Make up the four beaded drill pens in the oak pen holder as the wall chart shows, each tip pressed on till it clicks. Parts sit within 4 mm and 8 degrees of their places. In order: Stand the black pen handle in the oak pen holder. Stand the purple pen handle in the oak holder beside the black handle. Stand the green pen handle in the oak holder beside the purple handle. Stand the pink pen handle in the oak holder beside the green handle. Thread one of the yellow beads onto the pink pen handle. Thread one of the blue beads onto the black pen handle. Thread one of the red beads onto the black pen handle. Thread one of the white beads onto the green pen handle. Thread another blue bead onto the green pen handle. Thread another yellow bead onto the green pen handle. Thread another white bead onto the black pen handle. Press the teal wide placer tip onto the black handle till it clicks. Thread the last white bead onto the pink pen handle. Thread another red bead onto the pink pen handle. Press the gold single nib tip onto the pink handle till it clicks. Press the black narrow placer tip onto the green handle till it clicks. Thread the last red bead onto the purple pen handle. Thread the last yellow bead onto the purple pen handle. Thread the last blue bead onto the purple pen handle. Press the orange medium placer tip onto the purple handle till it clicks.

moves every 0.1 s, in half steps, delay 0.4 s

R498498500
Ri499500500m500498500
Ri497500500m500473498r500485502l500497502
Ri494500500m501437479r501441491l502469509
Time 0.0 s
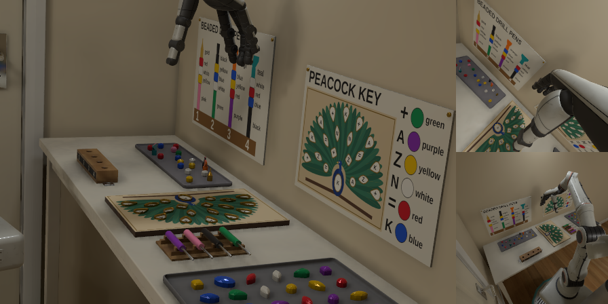C514 R493547647501600500579499561136t521485675i530648677m506649678r482650673l460647646e371514633

R500500500i493500499m502423446r502416458l509424494
Rm503444439r503429424l511414454
Rm502477456r501468434l507445436
Rm501495483r501494465l501486451
Rm500499491r501500492l500502478
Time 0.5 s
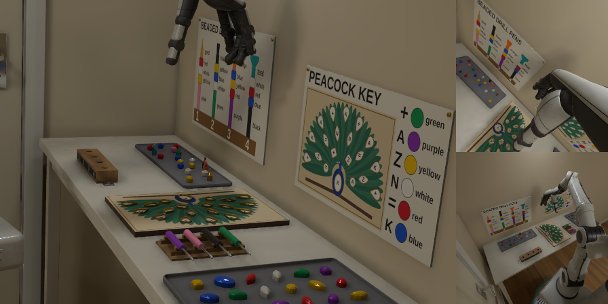C514 R493547647500600500580500561119t521484675i525648677m506600666r483608670l461627654e371514633

Rt505501501i502505499m500497496r501497498l502498497
Rt507510501i509508498m499498491r500499492l501500493
Rt504523504i508486504m499498491l501500493
Rt501538506i508483505m499499491r500500492l500500493
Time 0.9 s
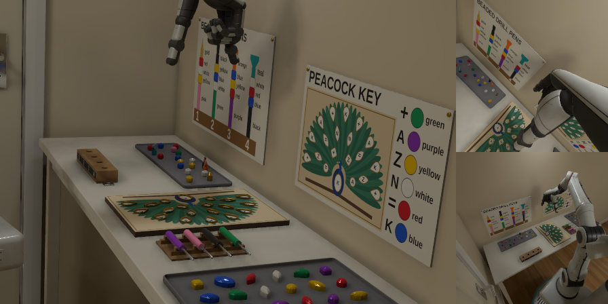C514 R493547647501600500580499561097t521484675i522643678m509562611r485557596l469555591e371514633

Rt497520505i503482504m500499492r500498494l501499494
Rt498509502i501482502m500498492
Rt500506501i500482502m500498494
Rt501512500i499482501r500500499
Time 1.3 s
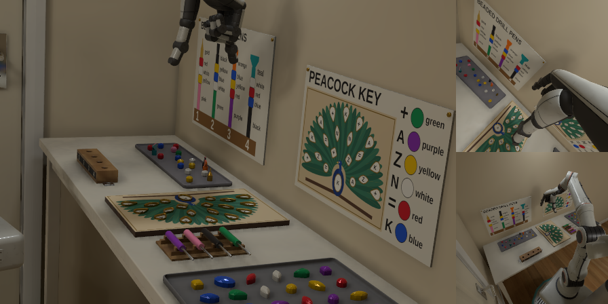C514 R493547647500600500579499561079t527499678i530640680m508560600r486555588l470555582e371514633

Rt502514499i499482499
Rt501510499i498483499
Rt501510498i499485498
Rt501511498i499487498
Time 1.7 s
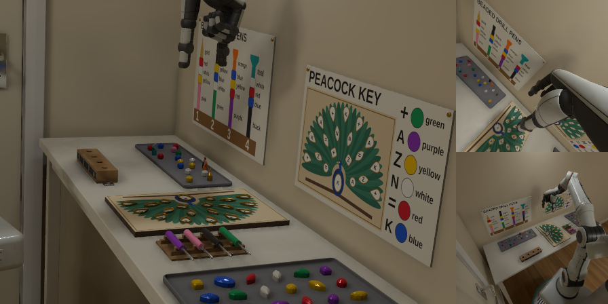C514 R493547647500600500579499561047t525519682i532616683m508557592r486553583l470554578e371514633

Rt502511497i500493498
Rt502511497i500494498
Rt501507498i500496498
Ri500495498
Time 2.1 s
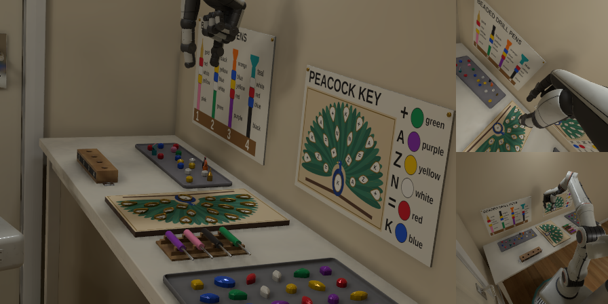C514 R493547647500600500579499561020t527535680i530595682m508557591r486553583l470554577e371514633

R498498498
hold
R498498500
hold
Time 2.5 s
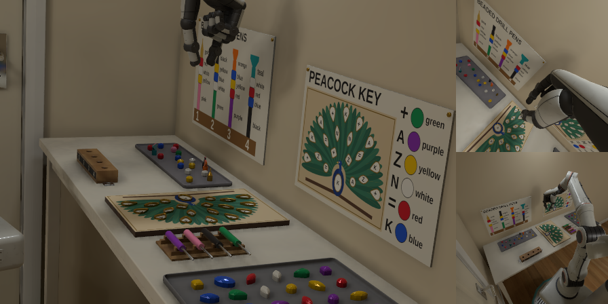C514 R493547647500600500579499561003t529547677i530586679m508557591r486553583l470554577e371514633

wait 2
B495496500
B487491500
B479485500
B471479500
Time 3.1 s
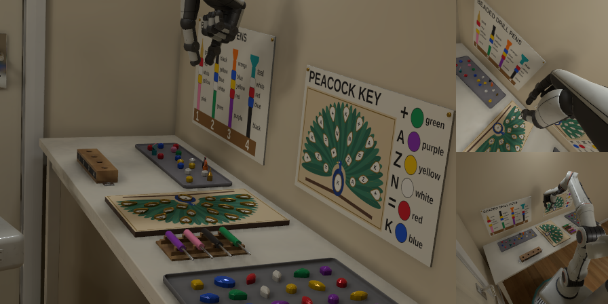C514 R493547647500600500579499561002t529547677i530584678m508557591r486553583l470554577e371514633

B464473501
B458469501
B453466500
B448463500
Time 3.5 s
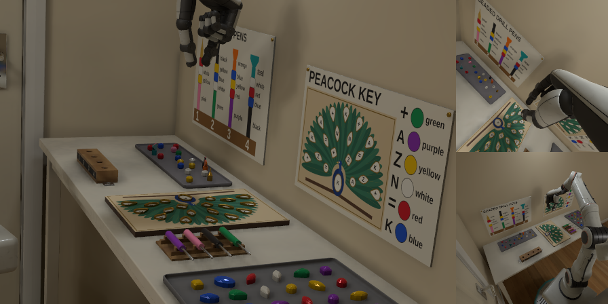C514 R491547640500600500579500561002t529547677i530584678m508557591r486553583l470554577e370514627

B445461501
B445460501
B446461500
B447461500
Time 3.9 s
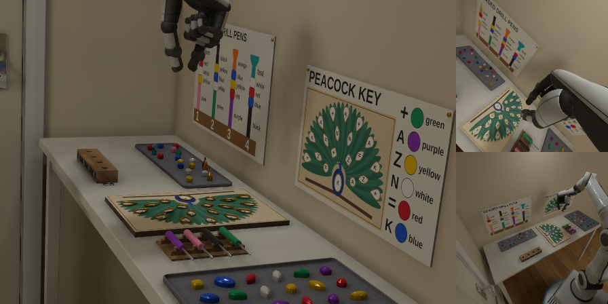C514 R485547621500600500579500561002t529547677i530584678m508557591r486553583l470554577e364514606

B449463500
B454466500
B459470501
B464474501
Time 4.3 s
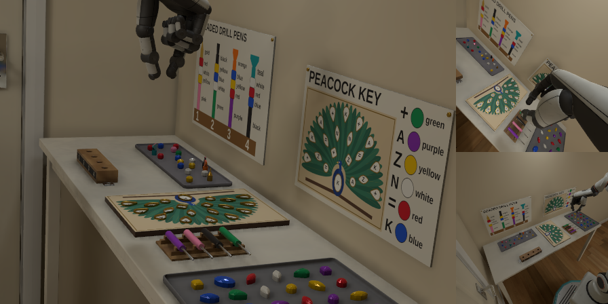C514 R475547590500600500579500561002t529547677i530584678m508557591r486553583l470554577e355514578

B472480500
B480485500
B488491500
hold
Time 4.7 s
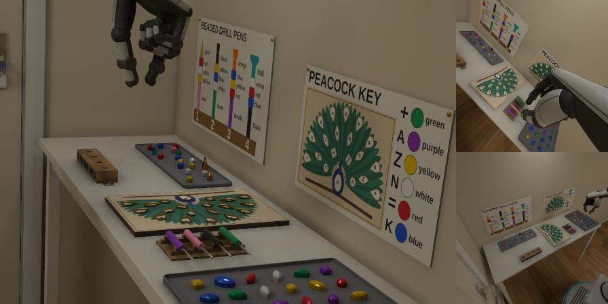C514 R469547566501600500579499561002t529547677i530584678m508557591r486553583l470554577e348514554

hold
hold
hold
hold
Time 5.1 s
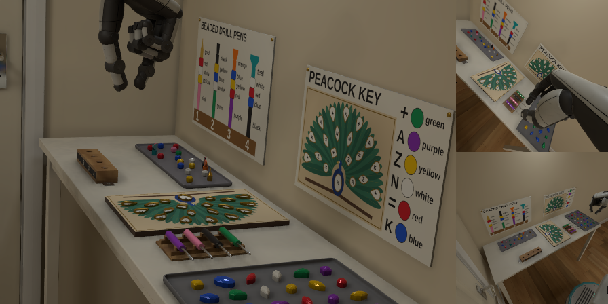C514 R466547557501600501579499561002t529547677i530584678m508557591r486553583l470554577e344514543

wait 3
R507514505500502500500
R520534511502504500500
R535562520502504502500
R548584526504506501500
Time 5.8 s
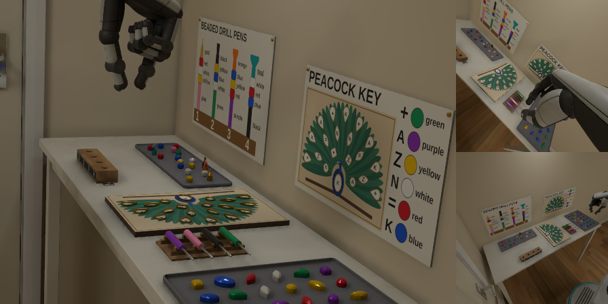C514 R466547558500600500579499561002t529547677i530584678m508557591r486553583l470554577e344514543

R557598531504510501500
R559604532504510501500
R559606534504510499500
R559606534506510499500
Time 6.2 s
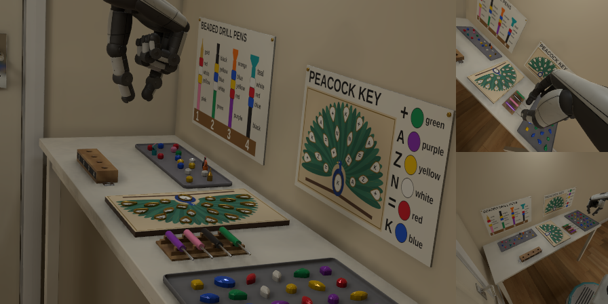C514 R470554560500600501580500559002t529547677i530584678m508557591r486553583l470554577e347514543

R559604532506510497500
R559604530504510497500
R559604532504510497500
R557596531506510497500
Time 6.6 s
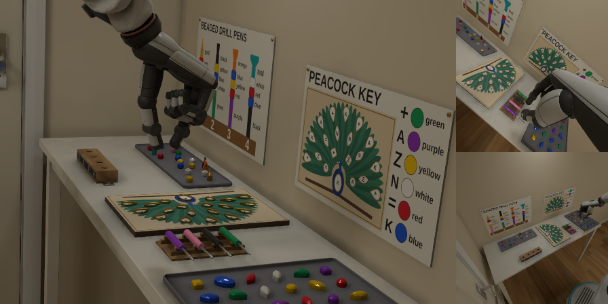C514 R481573566497600504584501555002t529547677i530584678m508557591r486553583l470554577e357515543

R544576524504508497500
R531554518504506497500
R515524510
R504508501
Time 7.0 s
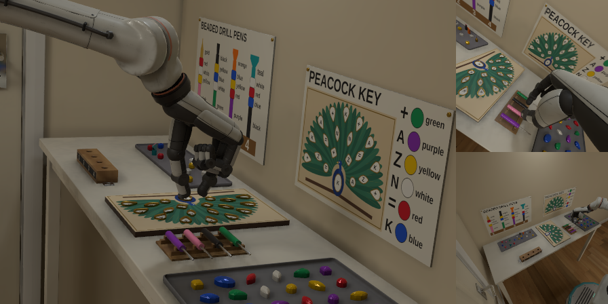C514 R496599575496600507588500548002t529547677i530584678m508557591r486553583l470554577e370520545

hold
hold
hold
R500504498
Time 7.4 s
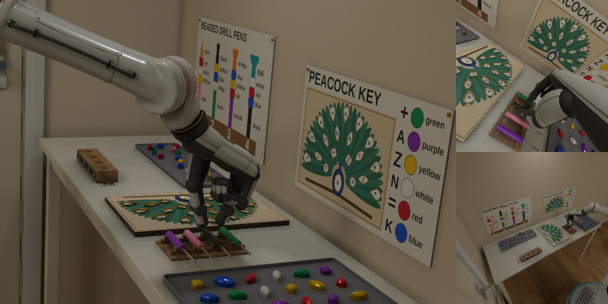C514 R504612579495599510590500544002t529547677i530584678m508557591r486553583l470554577e379524546

R502512498
R504522497
R504526497
R500526498
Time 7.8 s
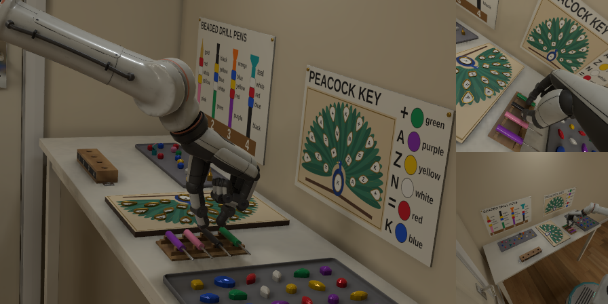C514 R504612579497599510590499544002t529547677i530584678m508557591r486553583l470554577e378523546

R498522498
R498514500
R498508500
Rt500499500
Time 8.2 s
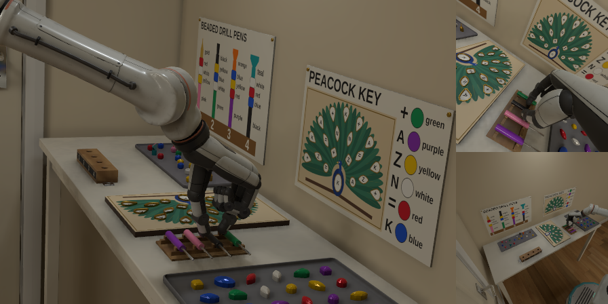C514 R505616578497599510590499544002t529547677i530584678m508557591r486553583l470554577e380525546

Rt501498500
Ri499501500
Rt500497500i499502500
Rt498499500i499500500
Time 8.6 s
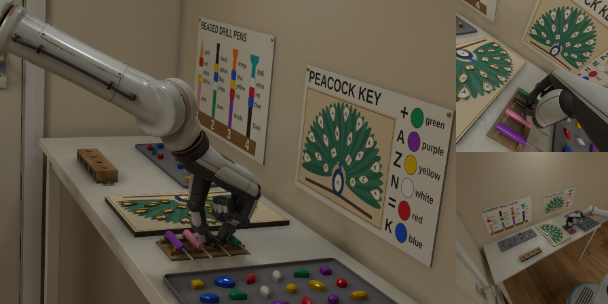C514 R505620578497599510590499544001t529548677i530584678m508557591r486553583l470554577e381525546

Rt501502501i501494498
hold
hold
hold
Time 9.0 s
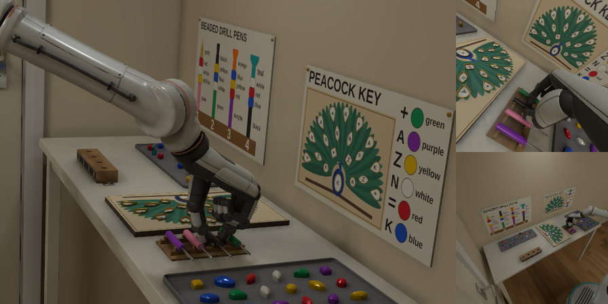C514 R505620578497599510590498544001t530548677i530583678m508557591r486553583l470554577e381525546

hold
hold
Rt501502500
hold
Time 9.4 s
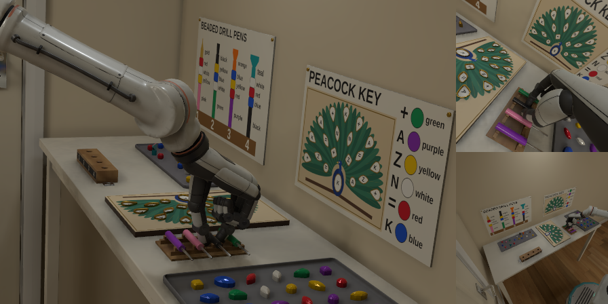C514 R505620578497599510590498544000t530549678i530580677m508557591r486553583l470554577e381525546

hold
Rt500505500i499494498
Rt501507499
Rt501509498
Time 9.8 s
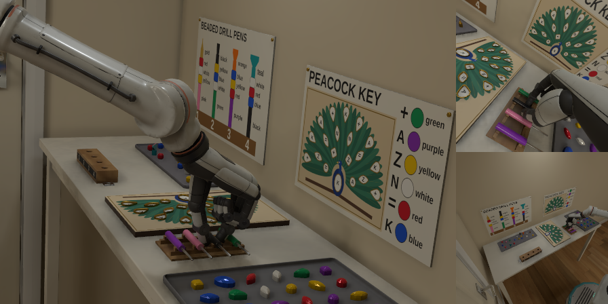C514 R505620578497599510590498544000t530549678i531580677m508557591r486553583l470554577e381525546

Rt502510498
hold
hold
Rt501507498
hold
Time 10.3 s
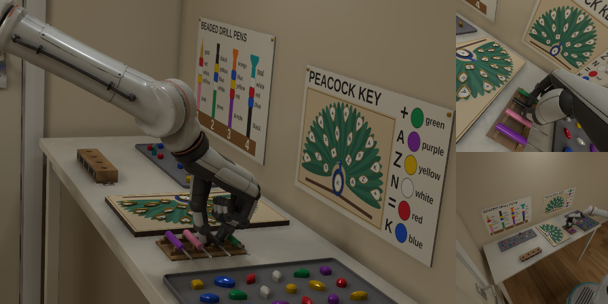C514 R505620578497599510590499544000t530550679i530580676m508557591r486553583l470554577e381525546

hold
R498492500
R498482500
R498464500
R498452500
R496444503
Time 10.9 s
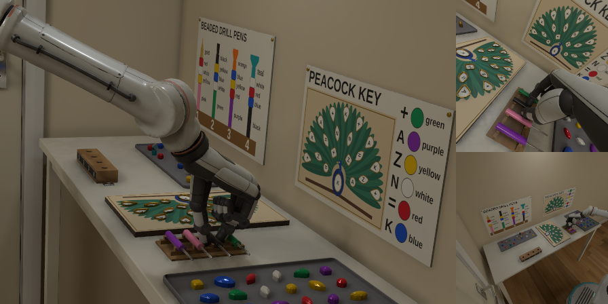C514 R505620578497599510590499544000t531551679i530580677m508557591r486553583l470554577e381525546

R491446509498498498500
R478452529491496491500
R462460551484492484500
R447470572479488479500
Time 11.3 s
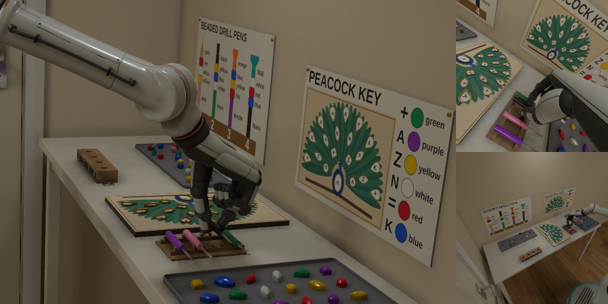C514 R505614578497599510590498544000t531551679i530580677m508557591r486553583l470554577e379524546

R440474583474486475500
R437476587472486473500
R439478585472486473500
R442480578476486475500
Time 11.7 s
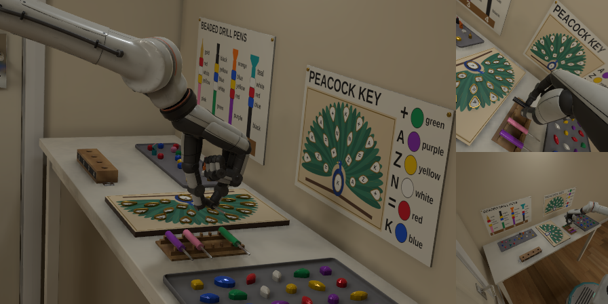C514 R501604584503600504588496547000t531551679i530580677m508557591r486553583l470554577e372520548

R447482572479486479500
R450482567479488481500
R451482569477488479500
R449484569477488479500
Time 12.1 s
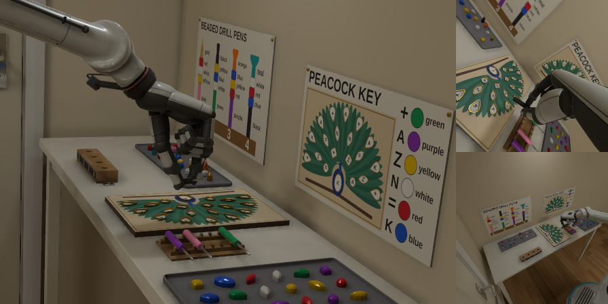C514 R488599603525595484581488558000t531551679i530580677m508557591r486553583l470554577e357516551

R446482576477486477500
R442482580474486475500
R440480583474486473500
R440482581474484473500
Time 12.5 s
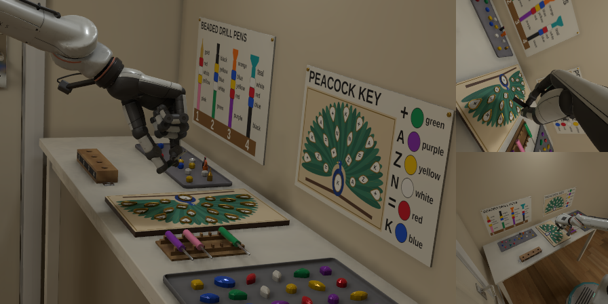C514 R478594618543586472573486567000t531551679i530580677m508557591r486553583l470554577e349514552

R440482581472484473500
R442484580472486473500
R444484578472486473500
R444484578472486473500
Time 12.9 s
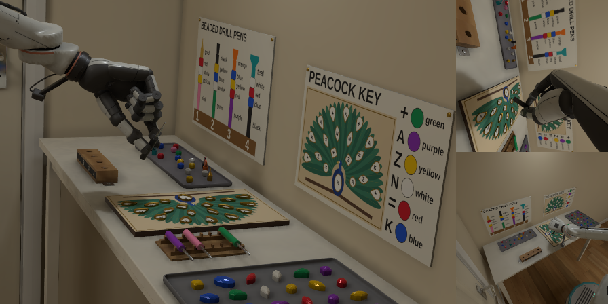C514 R466589636561570462563486577000t531551679i530580677m508557591r486553583l470554577e346514554

R442482580472486473500
R444484578472486475500
R446484576474486475500
R449486571474486475500
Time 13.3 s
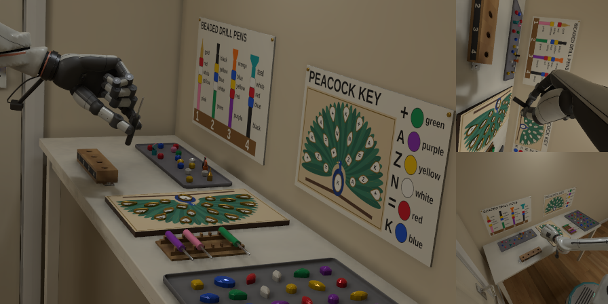C514 R454585653578547458552491585000t531551679i530580677m508557591r486553583l470554577e347516562

R459488556479488479500
R471490538486492486500
R486494518493496493500
R497496504497498496500
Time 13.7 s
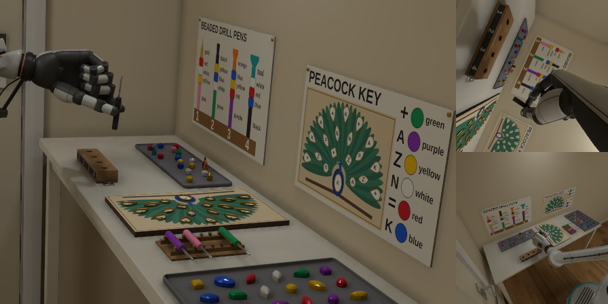C514 R442580671589523460542500591000t531551679i530580677m508557591r486553583l470554577e346519573

hold
hold
hold
hold
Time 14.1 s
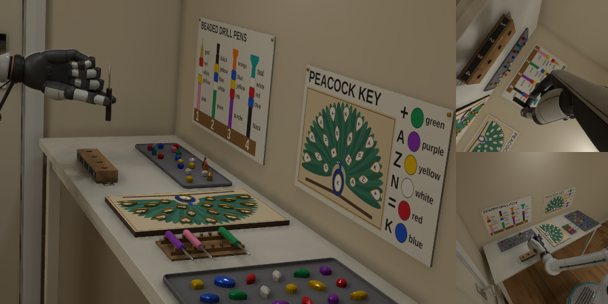C514 R437578679592511462537505593000t531551679i530580677m508557591r486553583l470554577e345521580

hold
R501498496
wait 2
R499500496
R499518496
R499542496498500500500
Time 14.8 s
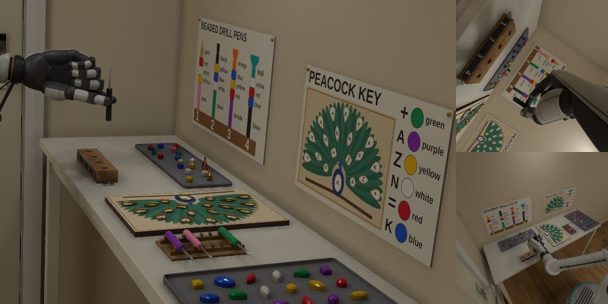C514 R437578679592511463537505593000t531551679i530580677m508557591r486553583l470554577e345521580

R498570498
R498586498
R498586498498498498500
R497574496
R497552496
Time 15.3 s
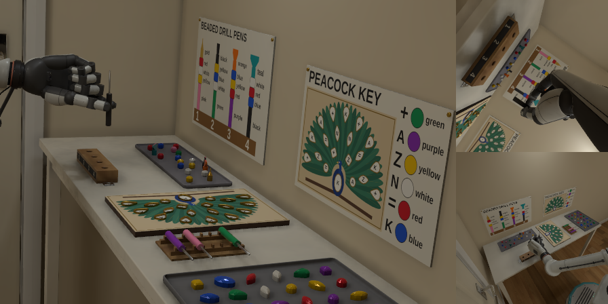C514 R437582678592511463537505593000t531551679i530580677m508557591r486553583l470554577e346522581

R500528498500500502500
R500512498
hold
hold
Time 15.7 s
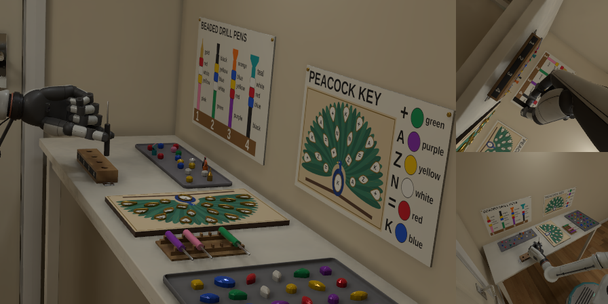C514 R437600678592510463537506593000t531551679i530580677m508557591r486553583l470554577e348527589

hold
hold
hold
R500502498
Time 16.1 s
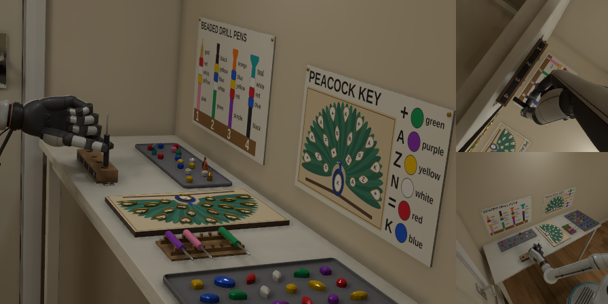C514 R437605679592510463537506593000t531551679i530580677m508557591r486553583l470554577e348528591

R500506498
R500510498
R500510498
R500510498
R499508496
R499508496
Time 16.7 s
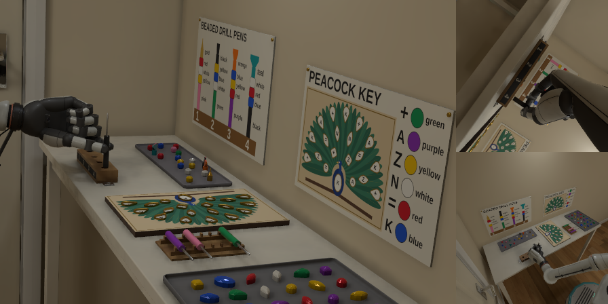C514 R437606679592510463537506593000t531551679i530580677m508557591r486553583l470554577e348528592

R500510498
R500510498
R500508498
R500508498
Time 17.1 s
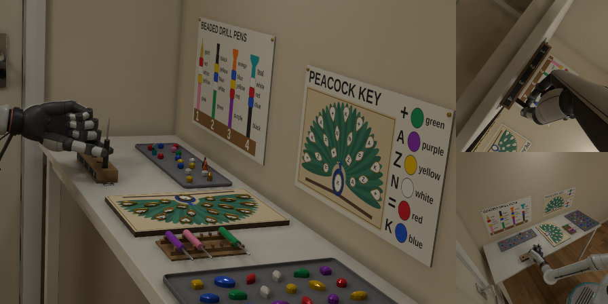C514 R437608679592510463536507593000t531551679i530580677m508557591r486553583l470554577e348529593

R500510498
R500508498
hold
R500498498
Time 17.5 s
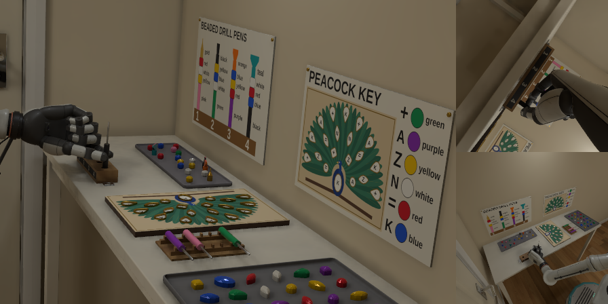C514 R437610679592510463536506593000t531551679i530580677m508557591r486553583l470554577e349530594

hold
R501498496
hold
hold
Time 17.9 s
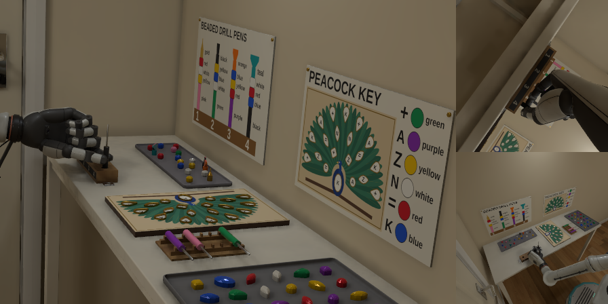C514 R437612679592510463537506593000t530551679i530580677m508557591r486553583l470554577e349531595

hold
Rt502497499i499503500
Rt504498499
Rt505497499
Rt503494500i500503500
Rt498496500i501503500
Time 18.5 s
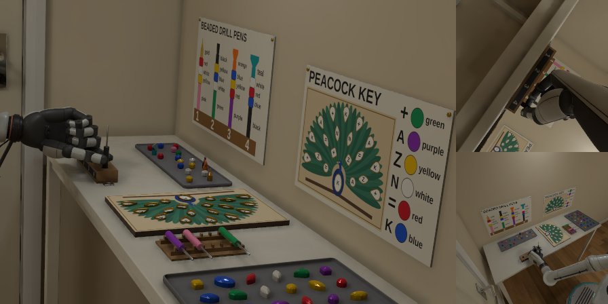C514 R437612679592510463536506593000t530551679i530580677m508557591r486553583l470554577e349531595

Rt495499500i501501501
Rt495502500i500498500
Ri500497500
Ri500499500
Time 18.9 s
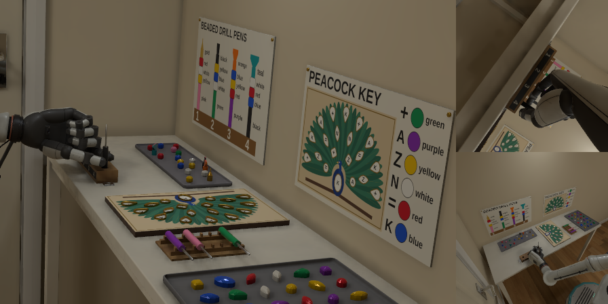C514 R437612679592510463537506593004t535546678i529584677m508557591r486553583l470554577e349531595

Rt499501499
hold
hold
R496494499
R490490501
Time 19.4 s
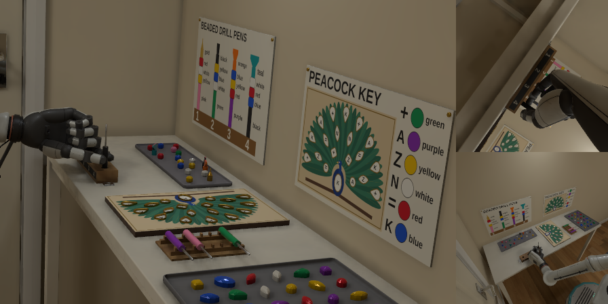C514 R437612679592510463536506593002t530546678i530583677m508557591r486553583l470554577e349531595

R480484505
R477480507
R479470507
R484462504
R492452501
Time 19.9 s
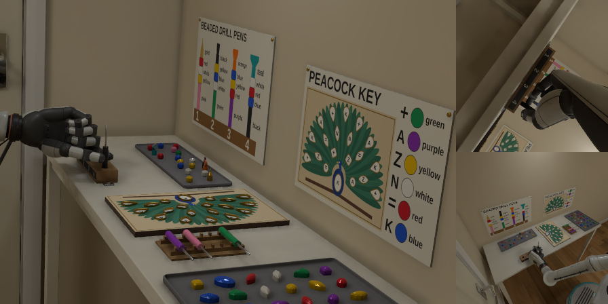C514 R436611679592510463536506593002t529547677i530584677m508557591r486553583l470554577e348530595

R498448498
R499446496
R501446494
R505446489504502501500
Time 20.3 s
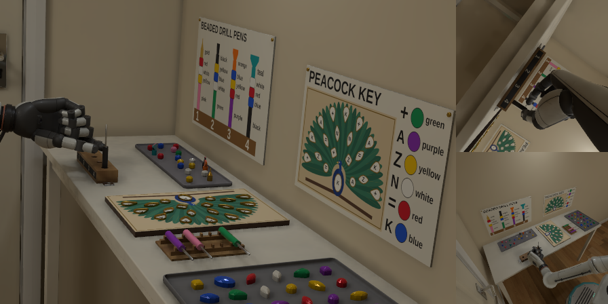C514 R432606681592510463536507593002t529547677i530584677m508557591r486553583l470554577e346529593

R511452476507504505500
R522456457512506513500
R532462437519510518500
R540466424521512521500
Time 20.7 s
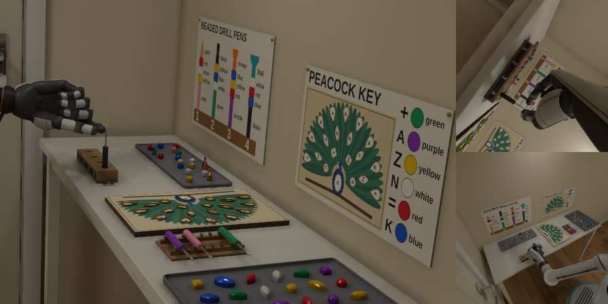C514 R431594681592510463536507593002t529547677i530584677m508557591r486553583l470554577e345525587

R542470420524512525500
R545474415526514525500
R543480416526514525500
R543494418524512525500
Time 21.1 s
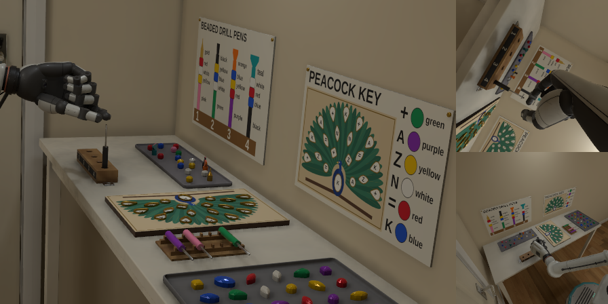C514 R436586672589521460540502591002t529547677i530584677m508557591r486553583l470554577e345520577

R545506417524514525500
R545518417524514525500
R544522419523512523500
R543524418523512523500
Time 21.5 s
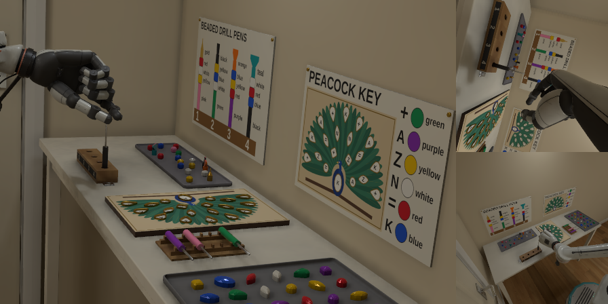C514 R445582655580544458549494587002t529547677i530584677m508557591r486553583l470554577e344515561

R543524418524514525500
R547524415526514525500
R545524417523514523500
R542524420523512521500
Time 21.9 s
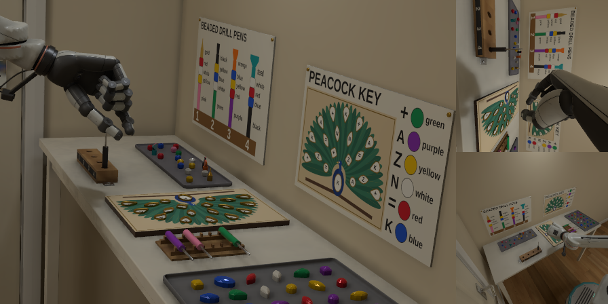C514 R454587637566565461558489580002t529547677i530584677m508557591r486553583l470554577e341514550

R540524424521512521500
R539522428521512521500
R535522433519512520500
R535520433519510518500
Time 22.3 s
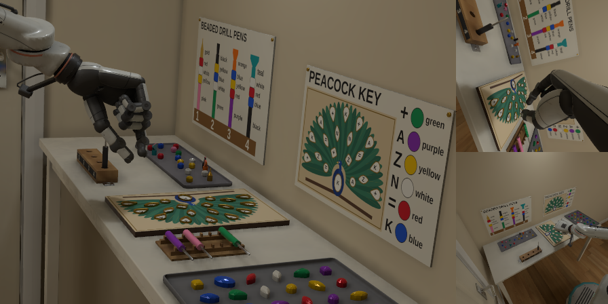C514 R463593620549582468568487572002t529547677i530584677m508557591r486553583l470554577e339513546

R536520435519510518500
R535522433519512518500
R539526428521512519500
R542528422521512521500
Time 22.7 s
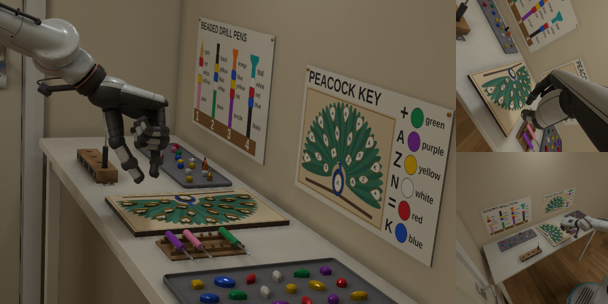C514 R471599605532592479576488564002t529547677i530584677m508557591r486553583l470554577e341513546

R545528415523512523500
R543528416523512523500
R539524428519512520500
R527518448514508514500
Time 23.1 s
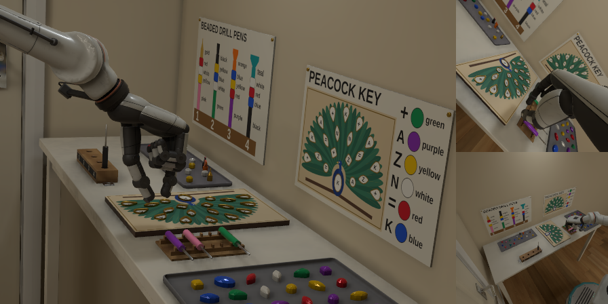C514 R478605591518598490582491556002t529547677i530584677m508557591r486553583l470554577e347514546

R516512468509506509500
hold
hold
hold
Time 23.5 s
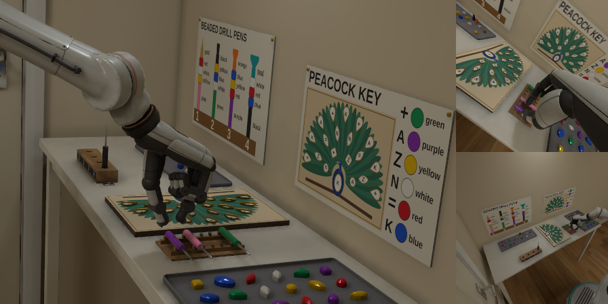C514 R486611575500600506588497548002t529547677i530584677m508557591r486553583l470554577e361517545

R498498500
hold
hold
hold
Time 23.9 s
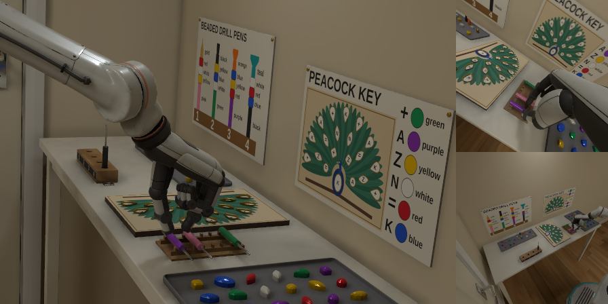C514 R489613571496599511589498546002t529547677i530584677m508557591r486553583l470554577e366518543

hold
R498498500
R496498503
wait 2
R498500498
R498506500
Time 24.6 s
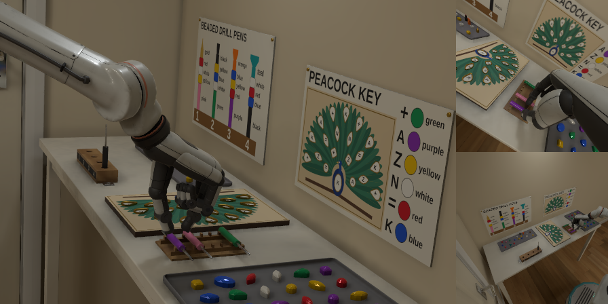C514 R488613571497599510589498546002t529547677i530584677m508557591r486553583l470554577e365518544

R498512500500502500500
R498520502498502500500
R498524502
R498524500
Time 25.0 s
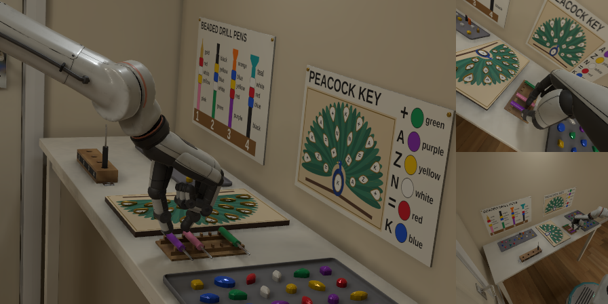C514 R488613571497599510589498546002t529547677i530584677m508557591r486553583l470554577e365518544

R500520498
R500514500
R498508500
hold
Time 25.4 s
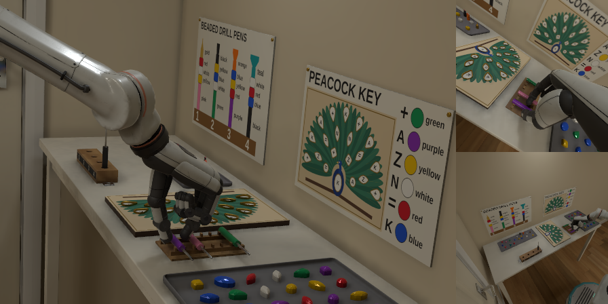C514 R488618571496599510589499545002t529547677i530584677m508557591r486553583l470554577e366518544

Ri500499500
hold
hold
Rt499503501i500494498
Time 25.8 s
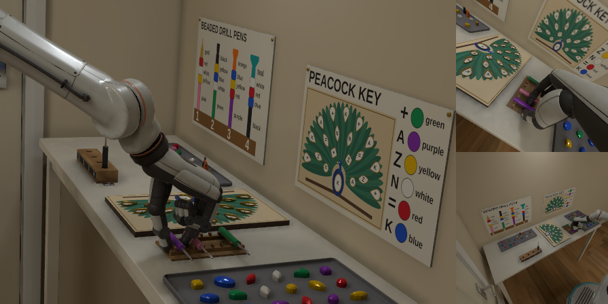C514 R488621571497599510589499545002t529547677i530583677m508557591r486553583l470554577e368519544

hold
Rt500503501i501494498
Rt500505500i500494498
R498500500t502507499i500494498
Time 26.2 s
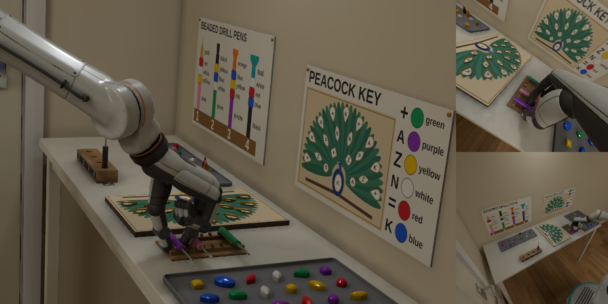C514 R488621571497599510589499545001t529547677i530582677m508557591r486553583l470554577e367519544

Rt502510498
Rt502511498
hold
Rt502511497
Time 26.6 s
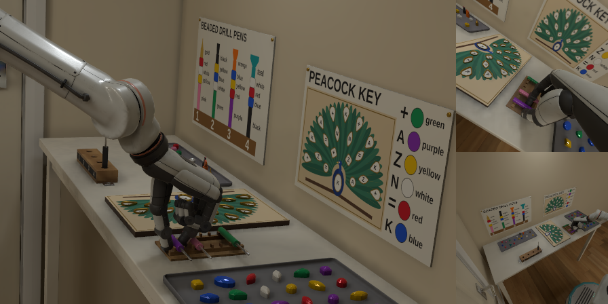C514 R488620571497599509589499545000t529549679i531579676m508557591r486553583l470554577e367519544

Rt502509498
hold
hold
R498492500
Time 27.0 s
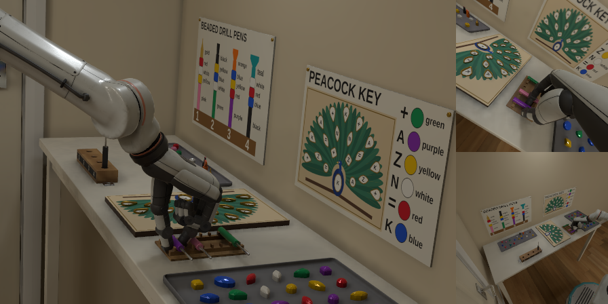C514 R488620571497599509589499545000t529551679i531580677m508557591r486553583l470554577e367519544

R498480500
R500462500
R498450500
R495442507498500498500
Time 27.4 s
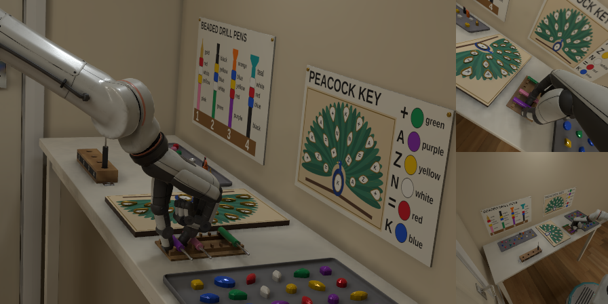C514 R488620571496599509589499545000t530551679i531580677m508557591r486553583l470554577e367519544

R488444518495498495500
R478450543490494489500
R467458567484490484500
R455464587477488479500
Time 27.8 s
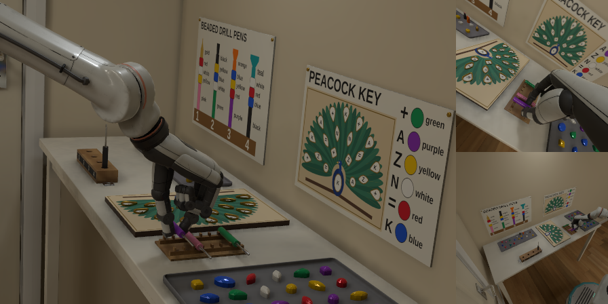C514 R488614571497599510589499545000t530551679i531580677m508557591r486553583l470554577e365518544

R450468593474486475500
R450472593476486475500
R453474589479486477500
R457476582479488479500
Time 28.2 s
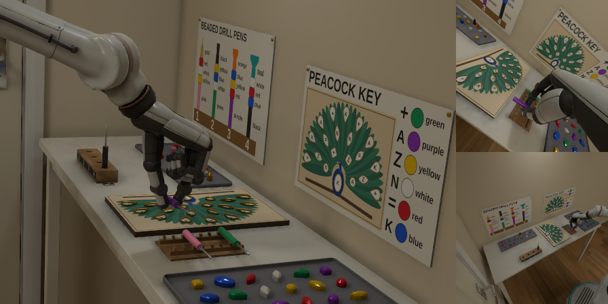C514 R483603582506600500587495550000t530551679i531580677m508557591r486553583l470554577e356515546

R458478578481488480500
R460478578481488480500
R459478582479486479500
R457478584479486477500
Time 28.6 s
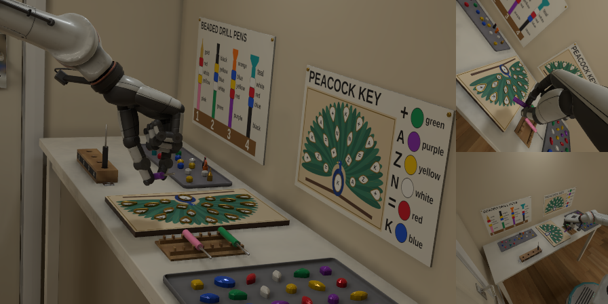C514 R474596601525595484580489559000t530551679i531580677m508557591r486553583l470554577e343513546

R453476589477486477500
R452474591476486475500
R452474595476486473500
R452476595474486473500
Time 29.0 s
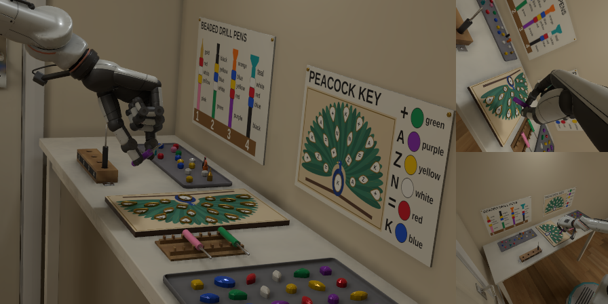C514 R466591618542586472572487568000t530551679i531580677m508557591r486553583l470554577e340513546

R452476593474486475500
R452476593474484475500
R452478591474486473500
R452478591474486473500
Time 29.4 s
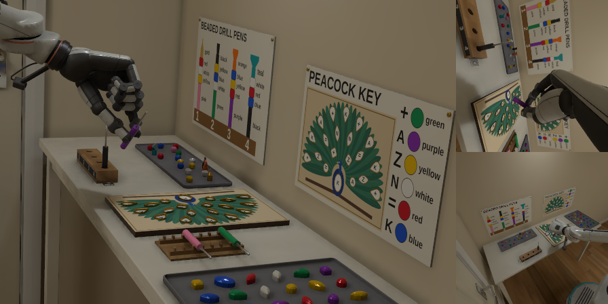C514 R456585638560571463562487577000t530551679i531580677m508557591r486553583l470554577e342514550

R452482593474486473500
R454488593472486473500
R456500591472486473500
R457510586474486475500
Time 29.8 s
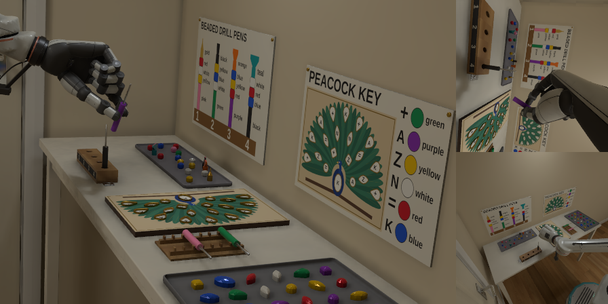C514 R448580656575553459553490584000t530551679i531580677m508557591r486553583l470554577e345515561

R462516576479486477500
R471514556483488482500
R484508530490494489500
R495502511495498495500
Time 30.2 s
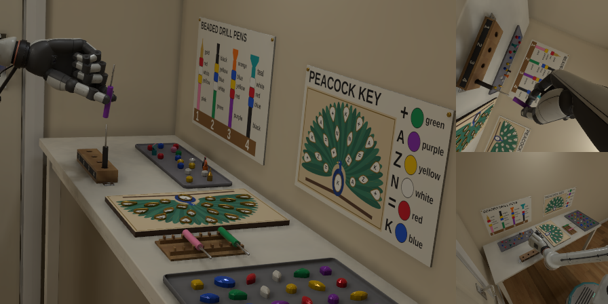C514 R437576679588526460542499591000t530551679i531580677m508557591r486553583l470554577e346520577

R500498500
hold
hold
hold
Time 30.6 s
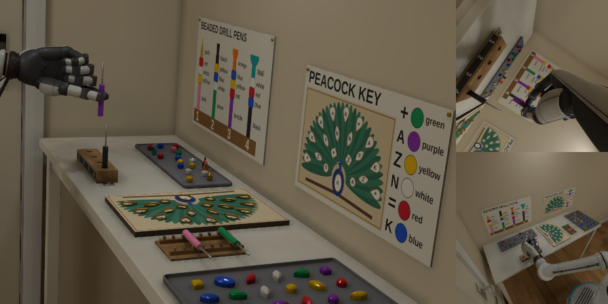C514 R431578690592511463537504593000t530551679i531580677m508557591r486553583l470554577e345525588

hold
hold
R501498496
hold
R501498496
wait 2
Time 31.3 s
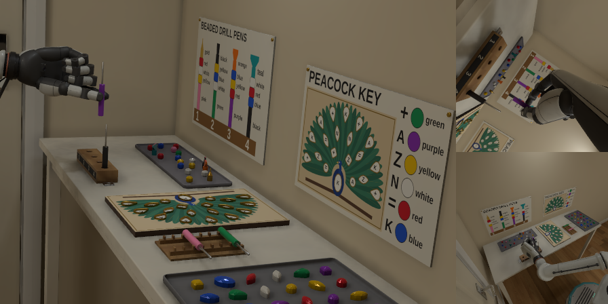C514 R431578691592511463536505593000t530551679i531580677m508557591r486553583l470554577e345526588

R499518496
R499542496
R500570498
R500586498
R499588496
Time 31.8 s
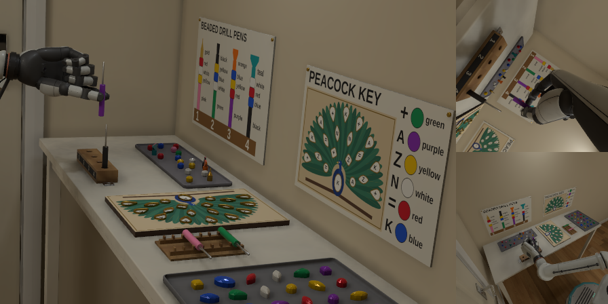C514 R432578690592511463536505593000t530551679i531580677m508557591r486553583l470554577e345526588

R499574496
R499550496
R500530498
R500510498
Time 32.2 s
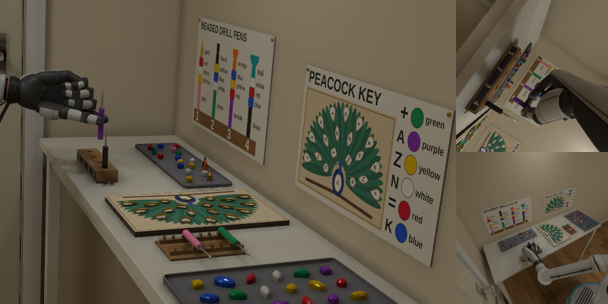C514 R432594690592511463537505593000t530551679i531580677m508557591r486553583l470554577e346529593

hold
hold
R499498496
R500502498
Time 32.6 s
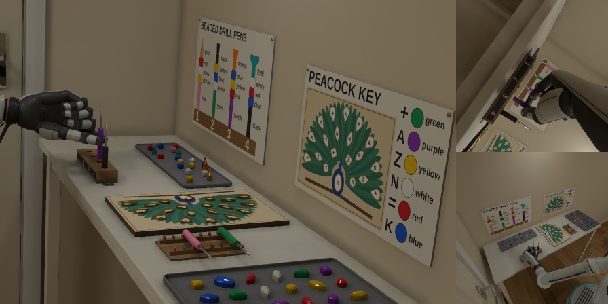C514 R432604690592511463537505593000t530551679i531580677m508557591r486553583l470554577e347533598

R500506498
R500510498
R499510496
R499510496
R500508498
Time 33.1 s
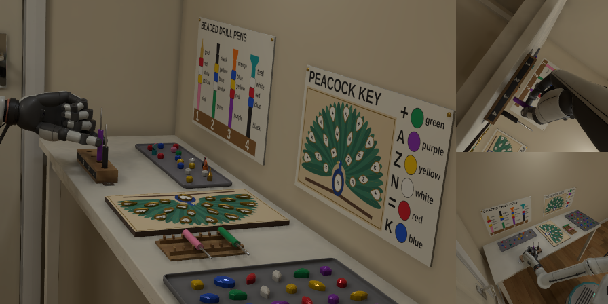C514 R432605690592511463536505593000t530551679i531580677m508557591r486553583l470554577e347533598

R500510498
R500510498
R499508496
R500508498
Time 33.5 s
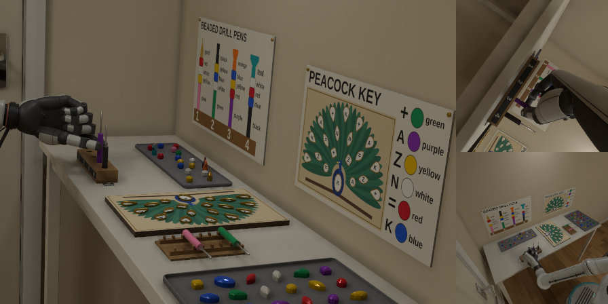C514 R432607690592511463536505593000t530551679i531580677m508557591r486553583l470554577e347534599

R500508498
R500510498
hold
hold
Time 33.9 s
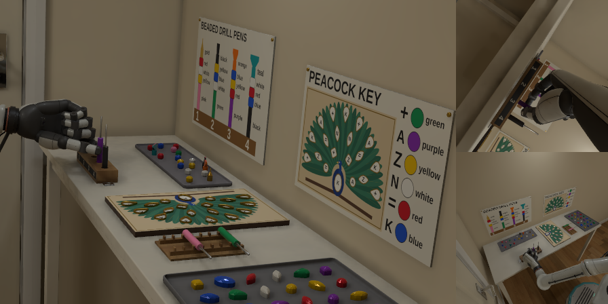C514 R432610690592511463537505593000t530551679i531580677m508557591r486553583l470554577e347535601

hold
hold
hold
hold
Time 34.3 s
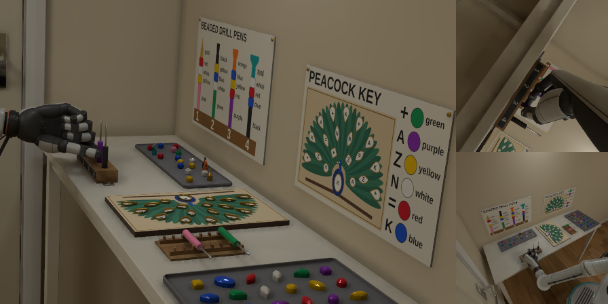C514 R432612690592511463537505593000t530551679i531580677m508557591r486553583l470554577e347536602

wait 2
Rt503497499i499503500
Rt505497499
Rt507497499
R500496498t503494500i500503500
Rt497496500
Rt494499500i500501501
Rt495502499i500498500
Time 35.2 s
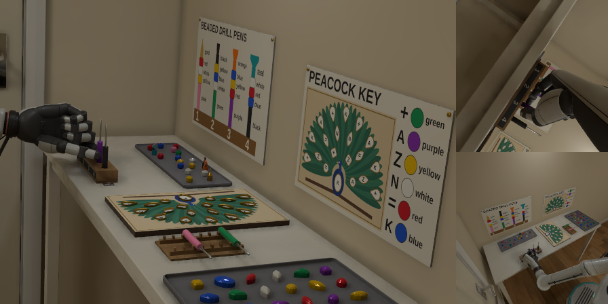C514 R432612690592511463536505593000t533549678i530583677m508557591r486553583l470554577e347536602

hold
Ri500499500
Rt499501500i500499500
hold
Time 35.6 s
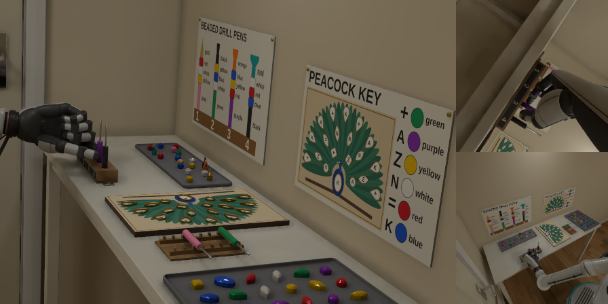C514 R432612690592511463536505593005t532545678i530585677m508557591r486553583l470554577e347535601

Ri499500500
Ri500500501
R498498498
R494494499i500501501
R486488502
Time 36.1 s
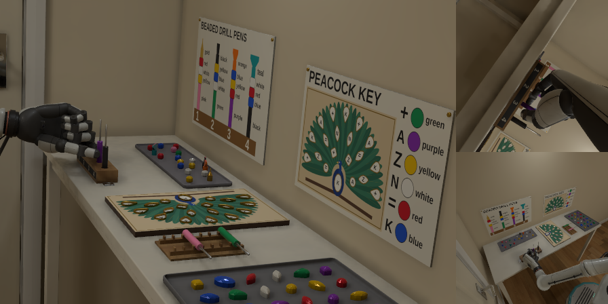C514 R432612690592511463536505593002t530547677i530583677m508557591r486553583l470554577e347535601

R479478507
R475468509
R480454505
R488442502
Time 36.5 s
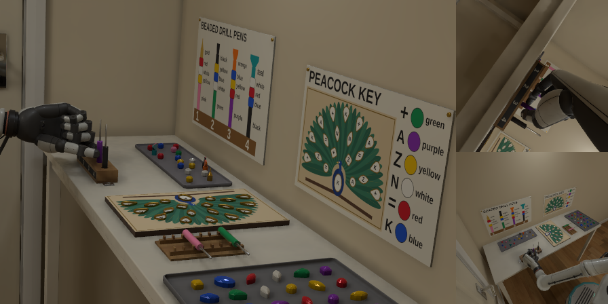C514 R431612690592511463537505593002t529547677i530583678m508557591r486553583l470554577e347535601

R496434499
R501432496
R512434482505502505500
R526440466510506511500
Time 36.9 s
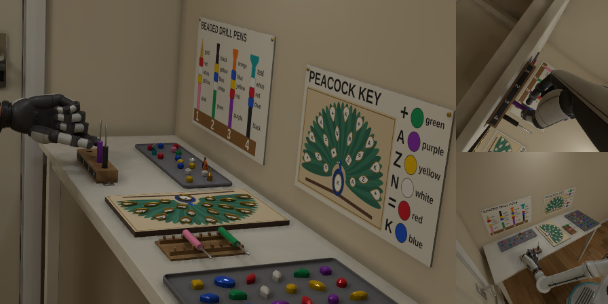C514 R427606692592511463536505593002t529547677i530584678m508557591r486553583l470554577e345534600

R547450441516510516500
R564458421523512521500
R574462407528514527500
R578468403528514529500
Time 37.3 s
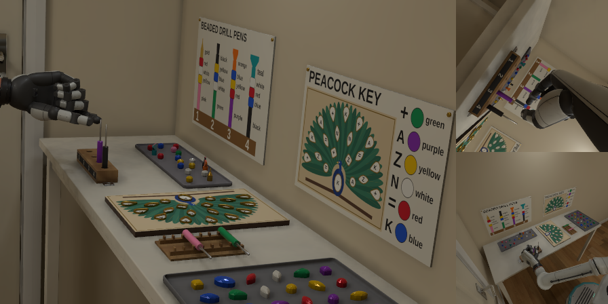C514 R426593692592511463536505593002t529547677i530584678m508557591r486553583l470554577e344529593

R576482405528514529500
R576496405528516529500
R576510405526516529500
R578522403528516529500
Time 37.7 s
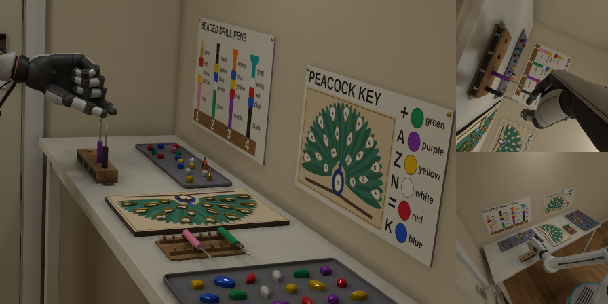C514 R439584676585532459544496590002t529547677i530584678m508557591r486553583l470554577e347521578

R576526403528514529500
R578528401528514529500
R578528403528516529500
R576528405528516527500
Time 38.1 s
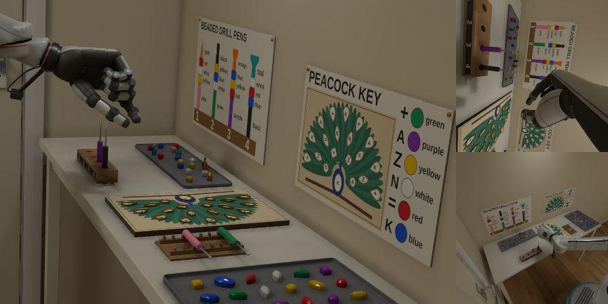C514 R455584655571558459555490583002t529547677i530584678m508557591r486553583l470554577e348516564

R571526410526514525500
R562524419523512521500
R560524423521512519500
R561522425521512519500
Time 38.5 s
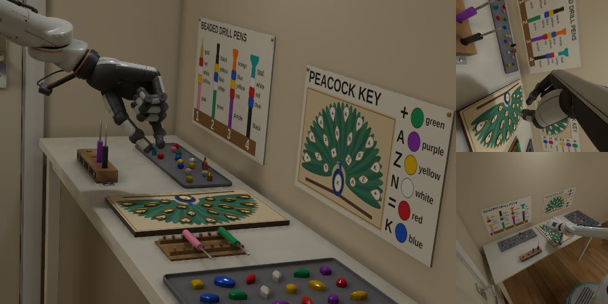C514 R471592635552579466567487573002t529547677i530584678m508557591r486553583l470554577e350515557

R560524423521512521500
R564526417523512523500
R571530410526514525500
R574532405528516525500
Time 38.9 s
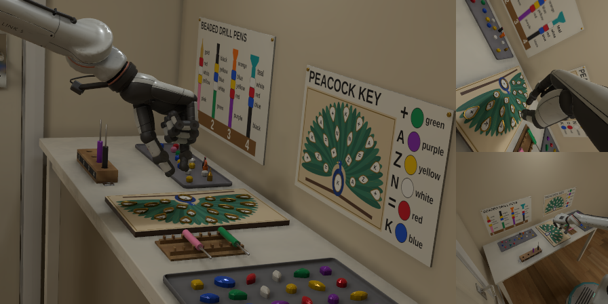C514 R485599618534591477575488564002t529547677i530584678m508557591r486553583l470554577e356516555

R576534405528516525500
R566528417523512523500
R550522435519510518500
R527512462511506509500
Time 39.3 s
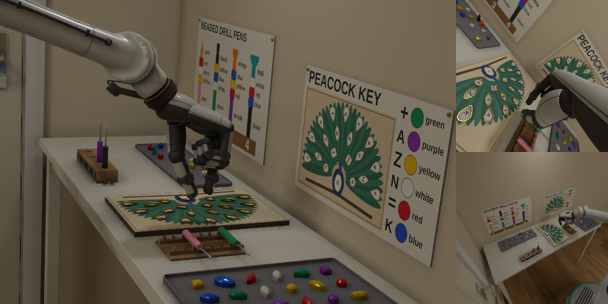C514 R499605601515598491583492555002t529547677i530584678m508557591r486553583l470554577e368519553

R510504483
hold
R498496500498502498500
hold
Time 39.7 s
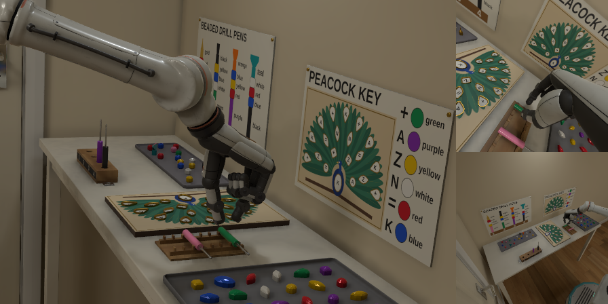C514 R512612584497600508588499547002t529547677i530584678m508557591r486553583l470554577e386528548

hold
hold
hold
hold
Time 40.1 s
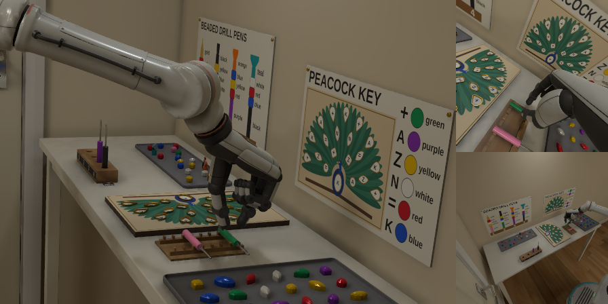C514 R513612582496599510589499546002t529547677i530584678m508557591r486553583l470554577e387529547

R496498503
R497498504
R496498503
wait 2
R498500500
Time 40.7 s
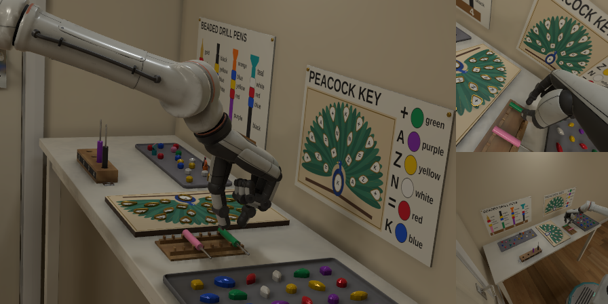C514 R513612582497600509589499545002t529547677i530584678m508557591r486553583l470554577e387529548

R496506499
R496512497502500500500
R496518497
R496522497
R496524499
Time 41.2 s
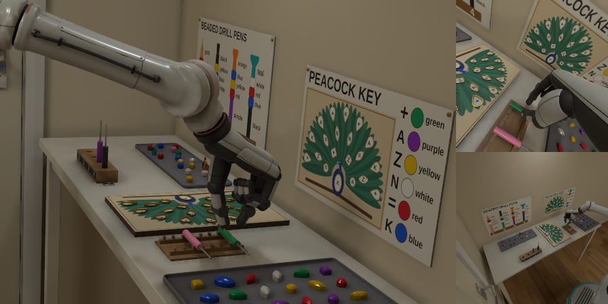C514 R513612582497600509589499545002t529547677i530584678m508557591r486553583l470554577e387529548

R496520499
R498514500500500500500
R498506500
R498502500
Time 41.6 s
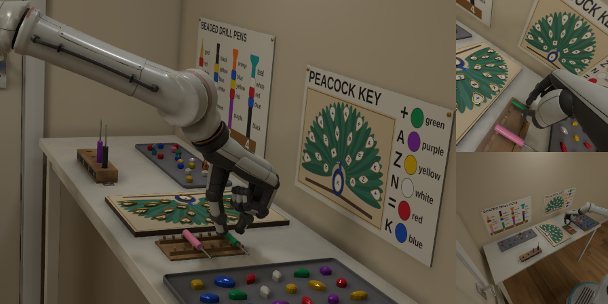C514 R513616582497599510589498545002t529547677i530584678m508557591r486553583l470554577e387529547

hold
hold
Rt499504500i500494498
hold
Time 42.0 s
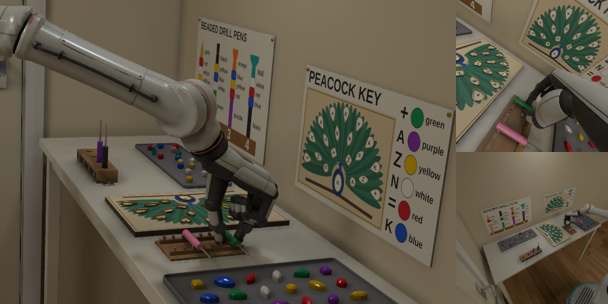C514 R512620582496599510589499545002t529547677i530584678m508557591r486553583l470554577e388530547

Rt500504500i501494498
Rt500505500i501494498
Rt501505500
Rt502506499i500494498
Rt502510498
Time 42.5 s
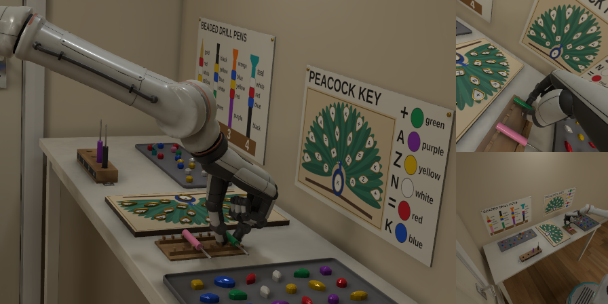C514 R512621582496599510589499545000t528549678i530581677m508557591r486553583l470554577e388530547

Rt502511498
hold
hold
R498488500
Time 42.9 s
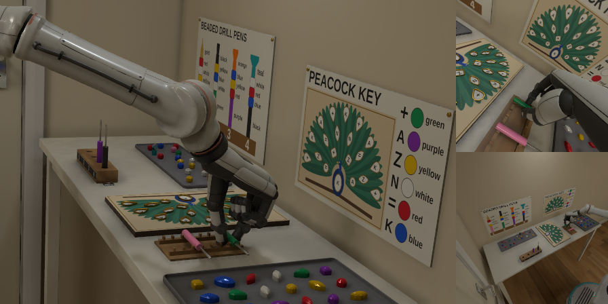C514 R512620582496599510589499545000t530550678i531580677m508557591r486553583l470554577e388530547

R498476500
R498454500
R496440501
R486436516496498497500
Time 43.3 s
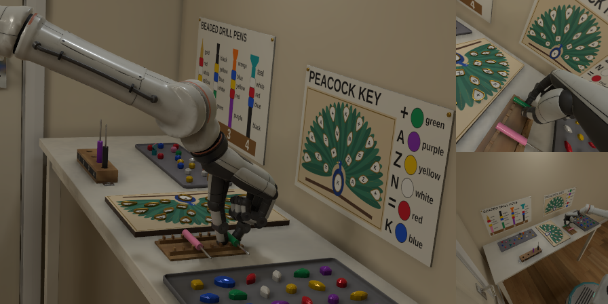C514 R512620582496599510589499545000t530552679i532581677m508557591r486553583l470554577e388530547

R473442536491494491500
R450450567483490482500
R433458590477488477500
R423464603472486473500
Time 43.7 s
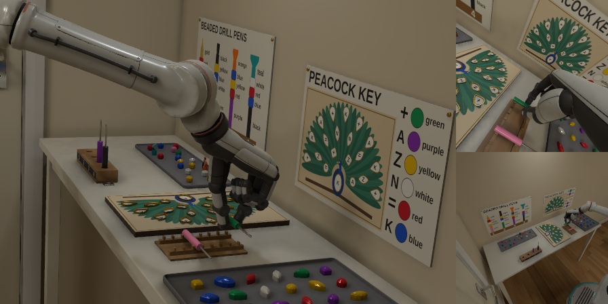C514 R512611582497599510589498545000t530552679i532582678m508557591r486553583l470554577e386528547

R421466605472486471500
R424470599474486475500
R430472592477486477500
R433474588477486477500
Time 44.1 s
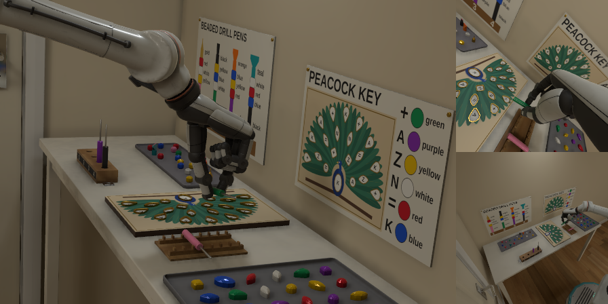C514 R502601597511599497585493552000t530552679i532582678m508557591r486553583l470554577e373521551

R433474586477486477500
R433476588477488477500
R430474594474486475500
R425472601472486475500
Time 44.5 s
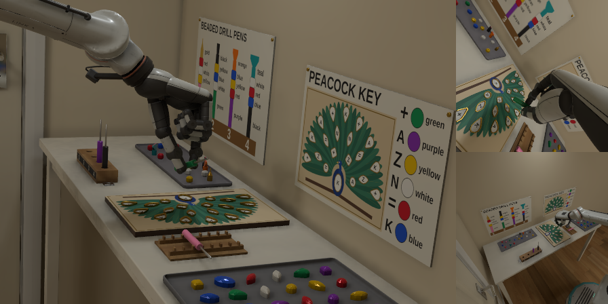C514 R489595615529594482578488561000t530552679i532582678m508557591r486553583l470554577e358516555

R421472603472484473500
R425474601474484473500
R423474601472484471500
R424474599472486471500
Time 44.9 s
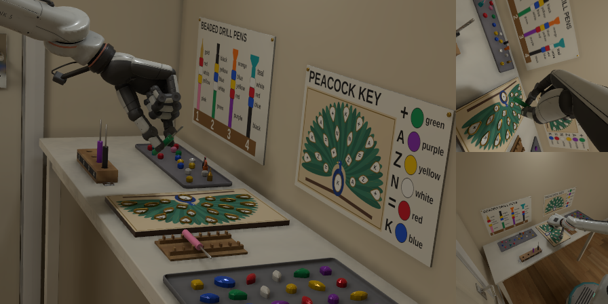C514 R473588637550580468568486572000t530552679i532582678m508557591r486553583l470554577e351515557

R424474599472486473500
R424476599472484473500
R426482599472484471500
R426490599472486471500
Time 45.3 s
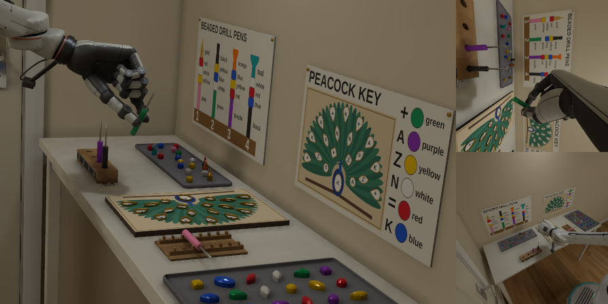C514 R457581660569561460557488581000t530552679i532582678m508557591r486553583l470554577e350517565

R426502599470486472500
R435512587472486473500
R447516572479488479500
R466512545486492486500
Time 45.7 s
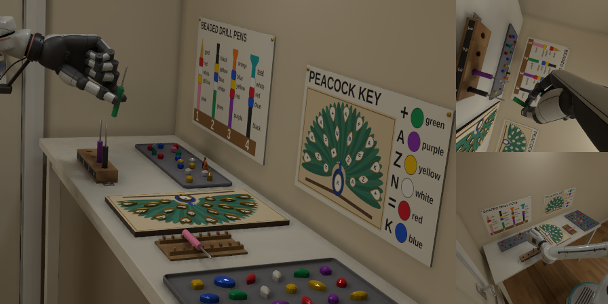C514 R441575682584536459546495589000t530552679i532582678m508557591r486553583l470554577e348521579

R483506522491496491500
hold
R502498498
hold
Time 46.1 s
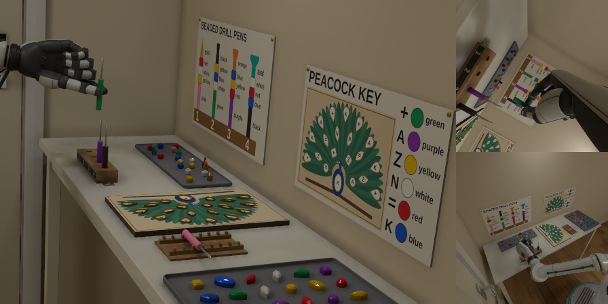C514 R428576700591515462538503593000t530552679i532582678m508557591r486553583l470554577e345529594

hold
hold
hold
R501498494
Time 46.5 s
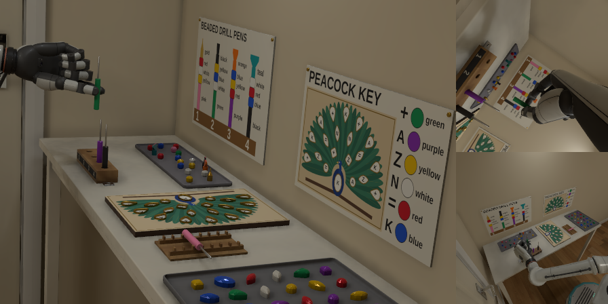C514 R427577702592511463537505593000t530552679i532582678m508557591r486553583l470554577e344531597

R503498494
hold
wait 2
R499514496
R499532496502500500500
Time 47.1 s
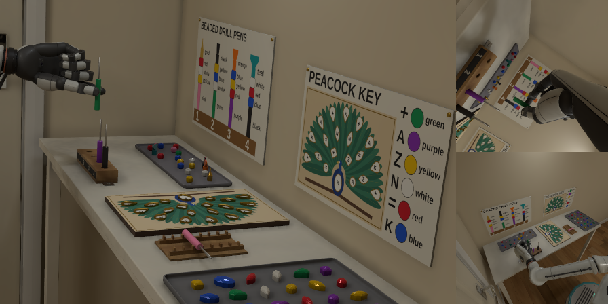C514 R427577702592511463537505593000t530552679i532582678m508557591r486553583l470554577e344531597

R497554496
R497568496502500498500
R498574498
R500572498502500498500
R499560496
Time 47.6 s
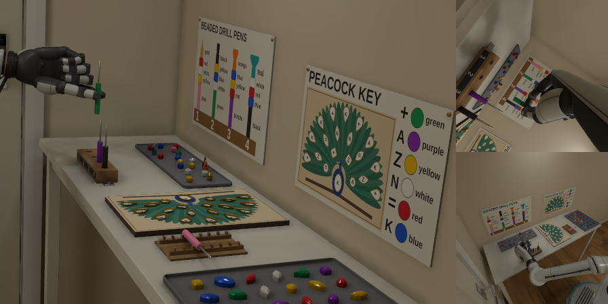C514 R427581701592512463537504593000t530552679i532582678m508557591r486553583l470554577e344532597

R499548496
R500530498
R500518498
R499508496
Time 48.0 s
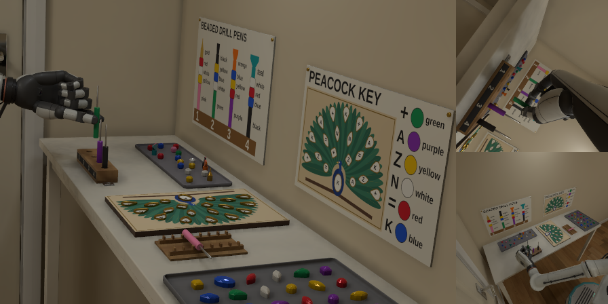C514 R427594702592511463537503593000t530552679i532582678m508557591r486553583l470554577e345536603

R499502496
hold
hold
R500500498
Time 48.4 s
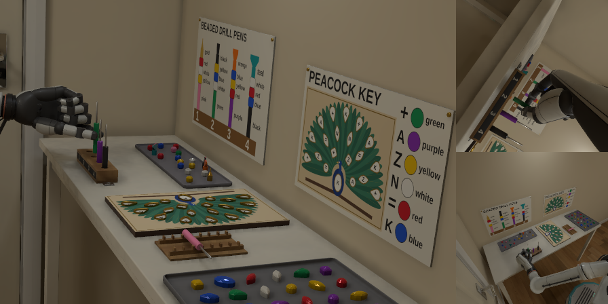C514 R427604702592510463537503593000t530552679i532582678m508557591r486553583l470554577e345539605

R500504498
R500508498
R500510498502498500500
R498510498
R499510496
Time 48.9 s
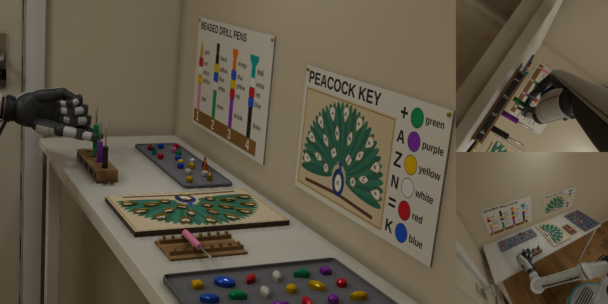C514 R427605701592511463537503593000t530552679i532582678m508557591r486553583l470554577e345539606

R500508498
R500508498
R500508498
R500508498
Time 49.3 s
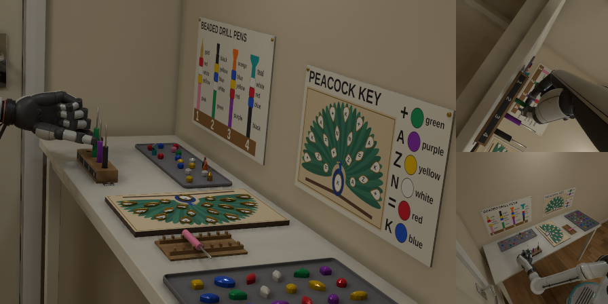C514 R427607702593511464536502593000t530552679i532582678m508557591r486553583l470554577e345540606

R500508498
R500510498
R500510498
hold
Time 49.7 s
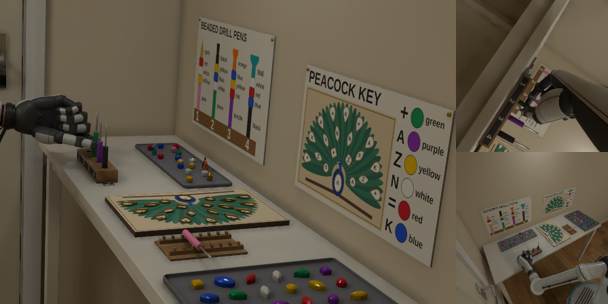C514 R427609702593511464536502593000t530552679i532582678m508557591r486553583l470554577e345541607

R500496498
hold
hold
hold
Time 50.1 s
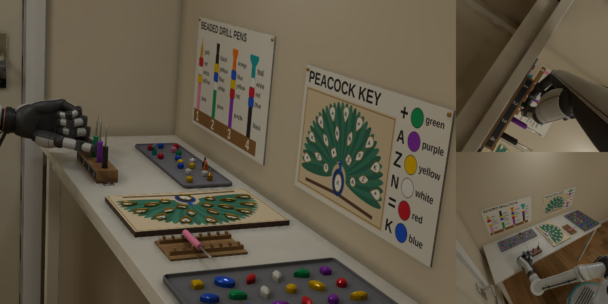C514 R427612702593511464536502593000t529552679i532582677m508557591r486553583l470554577e345542608

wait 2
Rt503497499i500503500
Rt505497499
Rt507497499
Rt504494500
R499498496t498495500
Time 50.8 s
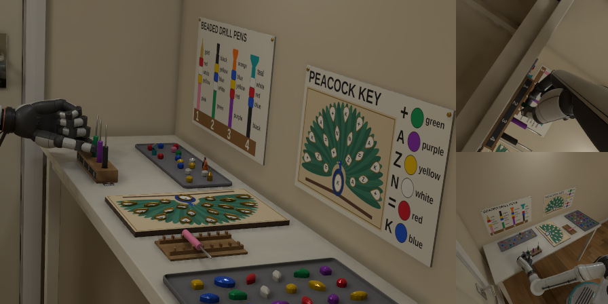C514 R427612702593511464536502593000t530552679i532582678m508557591r486553583l470554577e345542608

Rt495498500i499500500
Rt494501499
Ri498499500
hold
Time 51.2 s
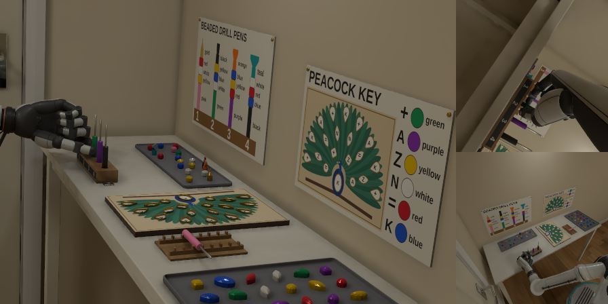C514 R427612702593511464536502593001t536548678i532585678m508557591r486553583l470554577e345542608

Rt499501500
hold
hold
R494494501
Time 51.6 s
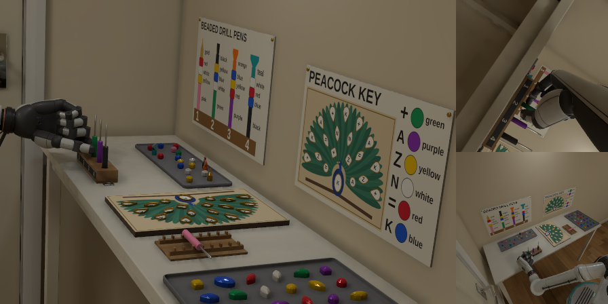C514 R427612702593511464536502593003t530547677i530584678m508557591r486553583l470554577e345541608

R488490504
R481482507
R477474507
R481462507
R486454504
R494444499
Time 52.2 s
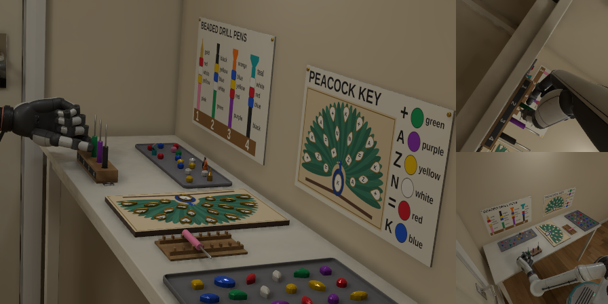C514 R425611702593511464536502593002t529548677i529584678m508557591r486553583l470554577e345541608

R497440496
R501440494
R505442489503502504500
R516448472507504507500
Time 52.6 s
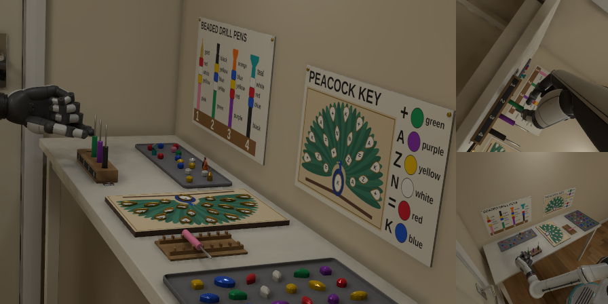C514 R421603704593511464536502593002t529548677i529584678m508557591r486553583l470554577e343540606

R530454450512506513500
R543462428517510518500
R551466414521512521500
R554470408523512523500
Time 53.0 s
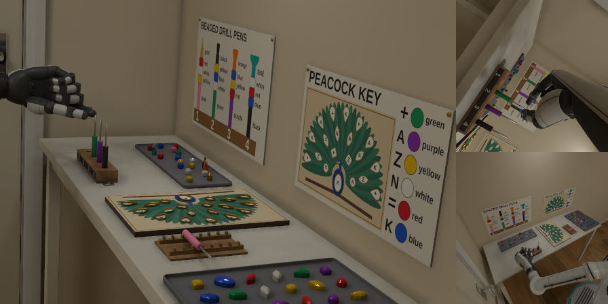C514 R422591703592513464537502593002t529548677i529584678m508557591r486553583l470554577e343535601

R554472406523512523500
R552480408521512523500
R554490406522512525500
R554504408522512525500
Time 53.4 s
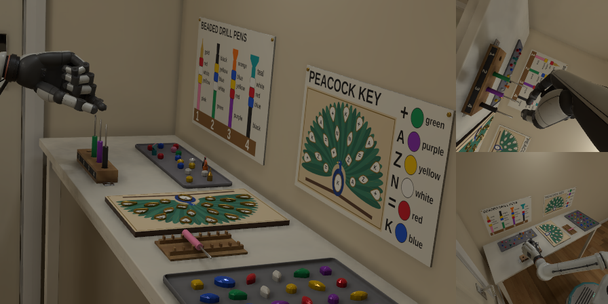C514 R431584687587530460543495590002t529548677i529584678m508557591r486553583l470554577e345526589

R554514408523514523500
R553522410523514523500
R554522408521512523500
R556522406521512523500
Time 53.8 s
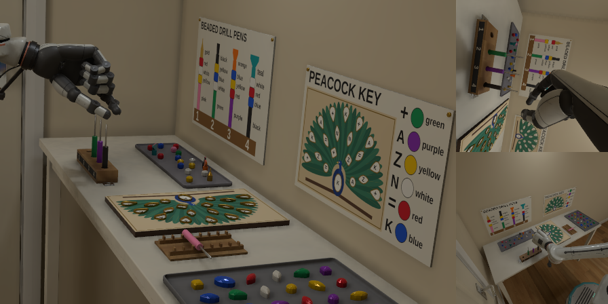C514 R443582667576551460552489585002t529548677i529584678m508557591r486553583l470554577e346518571

R554522408521512523500
R554524408523512523500
R554522408523512523500
R556524404521512523500
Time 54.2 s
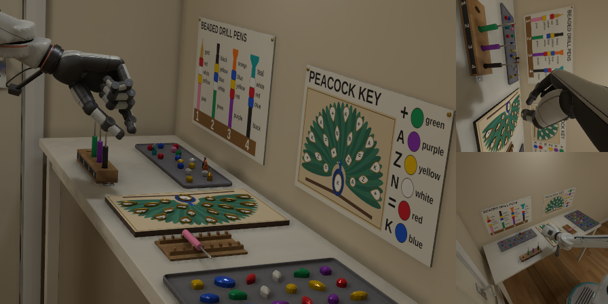C514 R454589648562570464562486577002t529548677i529584678m508557591r486553583l470554577e346515559

R552524408521512521500
R549524415521512519500
R546520421519512520500
R544520423517510520500
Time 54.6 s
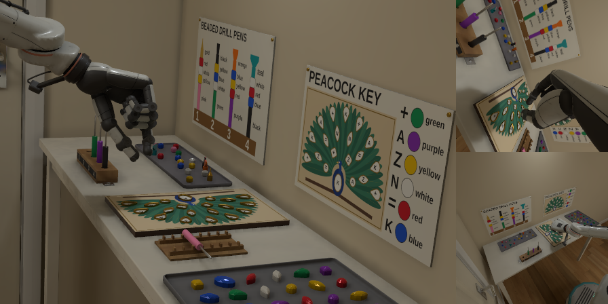C514 R465595628545585472571485569002t529548677i529584678m508557591r486553583l470554577e344514551

R543520426517510518500
R544520425518510516500
R548524419519510520500
R552526408521512521500
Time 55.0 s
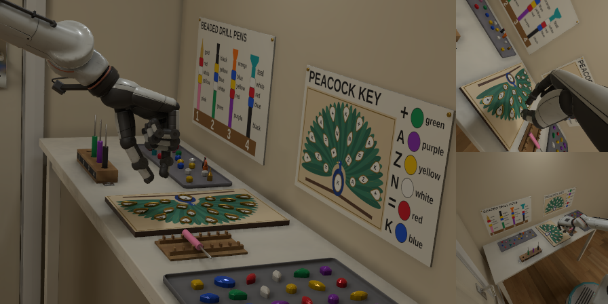C514 R474600613531593481577487562002t529548677i529584678m508557591r486553583l470554577e346514549

R554528406521512521500
R553526410521512521500
R544524425517510518500
R532518441512508513500
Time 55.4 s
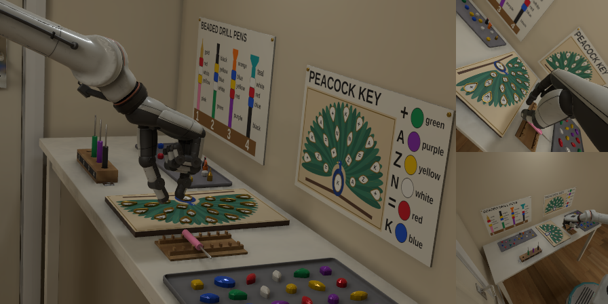C514 R485606594513599494584492554002t529548677i529584678m508557591r486553583l470554577e354515549

R516510468507504507500
R506502487
hold
R498498500
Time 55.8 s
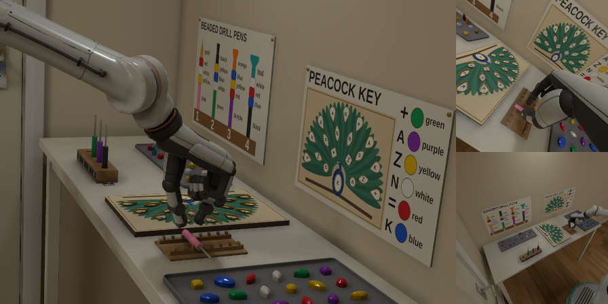C514 R495612577498600508588498547002t529548677i529584678m508557591r486553583l470554577e369519546

hold
hold
hold
hold
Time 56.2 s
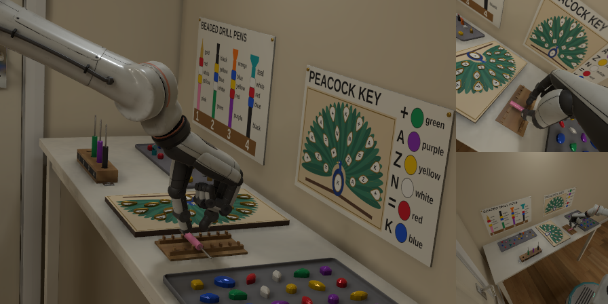C514 R496613574496599511589499546002t529548677i529584678m508557591r486553583l470554577e373521544

R496498503
hold
R496498501
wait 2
R498508500500502500500
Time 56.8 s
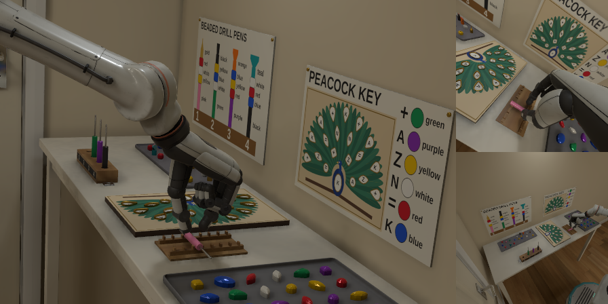C514 R496613575496599510589499545002t529548677i529584678m508557591r486553583l470554577e372520545

R498518500
R496528501
R498528498
R498522500
R498514500
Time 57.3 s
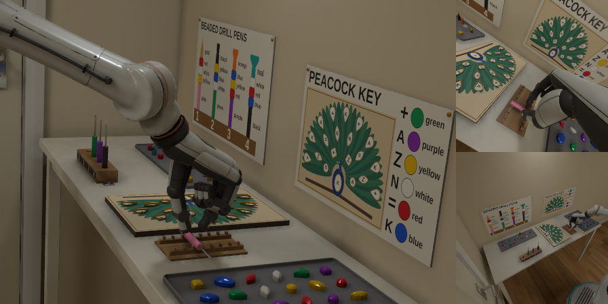C514 R496614574497599510589499545002t529548677i529584678m508557591r486553583l470554577e372520545

hold
R498500498
hold
hold
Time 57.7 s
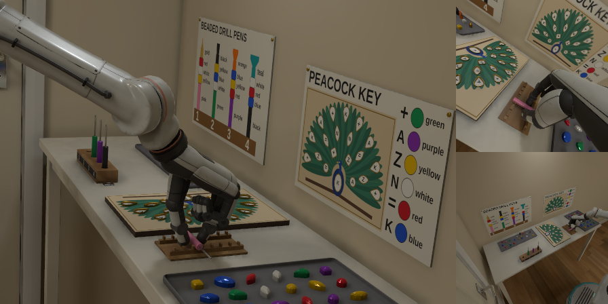C514 R496620575496599510589499545002t529548677i529584678m508557591r486553583l470554577e374521545

Rt500504501i501497500
Ri501494498
Rt500505500
Rt500508499i500494498
Rt502511498i500494498
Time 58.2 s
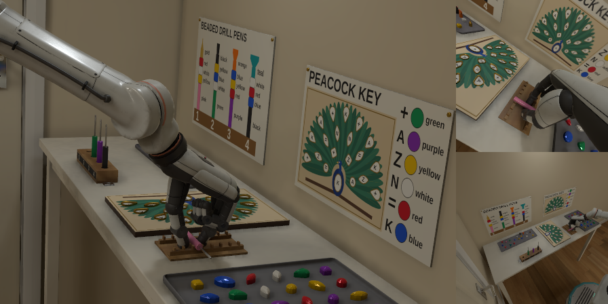C514 R496621574496599510589499545002t529548677i529584678m508557591r486553583l470554577e374521545

hold
hold
Rt501507498
Rt501504499
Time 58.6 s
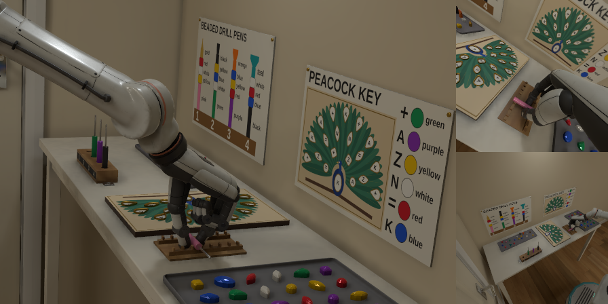C514 R496621574496599510589499545000t529550678i531581677m508557591r486553583l470554577e374521545

Rt501503499
hold
hold
R498488500
R498476500
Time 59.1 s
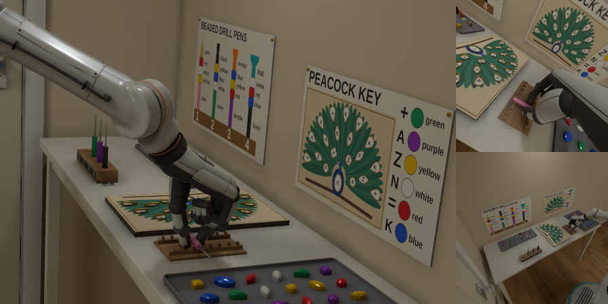C514 R496620574496599510589499545000t530552678i531582677m508557591r486553583l470554577e374521545

R500456500t498505498
R498442502500500498500
R488436518496498497500t500505498
R477440537491496491500t502509498
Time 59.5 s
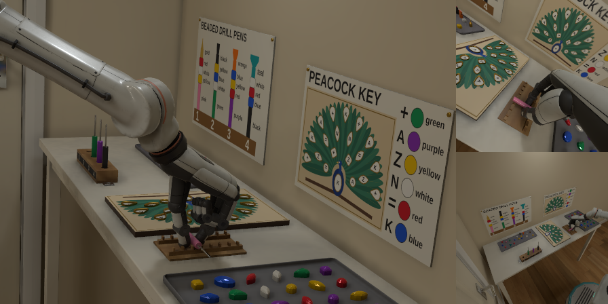C514 R496619575496599510589499545000t530550679i531581677m508557591r486553583l470554577e374521545

R461450568486492486500t502511497
R448458594479488481500t502511497
R440464607475486477500
R438466609474486475500
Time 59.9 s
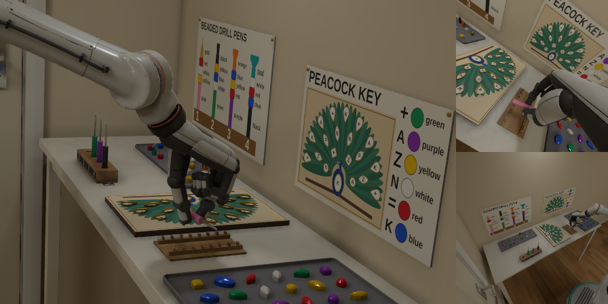C514 R494608577499600508589498545000t528550678i531580677m508557591r486553583l470554577e369519545

R439466605478488475500
R445470598481488478500
R446472596479486481500
R446474596479486479500
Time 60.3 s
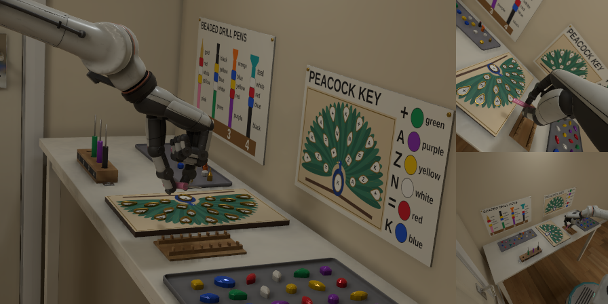C514 R484599596514599493584492553000t529552678i531582677m508557591r486553583l470554577e356515548

R445474598479488479500
R443472602477488477500
R440470607476486475500
R438470609476486475500
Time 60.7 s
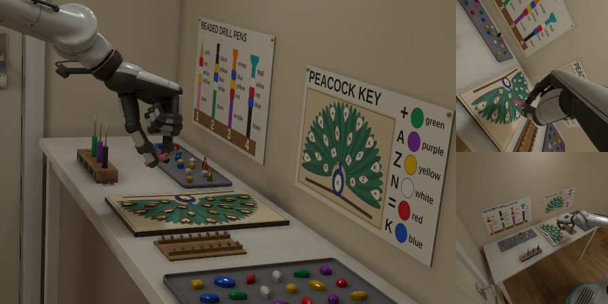C514 R474593615530594481578488561000t529552678i531582677m508557591r486553583l470554577e347514549

R438468611474486475500
R440472609474486475500
R440472609474486475500
R440472607474486475500
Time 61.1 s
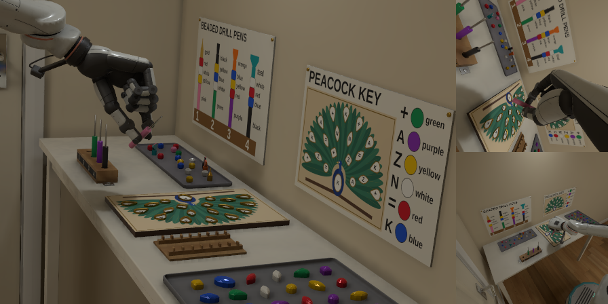C514 R463587637548582469570486570000t529552678i531582677m508557591r486553583l470554577e346514553

R440472607474484475500
R441474605474484473500
R441478605474486473500
R441486605474486473500
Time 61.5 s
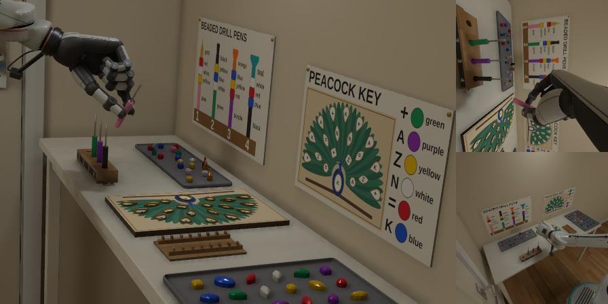C514 R449578664567562460559488580000t529553677i531582677m508557591r486553583l470554577e348517565

R443500602474486475500
R445520602474486475500
R448532596476486475500
R461532574481488478500
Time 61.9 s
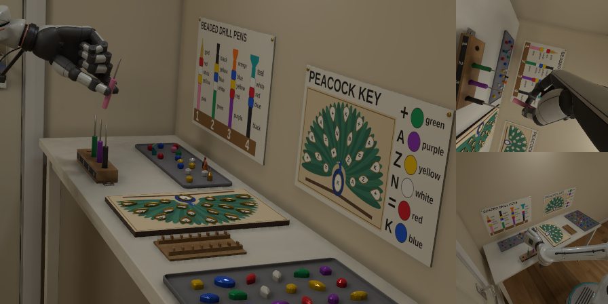C514 R436572687581540458548494587000t529553677i531582677m508557591r486553583l470554577e347523582

R474522548486492486500
R489512522493496493500
R499502506
hold
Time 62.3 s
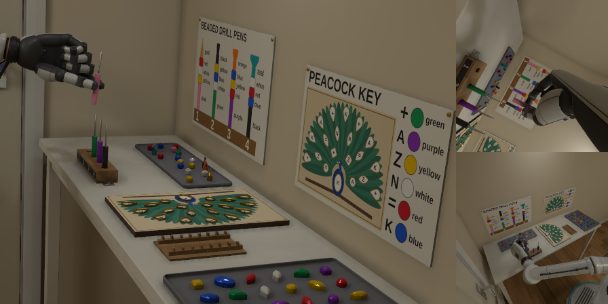C514 R425575709590518461539502592000t529553677i531582677m508557591r486553583l470554577e344534601

R501498496500498500500
hold
hold
hold
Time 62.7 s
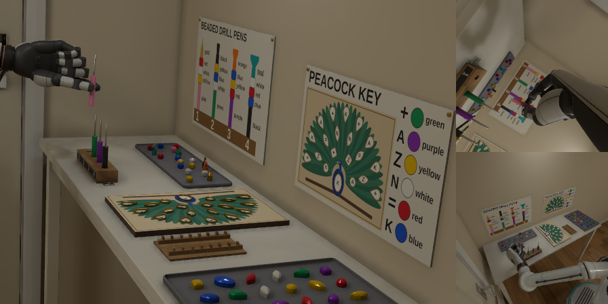C514 R422577714592511462538504593000t529553677i531582677m508557591r486553583l470554577e343540607

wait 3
R501496494
hold
R501498496
hold
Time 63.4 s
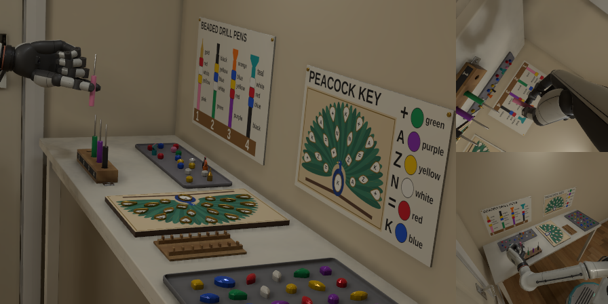C514 R422577714592511463537505593000t529553677i531582677m508557591r486553583l470554577e343540606

hold
R499512496
R497530494504500499500
R497552494506500499500
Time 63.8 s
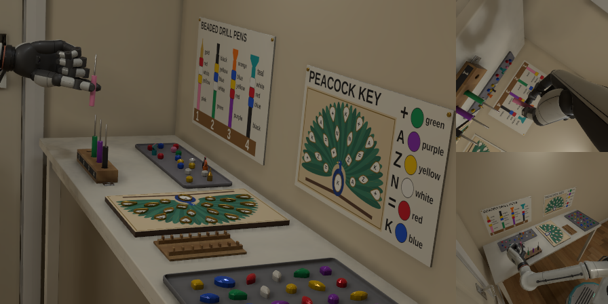C514 R423577714592511463537505593000t529553677i531582677m508557591r486553583l470554577e343539606

R495566493508500497500
R497574492508500499500
R497570494508500499500
R497560494506502499500
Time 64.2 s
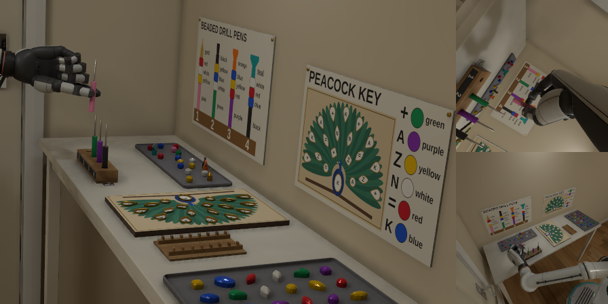C514 R422582713592512463537503593000t529553677i531582677m508557591r486553583l470554577e343540607

R497548494
R499530496502500500500
R500518498
R500508498
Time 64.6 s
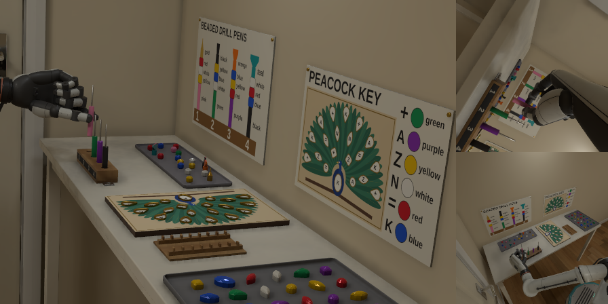C514 R422598713592513464537497593000t529553677i531582677m508557591r486553583l470554577e343543610

hold
hold
hold
hold
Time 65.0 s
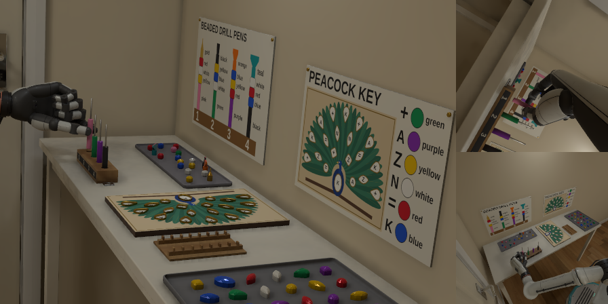C514 R422605713592513464537496593000t529553677i531582677m508557591r486553583l470554577e343546612

R499500496
R499504496
R500508498
R500510498
R500508498
R499508496
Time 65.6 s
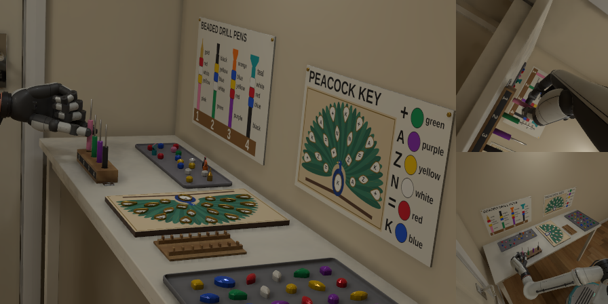C514 R422605712592513464537496593000t529553677i531582677m508557591r486553583l470554577e343546612

R498508498
R498510498500498502500
R500510498
R499508496
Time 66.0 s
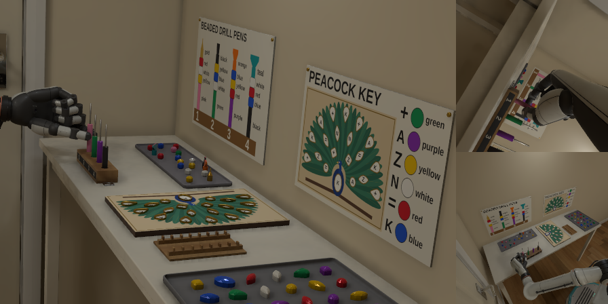C514 R422607713592513464537496593000t529553677i531582677m508557591r486553583l470554577e343547613

R500508498
R500508498
R500508498
R499504496
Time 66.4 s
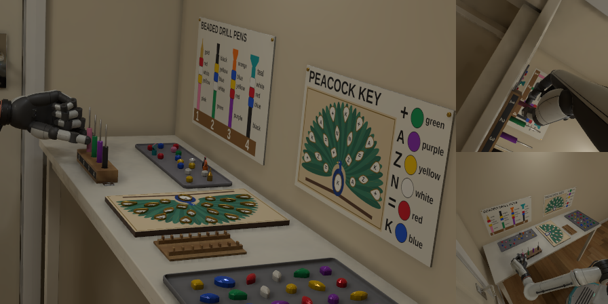C514 R421610713592514464536496593000t529553677i531582677m508557591r486553583l470554577e343547613

R500496498
R500496498
hold
hold
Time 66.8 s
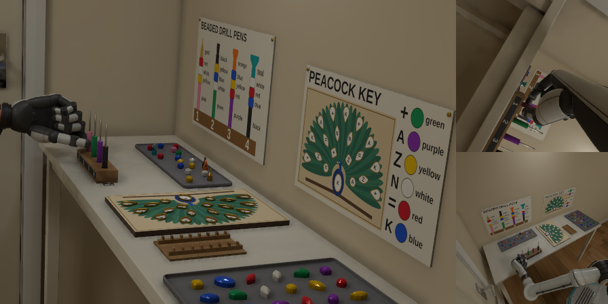C514 R421612713592514464536496593000t529553677i531582677m508557591r486553583l470554577e343548614

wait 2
Rt503495500i500503500
Rt506497499
Rt506497499
Rt503495500i500503500
Rt497497500i499501500
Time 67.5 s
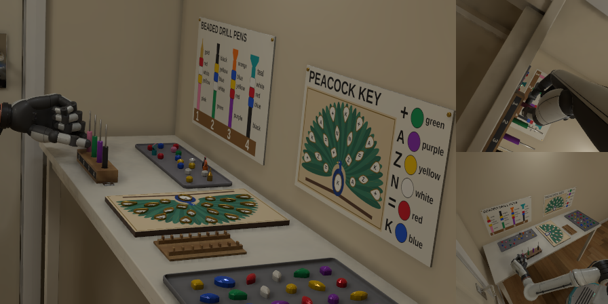C514 R421612713592514464536496593000t529553677i531582677m508557591r486553583l470554577e343548614

Rt496499500i499499500
Rt496501500i499497500
Rt497501500
hold
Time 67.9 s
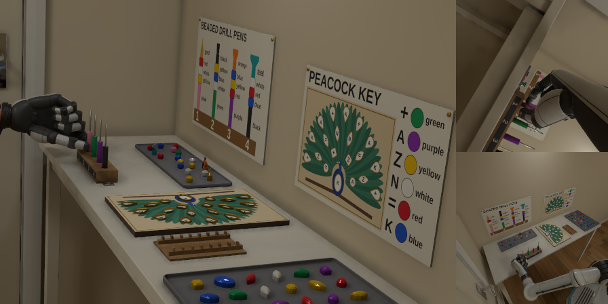C514 R421612713592514464536496593003t535547677i531586677m508557591r486553583l470554577e343548614

hold
R496494499t496485499i493521498m501505514r500504511l500502507
R490492501t494482491i492520484
R482486504t495487481i494514479
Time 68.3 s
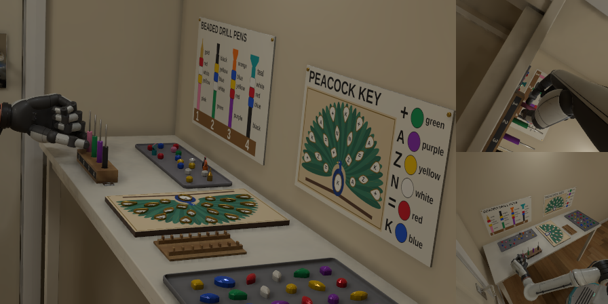C514 R421612713592514464536496593001t530547677i530583677m508557591r486553583l470554577e343548614

R478478505500498502500t497495480i498501484
R484464498501496508500t499497488i501493494m500500501
R494452487500492516500t500503495i501490499
R510436470499488526500t501509498i501494499
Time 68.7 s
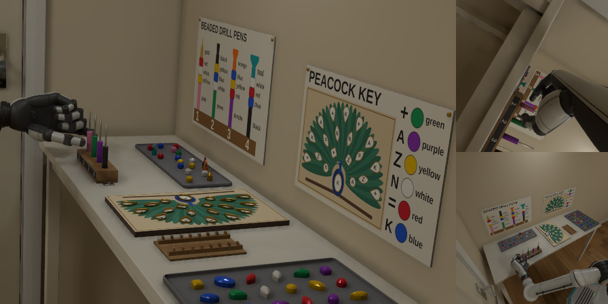C514 R420611713592514464536496593024t525535672i524599667m508561604r486557593l469555584e343548614

R520424457501484536500i501496500
R526414450502482542500t500505500
R528416450500482544500t500501500i500498500
R526424452499484540500t500501500
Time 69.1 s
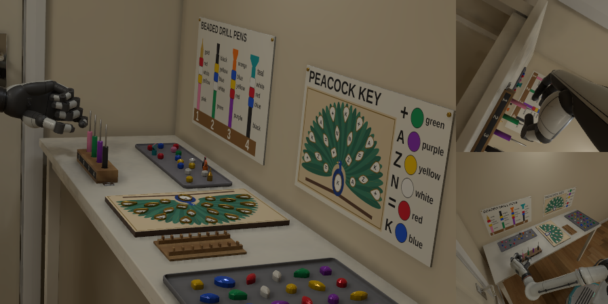C514 R418604713593521469532500595022t524534655i524593657m509562605r486557594l469556584e342542609

R526434456501486538500t500499500
R528448454501486536500t500501499i500497499m500500499r500500499
R532466449501486534500t500502500i500499500m500500501r499500500
R533480447500486532500t500503499i500498499m500501500r500500499
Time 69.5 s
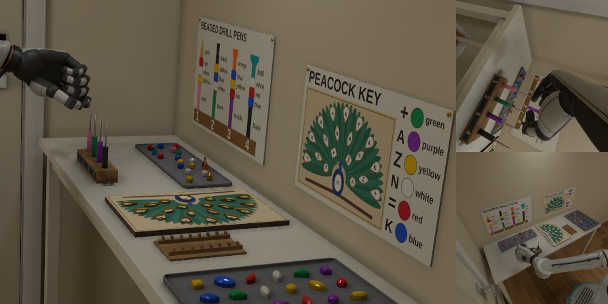C514 R422590704588544479520507598014t524541655i525591657m509562605r486557594l469556584e345525588

R535490445500488532500t500502500i500501500m500501501r500500501
R538498440500488532500r500500501
R540502436500488532500r500500501
R543506432501486534500i500499500
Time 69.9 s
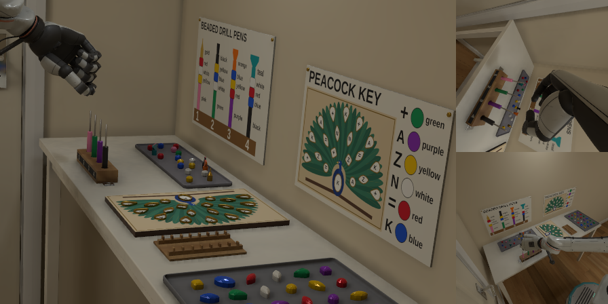C514 R428580694574566489505511599012t524542654i525590656m509561605r486557594l469556584e347519573

R545506431499484536500i500499500r500500499
R551508427499484540500
R552508422498484543500
R554508420498482545500
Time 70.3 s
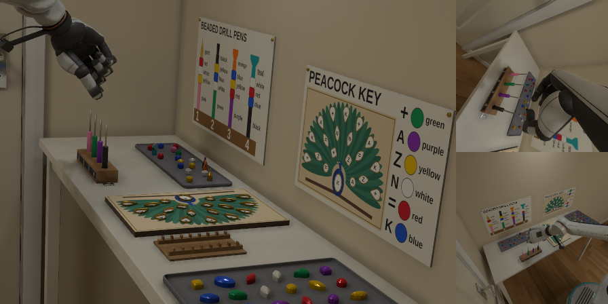C514 R435580682559581496492511599012t524544654i525591656m509562605r486557594l469556584e350517565

R554510420498482545500
R554512422498482543500
R549512429497484539500
R539510442496488531500
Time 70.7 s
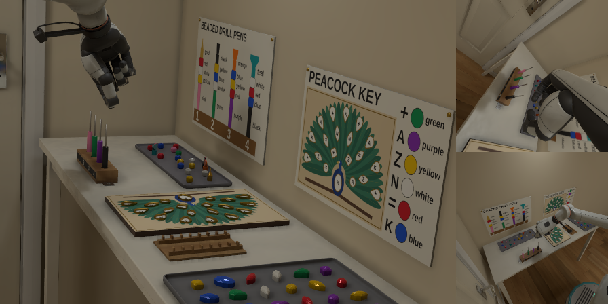C514 R444582667535594502476507597011t524544654i525590656m509562605r486557594l469556584e358518564

R523508463497492523500
R510504481
hold
hold
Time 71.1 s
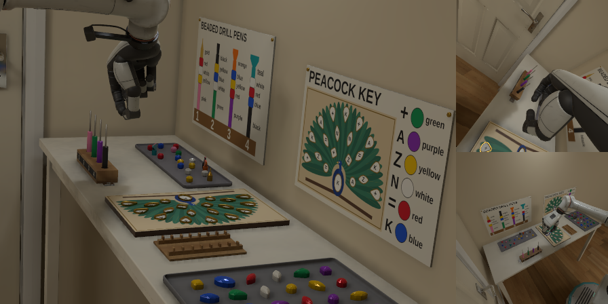C514 R454585652507600505462498593011t524544654i525590656m509562605r486557594l469556584e375525567

hold
hold
hold
R498500498
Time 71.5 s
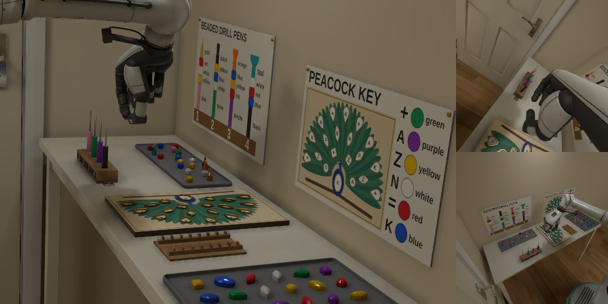C514 R455585648500600504460496592011t524544654i525590656m509562605r486557594l469556584e383530568

R498502500
R498500500
hold
hold
B503500500
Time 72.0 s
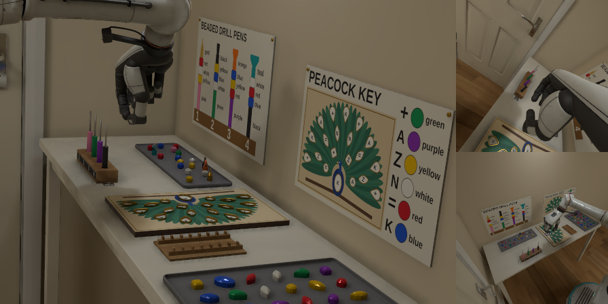C514 R455586648500600504460496592011t524544654i525590656m509562605r486557594l469556584e383530568

B512502500
B526504500
B540505500
R502502502498500502500 B550506500
R500500500 B557507500
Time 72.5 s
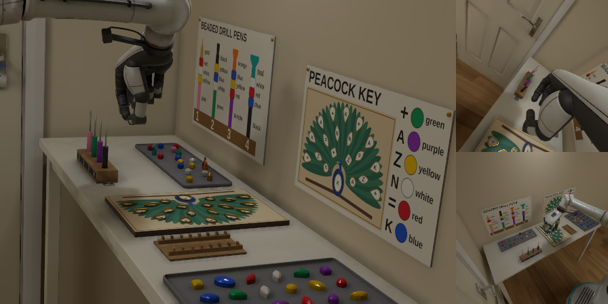C514 R455586649500600504460496592011t524544654i525590656m509562605r486557594l469556584e383530568

B559508500
B556508500
B549507500
B540505500
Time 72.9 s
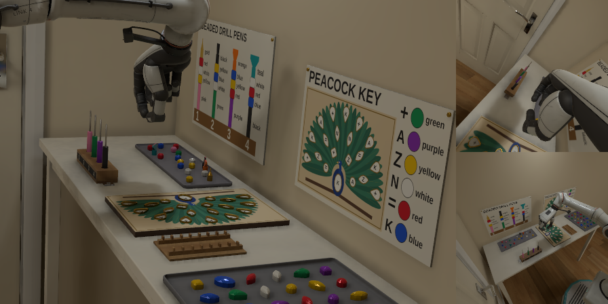C514 R466586660500600504460496592011t524544654i525590656m509562605r486557594l469556584e394530579

B528503500
B513501500
hold
hold
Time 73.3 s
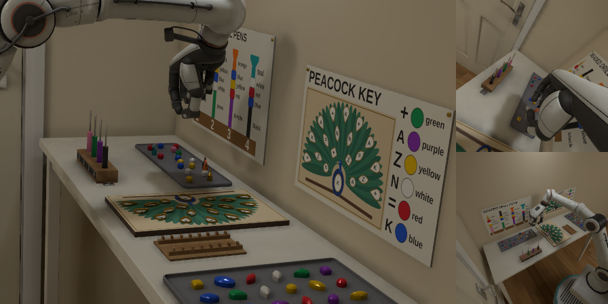C514 R482586676499600503460497592011t524544654i525590656m509562605r486557594l469556584e412530597

hold
hold
R500516500
R500534498
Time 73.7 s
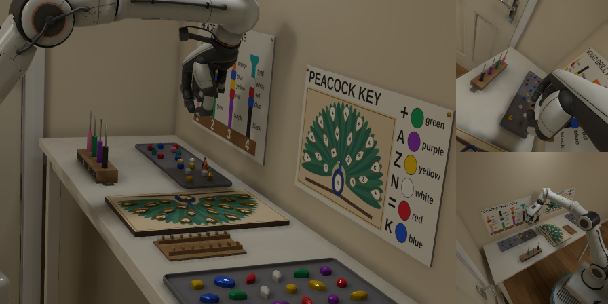C514 R489586682499600503460497592011t524544654i525590656m509562605r486557594l469556584e417530602

R502566500
R504592499
R504606499
R504602499
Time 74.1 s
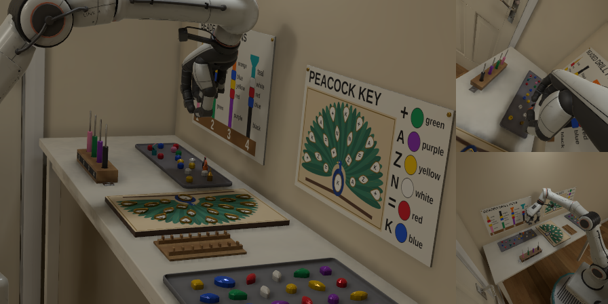C514 R489587682499600503460497592011t524544654i525590656m509562605r486557594l469556584e417530602

R502578500
R500552498
R500524498
hold
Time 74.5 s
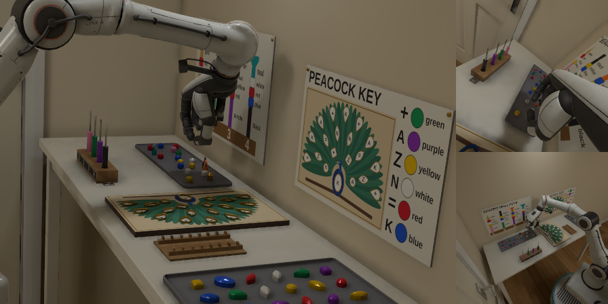C514 R490606683499600503460497592011t524544654i525590656m509562605r486557594l469556584e419532603

hold
hold
hold
hold
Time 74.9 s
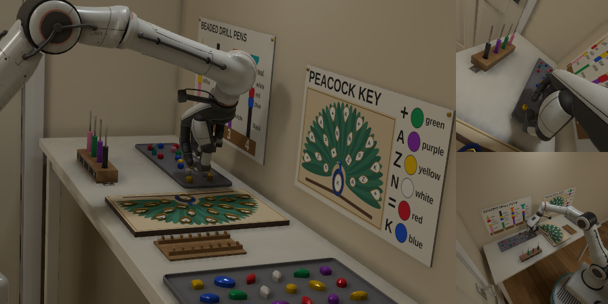C514 R490619683499600503460497592011t524544654i525590656m509562605r486557594l469556584e421533604

R494506501
R488516502498500500500
R488526502
R492528501
R496522501
R496512503
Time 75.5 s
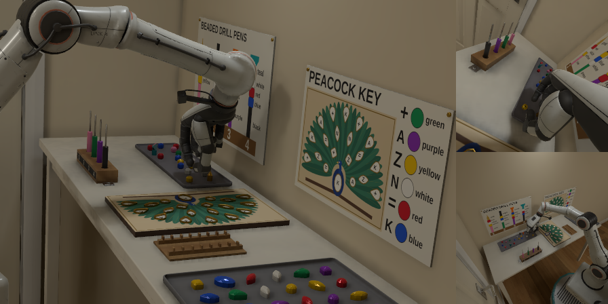C514 R490619683499600503460497592011t524544654i525590656m509562605r486557594l469556584e420533604

R497504506
R493498511
R492498515
R490498517
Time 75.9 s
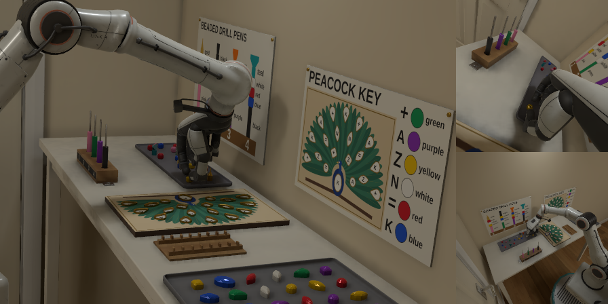C514 R489625683499600502460497592011t524544654i525590656m509562605r486557594l469556584e420534605

R490498517
R492498517
R493498511
R495498507
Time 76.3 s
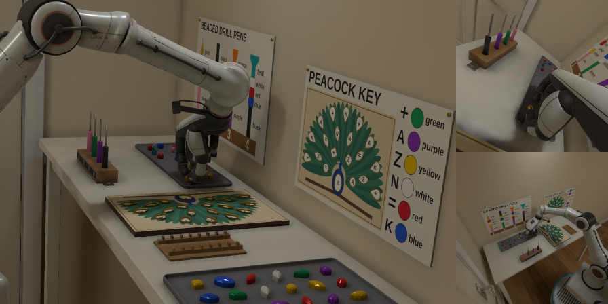C514 R488625686499600502460497592011t524544654i525590656m509562605r486557594l469556584e420534606

R498496500
R501498496
R501498494
hold
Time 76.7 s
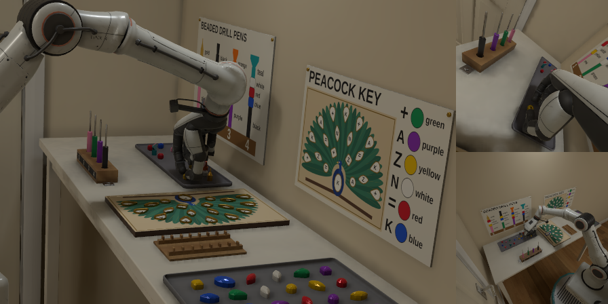C514 R486626690499600502460498592011t524544654i525590656m509562605r486557594l469556584e420534607

hold
hold
hold
hold
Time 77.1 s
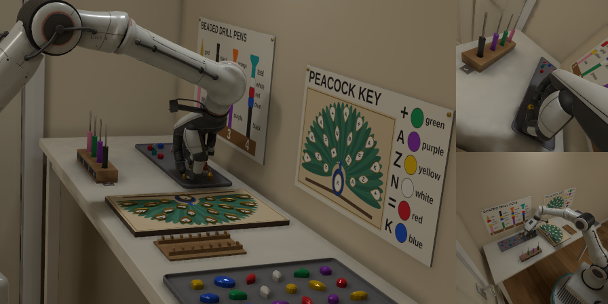C514 R486626690499600502460497592011t524544654i525590656m509562605r486557594l469556584e420534607

hold
R500500498
R501500496500500498500
R501504496
R501506496
R500508498
R500504498
hold
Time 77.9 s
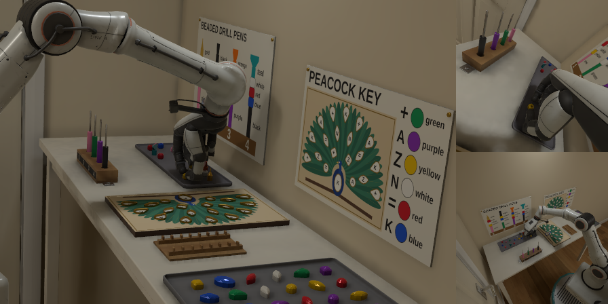C514 R486626689500600502460498592011t524544654i525590656m509562605r486557594l469556584e420534607

hold
Rt500504501i500496501
hold
Rt500504500i500496500
Rt500503500i500495500
hold
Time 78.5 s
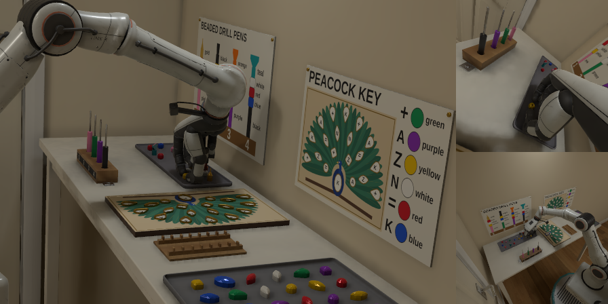C514 R487627689500600502460498592011t524544654i525590656m509562605r486557594l469556584e420534607

Rt500502500i500496501
Rt500499499i500500501
Rt501502498i501497498m500500498r500500499l501500499
Rt501506497i501494497m500499495r500500496l501501496
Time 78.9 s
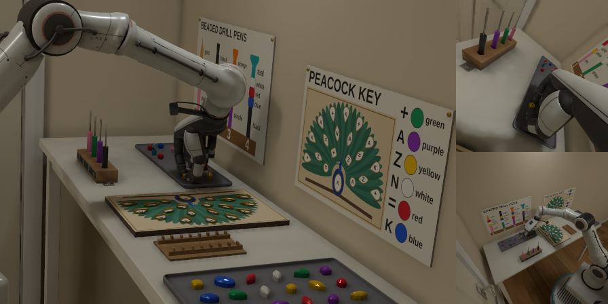C514 R487627689500600502460498592005t524548655i525586656m509562605r486557594l469556584e420534607

Rt501508497i501493496
Rm500500495r500500496l501501496
Rt501508498i501493498m500500495r500500496l501501497
Rr500500496l501501497
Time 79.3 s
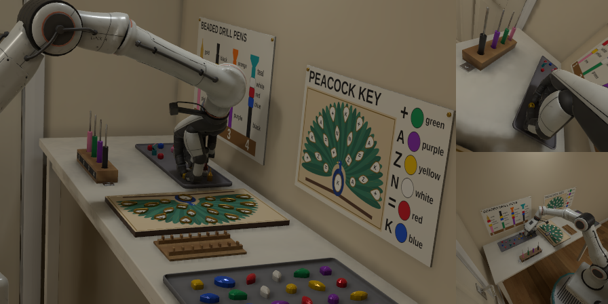C514 R487627689500600502460498592003t524548654i526583656m509562605r486557593l470556584e420534607

Rm500500496r500501496l500501497
Rt501508497i501493497m500500496r500501496l500500497
R492496501500504500500m500500496r500501496l500501497
R481490507500508500500m500501496r499501496l500501497
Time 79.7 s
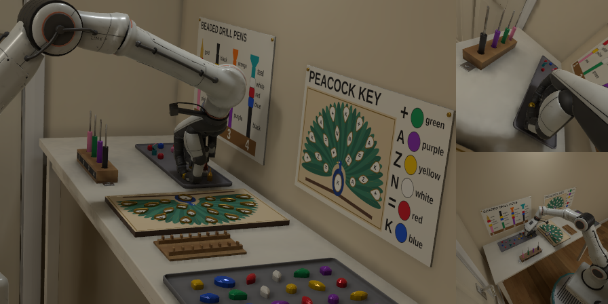C514 R487627689500600502460498592001t524550654i526582655m509562598r486557588l470557579e420535607

R461474513502516500500
R438458520502524500500m500502498r499502498l500501498
R423446526500530498500
R417444529500534498500
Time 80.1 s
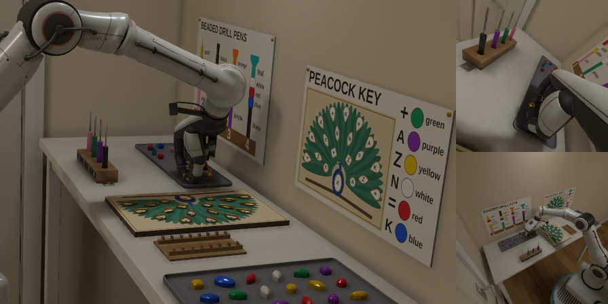C514 R487627689500600502461498592000t524550654i526582656m509562594r486558584l470558576e420534607

R415442532500534500500m500500499r500502499
R413440530500534500500
R413442530502534500500
R413442530502534500500
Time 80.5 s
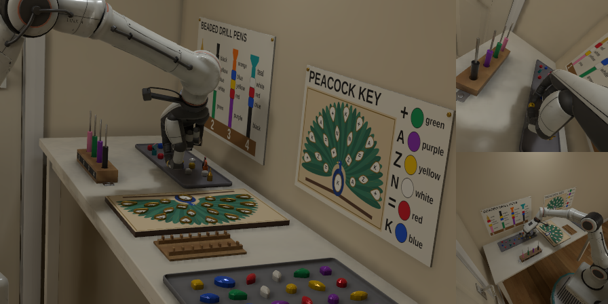C514 R474620693500600502478498597001t524550654i526582656m509564590r486559580l469560573e407525603

R415444530500534500500
R419446529500532500500
R419450529500532500500
R419460529500532500500
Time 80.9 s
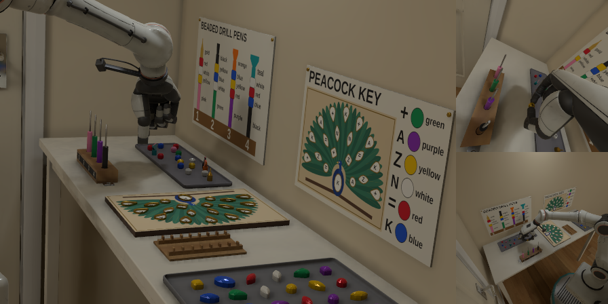C514 R456608700501600503504497600001t524550654i526582656m509564589r486561580l469560572e389517595

R425472526502528502500
R440484522502522502500
R459492514500514500500
R479500507
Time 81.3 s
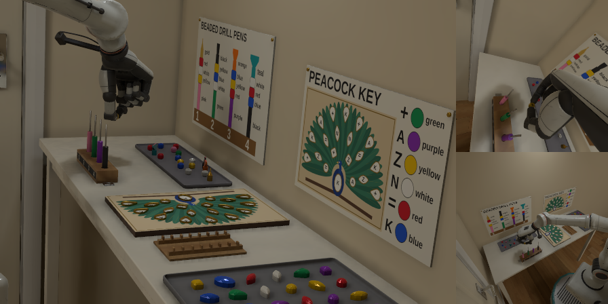C514 R438596707501600502529497596001t524550654i526582656m509564589r486561580l469560572e378514587

R494500501500502502500
hold
hold
hold
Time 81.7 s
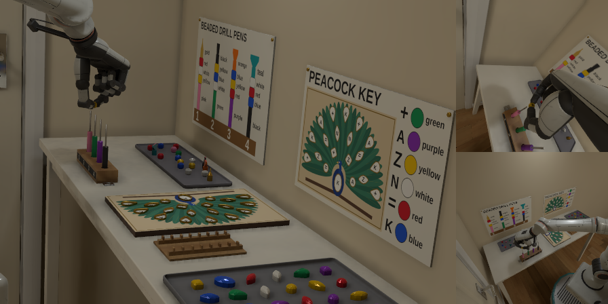C514 R425593712502600503544497590001t524550654i526582656m509564589r486561580l469560572e374514584

hold
hold
R501498496
hold
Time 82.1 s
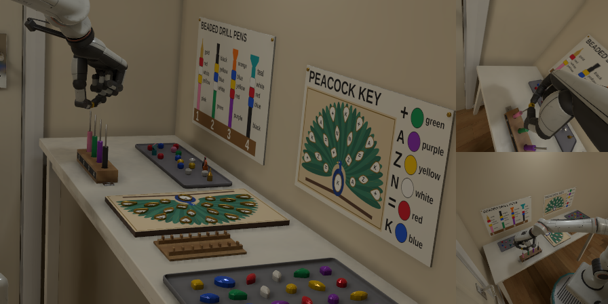C514 R424593712501600503545497589001t524550654i526582656m509564589r486561580l469560572e374514584

R502498498
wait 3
R500500498
R499504496498500498500
R499508496
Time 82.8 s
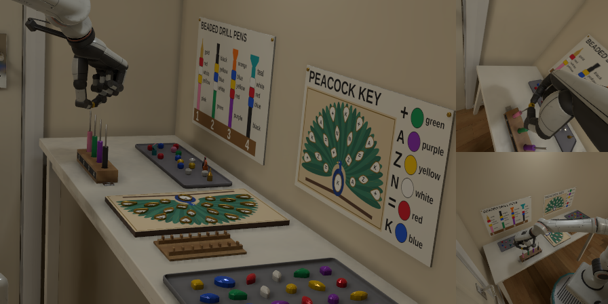C514 R425593712501600503545497589001t524550654i526582656m509564589r486561580l469560572e374514584

R500510498498500500500
R500510498
R500508498
R499504496
hold
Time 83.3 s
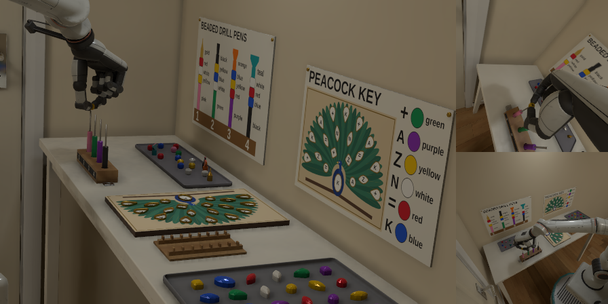C514 R425594712502600501545498589001t524550654i526582656m509564589r486561580l469560572e374514585

R500498498
hold
hold
R500500498t501507497
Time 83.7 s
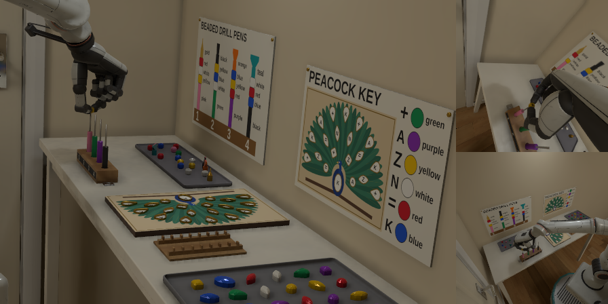C514 R424596712501600501545499589001t524550654i526582656m509564589r486561580l469560572e374514585

R502512498t501503499i501497499
R502526498t500499500i500500501
R500540498i500501500
R500546498t500498500i500502499
R499540496t500498500i500502499
R502524498t500497500i499503500
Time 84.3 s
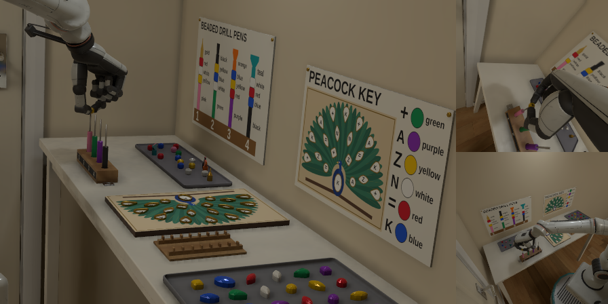C514 R425597712501600501545499589001t524550654i526582656m509564589r486561580l469560572e374514586

R500510498t500495500i499505500m500499507r500500504l500500503
R500502498t500496500m500497510r500499506l501497507
Rt500498500m500499512r500495507l500498505
Rm500500509r500497507l501497507
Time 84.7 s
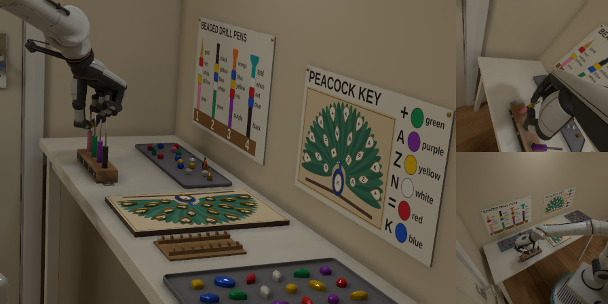C514 R425606712501600501545499589005t524548654i526584656m509564589r486561580l469560572e375514588

R502496498m500500503r500500505l501498505
R502488498500502500500i500501500m500500503r500501505
R506476497500508500500m500500502r500500503l500500503
R520458497500520500500l500500502
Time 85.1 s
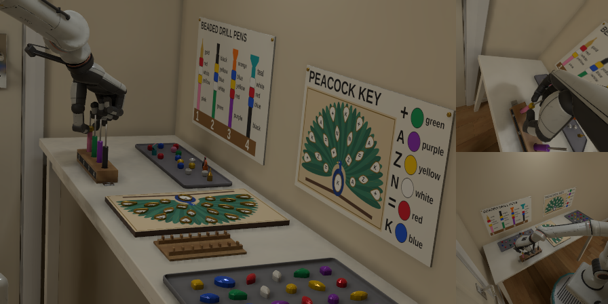C514 R425608712501600501545499589011t524543654i525589656m509561599r486559586l469557578e375514588

R534444495500534500500r500499502
R548440496500548498500m500500501
R558442496500558498500
R566466497500562498500
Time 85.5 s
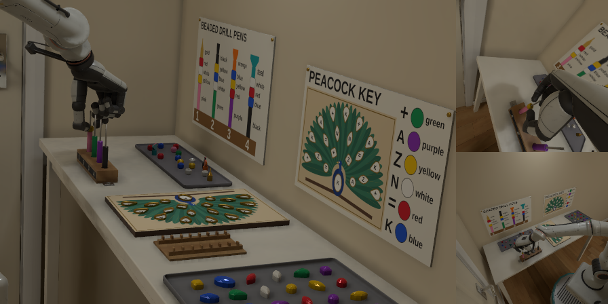C514 R425606712501600501548499588011t524543654i525590656m509561604r486558592l470555583e375514588

R570496497499562496500
R570526497497562496500
R574544496497562496500
R576554496497562496500
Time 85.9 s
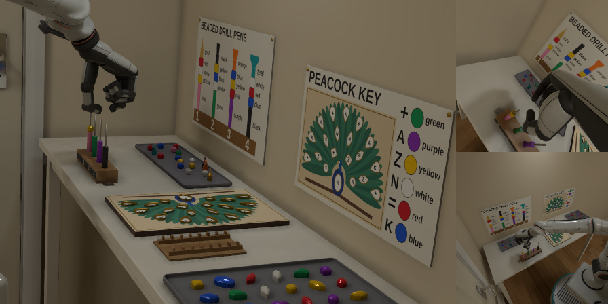C514 R433595712501600501570498572011t524543654i525591656m509561605r486557594l469555585e376514589

R574554496499562496500
R574554496500562498500
R574552494500562498500
R574554494498562498500
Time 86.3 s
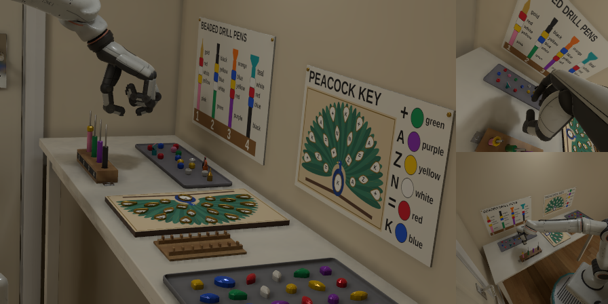C514 R450597711501600501596498527011t524543654i525591656m509561605r486557594l469555585e381517601

R568550495497556496500
R554540495500544498500
R536526495500532498500
R520512495500516498500
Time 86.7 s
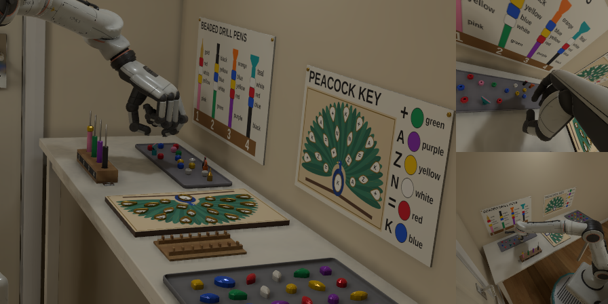C514 R466609710502600501598498481011t524543654i525591656m509561605r486557594l469555585e390526618

R506504499
hold
R500498498500500500500
hold
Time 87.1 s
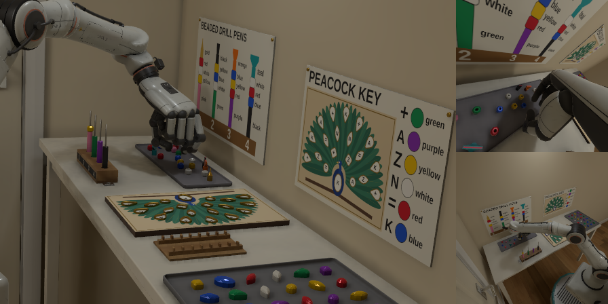C514 R477617710502600500587498451011t524543654i525591656m509561605r486557594l469555585e399537631

hold
hold
R504508499
R508520501
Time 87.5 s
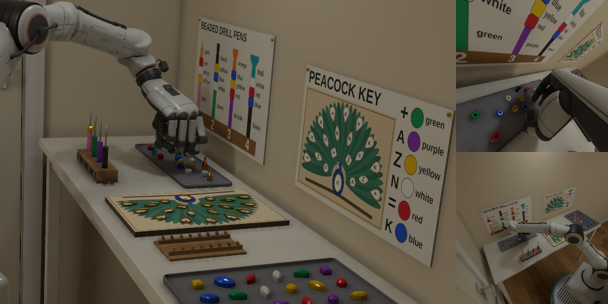C514 R479618710503600500585497447011t524543654i525591656m509561605r486557594l469555585e399538632

R508536501
R504540499500500500500
R502530498
R502516498
hold
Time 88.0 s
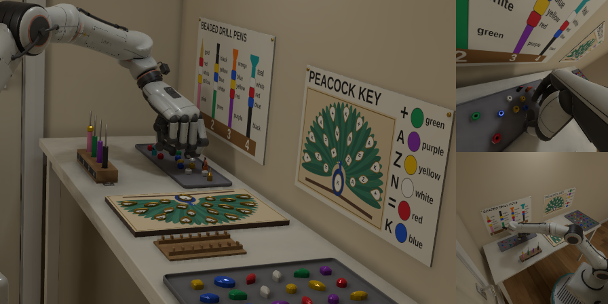C514 R480620710503600499585497447011t524543654i525591656m509561605r486557594l469555585e400540633

Ri500499501
hold
hold
Rt501502501i500498501
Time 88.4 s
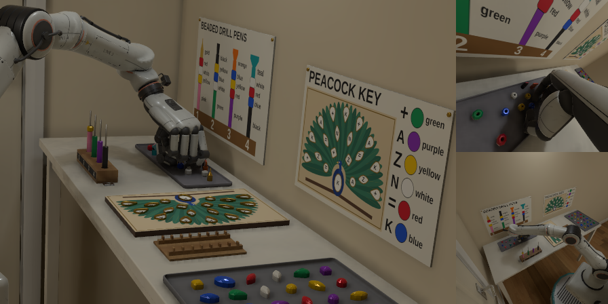C514 R481627711503600499585497447011t524543654i525591656m509561605r486557594l469555585e401541634

R498502498t500504500i500495500
Rt500504500
Rt500504500i501495500
Ri500496500
Rt500502500i500496500
Rt500499499i500499499
Rt501503498i501497498m500501497r500501497l501501497
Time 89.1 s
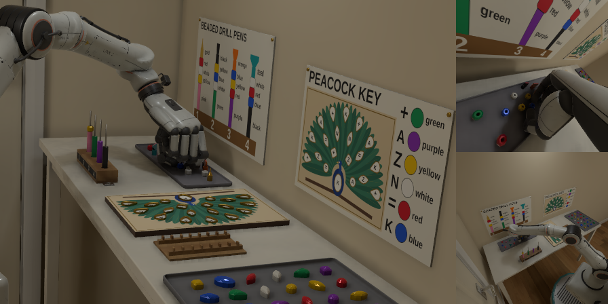C514 R481627711503600499585497447006t524547654i525586656m509561605r486557594l469555585e401541634

Rt501506497i501494497m500499495r500500496l501501496
Rt501507497m500500495r500500496
Rt501508498i501493498m500500495r500500496l501501496
Ri501493498m500500495r500500496
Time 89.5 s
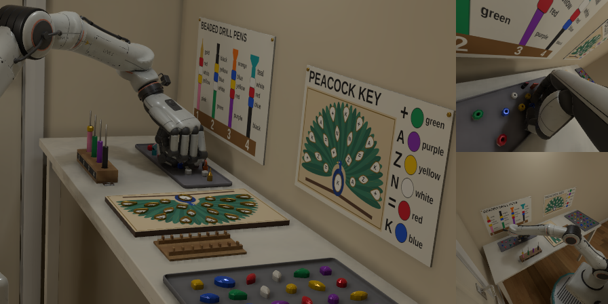C514 R481627711503600500585497447003t524548654i525583656m509561605r486557594l469555585e401541634

Rm500500496r500500496l501501497
R500502498i501493497m500500496r500501496l500501497
Rm500500496r500501496l500501497
Rm500500496r499501496l500501497
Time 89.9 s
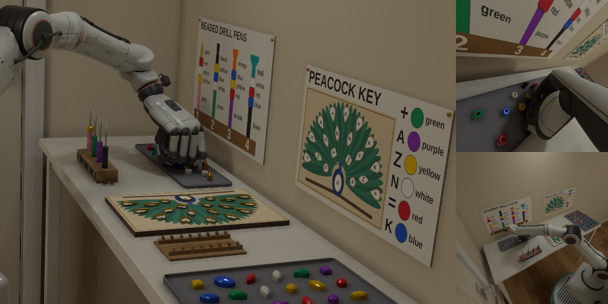C514 R481627711503600499585497447001t524549653i526582655m509561600r486557590l470556581e401541635

Rm500501496r499501496l500501497
hold
hold
R488490487500490500500m500502499r500502499l500500499
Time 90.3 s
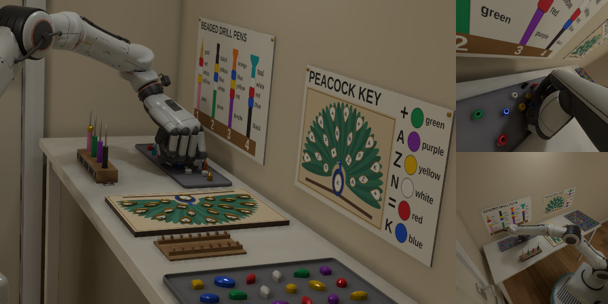C514 R481627711503600499585497447001t524550654i526582655m509562595r486558585l470558576e401541635

R475476477500480500500
R461454465500468500500
R450442458500458500500
R445438453500452500500
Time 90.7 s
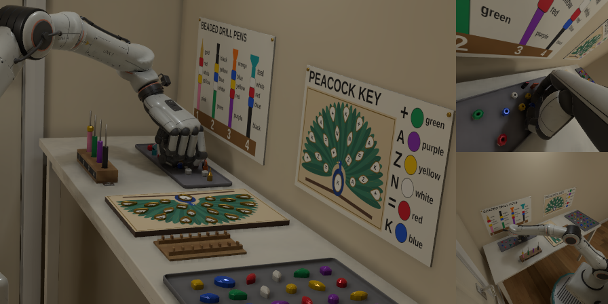C514 R481627711503600499585497447001t524550654i526582655m509562590r486559580l469559573e401541635

R443436451500450500500
R443436451500450500500
R441432449500448502500
R438430446500448502500
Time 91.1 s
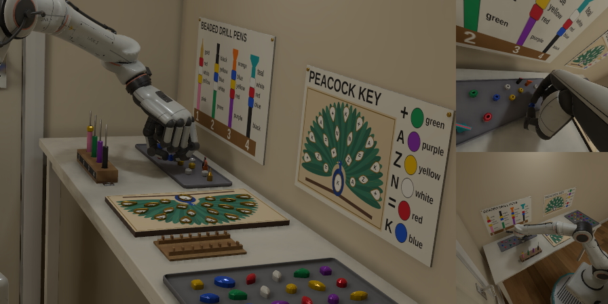C514 R473620705503600500595497468002t524549654i526582655m509564589r486560580l469559572e393528621

R434430442500444502500
R429438439500440502500
R432452443500444502500
R443474449501454504500
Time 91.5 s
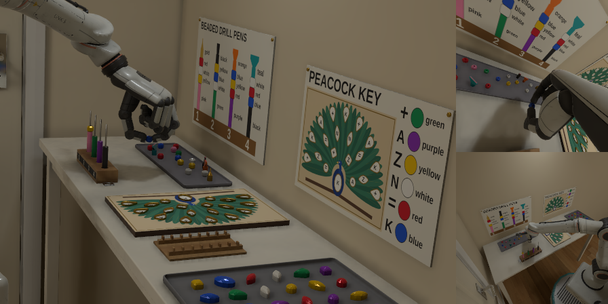C514 R460606694504600501600496507002t524549654i526582655m509564589r486560580l469559572e381516597

R459494463499466504500
R477500481499482504500
R491500493501494504500
hold
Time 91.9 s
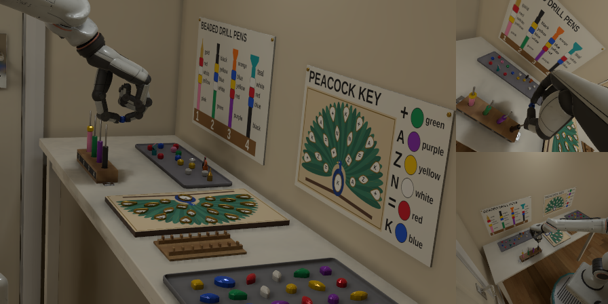C514 R445593682504600502588495548002t524549654i526582655m509564589r486560580l469559572e367514571

hold
hold
R502500498
hold
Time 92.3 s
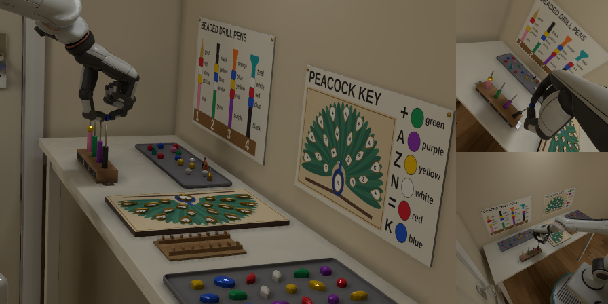C514 R439593677503600503579496562002t524549654i526582655m509564589r486560580l469559572e362515563

R500504500498500502500
R500506502494500503500
R500510502
R500510500t502508497r499501499
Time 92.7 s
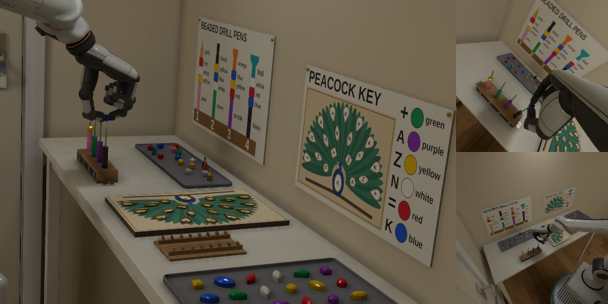C514 R439593677502600503579497562002t524549654i526582655m509564589r486560580l469559572e362515563

R500510498
R500508498
hold
R500502500
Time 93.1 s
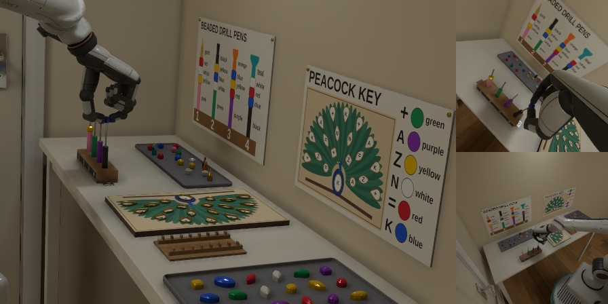C514 R439594677501600500579499562002t524549654i526582655m509564589r486560580l469559572e363514565

hold
hold
hold
R500512498t502507497i501494498
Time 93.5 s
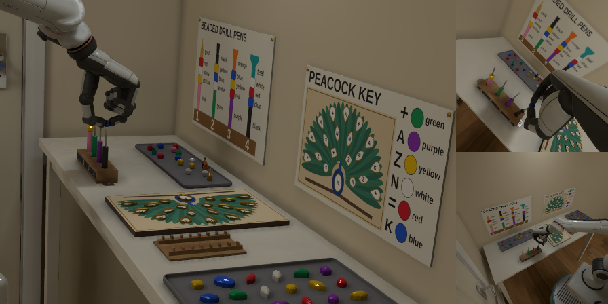C514 R439596677501600500579499562002t524550654i526582656m509564589r485561579l469559572e364514565

R502526498t501503499i501497499
R502542498t500499500i500500499
R500548498i500501499
R500542498t500498500i500502500
R500524498t500498500i500502500
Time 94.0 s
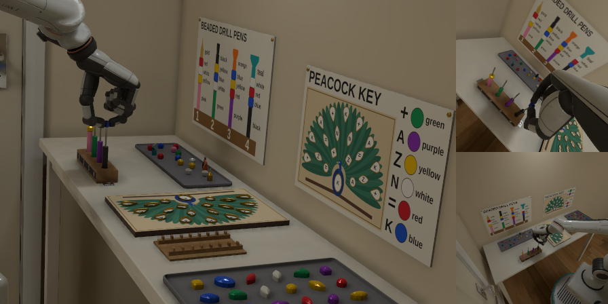C514 R439597678501600500579499562002t524550654i526582656m509564589r485561579l469559572e364514566

R500510498t500496500i499504500
Rt500496500i499505500m500498507r500498506l501498505
Rm500497510r500498505l500498504
Ri500502501m500498511r500497510l501497508
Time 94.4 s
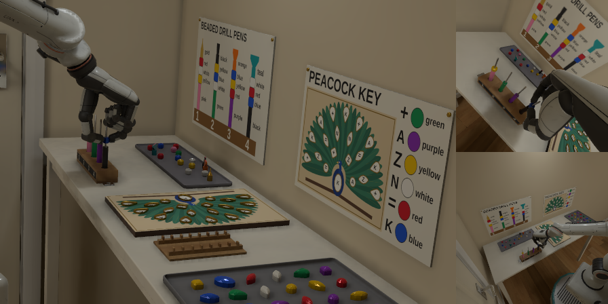C514 R439607677500600500579500562005t524548654i526584656m509564589r485561579l469559572e365514568

Ri500501501m499500508l501499505
R500488498m499501506r500500505l501500504
R500476498r500500503l501500502
R500456500m500500502r500500503l501500502
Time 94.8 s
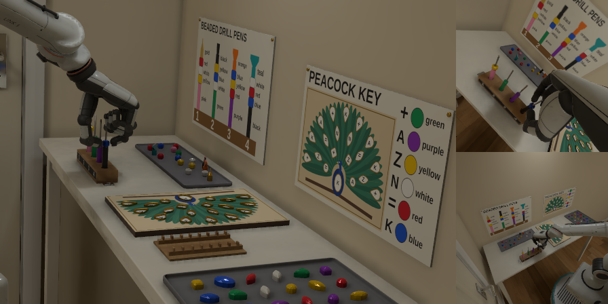C514 R439608677501600500579499562011t524544654i525589656m509562595r485559584l469557576e365514568

R503442504500498500500l500500502
R511438519500492500500m500500501r500500502l500500502
R523448537500484502500
R539470565500470502500l501499501
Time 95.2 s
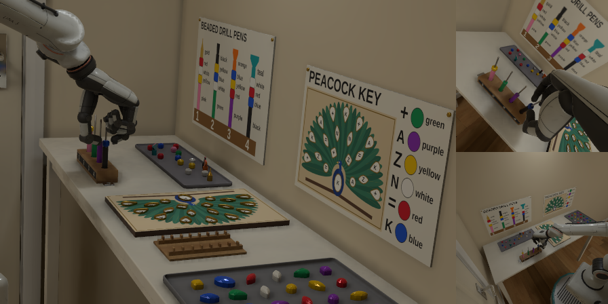C514 R439606677501600500579499562012t524543654i525590657m509562604r486558591l469556581e365514567

R552498584500460500500
R557528597502454500500
R557552597504454499500
R557566595506454499500
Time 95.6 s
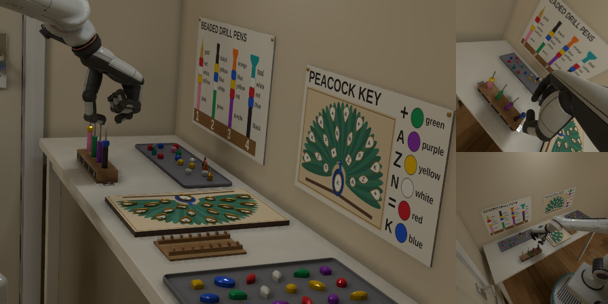C514 R441593682501600501575499567012t524543654i525590657m509562605r486557594l469556584e366514569

R557568593506454499500
R554566588506456499500
R552564584508458499500
R544554569508464499500
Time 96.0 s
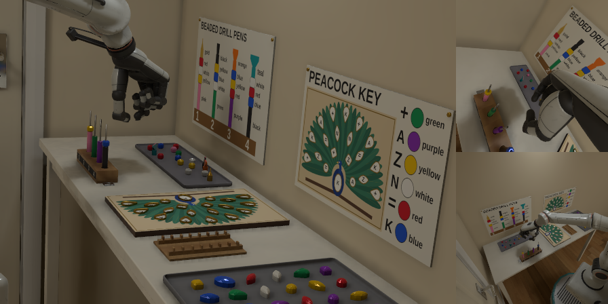C514 R453598701500600499549501587012t524543654i525590657m509562605r486557594l470555584e380514589

R533542554506472501500
R519524534506484501500
R510510513504494499500
hold
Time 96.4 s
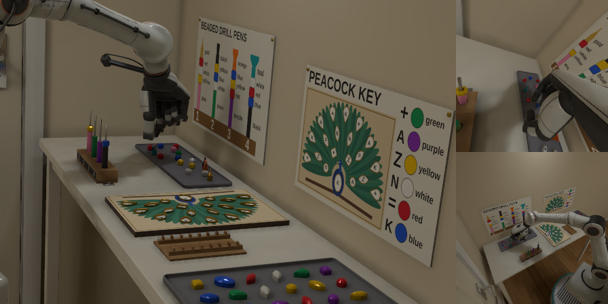C514 R464612721501600500517500599012t524543654i525590657m509562605r486557594l470555584e399524610

hold
R500500498
hold
hold
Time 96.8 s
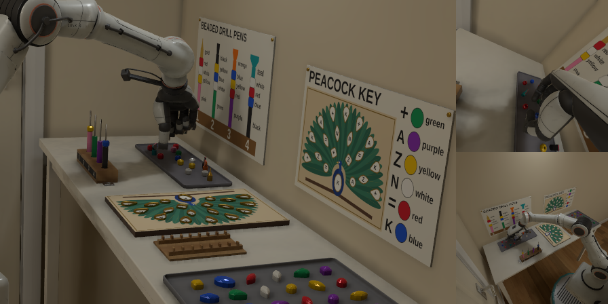C514 R469619730500600502503498600012t524543654i525590657m509562605r486557594l470555584e407532619

hold
R494506503502500500500
R491516507
R491530507
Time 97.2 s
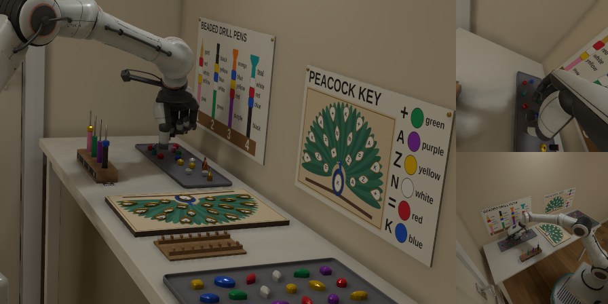C514 R469619730500600502503498600012t524543654i525590657m509562605r486557594l470555584e407532618

R494536503
R496530501
R498516498
R500504498502500500500
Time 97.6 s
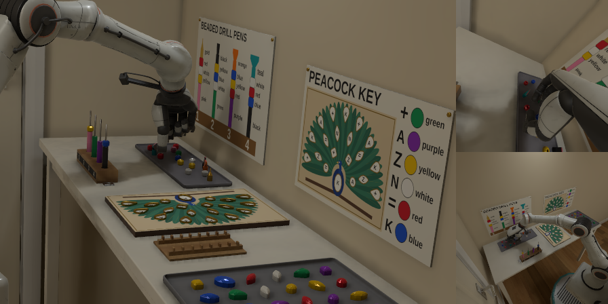C514 R468621731500600503503497600012t524543654i525590657m509562605r486557594l470555584e407533619

hold
hold
Rt501503500i500497500
Rt500505500i500495500
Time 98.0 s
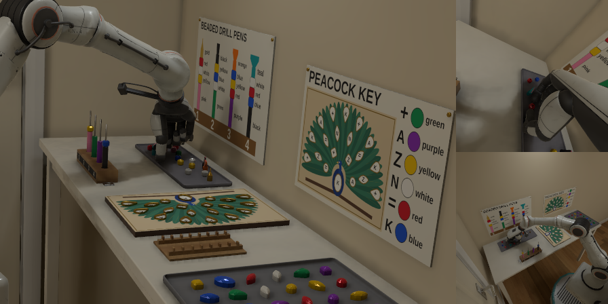C514 R468627732500600503503497600012t524543654i525590656m509562605r486557594l470555584e408534620

hold
Ri500495500
Rt500502501i500496501
Ri500496501
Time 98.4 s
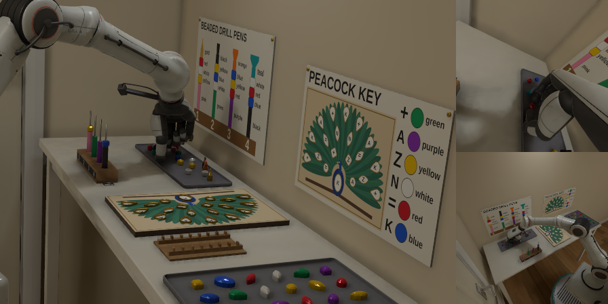C514 R468627732500600504503496600011t524544654i525590656m509562605r486557594l470555584e408534620

Rt500503500i500496500
R499504496t500501499i500498499
Rt501504497i501496497m500500497r500500497l500501498
R499502496t501507496i501493496m500500495r500500496l501501496
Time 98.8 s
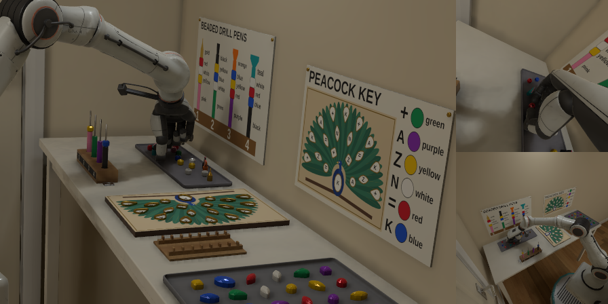C514 R468627732500600504503496600003t524548655i525584657m509562605r486557594l470555584e408534620

Rr500500496
Rt501507497i501492497m500500495r500500496l501501496
Rt501507498m500500496r500500496l501501497
Rm500500496r500501496l501501497
Rm500500496r500501496l500501497
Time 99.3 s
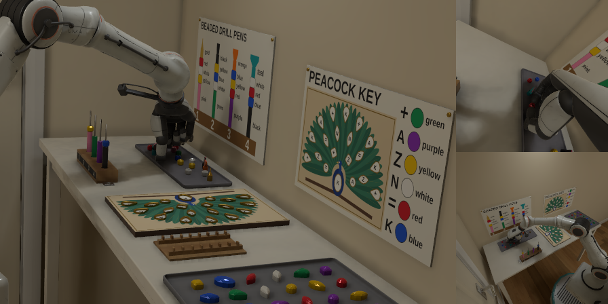C514 R468627732500600504503496600001t524550653i526582655m509562602r486557591l470556582e408534620

R500496498m500500496r500501496l500501497
R500488498m500500496r500501496l500501497
R497476494500502500500m500500496r500501496l500501497
R492458483500506500500
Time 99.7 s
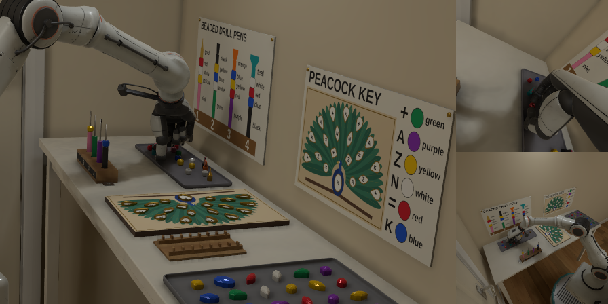C514 R468627732500600504503496600001t524550654i526581655m509562597r486557587l470557578e408534620

R481444466500510500500m500502498r499502498l500501498
R468436440500516500500
R456436415500522500500
R449436402500526500500
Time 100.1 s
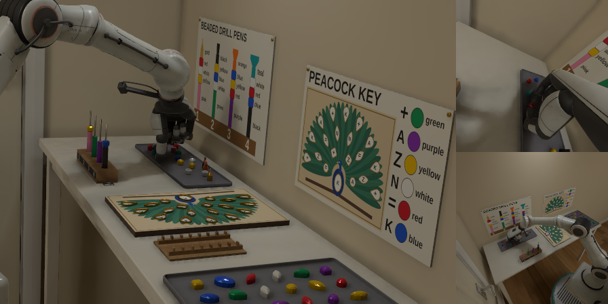C514 R468625731500600503504497600001t524550654i526581656m509562592r486559582l469559574e407533620

R448438398498528500500
R446438398496528501500
R446440398496526501500
R446444396496526501500
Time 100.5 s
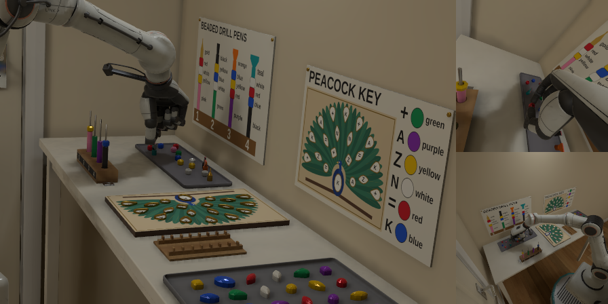C514 R461613720501600504516495599002t524550654i526581656m509564590r485560580l469560572e396522607

R448454398496526501500
R454468413496522503500
R465482434494516503500
R483494462494510501500
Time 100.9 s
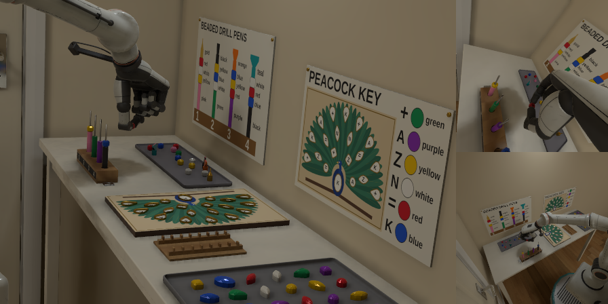C514 R450600698502600505536494593002t524550654i526581656m509564590r485560580l469560572e377514584

R494498485
R500500498
hold
R500498498
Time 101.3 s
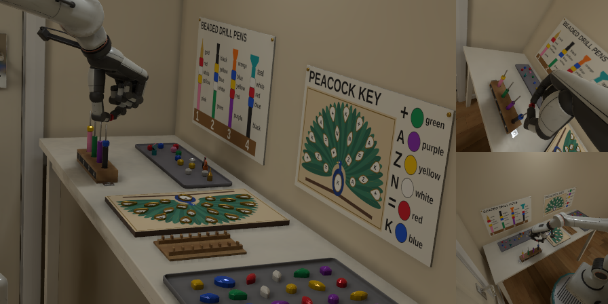C514 R440593679502600505551494586002t524550654i526581656m509564590r485560580l469560572e362514566

hold
hold
hold
R500502500498500502500
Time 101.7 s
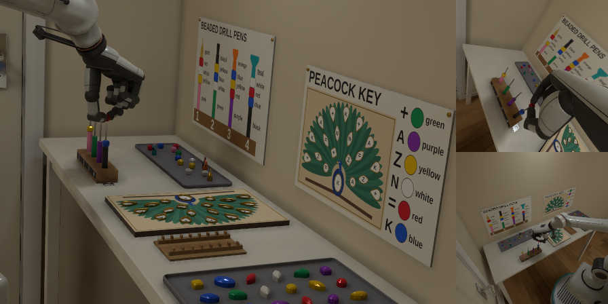C514 R439593678502600504553496585002t524550654i526581656m509564590r485560580l469560572e361515565

R500506502496500503500
R500510502
R500510500498500500500
R500510498
R500510498
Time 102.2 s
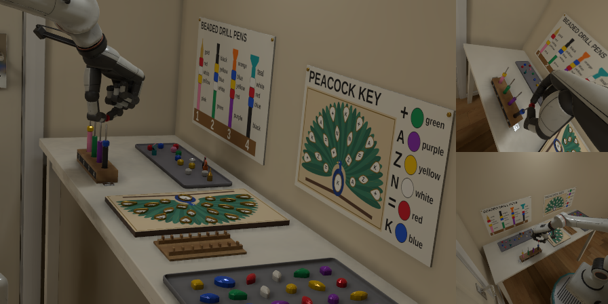C514 R439593678501600502553497585002t524550654i526581656m509564590r485560580l469560572e361515565

R500508498
hold
hold
hold
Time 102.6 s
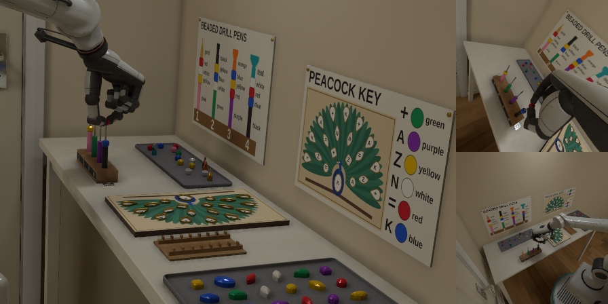C514 R439595678501600501553499585002t524550654i526581656m509564590r485560580l469560572e362514566

R500508500t501505498i501495498r500501499
R500518500t500501500i500499500r500500499
R500530498t500499500i500501500r500499500
R502534498t500498500i500501500r500500501
R500530498i500502499
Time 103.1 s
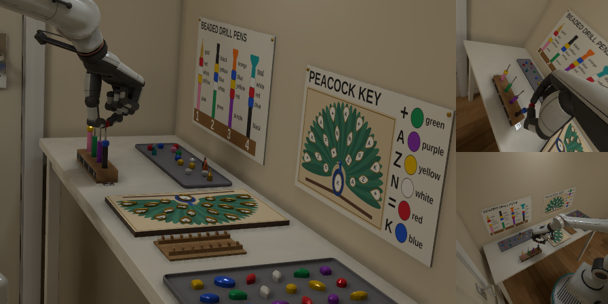C514 R439596678501600501553498585002t524550654i526581656m509564590r485560580l469560572e362514566

R500516500t500498500i500502500
R500506498t500495500i499506500m500499504r500499503l500499502
Rm500499508l501496504
Rt500497500m500500508r500498509l500498506
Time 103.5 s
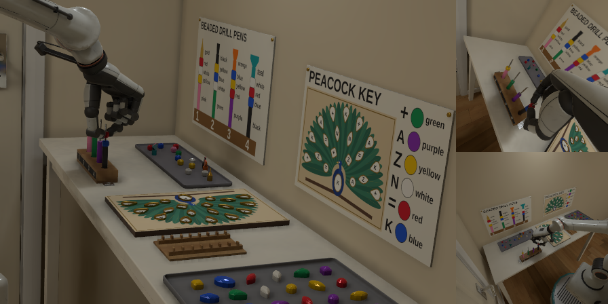C514 R439603678501600501553499585005t524548654i526583656m509564590r486560580l469560572e363514568

Rm500500509r500500506l502497506
R500498500i500501500m500499507r500499504l501499508
R500490500r500500503
R500478498m500500503r500500503l500500503
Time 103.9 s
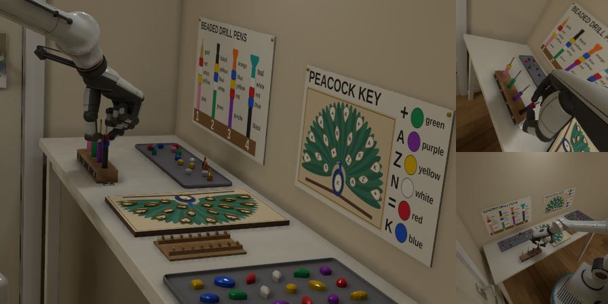C514 R439605678501600501553499585011t524543654i525589656m509563595r486559583l469557575e363514568

R502464500m500500502r500500503l500500502
R508454501500496500500r500500503
R528456510500484500500r500499502
R547470518500474500500
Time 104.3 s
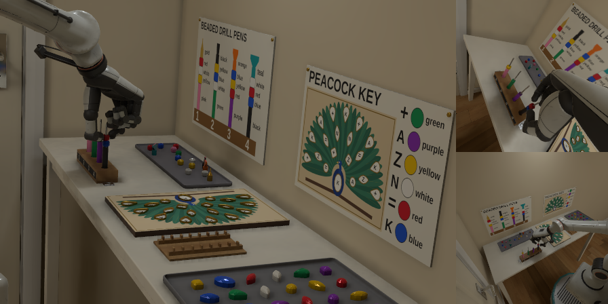C514 R439603678501600501553499585012t524543654i525590656m509562603r486558590l470555583e363514568

R564494526500466502500
R572512529502460502500
R577528530502458502500
R577540530502454500500
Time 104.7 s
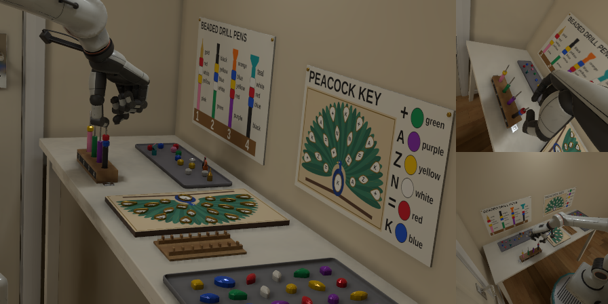C514 R443595679502600501546498589012t524543654i525590656m509562605r486558593l469555585e364514569

R581550532502452500500
R579552532502452502500
R577552530502454502500
R574550528504456501500
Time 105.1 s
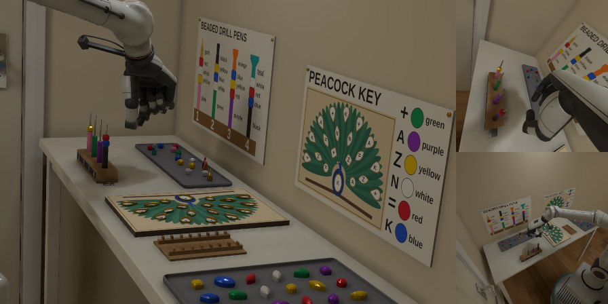C514 R458598686501600501517499599012t524543654i525590656m509562605r486557593l469555585e378514583

R568548527504458499500
R562544526502460500500
R551534519500468500500
R536522513500480500500
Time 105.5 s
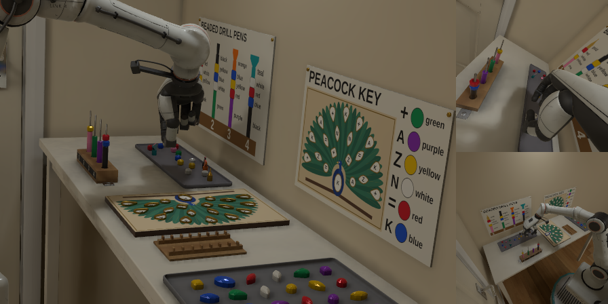C514 R475609693499600501481499598012t524543654i525590656m509562605r486557593l469555585e402522600

R517510506502492500500
hold
hold
R498498498500500500500
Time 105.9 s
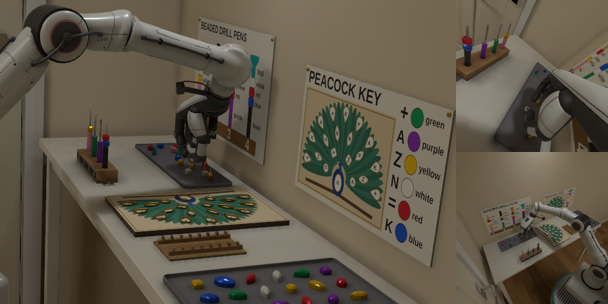C514 R488618698499600502455498589012t524543654i525590656m509562605r486557593l469555585e422538611

hold
hold
hold
hold
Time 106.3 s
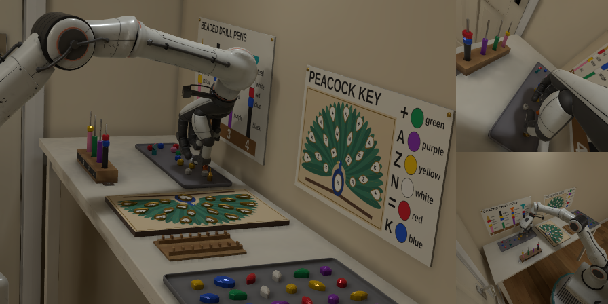C514 R489619699499600503453497588012t524543654i525590656m509562605r486557593l469555585e425541613

hold
R498498500
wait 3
R494506501
R488518504500500498500
R490530503
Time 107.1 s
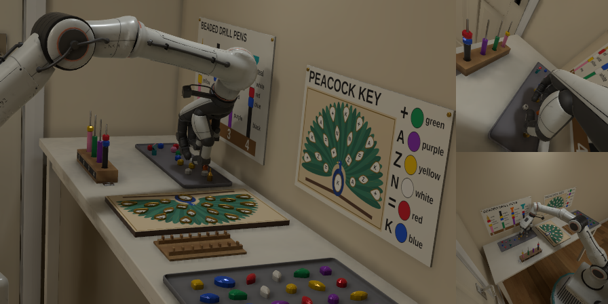C514 R489619699498600502453497588012t524543654i525590656m509562605r486557593l469555585e425542613

R494536501502500498500
R498530498
R498514498
R500504498
R500500498
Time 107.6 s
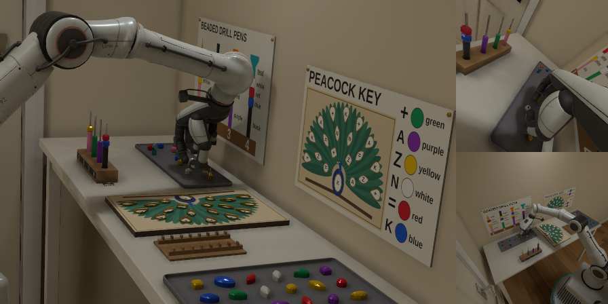C514 R487623700499600502453498588012t524543654i525590656m509562605r486557593l469555585e424541614

hold
hold
Rt500505501i500496501
hold
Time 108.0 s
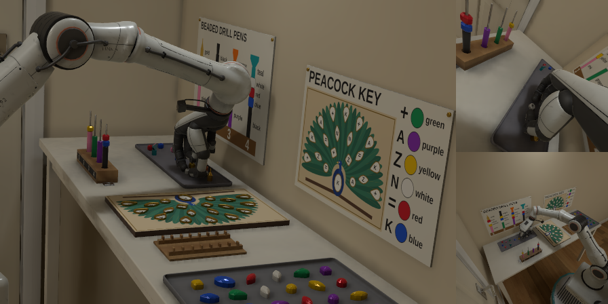C514 R487627700500600503453497588012t524543654i525590656m509562605r486557593l469555585e425541614

R500502498i500496500
Rt500503500i500495500
hold
Rt500502500i500496501
Rt500499499i500499500
Rt501503498i501497498m500500498r500500498l501501498
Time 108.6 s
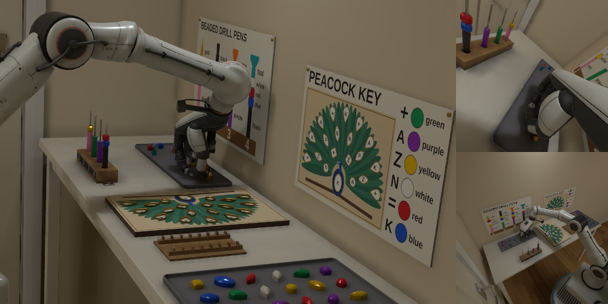C514 R487627700500600503453497588006t524547655i525587657m509562605r486557593l469555585e425541614

R500502498t501506497i501494497m500499495r500500496l501501496
Rt501508497i501493497r500500496
Rt501508497i501493497m500500495r500500496l501501496
Rm500500495r500500496l501501496
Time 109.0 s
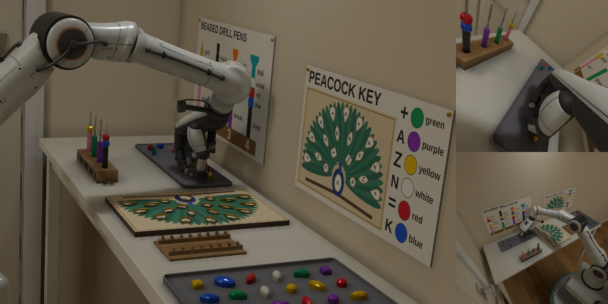C514 R487627700500600503453497588003t524549655i525583657m509562605r486557593l469555585e425541614

Rr500501496
Ri501493498m500500496r500501496l500501497
Rm500500496r500501496l500501497
R492494497500504500500
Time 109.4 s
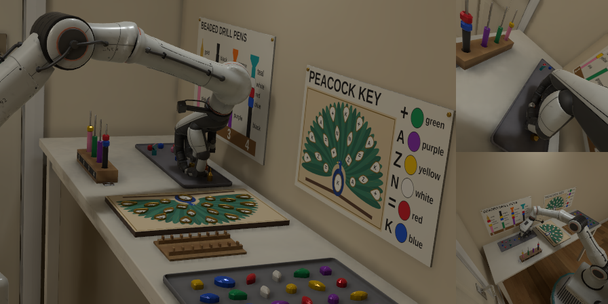C514 R487627700500600503453497588000t525550653i526582655m509561600r486557589l470556581e425542614

R480486499500510500500i501493497m500501496r499501496l500501497
R458470500500520500500
R435452499500530500500
R419440499500538500500m500502498r500502499l500501499
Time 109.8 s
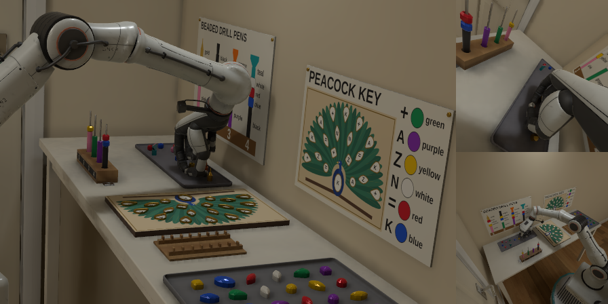C514 R487627700500600503453497588000t525550654i526582656m509561594r486558584l470558576e425542614

R411434500500542498500
R409434500500542498500
R407432498500542500500
R413436500500542500500
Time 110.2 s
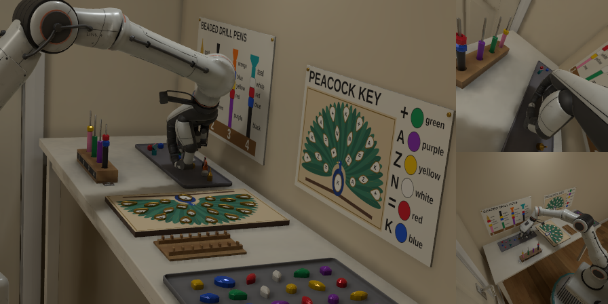C514 R479622700499600503466497594001t525550654i526582656m509562590r486559580l469559573e415532609

R415438499500542500500
R419444499500538500500
R419452499500536500500
R423460500500534500500
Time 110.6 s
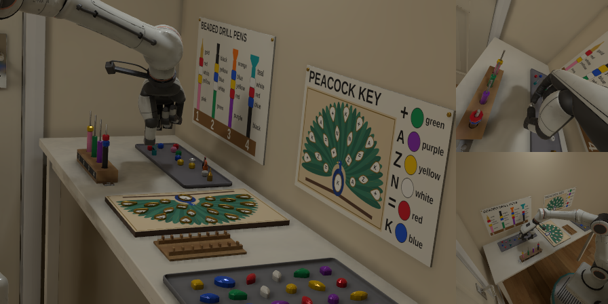C514 R460608700501600503498497600002t525550654i526582656m509564589r486560580l469560573e392518597

R432474501500530502500
R443484500500524502500
R464494499498514500500
R486496500498506500500
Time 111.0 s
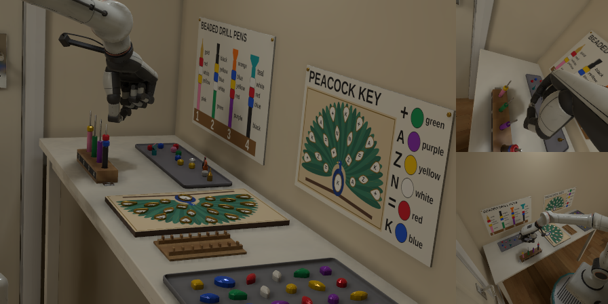C514 R444597700501600503524497597002t525550654i526582656m509564589r486560580l469560573e376514584

hold
R500500498
hold
hold
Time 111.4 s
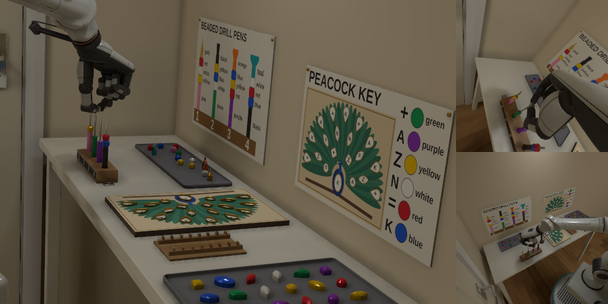C514 R430592700502600503544496590002t525550654i526582656m509564589r486560580l469560573e370513576

hold
Rt500507498i501492496r499501499
hold
hold
R502500498
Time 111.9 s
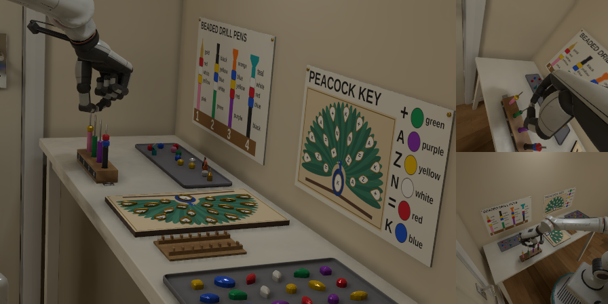C514 R429593701501600502545497589002t525550654i526582656m509564589r486560580l469560573e371513577

hold
hold
hold
hold
R500502498
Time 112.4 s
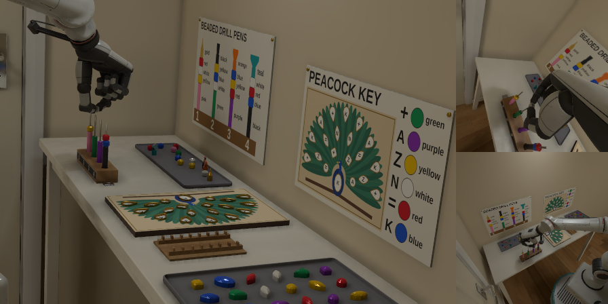C514 R429593701501600502545497589002t524550654i526582656m509564589r485561579l469560573e371513577

R500508498
R500510498
R502510498
R502510498
R500508498
hold
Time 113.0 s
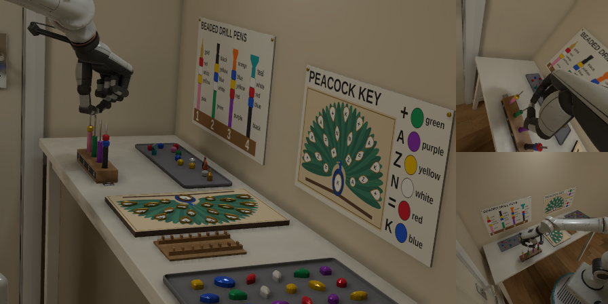C514 R429594701501600502545497589002t524550654i526582656m509564589r485561579l469560573e371513577

hold
R502510498t501506497
R502526500t500503499i500497498
R500542500t500499500i500501500
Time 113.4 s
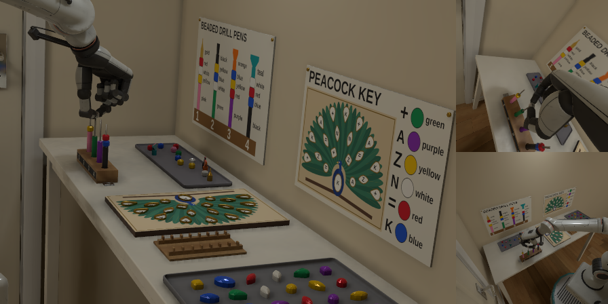C514 R429596700501600502545498589002t524550654i526582656m509564589r485561579l469560573e371513577

R500548498
R500540498t500498500i500501500
R500524498t500498500i500502500
R500510498t500496500i499504500
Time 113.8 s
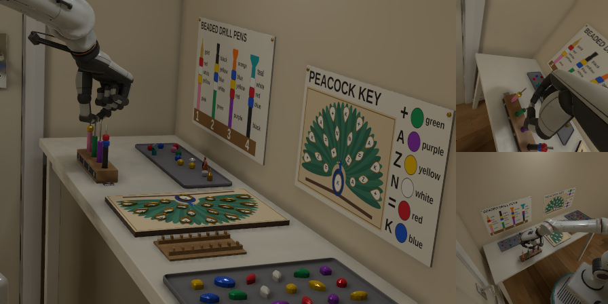C514 R430600701501600502545498589002t524550654i526582656m509564589r485561579l469560573e371513578

Rt500495500i499506500m500498507r500498506l501497504
Rt500497500m500497510r500498505l500498504
Rm500498511r500497510l500498506
Rm499500509l500499503
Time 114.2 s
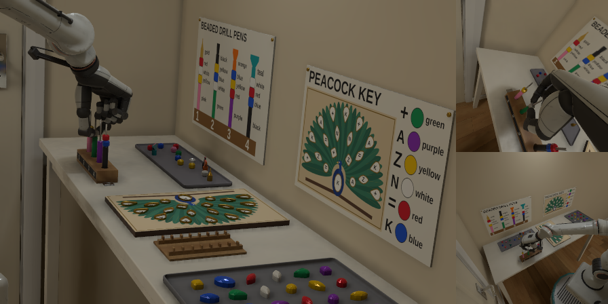C514 R430608701501600502545498589006t524547654i525585656m509564589r485561579l469560573e372513580

R500488498m499501506r500500505l502497505
R500476498m500500503r500500503l502498504
R500458498m500500502r500500503l501499504
R504444499500502500500m500500502
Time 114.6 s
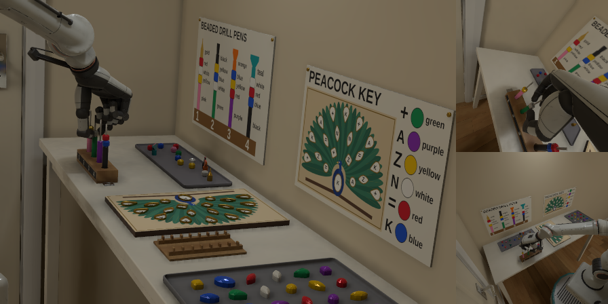C514 R430608701501600502545497589011t524543654i525590656m509561598r485558585l468558577e372513580

R517438506500510500500r500500502l500500502
R532446516500520500500
R559468532500536500500
R581492546500550500500
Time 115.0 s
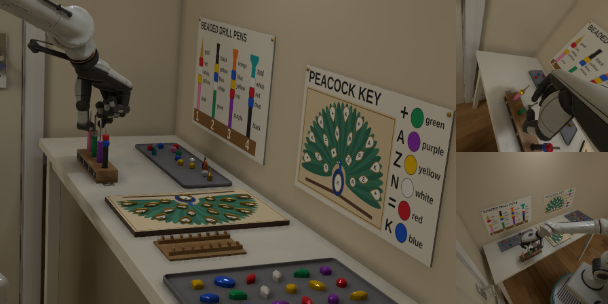C514 R429602701501600502545497589011t524543654i525590656m509561604r486557593l470555583e372513579

R590528551500560500500
R591550550500564498500
R591564550499564496500
R590568551499564494500
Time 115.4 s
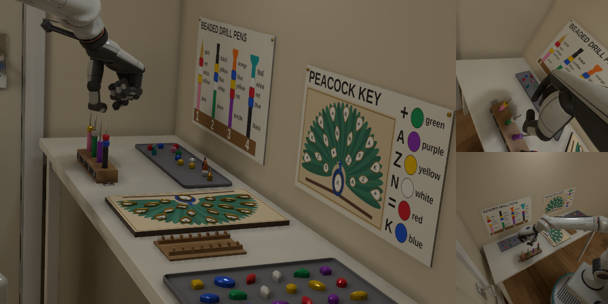C514 R439592706501600503562497578011t524543654i525590656m509561605r486557594l469555584e373513582

R585570549499560494500
R581566546501558496500
R567554535501548496500
R550540526499536496500
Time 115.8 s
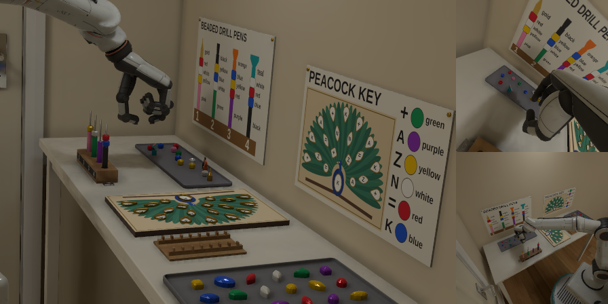C514 R459603717500600501591499541011t524544654i525590656m509561605r486557594l469555584e384518603

R528522514499522496500
R511510505
R502500500
hold
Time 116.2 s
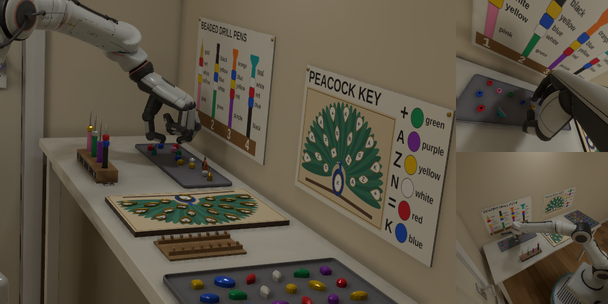C514 R474616726501600501600499503011t524544654i525590656m509561605r486557594l469555584e395531625

hold
hold
R504508501
R507520505
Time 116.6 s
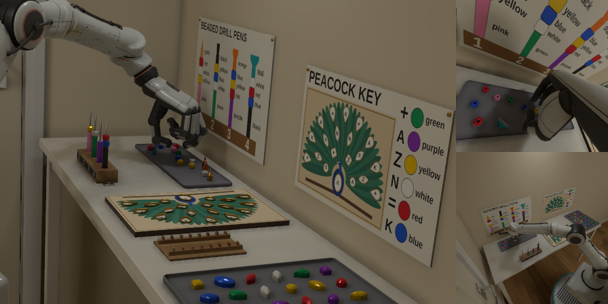C514 R477618727503600501600497497011t524544654i525590656m509561605r486557594l469555584e397537631

R506536503
R504540501
R502530500
R500516498
hold
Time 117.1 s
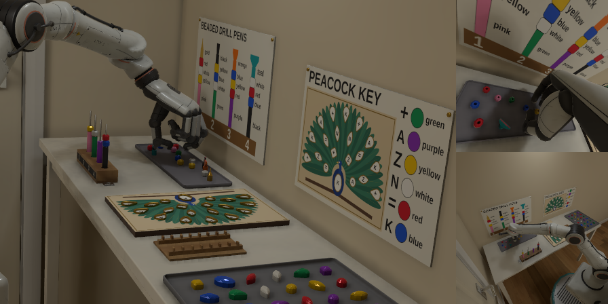C514 R478620728503600500600497497011t524544654i525590656m509561605r486557594l469555584e398538632

hold
Rt500502500i500498500
R500502498t500504500i500496500
hold
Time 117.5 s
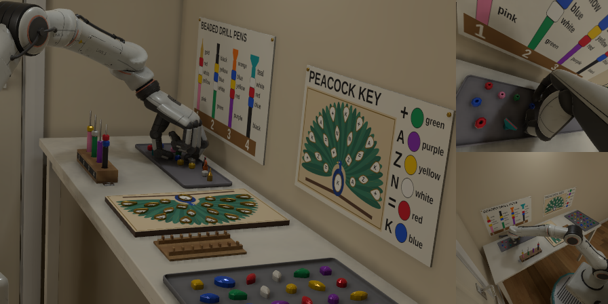C514 R478627729503600501600497497011t524544654i525590656m509561605r486557594l469555584e399539634

Rt500503501i500496501
Rt500502501i500496501
Rt500502500i500496500
R497504496t500503500i500495500
Rt500503500i500495500
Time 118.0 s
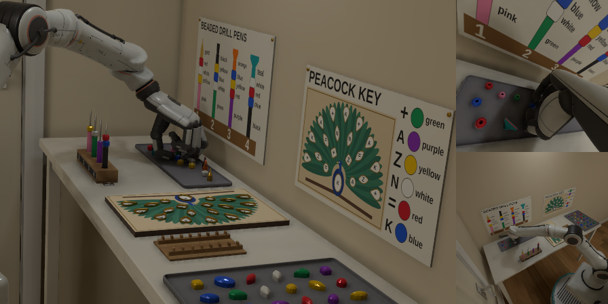C514 R479627729503600501600497497007t524546654i525588656m509561605r486557594l469555584e399540634

Rt500500499i500499500
Rt501503498i501497498m500501497r500500497l501501498
R499502496t501507496i501494496m500500495r500500496l501501496
Ri501493497r500500496
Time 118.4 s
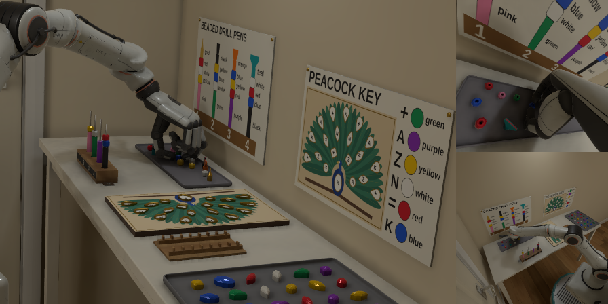C514 R479627729503600501600497497002t524549655i525584656m509561605r486557594l469555584e399539634

R500500498t501508497i501493497m500500495r500500496l501501496
Rm500500496r500500496l501501496
Rm500500496r500501496
Rm500500496r500501496l500501497
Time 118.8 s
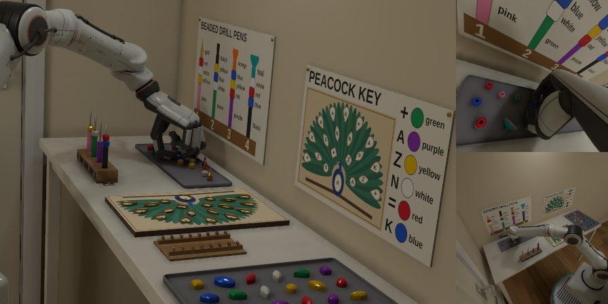C514 R478627729503600501600497497002t524549654i526583656m509562603r486558593l470555583e399539634

Rm500500496r500501496l500501497
R497498496m500500496r500501496l500501497
R487490490502494500500m500501496r500501496l500501497
R473478481502484500500
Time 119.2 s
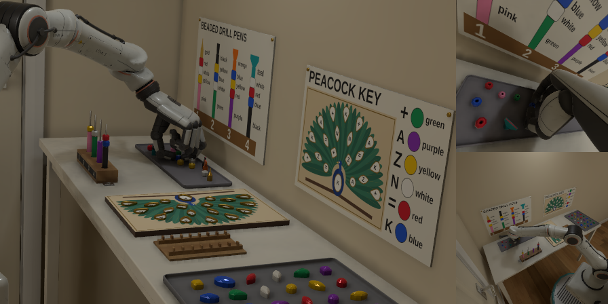C514 R478627729503600501600497497000t525550653i526582655m509562597r486558587l470557577e399540634

R454454472500470500500i501493497m500502498r499502498l500501498
R436438462500460500500
R425428454500454500500
R421426450500452500500
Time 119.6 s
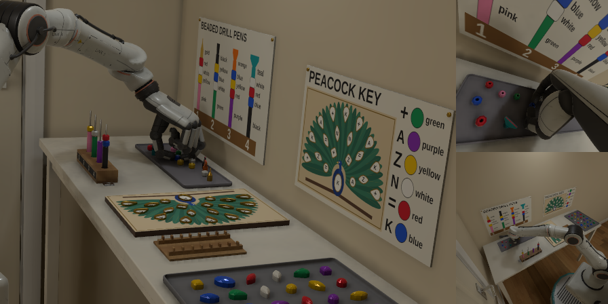C514 R477627728503600501600497499000t525550654i526582655m509562592r486559582l469558574e398538632

R419424450500450502500
R419424450500448502500
R421426450498450502500
R421430450498450502500
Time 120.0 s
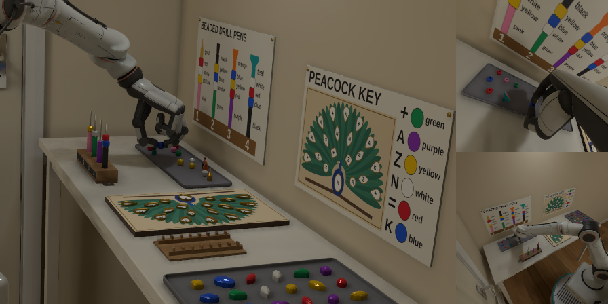C514 R467618722503600502598496521001t525550654i526582655m509564590r485560580l469559572e389524616

R423446452499452504500
R425466456499456504500
R441488466501466504500
R458500475501476504500
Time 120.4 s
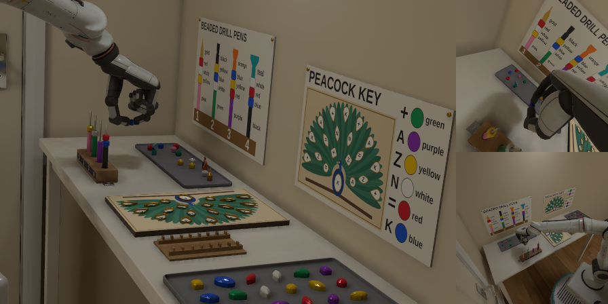C514 R450602712504600503583495556001t525550654i526582656m509564590r485560580l469559572e378515593

R480504487499488504500
R495502495499496504500
hold
hold
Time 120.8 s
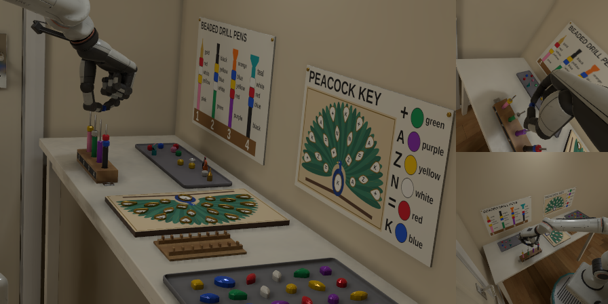C514 R432592702504600504557495582001t525550654i526582656m509564590r485560580l469559572e371513577

hold
R500498500
R499502504498500502500
R499506504496500503500
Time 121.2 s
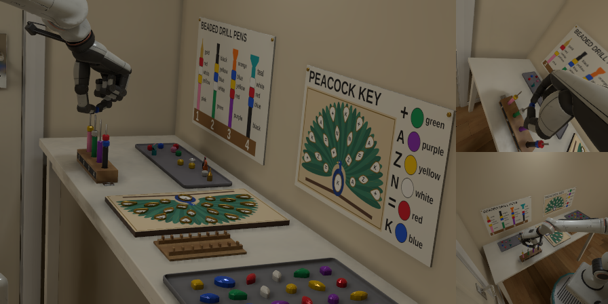C514 R429593700502600503552496585001t525550654i526582656m509564590r485560580l469559572e370513575

R500508500
R500510498
R500510498
R500506498
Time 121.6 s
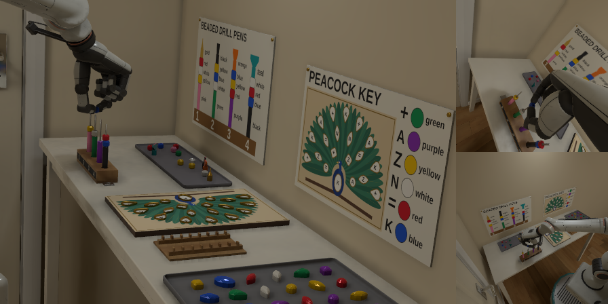C514 R429593701501600503553497585001t525550654i526582656m509564590r485560580l469559572e370513576

hold
hold
R502508498t501506498i501494498m500500499r500501499
R502518498t500502499i500498499m500500499
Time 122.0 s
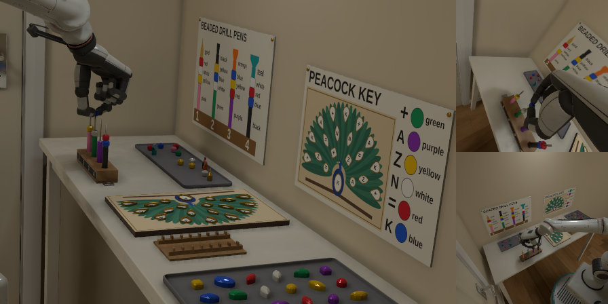C514 R429596701501600501553498585001t525550654i526582656m509564590r485560580l469559572e371513577

R500530498t500499500i500501500m500500501r500499500
R500534498t500499500m500500501r500499500
R500528498t500498500i500502500
R500516498t500498500i500502500
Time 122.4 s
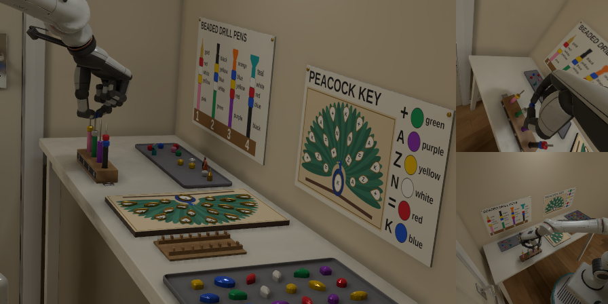C514 R429597701501600501553498585002t525550654i526582656m509564589r485561580l469559572e371513578

Rt500495500i499505499m500499501r500500502l500499501
Ri499505500m500499507r500498506l501496504
Rm500498510r500499505l501497507
Rm500498510r500498509l501499505
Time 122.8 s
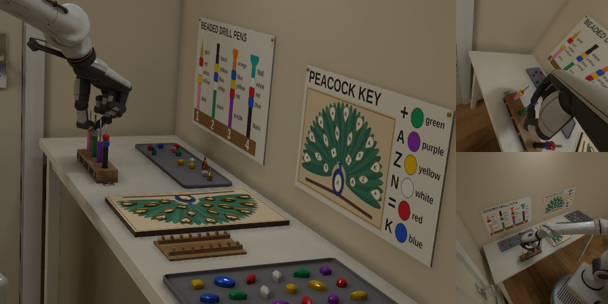C514 R429603701501600501553498585004t524549654i526584656m509564590r486560580l469559572e372513579

Rt500499501m500500508l501500503
R502488498m500500503r500499507l500501505
R504476499m500500503r500500503
R517458504m500500502r500500503
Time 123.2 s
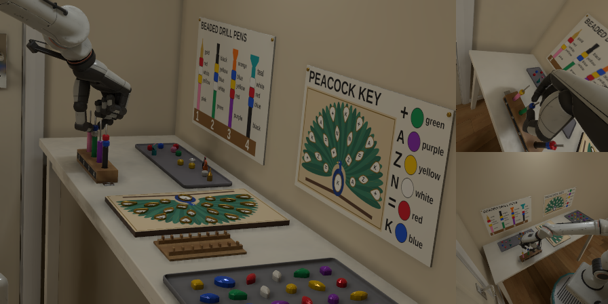C514 R429604701501600501553498585011t524544654i525590656m509562598r486559585l469556577e372513579

R534448510500496500500r500500501l501500502
R563454518500490500500l501499501
R584474525500488500500l501499501
R596508527502488500500l500499501
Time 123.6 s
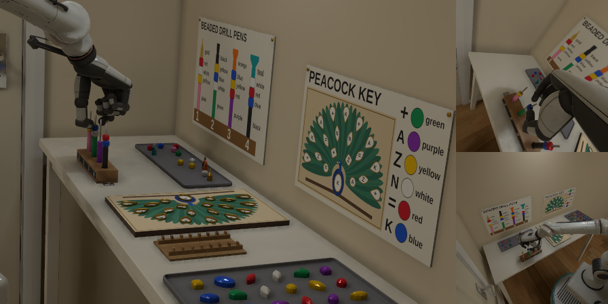C514 R430601701501600502553498585011t524543655i525590656m509561604r486557593l469557582e372513579

R603538529502486500500
R603562529502486500500
R601570531504486499500
R601574529504486499500l501500500
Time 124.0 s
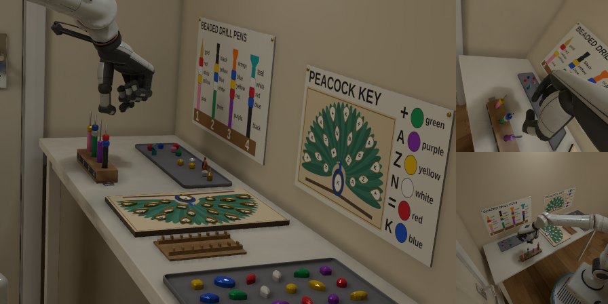C514 R444593706501600501546498589012t524543655i525590656m509561605r486557594l470556584e376514585

R596570527504488499500
R578558522504490497500
R556540515504494497500
R531520508504498497500
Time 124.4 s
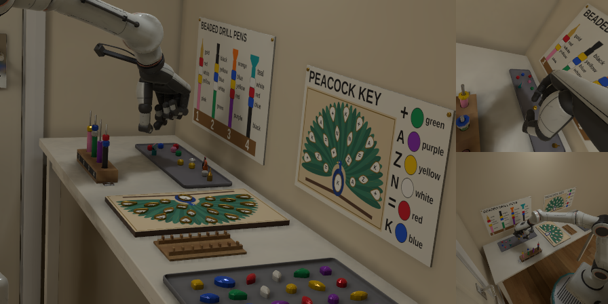C514 R463604712500600501537499593011t524543655i525590656m509562605r486557594l469555584e391519600

R510506503
R500500500502500498500
hold
hold
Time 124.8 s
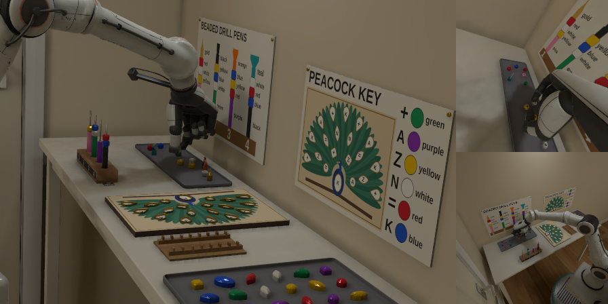C514 R482618717499600502529498596011t524543655i525590656m509562605r486557594l470555584e405528611

hold
hold
R498498498
hold
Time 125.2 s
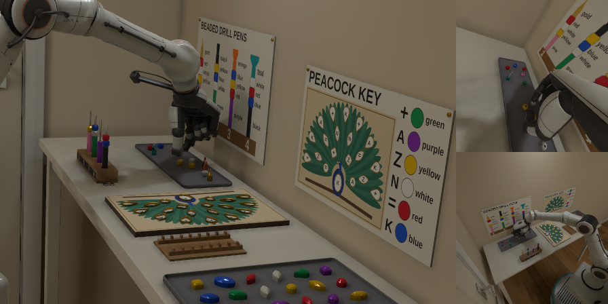C514 R482618718500600503529497596011t524543655i525590656m509562605r486557594l470555584e407529612

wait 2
R496508503
R495518507502500498500
R495532507
R499536504
R500530500
R500516498
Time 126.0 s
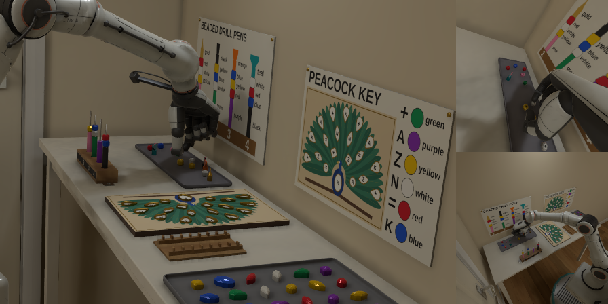C514 R482619718500600503529497596011t524543655i525590656m509562605r486557594l470555584e406529612

R500504498
hold
hold
Rt500505500i500496500
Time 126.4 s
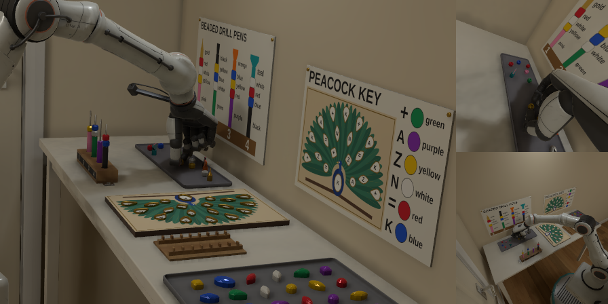C514 R481626719501600503529497596011t524543655i525590656m509562605r486557594l470555584e408530614

hold
Ri500496500
R498502498t500502500i500496500
Rt500502500i500496500
Ri500496501
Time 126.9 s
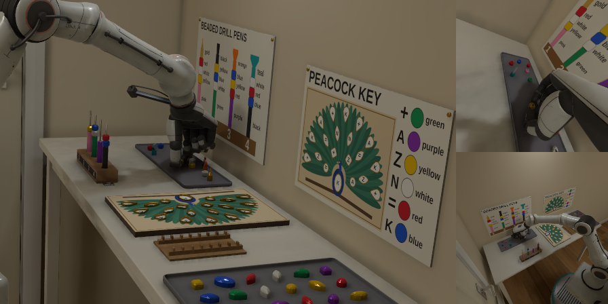C514 R481627719501600503529496596008t524545654i525588656m509562605r486557594l470555584e408530614

Rt500499500i500499500
Rt501502498i501497498m500500498r500500497l500500498
Rt501506497i501494497m500500495r500500496l501500496
R499502496t501507497i501493497r500500496
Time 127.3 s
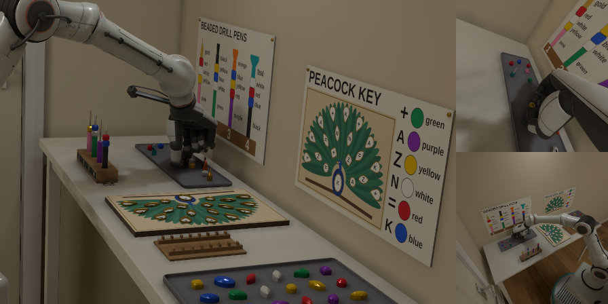C514 R481627720501600504529496596003t524549654i525584656m509562605r486557594l470555584e408530614

Rt501508498i501493498m500500495r500500496l501501496
Rm500500496r500500496l501501496
R500502498m500500496r500501496
Rt501508497i501493497m500500496r500501496l500501497
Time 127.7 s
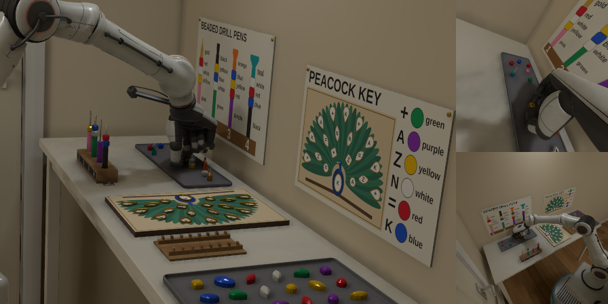C514 R481627720501600504529496596002t524549653i526583655m509562601r486557591l470556581e408530614

R500502498m500500496r500501496l500501497
Rm500500496r499501496l500501497
Rm500501496r499501497l500501497
hold
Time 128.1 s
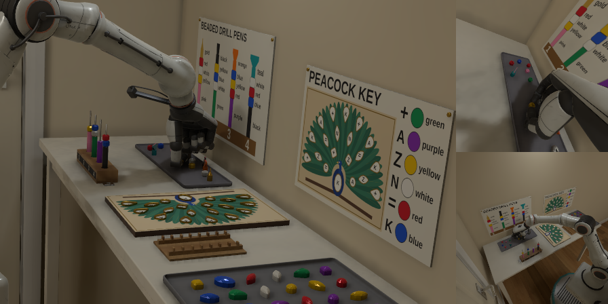C514 R481627719501600504529496596001t524550654i526582655m509562596r486557586l470557577e408530614

Rm500502498r500502498l500501498
R491496495
R479486491500502500500
R455464482500506500500m500500499r499502499
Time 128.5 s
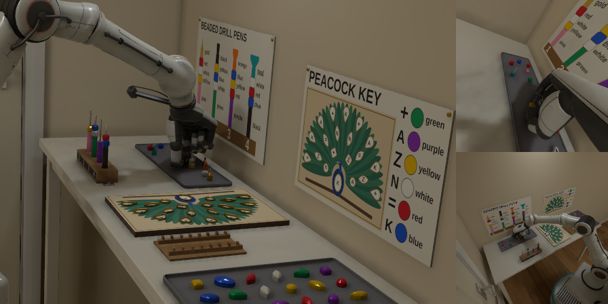C514 R481627719501600504529496596001t524550653i526582655m509562591r486558581l469558573e408530614

R432440473500510500500
R413428467500512500500
R404422464498514500500
R402420463498514500500
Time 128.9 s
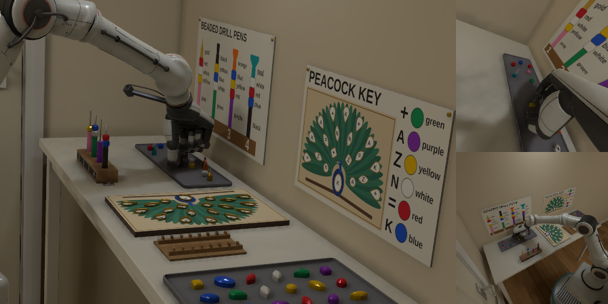C514 R478626718501600503530496595002t524550654i526582655m509564590r486560580l469559572e406529613

R400420461498514500500
R400424461496514501500
R400432461496512503500
R409448466496512503500
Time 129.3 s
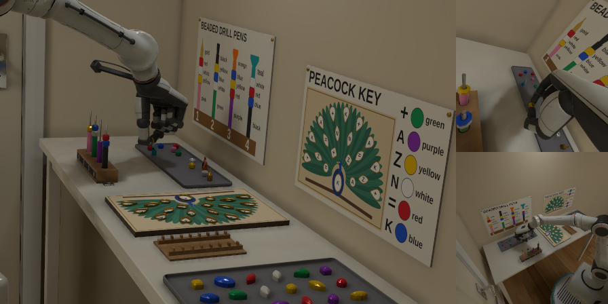C514 R460611712502600504540495592002t524550654i526582655m509564589r485561579l469559572e391519601

R428468471496510503500
R451484480
R476494489498502502500
hold
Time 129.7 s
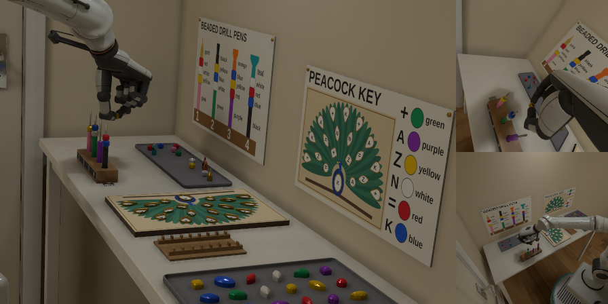C514 R438596704502600504549495587002t524550654i526582655m509564589r485561579l469559572e375514584

R498498498
hold
hold
hold
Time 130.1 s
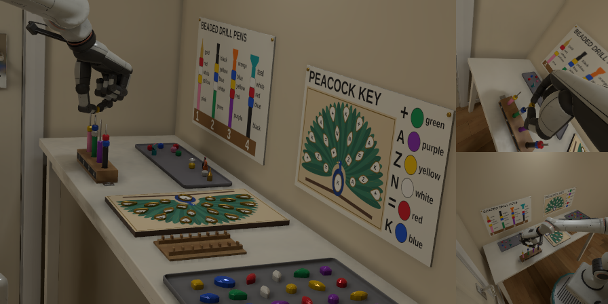C514 R429593700502600504553496585002t524550654i526582655m509564589r485561579l469559572e370513576

hold
Rt503508497
R502500498
hold
R502498498
hold
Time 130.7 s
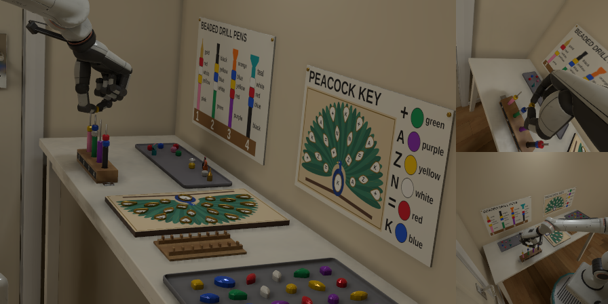C514 R429593700501600503552497585002t524550654i526582655m509564589r485561579l469559572e370513576

hold
R500500498
R500504500
R500506500
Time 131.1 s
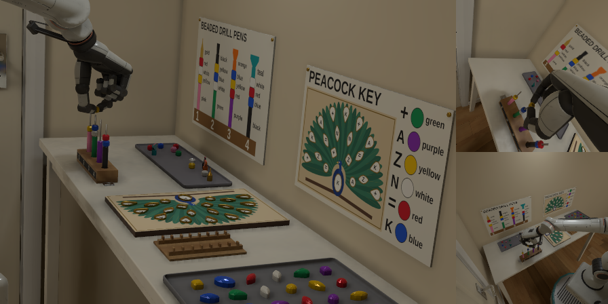C514 R430593700501600503552497585002t525550654i526582656m509564589r485561579l469559572e370513576

R500508500
R500510498
R500510498
R500508498
hold
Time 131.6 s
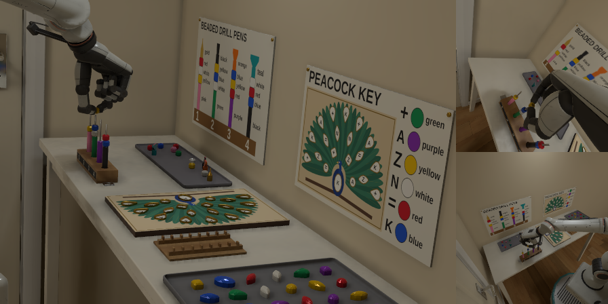C514 R430594700501600503552497585002t525550654i526582656m509564589r485561579l469559572e370513576

hold
hold
R502510498t501504499i501496499
R502520498t500501500i500499500
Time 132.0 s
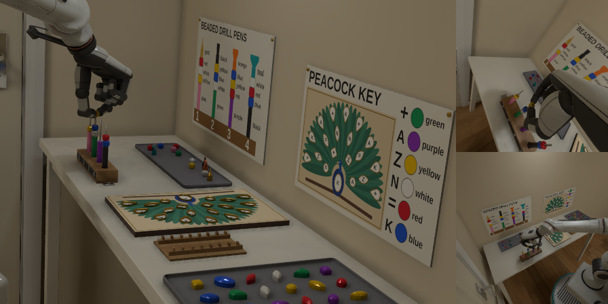C514 R429596701501600503552497585002t525550654i526582656m509564589r485561579l469559572e371513577

R500522498t500499500i500501500
R500516498t500498499i500501499
R500510498t500498499i500502499
Rt500498500i499502500
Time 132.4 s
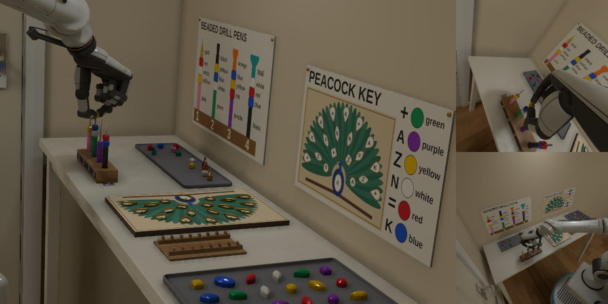C514 R430597701501600503552497585002t525550654i526582656m509564589r485561579l469559572e371513577

Rt500496500i499505500m500499505r500499502l500499502
Rt500496501i499505501m500498510r500499505l501497507
Rm499498512r500498505l501498505
R502496498m499500509r500497509l500500506
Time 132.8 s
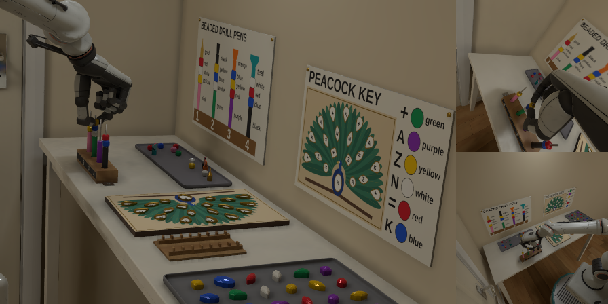C514 R430601701501600503552497585005t524548654i526584656m509564589r485561579l469559572e371513578

R502488498m500500506r500499505l501499505
R504478499500502500500r500501505l501499506
R516468502500510500500m500500503r500500503
R535464505500522500500r500499504
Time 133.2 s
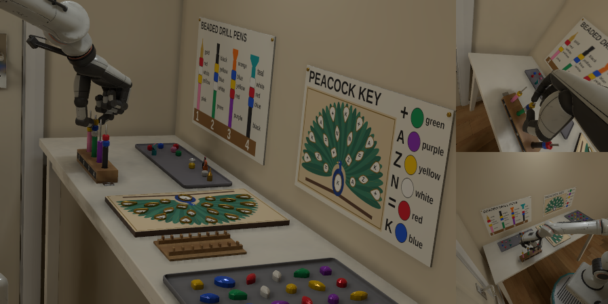C514 R429601700501600503552497585011t524544654i525590656m509561598r485560584l469556577e371513578

R562476512500540500500r500499502l501500501
R585494519500554498500r500499502
R598514521500562498500
R600526521500566498500
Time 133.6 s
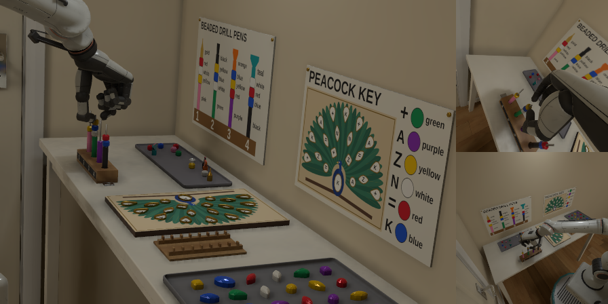C514 R431597701501600503555496583012t524543654i525590657m509561604r486559591l470556583e371513578

R602536521499568496500
R600542521499568496500
R600544521499568496500
R598544521497566496500
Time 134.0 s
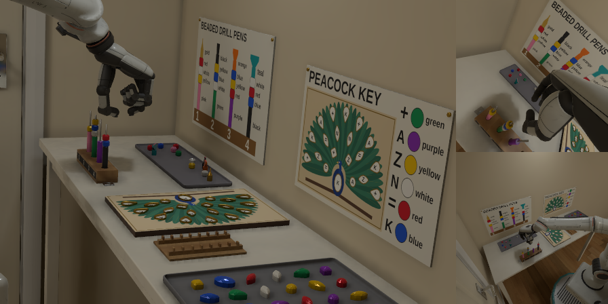C514 R448595704501600503581497558012t524543654i525590657m509561605r486557594l470556584e377514588

R591542518497562496500
R585540517500558498500
R577534514500550498500
R564528512497542496500
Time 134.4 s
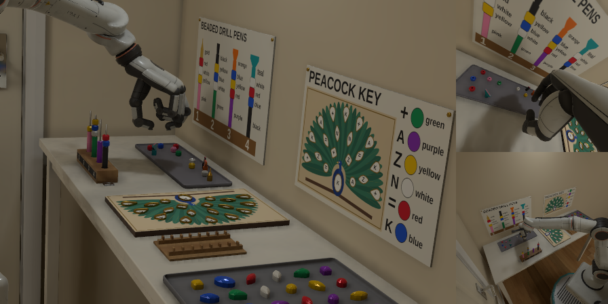C514 R469604709502600502599498511012t524543654i525590657m509561605r486557594l470556584e388521609

R543518508499530496500
R521510503500514498500
R506500499
R500500498500500500500
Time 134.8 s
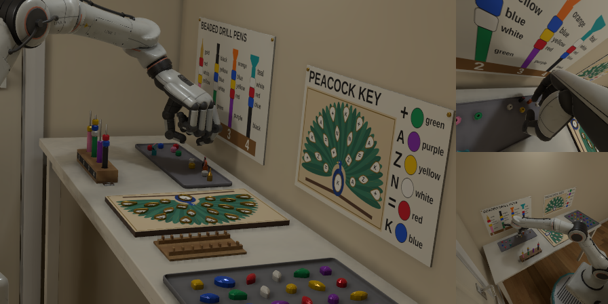C514 R488612713502600500595498468012t524543654i525590657m509561605r486557594l470556584e402537629

hold
R500498498
hold
hold
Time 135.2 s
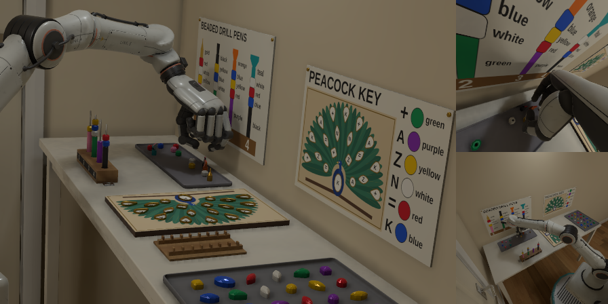C514 R494615714503600499589497455012t524543654i525590657m509561605r486557594l470556584e407546636

R500500498
R504506499
R508514501
R508524501
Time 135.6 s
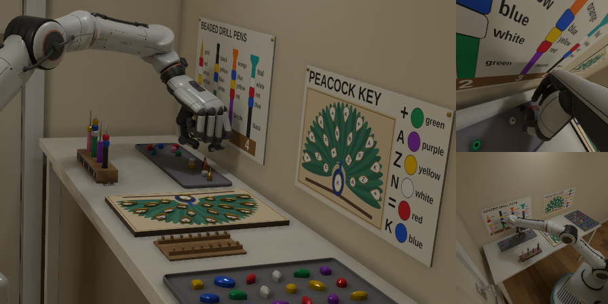C514 R494615714503600499589497455012t524543654i525590657m509561605r486557594l470556584e407546636

R506530499
R504532497
R502530498
R500520498
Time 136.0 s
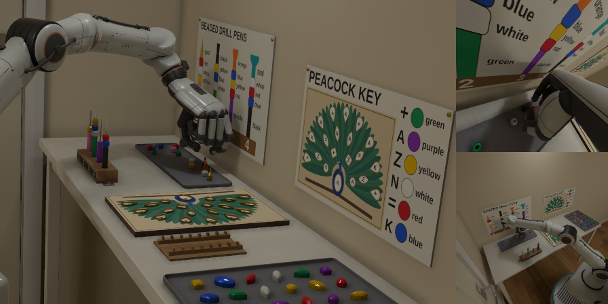C514 R495617715503600499589497455012t524543654i525590657m509561605r486557594l470556584e407547637

R500508498
R500500498
hold
hold
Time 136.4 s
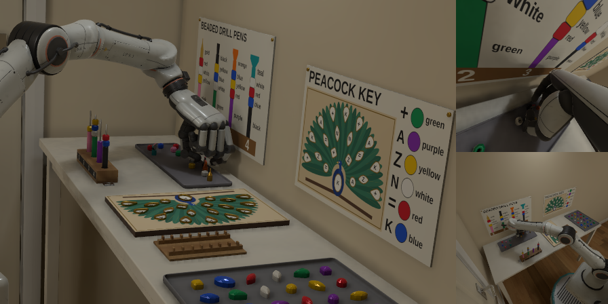C514 R496624715502600499589497455012t524543654i525590657m509561605r486557594l470556584e408549638

Rt500505500i501495500
hold
Ri501495500
Rt500502500i500495500
Rt500502500i500495500
Rt500502500i500495500
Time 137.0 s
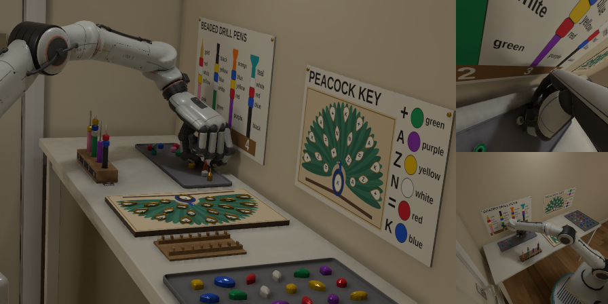C514 R496625715503600499589497455010t524544654i525590657m509561605r486557594l470556584e408549638

Rt500503500i501495500
Rt500504500i501495500
Rt500499500i500499500
Rt501504498i501496497m500500498r500500498l500500499
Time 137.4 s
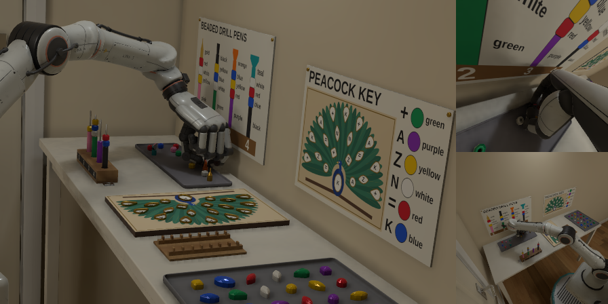C514 R496625715503600499589497455002t524549654i525583657m509561605r486557594l470556584e408549638

Rt501508495i501492494m500500495r500500496l500500496
Rt502512494i502489493r500500496l501500496
Rt501507497i501493497m500500495r500500496l501501496
Rt501505498i501495498m500500496r500500496l501501496
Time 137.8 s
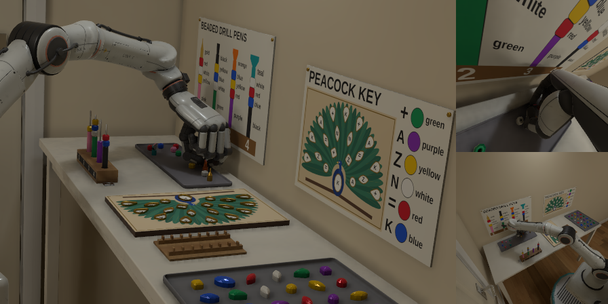C514 R496625715503600499589497455000t524550655i526580658m509561605r486557594l470556584e408549638

Rm500500496r500501496
Rm500500496r500501496l500501497
Rt500507497i501494497m500500496r500501496l500501497
R492496501t500505498i500495498m500500496r500501496l500501497
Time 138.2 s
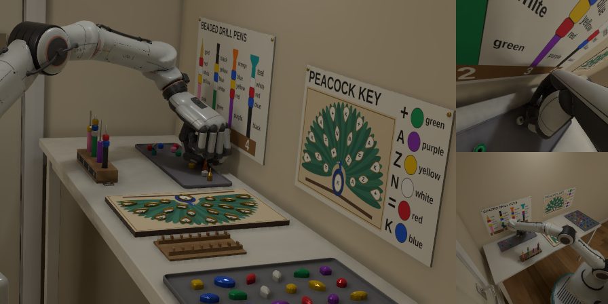C514 R496625715503600499589497455000t525551654i526579656m509562599r486557589l470556580e408549638

R477490507m500500496r500501496l500501497
R452484517i501495498m500501497
R423482526m500501497r499502498l500501498
R417488529
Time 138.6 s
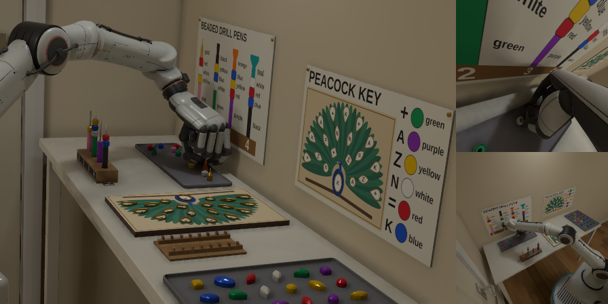C514 R496625715503600499589497455000t525551654i526579656m509562594r486558584l470558575e408549638

R429494526500500500500t501506498m500501499r499502499
R454498516i501494497r500502499
R477498507t501503499i501497499m500501502r500501501l501500501
Rm500500504r500499503l501499503
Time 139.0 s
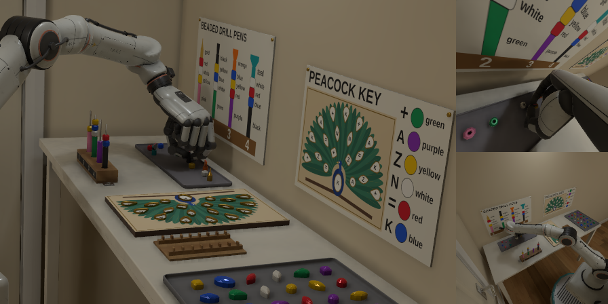C514 R483623720503600500589497455000t524551654i526579656m509563590r486559580l469559573e404547638

Rm500499504
Rt500504498i500496498m500499503r500499503l501499503
hold
Rm500500501
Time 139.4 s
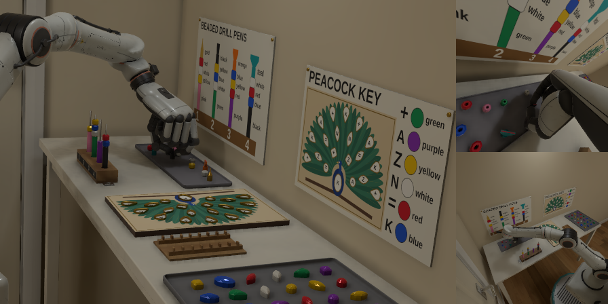C514 R475622723503600500589497455000t525551654i526579657m509564590r486561580l469559573e399546640

hold
hold
R500500498
R500506498
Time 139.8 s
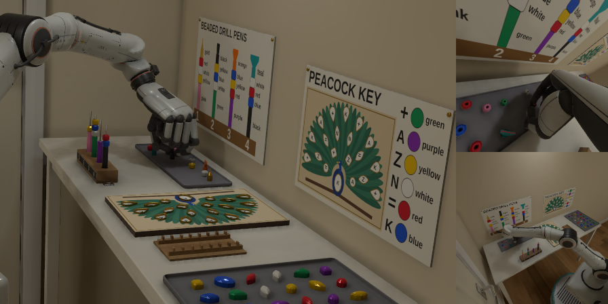C514 R475622723503600500589497455000t524551654i526579657m509562594r486559584l470558576e399546640

R500510498
R500510498
R500508498
R500508498
R500498498
R499496496t501504499m500500501
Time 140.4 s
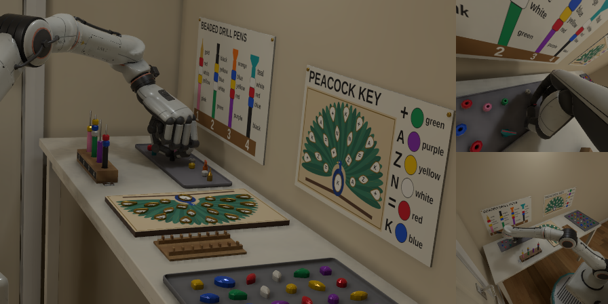C514 R475624723503600500589497455000t524551654i526579657m509563594r486559584l470558576e399546640

hold
hold
R500498498
hold
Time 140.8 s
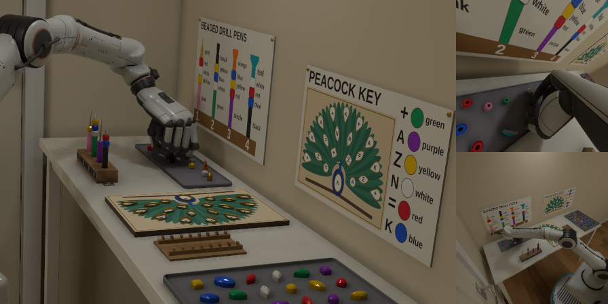C514 R475625723503600500589497455000t524551654i526579656m509563594r486559584l470558576e399546640

Rm500500501l501500501
Rt500502499i500498499l500500501
Rt500499500i500501500m500500499l500500499
Rm500500499l500500499
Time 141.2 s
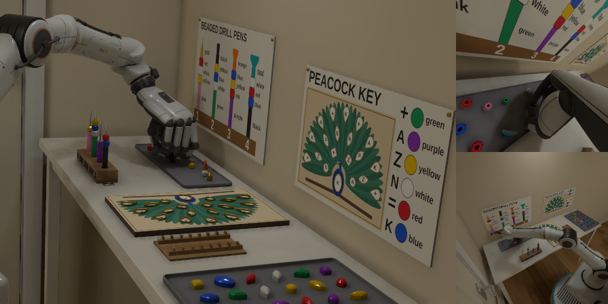C514 R475625723503600500589497455000t525551655i526579657m509562595r486559584l470558576e399546640

Rt500498500i500502500
Rt500497500i500502500
Rt500496500i499504500
R500494498t500493500i499509500m500499504r500500503l500499502
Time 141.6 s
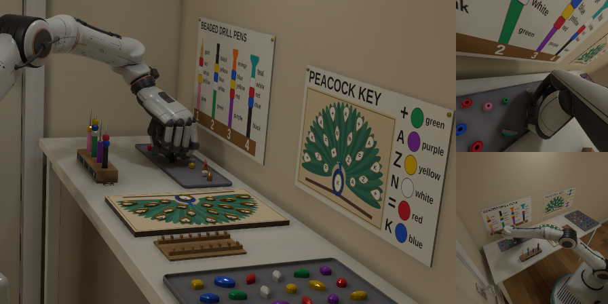C514 R475625723503600500589497455000t525550655i526579657m509562595r486559584l469558577e399546640

R500488498t500496500m500498506r500501505l500500504
R499476496m500497506l500500505
R499464496m499501507r500500503
R500458498r500500503l500500502
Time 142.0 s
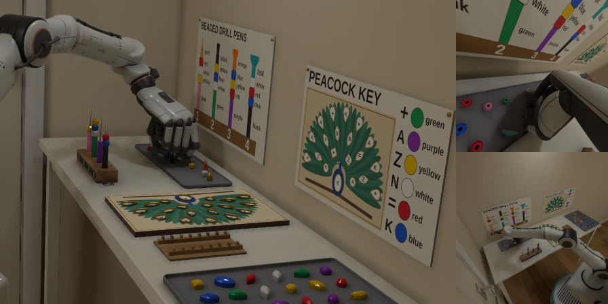C514 R475625723503600500589497455005t525547655i525583657m509562594r486559584l469558576e399546640

R500460498r500499502l500500502
R499468496m500501502r500499502
R500476498l501499501
R500488498m500500501r500499502l501499501
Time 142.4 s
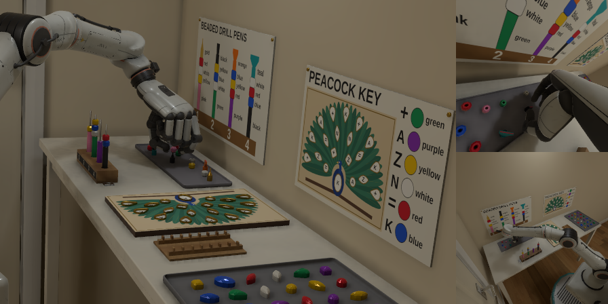C514 R475620723503600500589497455011t524543655i525590657m509561603r486560589l469557581e399545639

hold
Rr500499502l501499501
Rl501499501
hold
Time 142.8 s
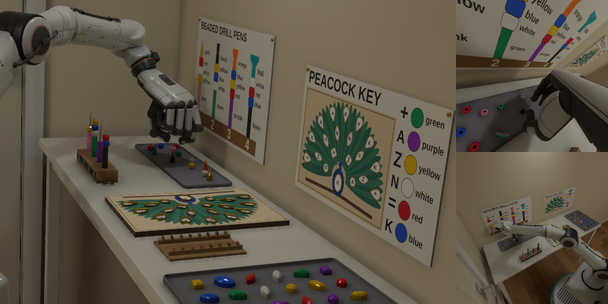C514 R475614723503600500589497455012t524543655i525590657m509562605r486559592l469557583e399545639

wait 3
R514502496502506500500
R528510496502514502500
R540518497500520502500
R546520498500522500500
R534516497500518500500
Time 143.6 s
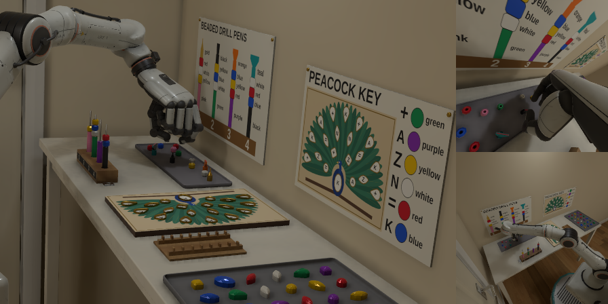C514 R475614723503600500589497455012t524543655i525590657m509562605r486557594l470555584e399545639

R520508497500510500500
hold
hold
hold
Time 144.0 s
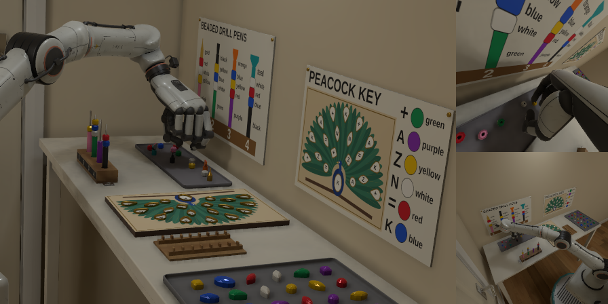C514 R484618723502600500581498442011t524543655i525590657m509562605r486557594l470555584e405555645

hold
hold
hold
hold
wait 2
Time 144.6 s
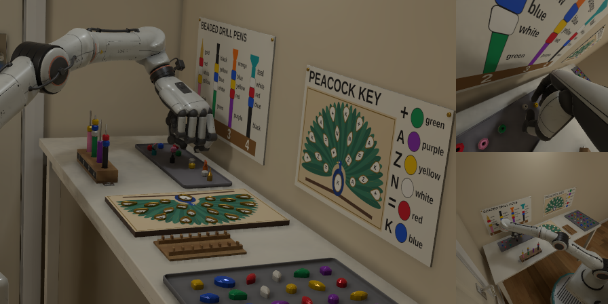C514 R485618723502600500580498440011t524543655i525590657m509562605r486557594l470555584e407560647

R504508497
R508520497
R510534497
R508538497
R504530497
R500516498500500500500
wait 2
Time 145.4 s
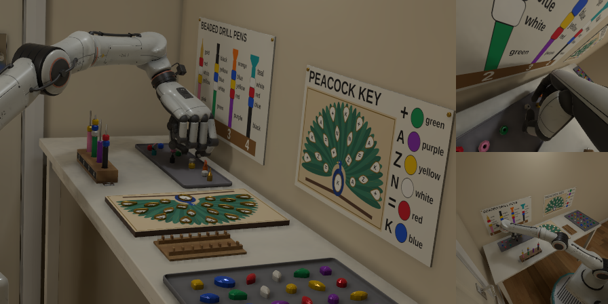C514 R487623723502600500580498440011t524543655i525590657m509562605r486557594l470555584e408561647

Rt500505500i500495500
hold
Ri500495500
Rt500503500i501495500
hold
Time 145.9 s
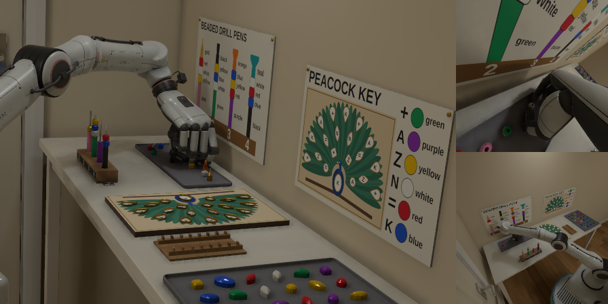C514 R487627723502600499580498440011t524543655i525590656m509562605r486557594l470555584e408562647

R500500498t500502500i500495500
Rt500500499i500499499r500500499
R500502498t500503498i500496498m500500497r500500497l500501498
Rt501507496i501494496m500499495r500500496l501500496
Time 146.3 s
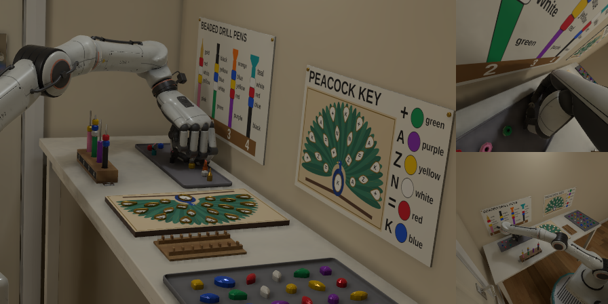C514 R487627723502600499580498440004t525548655i525585656m509562605r486557594l470555584e408562647

Ri501493497r500500496l501501496
Rt501508497i501493497m500500495r500500496l501501496
Ri501493498m500500495r500500496l501501496
R499500496r500500496
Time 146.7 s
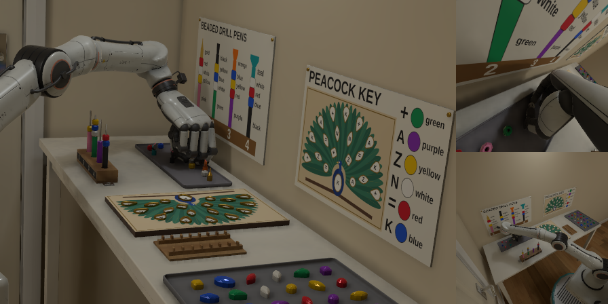C514 R487627723502600500580498440002t524549654i526583656m509562605r486557594l470555584e408562647

Rm500500496r499501496l500501497
Rm500500496r499501496l500500497
R500502498m500500496r499501496l500501497
Rm500501496r500501496l500501497
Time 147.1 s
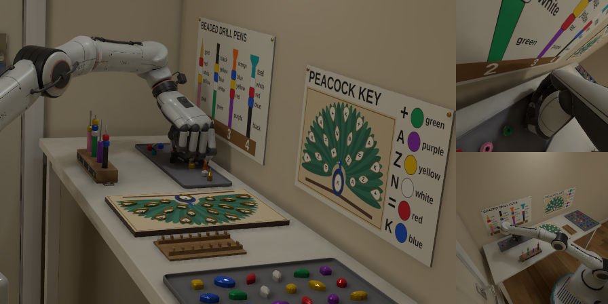C514 R487627723502600500580498440000t524550653i526582655m509561598r486557588l470557578e408562647

hold
Rm500502498r500502498l500501498
hold
hold
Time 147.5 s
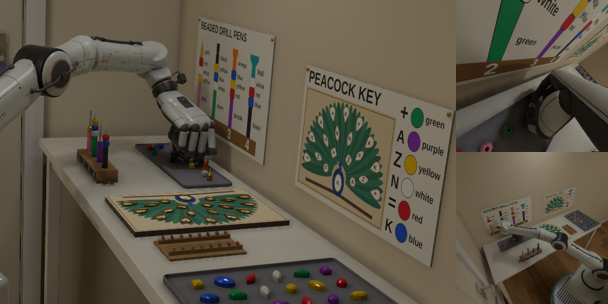C514 R487627723502600500580498440000t524550654i526581655m509561593r486558583l470558575e408562647

R497488496500498500500m500501499r499502499
R495474493500492500500
R488450483500482500500
R479428477500470500500
R472418473500462500500
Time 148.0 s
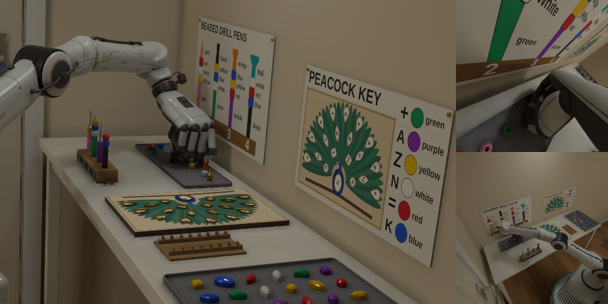C514 R487627723502600500580498440001t524550654i526581655m509563590r486560580l469559572e408562647

R470414470500456500500
R467416466500454500500
R462422461502452500500
R458430455502452500500
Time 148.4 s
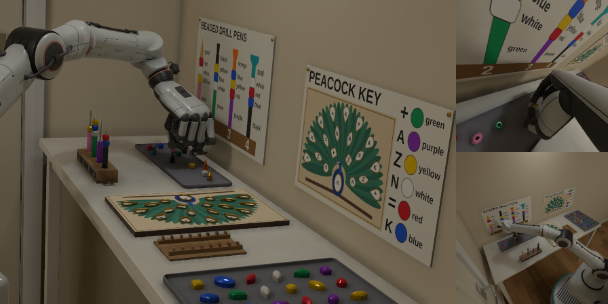C514 R485618721502600499587498451002t524550654i526582656m509564589r485561579l469559572e404550641

R448444446500450500500
R439466440500450502500
R434484432500450502500
R427492425502448502500
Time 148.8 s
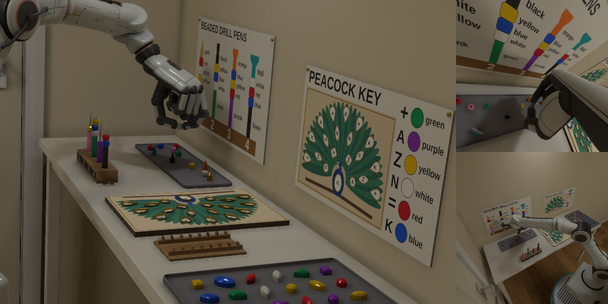C514 R477601714503600500599497484002t524550654i526582656m509564589r485561579l469559572e395529622

R421496422500446502500
R416496418500444502500
R418498418500444502500
R432498428500452502500
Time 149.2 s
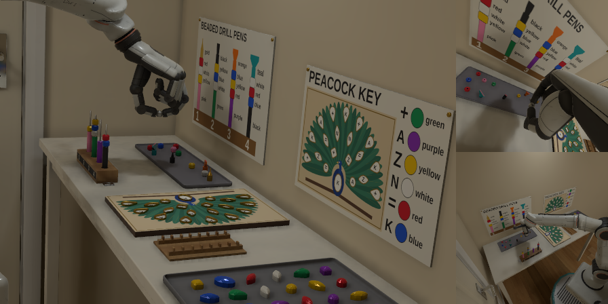C514 R467594704503600501598497518002t524550654i526582656m509564589r485561579l469559572e383517599

R446498445501462504500
R468498470499478504500
R486498486499490504500
hold
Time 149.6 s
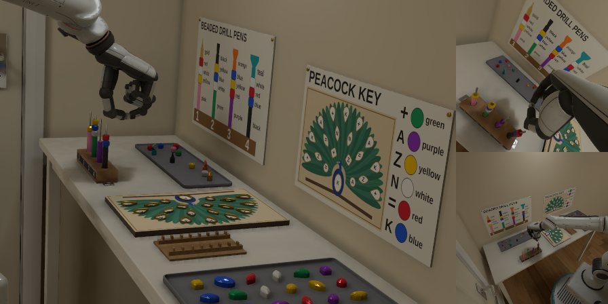C514 R450593687503600502583496556002t524550654i526582656m509564589r485561579l469559572e368513573

hold
hold
hold
hold
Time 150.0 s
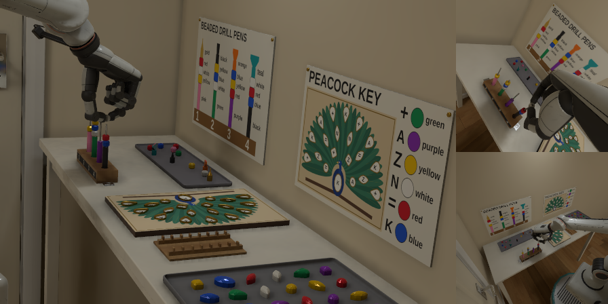C514 R439593677504600503567496574002t524550654i526582656m509564589r485561579l469559572e361515563

hold
R502502498
hold
hold
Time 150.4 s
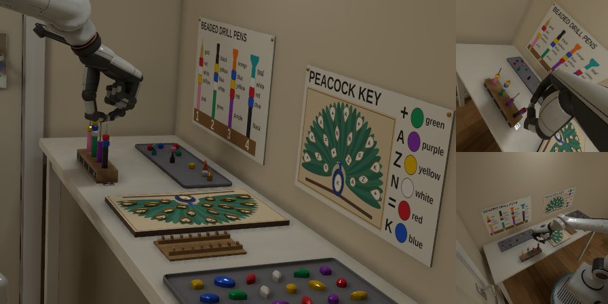C514 R439593677502600502566497575002t524550654i526582656m509564589r485561579l469559572e361515564

R500498500
hold
R500500500
R500504498
R500506498
R500508500
R500510500
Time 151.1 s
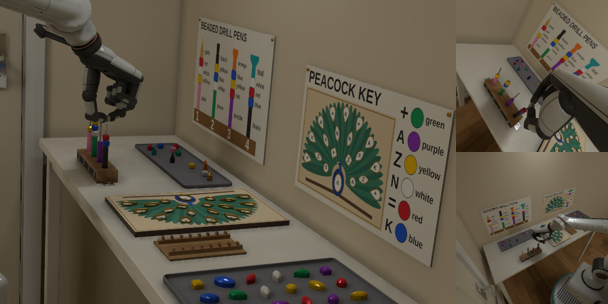C514 R439593677502600502566497575002t524550654i526582656m509564589r485561579l469559572e361515564

R500510498
R500506498t502507498i501493496
hold
hold
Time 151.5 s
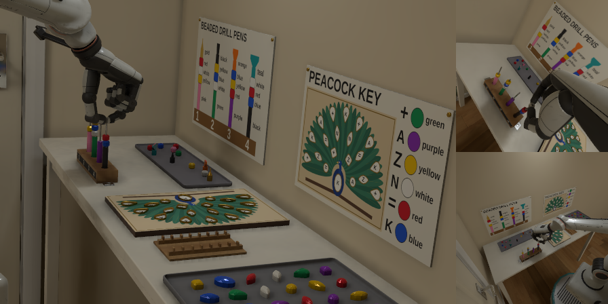C514 R439594677502600502566497575002t524550654i526582656m509564589r485561579l469559572e362515564

R500510498
R500520498t501503499i501497499
R500524498t499500500i500501500
R502518500t500499500
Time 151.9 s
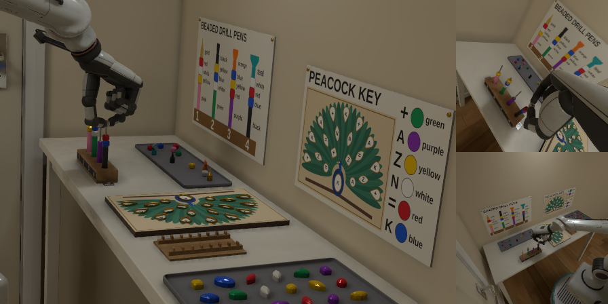C514 R439596677502600502566497575002t524550654i526581656m509564589r485561579l469559572e362515564

Rt500498500i500502500
R500502498t500497500
Rt500496500i499504500
Rt500495500i499506500m500498507r500498506l501498505
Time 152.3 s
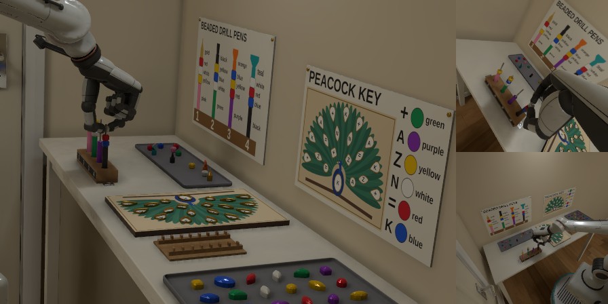C514 R439600677502600502566497575003t525549654i526582656m509564589r485561579l469559572e362514565

Rt500497500m500497510r500498505l500498504
Rm500499512r501497509l500497508
Rm500500509r501499506l500499504
R500490500m500500506r500500505
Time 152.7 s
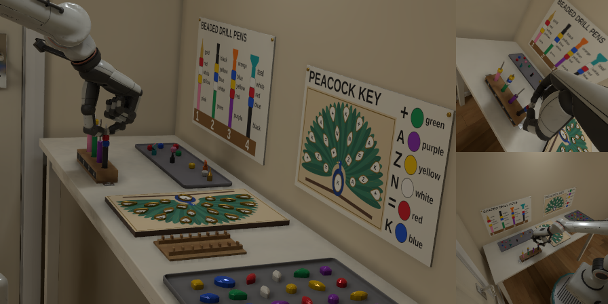C514 R439601677502600502566497575007t524546654i526585656m509564589r485561579l469559572e362514565

R502476502500502502500m500500503r499500503l501500502
R506460513500510500500m500500502r499500503l501500502
R510450529500520500500r500500503l501500502
R517454554498534500500r500499502l501500502
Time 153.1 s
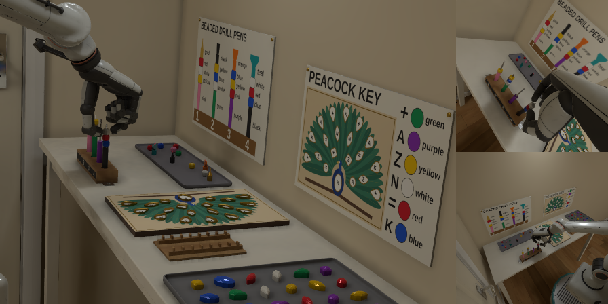C514 R439601677502600502566497575012t524543654i525590656m509562602r486558588l469556579e362514565

R526464575498546500500r500499502l500500502
R530488589500556498500l500500502
R529514593500560498500
R528534589500556498500l501499501
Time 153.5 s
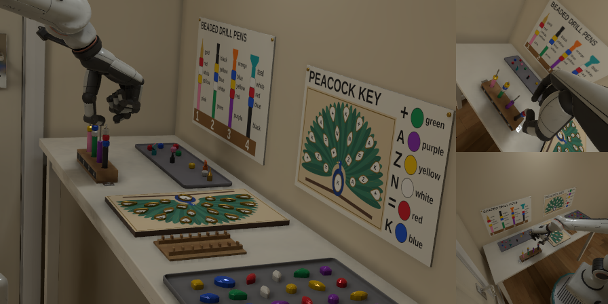C514 R440593681501600503572497569012t524543654i525590656m509561605r486558592l469556582e364514566

R527546583500554498500
R524550577500552498500
R524548573500548498500
R523546570500544498500
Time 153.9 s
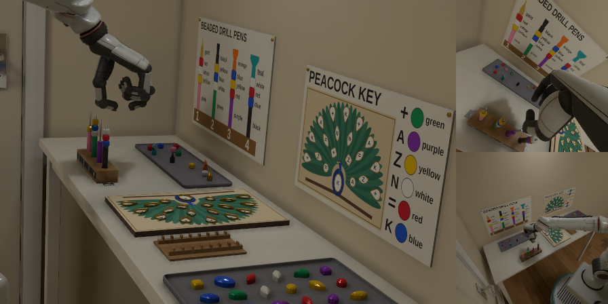C514 R446590698501600501593498536012t524543654i525590656m509561605r486557594l469556584e375514587

R523542564500542498500
R520538556500538498500
R517534552502534500500
R517532550502534500500
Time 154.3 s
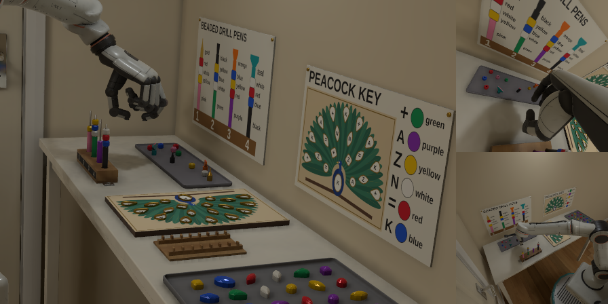C514 R451599714502600500600498502012t524543654i525590656m509561605r486557594l470555584e384522614

R514528543500528500500
R510522533500522500500
R510516527500518500500
R509514521500514500500
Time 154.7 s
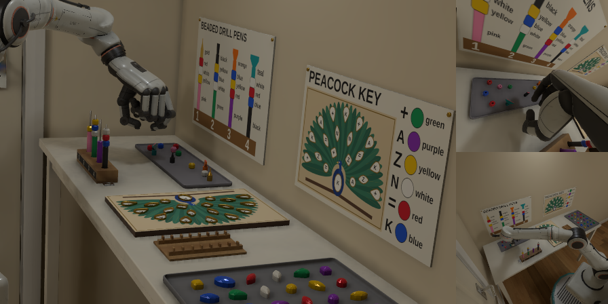C514 R456609729502600500595498468012t524543654i525590656m509561605r486557594l470555584e390538636

R504512514500508500500
hold
hold
hold
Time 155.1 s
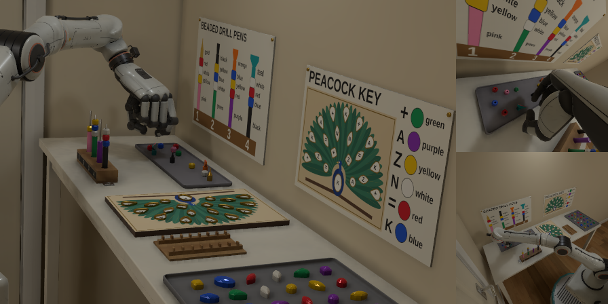C514 R459614737502600499587498451012t524543654i525590656m509561605r486557594l470555584e395558650

R502498498
hold
hold
hold
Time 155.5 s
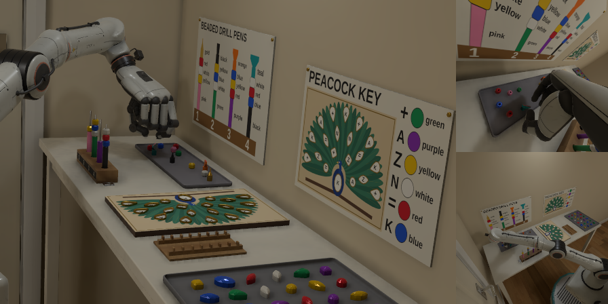C514 R459615739502600499585497447012t524543654i525590656m509561605r486557594l470555584e396566654

hold
hold
R499496496
hold
R499496496
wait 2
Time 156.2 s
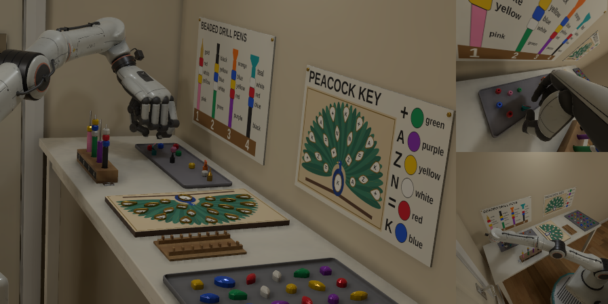C514 R459615739502600499585498448012t524543654i525590656m509561605r486557594l470555584e396566654

R504506497502502500500
R508514497
R508526497
R506534497
R502534498
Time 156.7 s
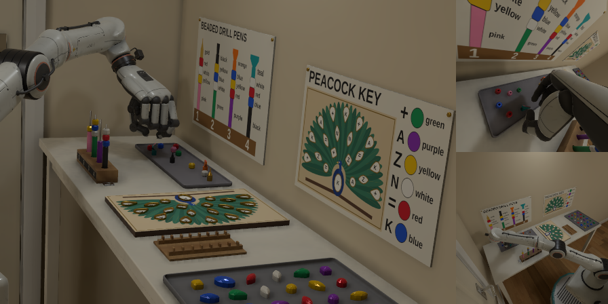C514 R459615739502600499585498448012t524543654i525590656m509561605r486557594l470555584e396566654

R500530498
R500520498
R500510498
hold
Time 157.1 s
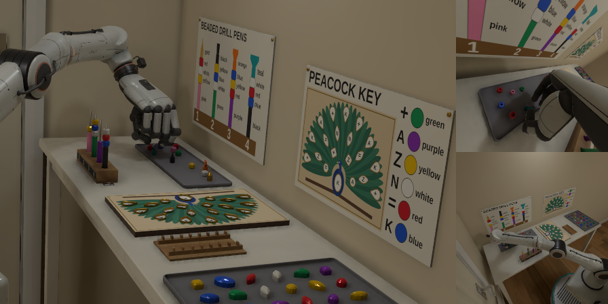C514 R461622739502600499585498447012t524543654i525590656m509561605r486557594l470555584e397566654

R500498498
hold
hold
Rt500505500i500496500
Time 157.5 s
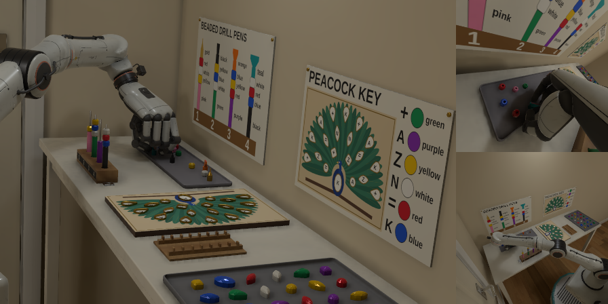C514 R461626739502600500585498447012t524543654i525590656m509561605r486557594l470555584e397565654

hold
Ri500496500
Rt500502500i501495500
Rt500502500
Rt500502500i501495500
Rt500503500i500495500
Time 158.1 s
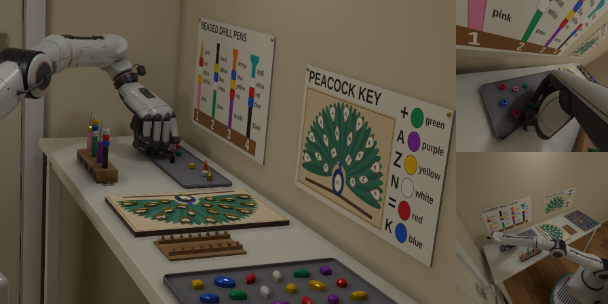C514 R461626739502600500585498447006t524547654i525587656m509561605r486557594l470555584e397565654

Rt500503500i500495500
Rt500499500i500500499
Rt501504498i501496497m500500498r500500498l500501499
Rt501508495i502492495m500500495r500500496l501501496
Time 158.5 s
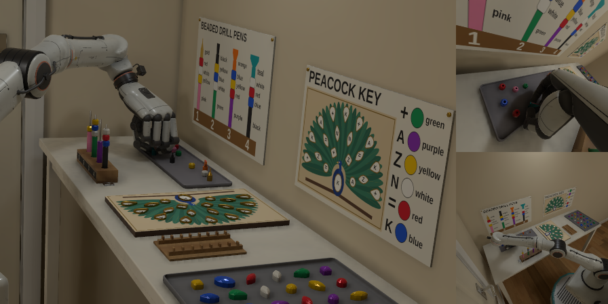C514 R461626739502600500585498447001t524549654i526582657m509561605r486557594l470555584e397565654

Rt502512495i502489495r500500496
Rt501511495m500500495r500500496l501501496
Rt501511496m500500495r500500496l501501497
Ri501489495r500501496l501501497
Rm500500496r500501496l500501497
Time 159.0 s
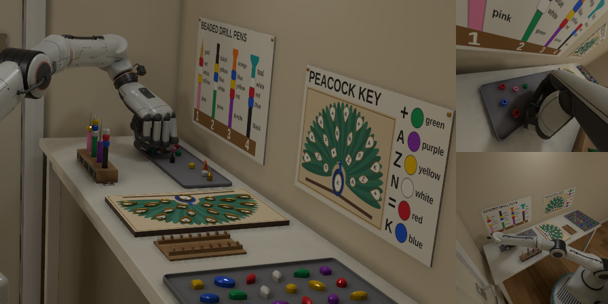C514 R461626739502600500585498447000t525550654i526580656m509562604r486557593l470556584e397565654

Rm500500496r500501496l500501497
R497492490500498500500
R491482477500494500500m500501496r500501496l500501497
R485470460500490500500
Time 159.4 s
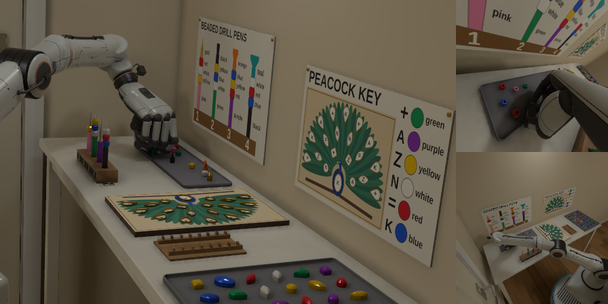C514 R461626739502600500585498447000t524552654i526580656m509562597r486557588l470557579e397565654

R481460446500486500500
R478454438500482500500m500502498r499502498l500501499
R475450433500482500500
R472448427500480500500
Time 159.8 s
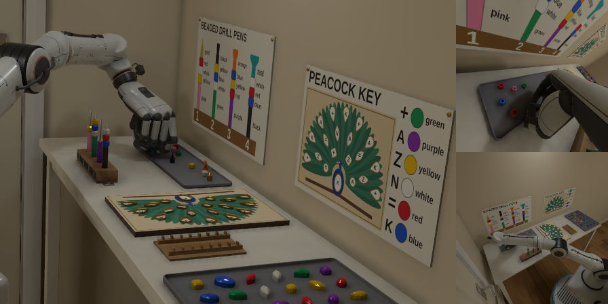C514 R461625737502600500586498449000t524552654i526579656m509562592r486558583l470558575e396560651

R472446423500478500500
R470440415498478500500
R468436409498476500500
R465434406498474500500
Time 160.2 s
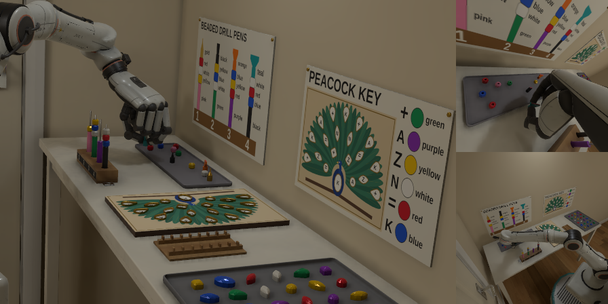C514 R456616725503600501592498460000t524552654i526579656m509564589r486560580l469560573e390538635

R465432404498474500500
R465442404498474502500
R465458402498474502500
R470478411498476500500
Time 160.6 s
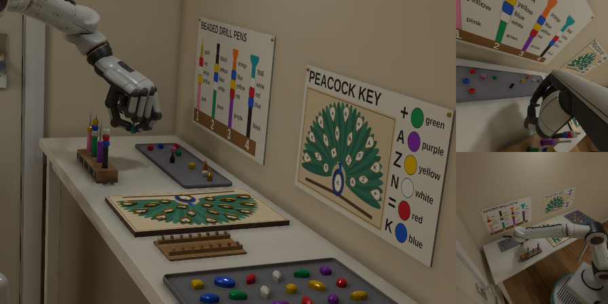C514 R449604708503600501597497477000t524552654i526579656m509564589r485560580l469560573e382521612

R477494430498482500500
R486504457498490500500
R493502481
hold
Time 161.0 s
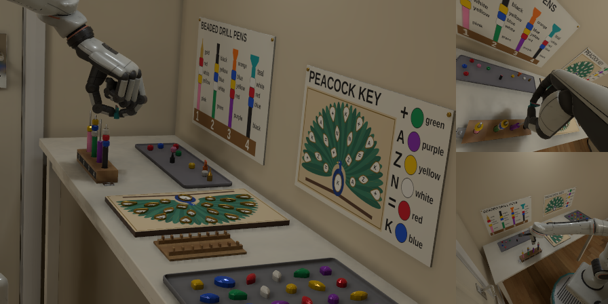C514 R442592687503600502600497497000t524552654i526579656m509564589r485560580l469560573e373514584

hold
R500500500498500502500
hold
R502500498
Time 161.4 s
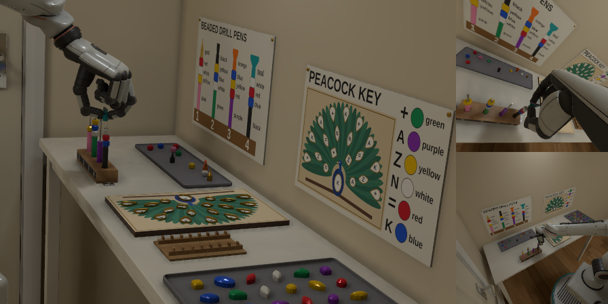C514 R438592677503600502600497507000t524552654i526579656m509564589r485560580l469560573e369513571

hold
hold
hold
hold
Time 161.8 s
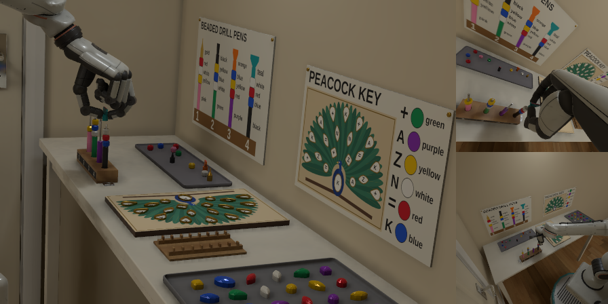C514 R438592677502600501600498507000t524552654i526579656m509564589r485560580l469560573e369513572

R500500500
hold
hold
hold
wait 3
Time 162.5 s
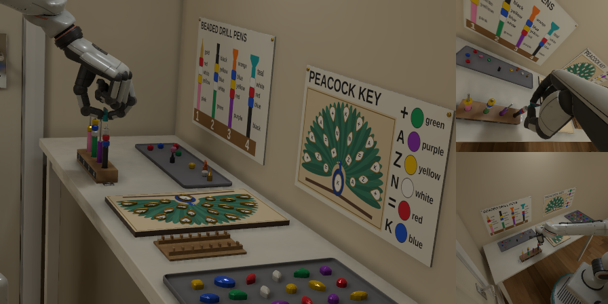C514 R438592677502600501600498507000t524552654i526579656m509564589r485560580l469560573e369513572

R502500498500500498500
R504504499499500494500
R504508499
R502510500
R502510498
R502510498
R500506498
hold
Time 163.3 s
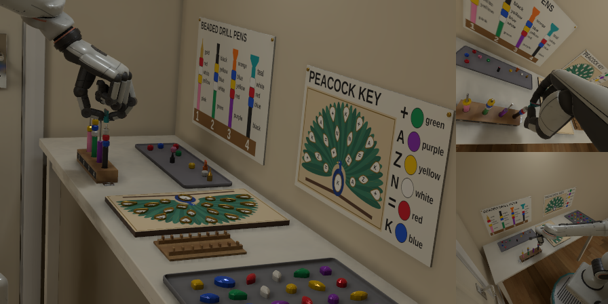C514 R439593677505600501600495507000t524552654i526579656m509564589r485560580l469560573e369513573

R500498498
hold
hold
hold
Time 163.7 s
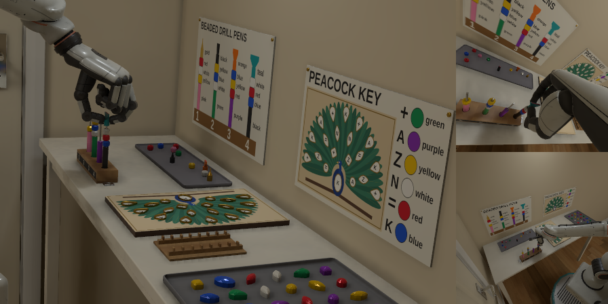C514 R439595677505600501600495507000t524552654i526579656m509564589r485560580l469560573e369513573

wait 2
R500502498
R500506498
R500510498
R502512498
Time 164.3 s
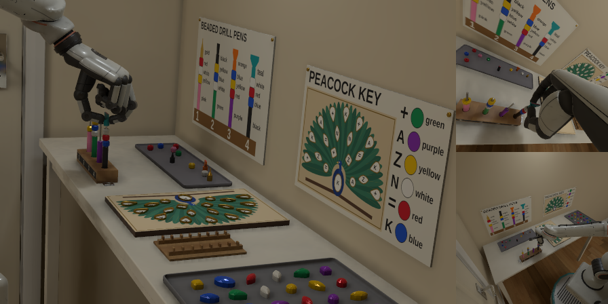C514 R439595677505600501600495507000t524552654i526579656m509564589r485560580l469560573e369513573

R502514498
R500518498
R500516498
R500510498
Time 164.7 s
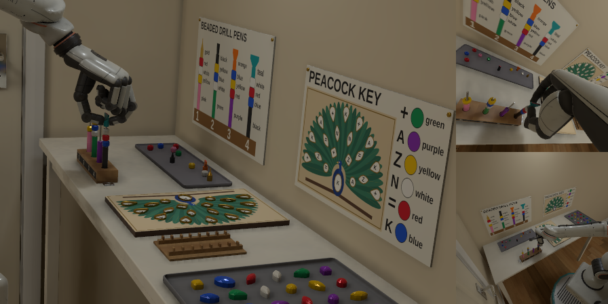C514 R439595677505600501600495507000t524552654i526579656m509564589r485560580l469560573e369513573

hold
hold
hold
hold
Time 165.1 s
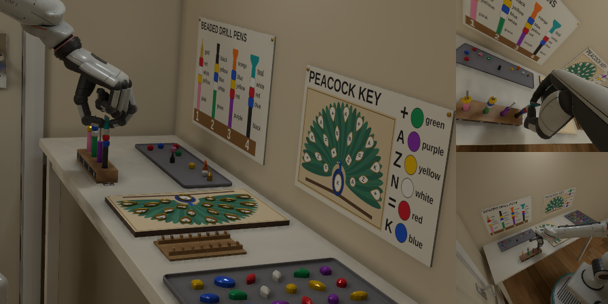C514 R439597677505600501600495507000t524552653i526579656m509564589r485560580l469560573e370513574

R500506498t501507497i501492496r500501499
R500504498t500502499i500498499
R500500498t500499500i500501500r500499500
R500498498t500499500r500499500
Rt500498500i500502500
R502498500t500498500i499502500
Rt501493501i499508500m500499503r500499502l500499502
R500496498t501493501i499508500m500498509r500499506l501497504
R500486498t500496501m500497510r500499505l501497508
R500474498m500498510r500499509l501499504
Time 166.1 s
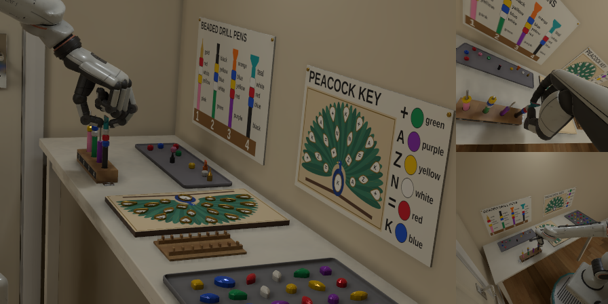C514 R439597677505600501600495507002t524549653i526581656m509564589r486560580l469560573e369513573

R506460499m499500508l500500502
R517452504r500499506l500500502
R542460513500504500500r500500503
R567482521500508500500m500500502r500500502l500500502
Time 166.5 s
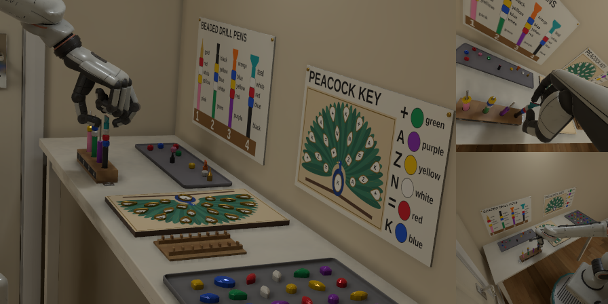C514 R439596677505600501600495507012t525543654i525589656m509562597r486558585l469557577e369513573

R589512528500512500500l501500502
R599536531500514500500r500500501l501500502
R601558531500514500500
R597570529502514500500l500499502
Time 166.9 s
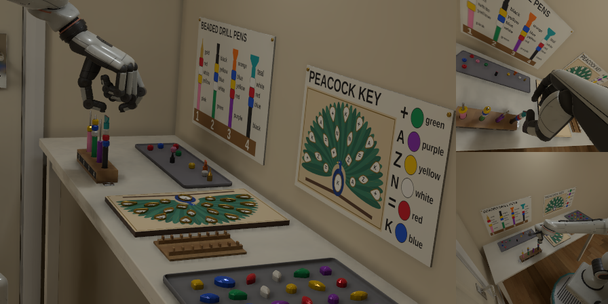C514 R443587678505600501600495506012t524543655i525590656m509562604r486557592l469557581e370513575

R593574528502514498500
R593574528502514498500
R593572528502514498500l501500501
R586568527504514497500
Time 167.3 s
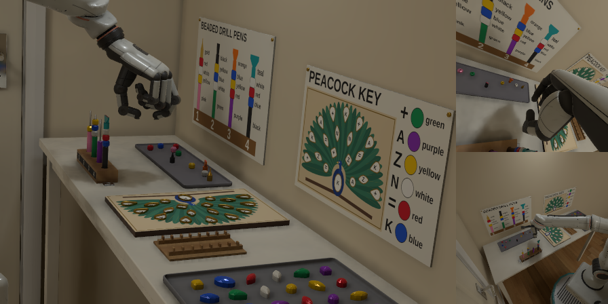C514 R463593685503600500600497496011t524543655i525590656m509561605r486557594l470557583e379515592

R569556521503512496500
R548538514501508496500
R525518507
R508506503
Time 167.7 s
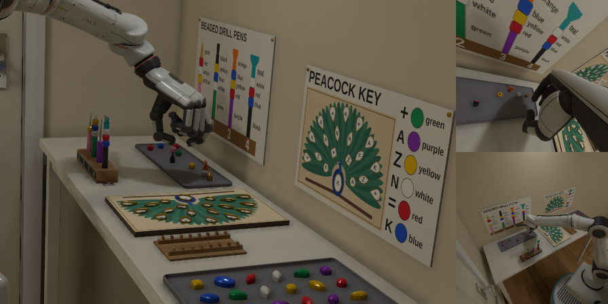C514 R483609692502600499599498486011t524543655i525590656m509561605r486557594l469556584e392522608

hold
hold
R500498498502500500500
hold
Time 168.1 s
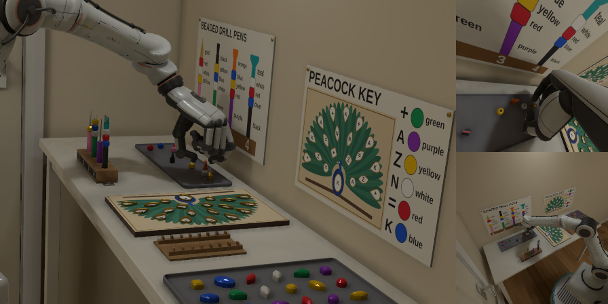C514 R495618695502600499598498480011t524543655i525590656m509561605r486557594l470556585e400528617

hold
hold
R504508501
R509520505500502500500
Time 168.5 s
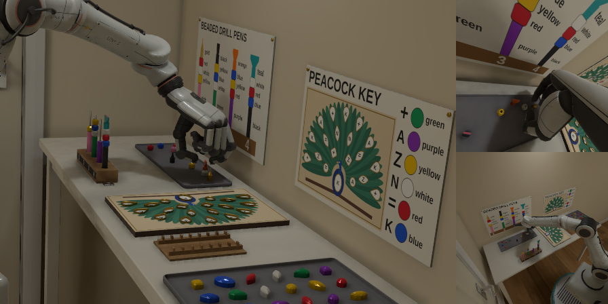C514 R495618695503600500598497480011t524543655i525590656m509561605r486557594l470556585e400528616

R509534505
R504538501
R502530500
R500516498
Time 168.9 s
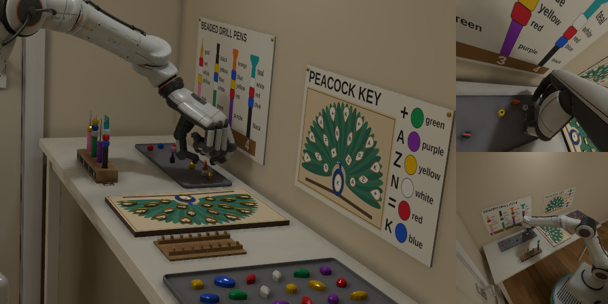C514 R496620696503600500598497480011t524543655i525590656m509561605r486557594l470556585e401528617

R500504498
hold
Ri500500501
hold
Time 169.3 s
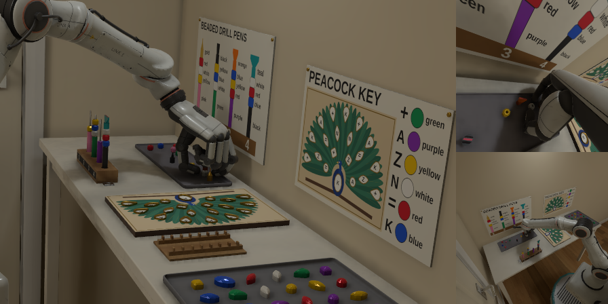C514 R497627697503600500598497479011t524543654i525590656m509561605r486557594l470556585e403531620

Rt500502501i500498501
Rt500504500i500495500
Rt500504500
Rt500504500i500495500
R498502498i500496500
Rt500502500i500496500
Rt500503500i500495500
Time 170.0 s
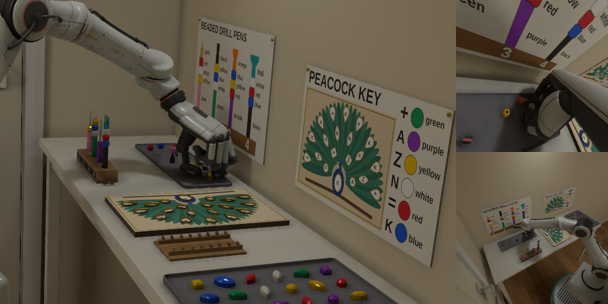C514 R497627697503600500598497479009t524545655i525589657m509561605r486557594l470556585e403531620

Rt500500499i500499499m500501500
Rt501503498i501496498m500500497r500500497l500500497
Rt501506496i501494496m500499495r500500496l501500496
Rt501507497i501493497m500500495r500500496
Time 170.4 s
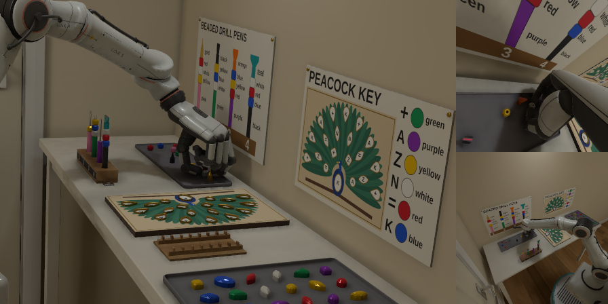C514 R497627697503600500598497479003t524549655i525584656m509561605r486557594l470556585e403531620

Rt501508498i501493498m500500495r500500496l501501496
R500498498t501507498m500500495r500500496
Rm500500496r500500496l501501497
Rt501508497i501493497m500500496r500501496l500501497
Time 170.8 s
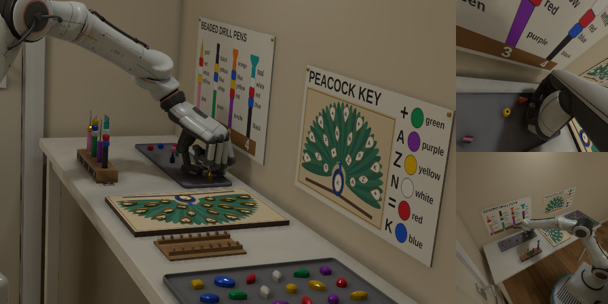C514 R497627697503600500598497479001t524550653i526582655m509561602r486557591l470556582e403531620

R498498498500498500500m500500496r500501496l500501497
R482490502500492500500m500500496r500501496l500501497
R462480505500482500500m500501496r499501496l500501497
R433460511500468500500
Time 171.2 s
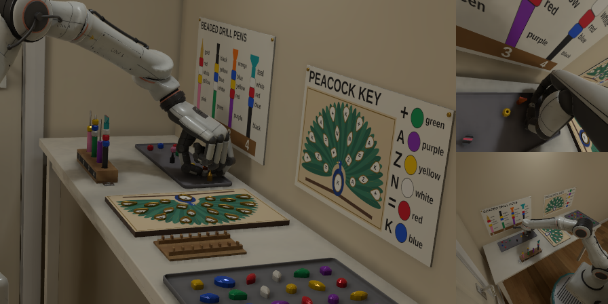C514 R497627697503600500598497479000t524550654i526582656m509561596r486557586l470557578e403531620

R409446516500456500500
R393436518502448500500m500502499r500502499l500501499
R390436519500444502500
R388434521500444502500
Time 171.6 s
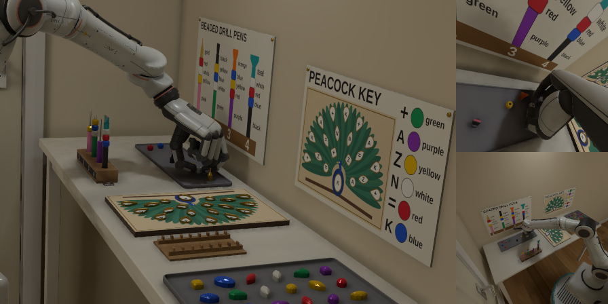C514 R493626698503600500599497486000t524550654i526582656m509562591r486558582l470558574e400529617

R386432523500442502500t502507497r499502499
R386434521500444502500
R386434521501444504500
R386444521501444504500
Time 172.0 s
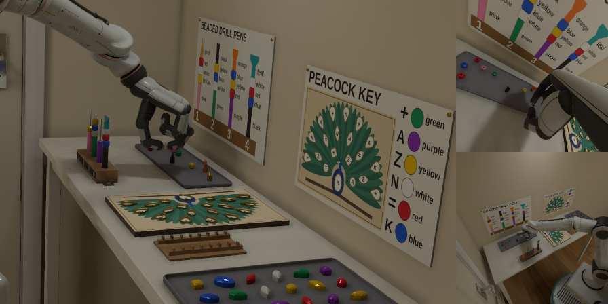C514 R468612703504600501596496528002t524550654i526582656m509564589r486560580l469560573e387519604

R388452521501444504500
R405470517501454504500
R429486514501468506500
R459496508501482506500
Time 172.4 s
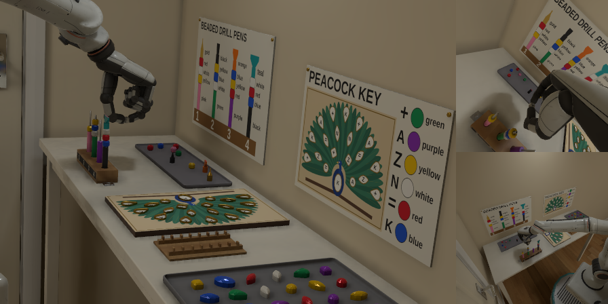C514 R444598708504600502576495564002t524550654i526582656m509564589r485561579l469560572e377514591

R484496502501492504500
R498498498
hold
R502500498502500502500
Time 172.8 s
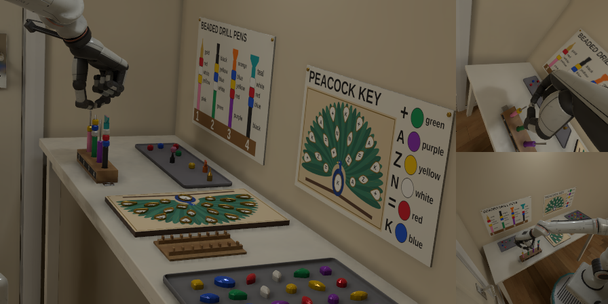C514 R425593712503600503554496584002t525550654i526582656m509564589r485561579l469560572e373514584

hold
hold
hold
R500500498498500502500
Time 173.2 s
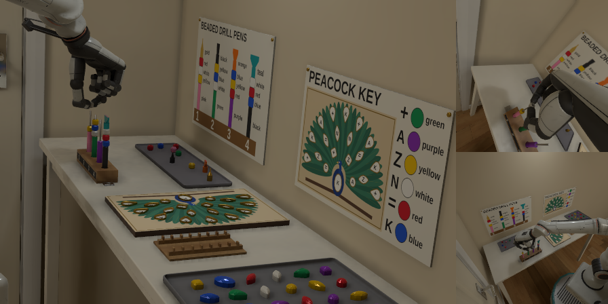C514 R424593712502600503552496585002t525550654i526582656m509564589r485561579l469560572e373513583

R500502500
R500506502498502502500
R500508500
R500510498500500500500
R502510498
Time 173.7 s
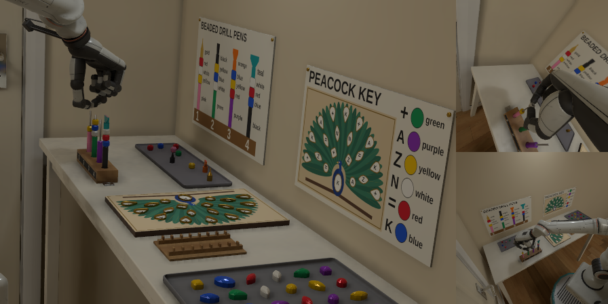C514 R424593712501600503552497585002t525550654i526582656m509564589r485561579l469560572e373513584

R502506498
hold
hold
R500498498
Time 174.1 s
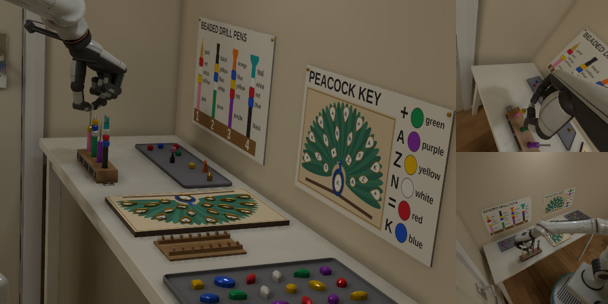C514 R424595712500600502553498585002t525550654i526582656m509564589r485561579l469560572e374514585

hold
R500502498t501504498i501496498
R500512498t500501500i500499500
R500522498t500499500i500501500
R500532498t500498500i500502500
R500532498t500498500
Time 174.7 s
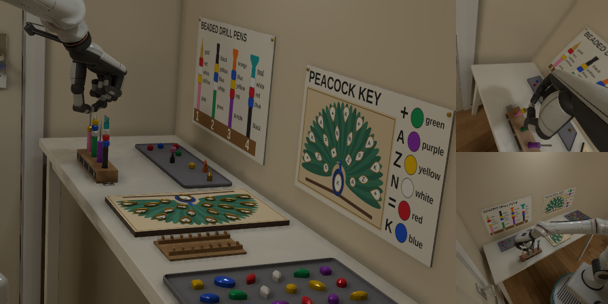C514 R424596712501600502553498585002t525550654i526582656m509564589r485561579l469560572e374514585

R500524498t500497500i499502500
R502510498t500495500i499505500m500499505r500499502l500499502
R501504496t500497500i499505500m500498510r500497509l501497507
Rm500497511r500498506l501498505
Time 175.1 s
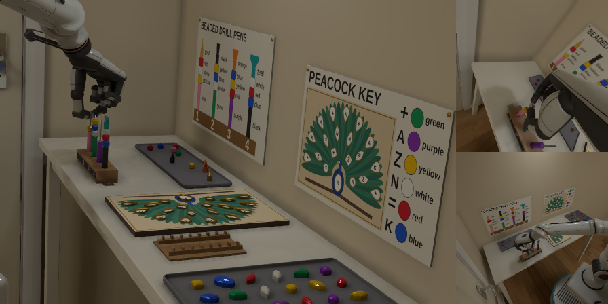C514 R424600712500600502553498585004t524548654i526583656m509564589r485561579l469560572e374514586

R500498498i500502500m500499509r501496506l501498507
Rm500500503r501498505l500500504
Rm500500503r500498505l500500502
R500496498m500500503l500500502
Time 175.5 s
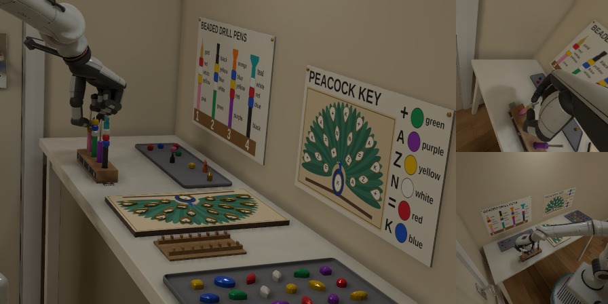C514 R424604712501600502553498585010t524544654i525588656m509563594r486559583l469558575e375514587

R500490498r500501502
R500478498r500501502
R502460500r500501502l501499501
R506446503500496500500l501499501
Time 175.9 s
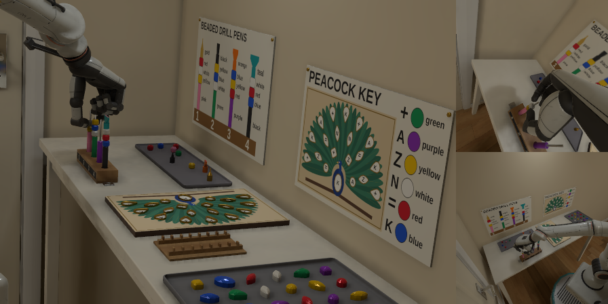C514 R424604712501600502553498585011t524544654i525590656m509561602r486556591l469557582e375514587

R521440519500488500500l501499501
R537444537500480500500
R554468555500474500500
R563500564500468500500l500500501
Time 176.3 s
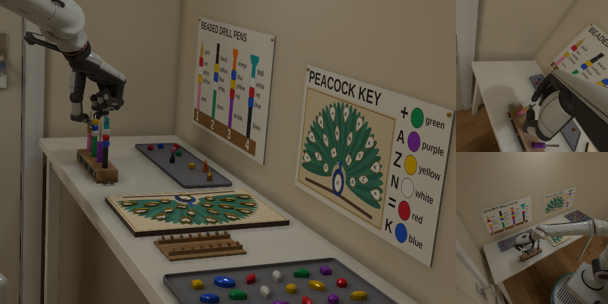C514 R424600712501600502553498585011t524544654i525590656m509561605r486557593l469556583e374514586

R570538569502464502500
R568562568502464502500
R567576566504464499500
R565578566504464499500
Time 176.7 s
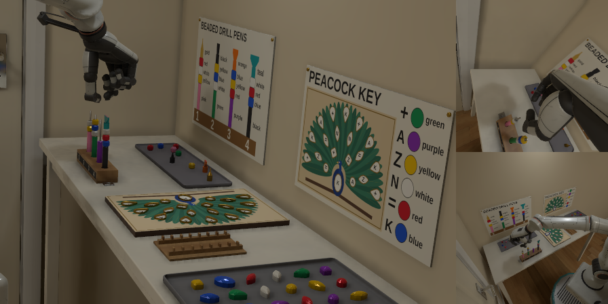C514 R431589720501600502541498591011t524544654i525590656m509561605r486557594l470555584e378515593

R563576562504466501500
R558570559506468501500
R547558546506474501500
R533540532504482499500
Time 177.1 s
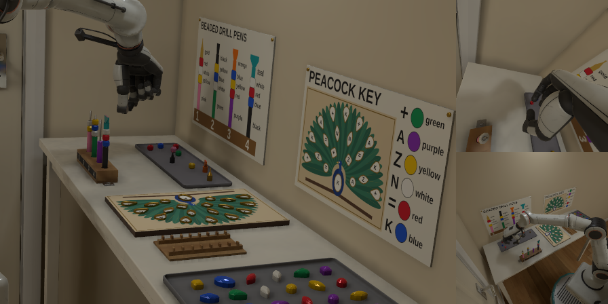C514 R446600735500600501514499599011t524544654i525590656m509561605r486557594l469556585e393524613

R519520518
R509506505502498500500
hold
R500498498
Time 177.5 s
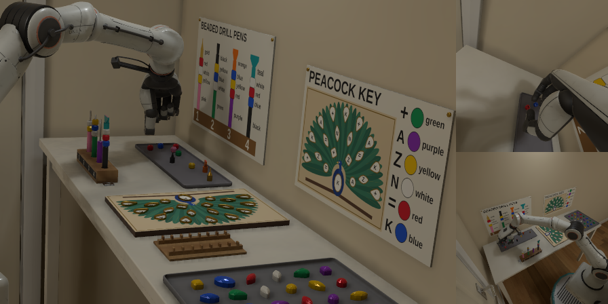C514 R458615748499600502490498599011t524544654i525590656m509561605r486557594l469556585e408541630

hold
hold
hold
hold
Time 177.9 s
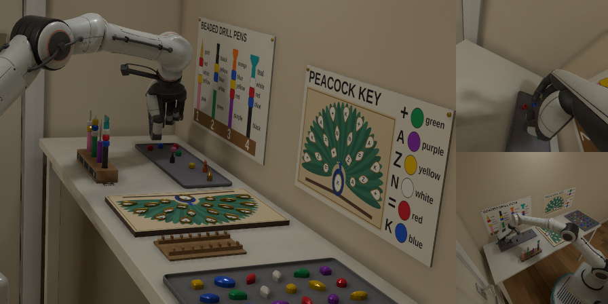C514 R460618750499600502485498599011t524544654i525590656m509561605r486557594l469556585e411545633

hold
hold
R499496496
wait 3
R496508501502500500500
R492520503
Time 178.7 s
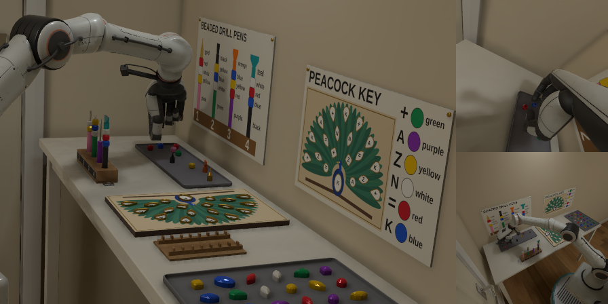C514 R460618750499600503486497599011t524544654i525590656m509561605r486557594l469556585e411545632

R490534503
R494540503
R498532500
R500516498
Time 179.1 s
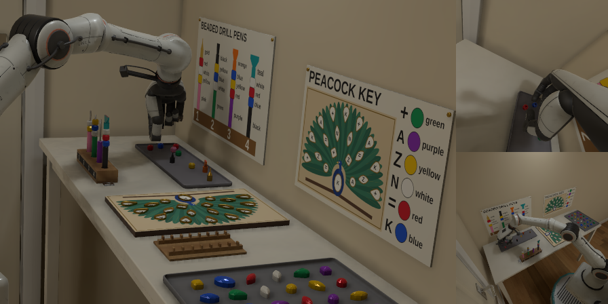C514 R460619751500600503486497599011t524544654i525590656m509561605r486557594l469556585e411545632

hold
Rt500499501
R500500498i499500501
hold
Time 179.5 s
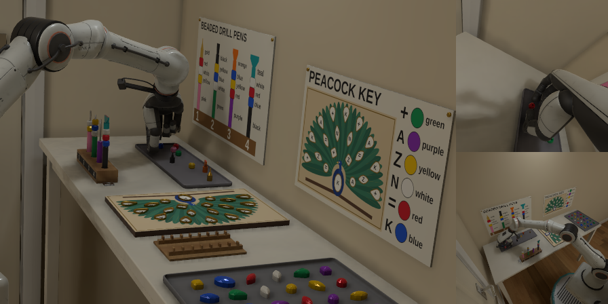C514 R459627752499600503486497599011t524544654i525590656m509561605r486557594l469556585e411546634

Rt500502501i500498501
Rt500504500i500496500
Rt500505500i500495500
Ri500495500
Ri500496500
Rt500502500i500496500
R499502496t500499500i500499500
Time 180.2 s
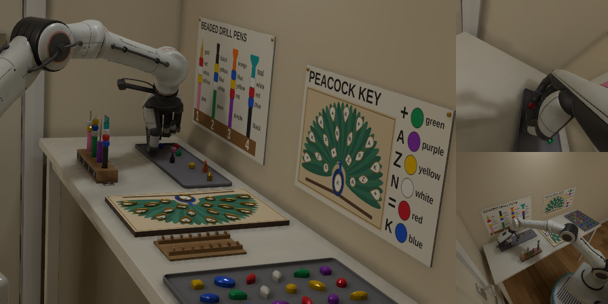C514 R459627752500600504486496599008t524545655i525589656m509561605r486557594l469556585e411546634

Rt501502498i501497498m500500497r500500497l501500497
Rt501506497i501494497m500499495r500500496l501501496
Rt501507497i501493497r500500496
Rt501508498i501493498m500500495r500500496l501501496
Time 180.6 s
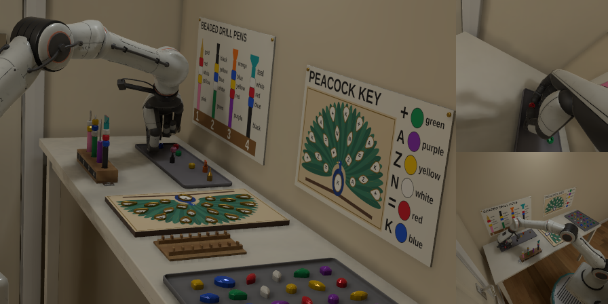C514 R459627752499600504486496599003t524548655i525584656m509561605r486557594l469556585e411546634

Ri501493498m500500495r500500496
Rr500500496l501501497
R500500498m500500496r500501496l500501497
Rt501508497i501493497m500500496r500501496l500501497
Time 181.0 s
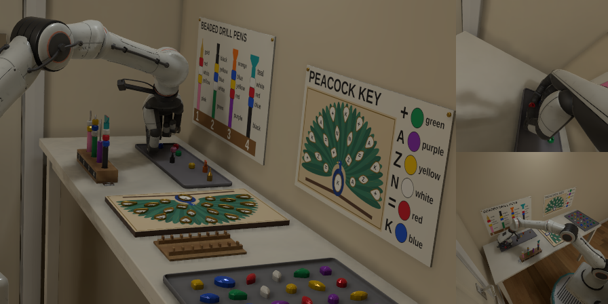C514 R459627752500600503486496599001t524549653i526583655m509561601r486557590l470556581e411546634

R497498496
R490488487500504500500m500501497r499501496l500501497
R478474475500512500500
R464450456500522500500
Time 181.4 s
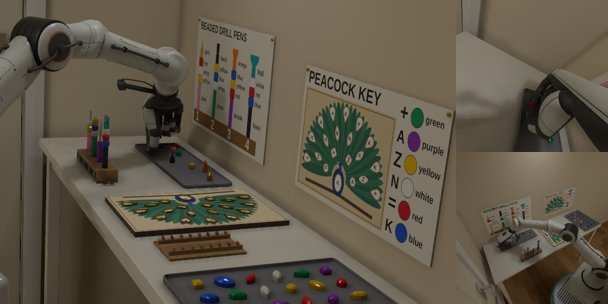C514 R459627752500600504486496599001t524549654i526582656m509561595r486557586l470558577e411546634

R452434442500528500500m500502498r500502499l500501499
R443424433500532498500
R438420428498534498500
R436414426498536500500r499502499
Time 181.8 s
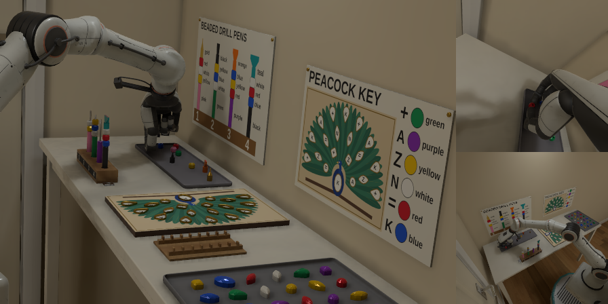C514 R457625749499600503490497599001t524550654i526582656m509562591r486558581l469559574e408542631

R435416424498538500500
R433424422498538500500
R433438422496536501500
R442460431496532501500
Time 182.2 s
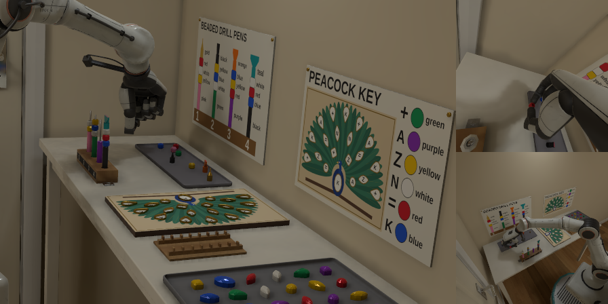C514 R445610736500600505514495599002t524550654i526582656m509564589r486560580l469560573e393524613

R457484447496524499500
R473498467494514501500
R486500484
hold
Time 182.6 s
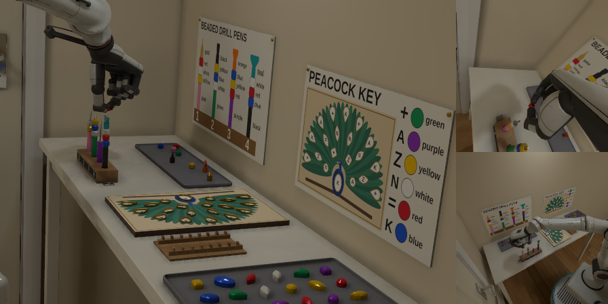C514 R433596722501600506538494592002t524550654i526582656m509564589r485561580l469560573e378515592

R500500498498500500500
hold
hold
hold
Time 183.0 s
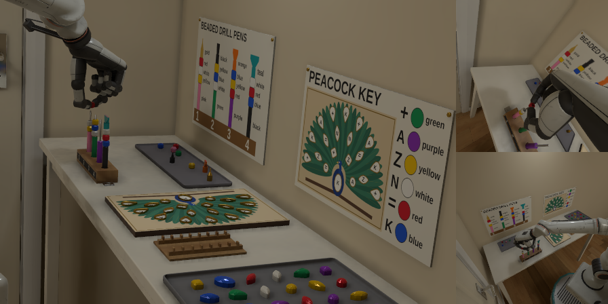C514 R424593712501600504552496585002t524550654i526582656m509564589r485561580l469560573e373513583

R500500498498500500500
R500502500
R500506500
R502508498
R502510498
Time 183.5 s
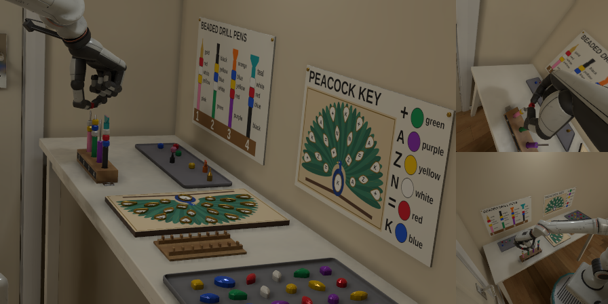C514 R424593712501600503552496585002t524550654i526582656m509564589r485561580l469560573e373513583

R500508498
R500504498
hold
hold
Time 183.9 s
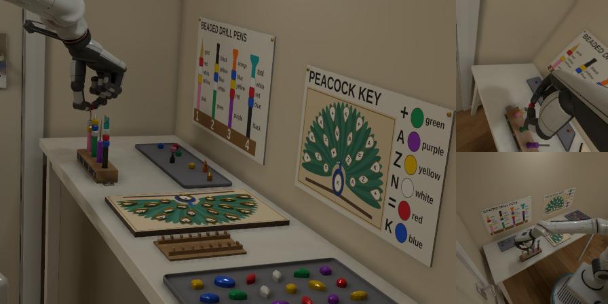C514 R424594712501600502552497585002t524550654i526582656m509564589r485561580l469560573e374514584

R500500498t502507497
R500510498t501503499i501497499
R500520498t500499500i500500501
R500522498i500501500
R499518496t500499500i500502499
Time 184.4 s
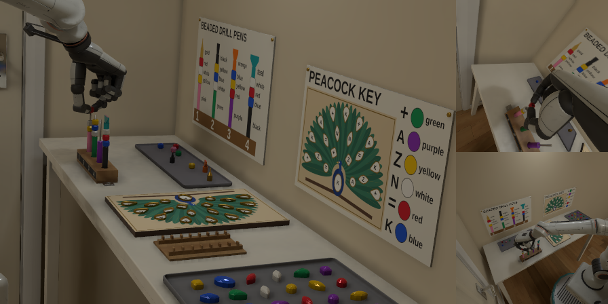C514 R424596712501600503552497585002t524550654i526582656m509564589r485561580l469560573e374514585

R502508498t500498500i500502499
Rt500497500i499503500
Rt500495500i499505500m500499507r500500504l500500503
Rt500497500m500497510r500499506l501497507
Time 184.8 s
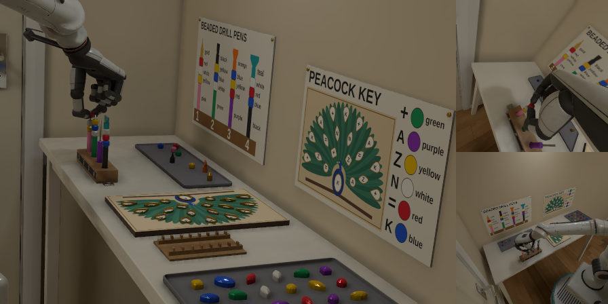C514 R424599712501600502552497585004t524548654i526583657m509564589r485561580l469560573e374514585

Ri500503500m500497511r501495507l502495506
R499496496500502500500m499500508r500497507l501497506
R503488496500504500500m499501506r500501505l500500504
R513480494500508500500r500501505l500501504
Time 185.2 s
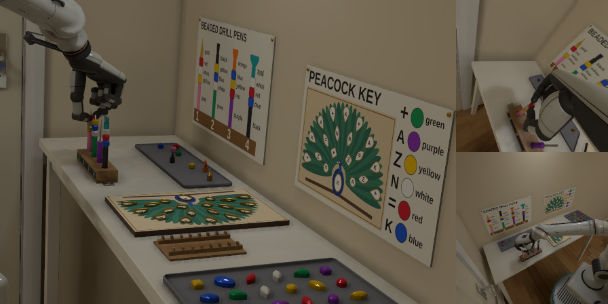C514 R425601712501600502552497585008t524546654i525586656m509564589r485561580l469560573e374514586

R539466487500522500500r500500503
R564458477500538500500m500500501
R587464468500552500500r500499502l501499501
R600482464498562500500
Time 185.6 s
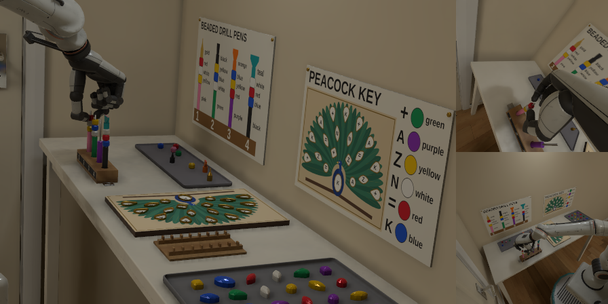C514 R425600712501600502553497584011t524543654i525590656m509561603r486558590l469556581e374514585

R608508463498566498500
R610530463497568496500
R606544464497566496500
R606546464497566496500
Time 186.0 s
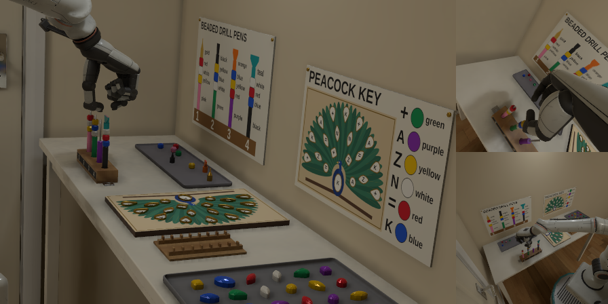C514 R437593708501600503573497568011t524543654i525590656m509561605r486558593l469556584e375514586

R608550461497568496500
R608550463497568496500
R608550463497568496500
R602548464497562496500
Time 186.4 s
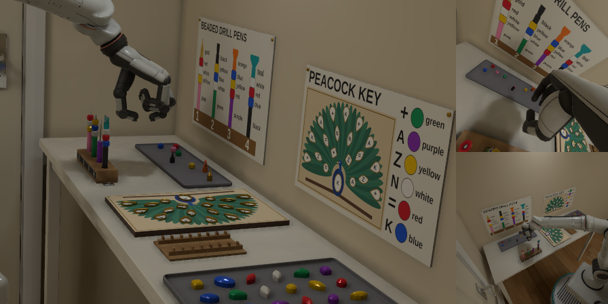C514 R460597700501600502597499525011t524543654i525590656m509561605r486557594l470555584e381516596

R583540469497550496500
R561530476498538498500
R533514488498522498500
R511506494
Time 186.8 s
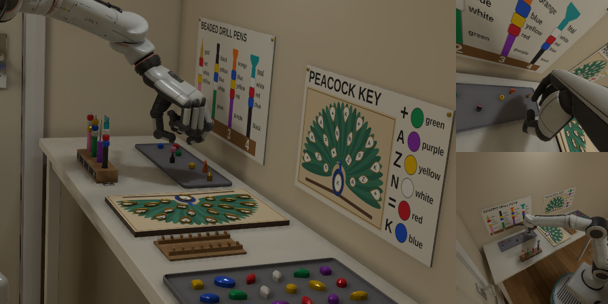C514 R483608692502600501597499475011t524543654i525590656m509561605r486557594l470555584e393523611

R502500498
R500498498500500498500
hold
hold
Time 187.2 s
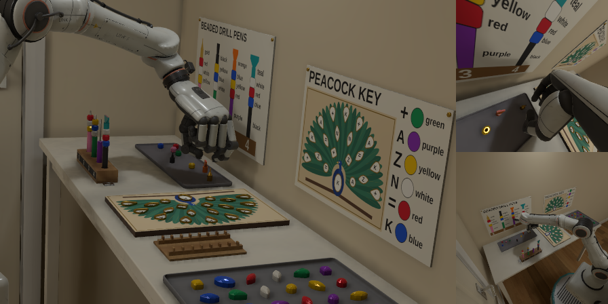C514 R497615688502600499585498448011t524543654i525590656m509561605r486557594l470555584e404531620

R504506499
R508516501
R510530501
R508536501502500500500
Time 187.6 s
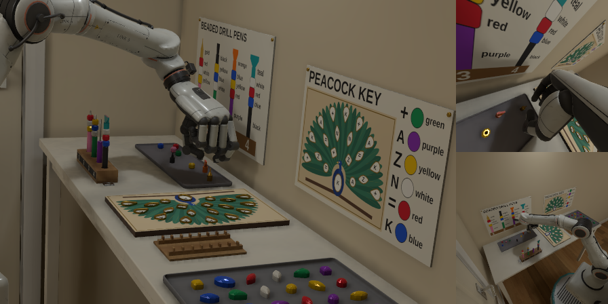C514 R497615688503600499585497447011t524543654i525590656m509561605r486557594l470555584e404532620

R504538499
R500536498
R498524498
R500510498
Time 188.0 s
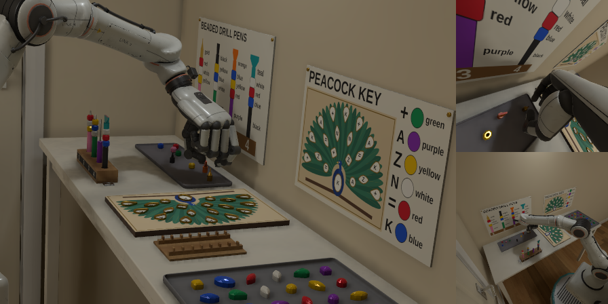C514 R499619688503600499585497447011t524543654i525590656m509561605r486557594l470555584e405533621

hold
hold
hold
Rt501502500i500498500
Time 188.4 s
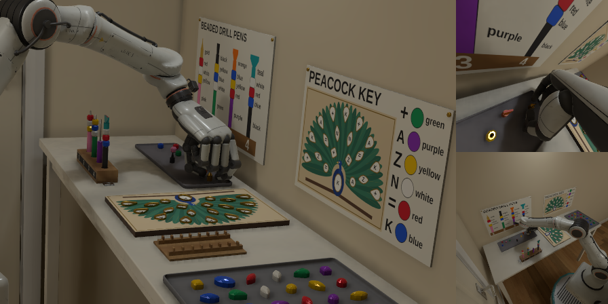C514 R500626688503600499585497447011t524543654i525590656m509561605r486557594l470555584e406535623

Rt500505500i500496500
Ri500495500
Ri500495500
Rt500502500i500495500
Ri500495500
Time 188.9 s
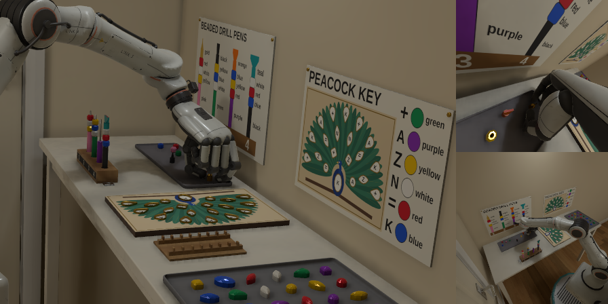C514 R500627688503600500585497447010t524544654i525590656m509561605r486557594l470555584e406535623

Rt500502500i500495500
Rt500503500i500495500
Ri501495500
Rt501501499i501497498
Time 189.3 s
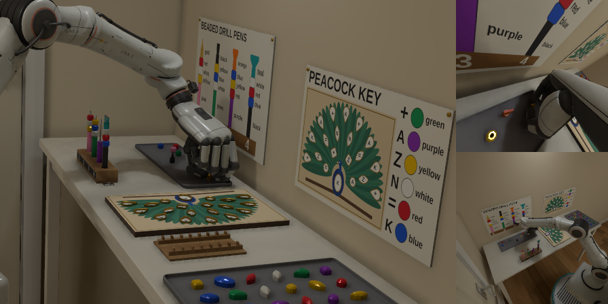C514 R500627688503600500585497447003t524549654i525584657m509561605r486557594l470555584e406535623

Rt501505497i501494496m500501497r500500497l500500497
Rt502510495i502490494m500500495r500500496l501500496
Rt501511495i502490494r500500496
Rt501511496i502489495m500500495r500500496l501501496
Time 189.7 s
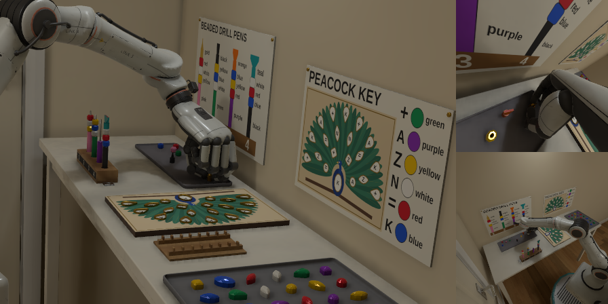C514 R500627688503600500585497447000t524550655i526581658m509561605r486557594l470555584e406535623

Rt501511496m500500496r500500496
Rt501507498i501493497m500500496r500501496l501501497
Rt501504499i500496498m500500496r500501496l500501497
R496496499500498500500m500500496r500501496l500501497
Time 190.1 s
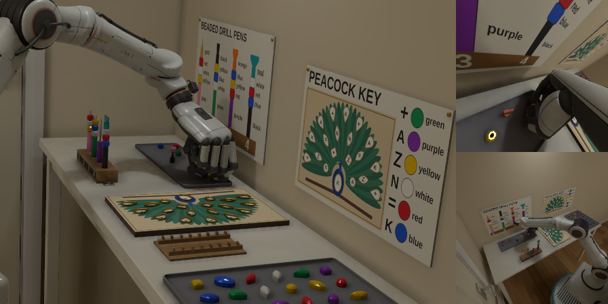C514 R500627688503600500585497447000t524551653i527579656m509561600r486557590l470556581e406535623

R484488504500492500500m500500496r500501496l500501497
R469476508500480500500t501505498m500501496r499501496l500501497
R444456516500464500500i501494497r499501497
R420442523500450500500m500502498r499502498l500501498
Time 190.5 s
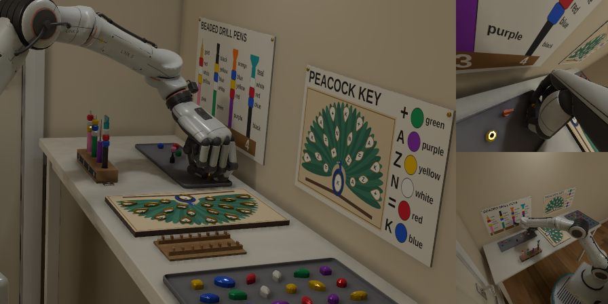C514 R500627688503600499585497447000t524551654i526580657m509562594r486558585l470557576e406535623

R407430527502442500500t501507497i501493497
R405430527502440502500t501508496i502492496r500502499
R403428527500438502500t501509496i502491496
R401428529500438502500t501510496i502490495
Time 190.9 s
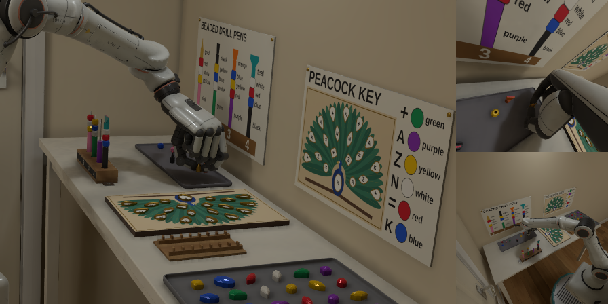C514 R490620691503600500594497466000t525551654i526580657m509563590r486559580l469559573e401529618

R401430529502436502500t502511495i502489494
R403436527502438502500
R397448530500438502500t502512495i502488494
R393464532501438504500
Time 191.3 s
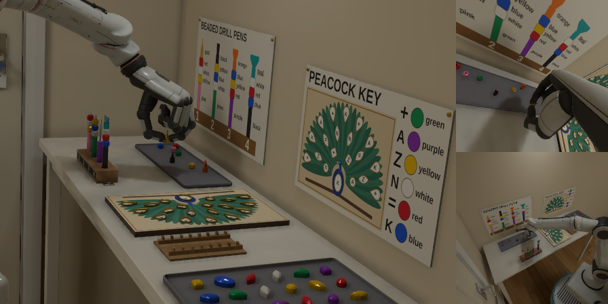C514 R470605698503600500599497511000t524551654i526580657m509564589r486560580l469559572e386519603

R389480533501438504500
R391492533503442504500
R415498526503454504500
R442498518503468504500
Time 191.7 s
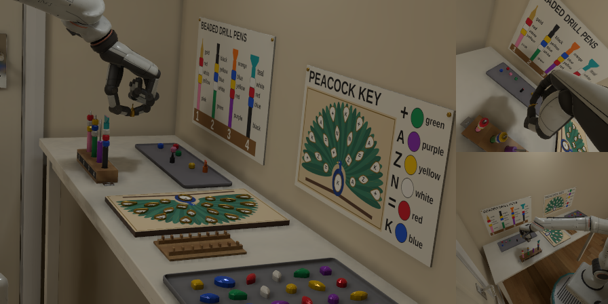C514 R450594704504600501587496550000t524551654i527579656m509564589r486561580l469559572e377514590

R471498510503484506500
R490498501501494506500
R500500498
Rt502509497i501492496m500500499
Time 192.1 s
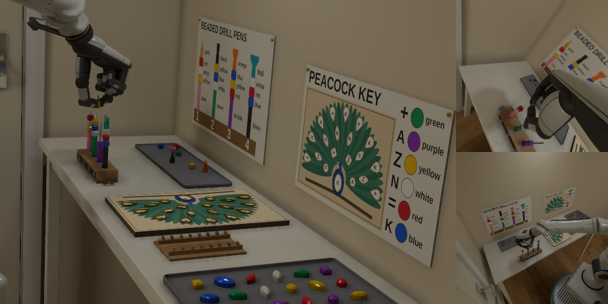C514 R427592711504600502557496582000t524551654i527579657m509564589r486561580l469559572e374514584

Rt501505498i500495498r499501499
hold
hold
hold
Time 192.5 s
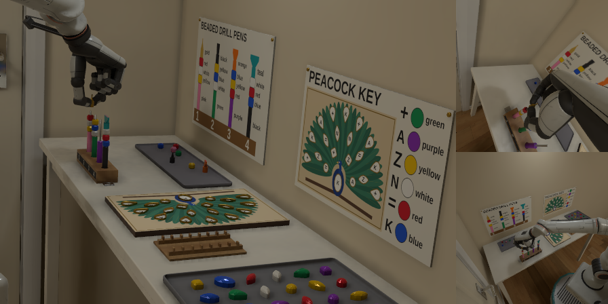C514 R424592712502600503553497585000t524551654i527579657m509564589r486561580l469559572e373514584

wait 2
R500500498504500499500
R500504498508500501500
R499508496
R499510496504500499500
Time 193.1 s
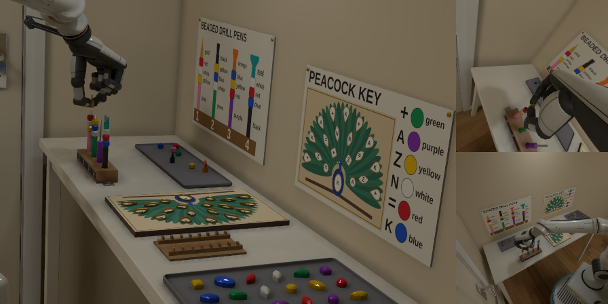C514 R424592712501600503553497585000t524551654i526580657m509564588r485561579l469559572e374514584

R500510498
R500510498
R500506498
hold
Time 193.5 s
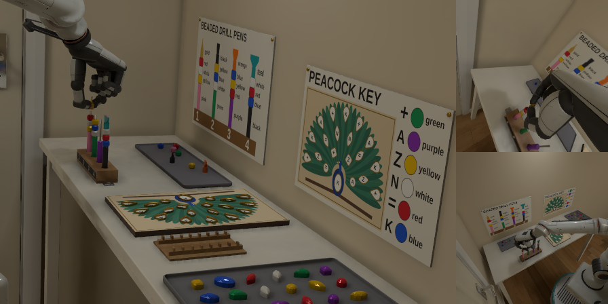C514 R424593712501600507553494585000t524551654i526580657m509564588r485561579l469559572e373513583

R500498498t501506498i501494497m500500501
hold
hold
hold
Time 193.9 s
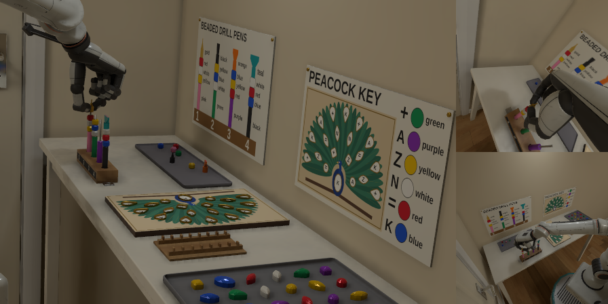C514 R424595712501600507553493585000t524551654i526580657m509564588r485561579l469559572e373513583

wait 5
R502496498t501503499i501497499
Rt500500499i500499500l500500501
R500494498t500499500i500501500l500500501
R500494498t500498500i500502500l501500500
Rt500498500i500502499l501500500
Rt500497500i500503499
R500496498t500493500i499509499m500499506r500498505l501498503
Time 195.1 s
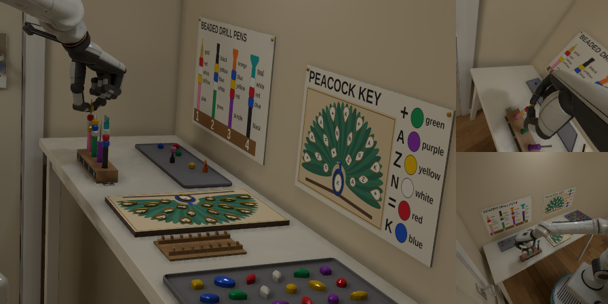C514 R424594712501600507553494585001t525550654i526580658m509564589r485561579l468559572e373513583

R500494498498504500500t500495500m500499508l501496505
R500482498496514501500t500497500i499505500m500500508r501497510l501497508
R499472496496526501500m500500508r500499506l501499504
R501464496496532501500m500499507r500500505l501500503
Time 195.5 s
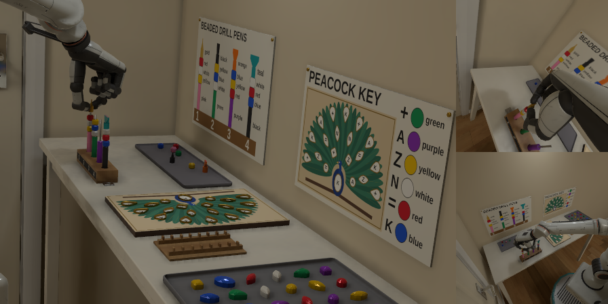C514 R424594712501600507553493585005t524547654i526583657m509564589r485561579l469559572e373513582

R501466496496530499500m500498506r500500503l501500502
R502478498496520499500m500500503r500500503
R500490498m500500502r500500503l501500503
Rr500500502
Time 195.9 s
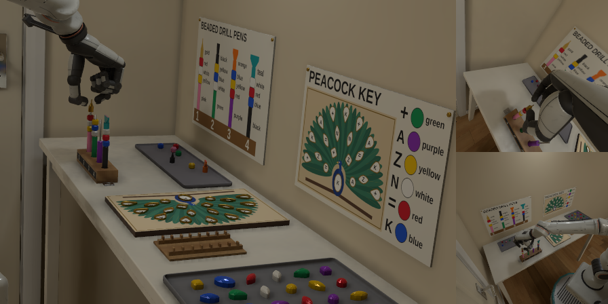C514 R424590712501600505564496577012t524543654i525590657m509563600r486558589l469556580e373513583

Rr500499502l500500502
Rl500500502
Rl500500501
hold
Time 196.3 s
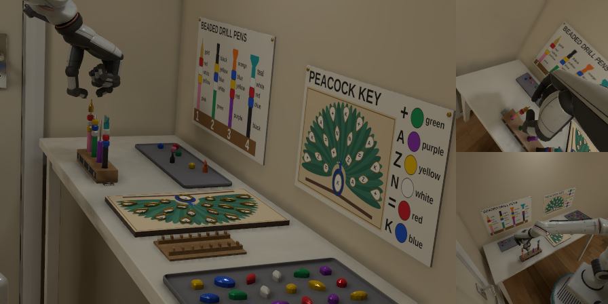C514 R424586712501600503573497568012t524543654i525591657m509562605r486558592l470555583e373514585

hold
R500504498
R500512498500502500500
R500520498
R500524498
R500524498
R502522498
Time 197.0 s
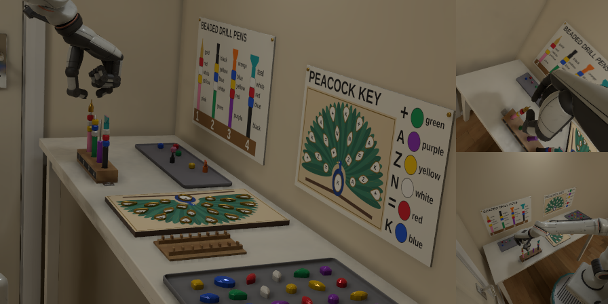C514 R424587712502600503573497569012t524543654i525591657m509561605r486557594l469555585e373514585

R502514498
R500506498
R500500498
hold
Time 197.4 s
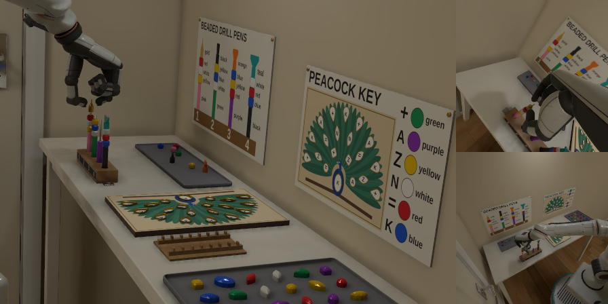C514 R424592712502600502573497568012t524543654i525591657m509561605r486557594l469555585e373514586

hold
hold
Rt500505501i501495500
hold
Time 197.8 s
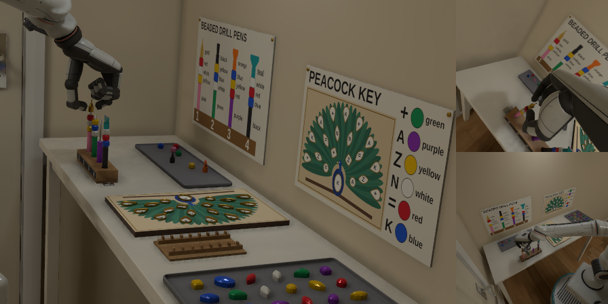C514 R424594712502600502573497568012t524543654i525591657m509561605r486557594l469555585e374514586

Rt500504500i501494500
Rt500503500i500495500
Ri500495500
Rt500502500i500494500
Rt500503500i501494500
Rt500500499i500499499
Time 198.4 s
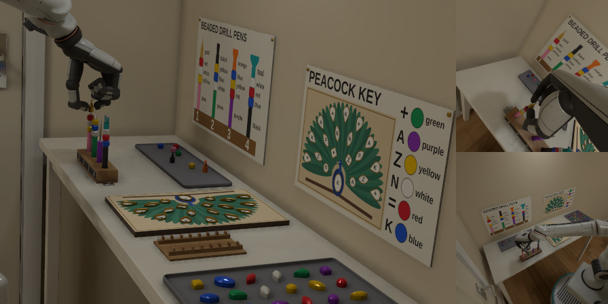C514 R424594712502600502573497568005t524547655i526586657m509561605r486557594l469555585e374514586

Rt501503498i501497497m500500499r500500499l501500499
Rt501507496i501494495m500500496r500500496l501501496
Rt501509496i501492496m500499495
Rm500500495r500500496l501501496
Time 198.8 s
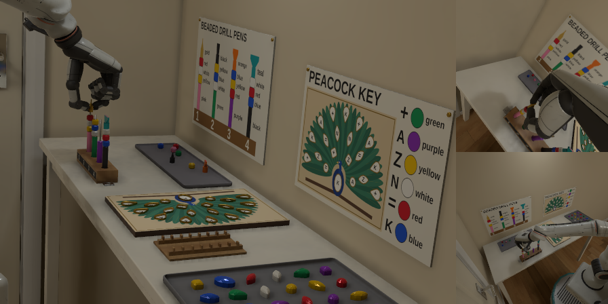C514 R424594712502600502573497568000t524549655i526580658m509561605r486557594l469555585e374514586

Rm500500495r500500496l501501496
Rt501508497i501492497m500500495r500500496
Rm500500496r500501496l500501497
Rm500500496r500501496l500501497
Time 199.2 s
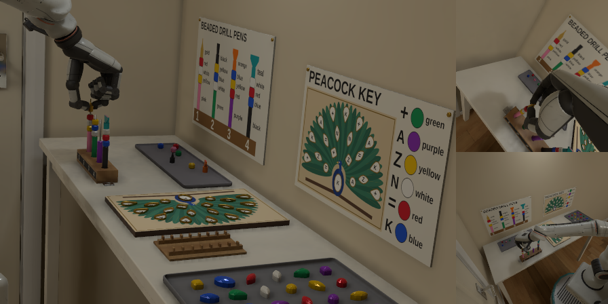C514 R424594712502600502573497568000t525550654i526579656m509562603r486557591l470556582e374514586

Rm500500496r500501496l500501497
R500500498m500500496r500501496l500501497
R500506498
R500510498t501509496m500502498r499502498l500501498
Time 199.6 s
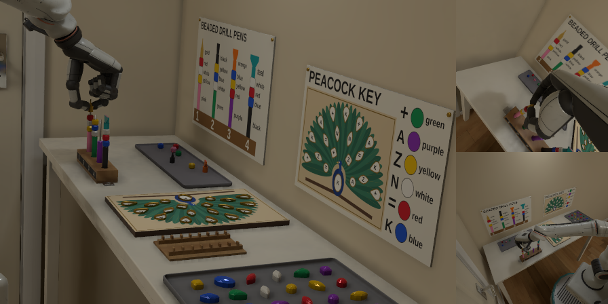C514 R424594712502600502573497568000t524551654i526579656m509561596r486557586l470557577e373514586

R502512498
R501514496
R499512496t501508497m500501499r500502499
R499510496
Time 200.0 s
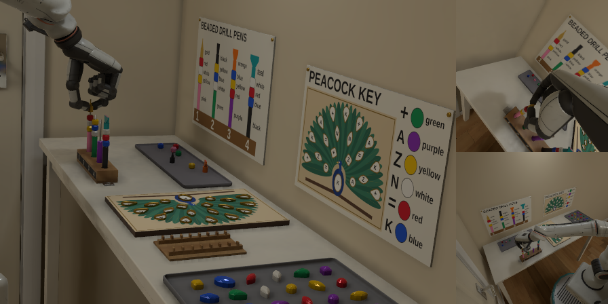C514 R424594712502600503573497568000t524551654i526579656m509561591r486558581l469559573e374514586

hold
hold
hold
R499510496
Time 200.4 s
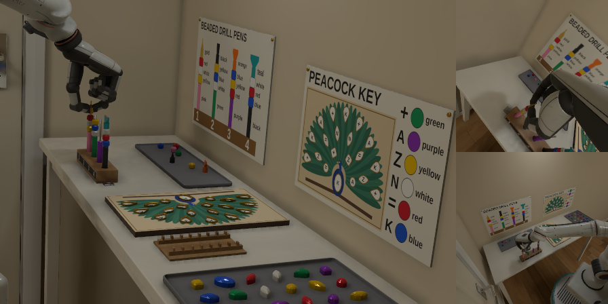C514 R424596712502600503573497568000t524551653i526579656m509563590r486560580l469559572e374514586

R499514496
R500516498
R500514498
hold
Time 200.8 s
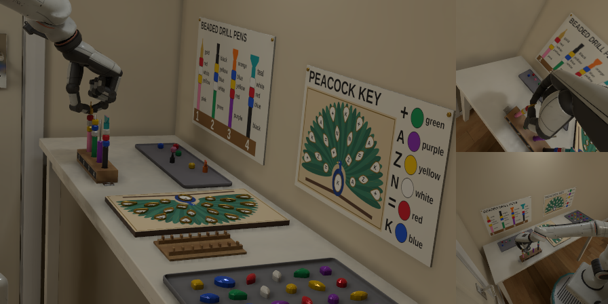C514 R424596712502600503573497568000t524551654i526579656m509564589r486561580l469559572e374514586

hold
hold
hold
hold
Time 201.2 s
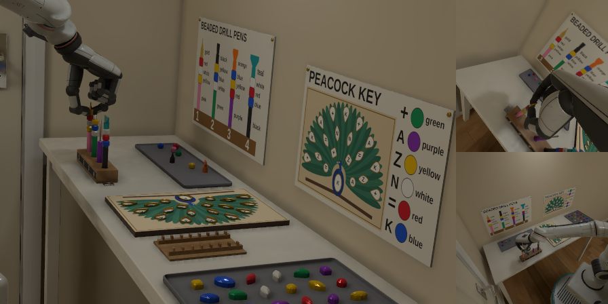C514 R424597712502600503573497568000t524551654i526579656m509564589r486561580l469559572e374514587

hold
R501504496t502506498i501494497
Rt501503499i501497499
R499502496t500500499i500499500
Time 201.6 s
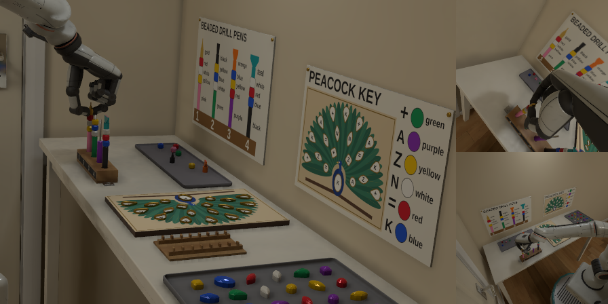C514 R424598712502600503573497568000t524551653i526578656m509564589r486561580l469559572e374514587

R500500498t500499500i500501500
R500498498t500499500i500502500
Rt500498500
Rt500496500i499505499m500500501r500500501l500500501
R500496498t500491501i498510500m500499507r500500504l500499502
R500484498t500494501i498508500m500497510r500497508l501497507
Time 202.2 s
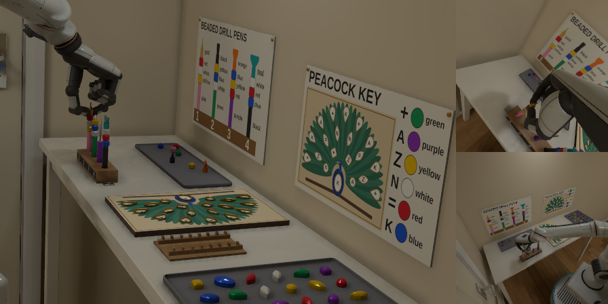C514 R424598712502600503573497568001t524549653i526580657m509564589r486561580l469559572e374514587

R502470498t500498501m500498511r500498505l501498505
R510456499500504500500i500501500m499500508r500497508l501498508
R522452501500510500500m499501506r500498507
R549468508500524500500r500498505l501499505
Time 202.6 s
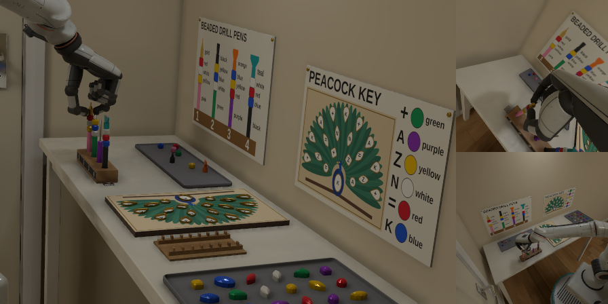C514 R424598712502600502573497568008t524545654i525586656m509564591r486561581l469559573e374514587

R576492512500538500500i500499500r500500503
R593526518500548500500i500499500m500500501
R601550519500556500500m500500501l500500501
R603568518498560498500
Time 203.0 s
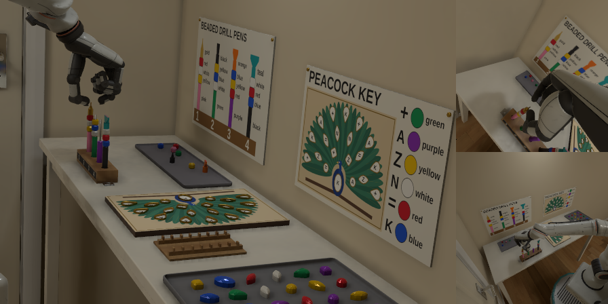C514 R426589712502600503576497565012t524543655i525591657m509562603r486557591l470556582e374514587

R601574519499560496500
R597576519499558496500
R591572516500554498500
R576560512500544498500
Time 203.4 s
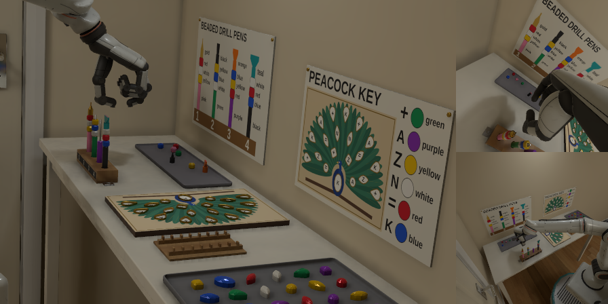C514 R442591715501600502591498542012t524543655i525591657m509562605r486557594l470555584e380517601

R553540507499530496500
R527518502499516496500
R508508499500506498500
R502500498
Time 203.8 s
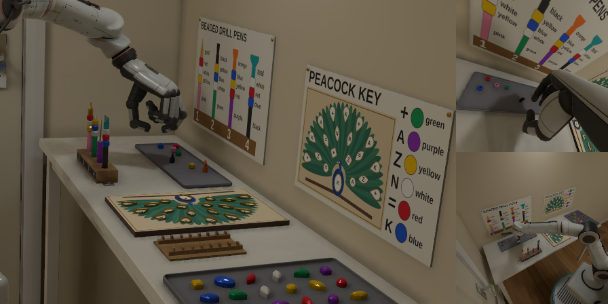C514 R466609720501600501600499494012t524543655i525591657m509562605r486557594l470555585e391528623

hold
hold
hold
R504506501
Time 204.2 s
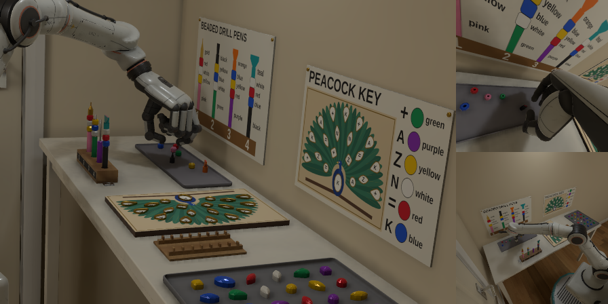C514 R473615722502600500598498479012t524543655i525591657m509562605r486557594l470555585e395535630

R509514505
R509526505
R506534503
R502538502502500498500
R500534500
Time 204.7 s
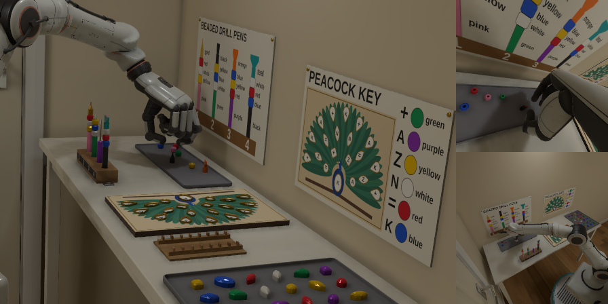C514 R473615722503600500598498479012t524543655i525591657m509562605r486557594l470555585e396536631

R500522498
R499510496
R499502496
R500498498
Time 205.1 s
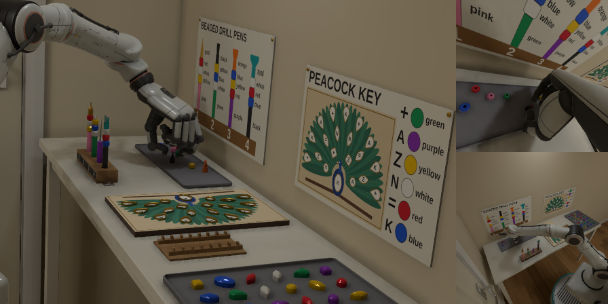C514 R475623723503600500598497479012t524543655i525591657m509562605r486557594l470555585e397538633

hold
hold
Rt500502500i500497500
Rt501505500i501495500
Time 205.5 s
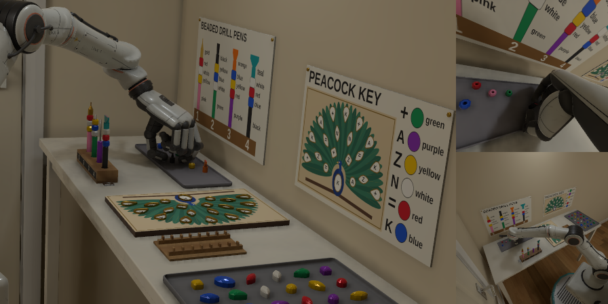C514 R475627723503600500598497479012t524543655i525591657m509562605r486557594l470555585e397538633

Ri501495500
Ri500494500
Rt500502500i500495500
Rt499502500i500494500
Rt500503500i501494500
Rt500504500i501494500
Rt500501499i500497498
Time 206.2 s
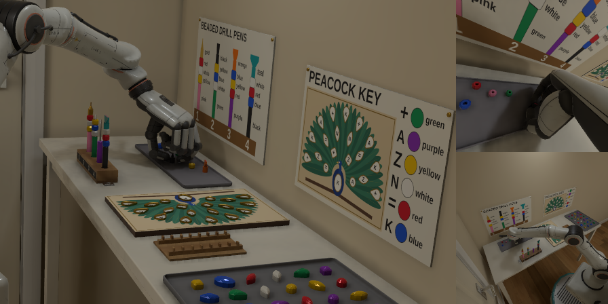C514 R475627723503600500598497479005t525548655i526585657m509562605r486557594l470555585e397539633

Rt501505497i501494496m500500497r500500497l501500497
Rt502510494i502490493m500500495r500500496
Rt502512495i502489494r500500496l501501496
Rt501512495i502489494m500500495r500500496l501501496
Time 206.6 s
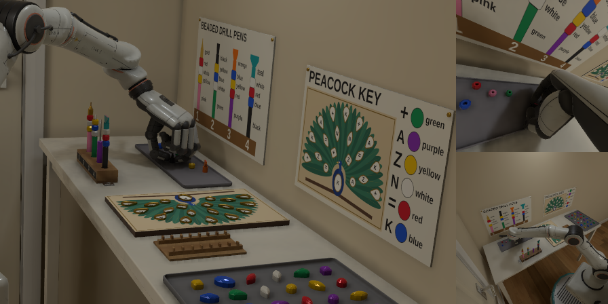C514 R475627723503600500598497479000t524550655i526580658m509562605r486557594l470555585e397539633

Rm500500496r500500496
Rm500500496r500500496l501501497
Rm500500496r499501496l500501497
Rm500500496r499501496l500501497
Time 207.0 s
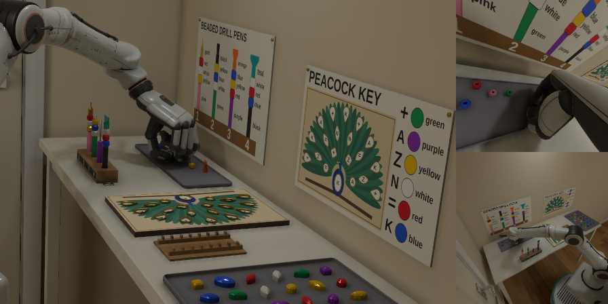C514 R475627723503600500598497479000t525551654i526579656m509562601r486557591l470556582e397539633

R497496496m500500496r499501496l500501497
R487486492500496500500m500500496r500501496l500501497
R472472484500492500500
R448452471500488500500m500502498r500502498l500501498
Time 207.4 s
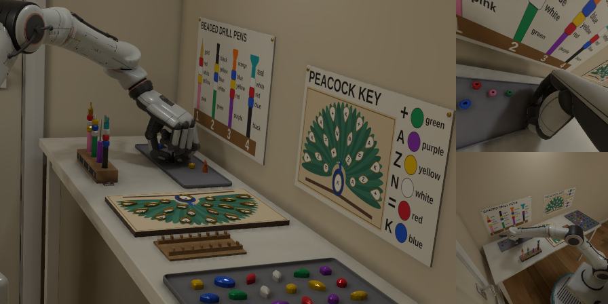C514 R475627723503600500598497479000t524551654i526579656m509562596r486557586l470557577e397539633

R428436461500484500500
R418424457500480502500
R413420453500478502500m500501499r499502499
R411420453498480502500
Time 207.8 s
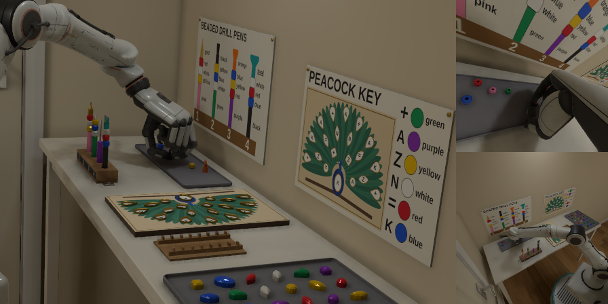C514 R472624722503600500598497482000t524551654i526579656m509562591r486558581l469559573e395535631

R411422453498480502500
R411432453498480502500
R413442453498480502500
R426460461498484502500
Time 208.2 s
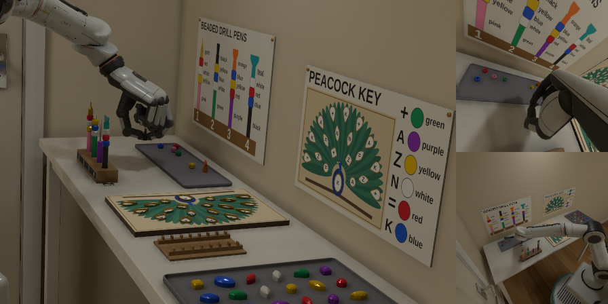C514 R455609713504600502600496496000t524551654i526579656m509564589r486560580l469559572e385522614

R448480471496488503500
R472494484
hold
R500500498
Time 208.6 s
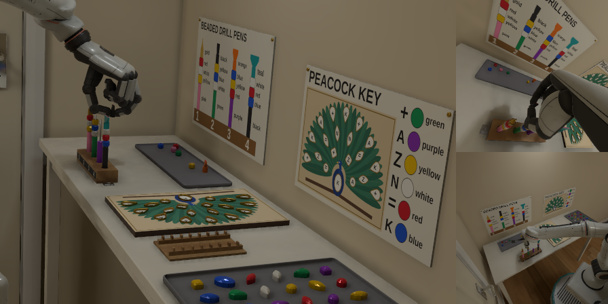C514 R436594704504600503599496511000t524551654i526579656m509565589r485561579l469559572e375515594

R502500498500500502500
hold
hold
hold
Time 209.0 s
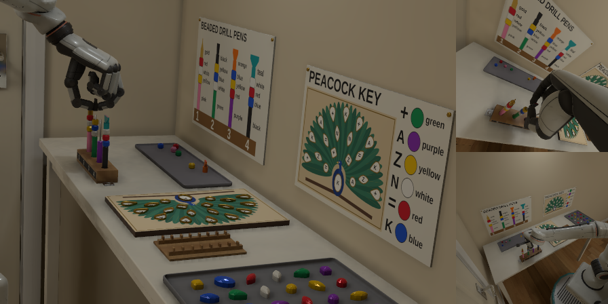C514 R429592700504600502598496517000t524551654i526579656m509565589r485561579l469559572e373514588

hold
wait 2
R500502498500504498500
R498506500501508494500
R498508500503508494500
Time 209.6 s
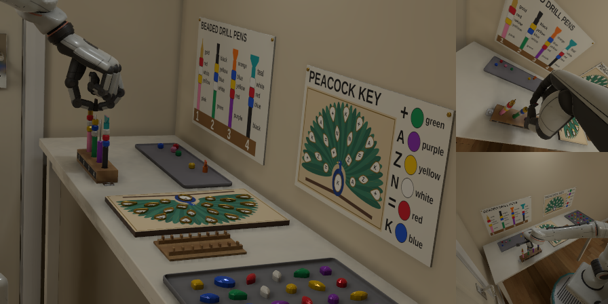C514 R429592700503600502599497517000t524551654i526579656m509565589r485561579l469559572e373514588

R500510500t503512495i502489495
R502510498
R500510498
hold
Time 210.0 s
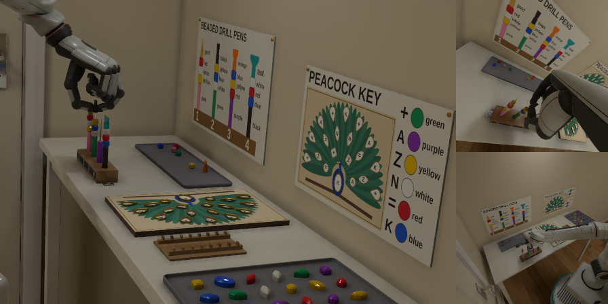C514 R429593700505600502599494513000t524551654i526579656m509565589r485561579l469559572e373514589

hold
hold
R502502498
R502508498
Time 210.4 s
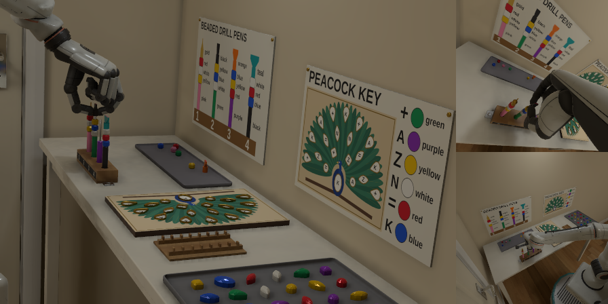C514 R429595700506600503599493512000t525551654i526579656m509565589r485561579l469559572e373514590

R500512498500502500500
R500514498
R500516498
R499516496
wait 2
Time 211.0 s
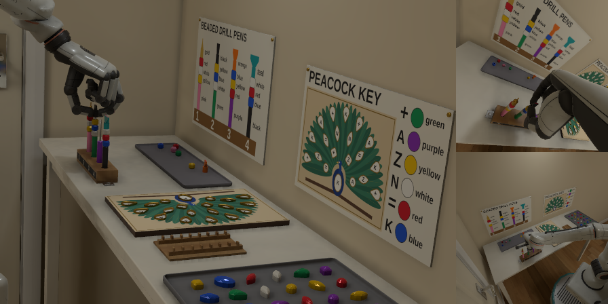C514 R429596701506600503599493512000t525551653i526579656m509565589r485561579l469559572e373514590

hold
R502504498t501506498i501494497
R502502498t499500500i500499500
R500500498t500499500i500501500
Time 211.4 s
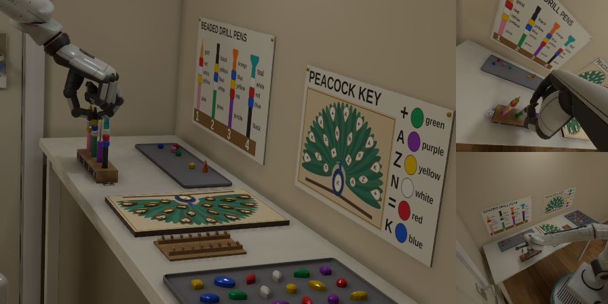C514 R429598700506600503599493511000t525551653i526579656m509565589r485561579l469559572e373514590

R500498498t500498500i500502500
Rt501498500i500502500
R502498500t501497500i500502500
Rt500492501i499510500m500498506r500498505l501498504
R504494501500498500500t500494501i499508500m500497510l500498504
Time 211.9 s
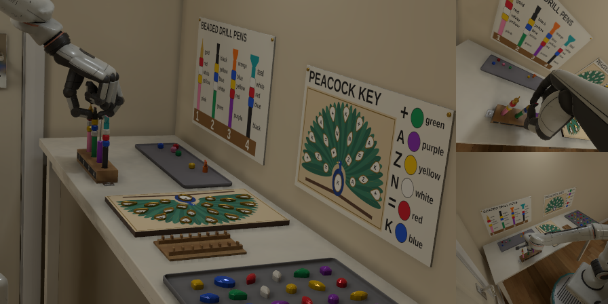C514 R429597700506600503599494511002t524549653i526581657m509565589r485561579l469559572e373514590

R514488516500492500500t500497501m500497511r500498510l501497508
R531480534500484500500t500501500m500500509r500498507l500499505
R550476556498474500500m500501506r500500505l501500504
R564474574500466502500m500500503r500500503l501500502
R574490585500460502500m500500503r500500503l501500502
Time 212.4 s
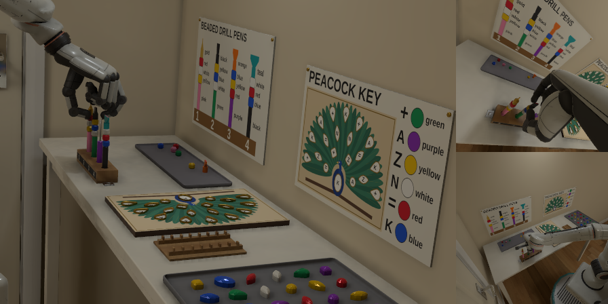C514 R429597701506600502599494512012t525543654i525589657m509562594r486559583l469558575e373514590

R578510588502458500500l500500502
R576528587504460499500r500499502l500500502
R578536588504458501500
R578540588504458501500l501499501
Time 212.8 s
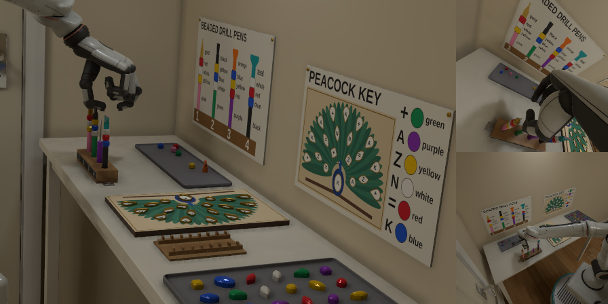C514 R436593710505600501596494526011t525543654i525590657m509562603r486558590l469557581e377516598

R576540587506460499500l501499501
R574538585506462499500
R569534580506466499500
R557528563506472499500
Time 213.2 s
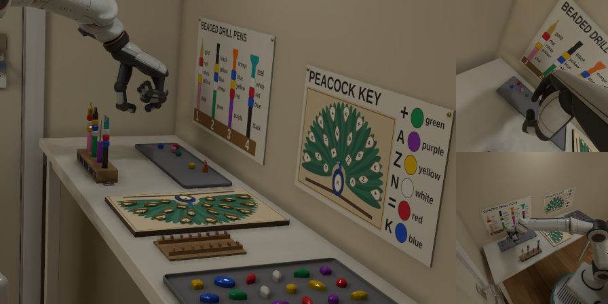C514 R453597730503600501584497555011t525544654i525590657m509562605r486557593l469556583e387523614

R540520545506478499500
R526508527506486499500
hold
R502496500
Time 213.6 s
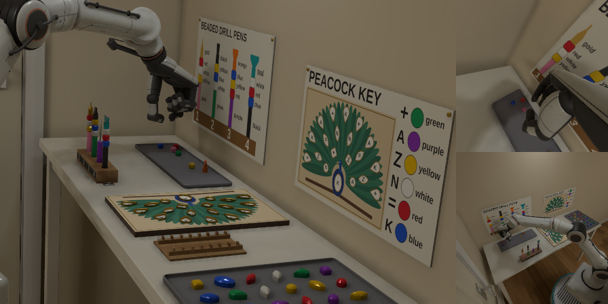C514 R468606749502600501564499577011t525544654i525590657m509562605r486557594l470555584e402538631

R500496498
hold
hold
R498506502
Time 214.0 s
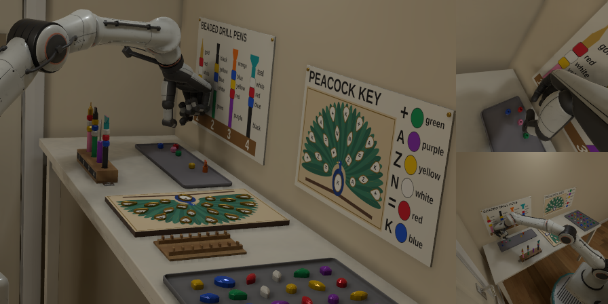C514 R476610757501600502552498585011t525544654i525590657m509562605r486557594l470555584e408548637

R497514508
R497526508
R499532504
R498534500
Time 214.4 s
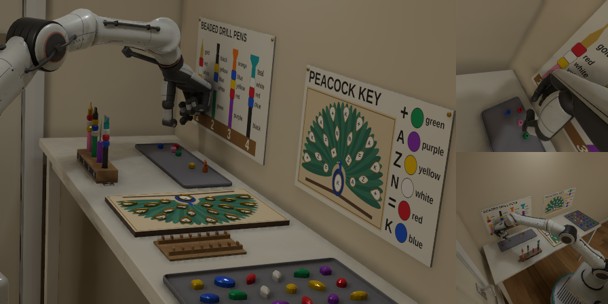C514 R476610758501600503553497585011t525544654i525590657m509562605r486557594l470555584e408547636

R498532500
R500534498
R500532498
R499524496
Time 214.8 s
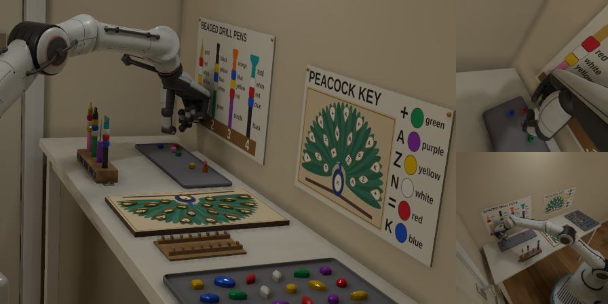C514 R476615759501600503553497585011t525544654i525590657m509562605r486557594l470555584e408549638

R497512494
R495504491
R492498487
R489496481
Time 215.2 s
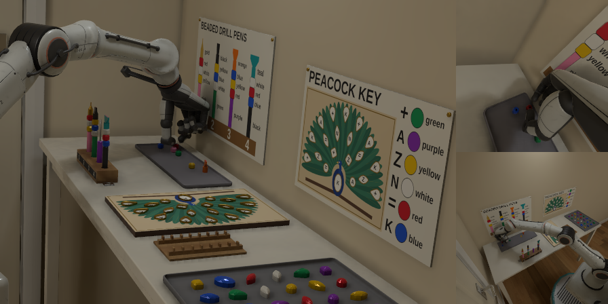C514 R476624760501600503553497585011t525544654i525590657m509562605r486557594l470555584e408550638

R489496479
R489498479
R490498483
R492498485
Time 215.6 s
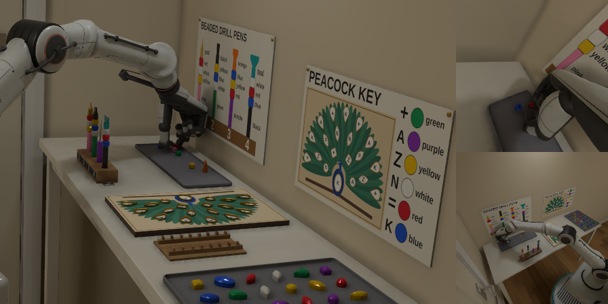C514 R475625758501600503553497585011t525544654i525590657m509562605r486557594l470555584e408548637

R495496491
hold
R500498500
R502498502
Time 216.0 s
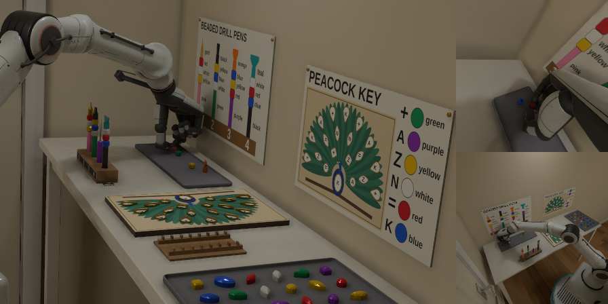C514 R473625755502600503553496585011t525544654i525590657m509562605r486557594l470555584e406544634

hold
hold
hold
hold
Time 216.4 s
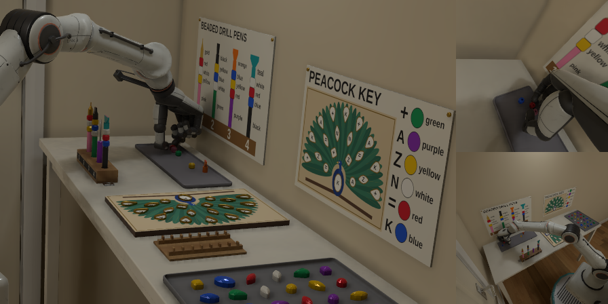C514 R472625754502600503553496585011t525544654i525590657m509562605r486557594l470555584e405543634

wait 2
R502498498
R504498499
R506502501
R506506501
R504508499
R502504498
hold
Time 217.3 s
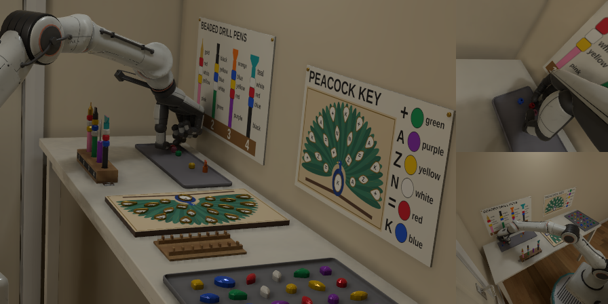C514 R473625755502600503553497585011t525544654i525590657m509562605r486557594l470555584e406544634

hold
R500500498t499504500i500495500
hold
Rt500504500i500495500
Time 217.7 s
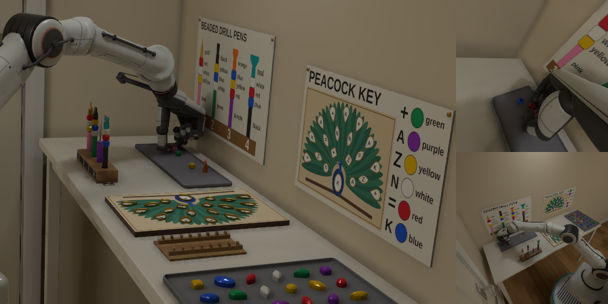C514 R474627755501600503553496585011t525544654i525590656m509562605r486557594l470555584e407545635

Rt500503500i500495500
hold
Rt500499500i500499500
Rt500501499i500498499m500500499r500500499l500500499
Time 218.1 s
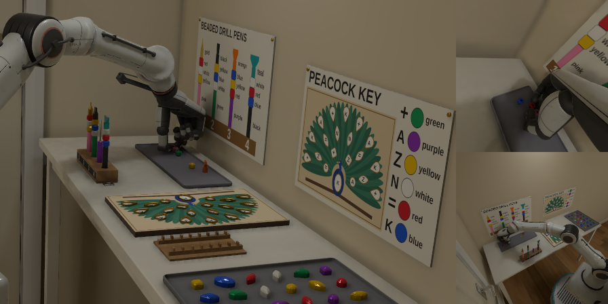C514 R474627755502600503553496585006t524547654i525586656m509562605r486557594l470555584e407545635

R500502498t501504497i501495497m500500496r500500496l500501497
Rt501508497i501493497m500499495l501501496
Rm500500495r500500496l501501496
Rt501507498i501493498m500500495r500500496l501501496
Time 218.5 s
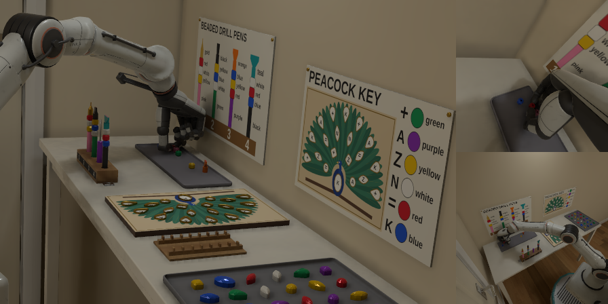C514 R474627755501600503553496585004t524548654i525583656m509562605r486557594l470555584e407545635

Ri501492497m500500495r500500496
Rt501507498m500500496r500501496l500501497
Rm500500496r500501496l500501497
Rt500508497m500500496r500501496l500501497
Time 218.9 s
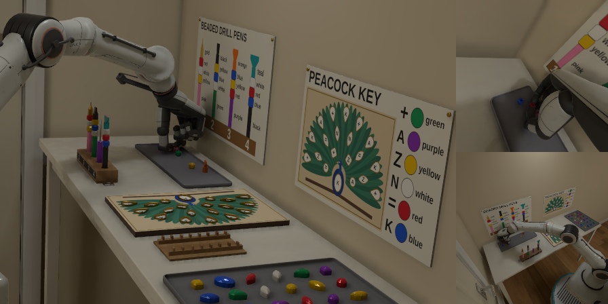C514 R474627755502600503553496585001t525550653i526582655m509561601r486557590l470556580e407545635

Rm500500496r500501496l500501497
hold
R500492498m500502498r500502498l500501498
R499484496
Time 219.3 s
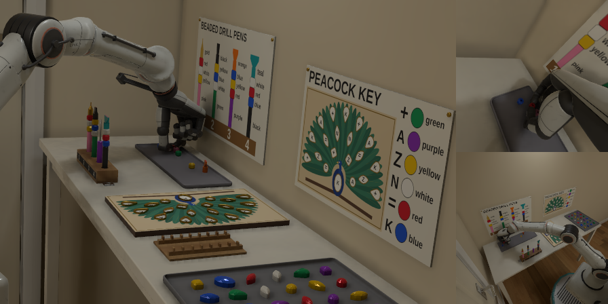C514 R474627755502600503553496585001t525550654i526582656m509562594r486557584l470558576e407545635

R494470489
R484452474m500501499r499502499
R471442451500496500500
R456442425498494500500
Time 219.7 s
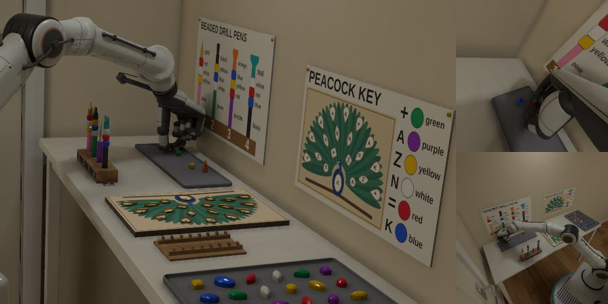C514 R474626755501600503553497585001t524550654i526582656m509563590r486559581l469559573e407545635

R447444406498494502500
R440444397498492502500
R440448397498490502500
R438448395496490503500
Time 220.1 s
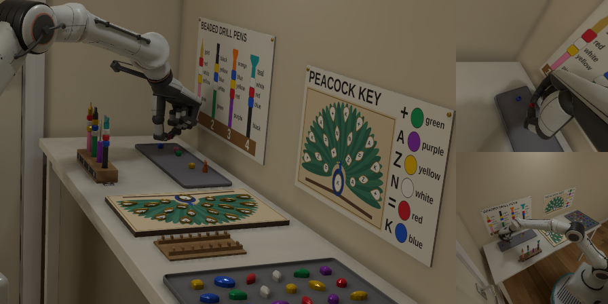C514 R469617748502600504551496586002t524550654i526582656m509564589r486561580l469559572e403538629

R438448395496492503500
R438450395496492503500
R437452393496492503500
R439458393496492503500
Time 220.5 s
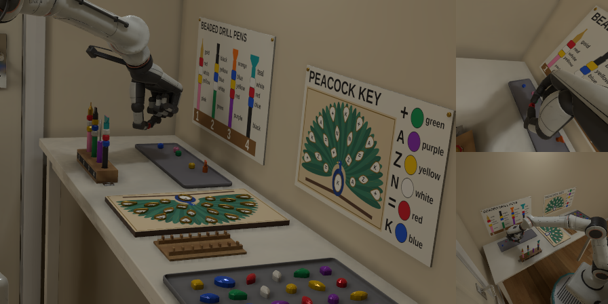C514 R456606726502600505546495589002t524550654i526582656m509564589r486561580l469559572e392522609

R443470403496492503500
R453484422496492503500
R469494448
R486498474
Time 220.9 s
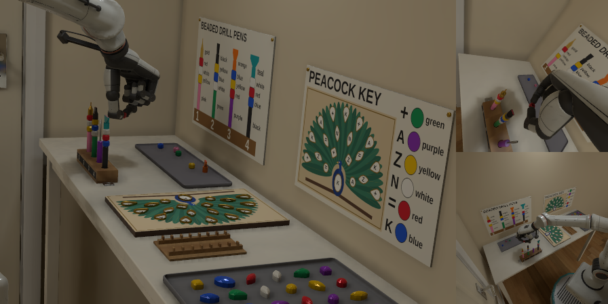C514 R443595704502600505541495591002t524550654i526582656m509564589r486561580l469559572e378514587

R497498490
R500498498
hold
hold
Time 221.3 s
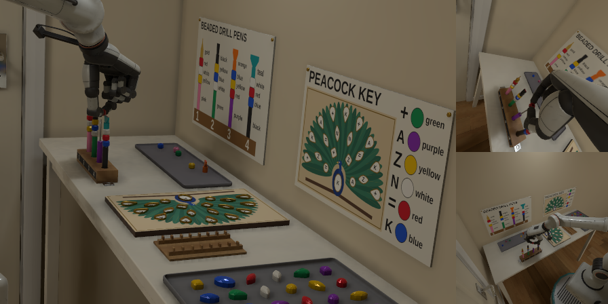C514 R434592690502600505538495593002t524550654i526582656m509564589r486561580l469559572e367513571

R500500498498500502500
hold
R500504498500498500500
R500508498
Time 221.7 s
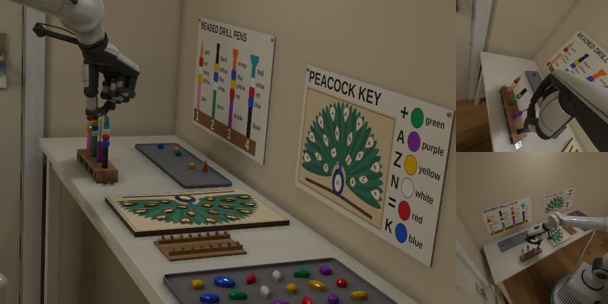C514 R434592689501600504537496593002t524550654i526582656m509564589r486561580l469559572e367514571

R500510498
R500510498
R500510498
R500510498
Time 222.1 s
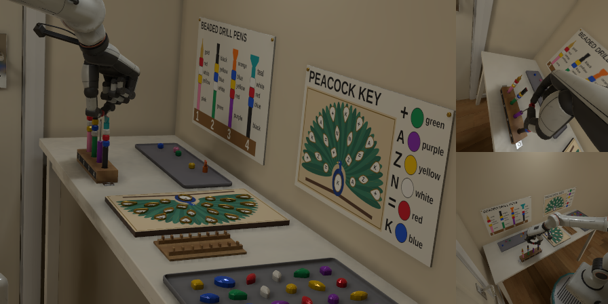C514 R434593689501600503537497593002t524550654i526582656m509564589r486561580l469559572e367513572

R500506498
hold
hold
R500512498t501506498
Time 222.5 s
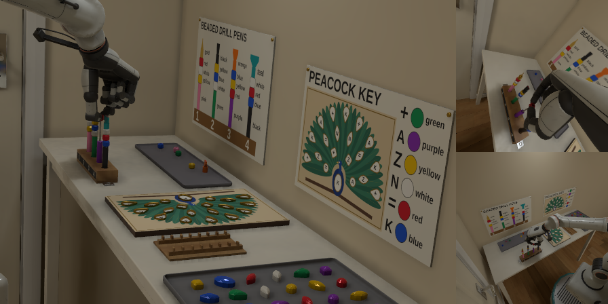C514 R434596689501600503537497593002t524550654i526582656m509564589r486561580l469559572e367513572

R500526498t501503499i501497499
R500544498t500499500i500501500
R500548498
R500542498t500498500i500502500
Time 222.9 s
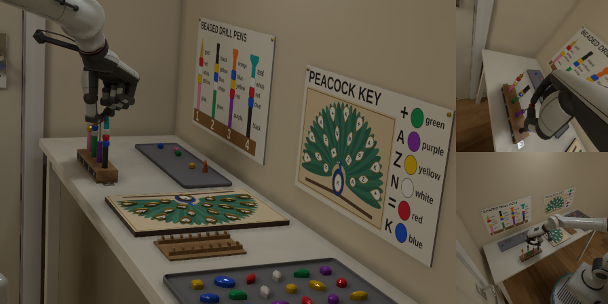C514 R434596689501600503537497593002t524550654i526582656m509564589r486561580l469559572e367513572

R502522498t500498500i500502500
R502510498t500495500i499505500m500500501r500500501l500500501
Ri499505500m500499507r500498506l500500504
Ri499504500m500497510r500498505l501497507
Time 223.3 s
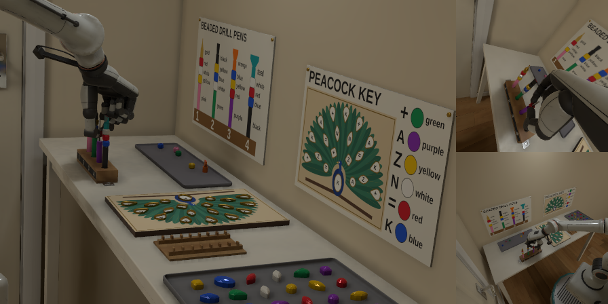C514 R434606689500600503537497593004t524548654i526583656m509564589r486561580l469559572e368513574

Rm500498511r500497509l502495506
Rm499500508r500498507l501498506
R500488498m499500506r500499507l501499505
R500476498r500500503
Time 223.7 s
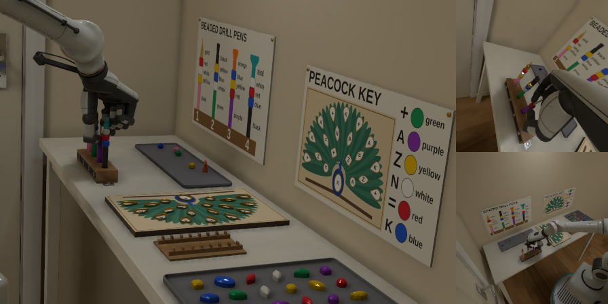C514 R434608689501600503537497593010t524544654i525588656m509564591r486560582l468559574e369513575

R500458500m500500502r500500502l500500502
R500444500l500500501
R502434500r500500501
R508434501500502500500
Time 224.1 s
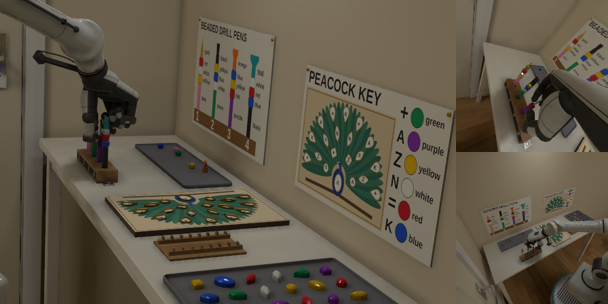C514 R434607689501600503537497593012t524543654i525590657m509561604r486557592l470556583e369513574

R532450510
R557468521500504500500
R583500531500506500500
R598526537500508500500
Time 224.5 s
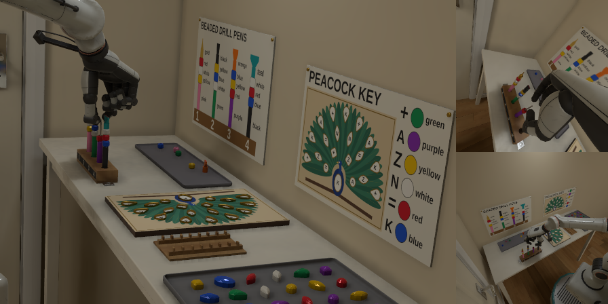C514 R434595689501600503537497593012t524543654i525590657m509561605r486557594l469555584e367513572

R600552539500510500500
R600564539500510500500
R598570535502510498500
R596572536502510498500
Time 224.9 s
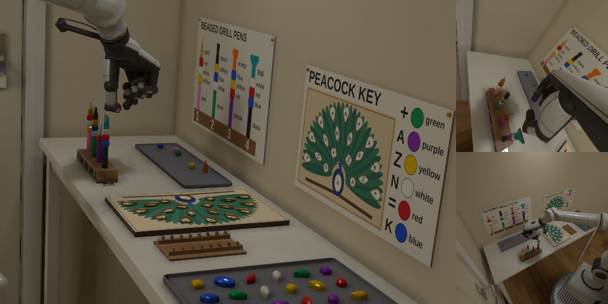C514 R448590695501600503540497592012t524543654i525590657m509561605r486557594l469555584e372513579

R596570536501510496500
R591566534501510496500
R572554525504508497500
R551538517504506497500
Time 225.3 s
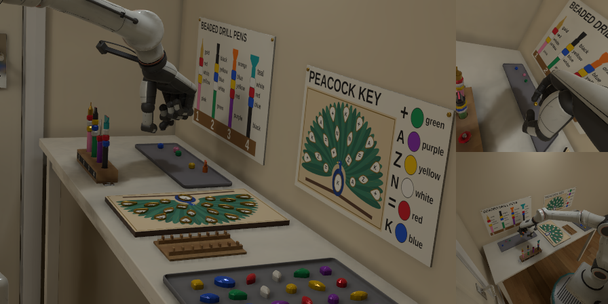C514 R469604703500600502547499589012t524543654i525590657m509561605r486557594l469555584e388517595

R525516509
R508504501
R500498498
hold
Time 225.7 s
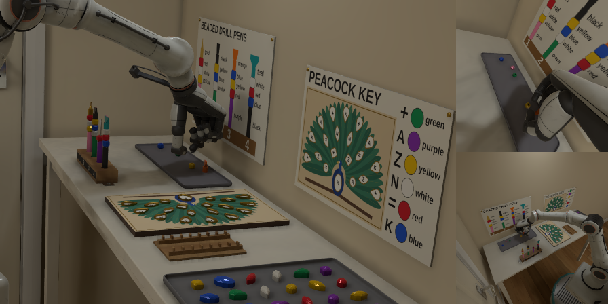C514 R487617710499600501552499586011t524543654i525590657m509561605r486557594l469555584e402525607

hold
hold
R499506504502500498500
R497518510
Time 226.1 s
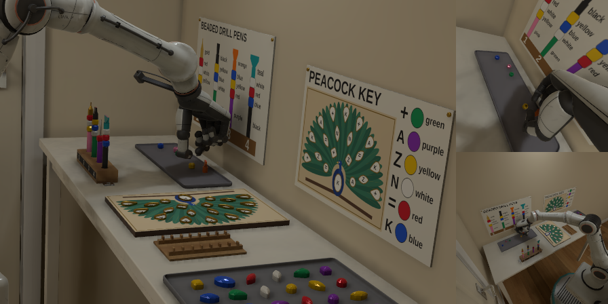C514 R489619711500600502552498585011t524543654i525590657m509561605r486557594l469555584e405526609

R497532510
R499536506
R498530502
R498516498502500498500
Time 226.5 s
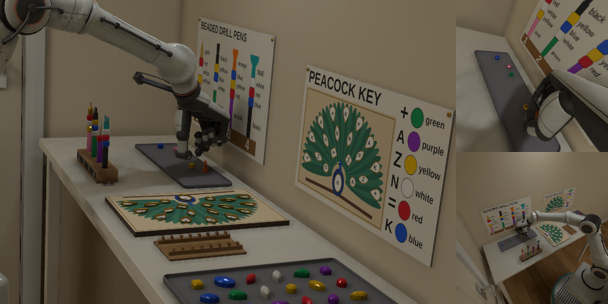C514 R489620712501600503552497585011t524543654i525590657m509561605r486557594l469555584e404526609

hold
hold
hold
Rt500505500i500495500
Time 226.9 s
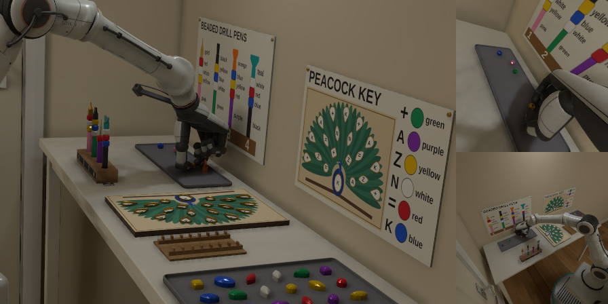C514 R489627713502600503552497585011t524543654i525590656m509561605r486557594l469555584e406528612

R500502498
hold
Rt500502501i500496501
Ri500496501
Rt500502500i501496500
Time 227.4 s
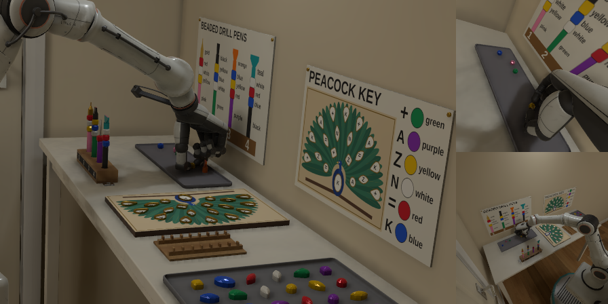C514 R489627713502600503552496585008t524545654i525588656m509561605r486557594l469555584e406528611

Rt500499500i500498500
Rt500502499i500497499m500500499r500500499
Rt501505497i501495497m500500496r500500496l501501497
Rt501508496i501492496m500500495l501501496
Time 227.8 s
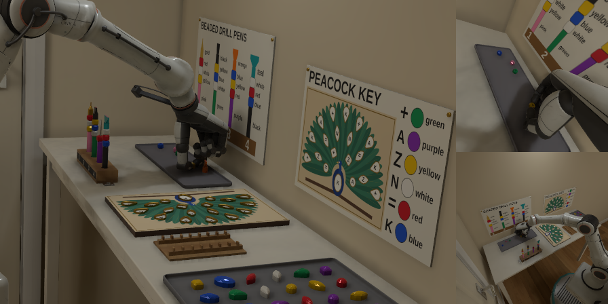C514 R489627713502600504553496585003t524548655i525584657m509561605r486557594l469555584e406528611

Rm500500495r500500496
Rt501508498m500500495r500500496l501501496
Ri501493498m500500496r500500496
Rm500500496r500501496l501501497
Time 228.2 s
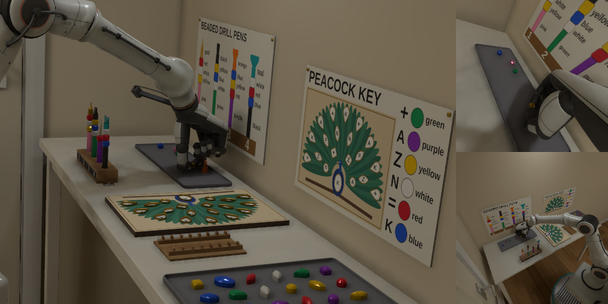C514 R489627713502600503553496585001t524549654i526582655m509561602r486557591l470556583e406528611

Rm500500496r500501496l500501497
R493494495
R481484490m500500496r500501496l500501497
R459462481500496500500
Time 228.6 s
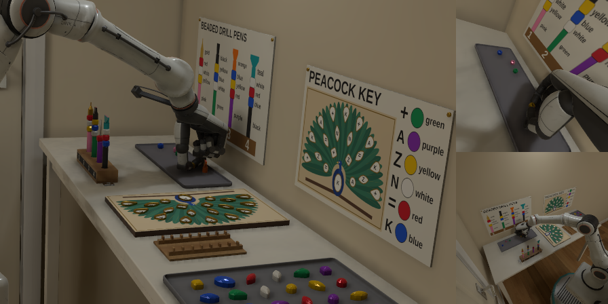C514 R489627713502600503552496585000t524550654i526582656m509562596r486557586l470557578e406528611

R438438472500494500500m500501497r499501497l500501497
R423424464500492500500
R412418459498492500500m500502499r499502498
R410418460498492502500
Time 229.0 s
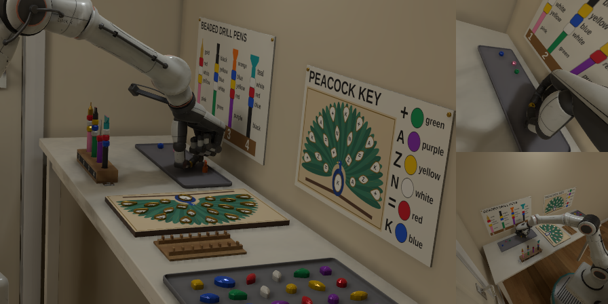C514 R486625712502600503552496585000t524550654i526582656m509562592r486558582l470558574e404527610

R410416462498492502500
R412418459496490503500
R410418460497490504500
R412434459499492504500
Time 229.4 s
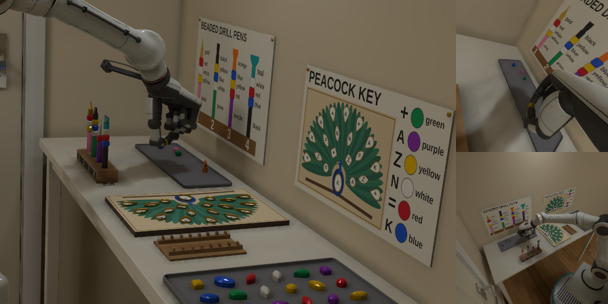C514 R469609704503600504547495588001t524550654i526582656m509563589r486560580l469559572e391518599

R412462461498492502500
R425492466496492503500
R444514473497494504500
R465520482499496504500
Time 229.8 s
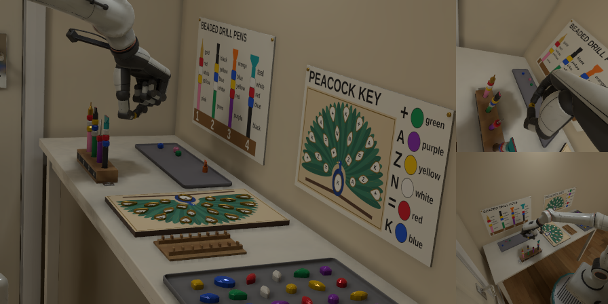C514 R450592696503600504542495591001t524550654i526582656m509564589r485560579l469559572e376514584

R485512492
hold
hold
hold
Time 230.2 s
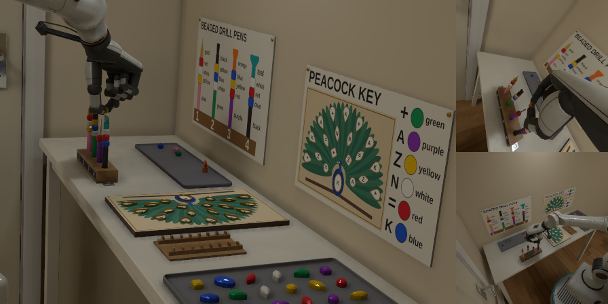C514 R435592690502600504538496593001t524550654i526582656m509564589r485560579l469559572e367513572

hold
R500502498
R500506498
R500510498
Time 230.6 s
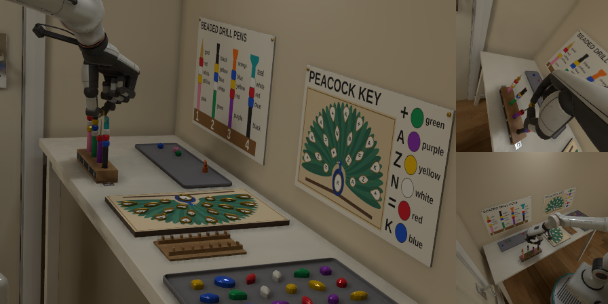C514 R434592689502600504537496593001t524550654i526582656m509564589r485560579l469559572e366514571

R500510498
R500510498
R500510498
R500508498
hold
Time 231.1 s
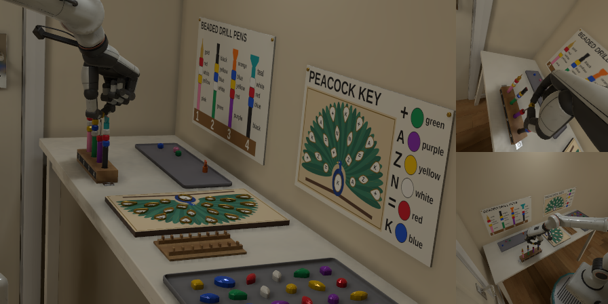C514 R434594689501600503537496593001t524550654i526582656m509564589r485560579l469559572e367513571

hold
hold
R502508498t501503499i501496498
R502518498t500501500i500499500
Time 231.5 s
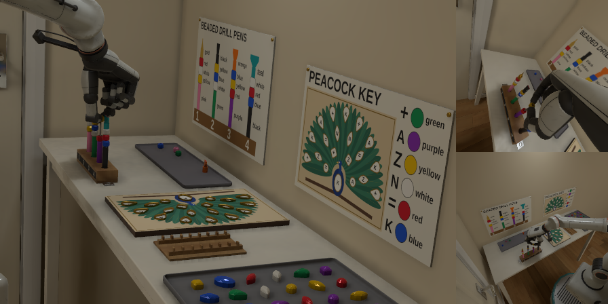C514 R434596689501600504537496593001t524550654i526582656m509564589r485560579l469559572e367513572

R500530498t500499500i500501500
R500534500t500499500i500502500
R500530498t500498499i500502499
R500518498t500497500i499503500
Rt500494500i499506500m500499506r500500504l501498504
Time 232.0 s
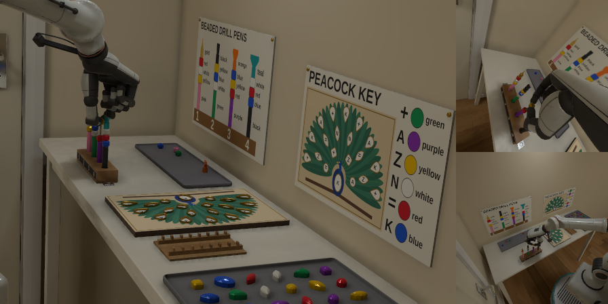C514 R434598689501600503537496593002t524549654i526582656m509564589r485560579l469559572e367513572

Rt500496500m500498510r500498505l500498505
Rt500498500m500497511r500498510l501497508
Rm500500508l501498506
Rm500500506r500500505l500500504
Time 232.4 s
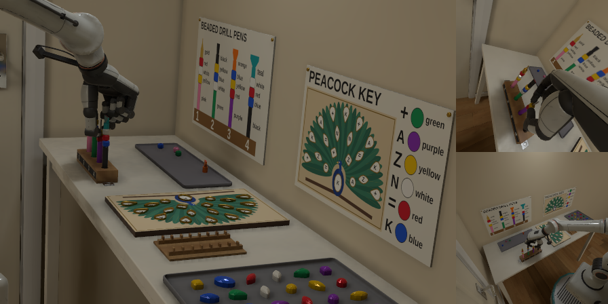C514 R434604689501600503537496593006t524547654i525585656m509564589r485560579l469559572e368513573

R500490498r500500503l501500502
R500476500r500500503l501500503
R503458504500502500500l501500502
R505446509500504500500m500501501r500499502l500500502
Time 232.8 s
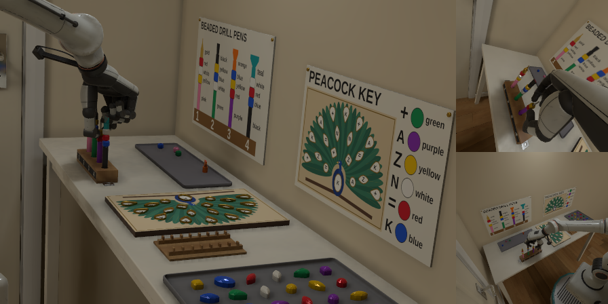C514 R434604689501600504537496593011t524543654i525590657m509561600r486558587l469556579e368513573

R514442532500516500500
R526448557498526500500
R535466580498536500500
R538486590500542500500
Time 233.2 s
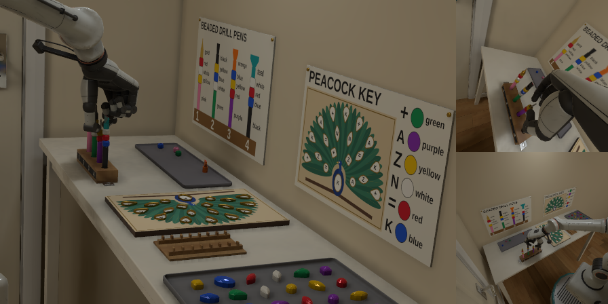C514 R434600690502600504538496593011t524543654i525590657m509561605r486558592l470556584e368513573

R541514595500546498500
R541538597502548498500
R541556597502546498500
R541560593501546496500
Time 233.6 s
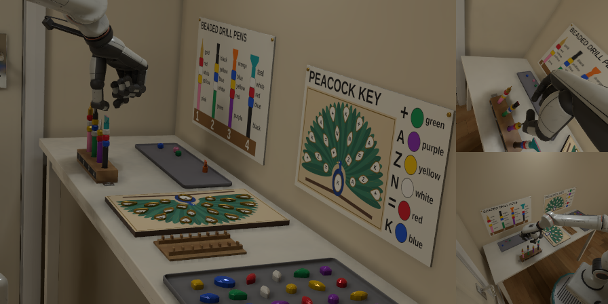C514 R439589701501600502554497584012t524543654i525590657m509562605r486557594l469556584e373513580

R538558588501544496500
R535556584501542496500
R535552578502538498500
R530548571502534498500
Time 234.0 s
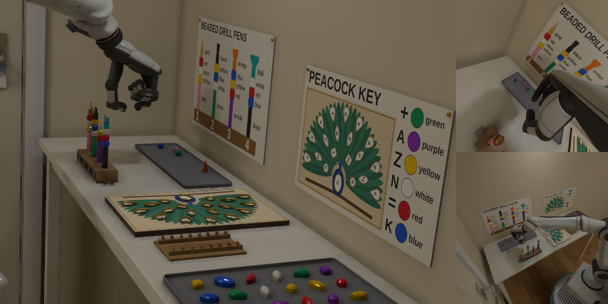C514 R448596722501600501580499560012t524543654i525590657m509562605r486557594l469556584e383518603

R529542565502532498500
R526540559502530498500
R523536551500526498500
R517526538500520498500
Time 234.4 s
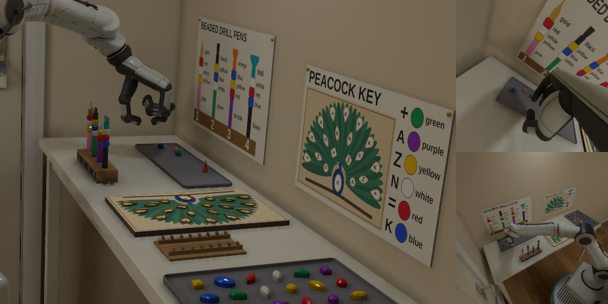C514 R456608740501600501595498533012t524543654i525590657m509562605r486557594l469556584e390531627

R509514519
hold
R500496498502500500500
hold
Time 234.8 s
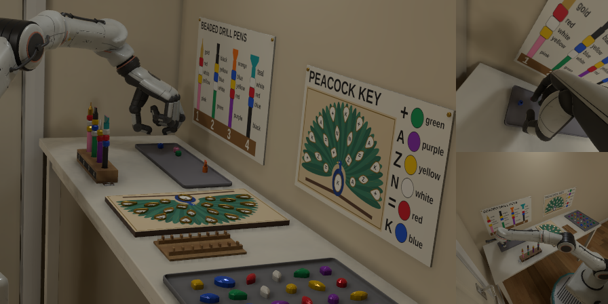C514 R462617753502600500599498510012t524543654i525590657m509562605r486557594l469556584e395552646

hold
hold
hold
R502506502
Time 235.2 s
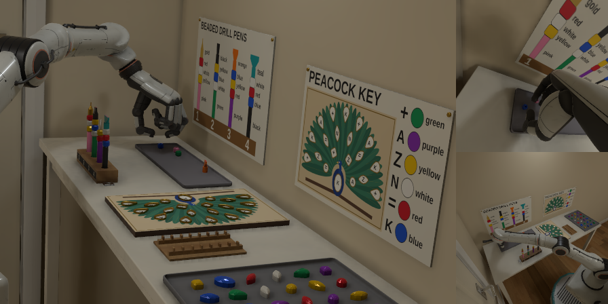C514 R463619756502600500600498505012t524543654i525590657m509562605r486557594l469556584e396558650

R505518505
R505532505
R502536502502500498500
R502528500
R500512498
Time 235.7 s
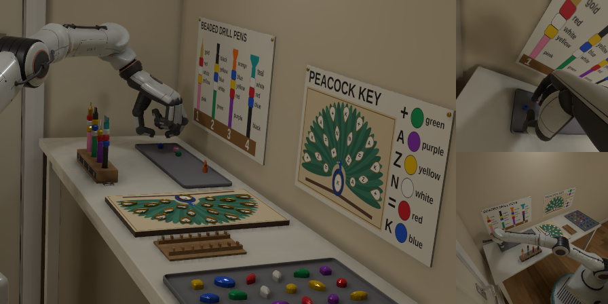C514 R464619756502600501600498505012t524543654i525590657m509562605r486557594l469556584e396559651

R500502498
hold
hold
Rt500502500i500497500
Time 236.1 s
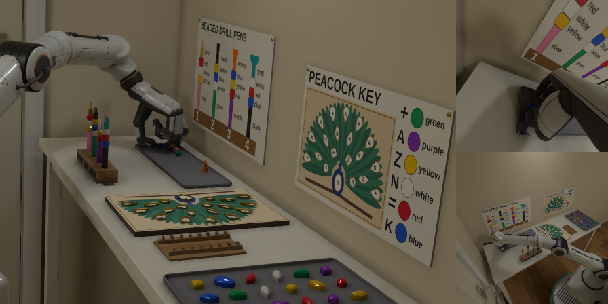C514 R464627758503600501600497505012t524543654i525590657m509562605r486557594l469556584e397561652

Rt500504500i500495500
R500502498
Rt500503500i500496500
Rt500502501i500496501
Rt500502501i500496501
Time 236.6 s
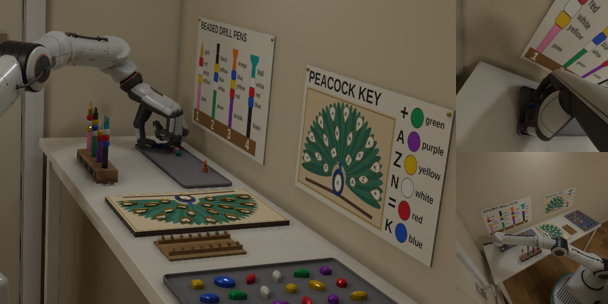C514 R464627758503600501600497505011t524544654i525590656m509562605r486557594l469556584e397561652

Rt500499500i500499500
Rt501501499i501498499m500500499r500500499l501500499
Rt501505497i501495497m500500495r500500496l501501496
Rt501508497i501493497
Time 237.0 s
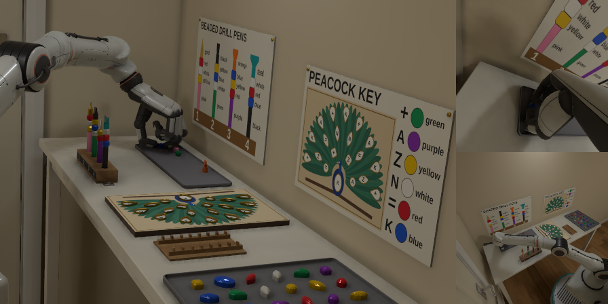C514 R465627758503600501600497505004t524548655i525584656m509562605r486557594l469556584e397561652

R499500496m500500495r500500496l501501496
Rt501508497i501493497m500500496r500500496l501501497
Rm500500496r500501496l501501497
Rm500500496r500501496l500501497
Rm500500496r500501496l500501497
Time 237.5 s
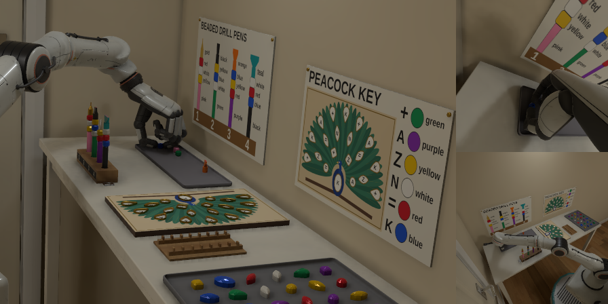C514 R464627758503600501600497505002t524549653i526582655m509562601r486557590l470557581e397561652

R497498496500498500500m500500496r500501496l500501497
R494488485500494500500m500500496r500501496l500501497
R488476471500488500500t500507498m500501496l500501497
R482458456500482500500i501492497r499502498
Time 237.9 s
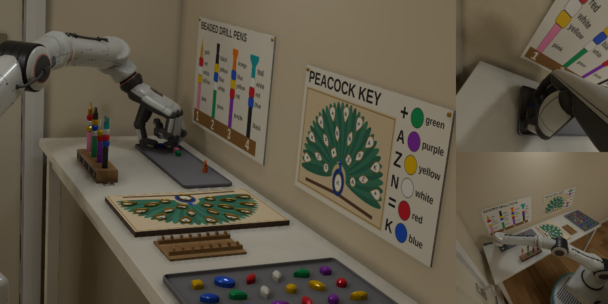C514 R464627758503600501600497505001t525550653i526582655m509562596r486558586l470558577e397561652

R476448443500478502500
R473444435502474502500
R472440429500472500500m500501499r500502499
R468436424500470500500
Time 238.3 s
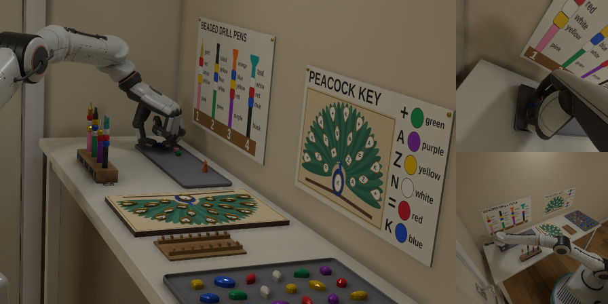C514 R463625755503600501599497510001t525550653i526582656m510563591r486559581l469559573e395554648

R465432420500466502500
R464426412498464502500
R463422408498462502500
R461428408498462502500
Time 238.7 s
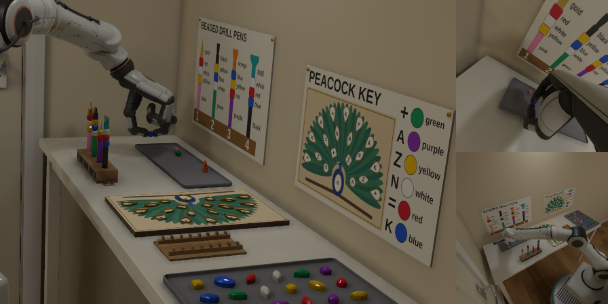C514 R458614742503600502596496529002t525550654i526582656m510563590r486560580l469560572e390533630

R461444404498462502500
R458462399498462502500
R456484395498464502500
R456500397499466504500
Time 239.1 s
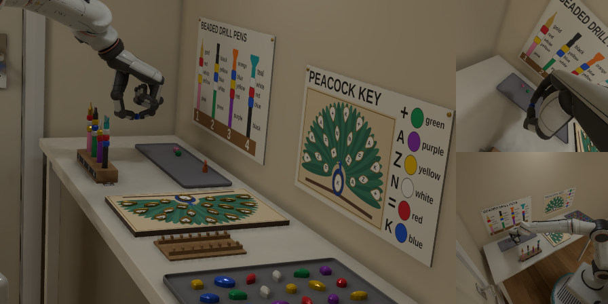C514 R450599724503600503584496554002t525550654i526582656m510564589r486561580l469560572e383519606

R464508414499470504500
R473506437498478502500
R485504466496488503500
R496500486
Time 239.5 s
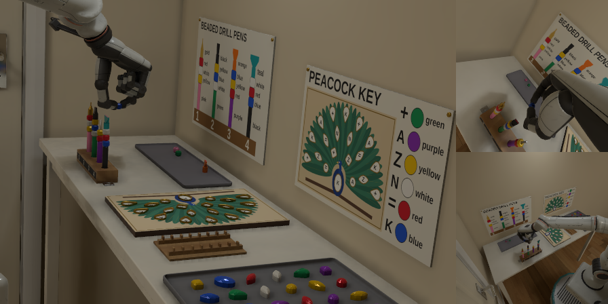C514 R441591703503600504566495575002t525550654i526582656m510564589r486561580l469560572e373513581

hold
R500500500
hold
hold
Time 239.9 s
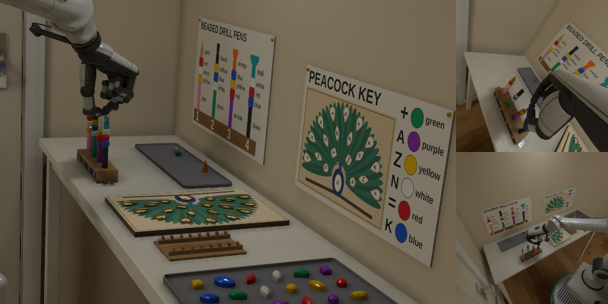C514 R435592689503600505552495585002t525550654i526582656m510564589r486561580l469560572e366514569

hold
hold
R498504500498500500500
R496508503
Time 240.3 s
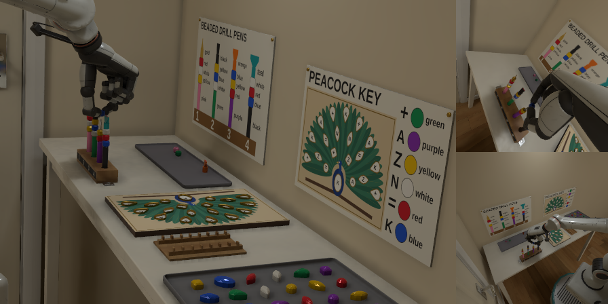C514 R434592689502600503552496585002t525550654i526582656m510564589r486561580l469560572e366514569

R498510502498500500500
R500510500
R500510498
R500508498
hold
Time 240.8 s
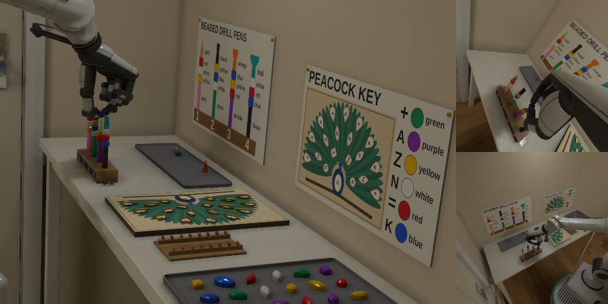C514 R434594689501600502552498585002t525550654i526582656m510564589r486561580l469560572e366514570

hold
hold
R500510498t500504498i501495498
R500520498t500501500i500499500
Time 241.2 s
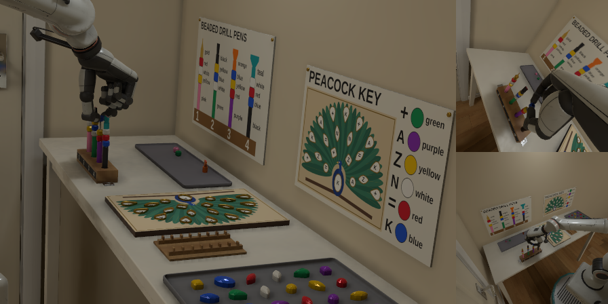C514 R434596689501600502552498585002t525550654i526582656m510564589r486561580l469560572e367514571

R500524498t500499500i500501500
R502518498t500498500i500502500
Ri500502499
R500502498t500497500i500502500
Rt500495500i499505500m500499505r500499502l500499502
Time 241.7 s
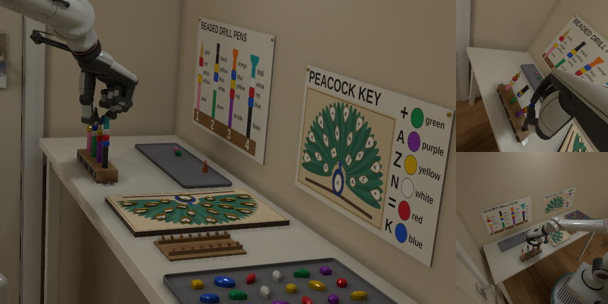C514 R434598689501600502552498585003t525549654i526582656m510564589r486561580l469560572e367513571

Rt500496500i499505500m500499508r500497508l501497507
Rt500498500m499499508r500498506l500498505
R502496500m499500509r500496506l501498508
R502488500m499499508r500497505l501499506
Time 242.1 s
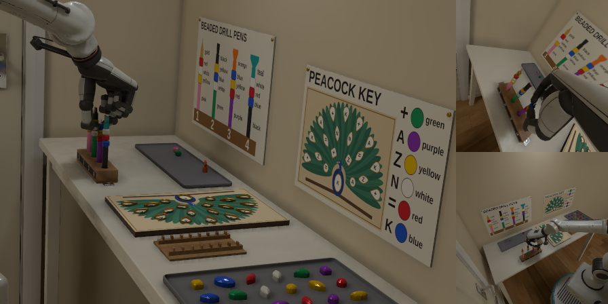C514 R434601689501600502552498585007t525547654i525585656m510564589r486561580l469560572e367513572

R502478500m500500503r500498505
R514462500500502500500m500500503
R531452504500504500500m500500503r500501502l500500501
R560450514500504500500m500500503r500501502
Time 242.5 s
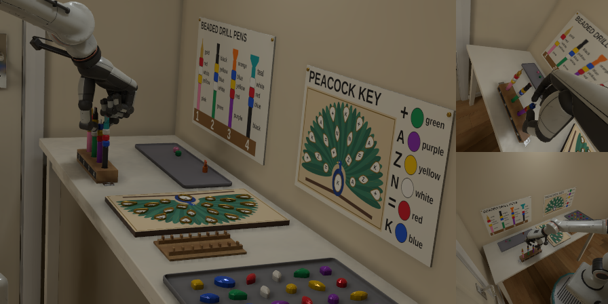C514 R434601689501600502552498585012t524543654i525590656m509563598r486558587l469557579e367513572

R584462521500506500500r500501502
R598492523500508500500
R602520523502508500500
R602544523502508500500
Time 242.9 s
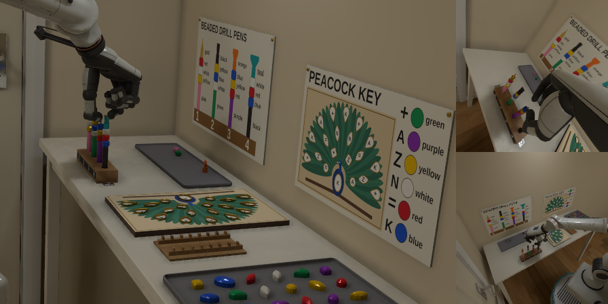C514 R436595690502600502553498585012t524543654i525591656m509562603r486556591l470556584e368513572

R604556522502510498500
R600562523502510498500
R598562523504508497500
R598560521503508496500
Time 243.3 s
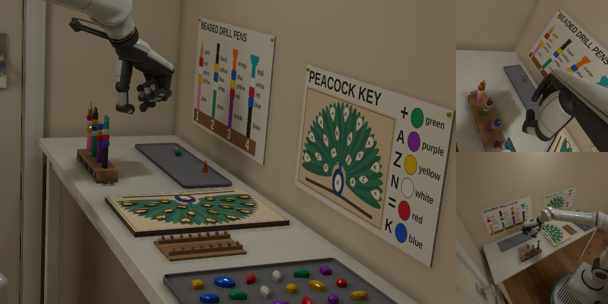C514 R457591695500600501557499582012t524543654i525591656m509562605r486557593l469556584e377514585

R595558520503508496500
R577546516503508496500
R552532511
R527516506
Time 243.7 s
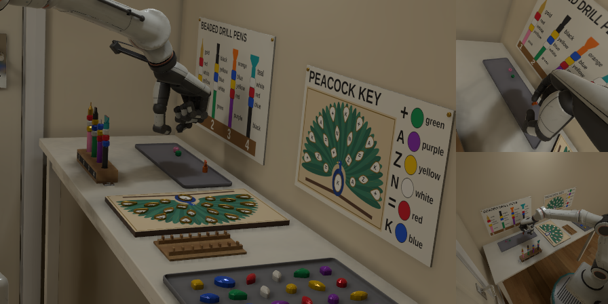C514 R479604701500600501562499578012t524543654i525591656m509562605r486557593l469556584e392518598

R510506501502502498500
hold
hold
hold
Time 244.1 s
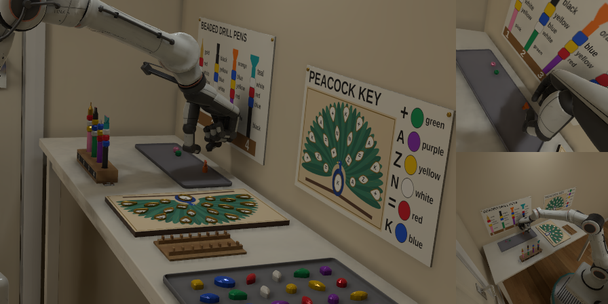C514 R496614704500600502566498575012t524543654i525591656m509562605r486557593l469556584e404525607

hold
R499504504500500498500
R497512508
R497526510
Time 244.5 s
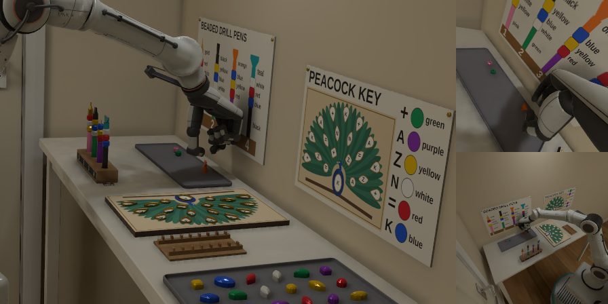C514 R498615705501600503567497574012t524543654i525591656m509562605r486557593l469556584e405526607

R499532506
R498534502
R498530500
R498522498
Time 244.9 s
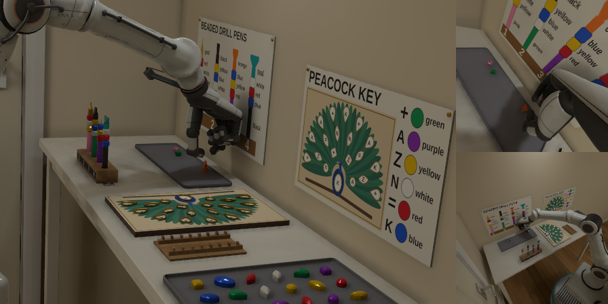C514 R497617706502600502567497574012t524543654i525591656m509562605r486557593l469556584e405526608

R500510498
hold
hold
hold
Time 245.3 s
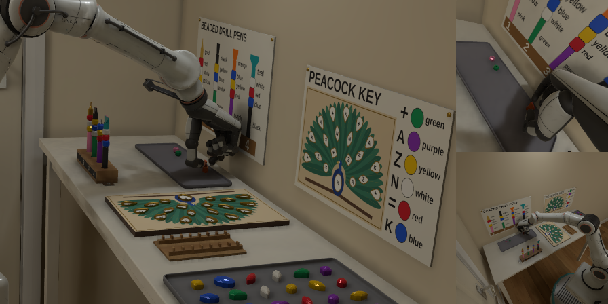C514 R497623707502600502567497575012t524543654i525591656m509562605r486557593l469556584e406528610

Rt500505500i501495500
hold
hold
Ri500495500
Rt500501500i500495500
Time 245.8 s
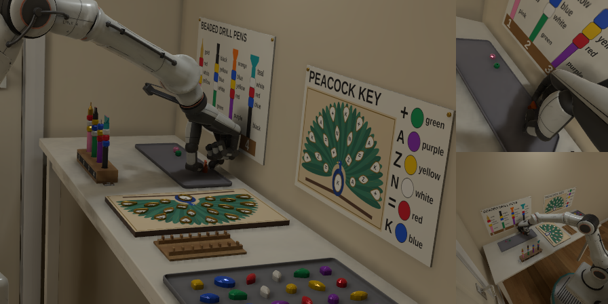C514 R497625707502600502567497574012t525543654i525591656m509562605r486557593l469556584e407528610

Rt500502500i500495500
Rt500503500i501495500
Rt500504500i501495500
Rt500499500i500499499
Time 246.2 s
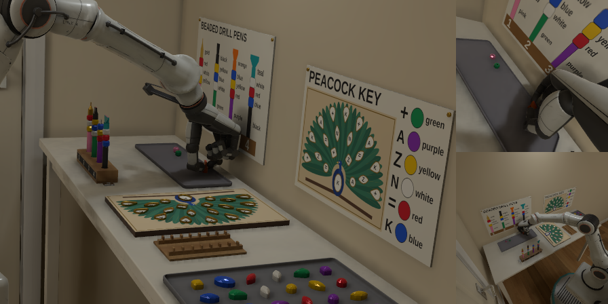C514 R497625707502600502567497574004t525548654i526585657m509562605r486557593l469556584e407528610

Rt500503498i500496497m500500498r500500498l501500499
Rt501508496i501492495m500500495r500500496l501501496
Rt502512495i502490495r500500496
Rt501509496i501492496m500500495r500500496l501501496
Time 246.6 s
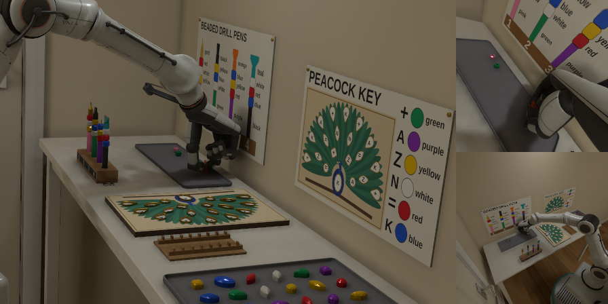C514 R497625707502600502567497574000t524550655i526580657m509562605r486557593l469556584e407528610

Rt501510496i501491496m500500496r500500496l501501497
Ri502491496m500500496r500501496l501501497
Rm500500496r500501496l500501497
Rt502510496i502490495m500500496r499501496l500500497
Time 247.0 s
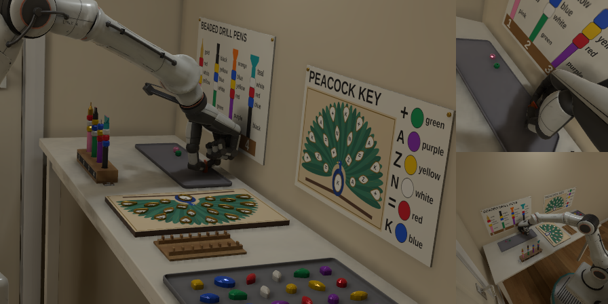C514 R497625707502600502567497574000t524551654i526579656m509562600r486557589l470557581e407528610

R492492497m500500496r499501496l500501497
R479480493500496500500m500500496r499501496l500501497
R458460487500494498500t502511495m500501496l500501497
R435438480500492500500i502489494r500502498
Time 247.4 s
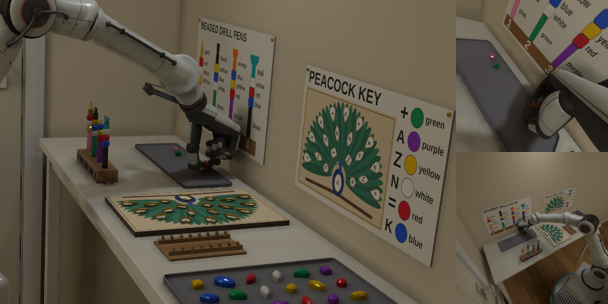C514 R497625707502600502567497574000t524551654i527579656m509562595r486558585l470558577e407528610

R418424475500490500500m500502498
R409416472500488500500
R405414472498486502500
R407412472498486502500
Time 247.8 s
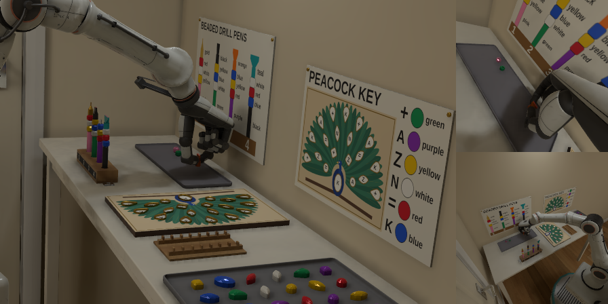C514 R491620705503600503564496576000t524551654i526579656m509563590r486559580l469559573e403525607

R405422472499488504500
R401432471499488504500
R395454470497488504500
R391480468496488503500
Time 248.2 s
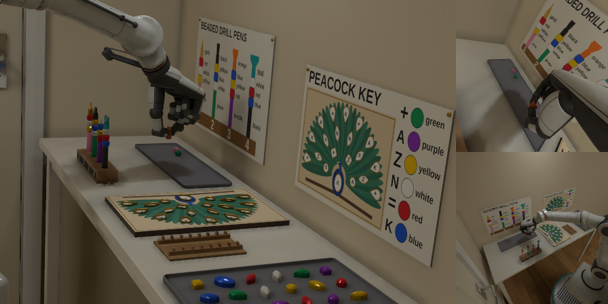C514 R472602700504600504557495582000t524551654i526579656m509564589r486560580l469559572e388517595

R397500469498488502500
R418506475499490504500
R448506485
R475504493
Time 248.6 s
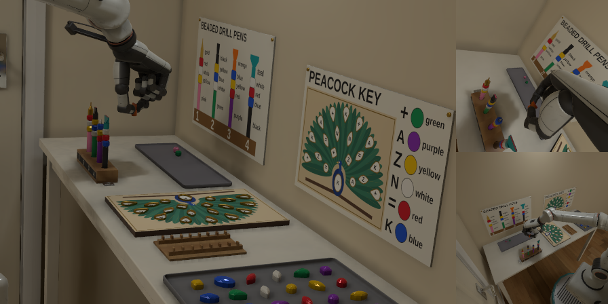C514 R450590694503600504550495586000t524551654i526579656m509564589r486560580l469559572e374513581

R492502497498498502500
hold
hold
hold
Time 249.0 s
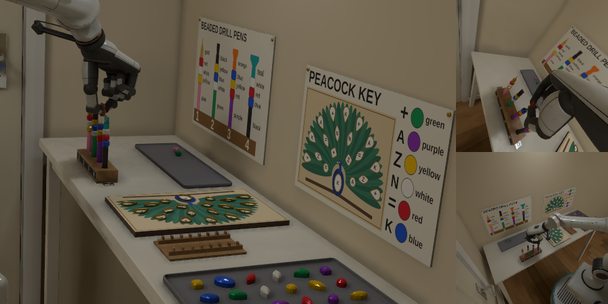C514 R435591690503600504546495589000t524551654i526579656m509564589r486560580l469559572e366514570

hold
hold
R502500498
hold
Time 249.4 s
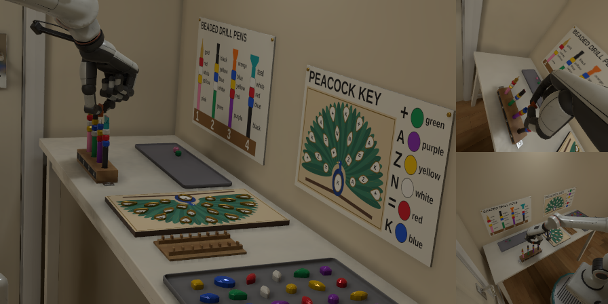C514 R434591690502600503545496589000t524551654i526579656m509564589r486560580l469559572e366514570

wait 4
Rt503511495r499501499
hold
hold
R500500498500504498500
R500504498501512496500
R500506498503512496500
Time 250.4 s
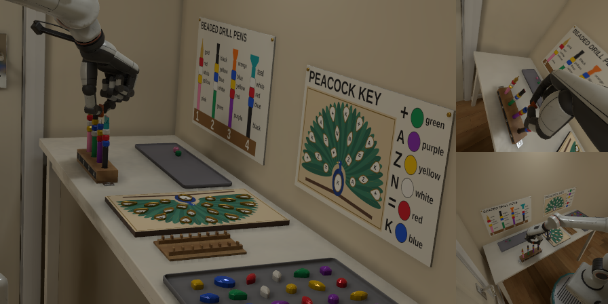C514 R434591689502600503545497589000t524551654i526579656m509564589r486560580l469559572e366514570

R498508498502506498500
R500510498
R500510498
R500506498
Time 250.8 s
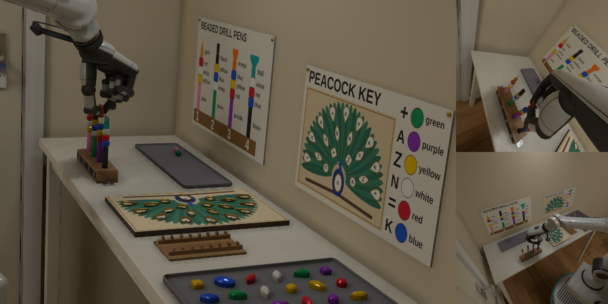C514 R434592689503600503548496587000t525551654i526579656m509564589r485561579l469559572e366514570

R500496498
hold
hold
hold
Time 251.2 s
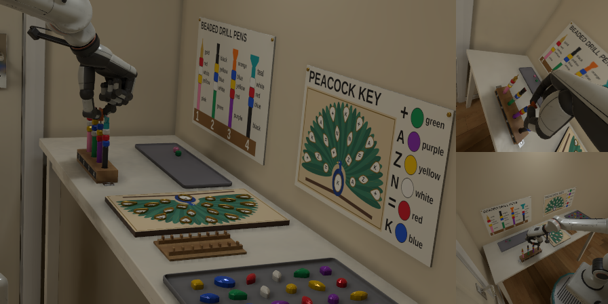C514 R434594689504600504551495586000t525551654i526579656m509564589r485561579l469559572e366514569

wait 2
R500494498
R500490498
R502486498
R502488498
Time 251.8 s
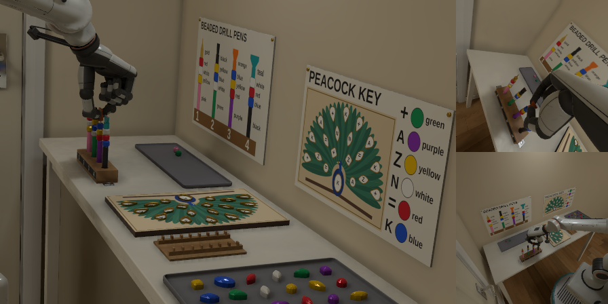C514 R434594689504600504551495586000t525551654i526579656m509564589r485561579l469559572e366514569

hold
R500498500
R500498500
hold
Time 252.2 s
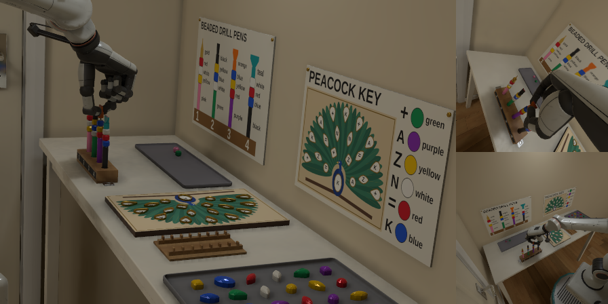C514 R434592689504600504551494586000t525551654i526579656m509564589r485561579l469559572e366514569

hold
hold
hold
hold
hold
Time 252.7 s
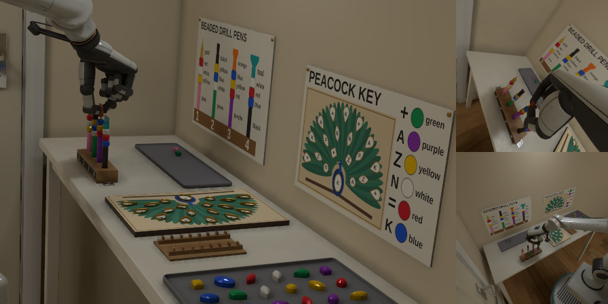C514 R434591689504600504551495586000t525551654i526579656m509564589r485561579l469559572e366514569

hold
hold
R500502498
R500504498
R500506498
R500506498
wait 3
R500502498
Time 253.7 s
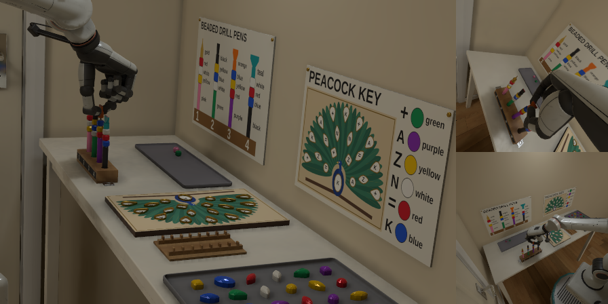C514 R434592689504600504551495586000t525551654i526579656m509564589r485561579l469559572e366514569

R500506498
R500510500500498500500
R502510500500496500500
R502510498500496500500
R500514498500496500500
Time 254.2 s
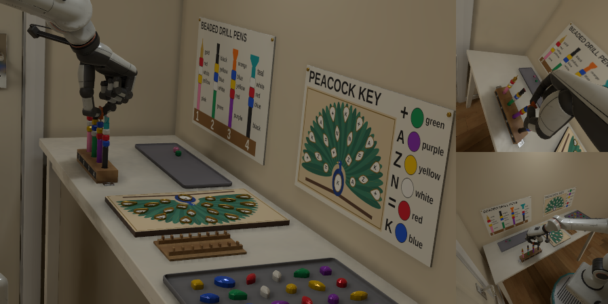C514 R434593689504600504551495586000t525551654i526579656m509564589r485561579l469559572e366514569

R500516498
R500516498500498500500
hold
hold
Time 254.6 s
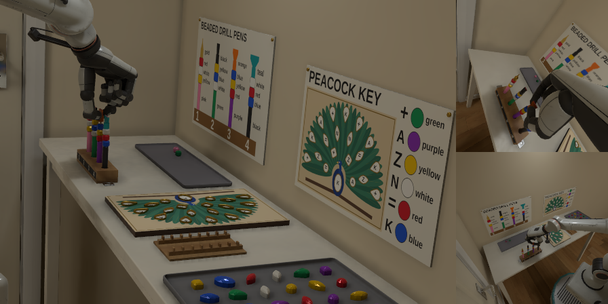C514 R434594690504600504549494587000t525551654i526579656m509564589r485561579l469559572e366514569

Ri502490496
R499506496t501505498i501495498
R499504496t500499500i500499500
R500502498i500501500
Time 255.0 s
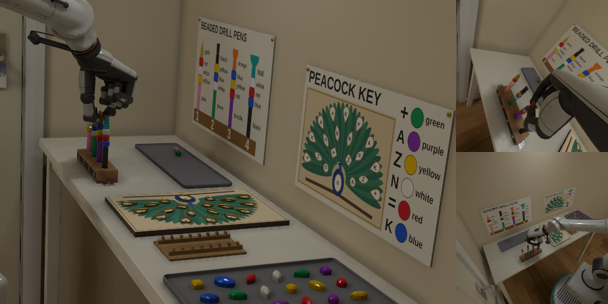C514 R434596690505600504547494588000t525551653i526579656m509564589r485561579l469559572e366514570

R500500498t500498500i499502500
Rt500498500i499503500
R500498498t500497500i499503500
R500498500t500493501i499509500m500498507r500499502l500499502
R502496498t500495501m500499508r500497509l501497508
R507486489500506502500t500497501m500499508r501498507l500498505
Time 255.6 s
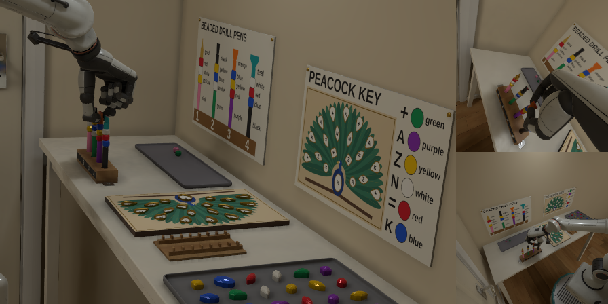C514 R434596689505600504547494588002t525549654i526581656m509564589r485561579l469559572e366514569

R513470478500514502500m500500508l501498508
R523446461500522502500m500499508r500498505l501499506
R535430443498532502500m500498506
R543428432498538502500m500500503r500498504
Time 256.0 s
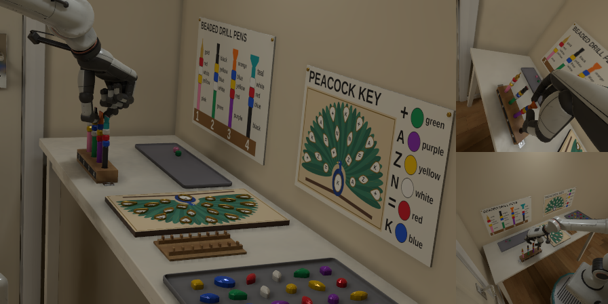C514 R434596689505600504547494588011t525543654i525589656m509563594r485559582l469558575e366514569

R545440429498538502500m500500502r500500503
R540462436498530500500r500501502
R532482449496522501500r500501502
R518494471496512501500
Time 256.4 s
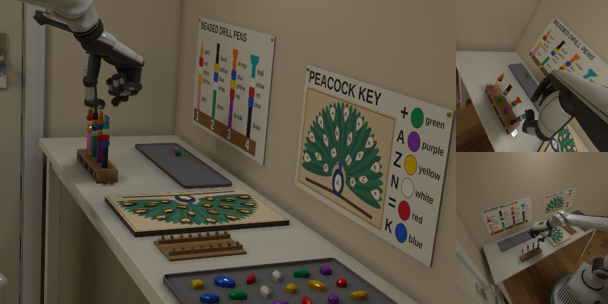C514 R439585681503600504561495579012t525543655i525590657m509562604r486556590l469556584e362514565

hold
R502500498
hold
Rl500500501
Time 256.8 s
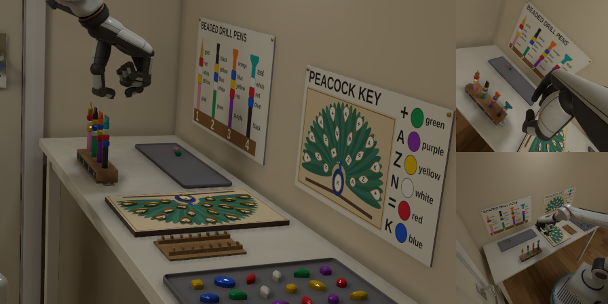C514 R448577667502600503578496562012t525543655i525590657m509561605r486557593l470556584e358516561

hold
hold
hold
Rl501500500
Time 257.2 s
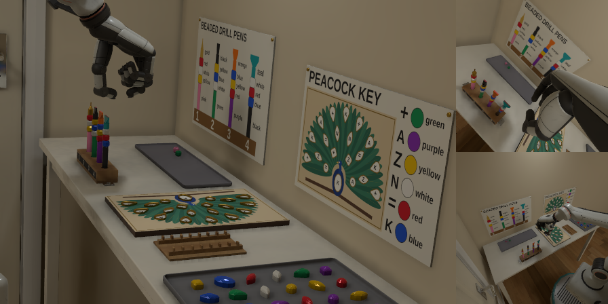C514 R448577667502600503579497562012t525543655i525590657m509561605r486557594l470556584e358516561

hold
hold
hold
hold
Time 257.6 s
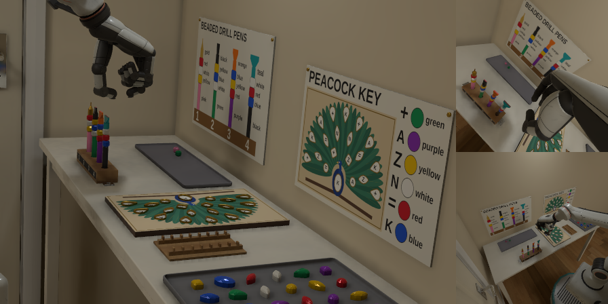C514 R448577667502600502579497562012t525543655i525590657m509561605r486557594l469556585e358516561

hold
hold
hold
hold
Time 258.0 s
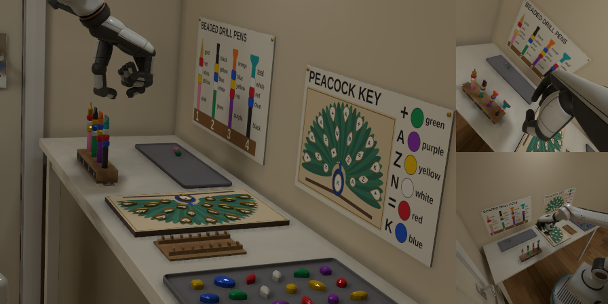C514 R448577667502600502579497562012t525543655i525590657m509561605r486557594l470556585e358516561

done
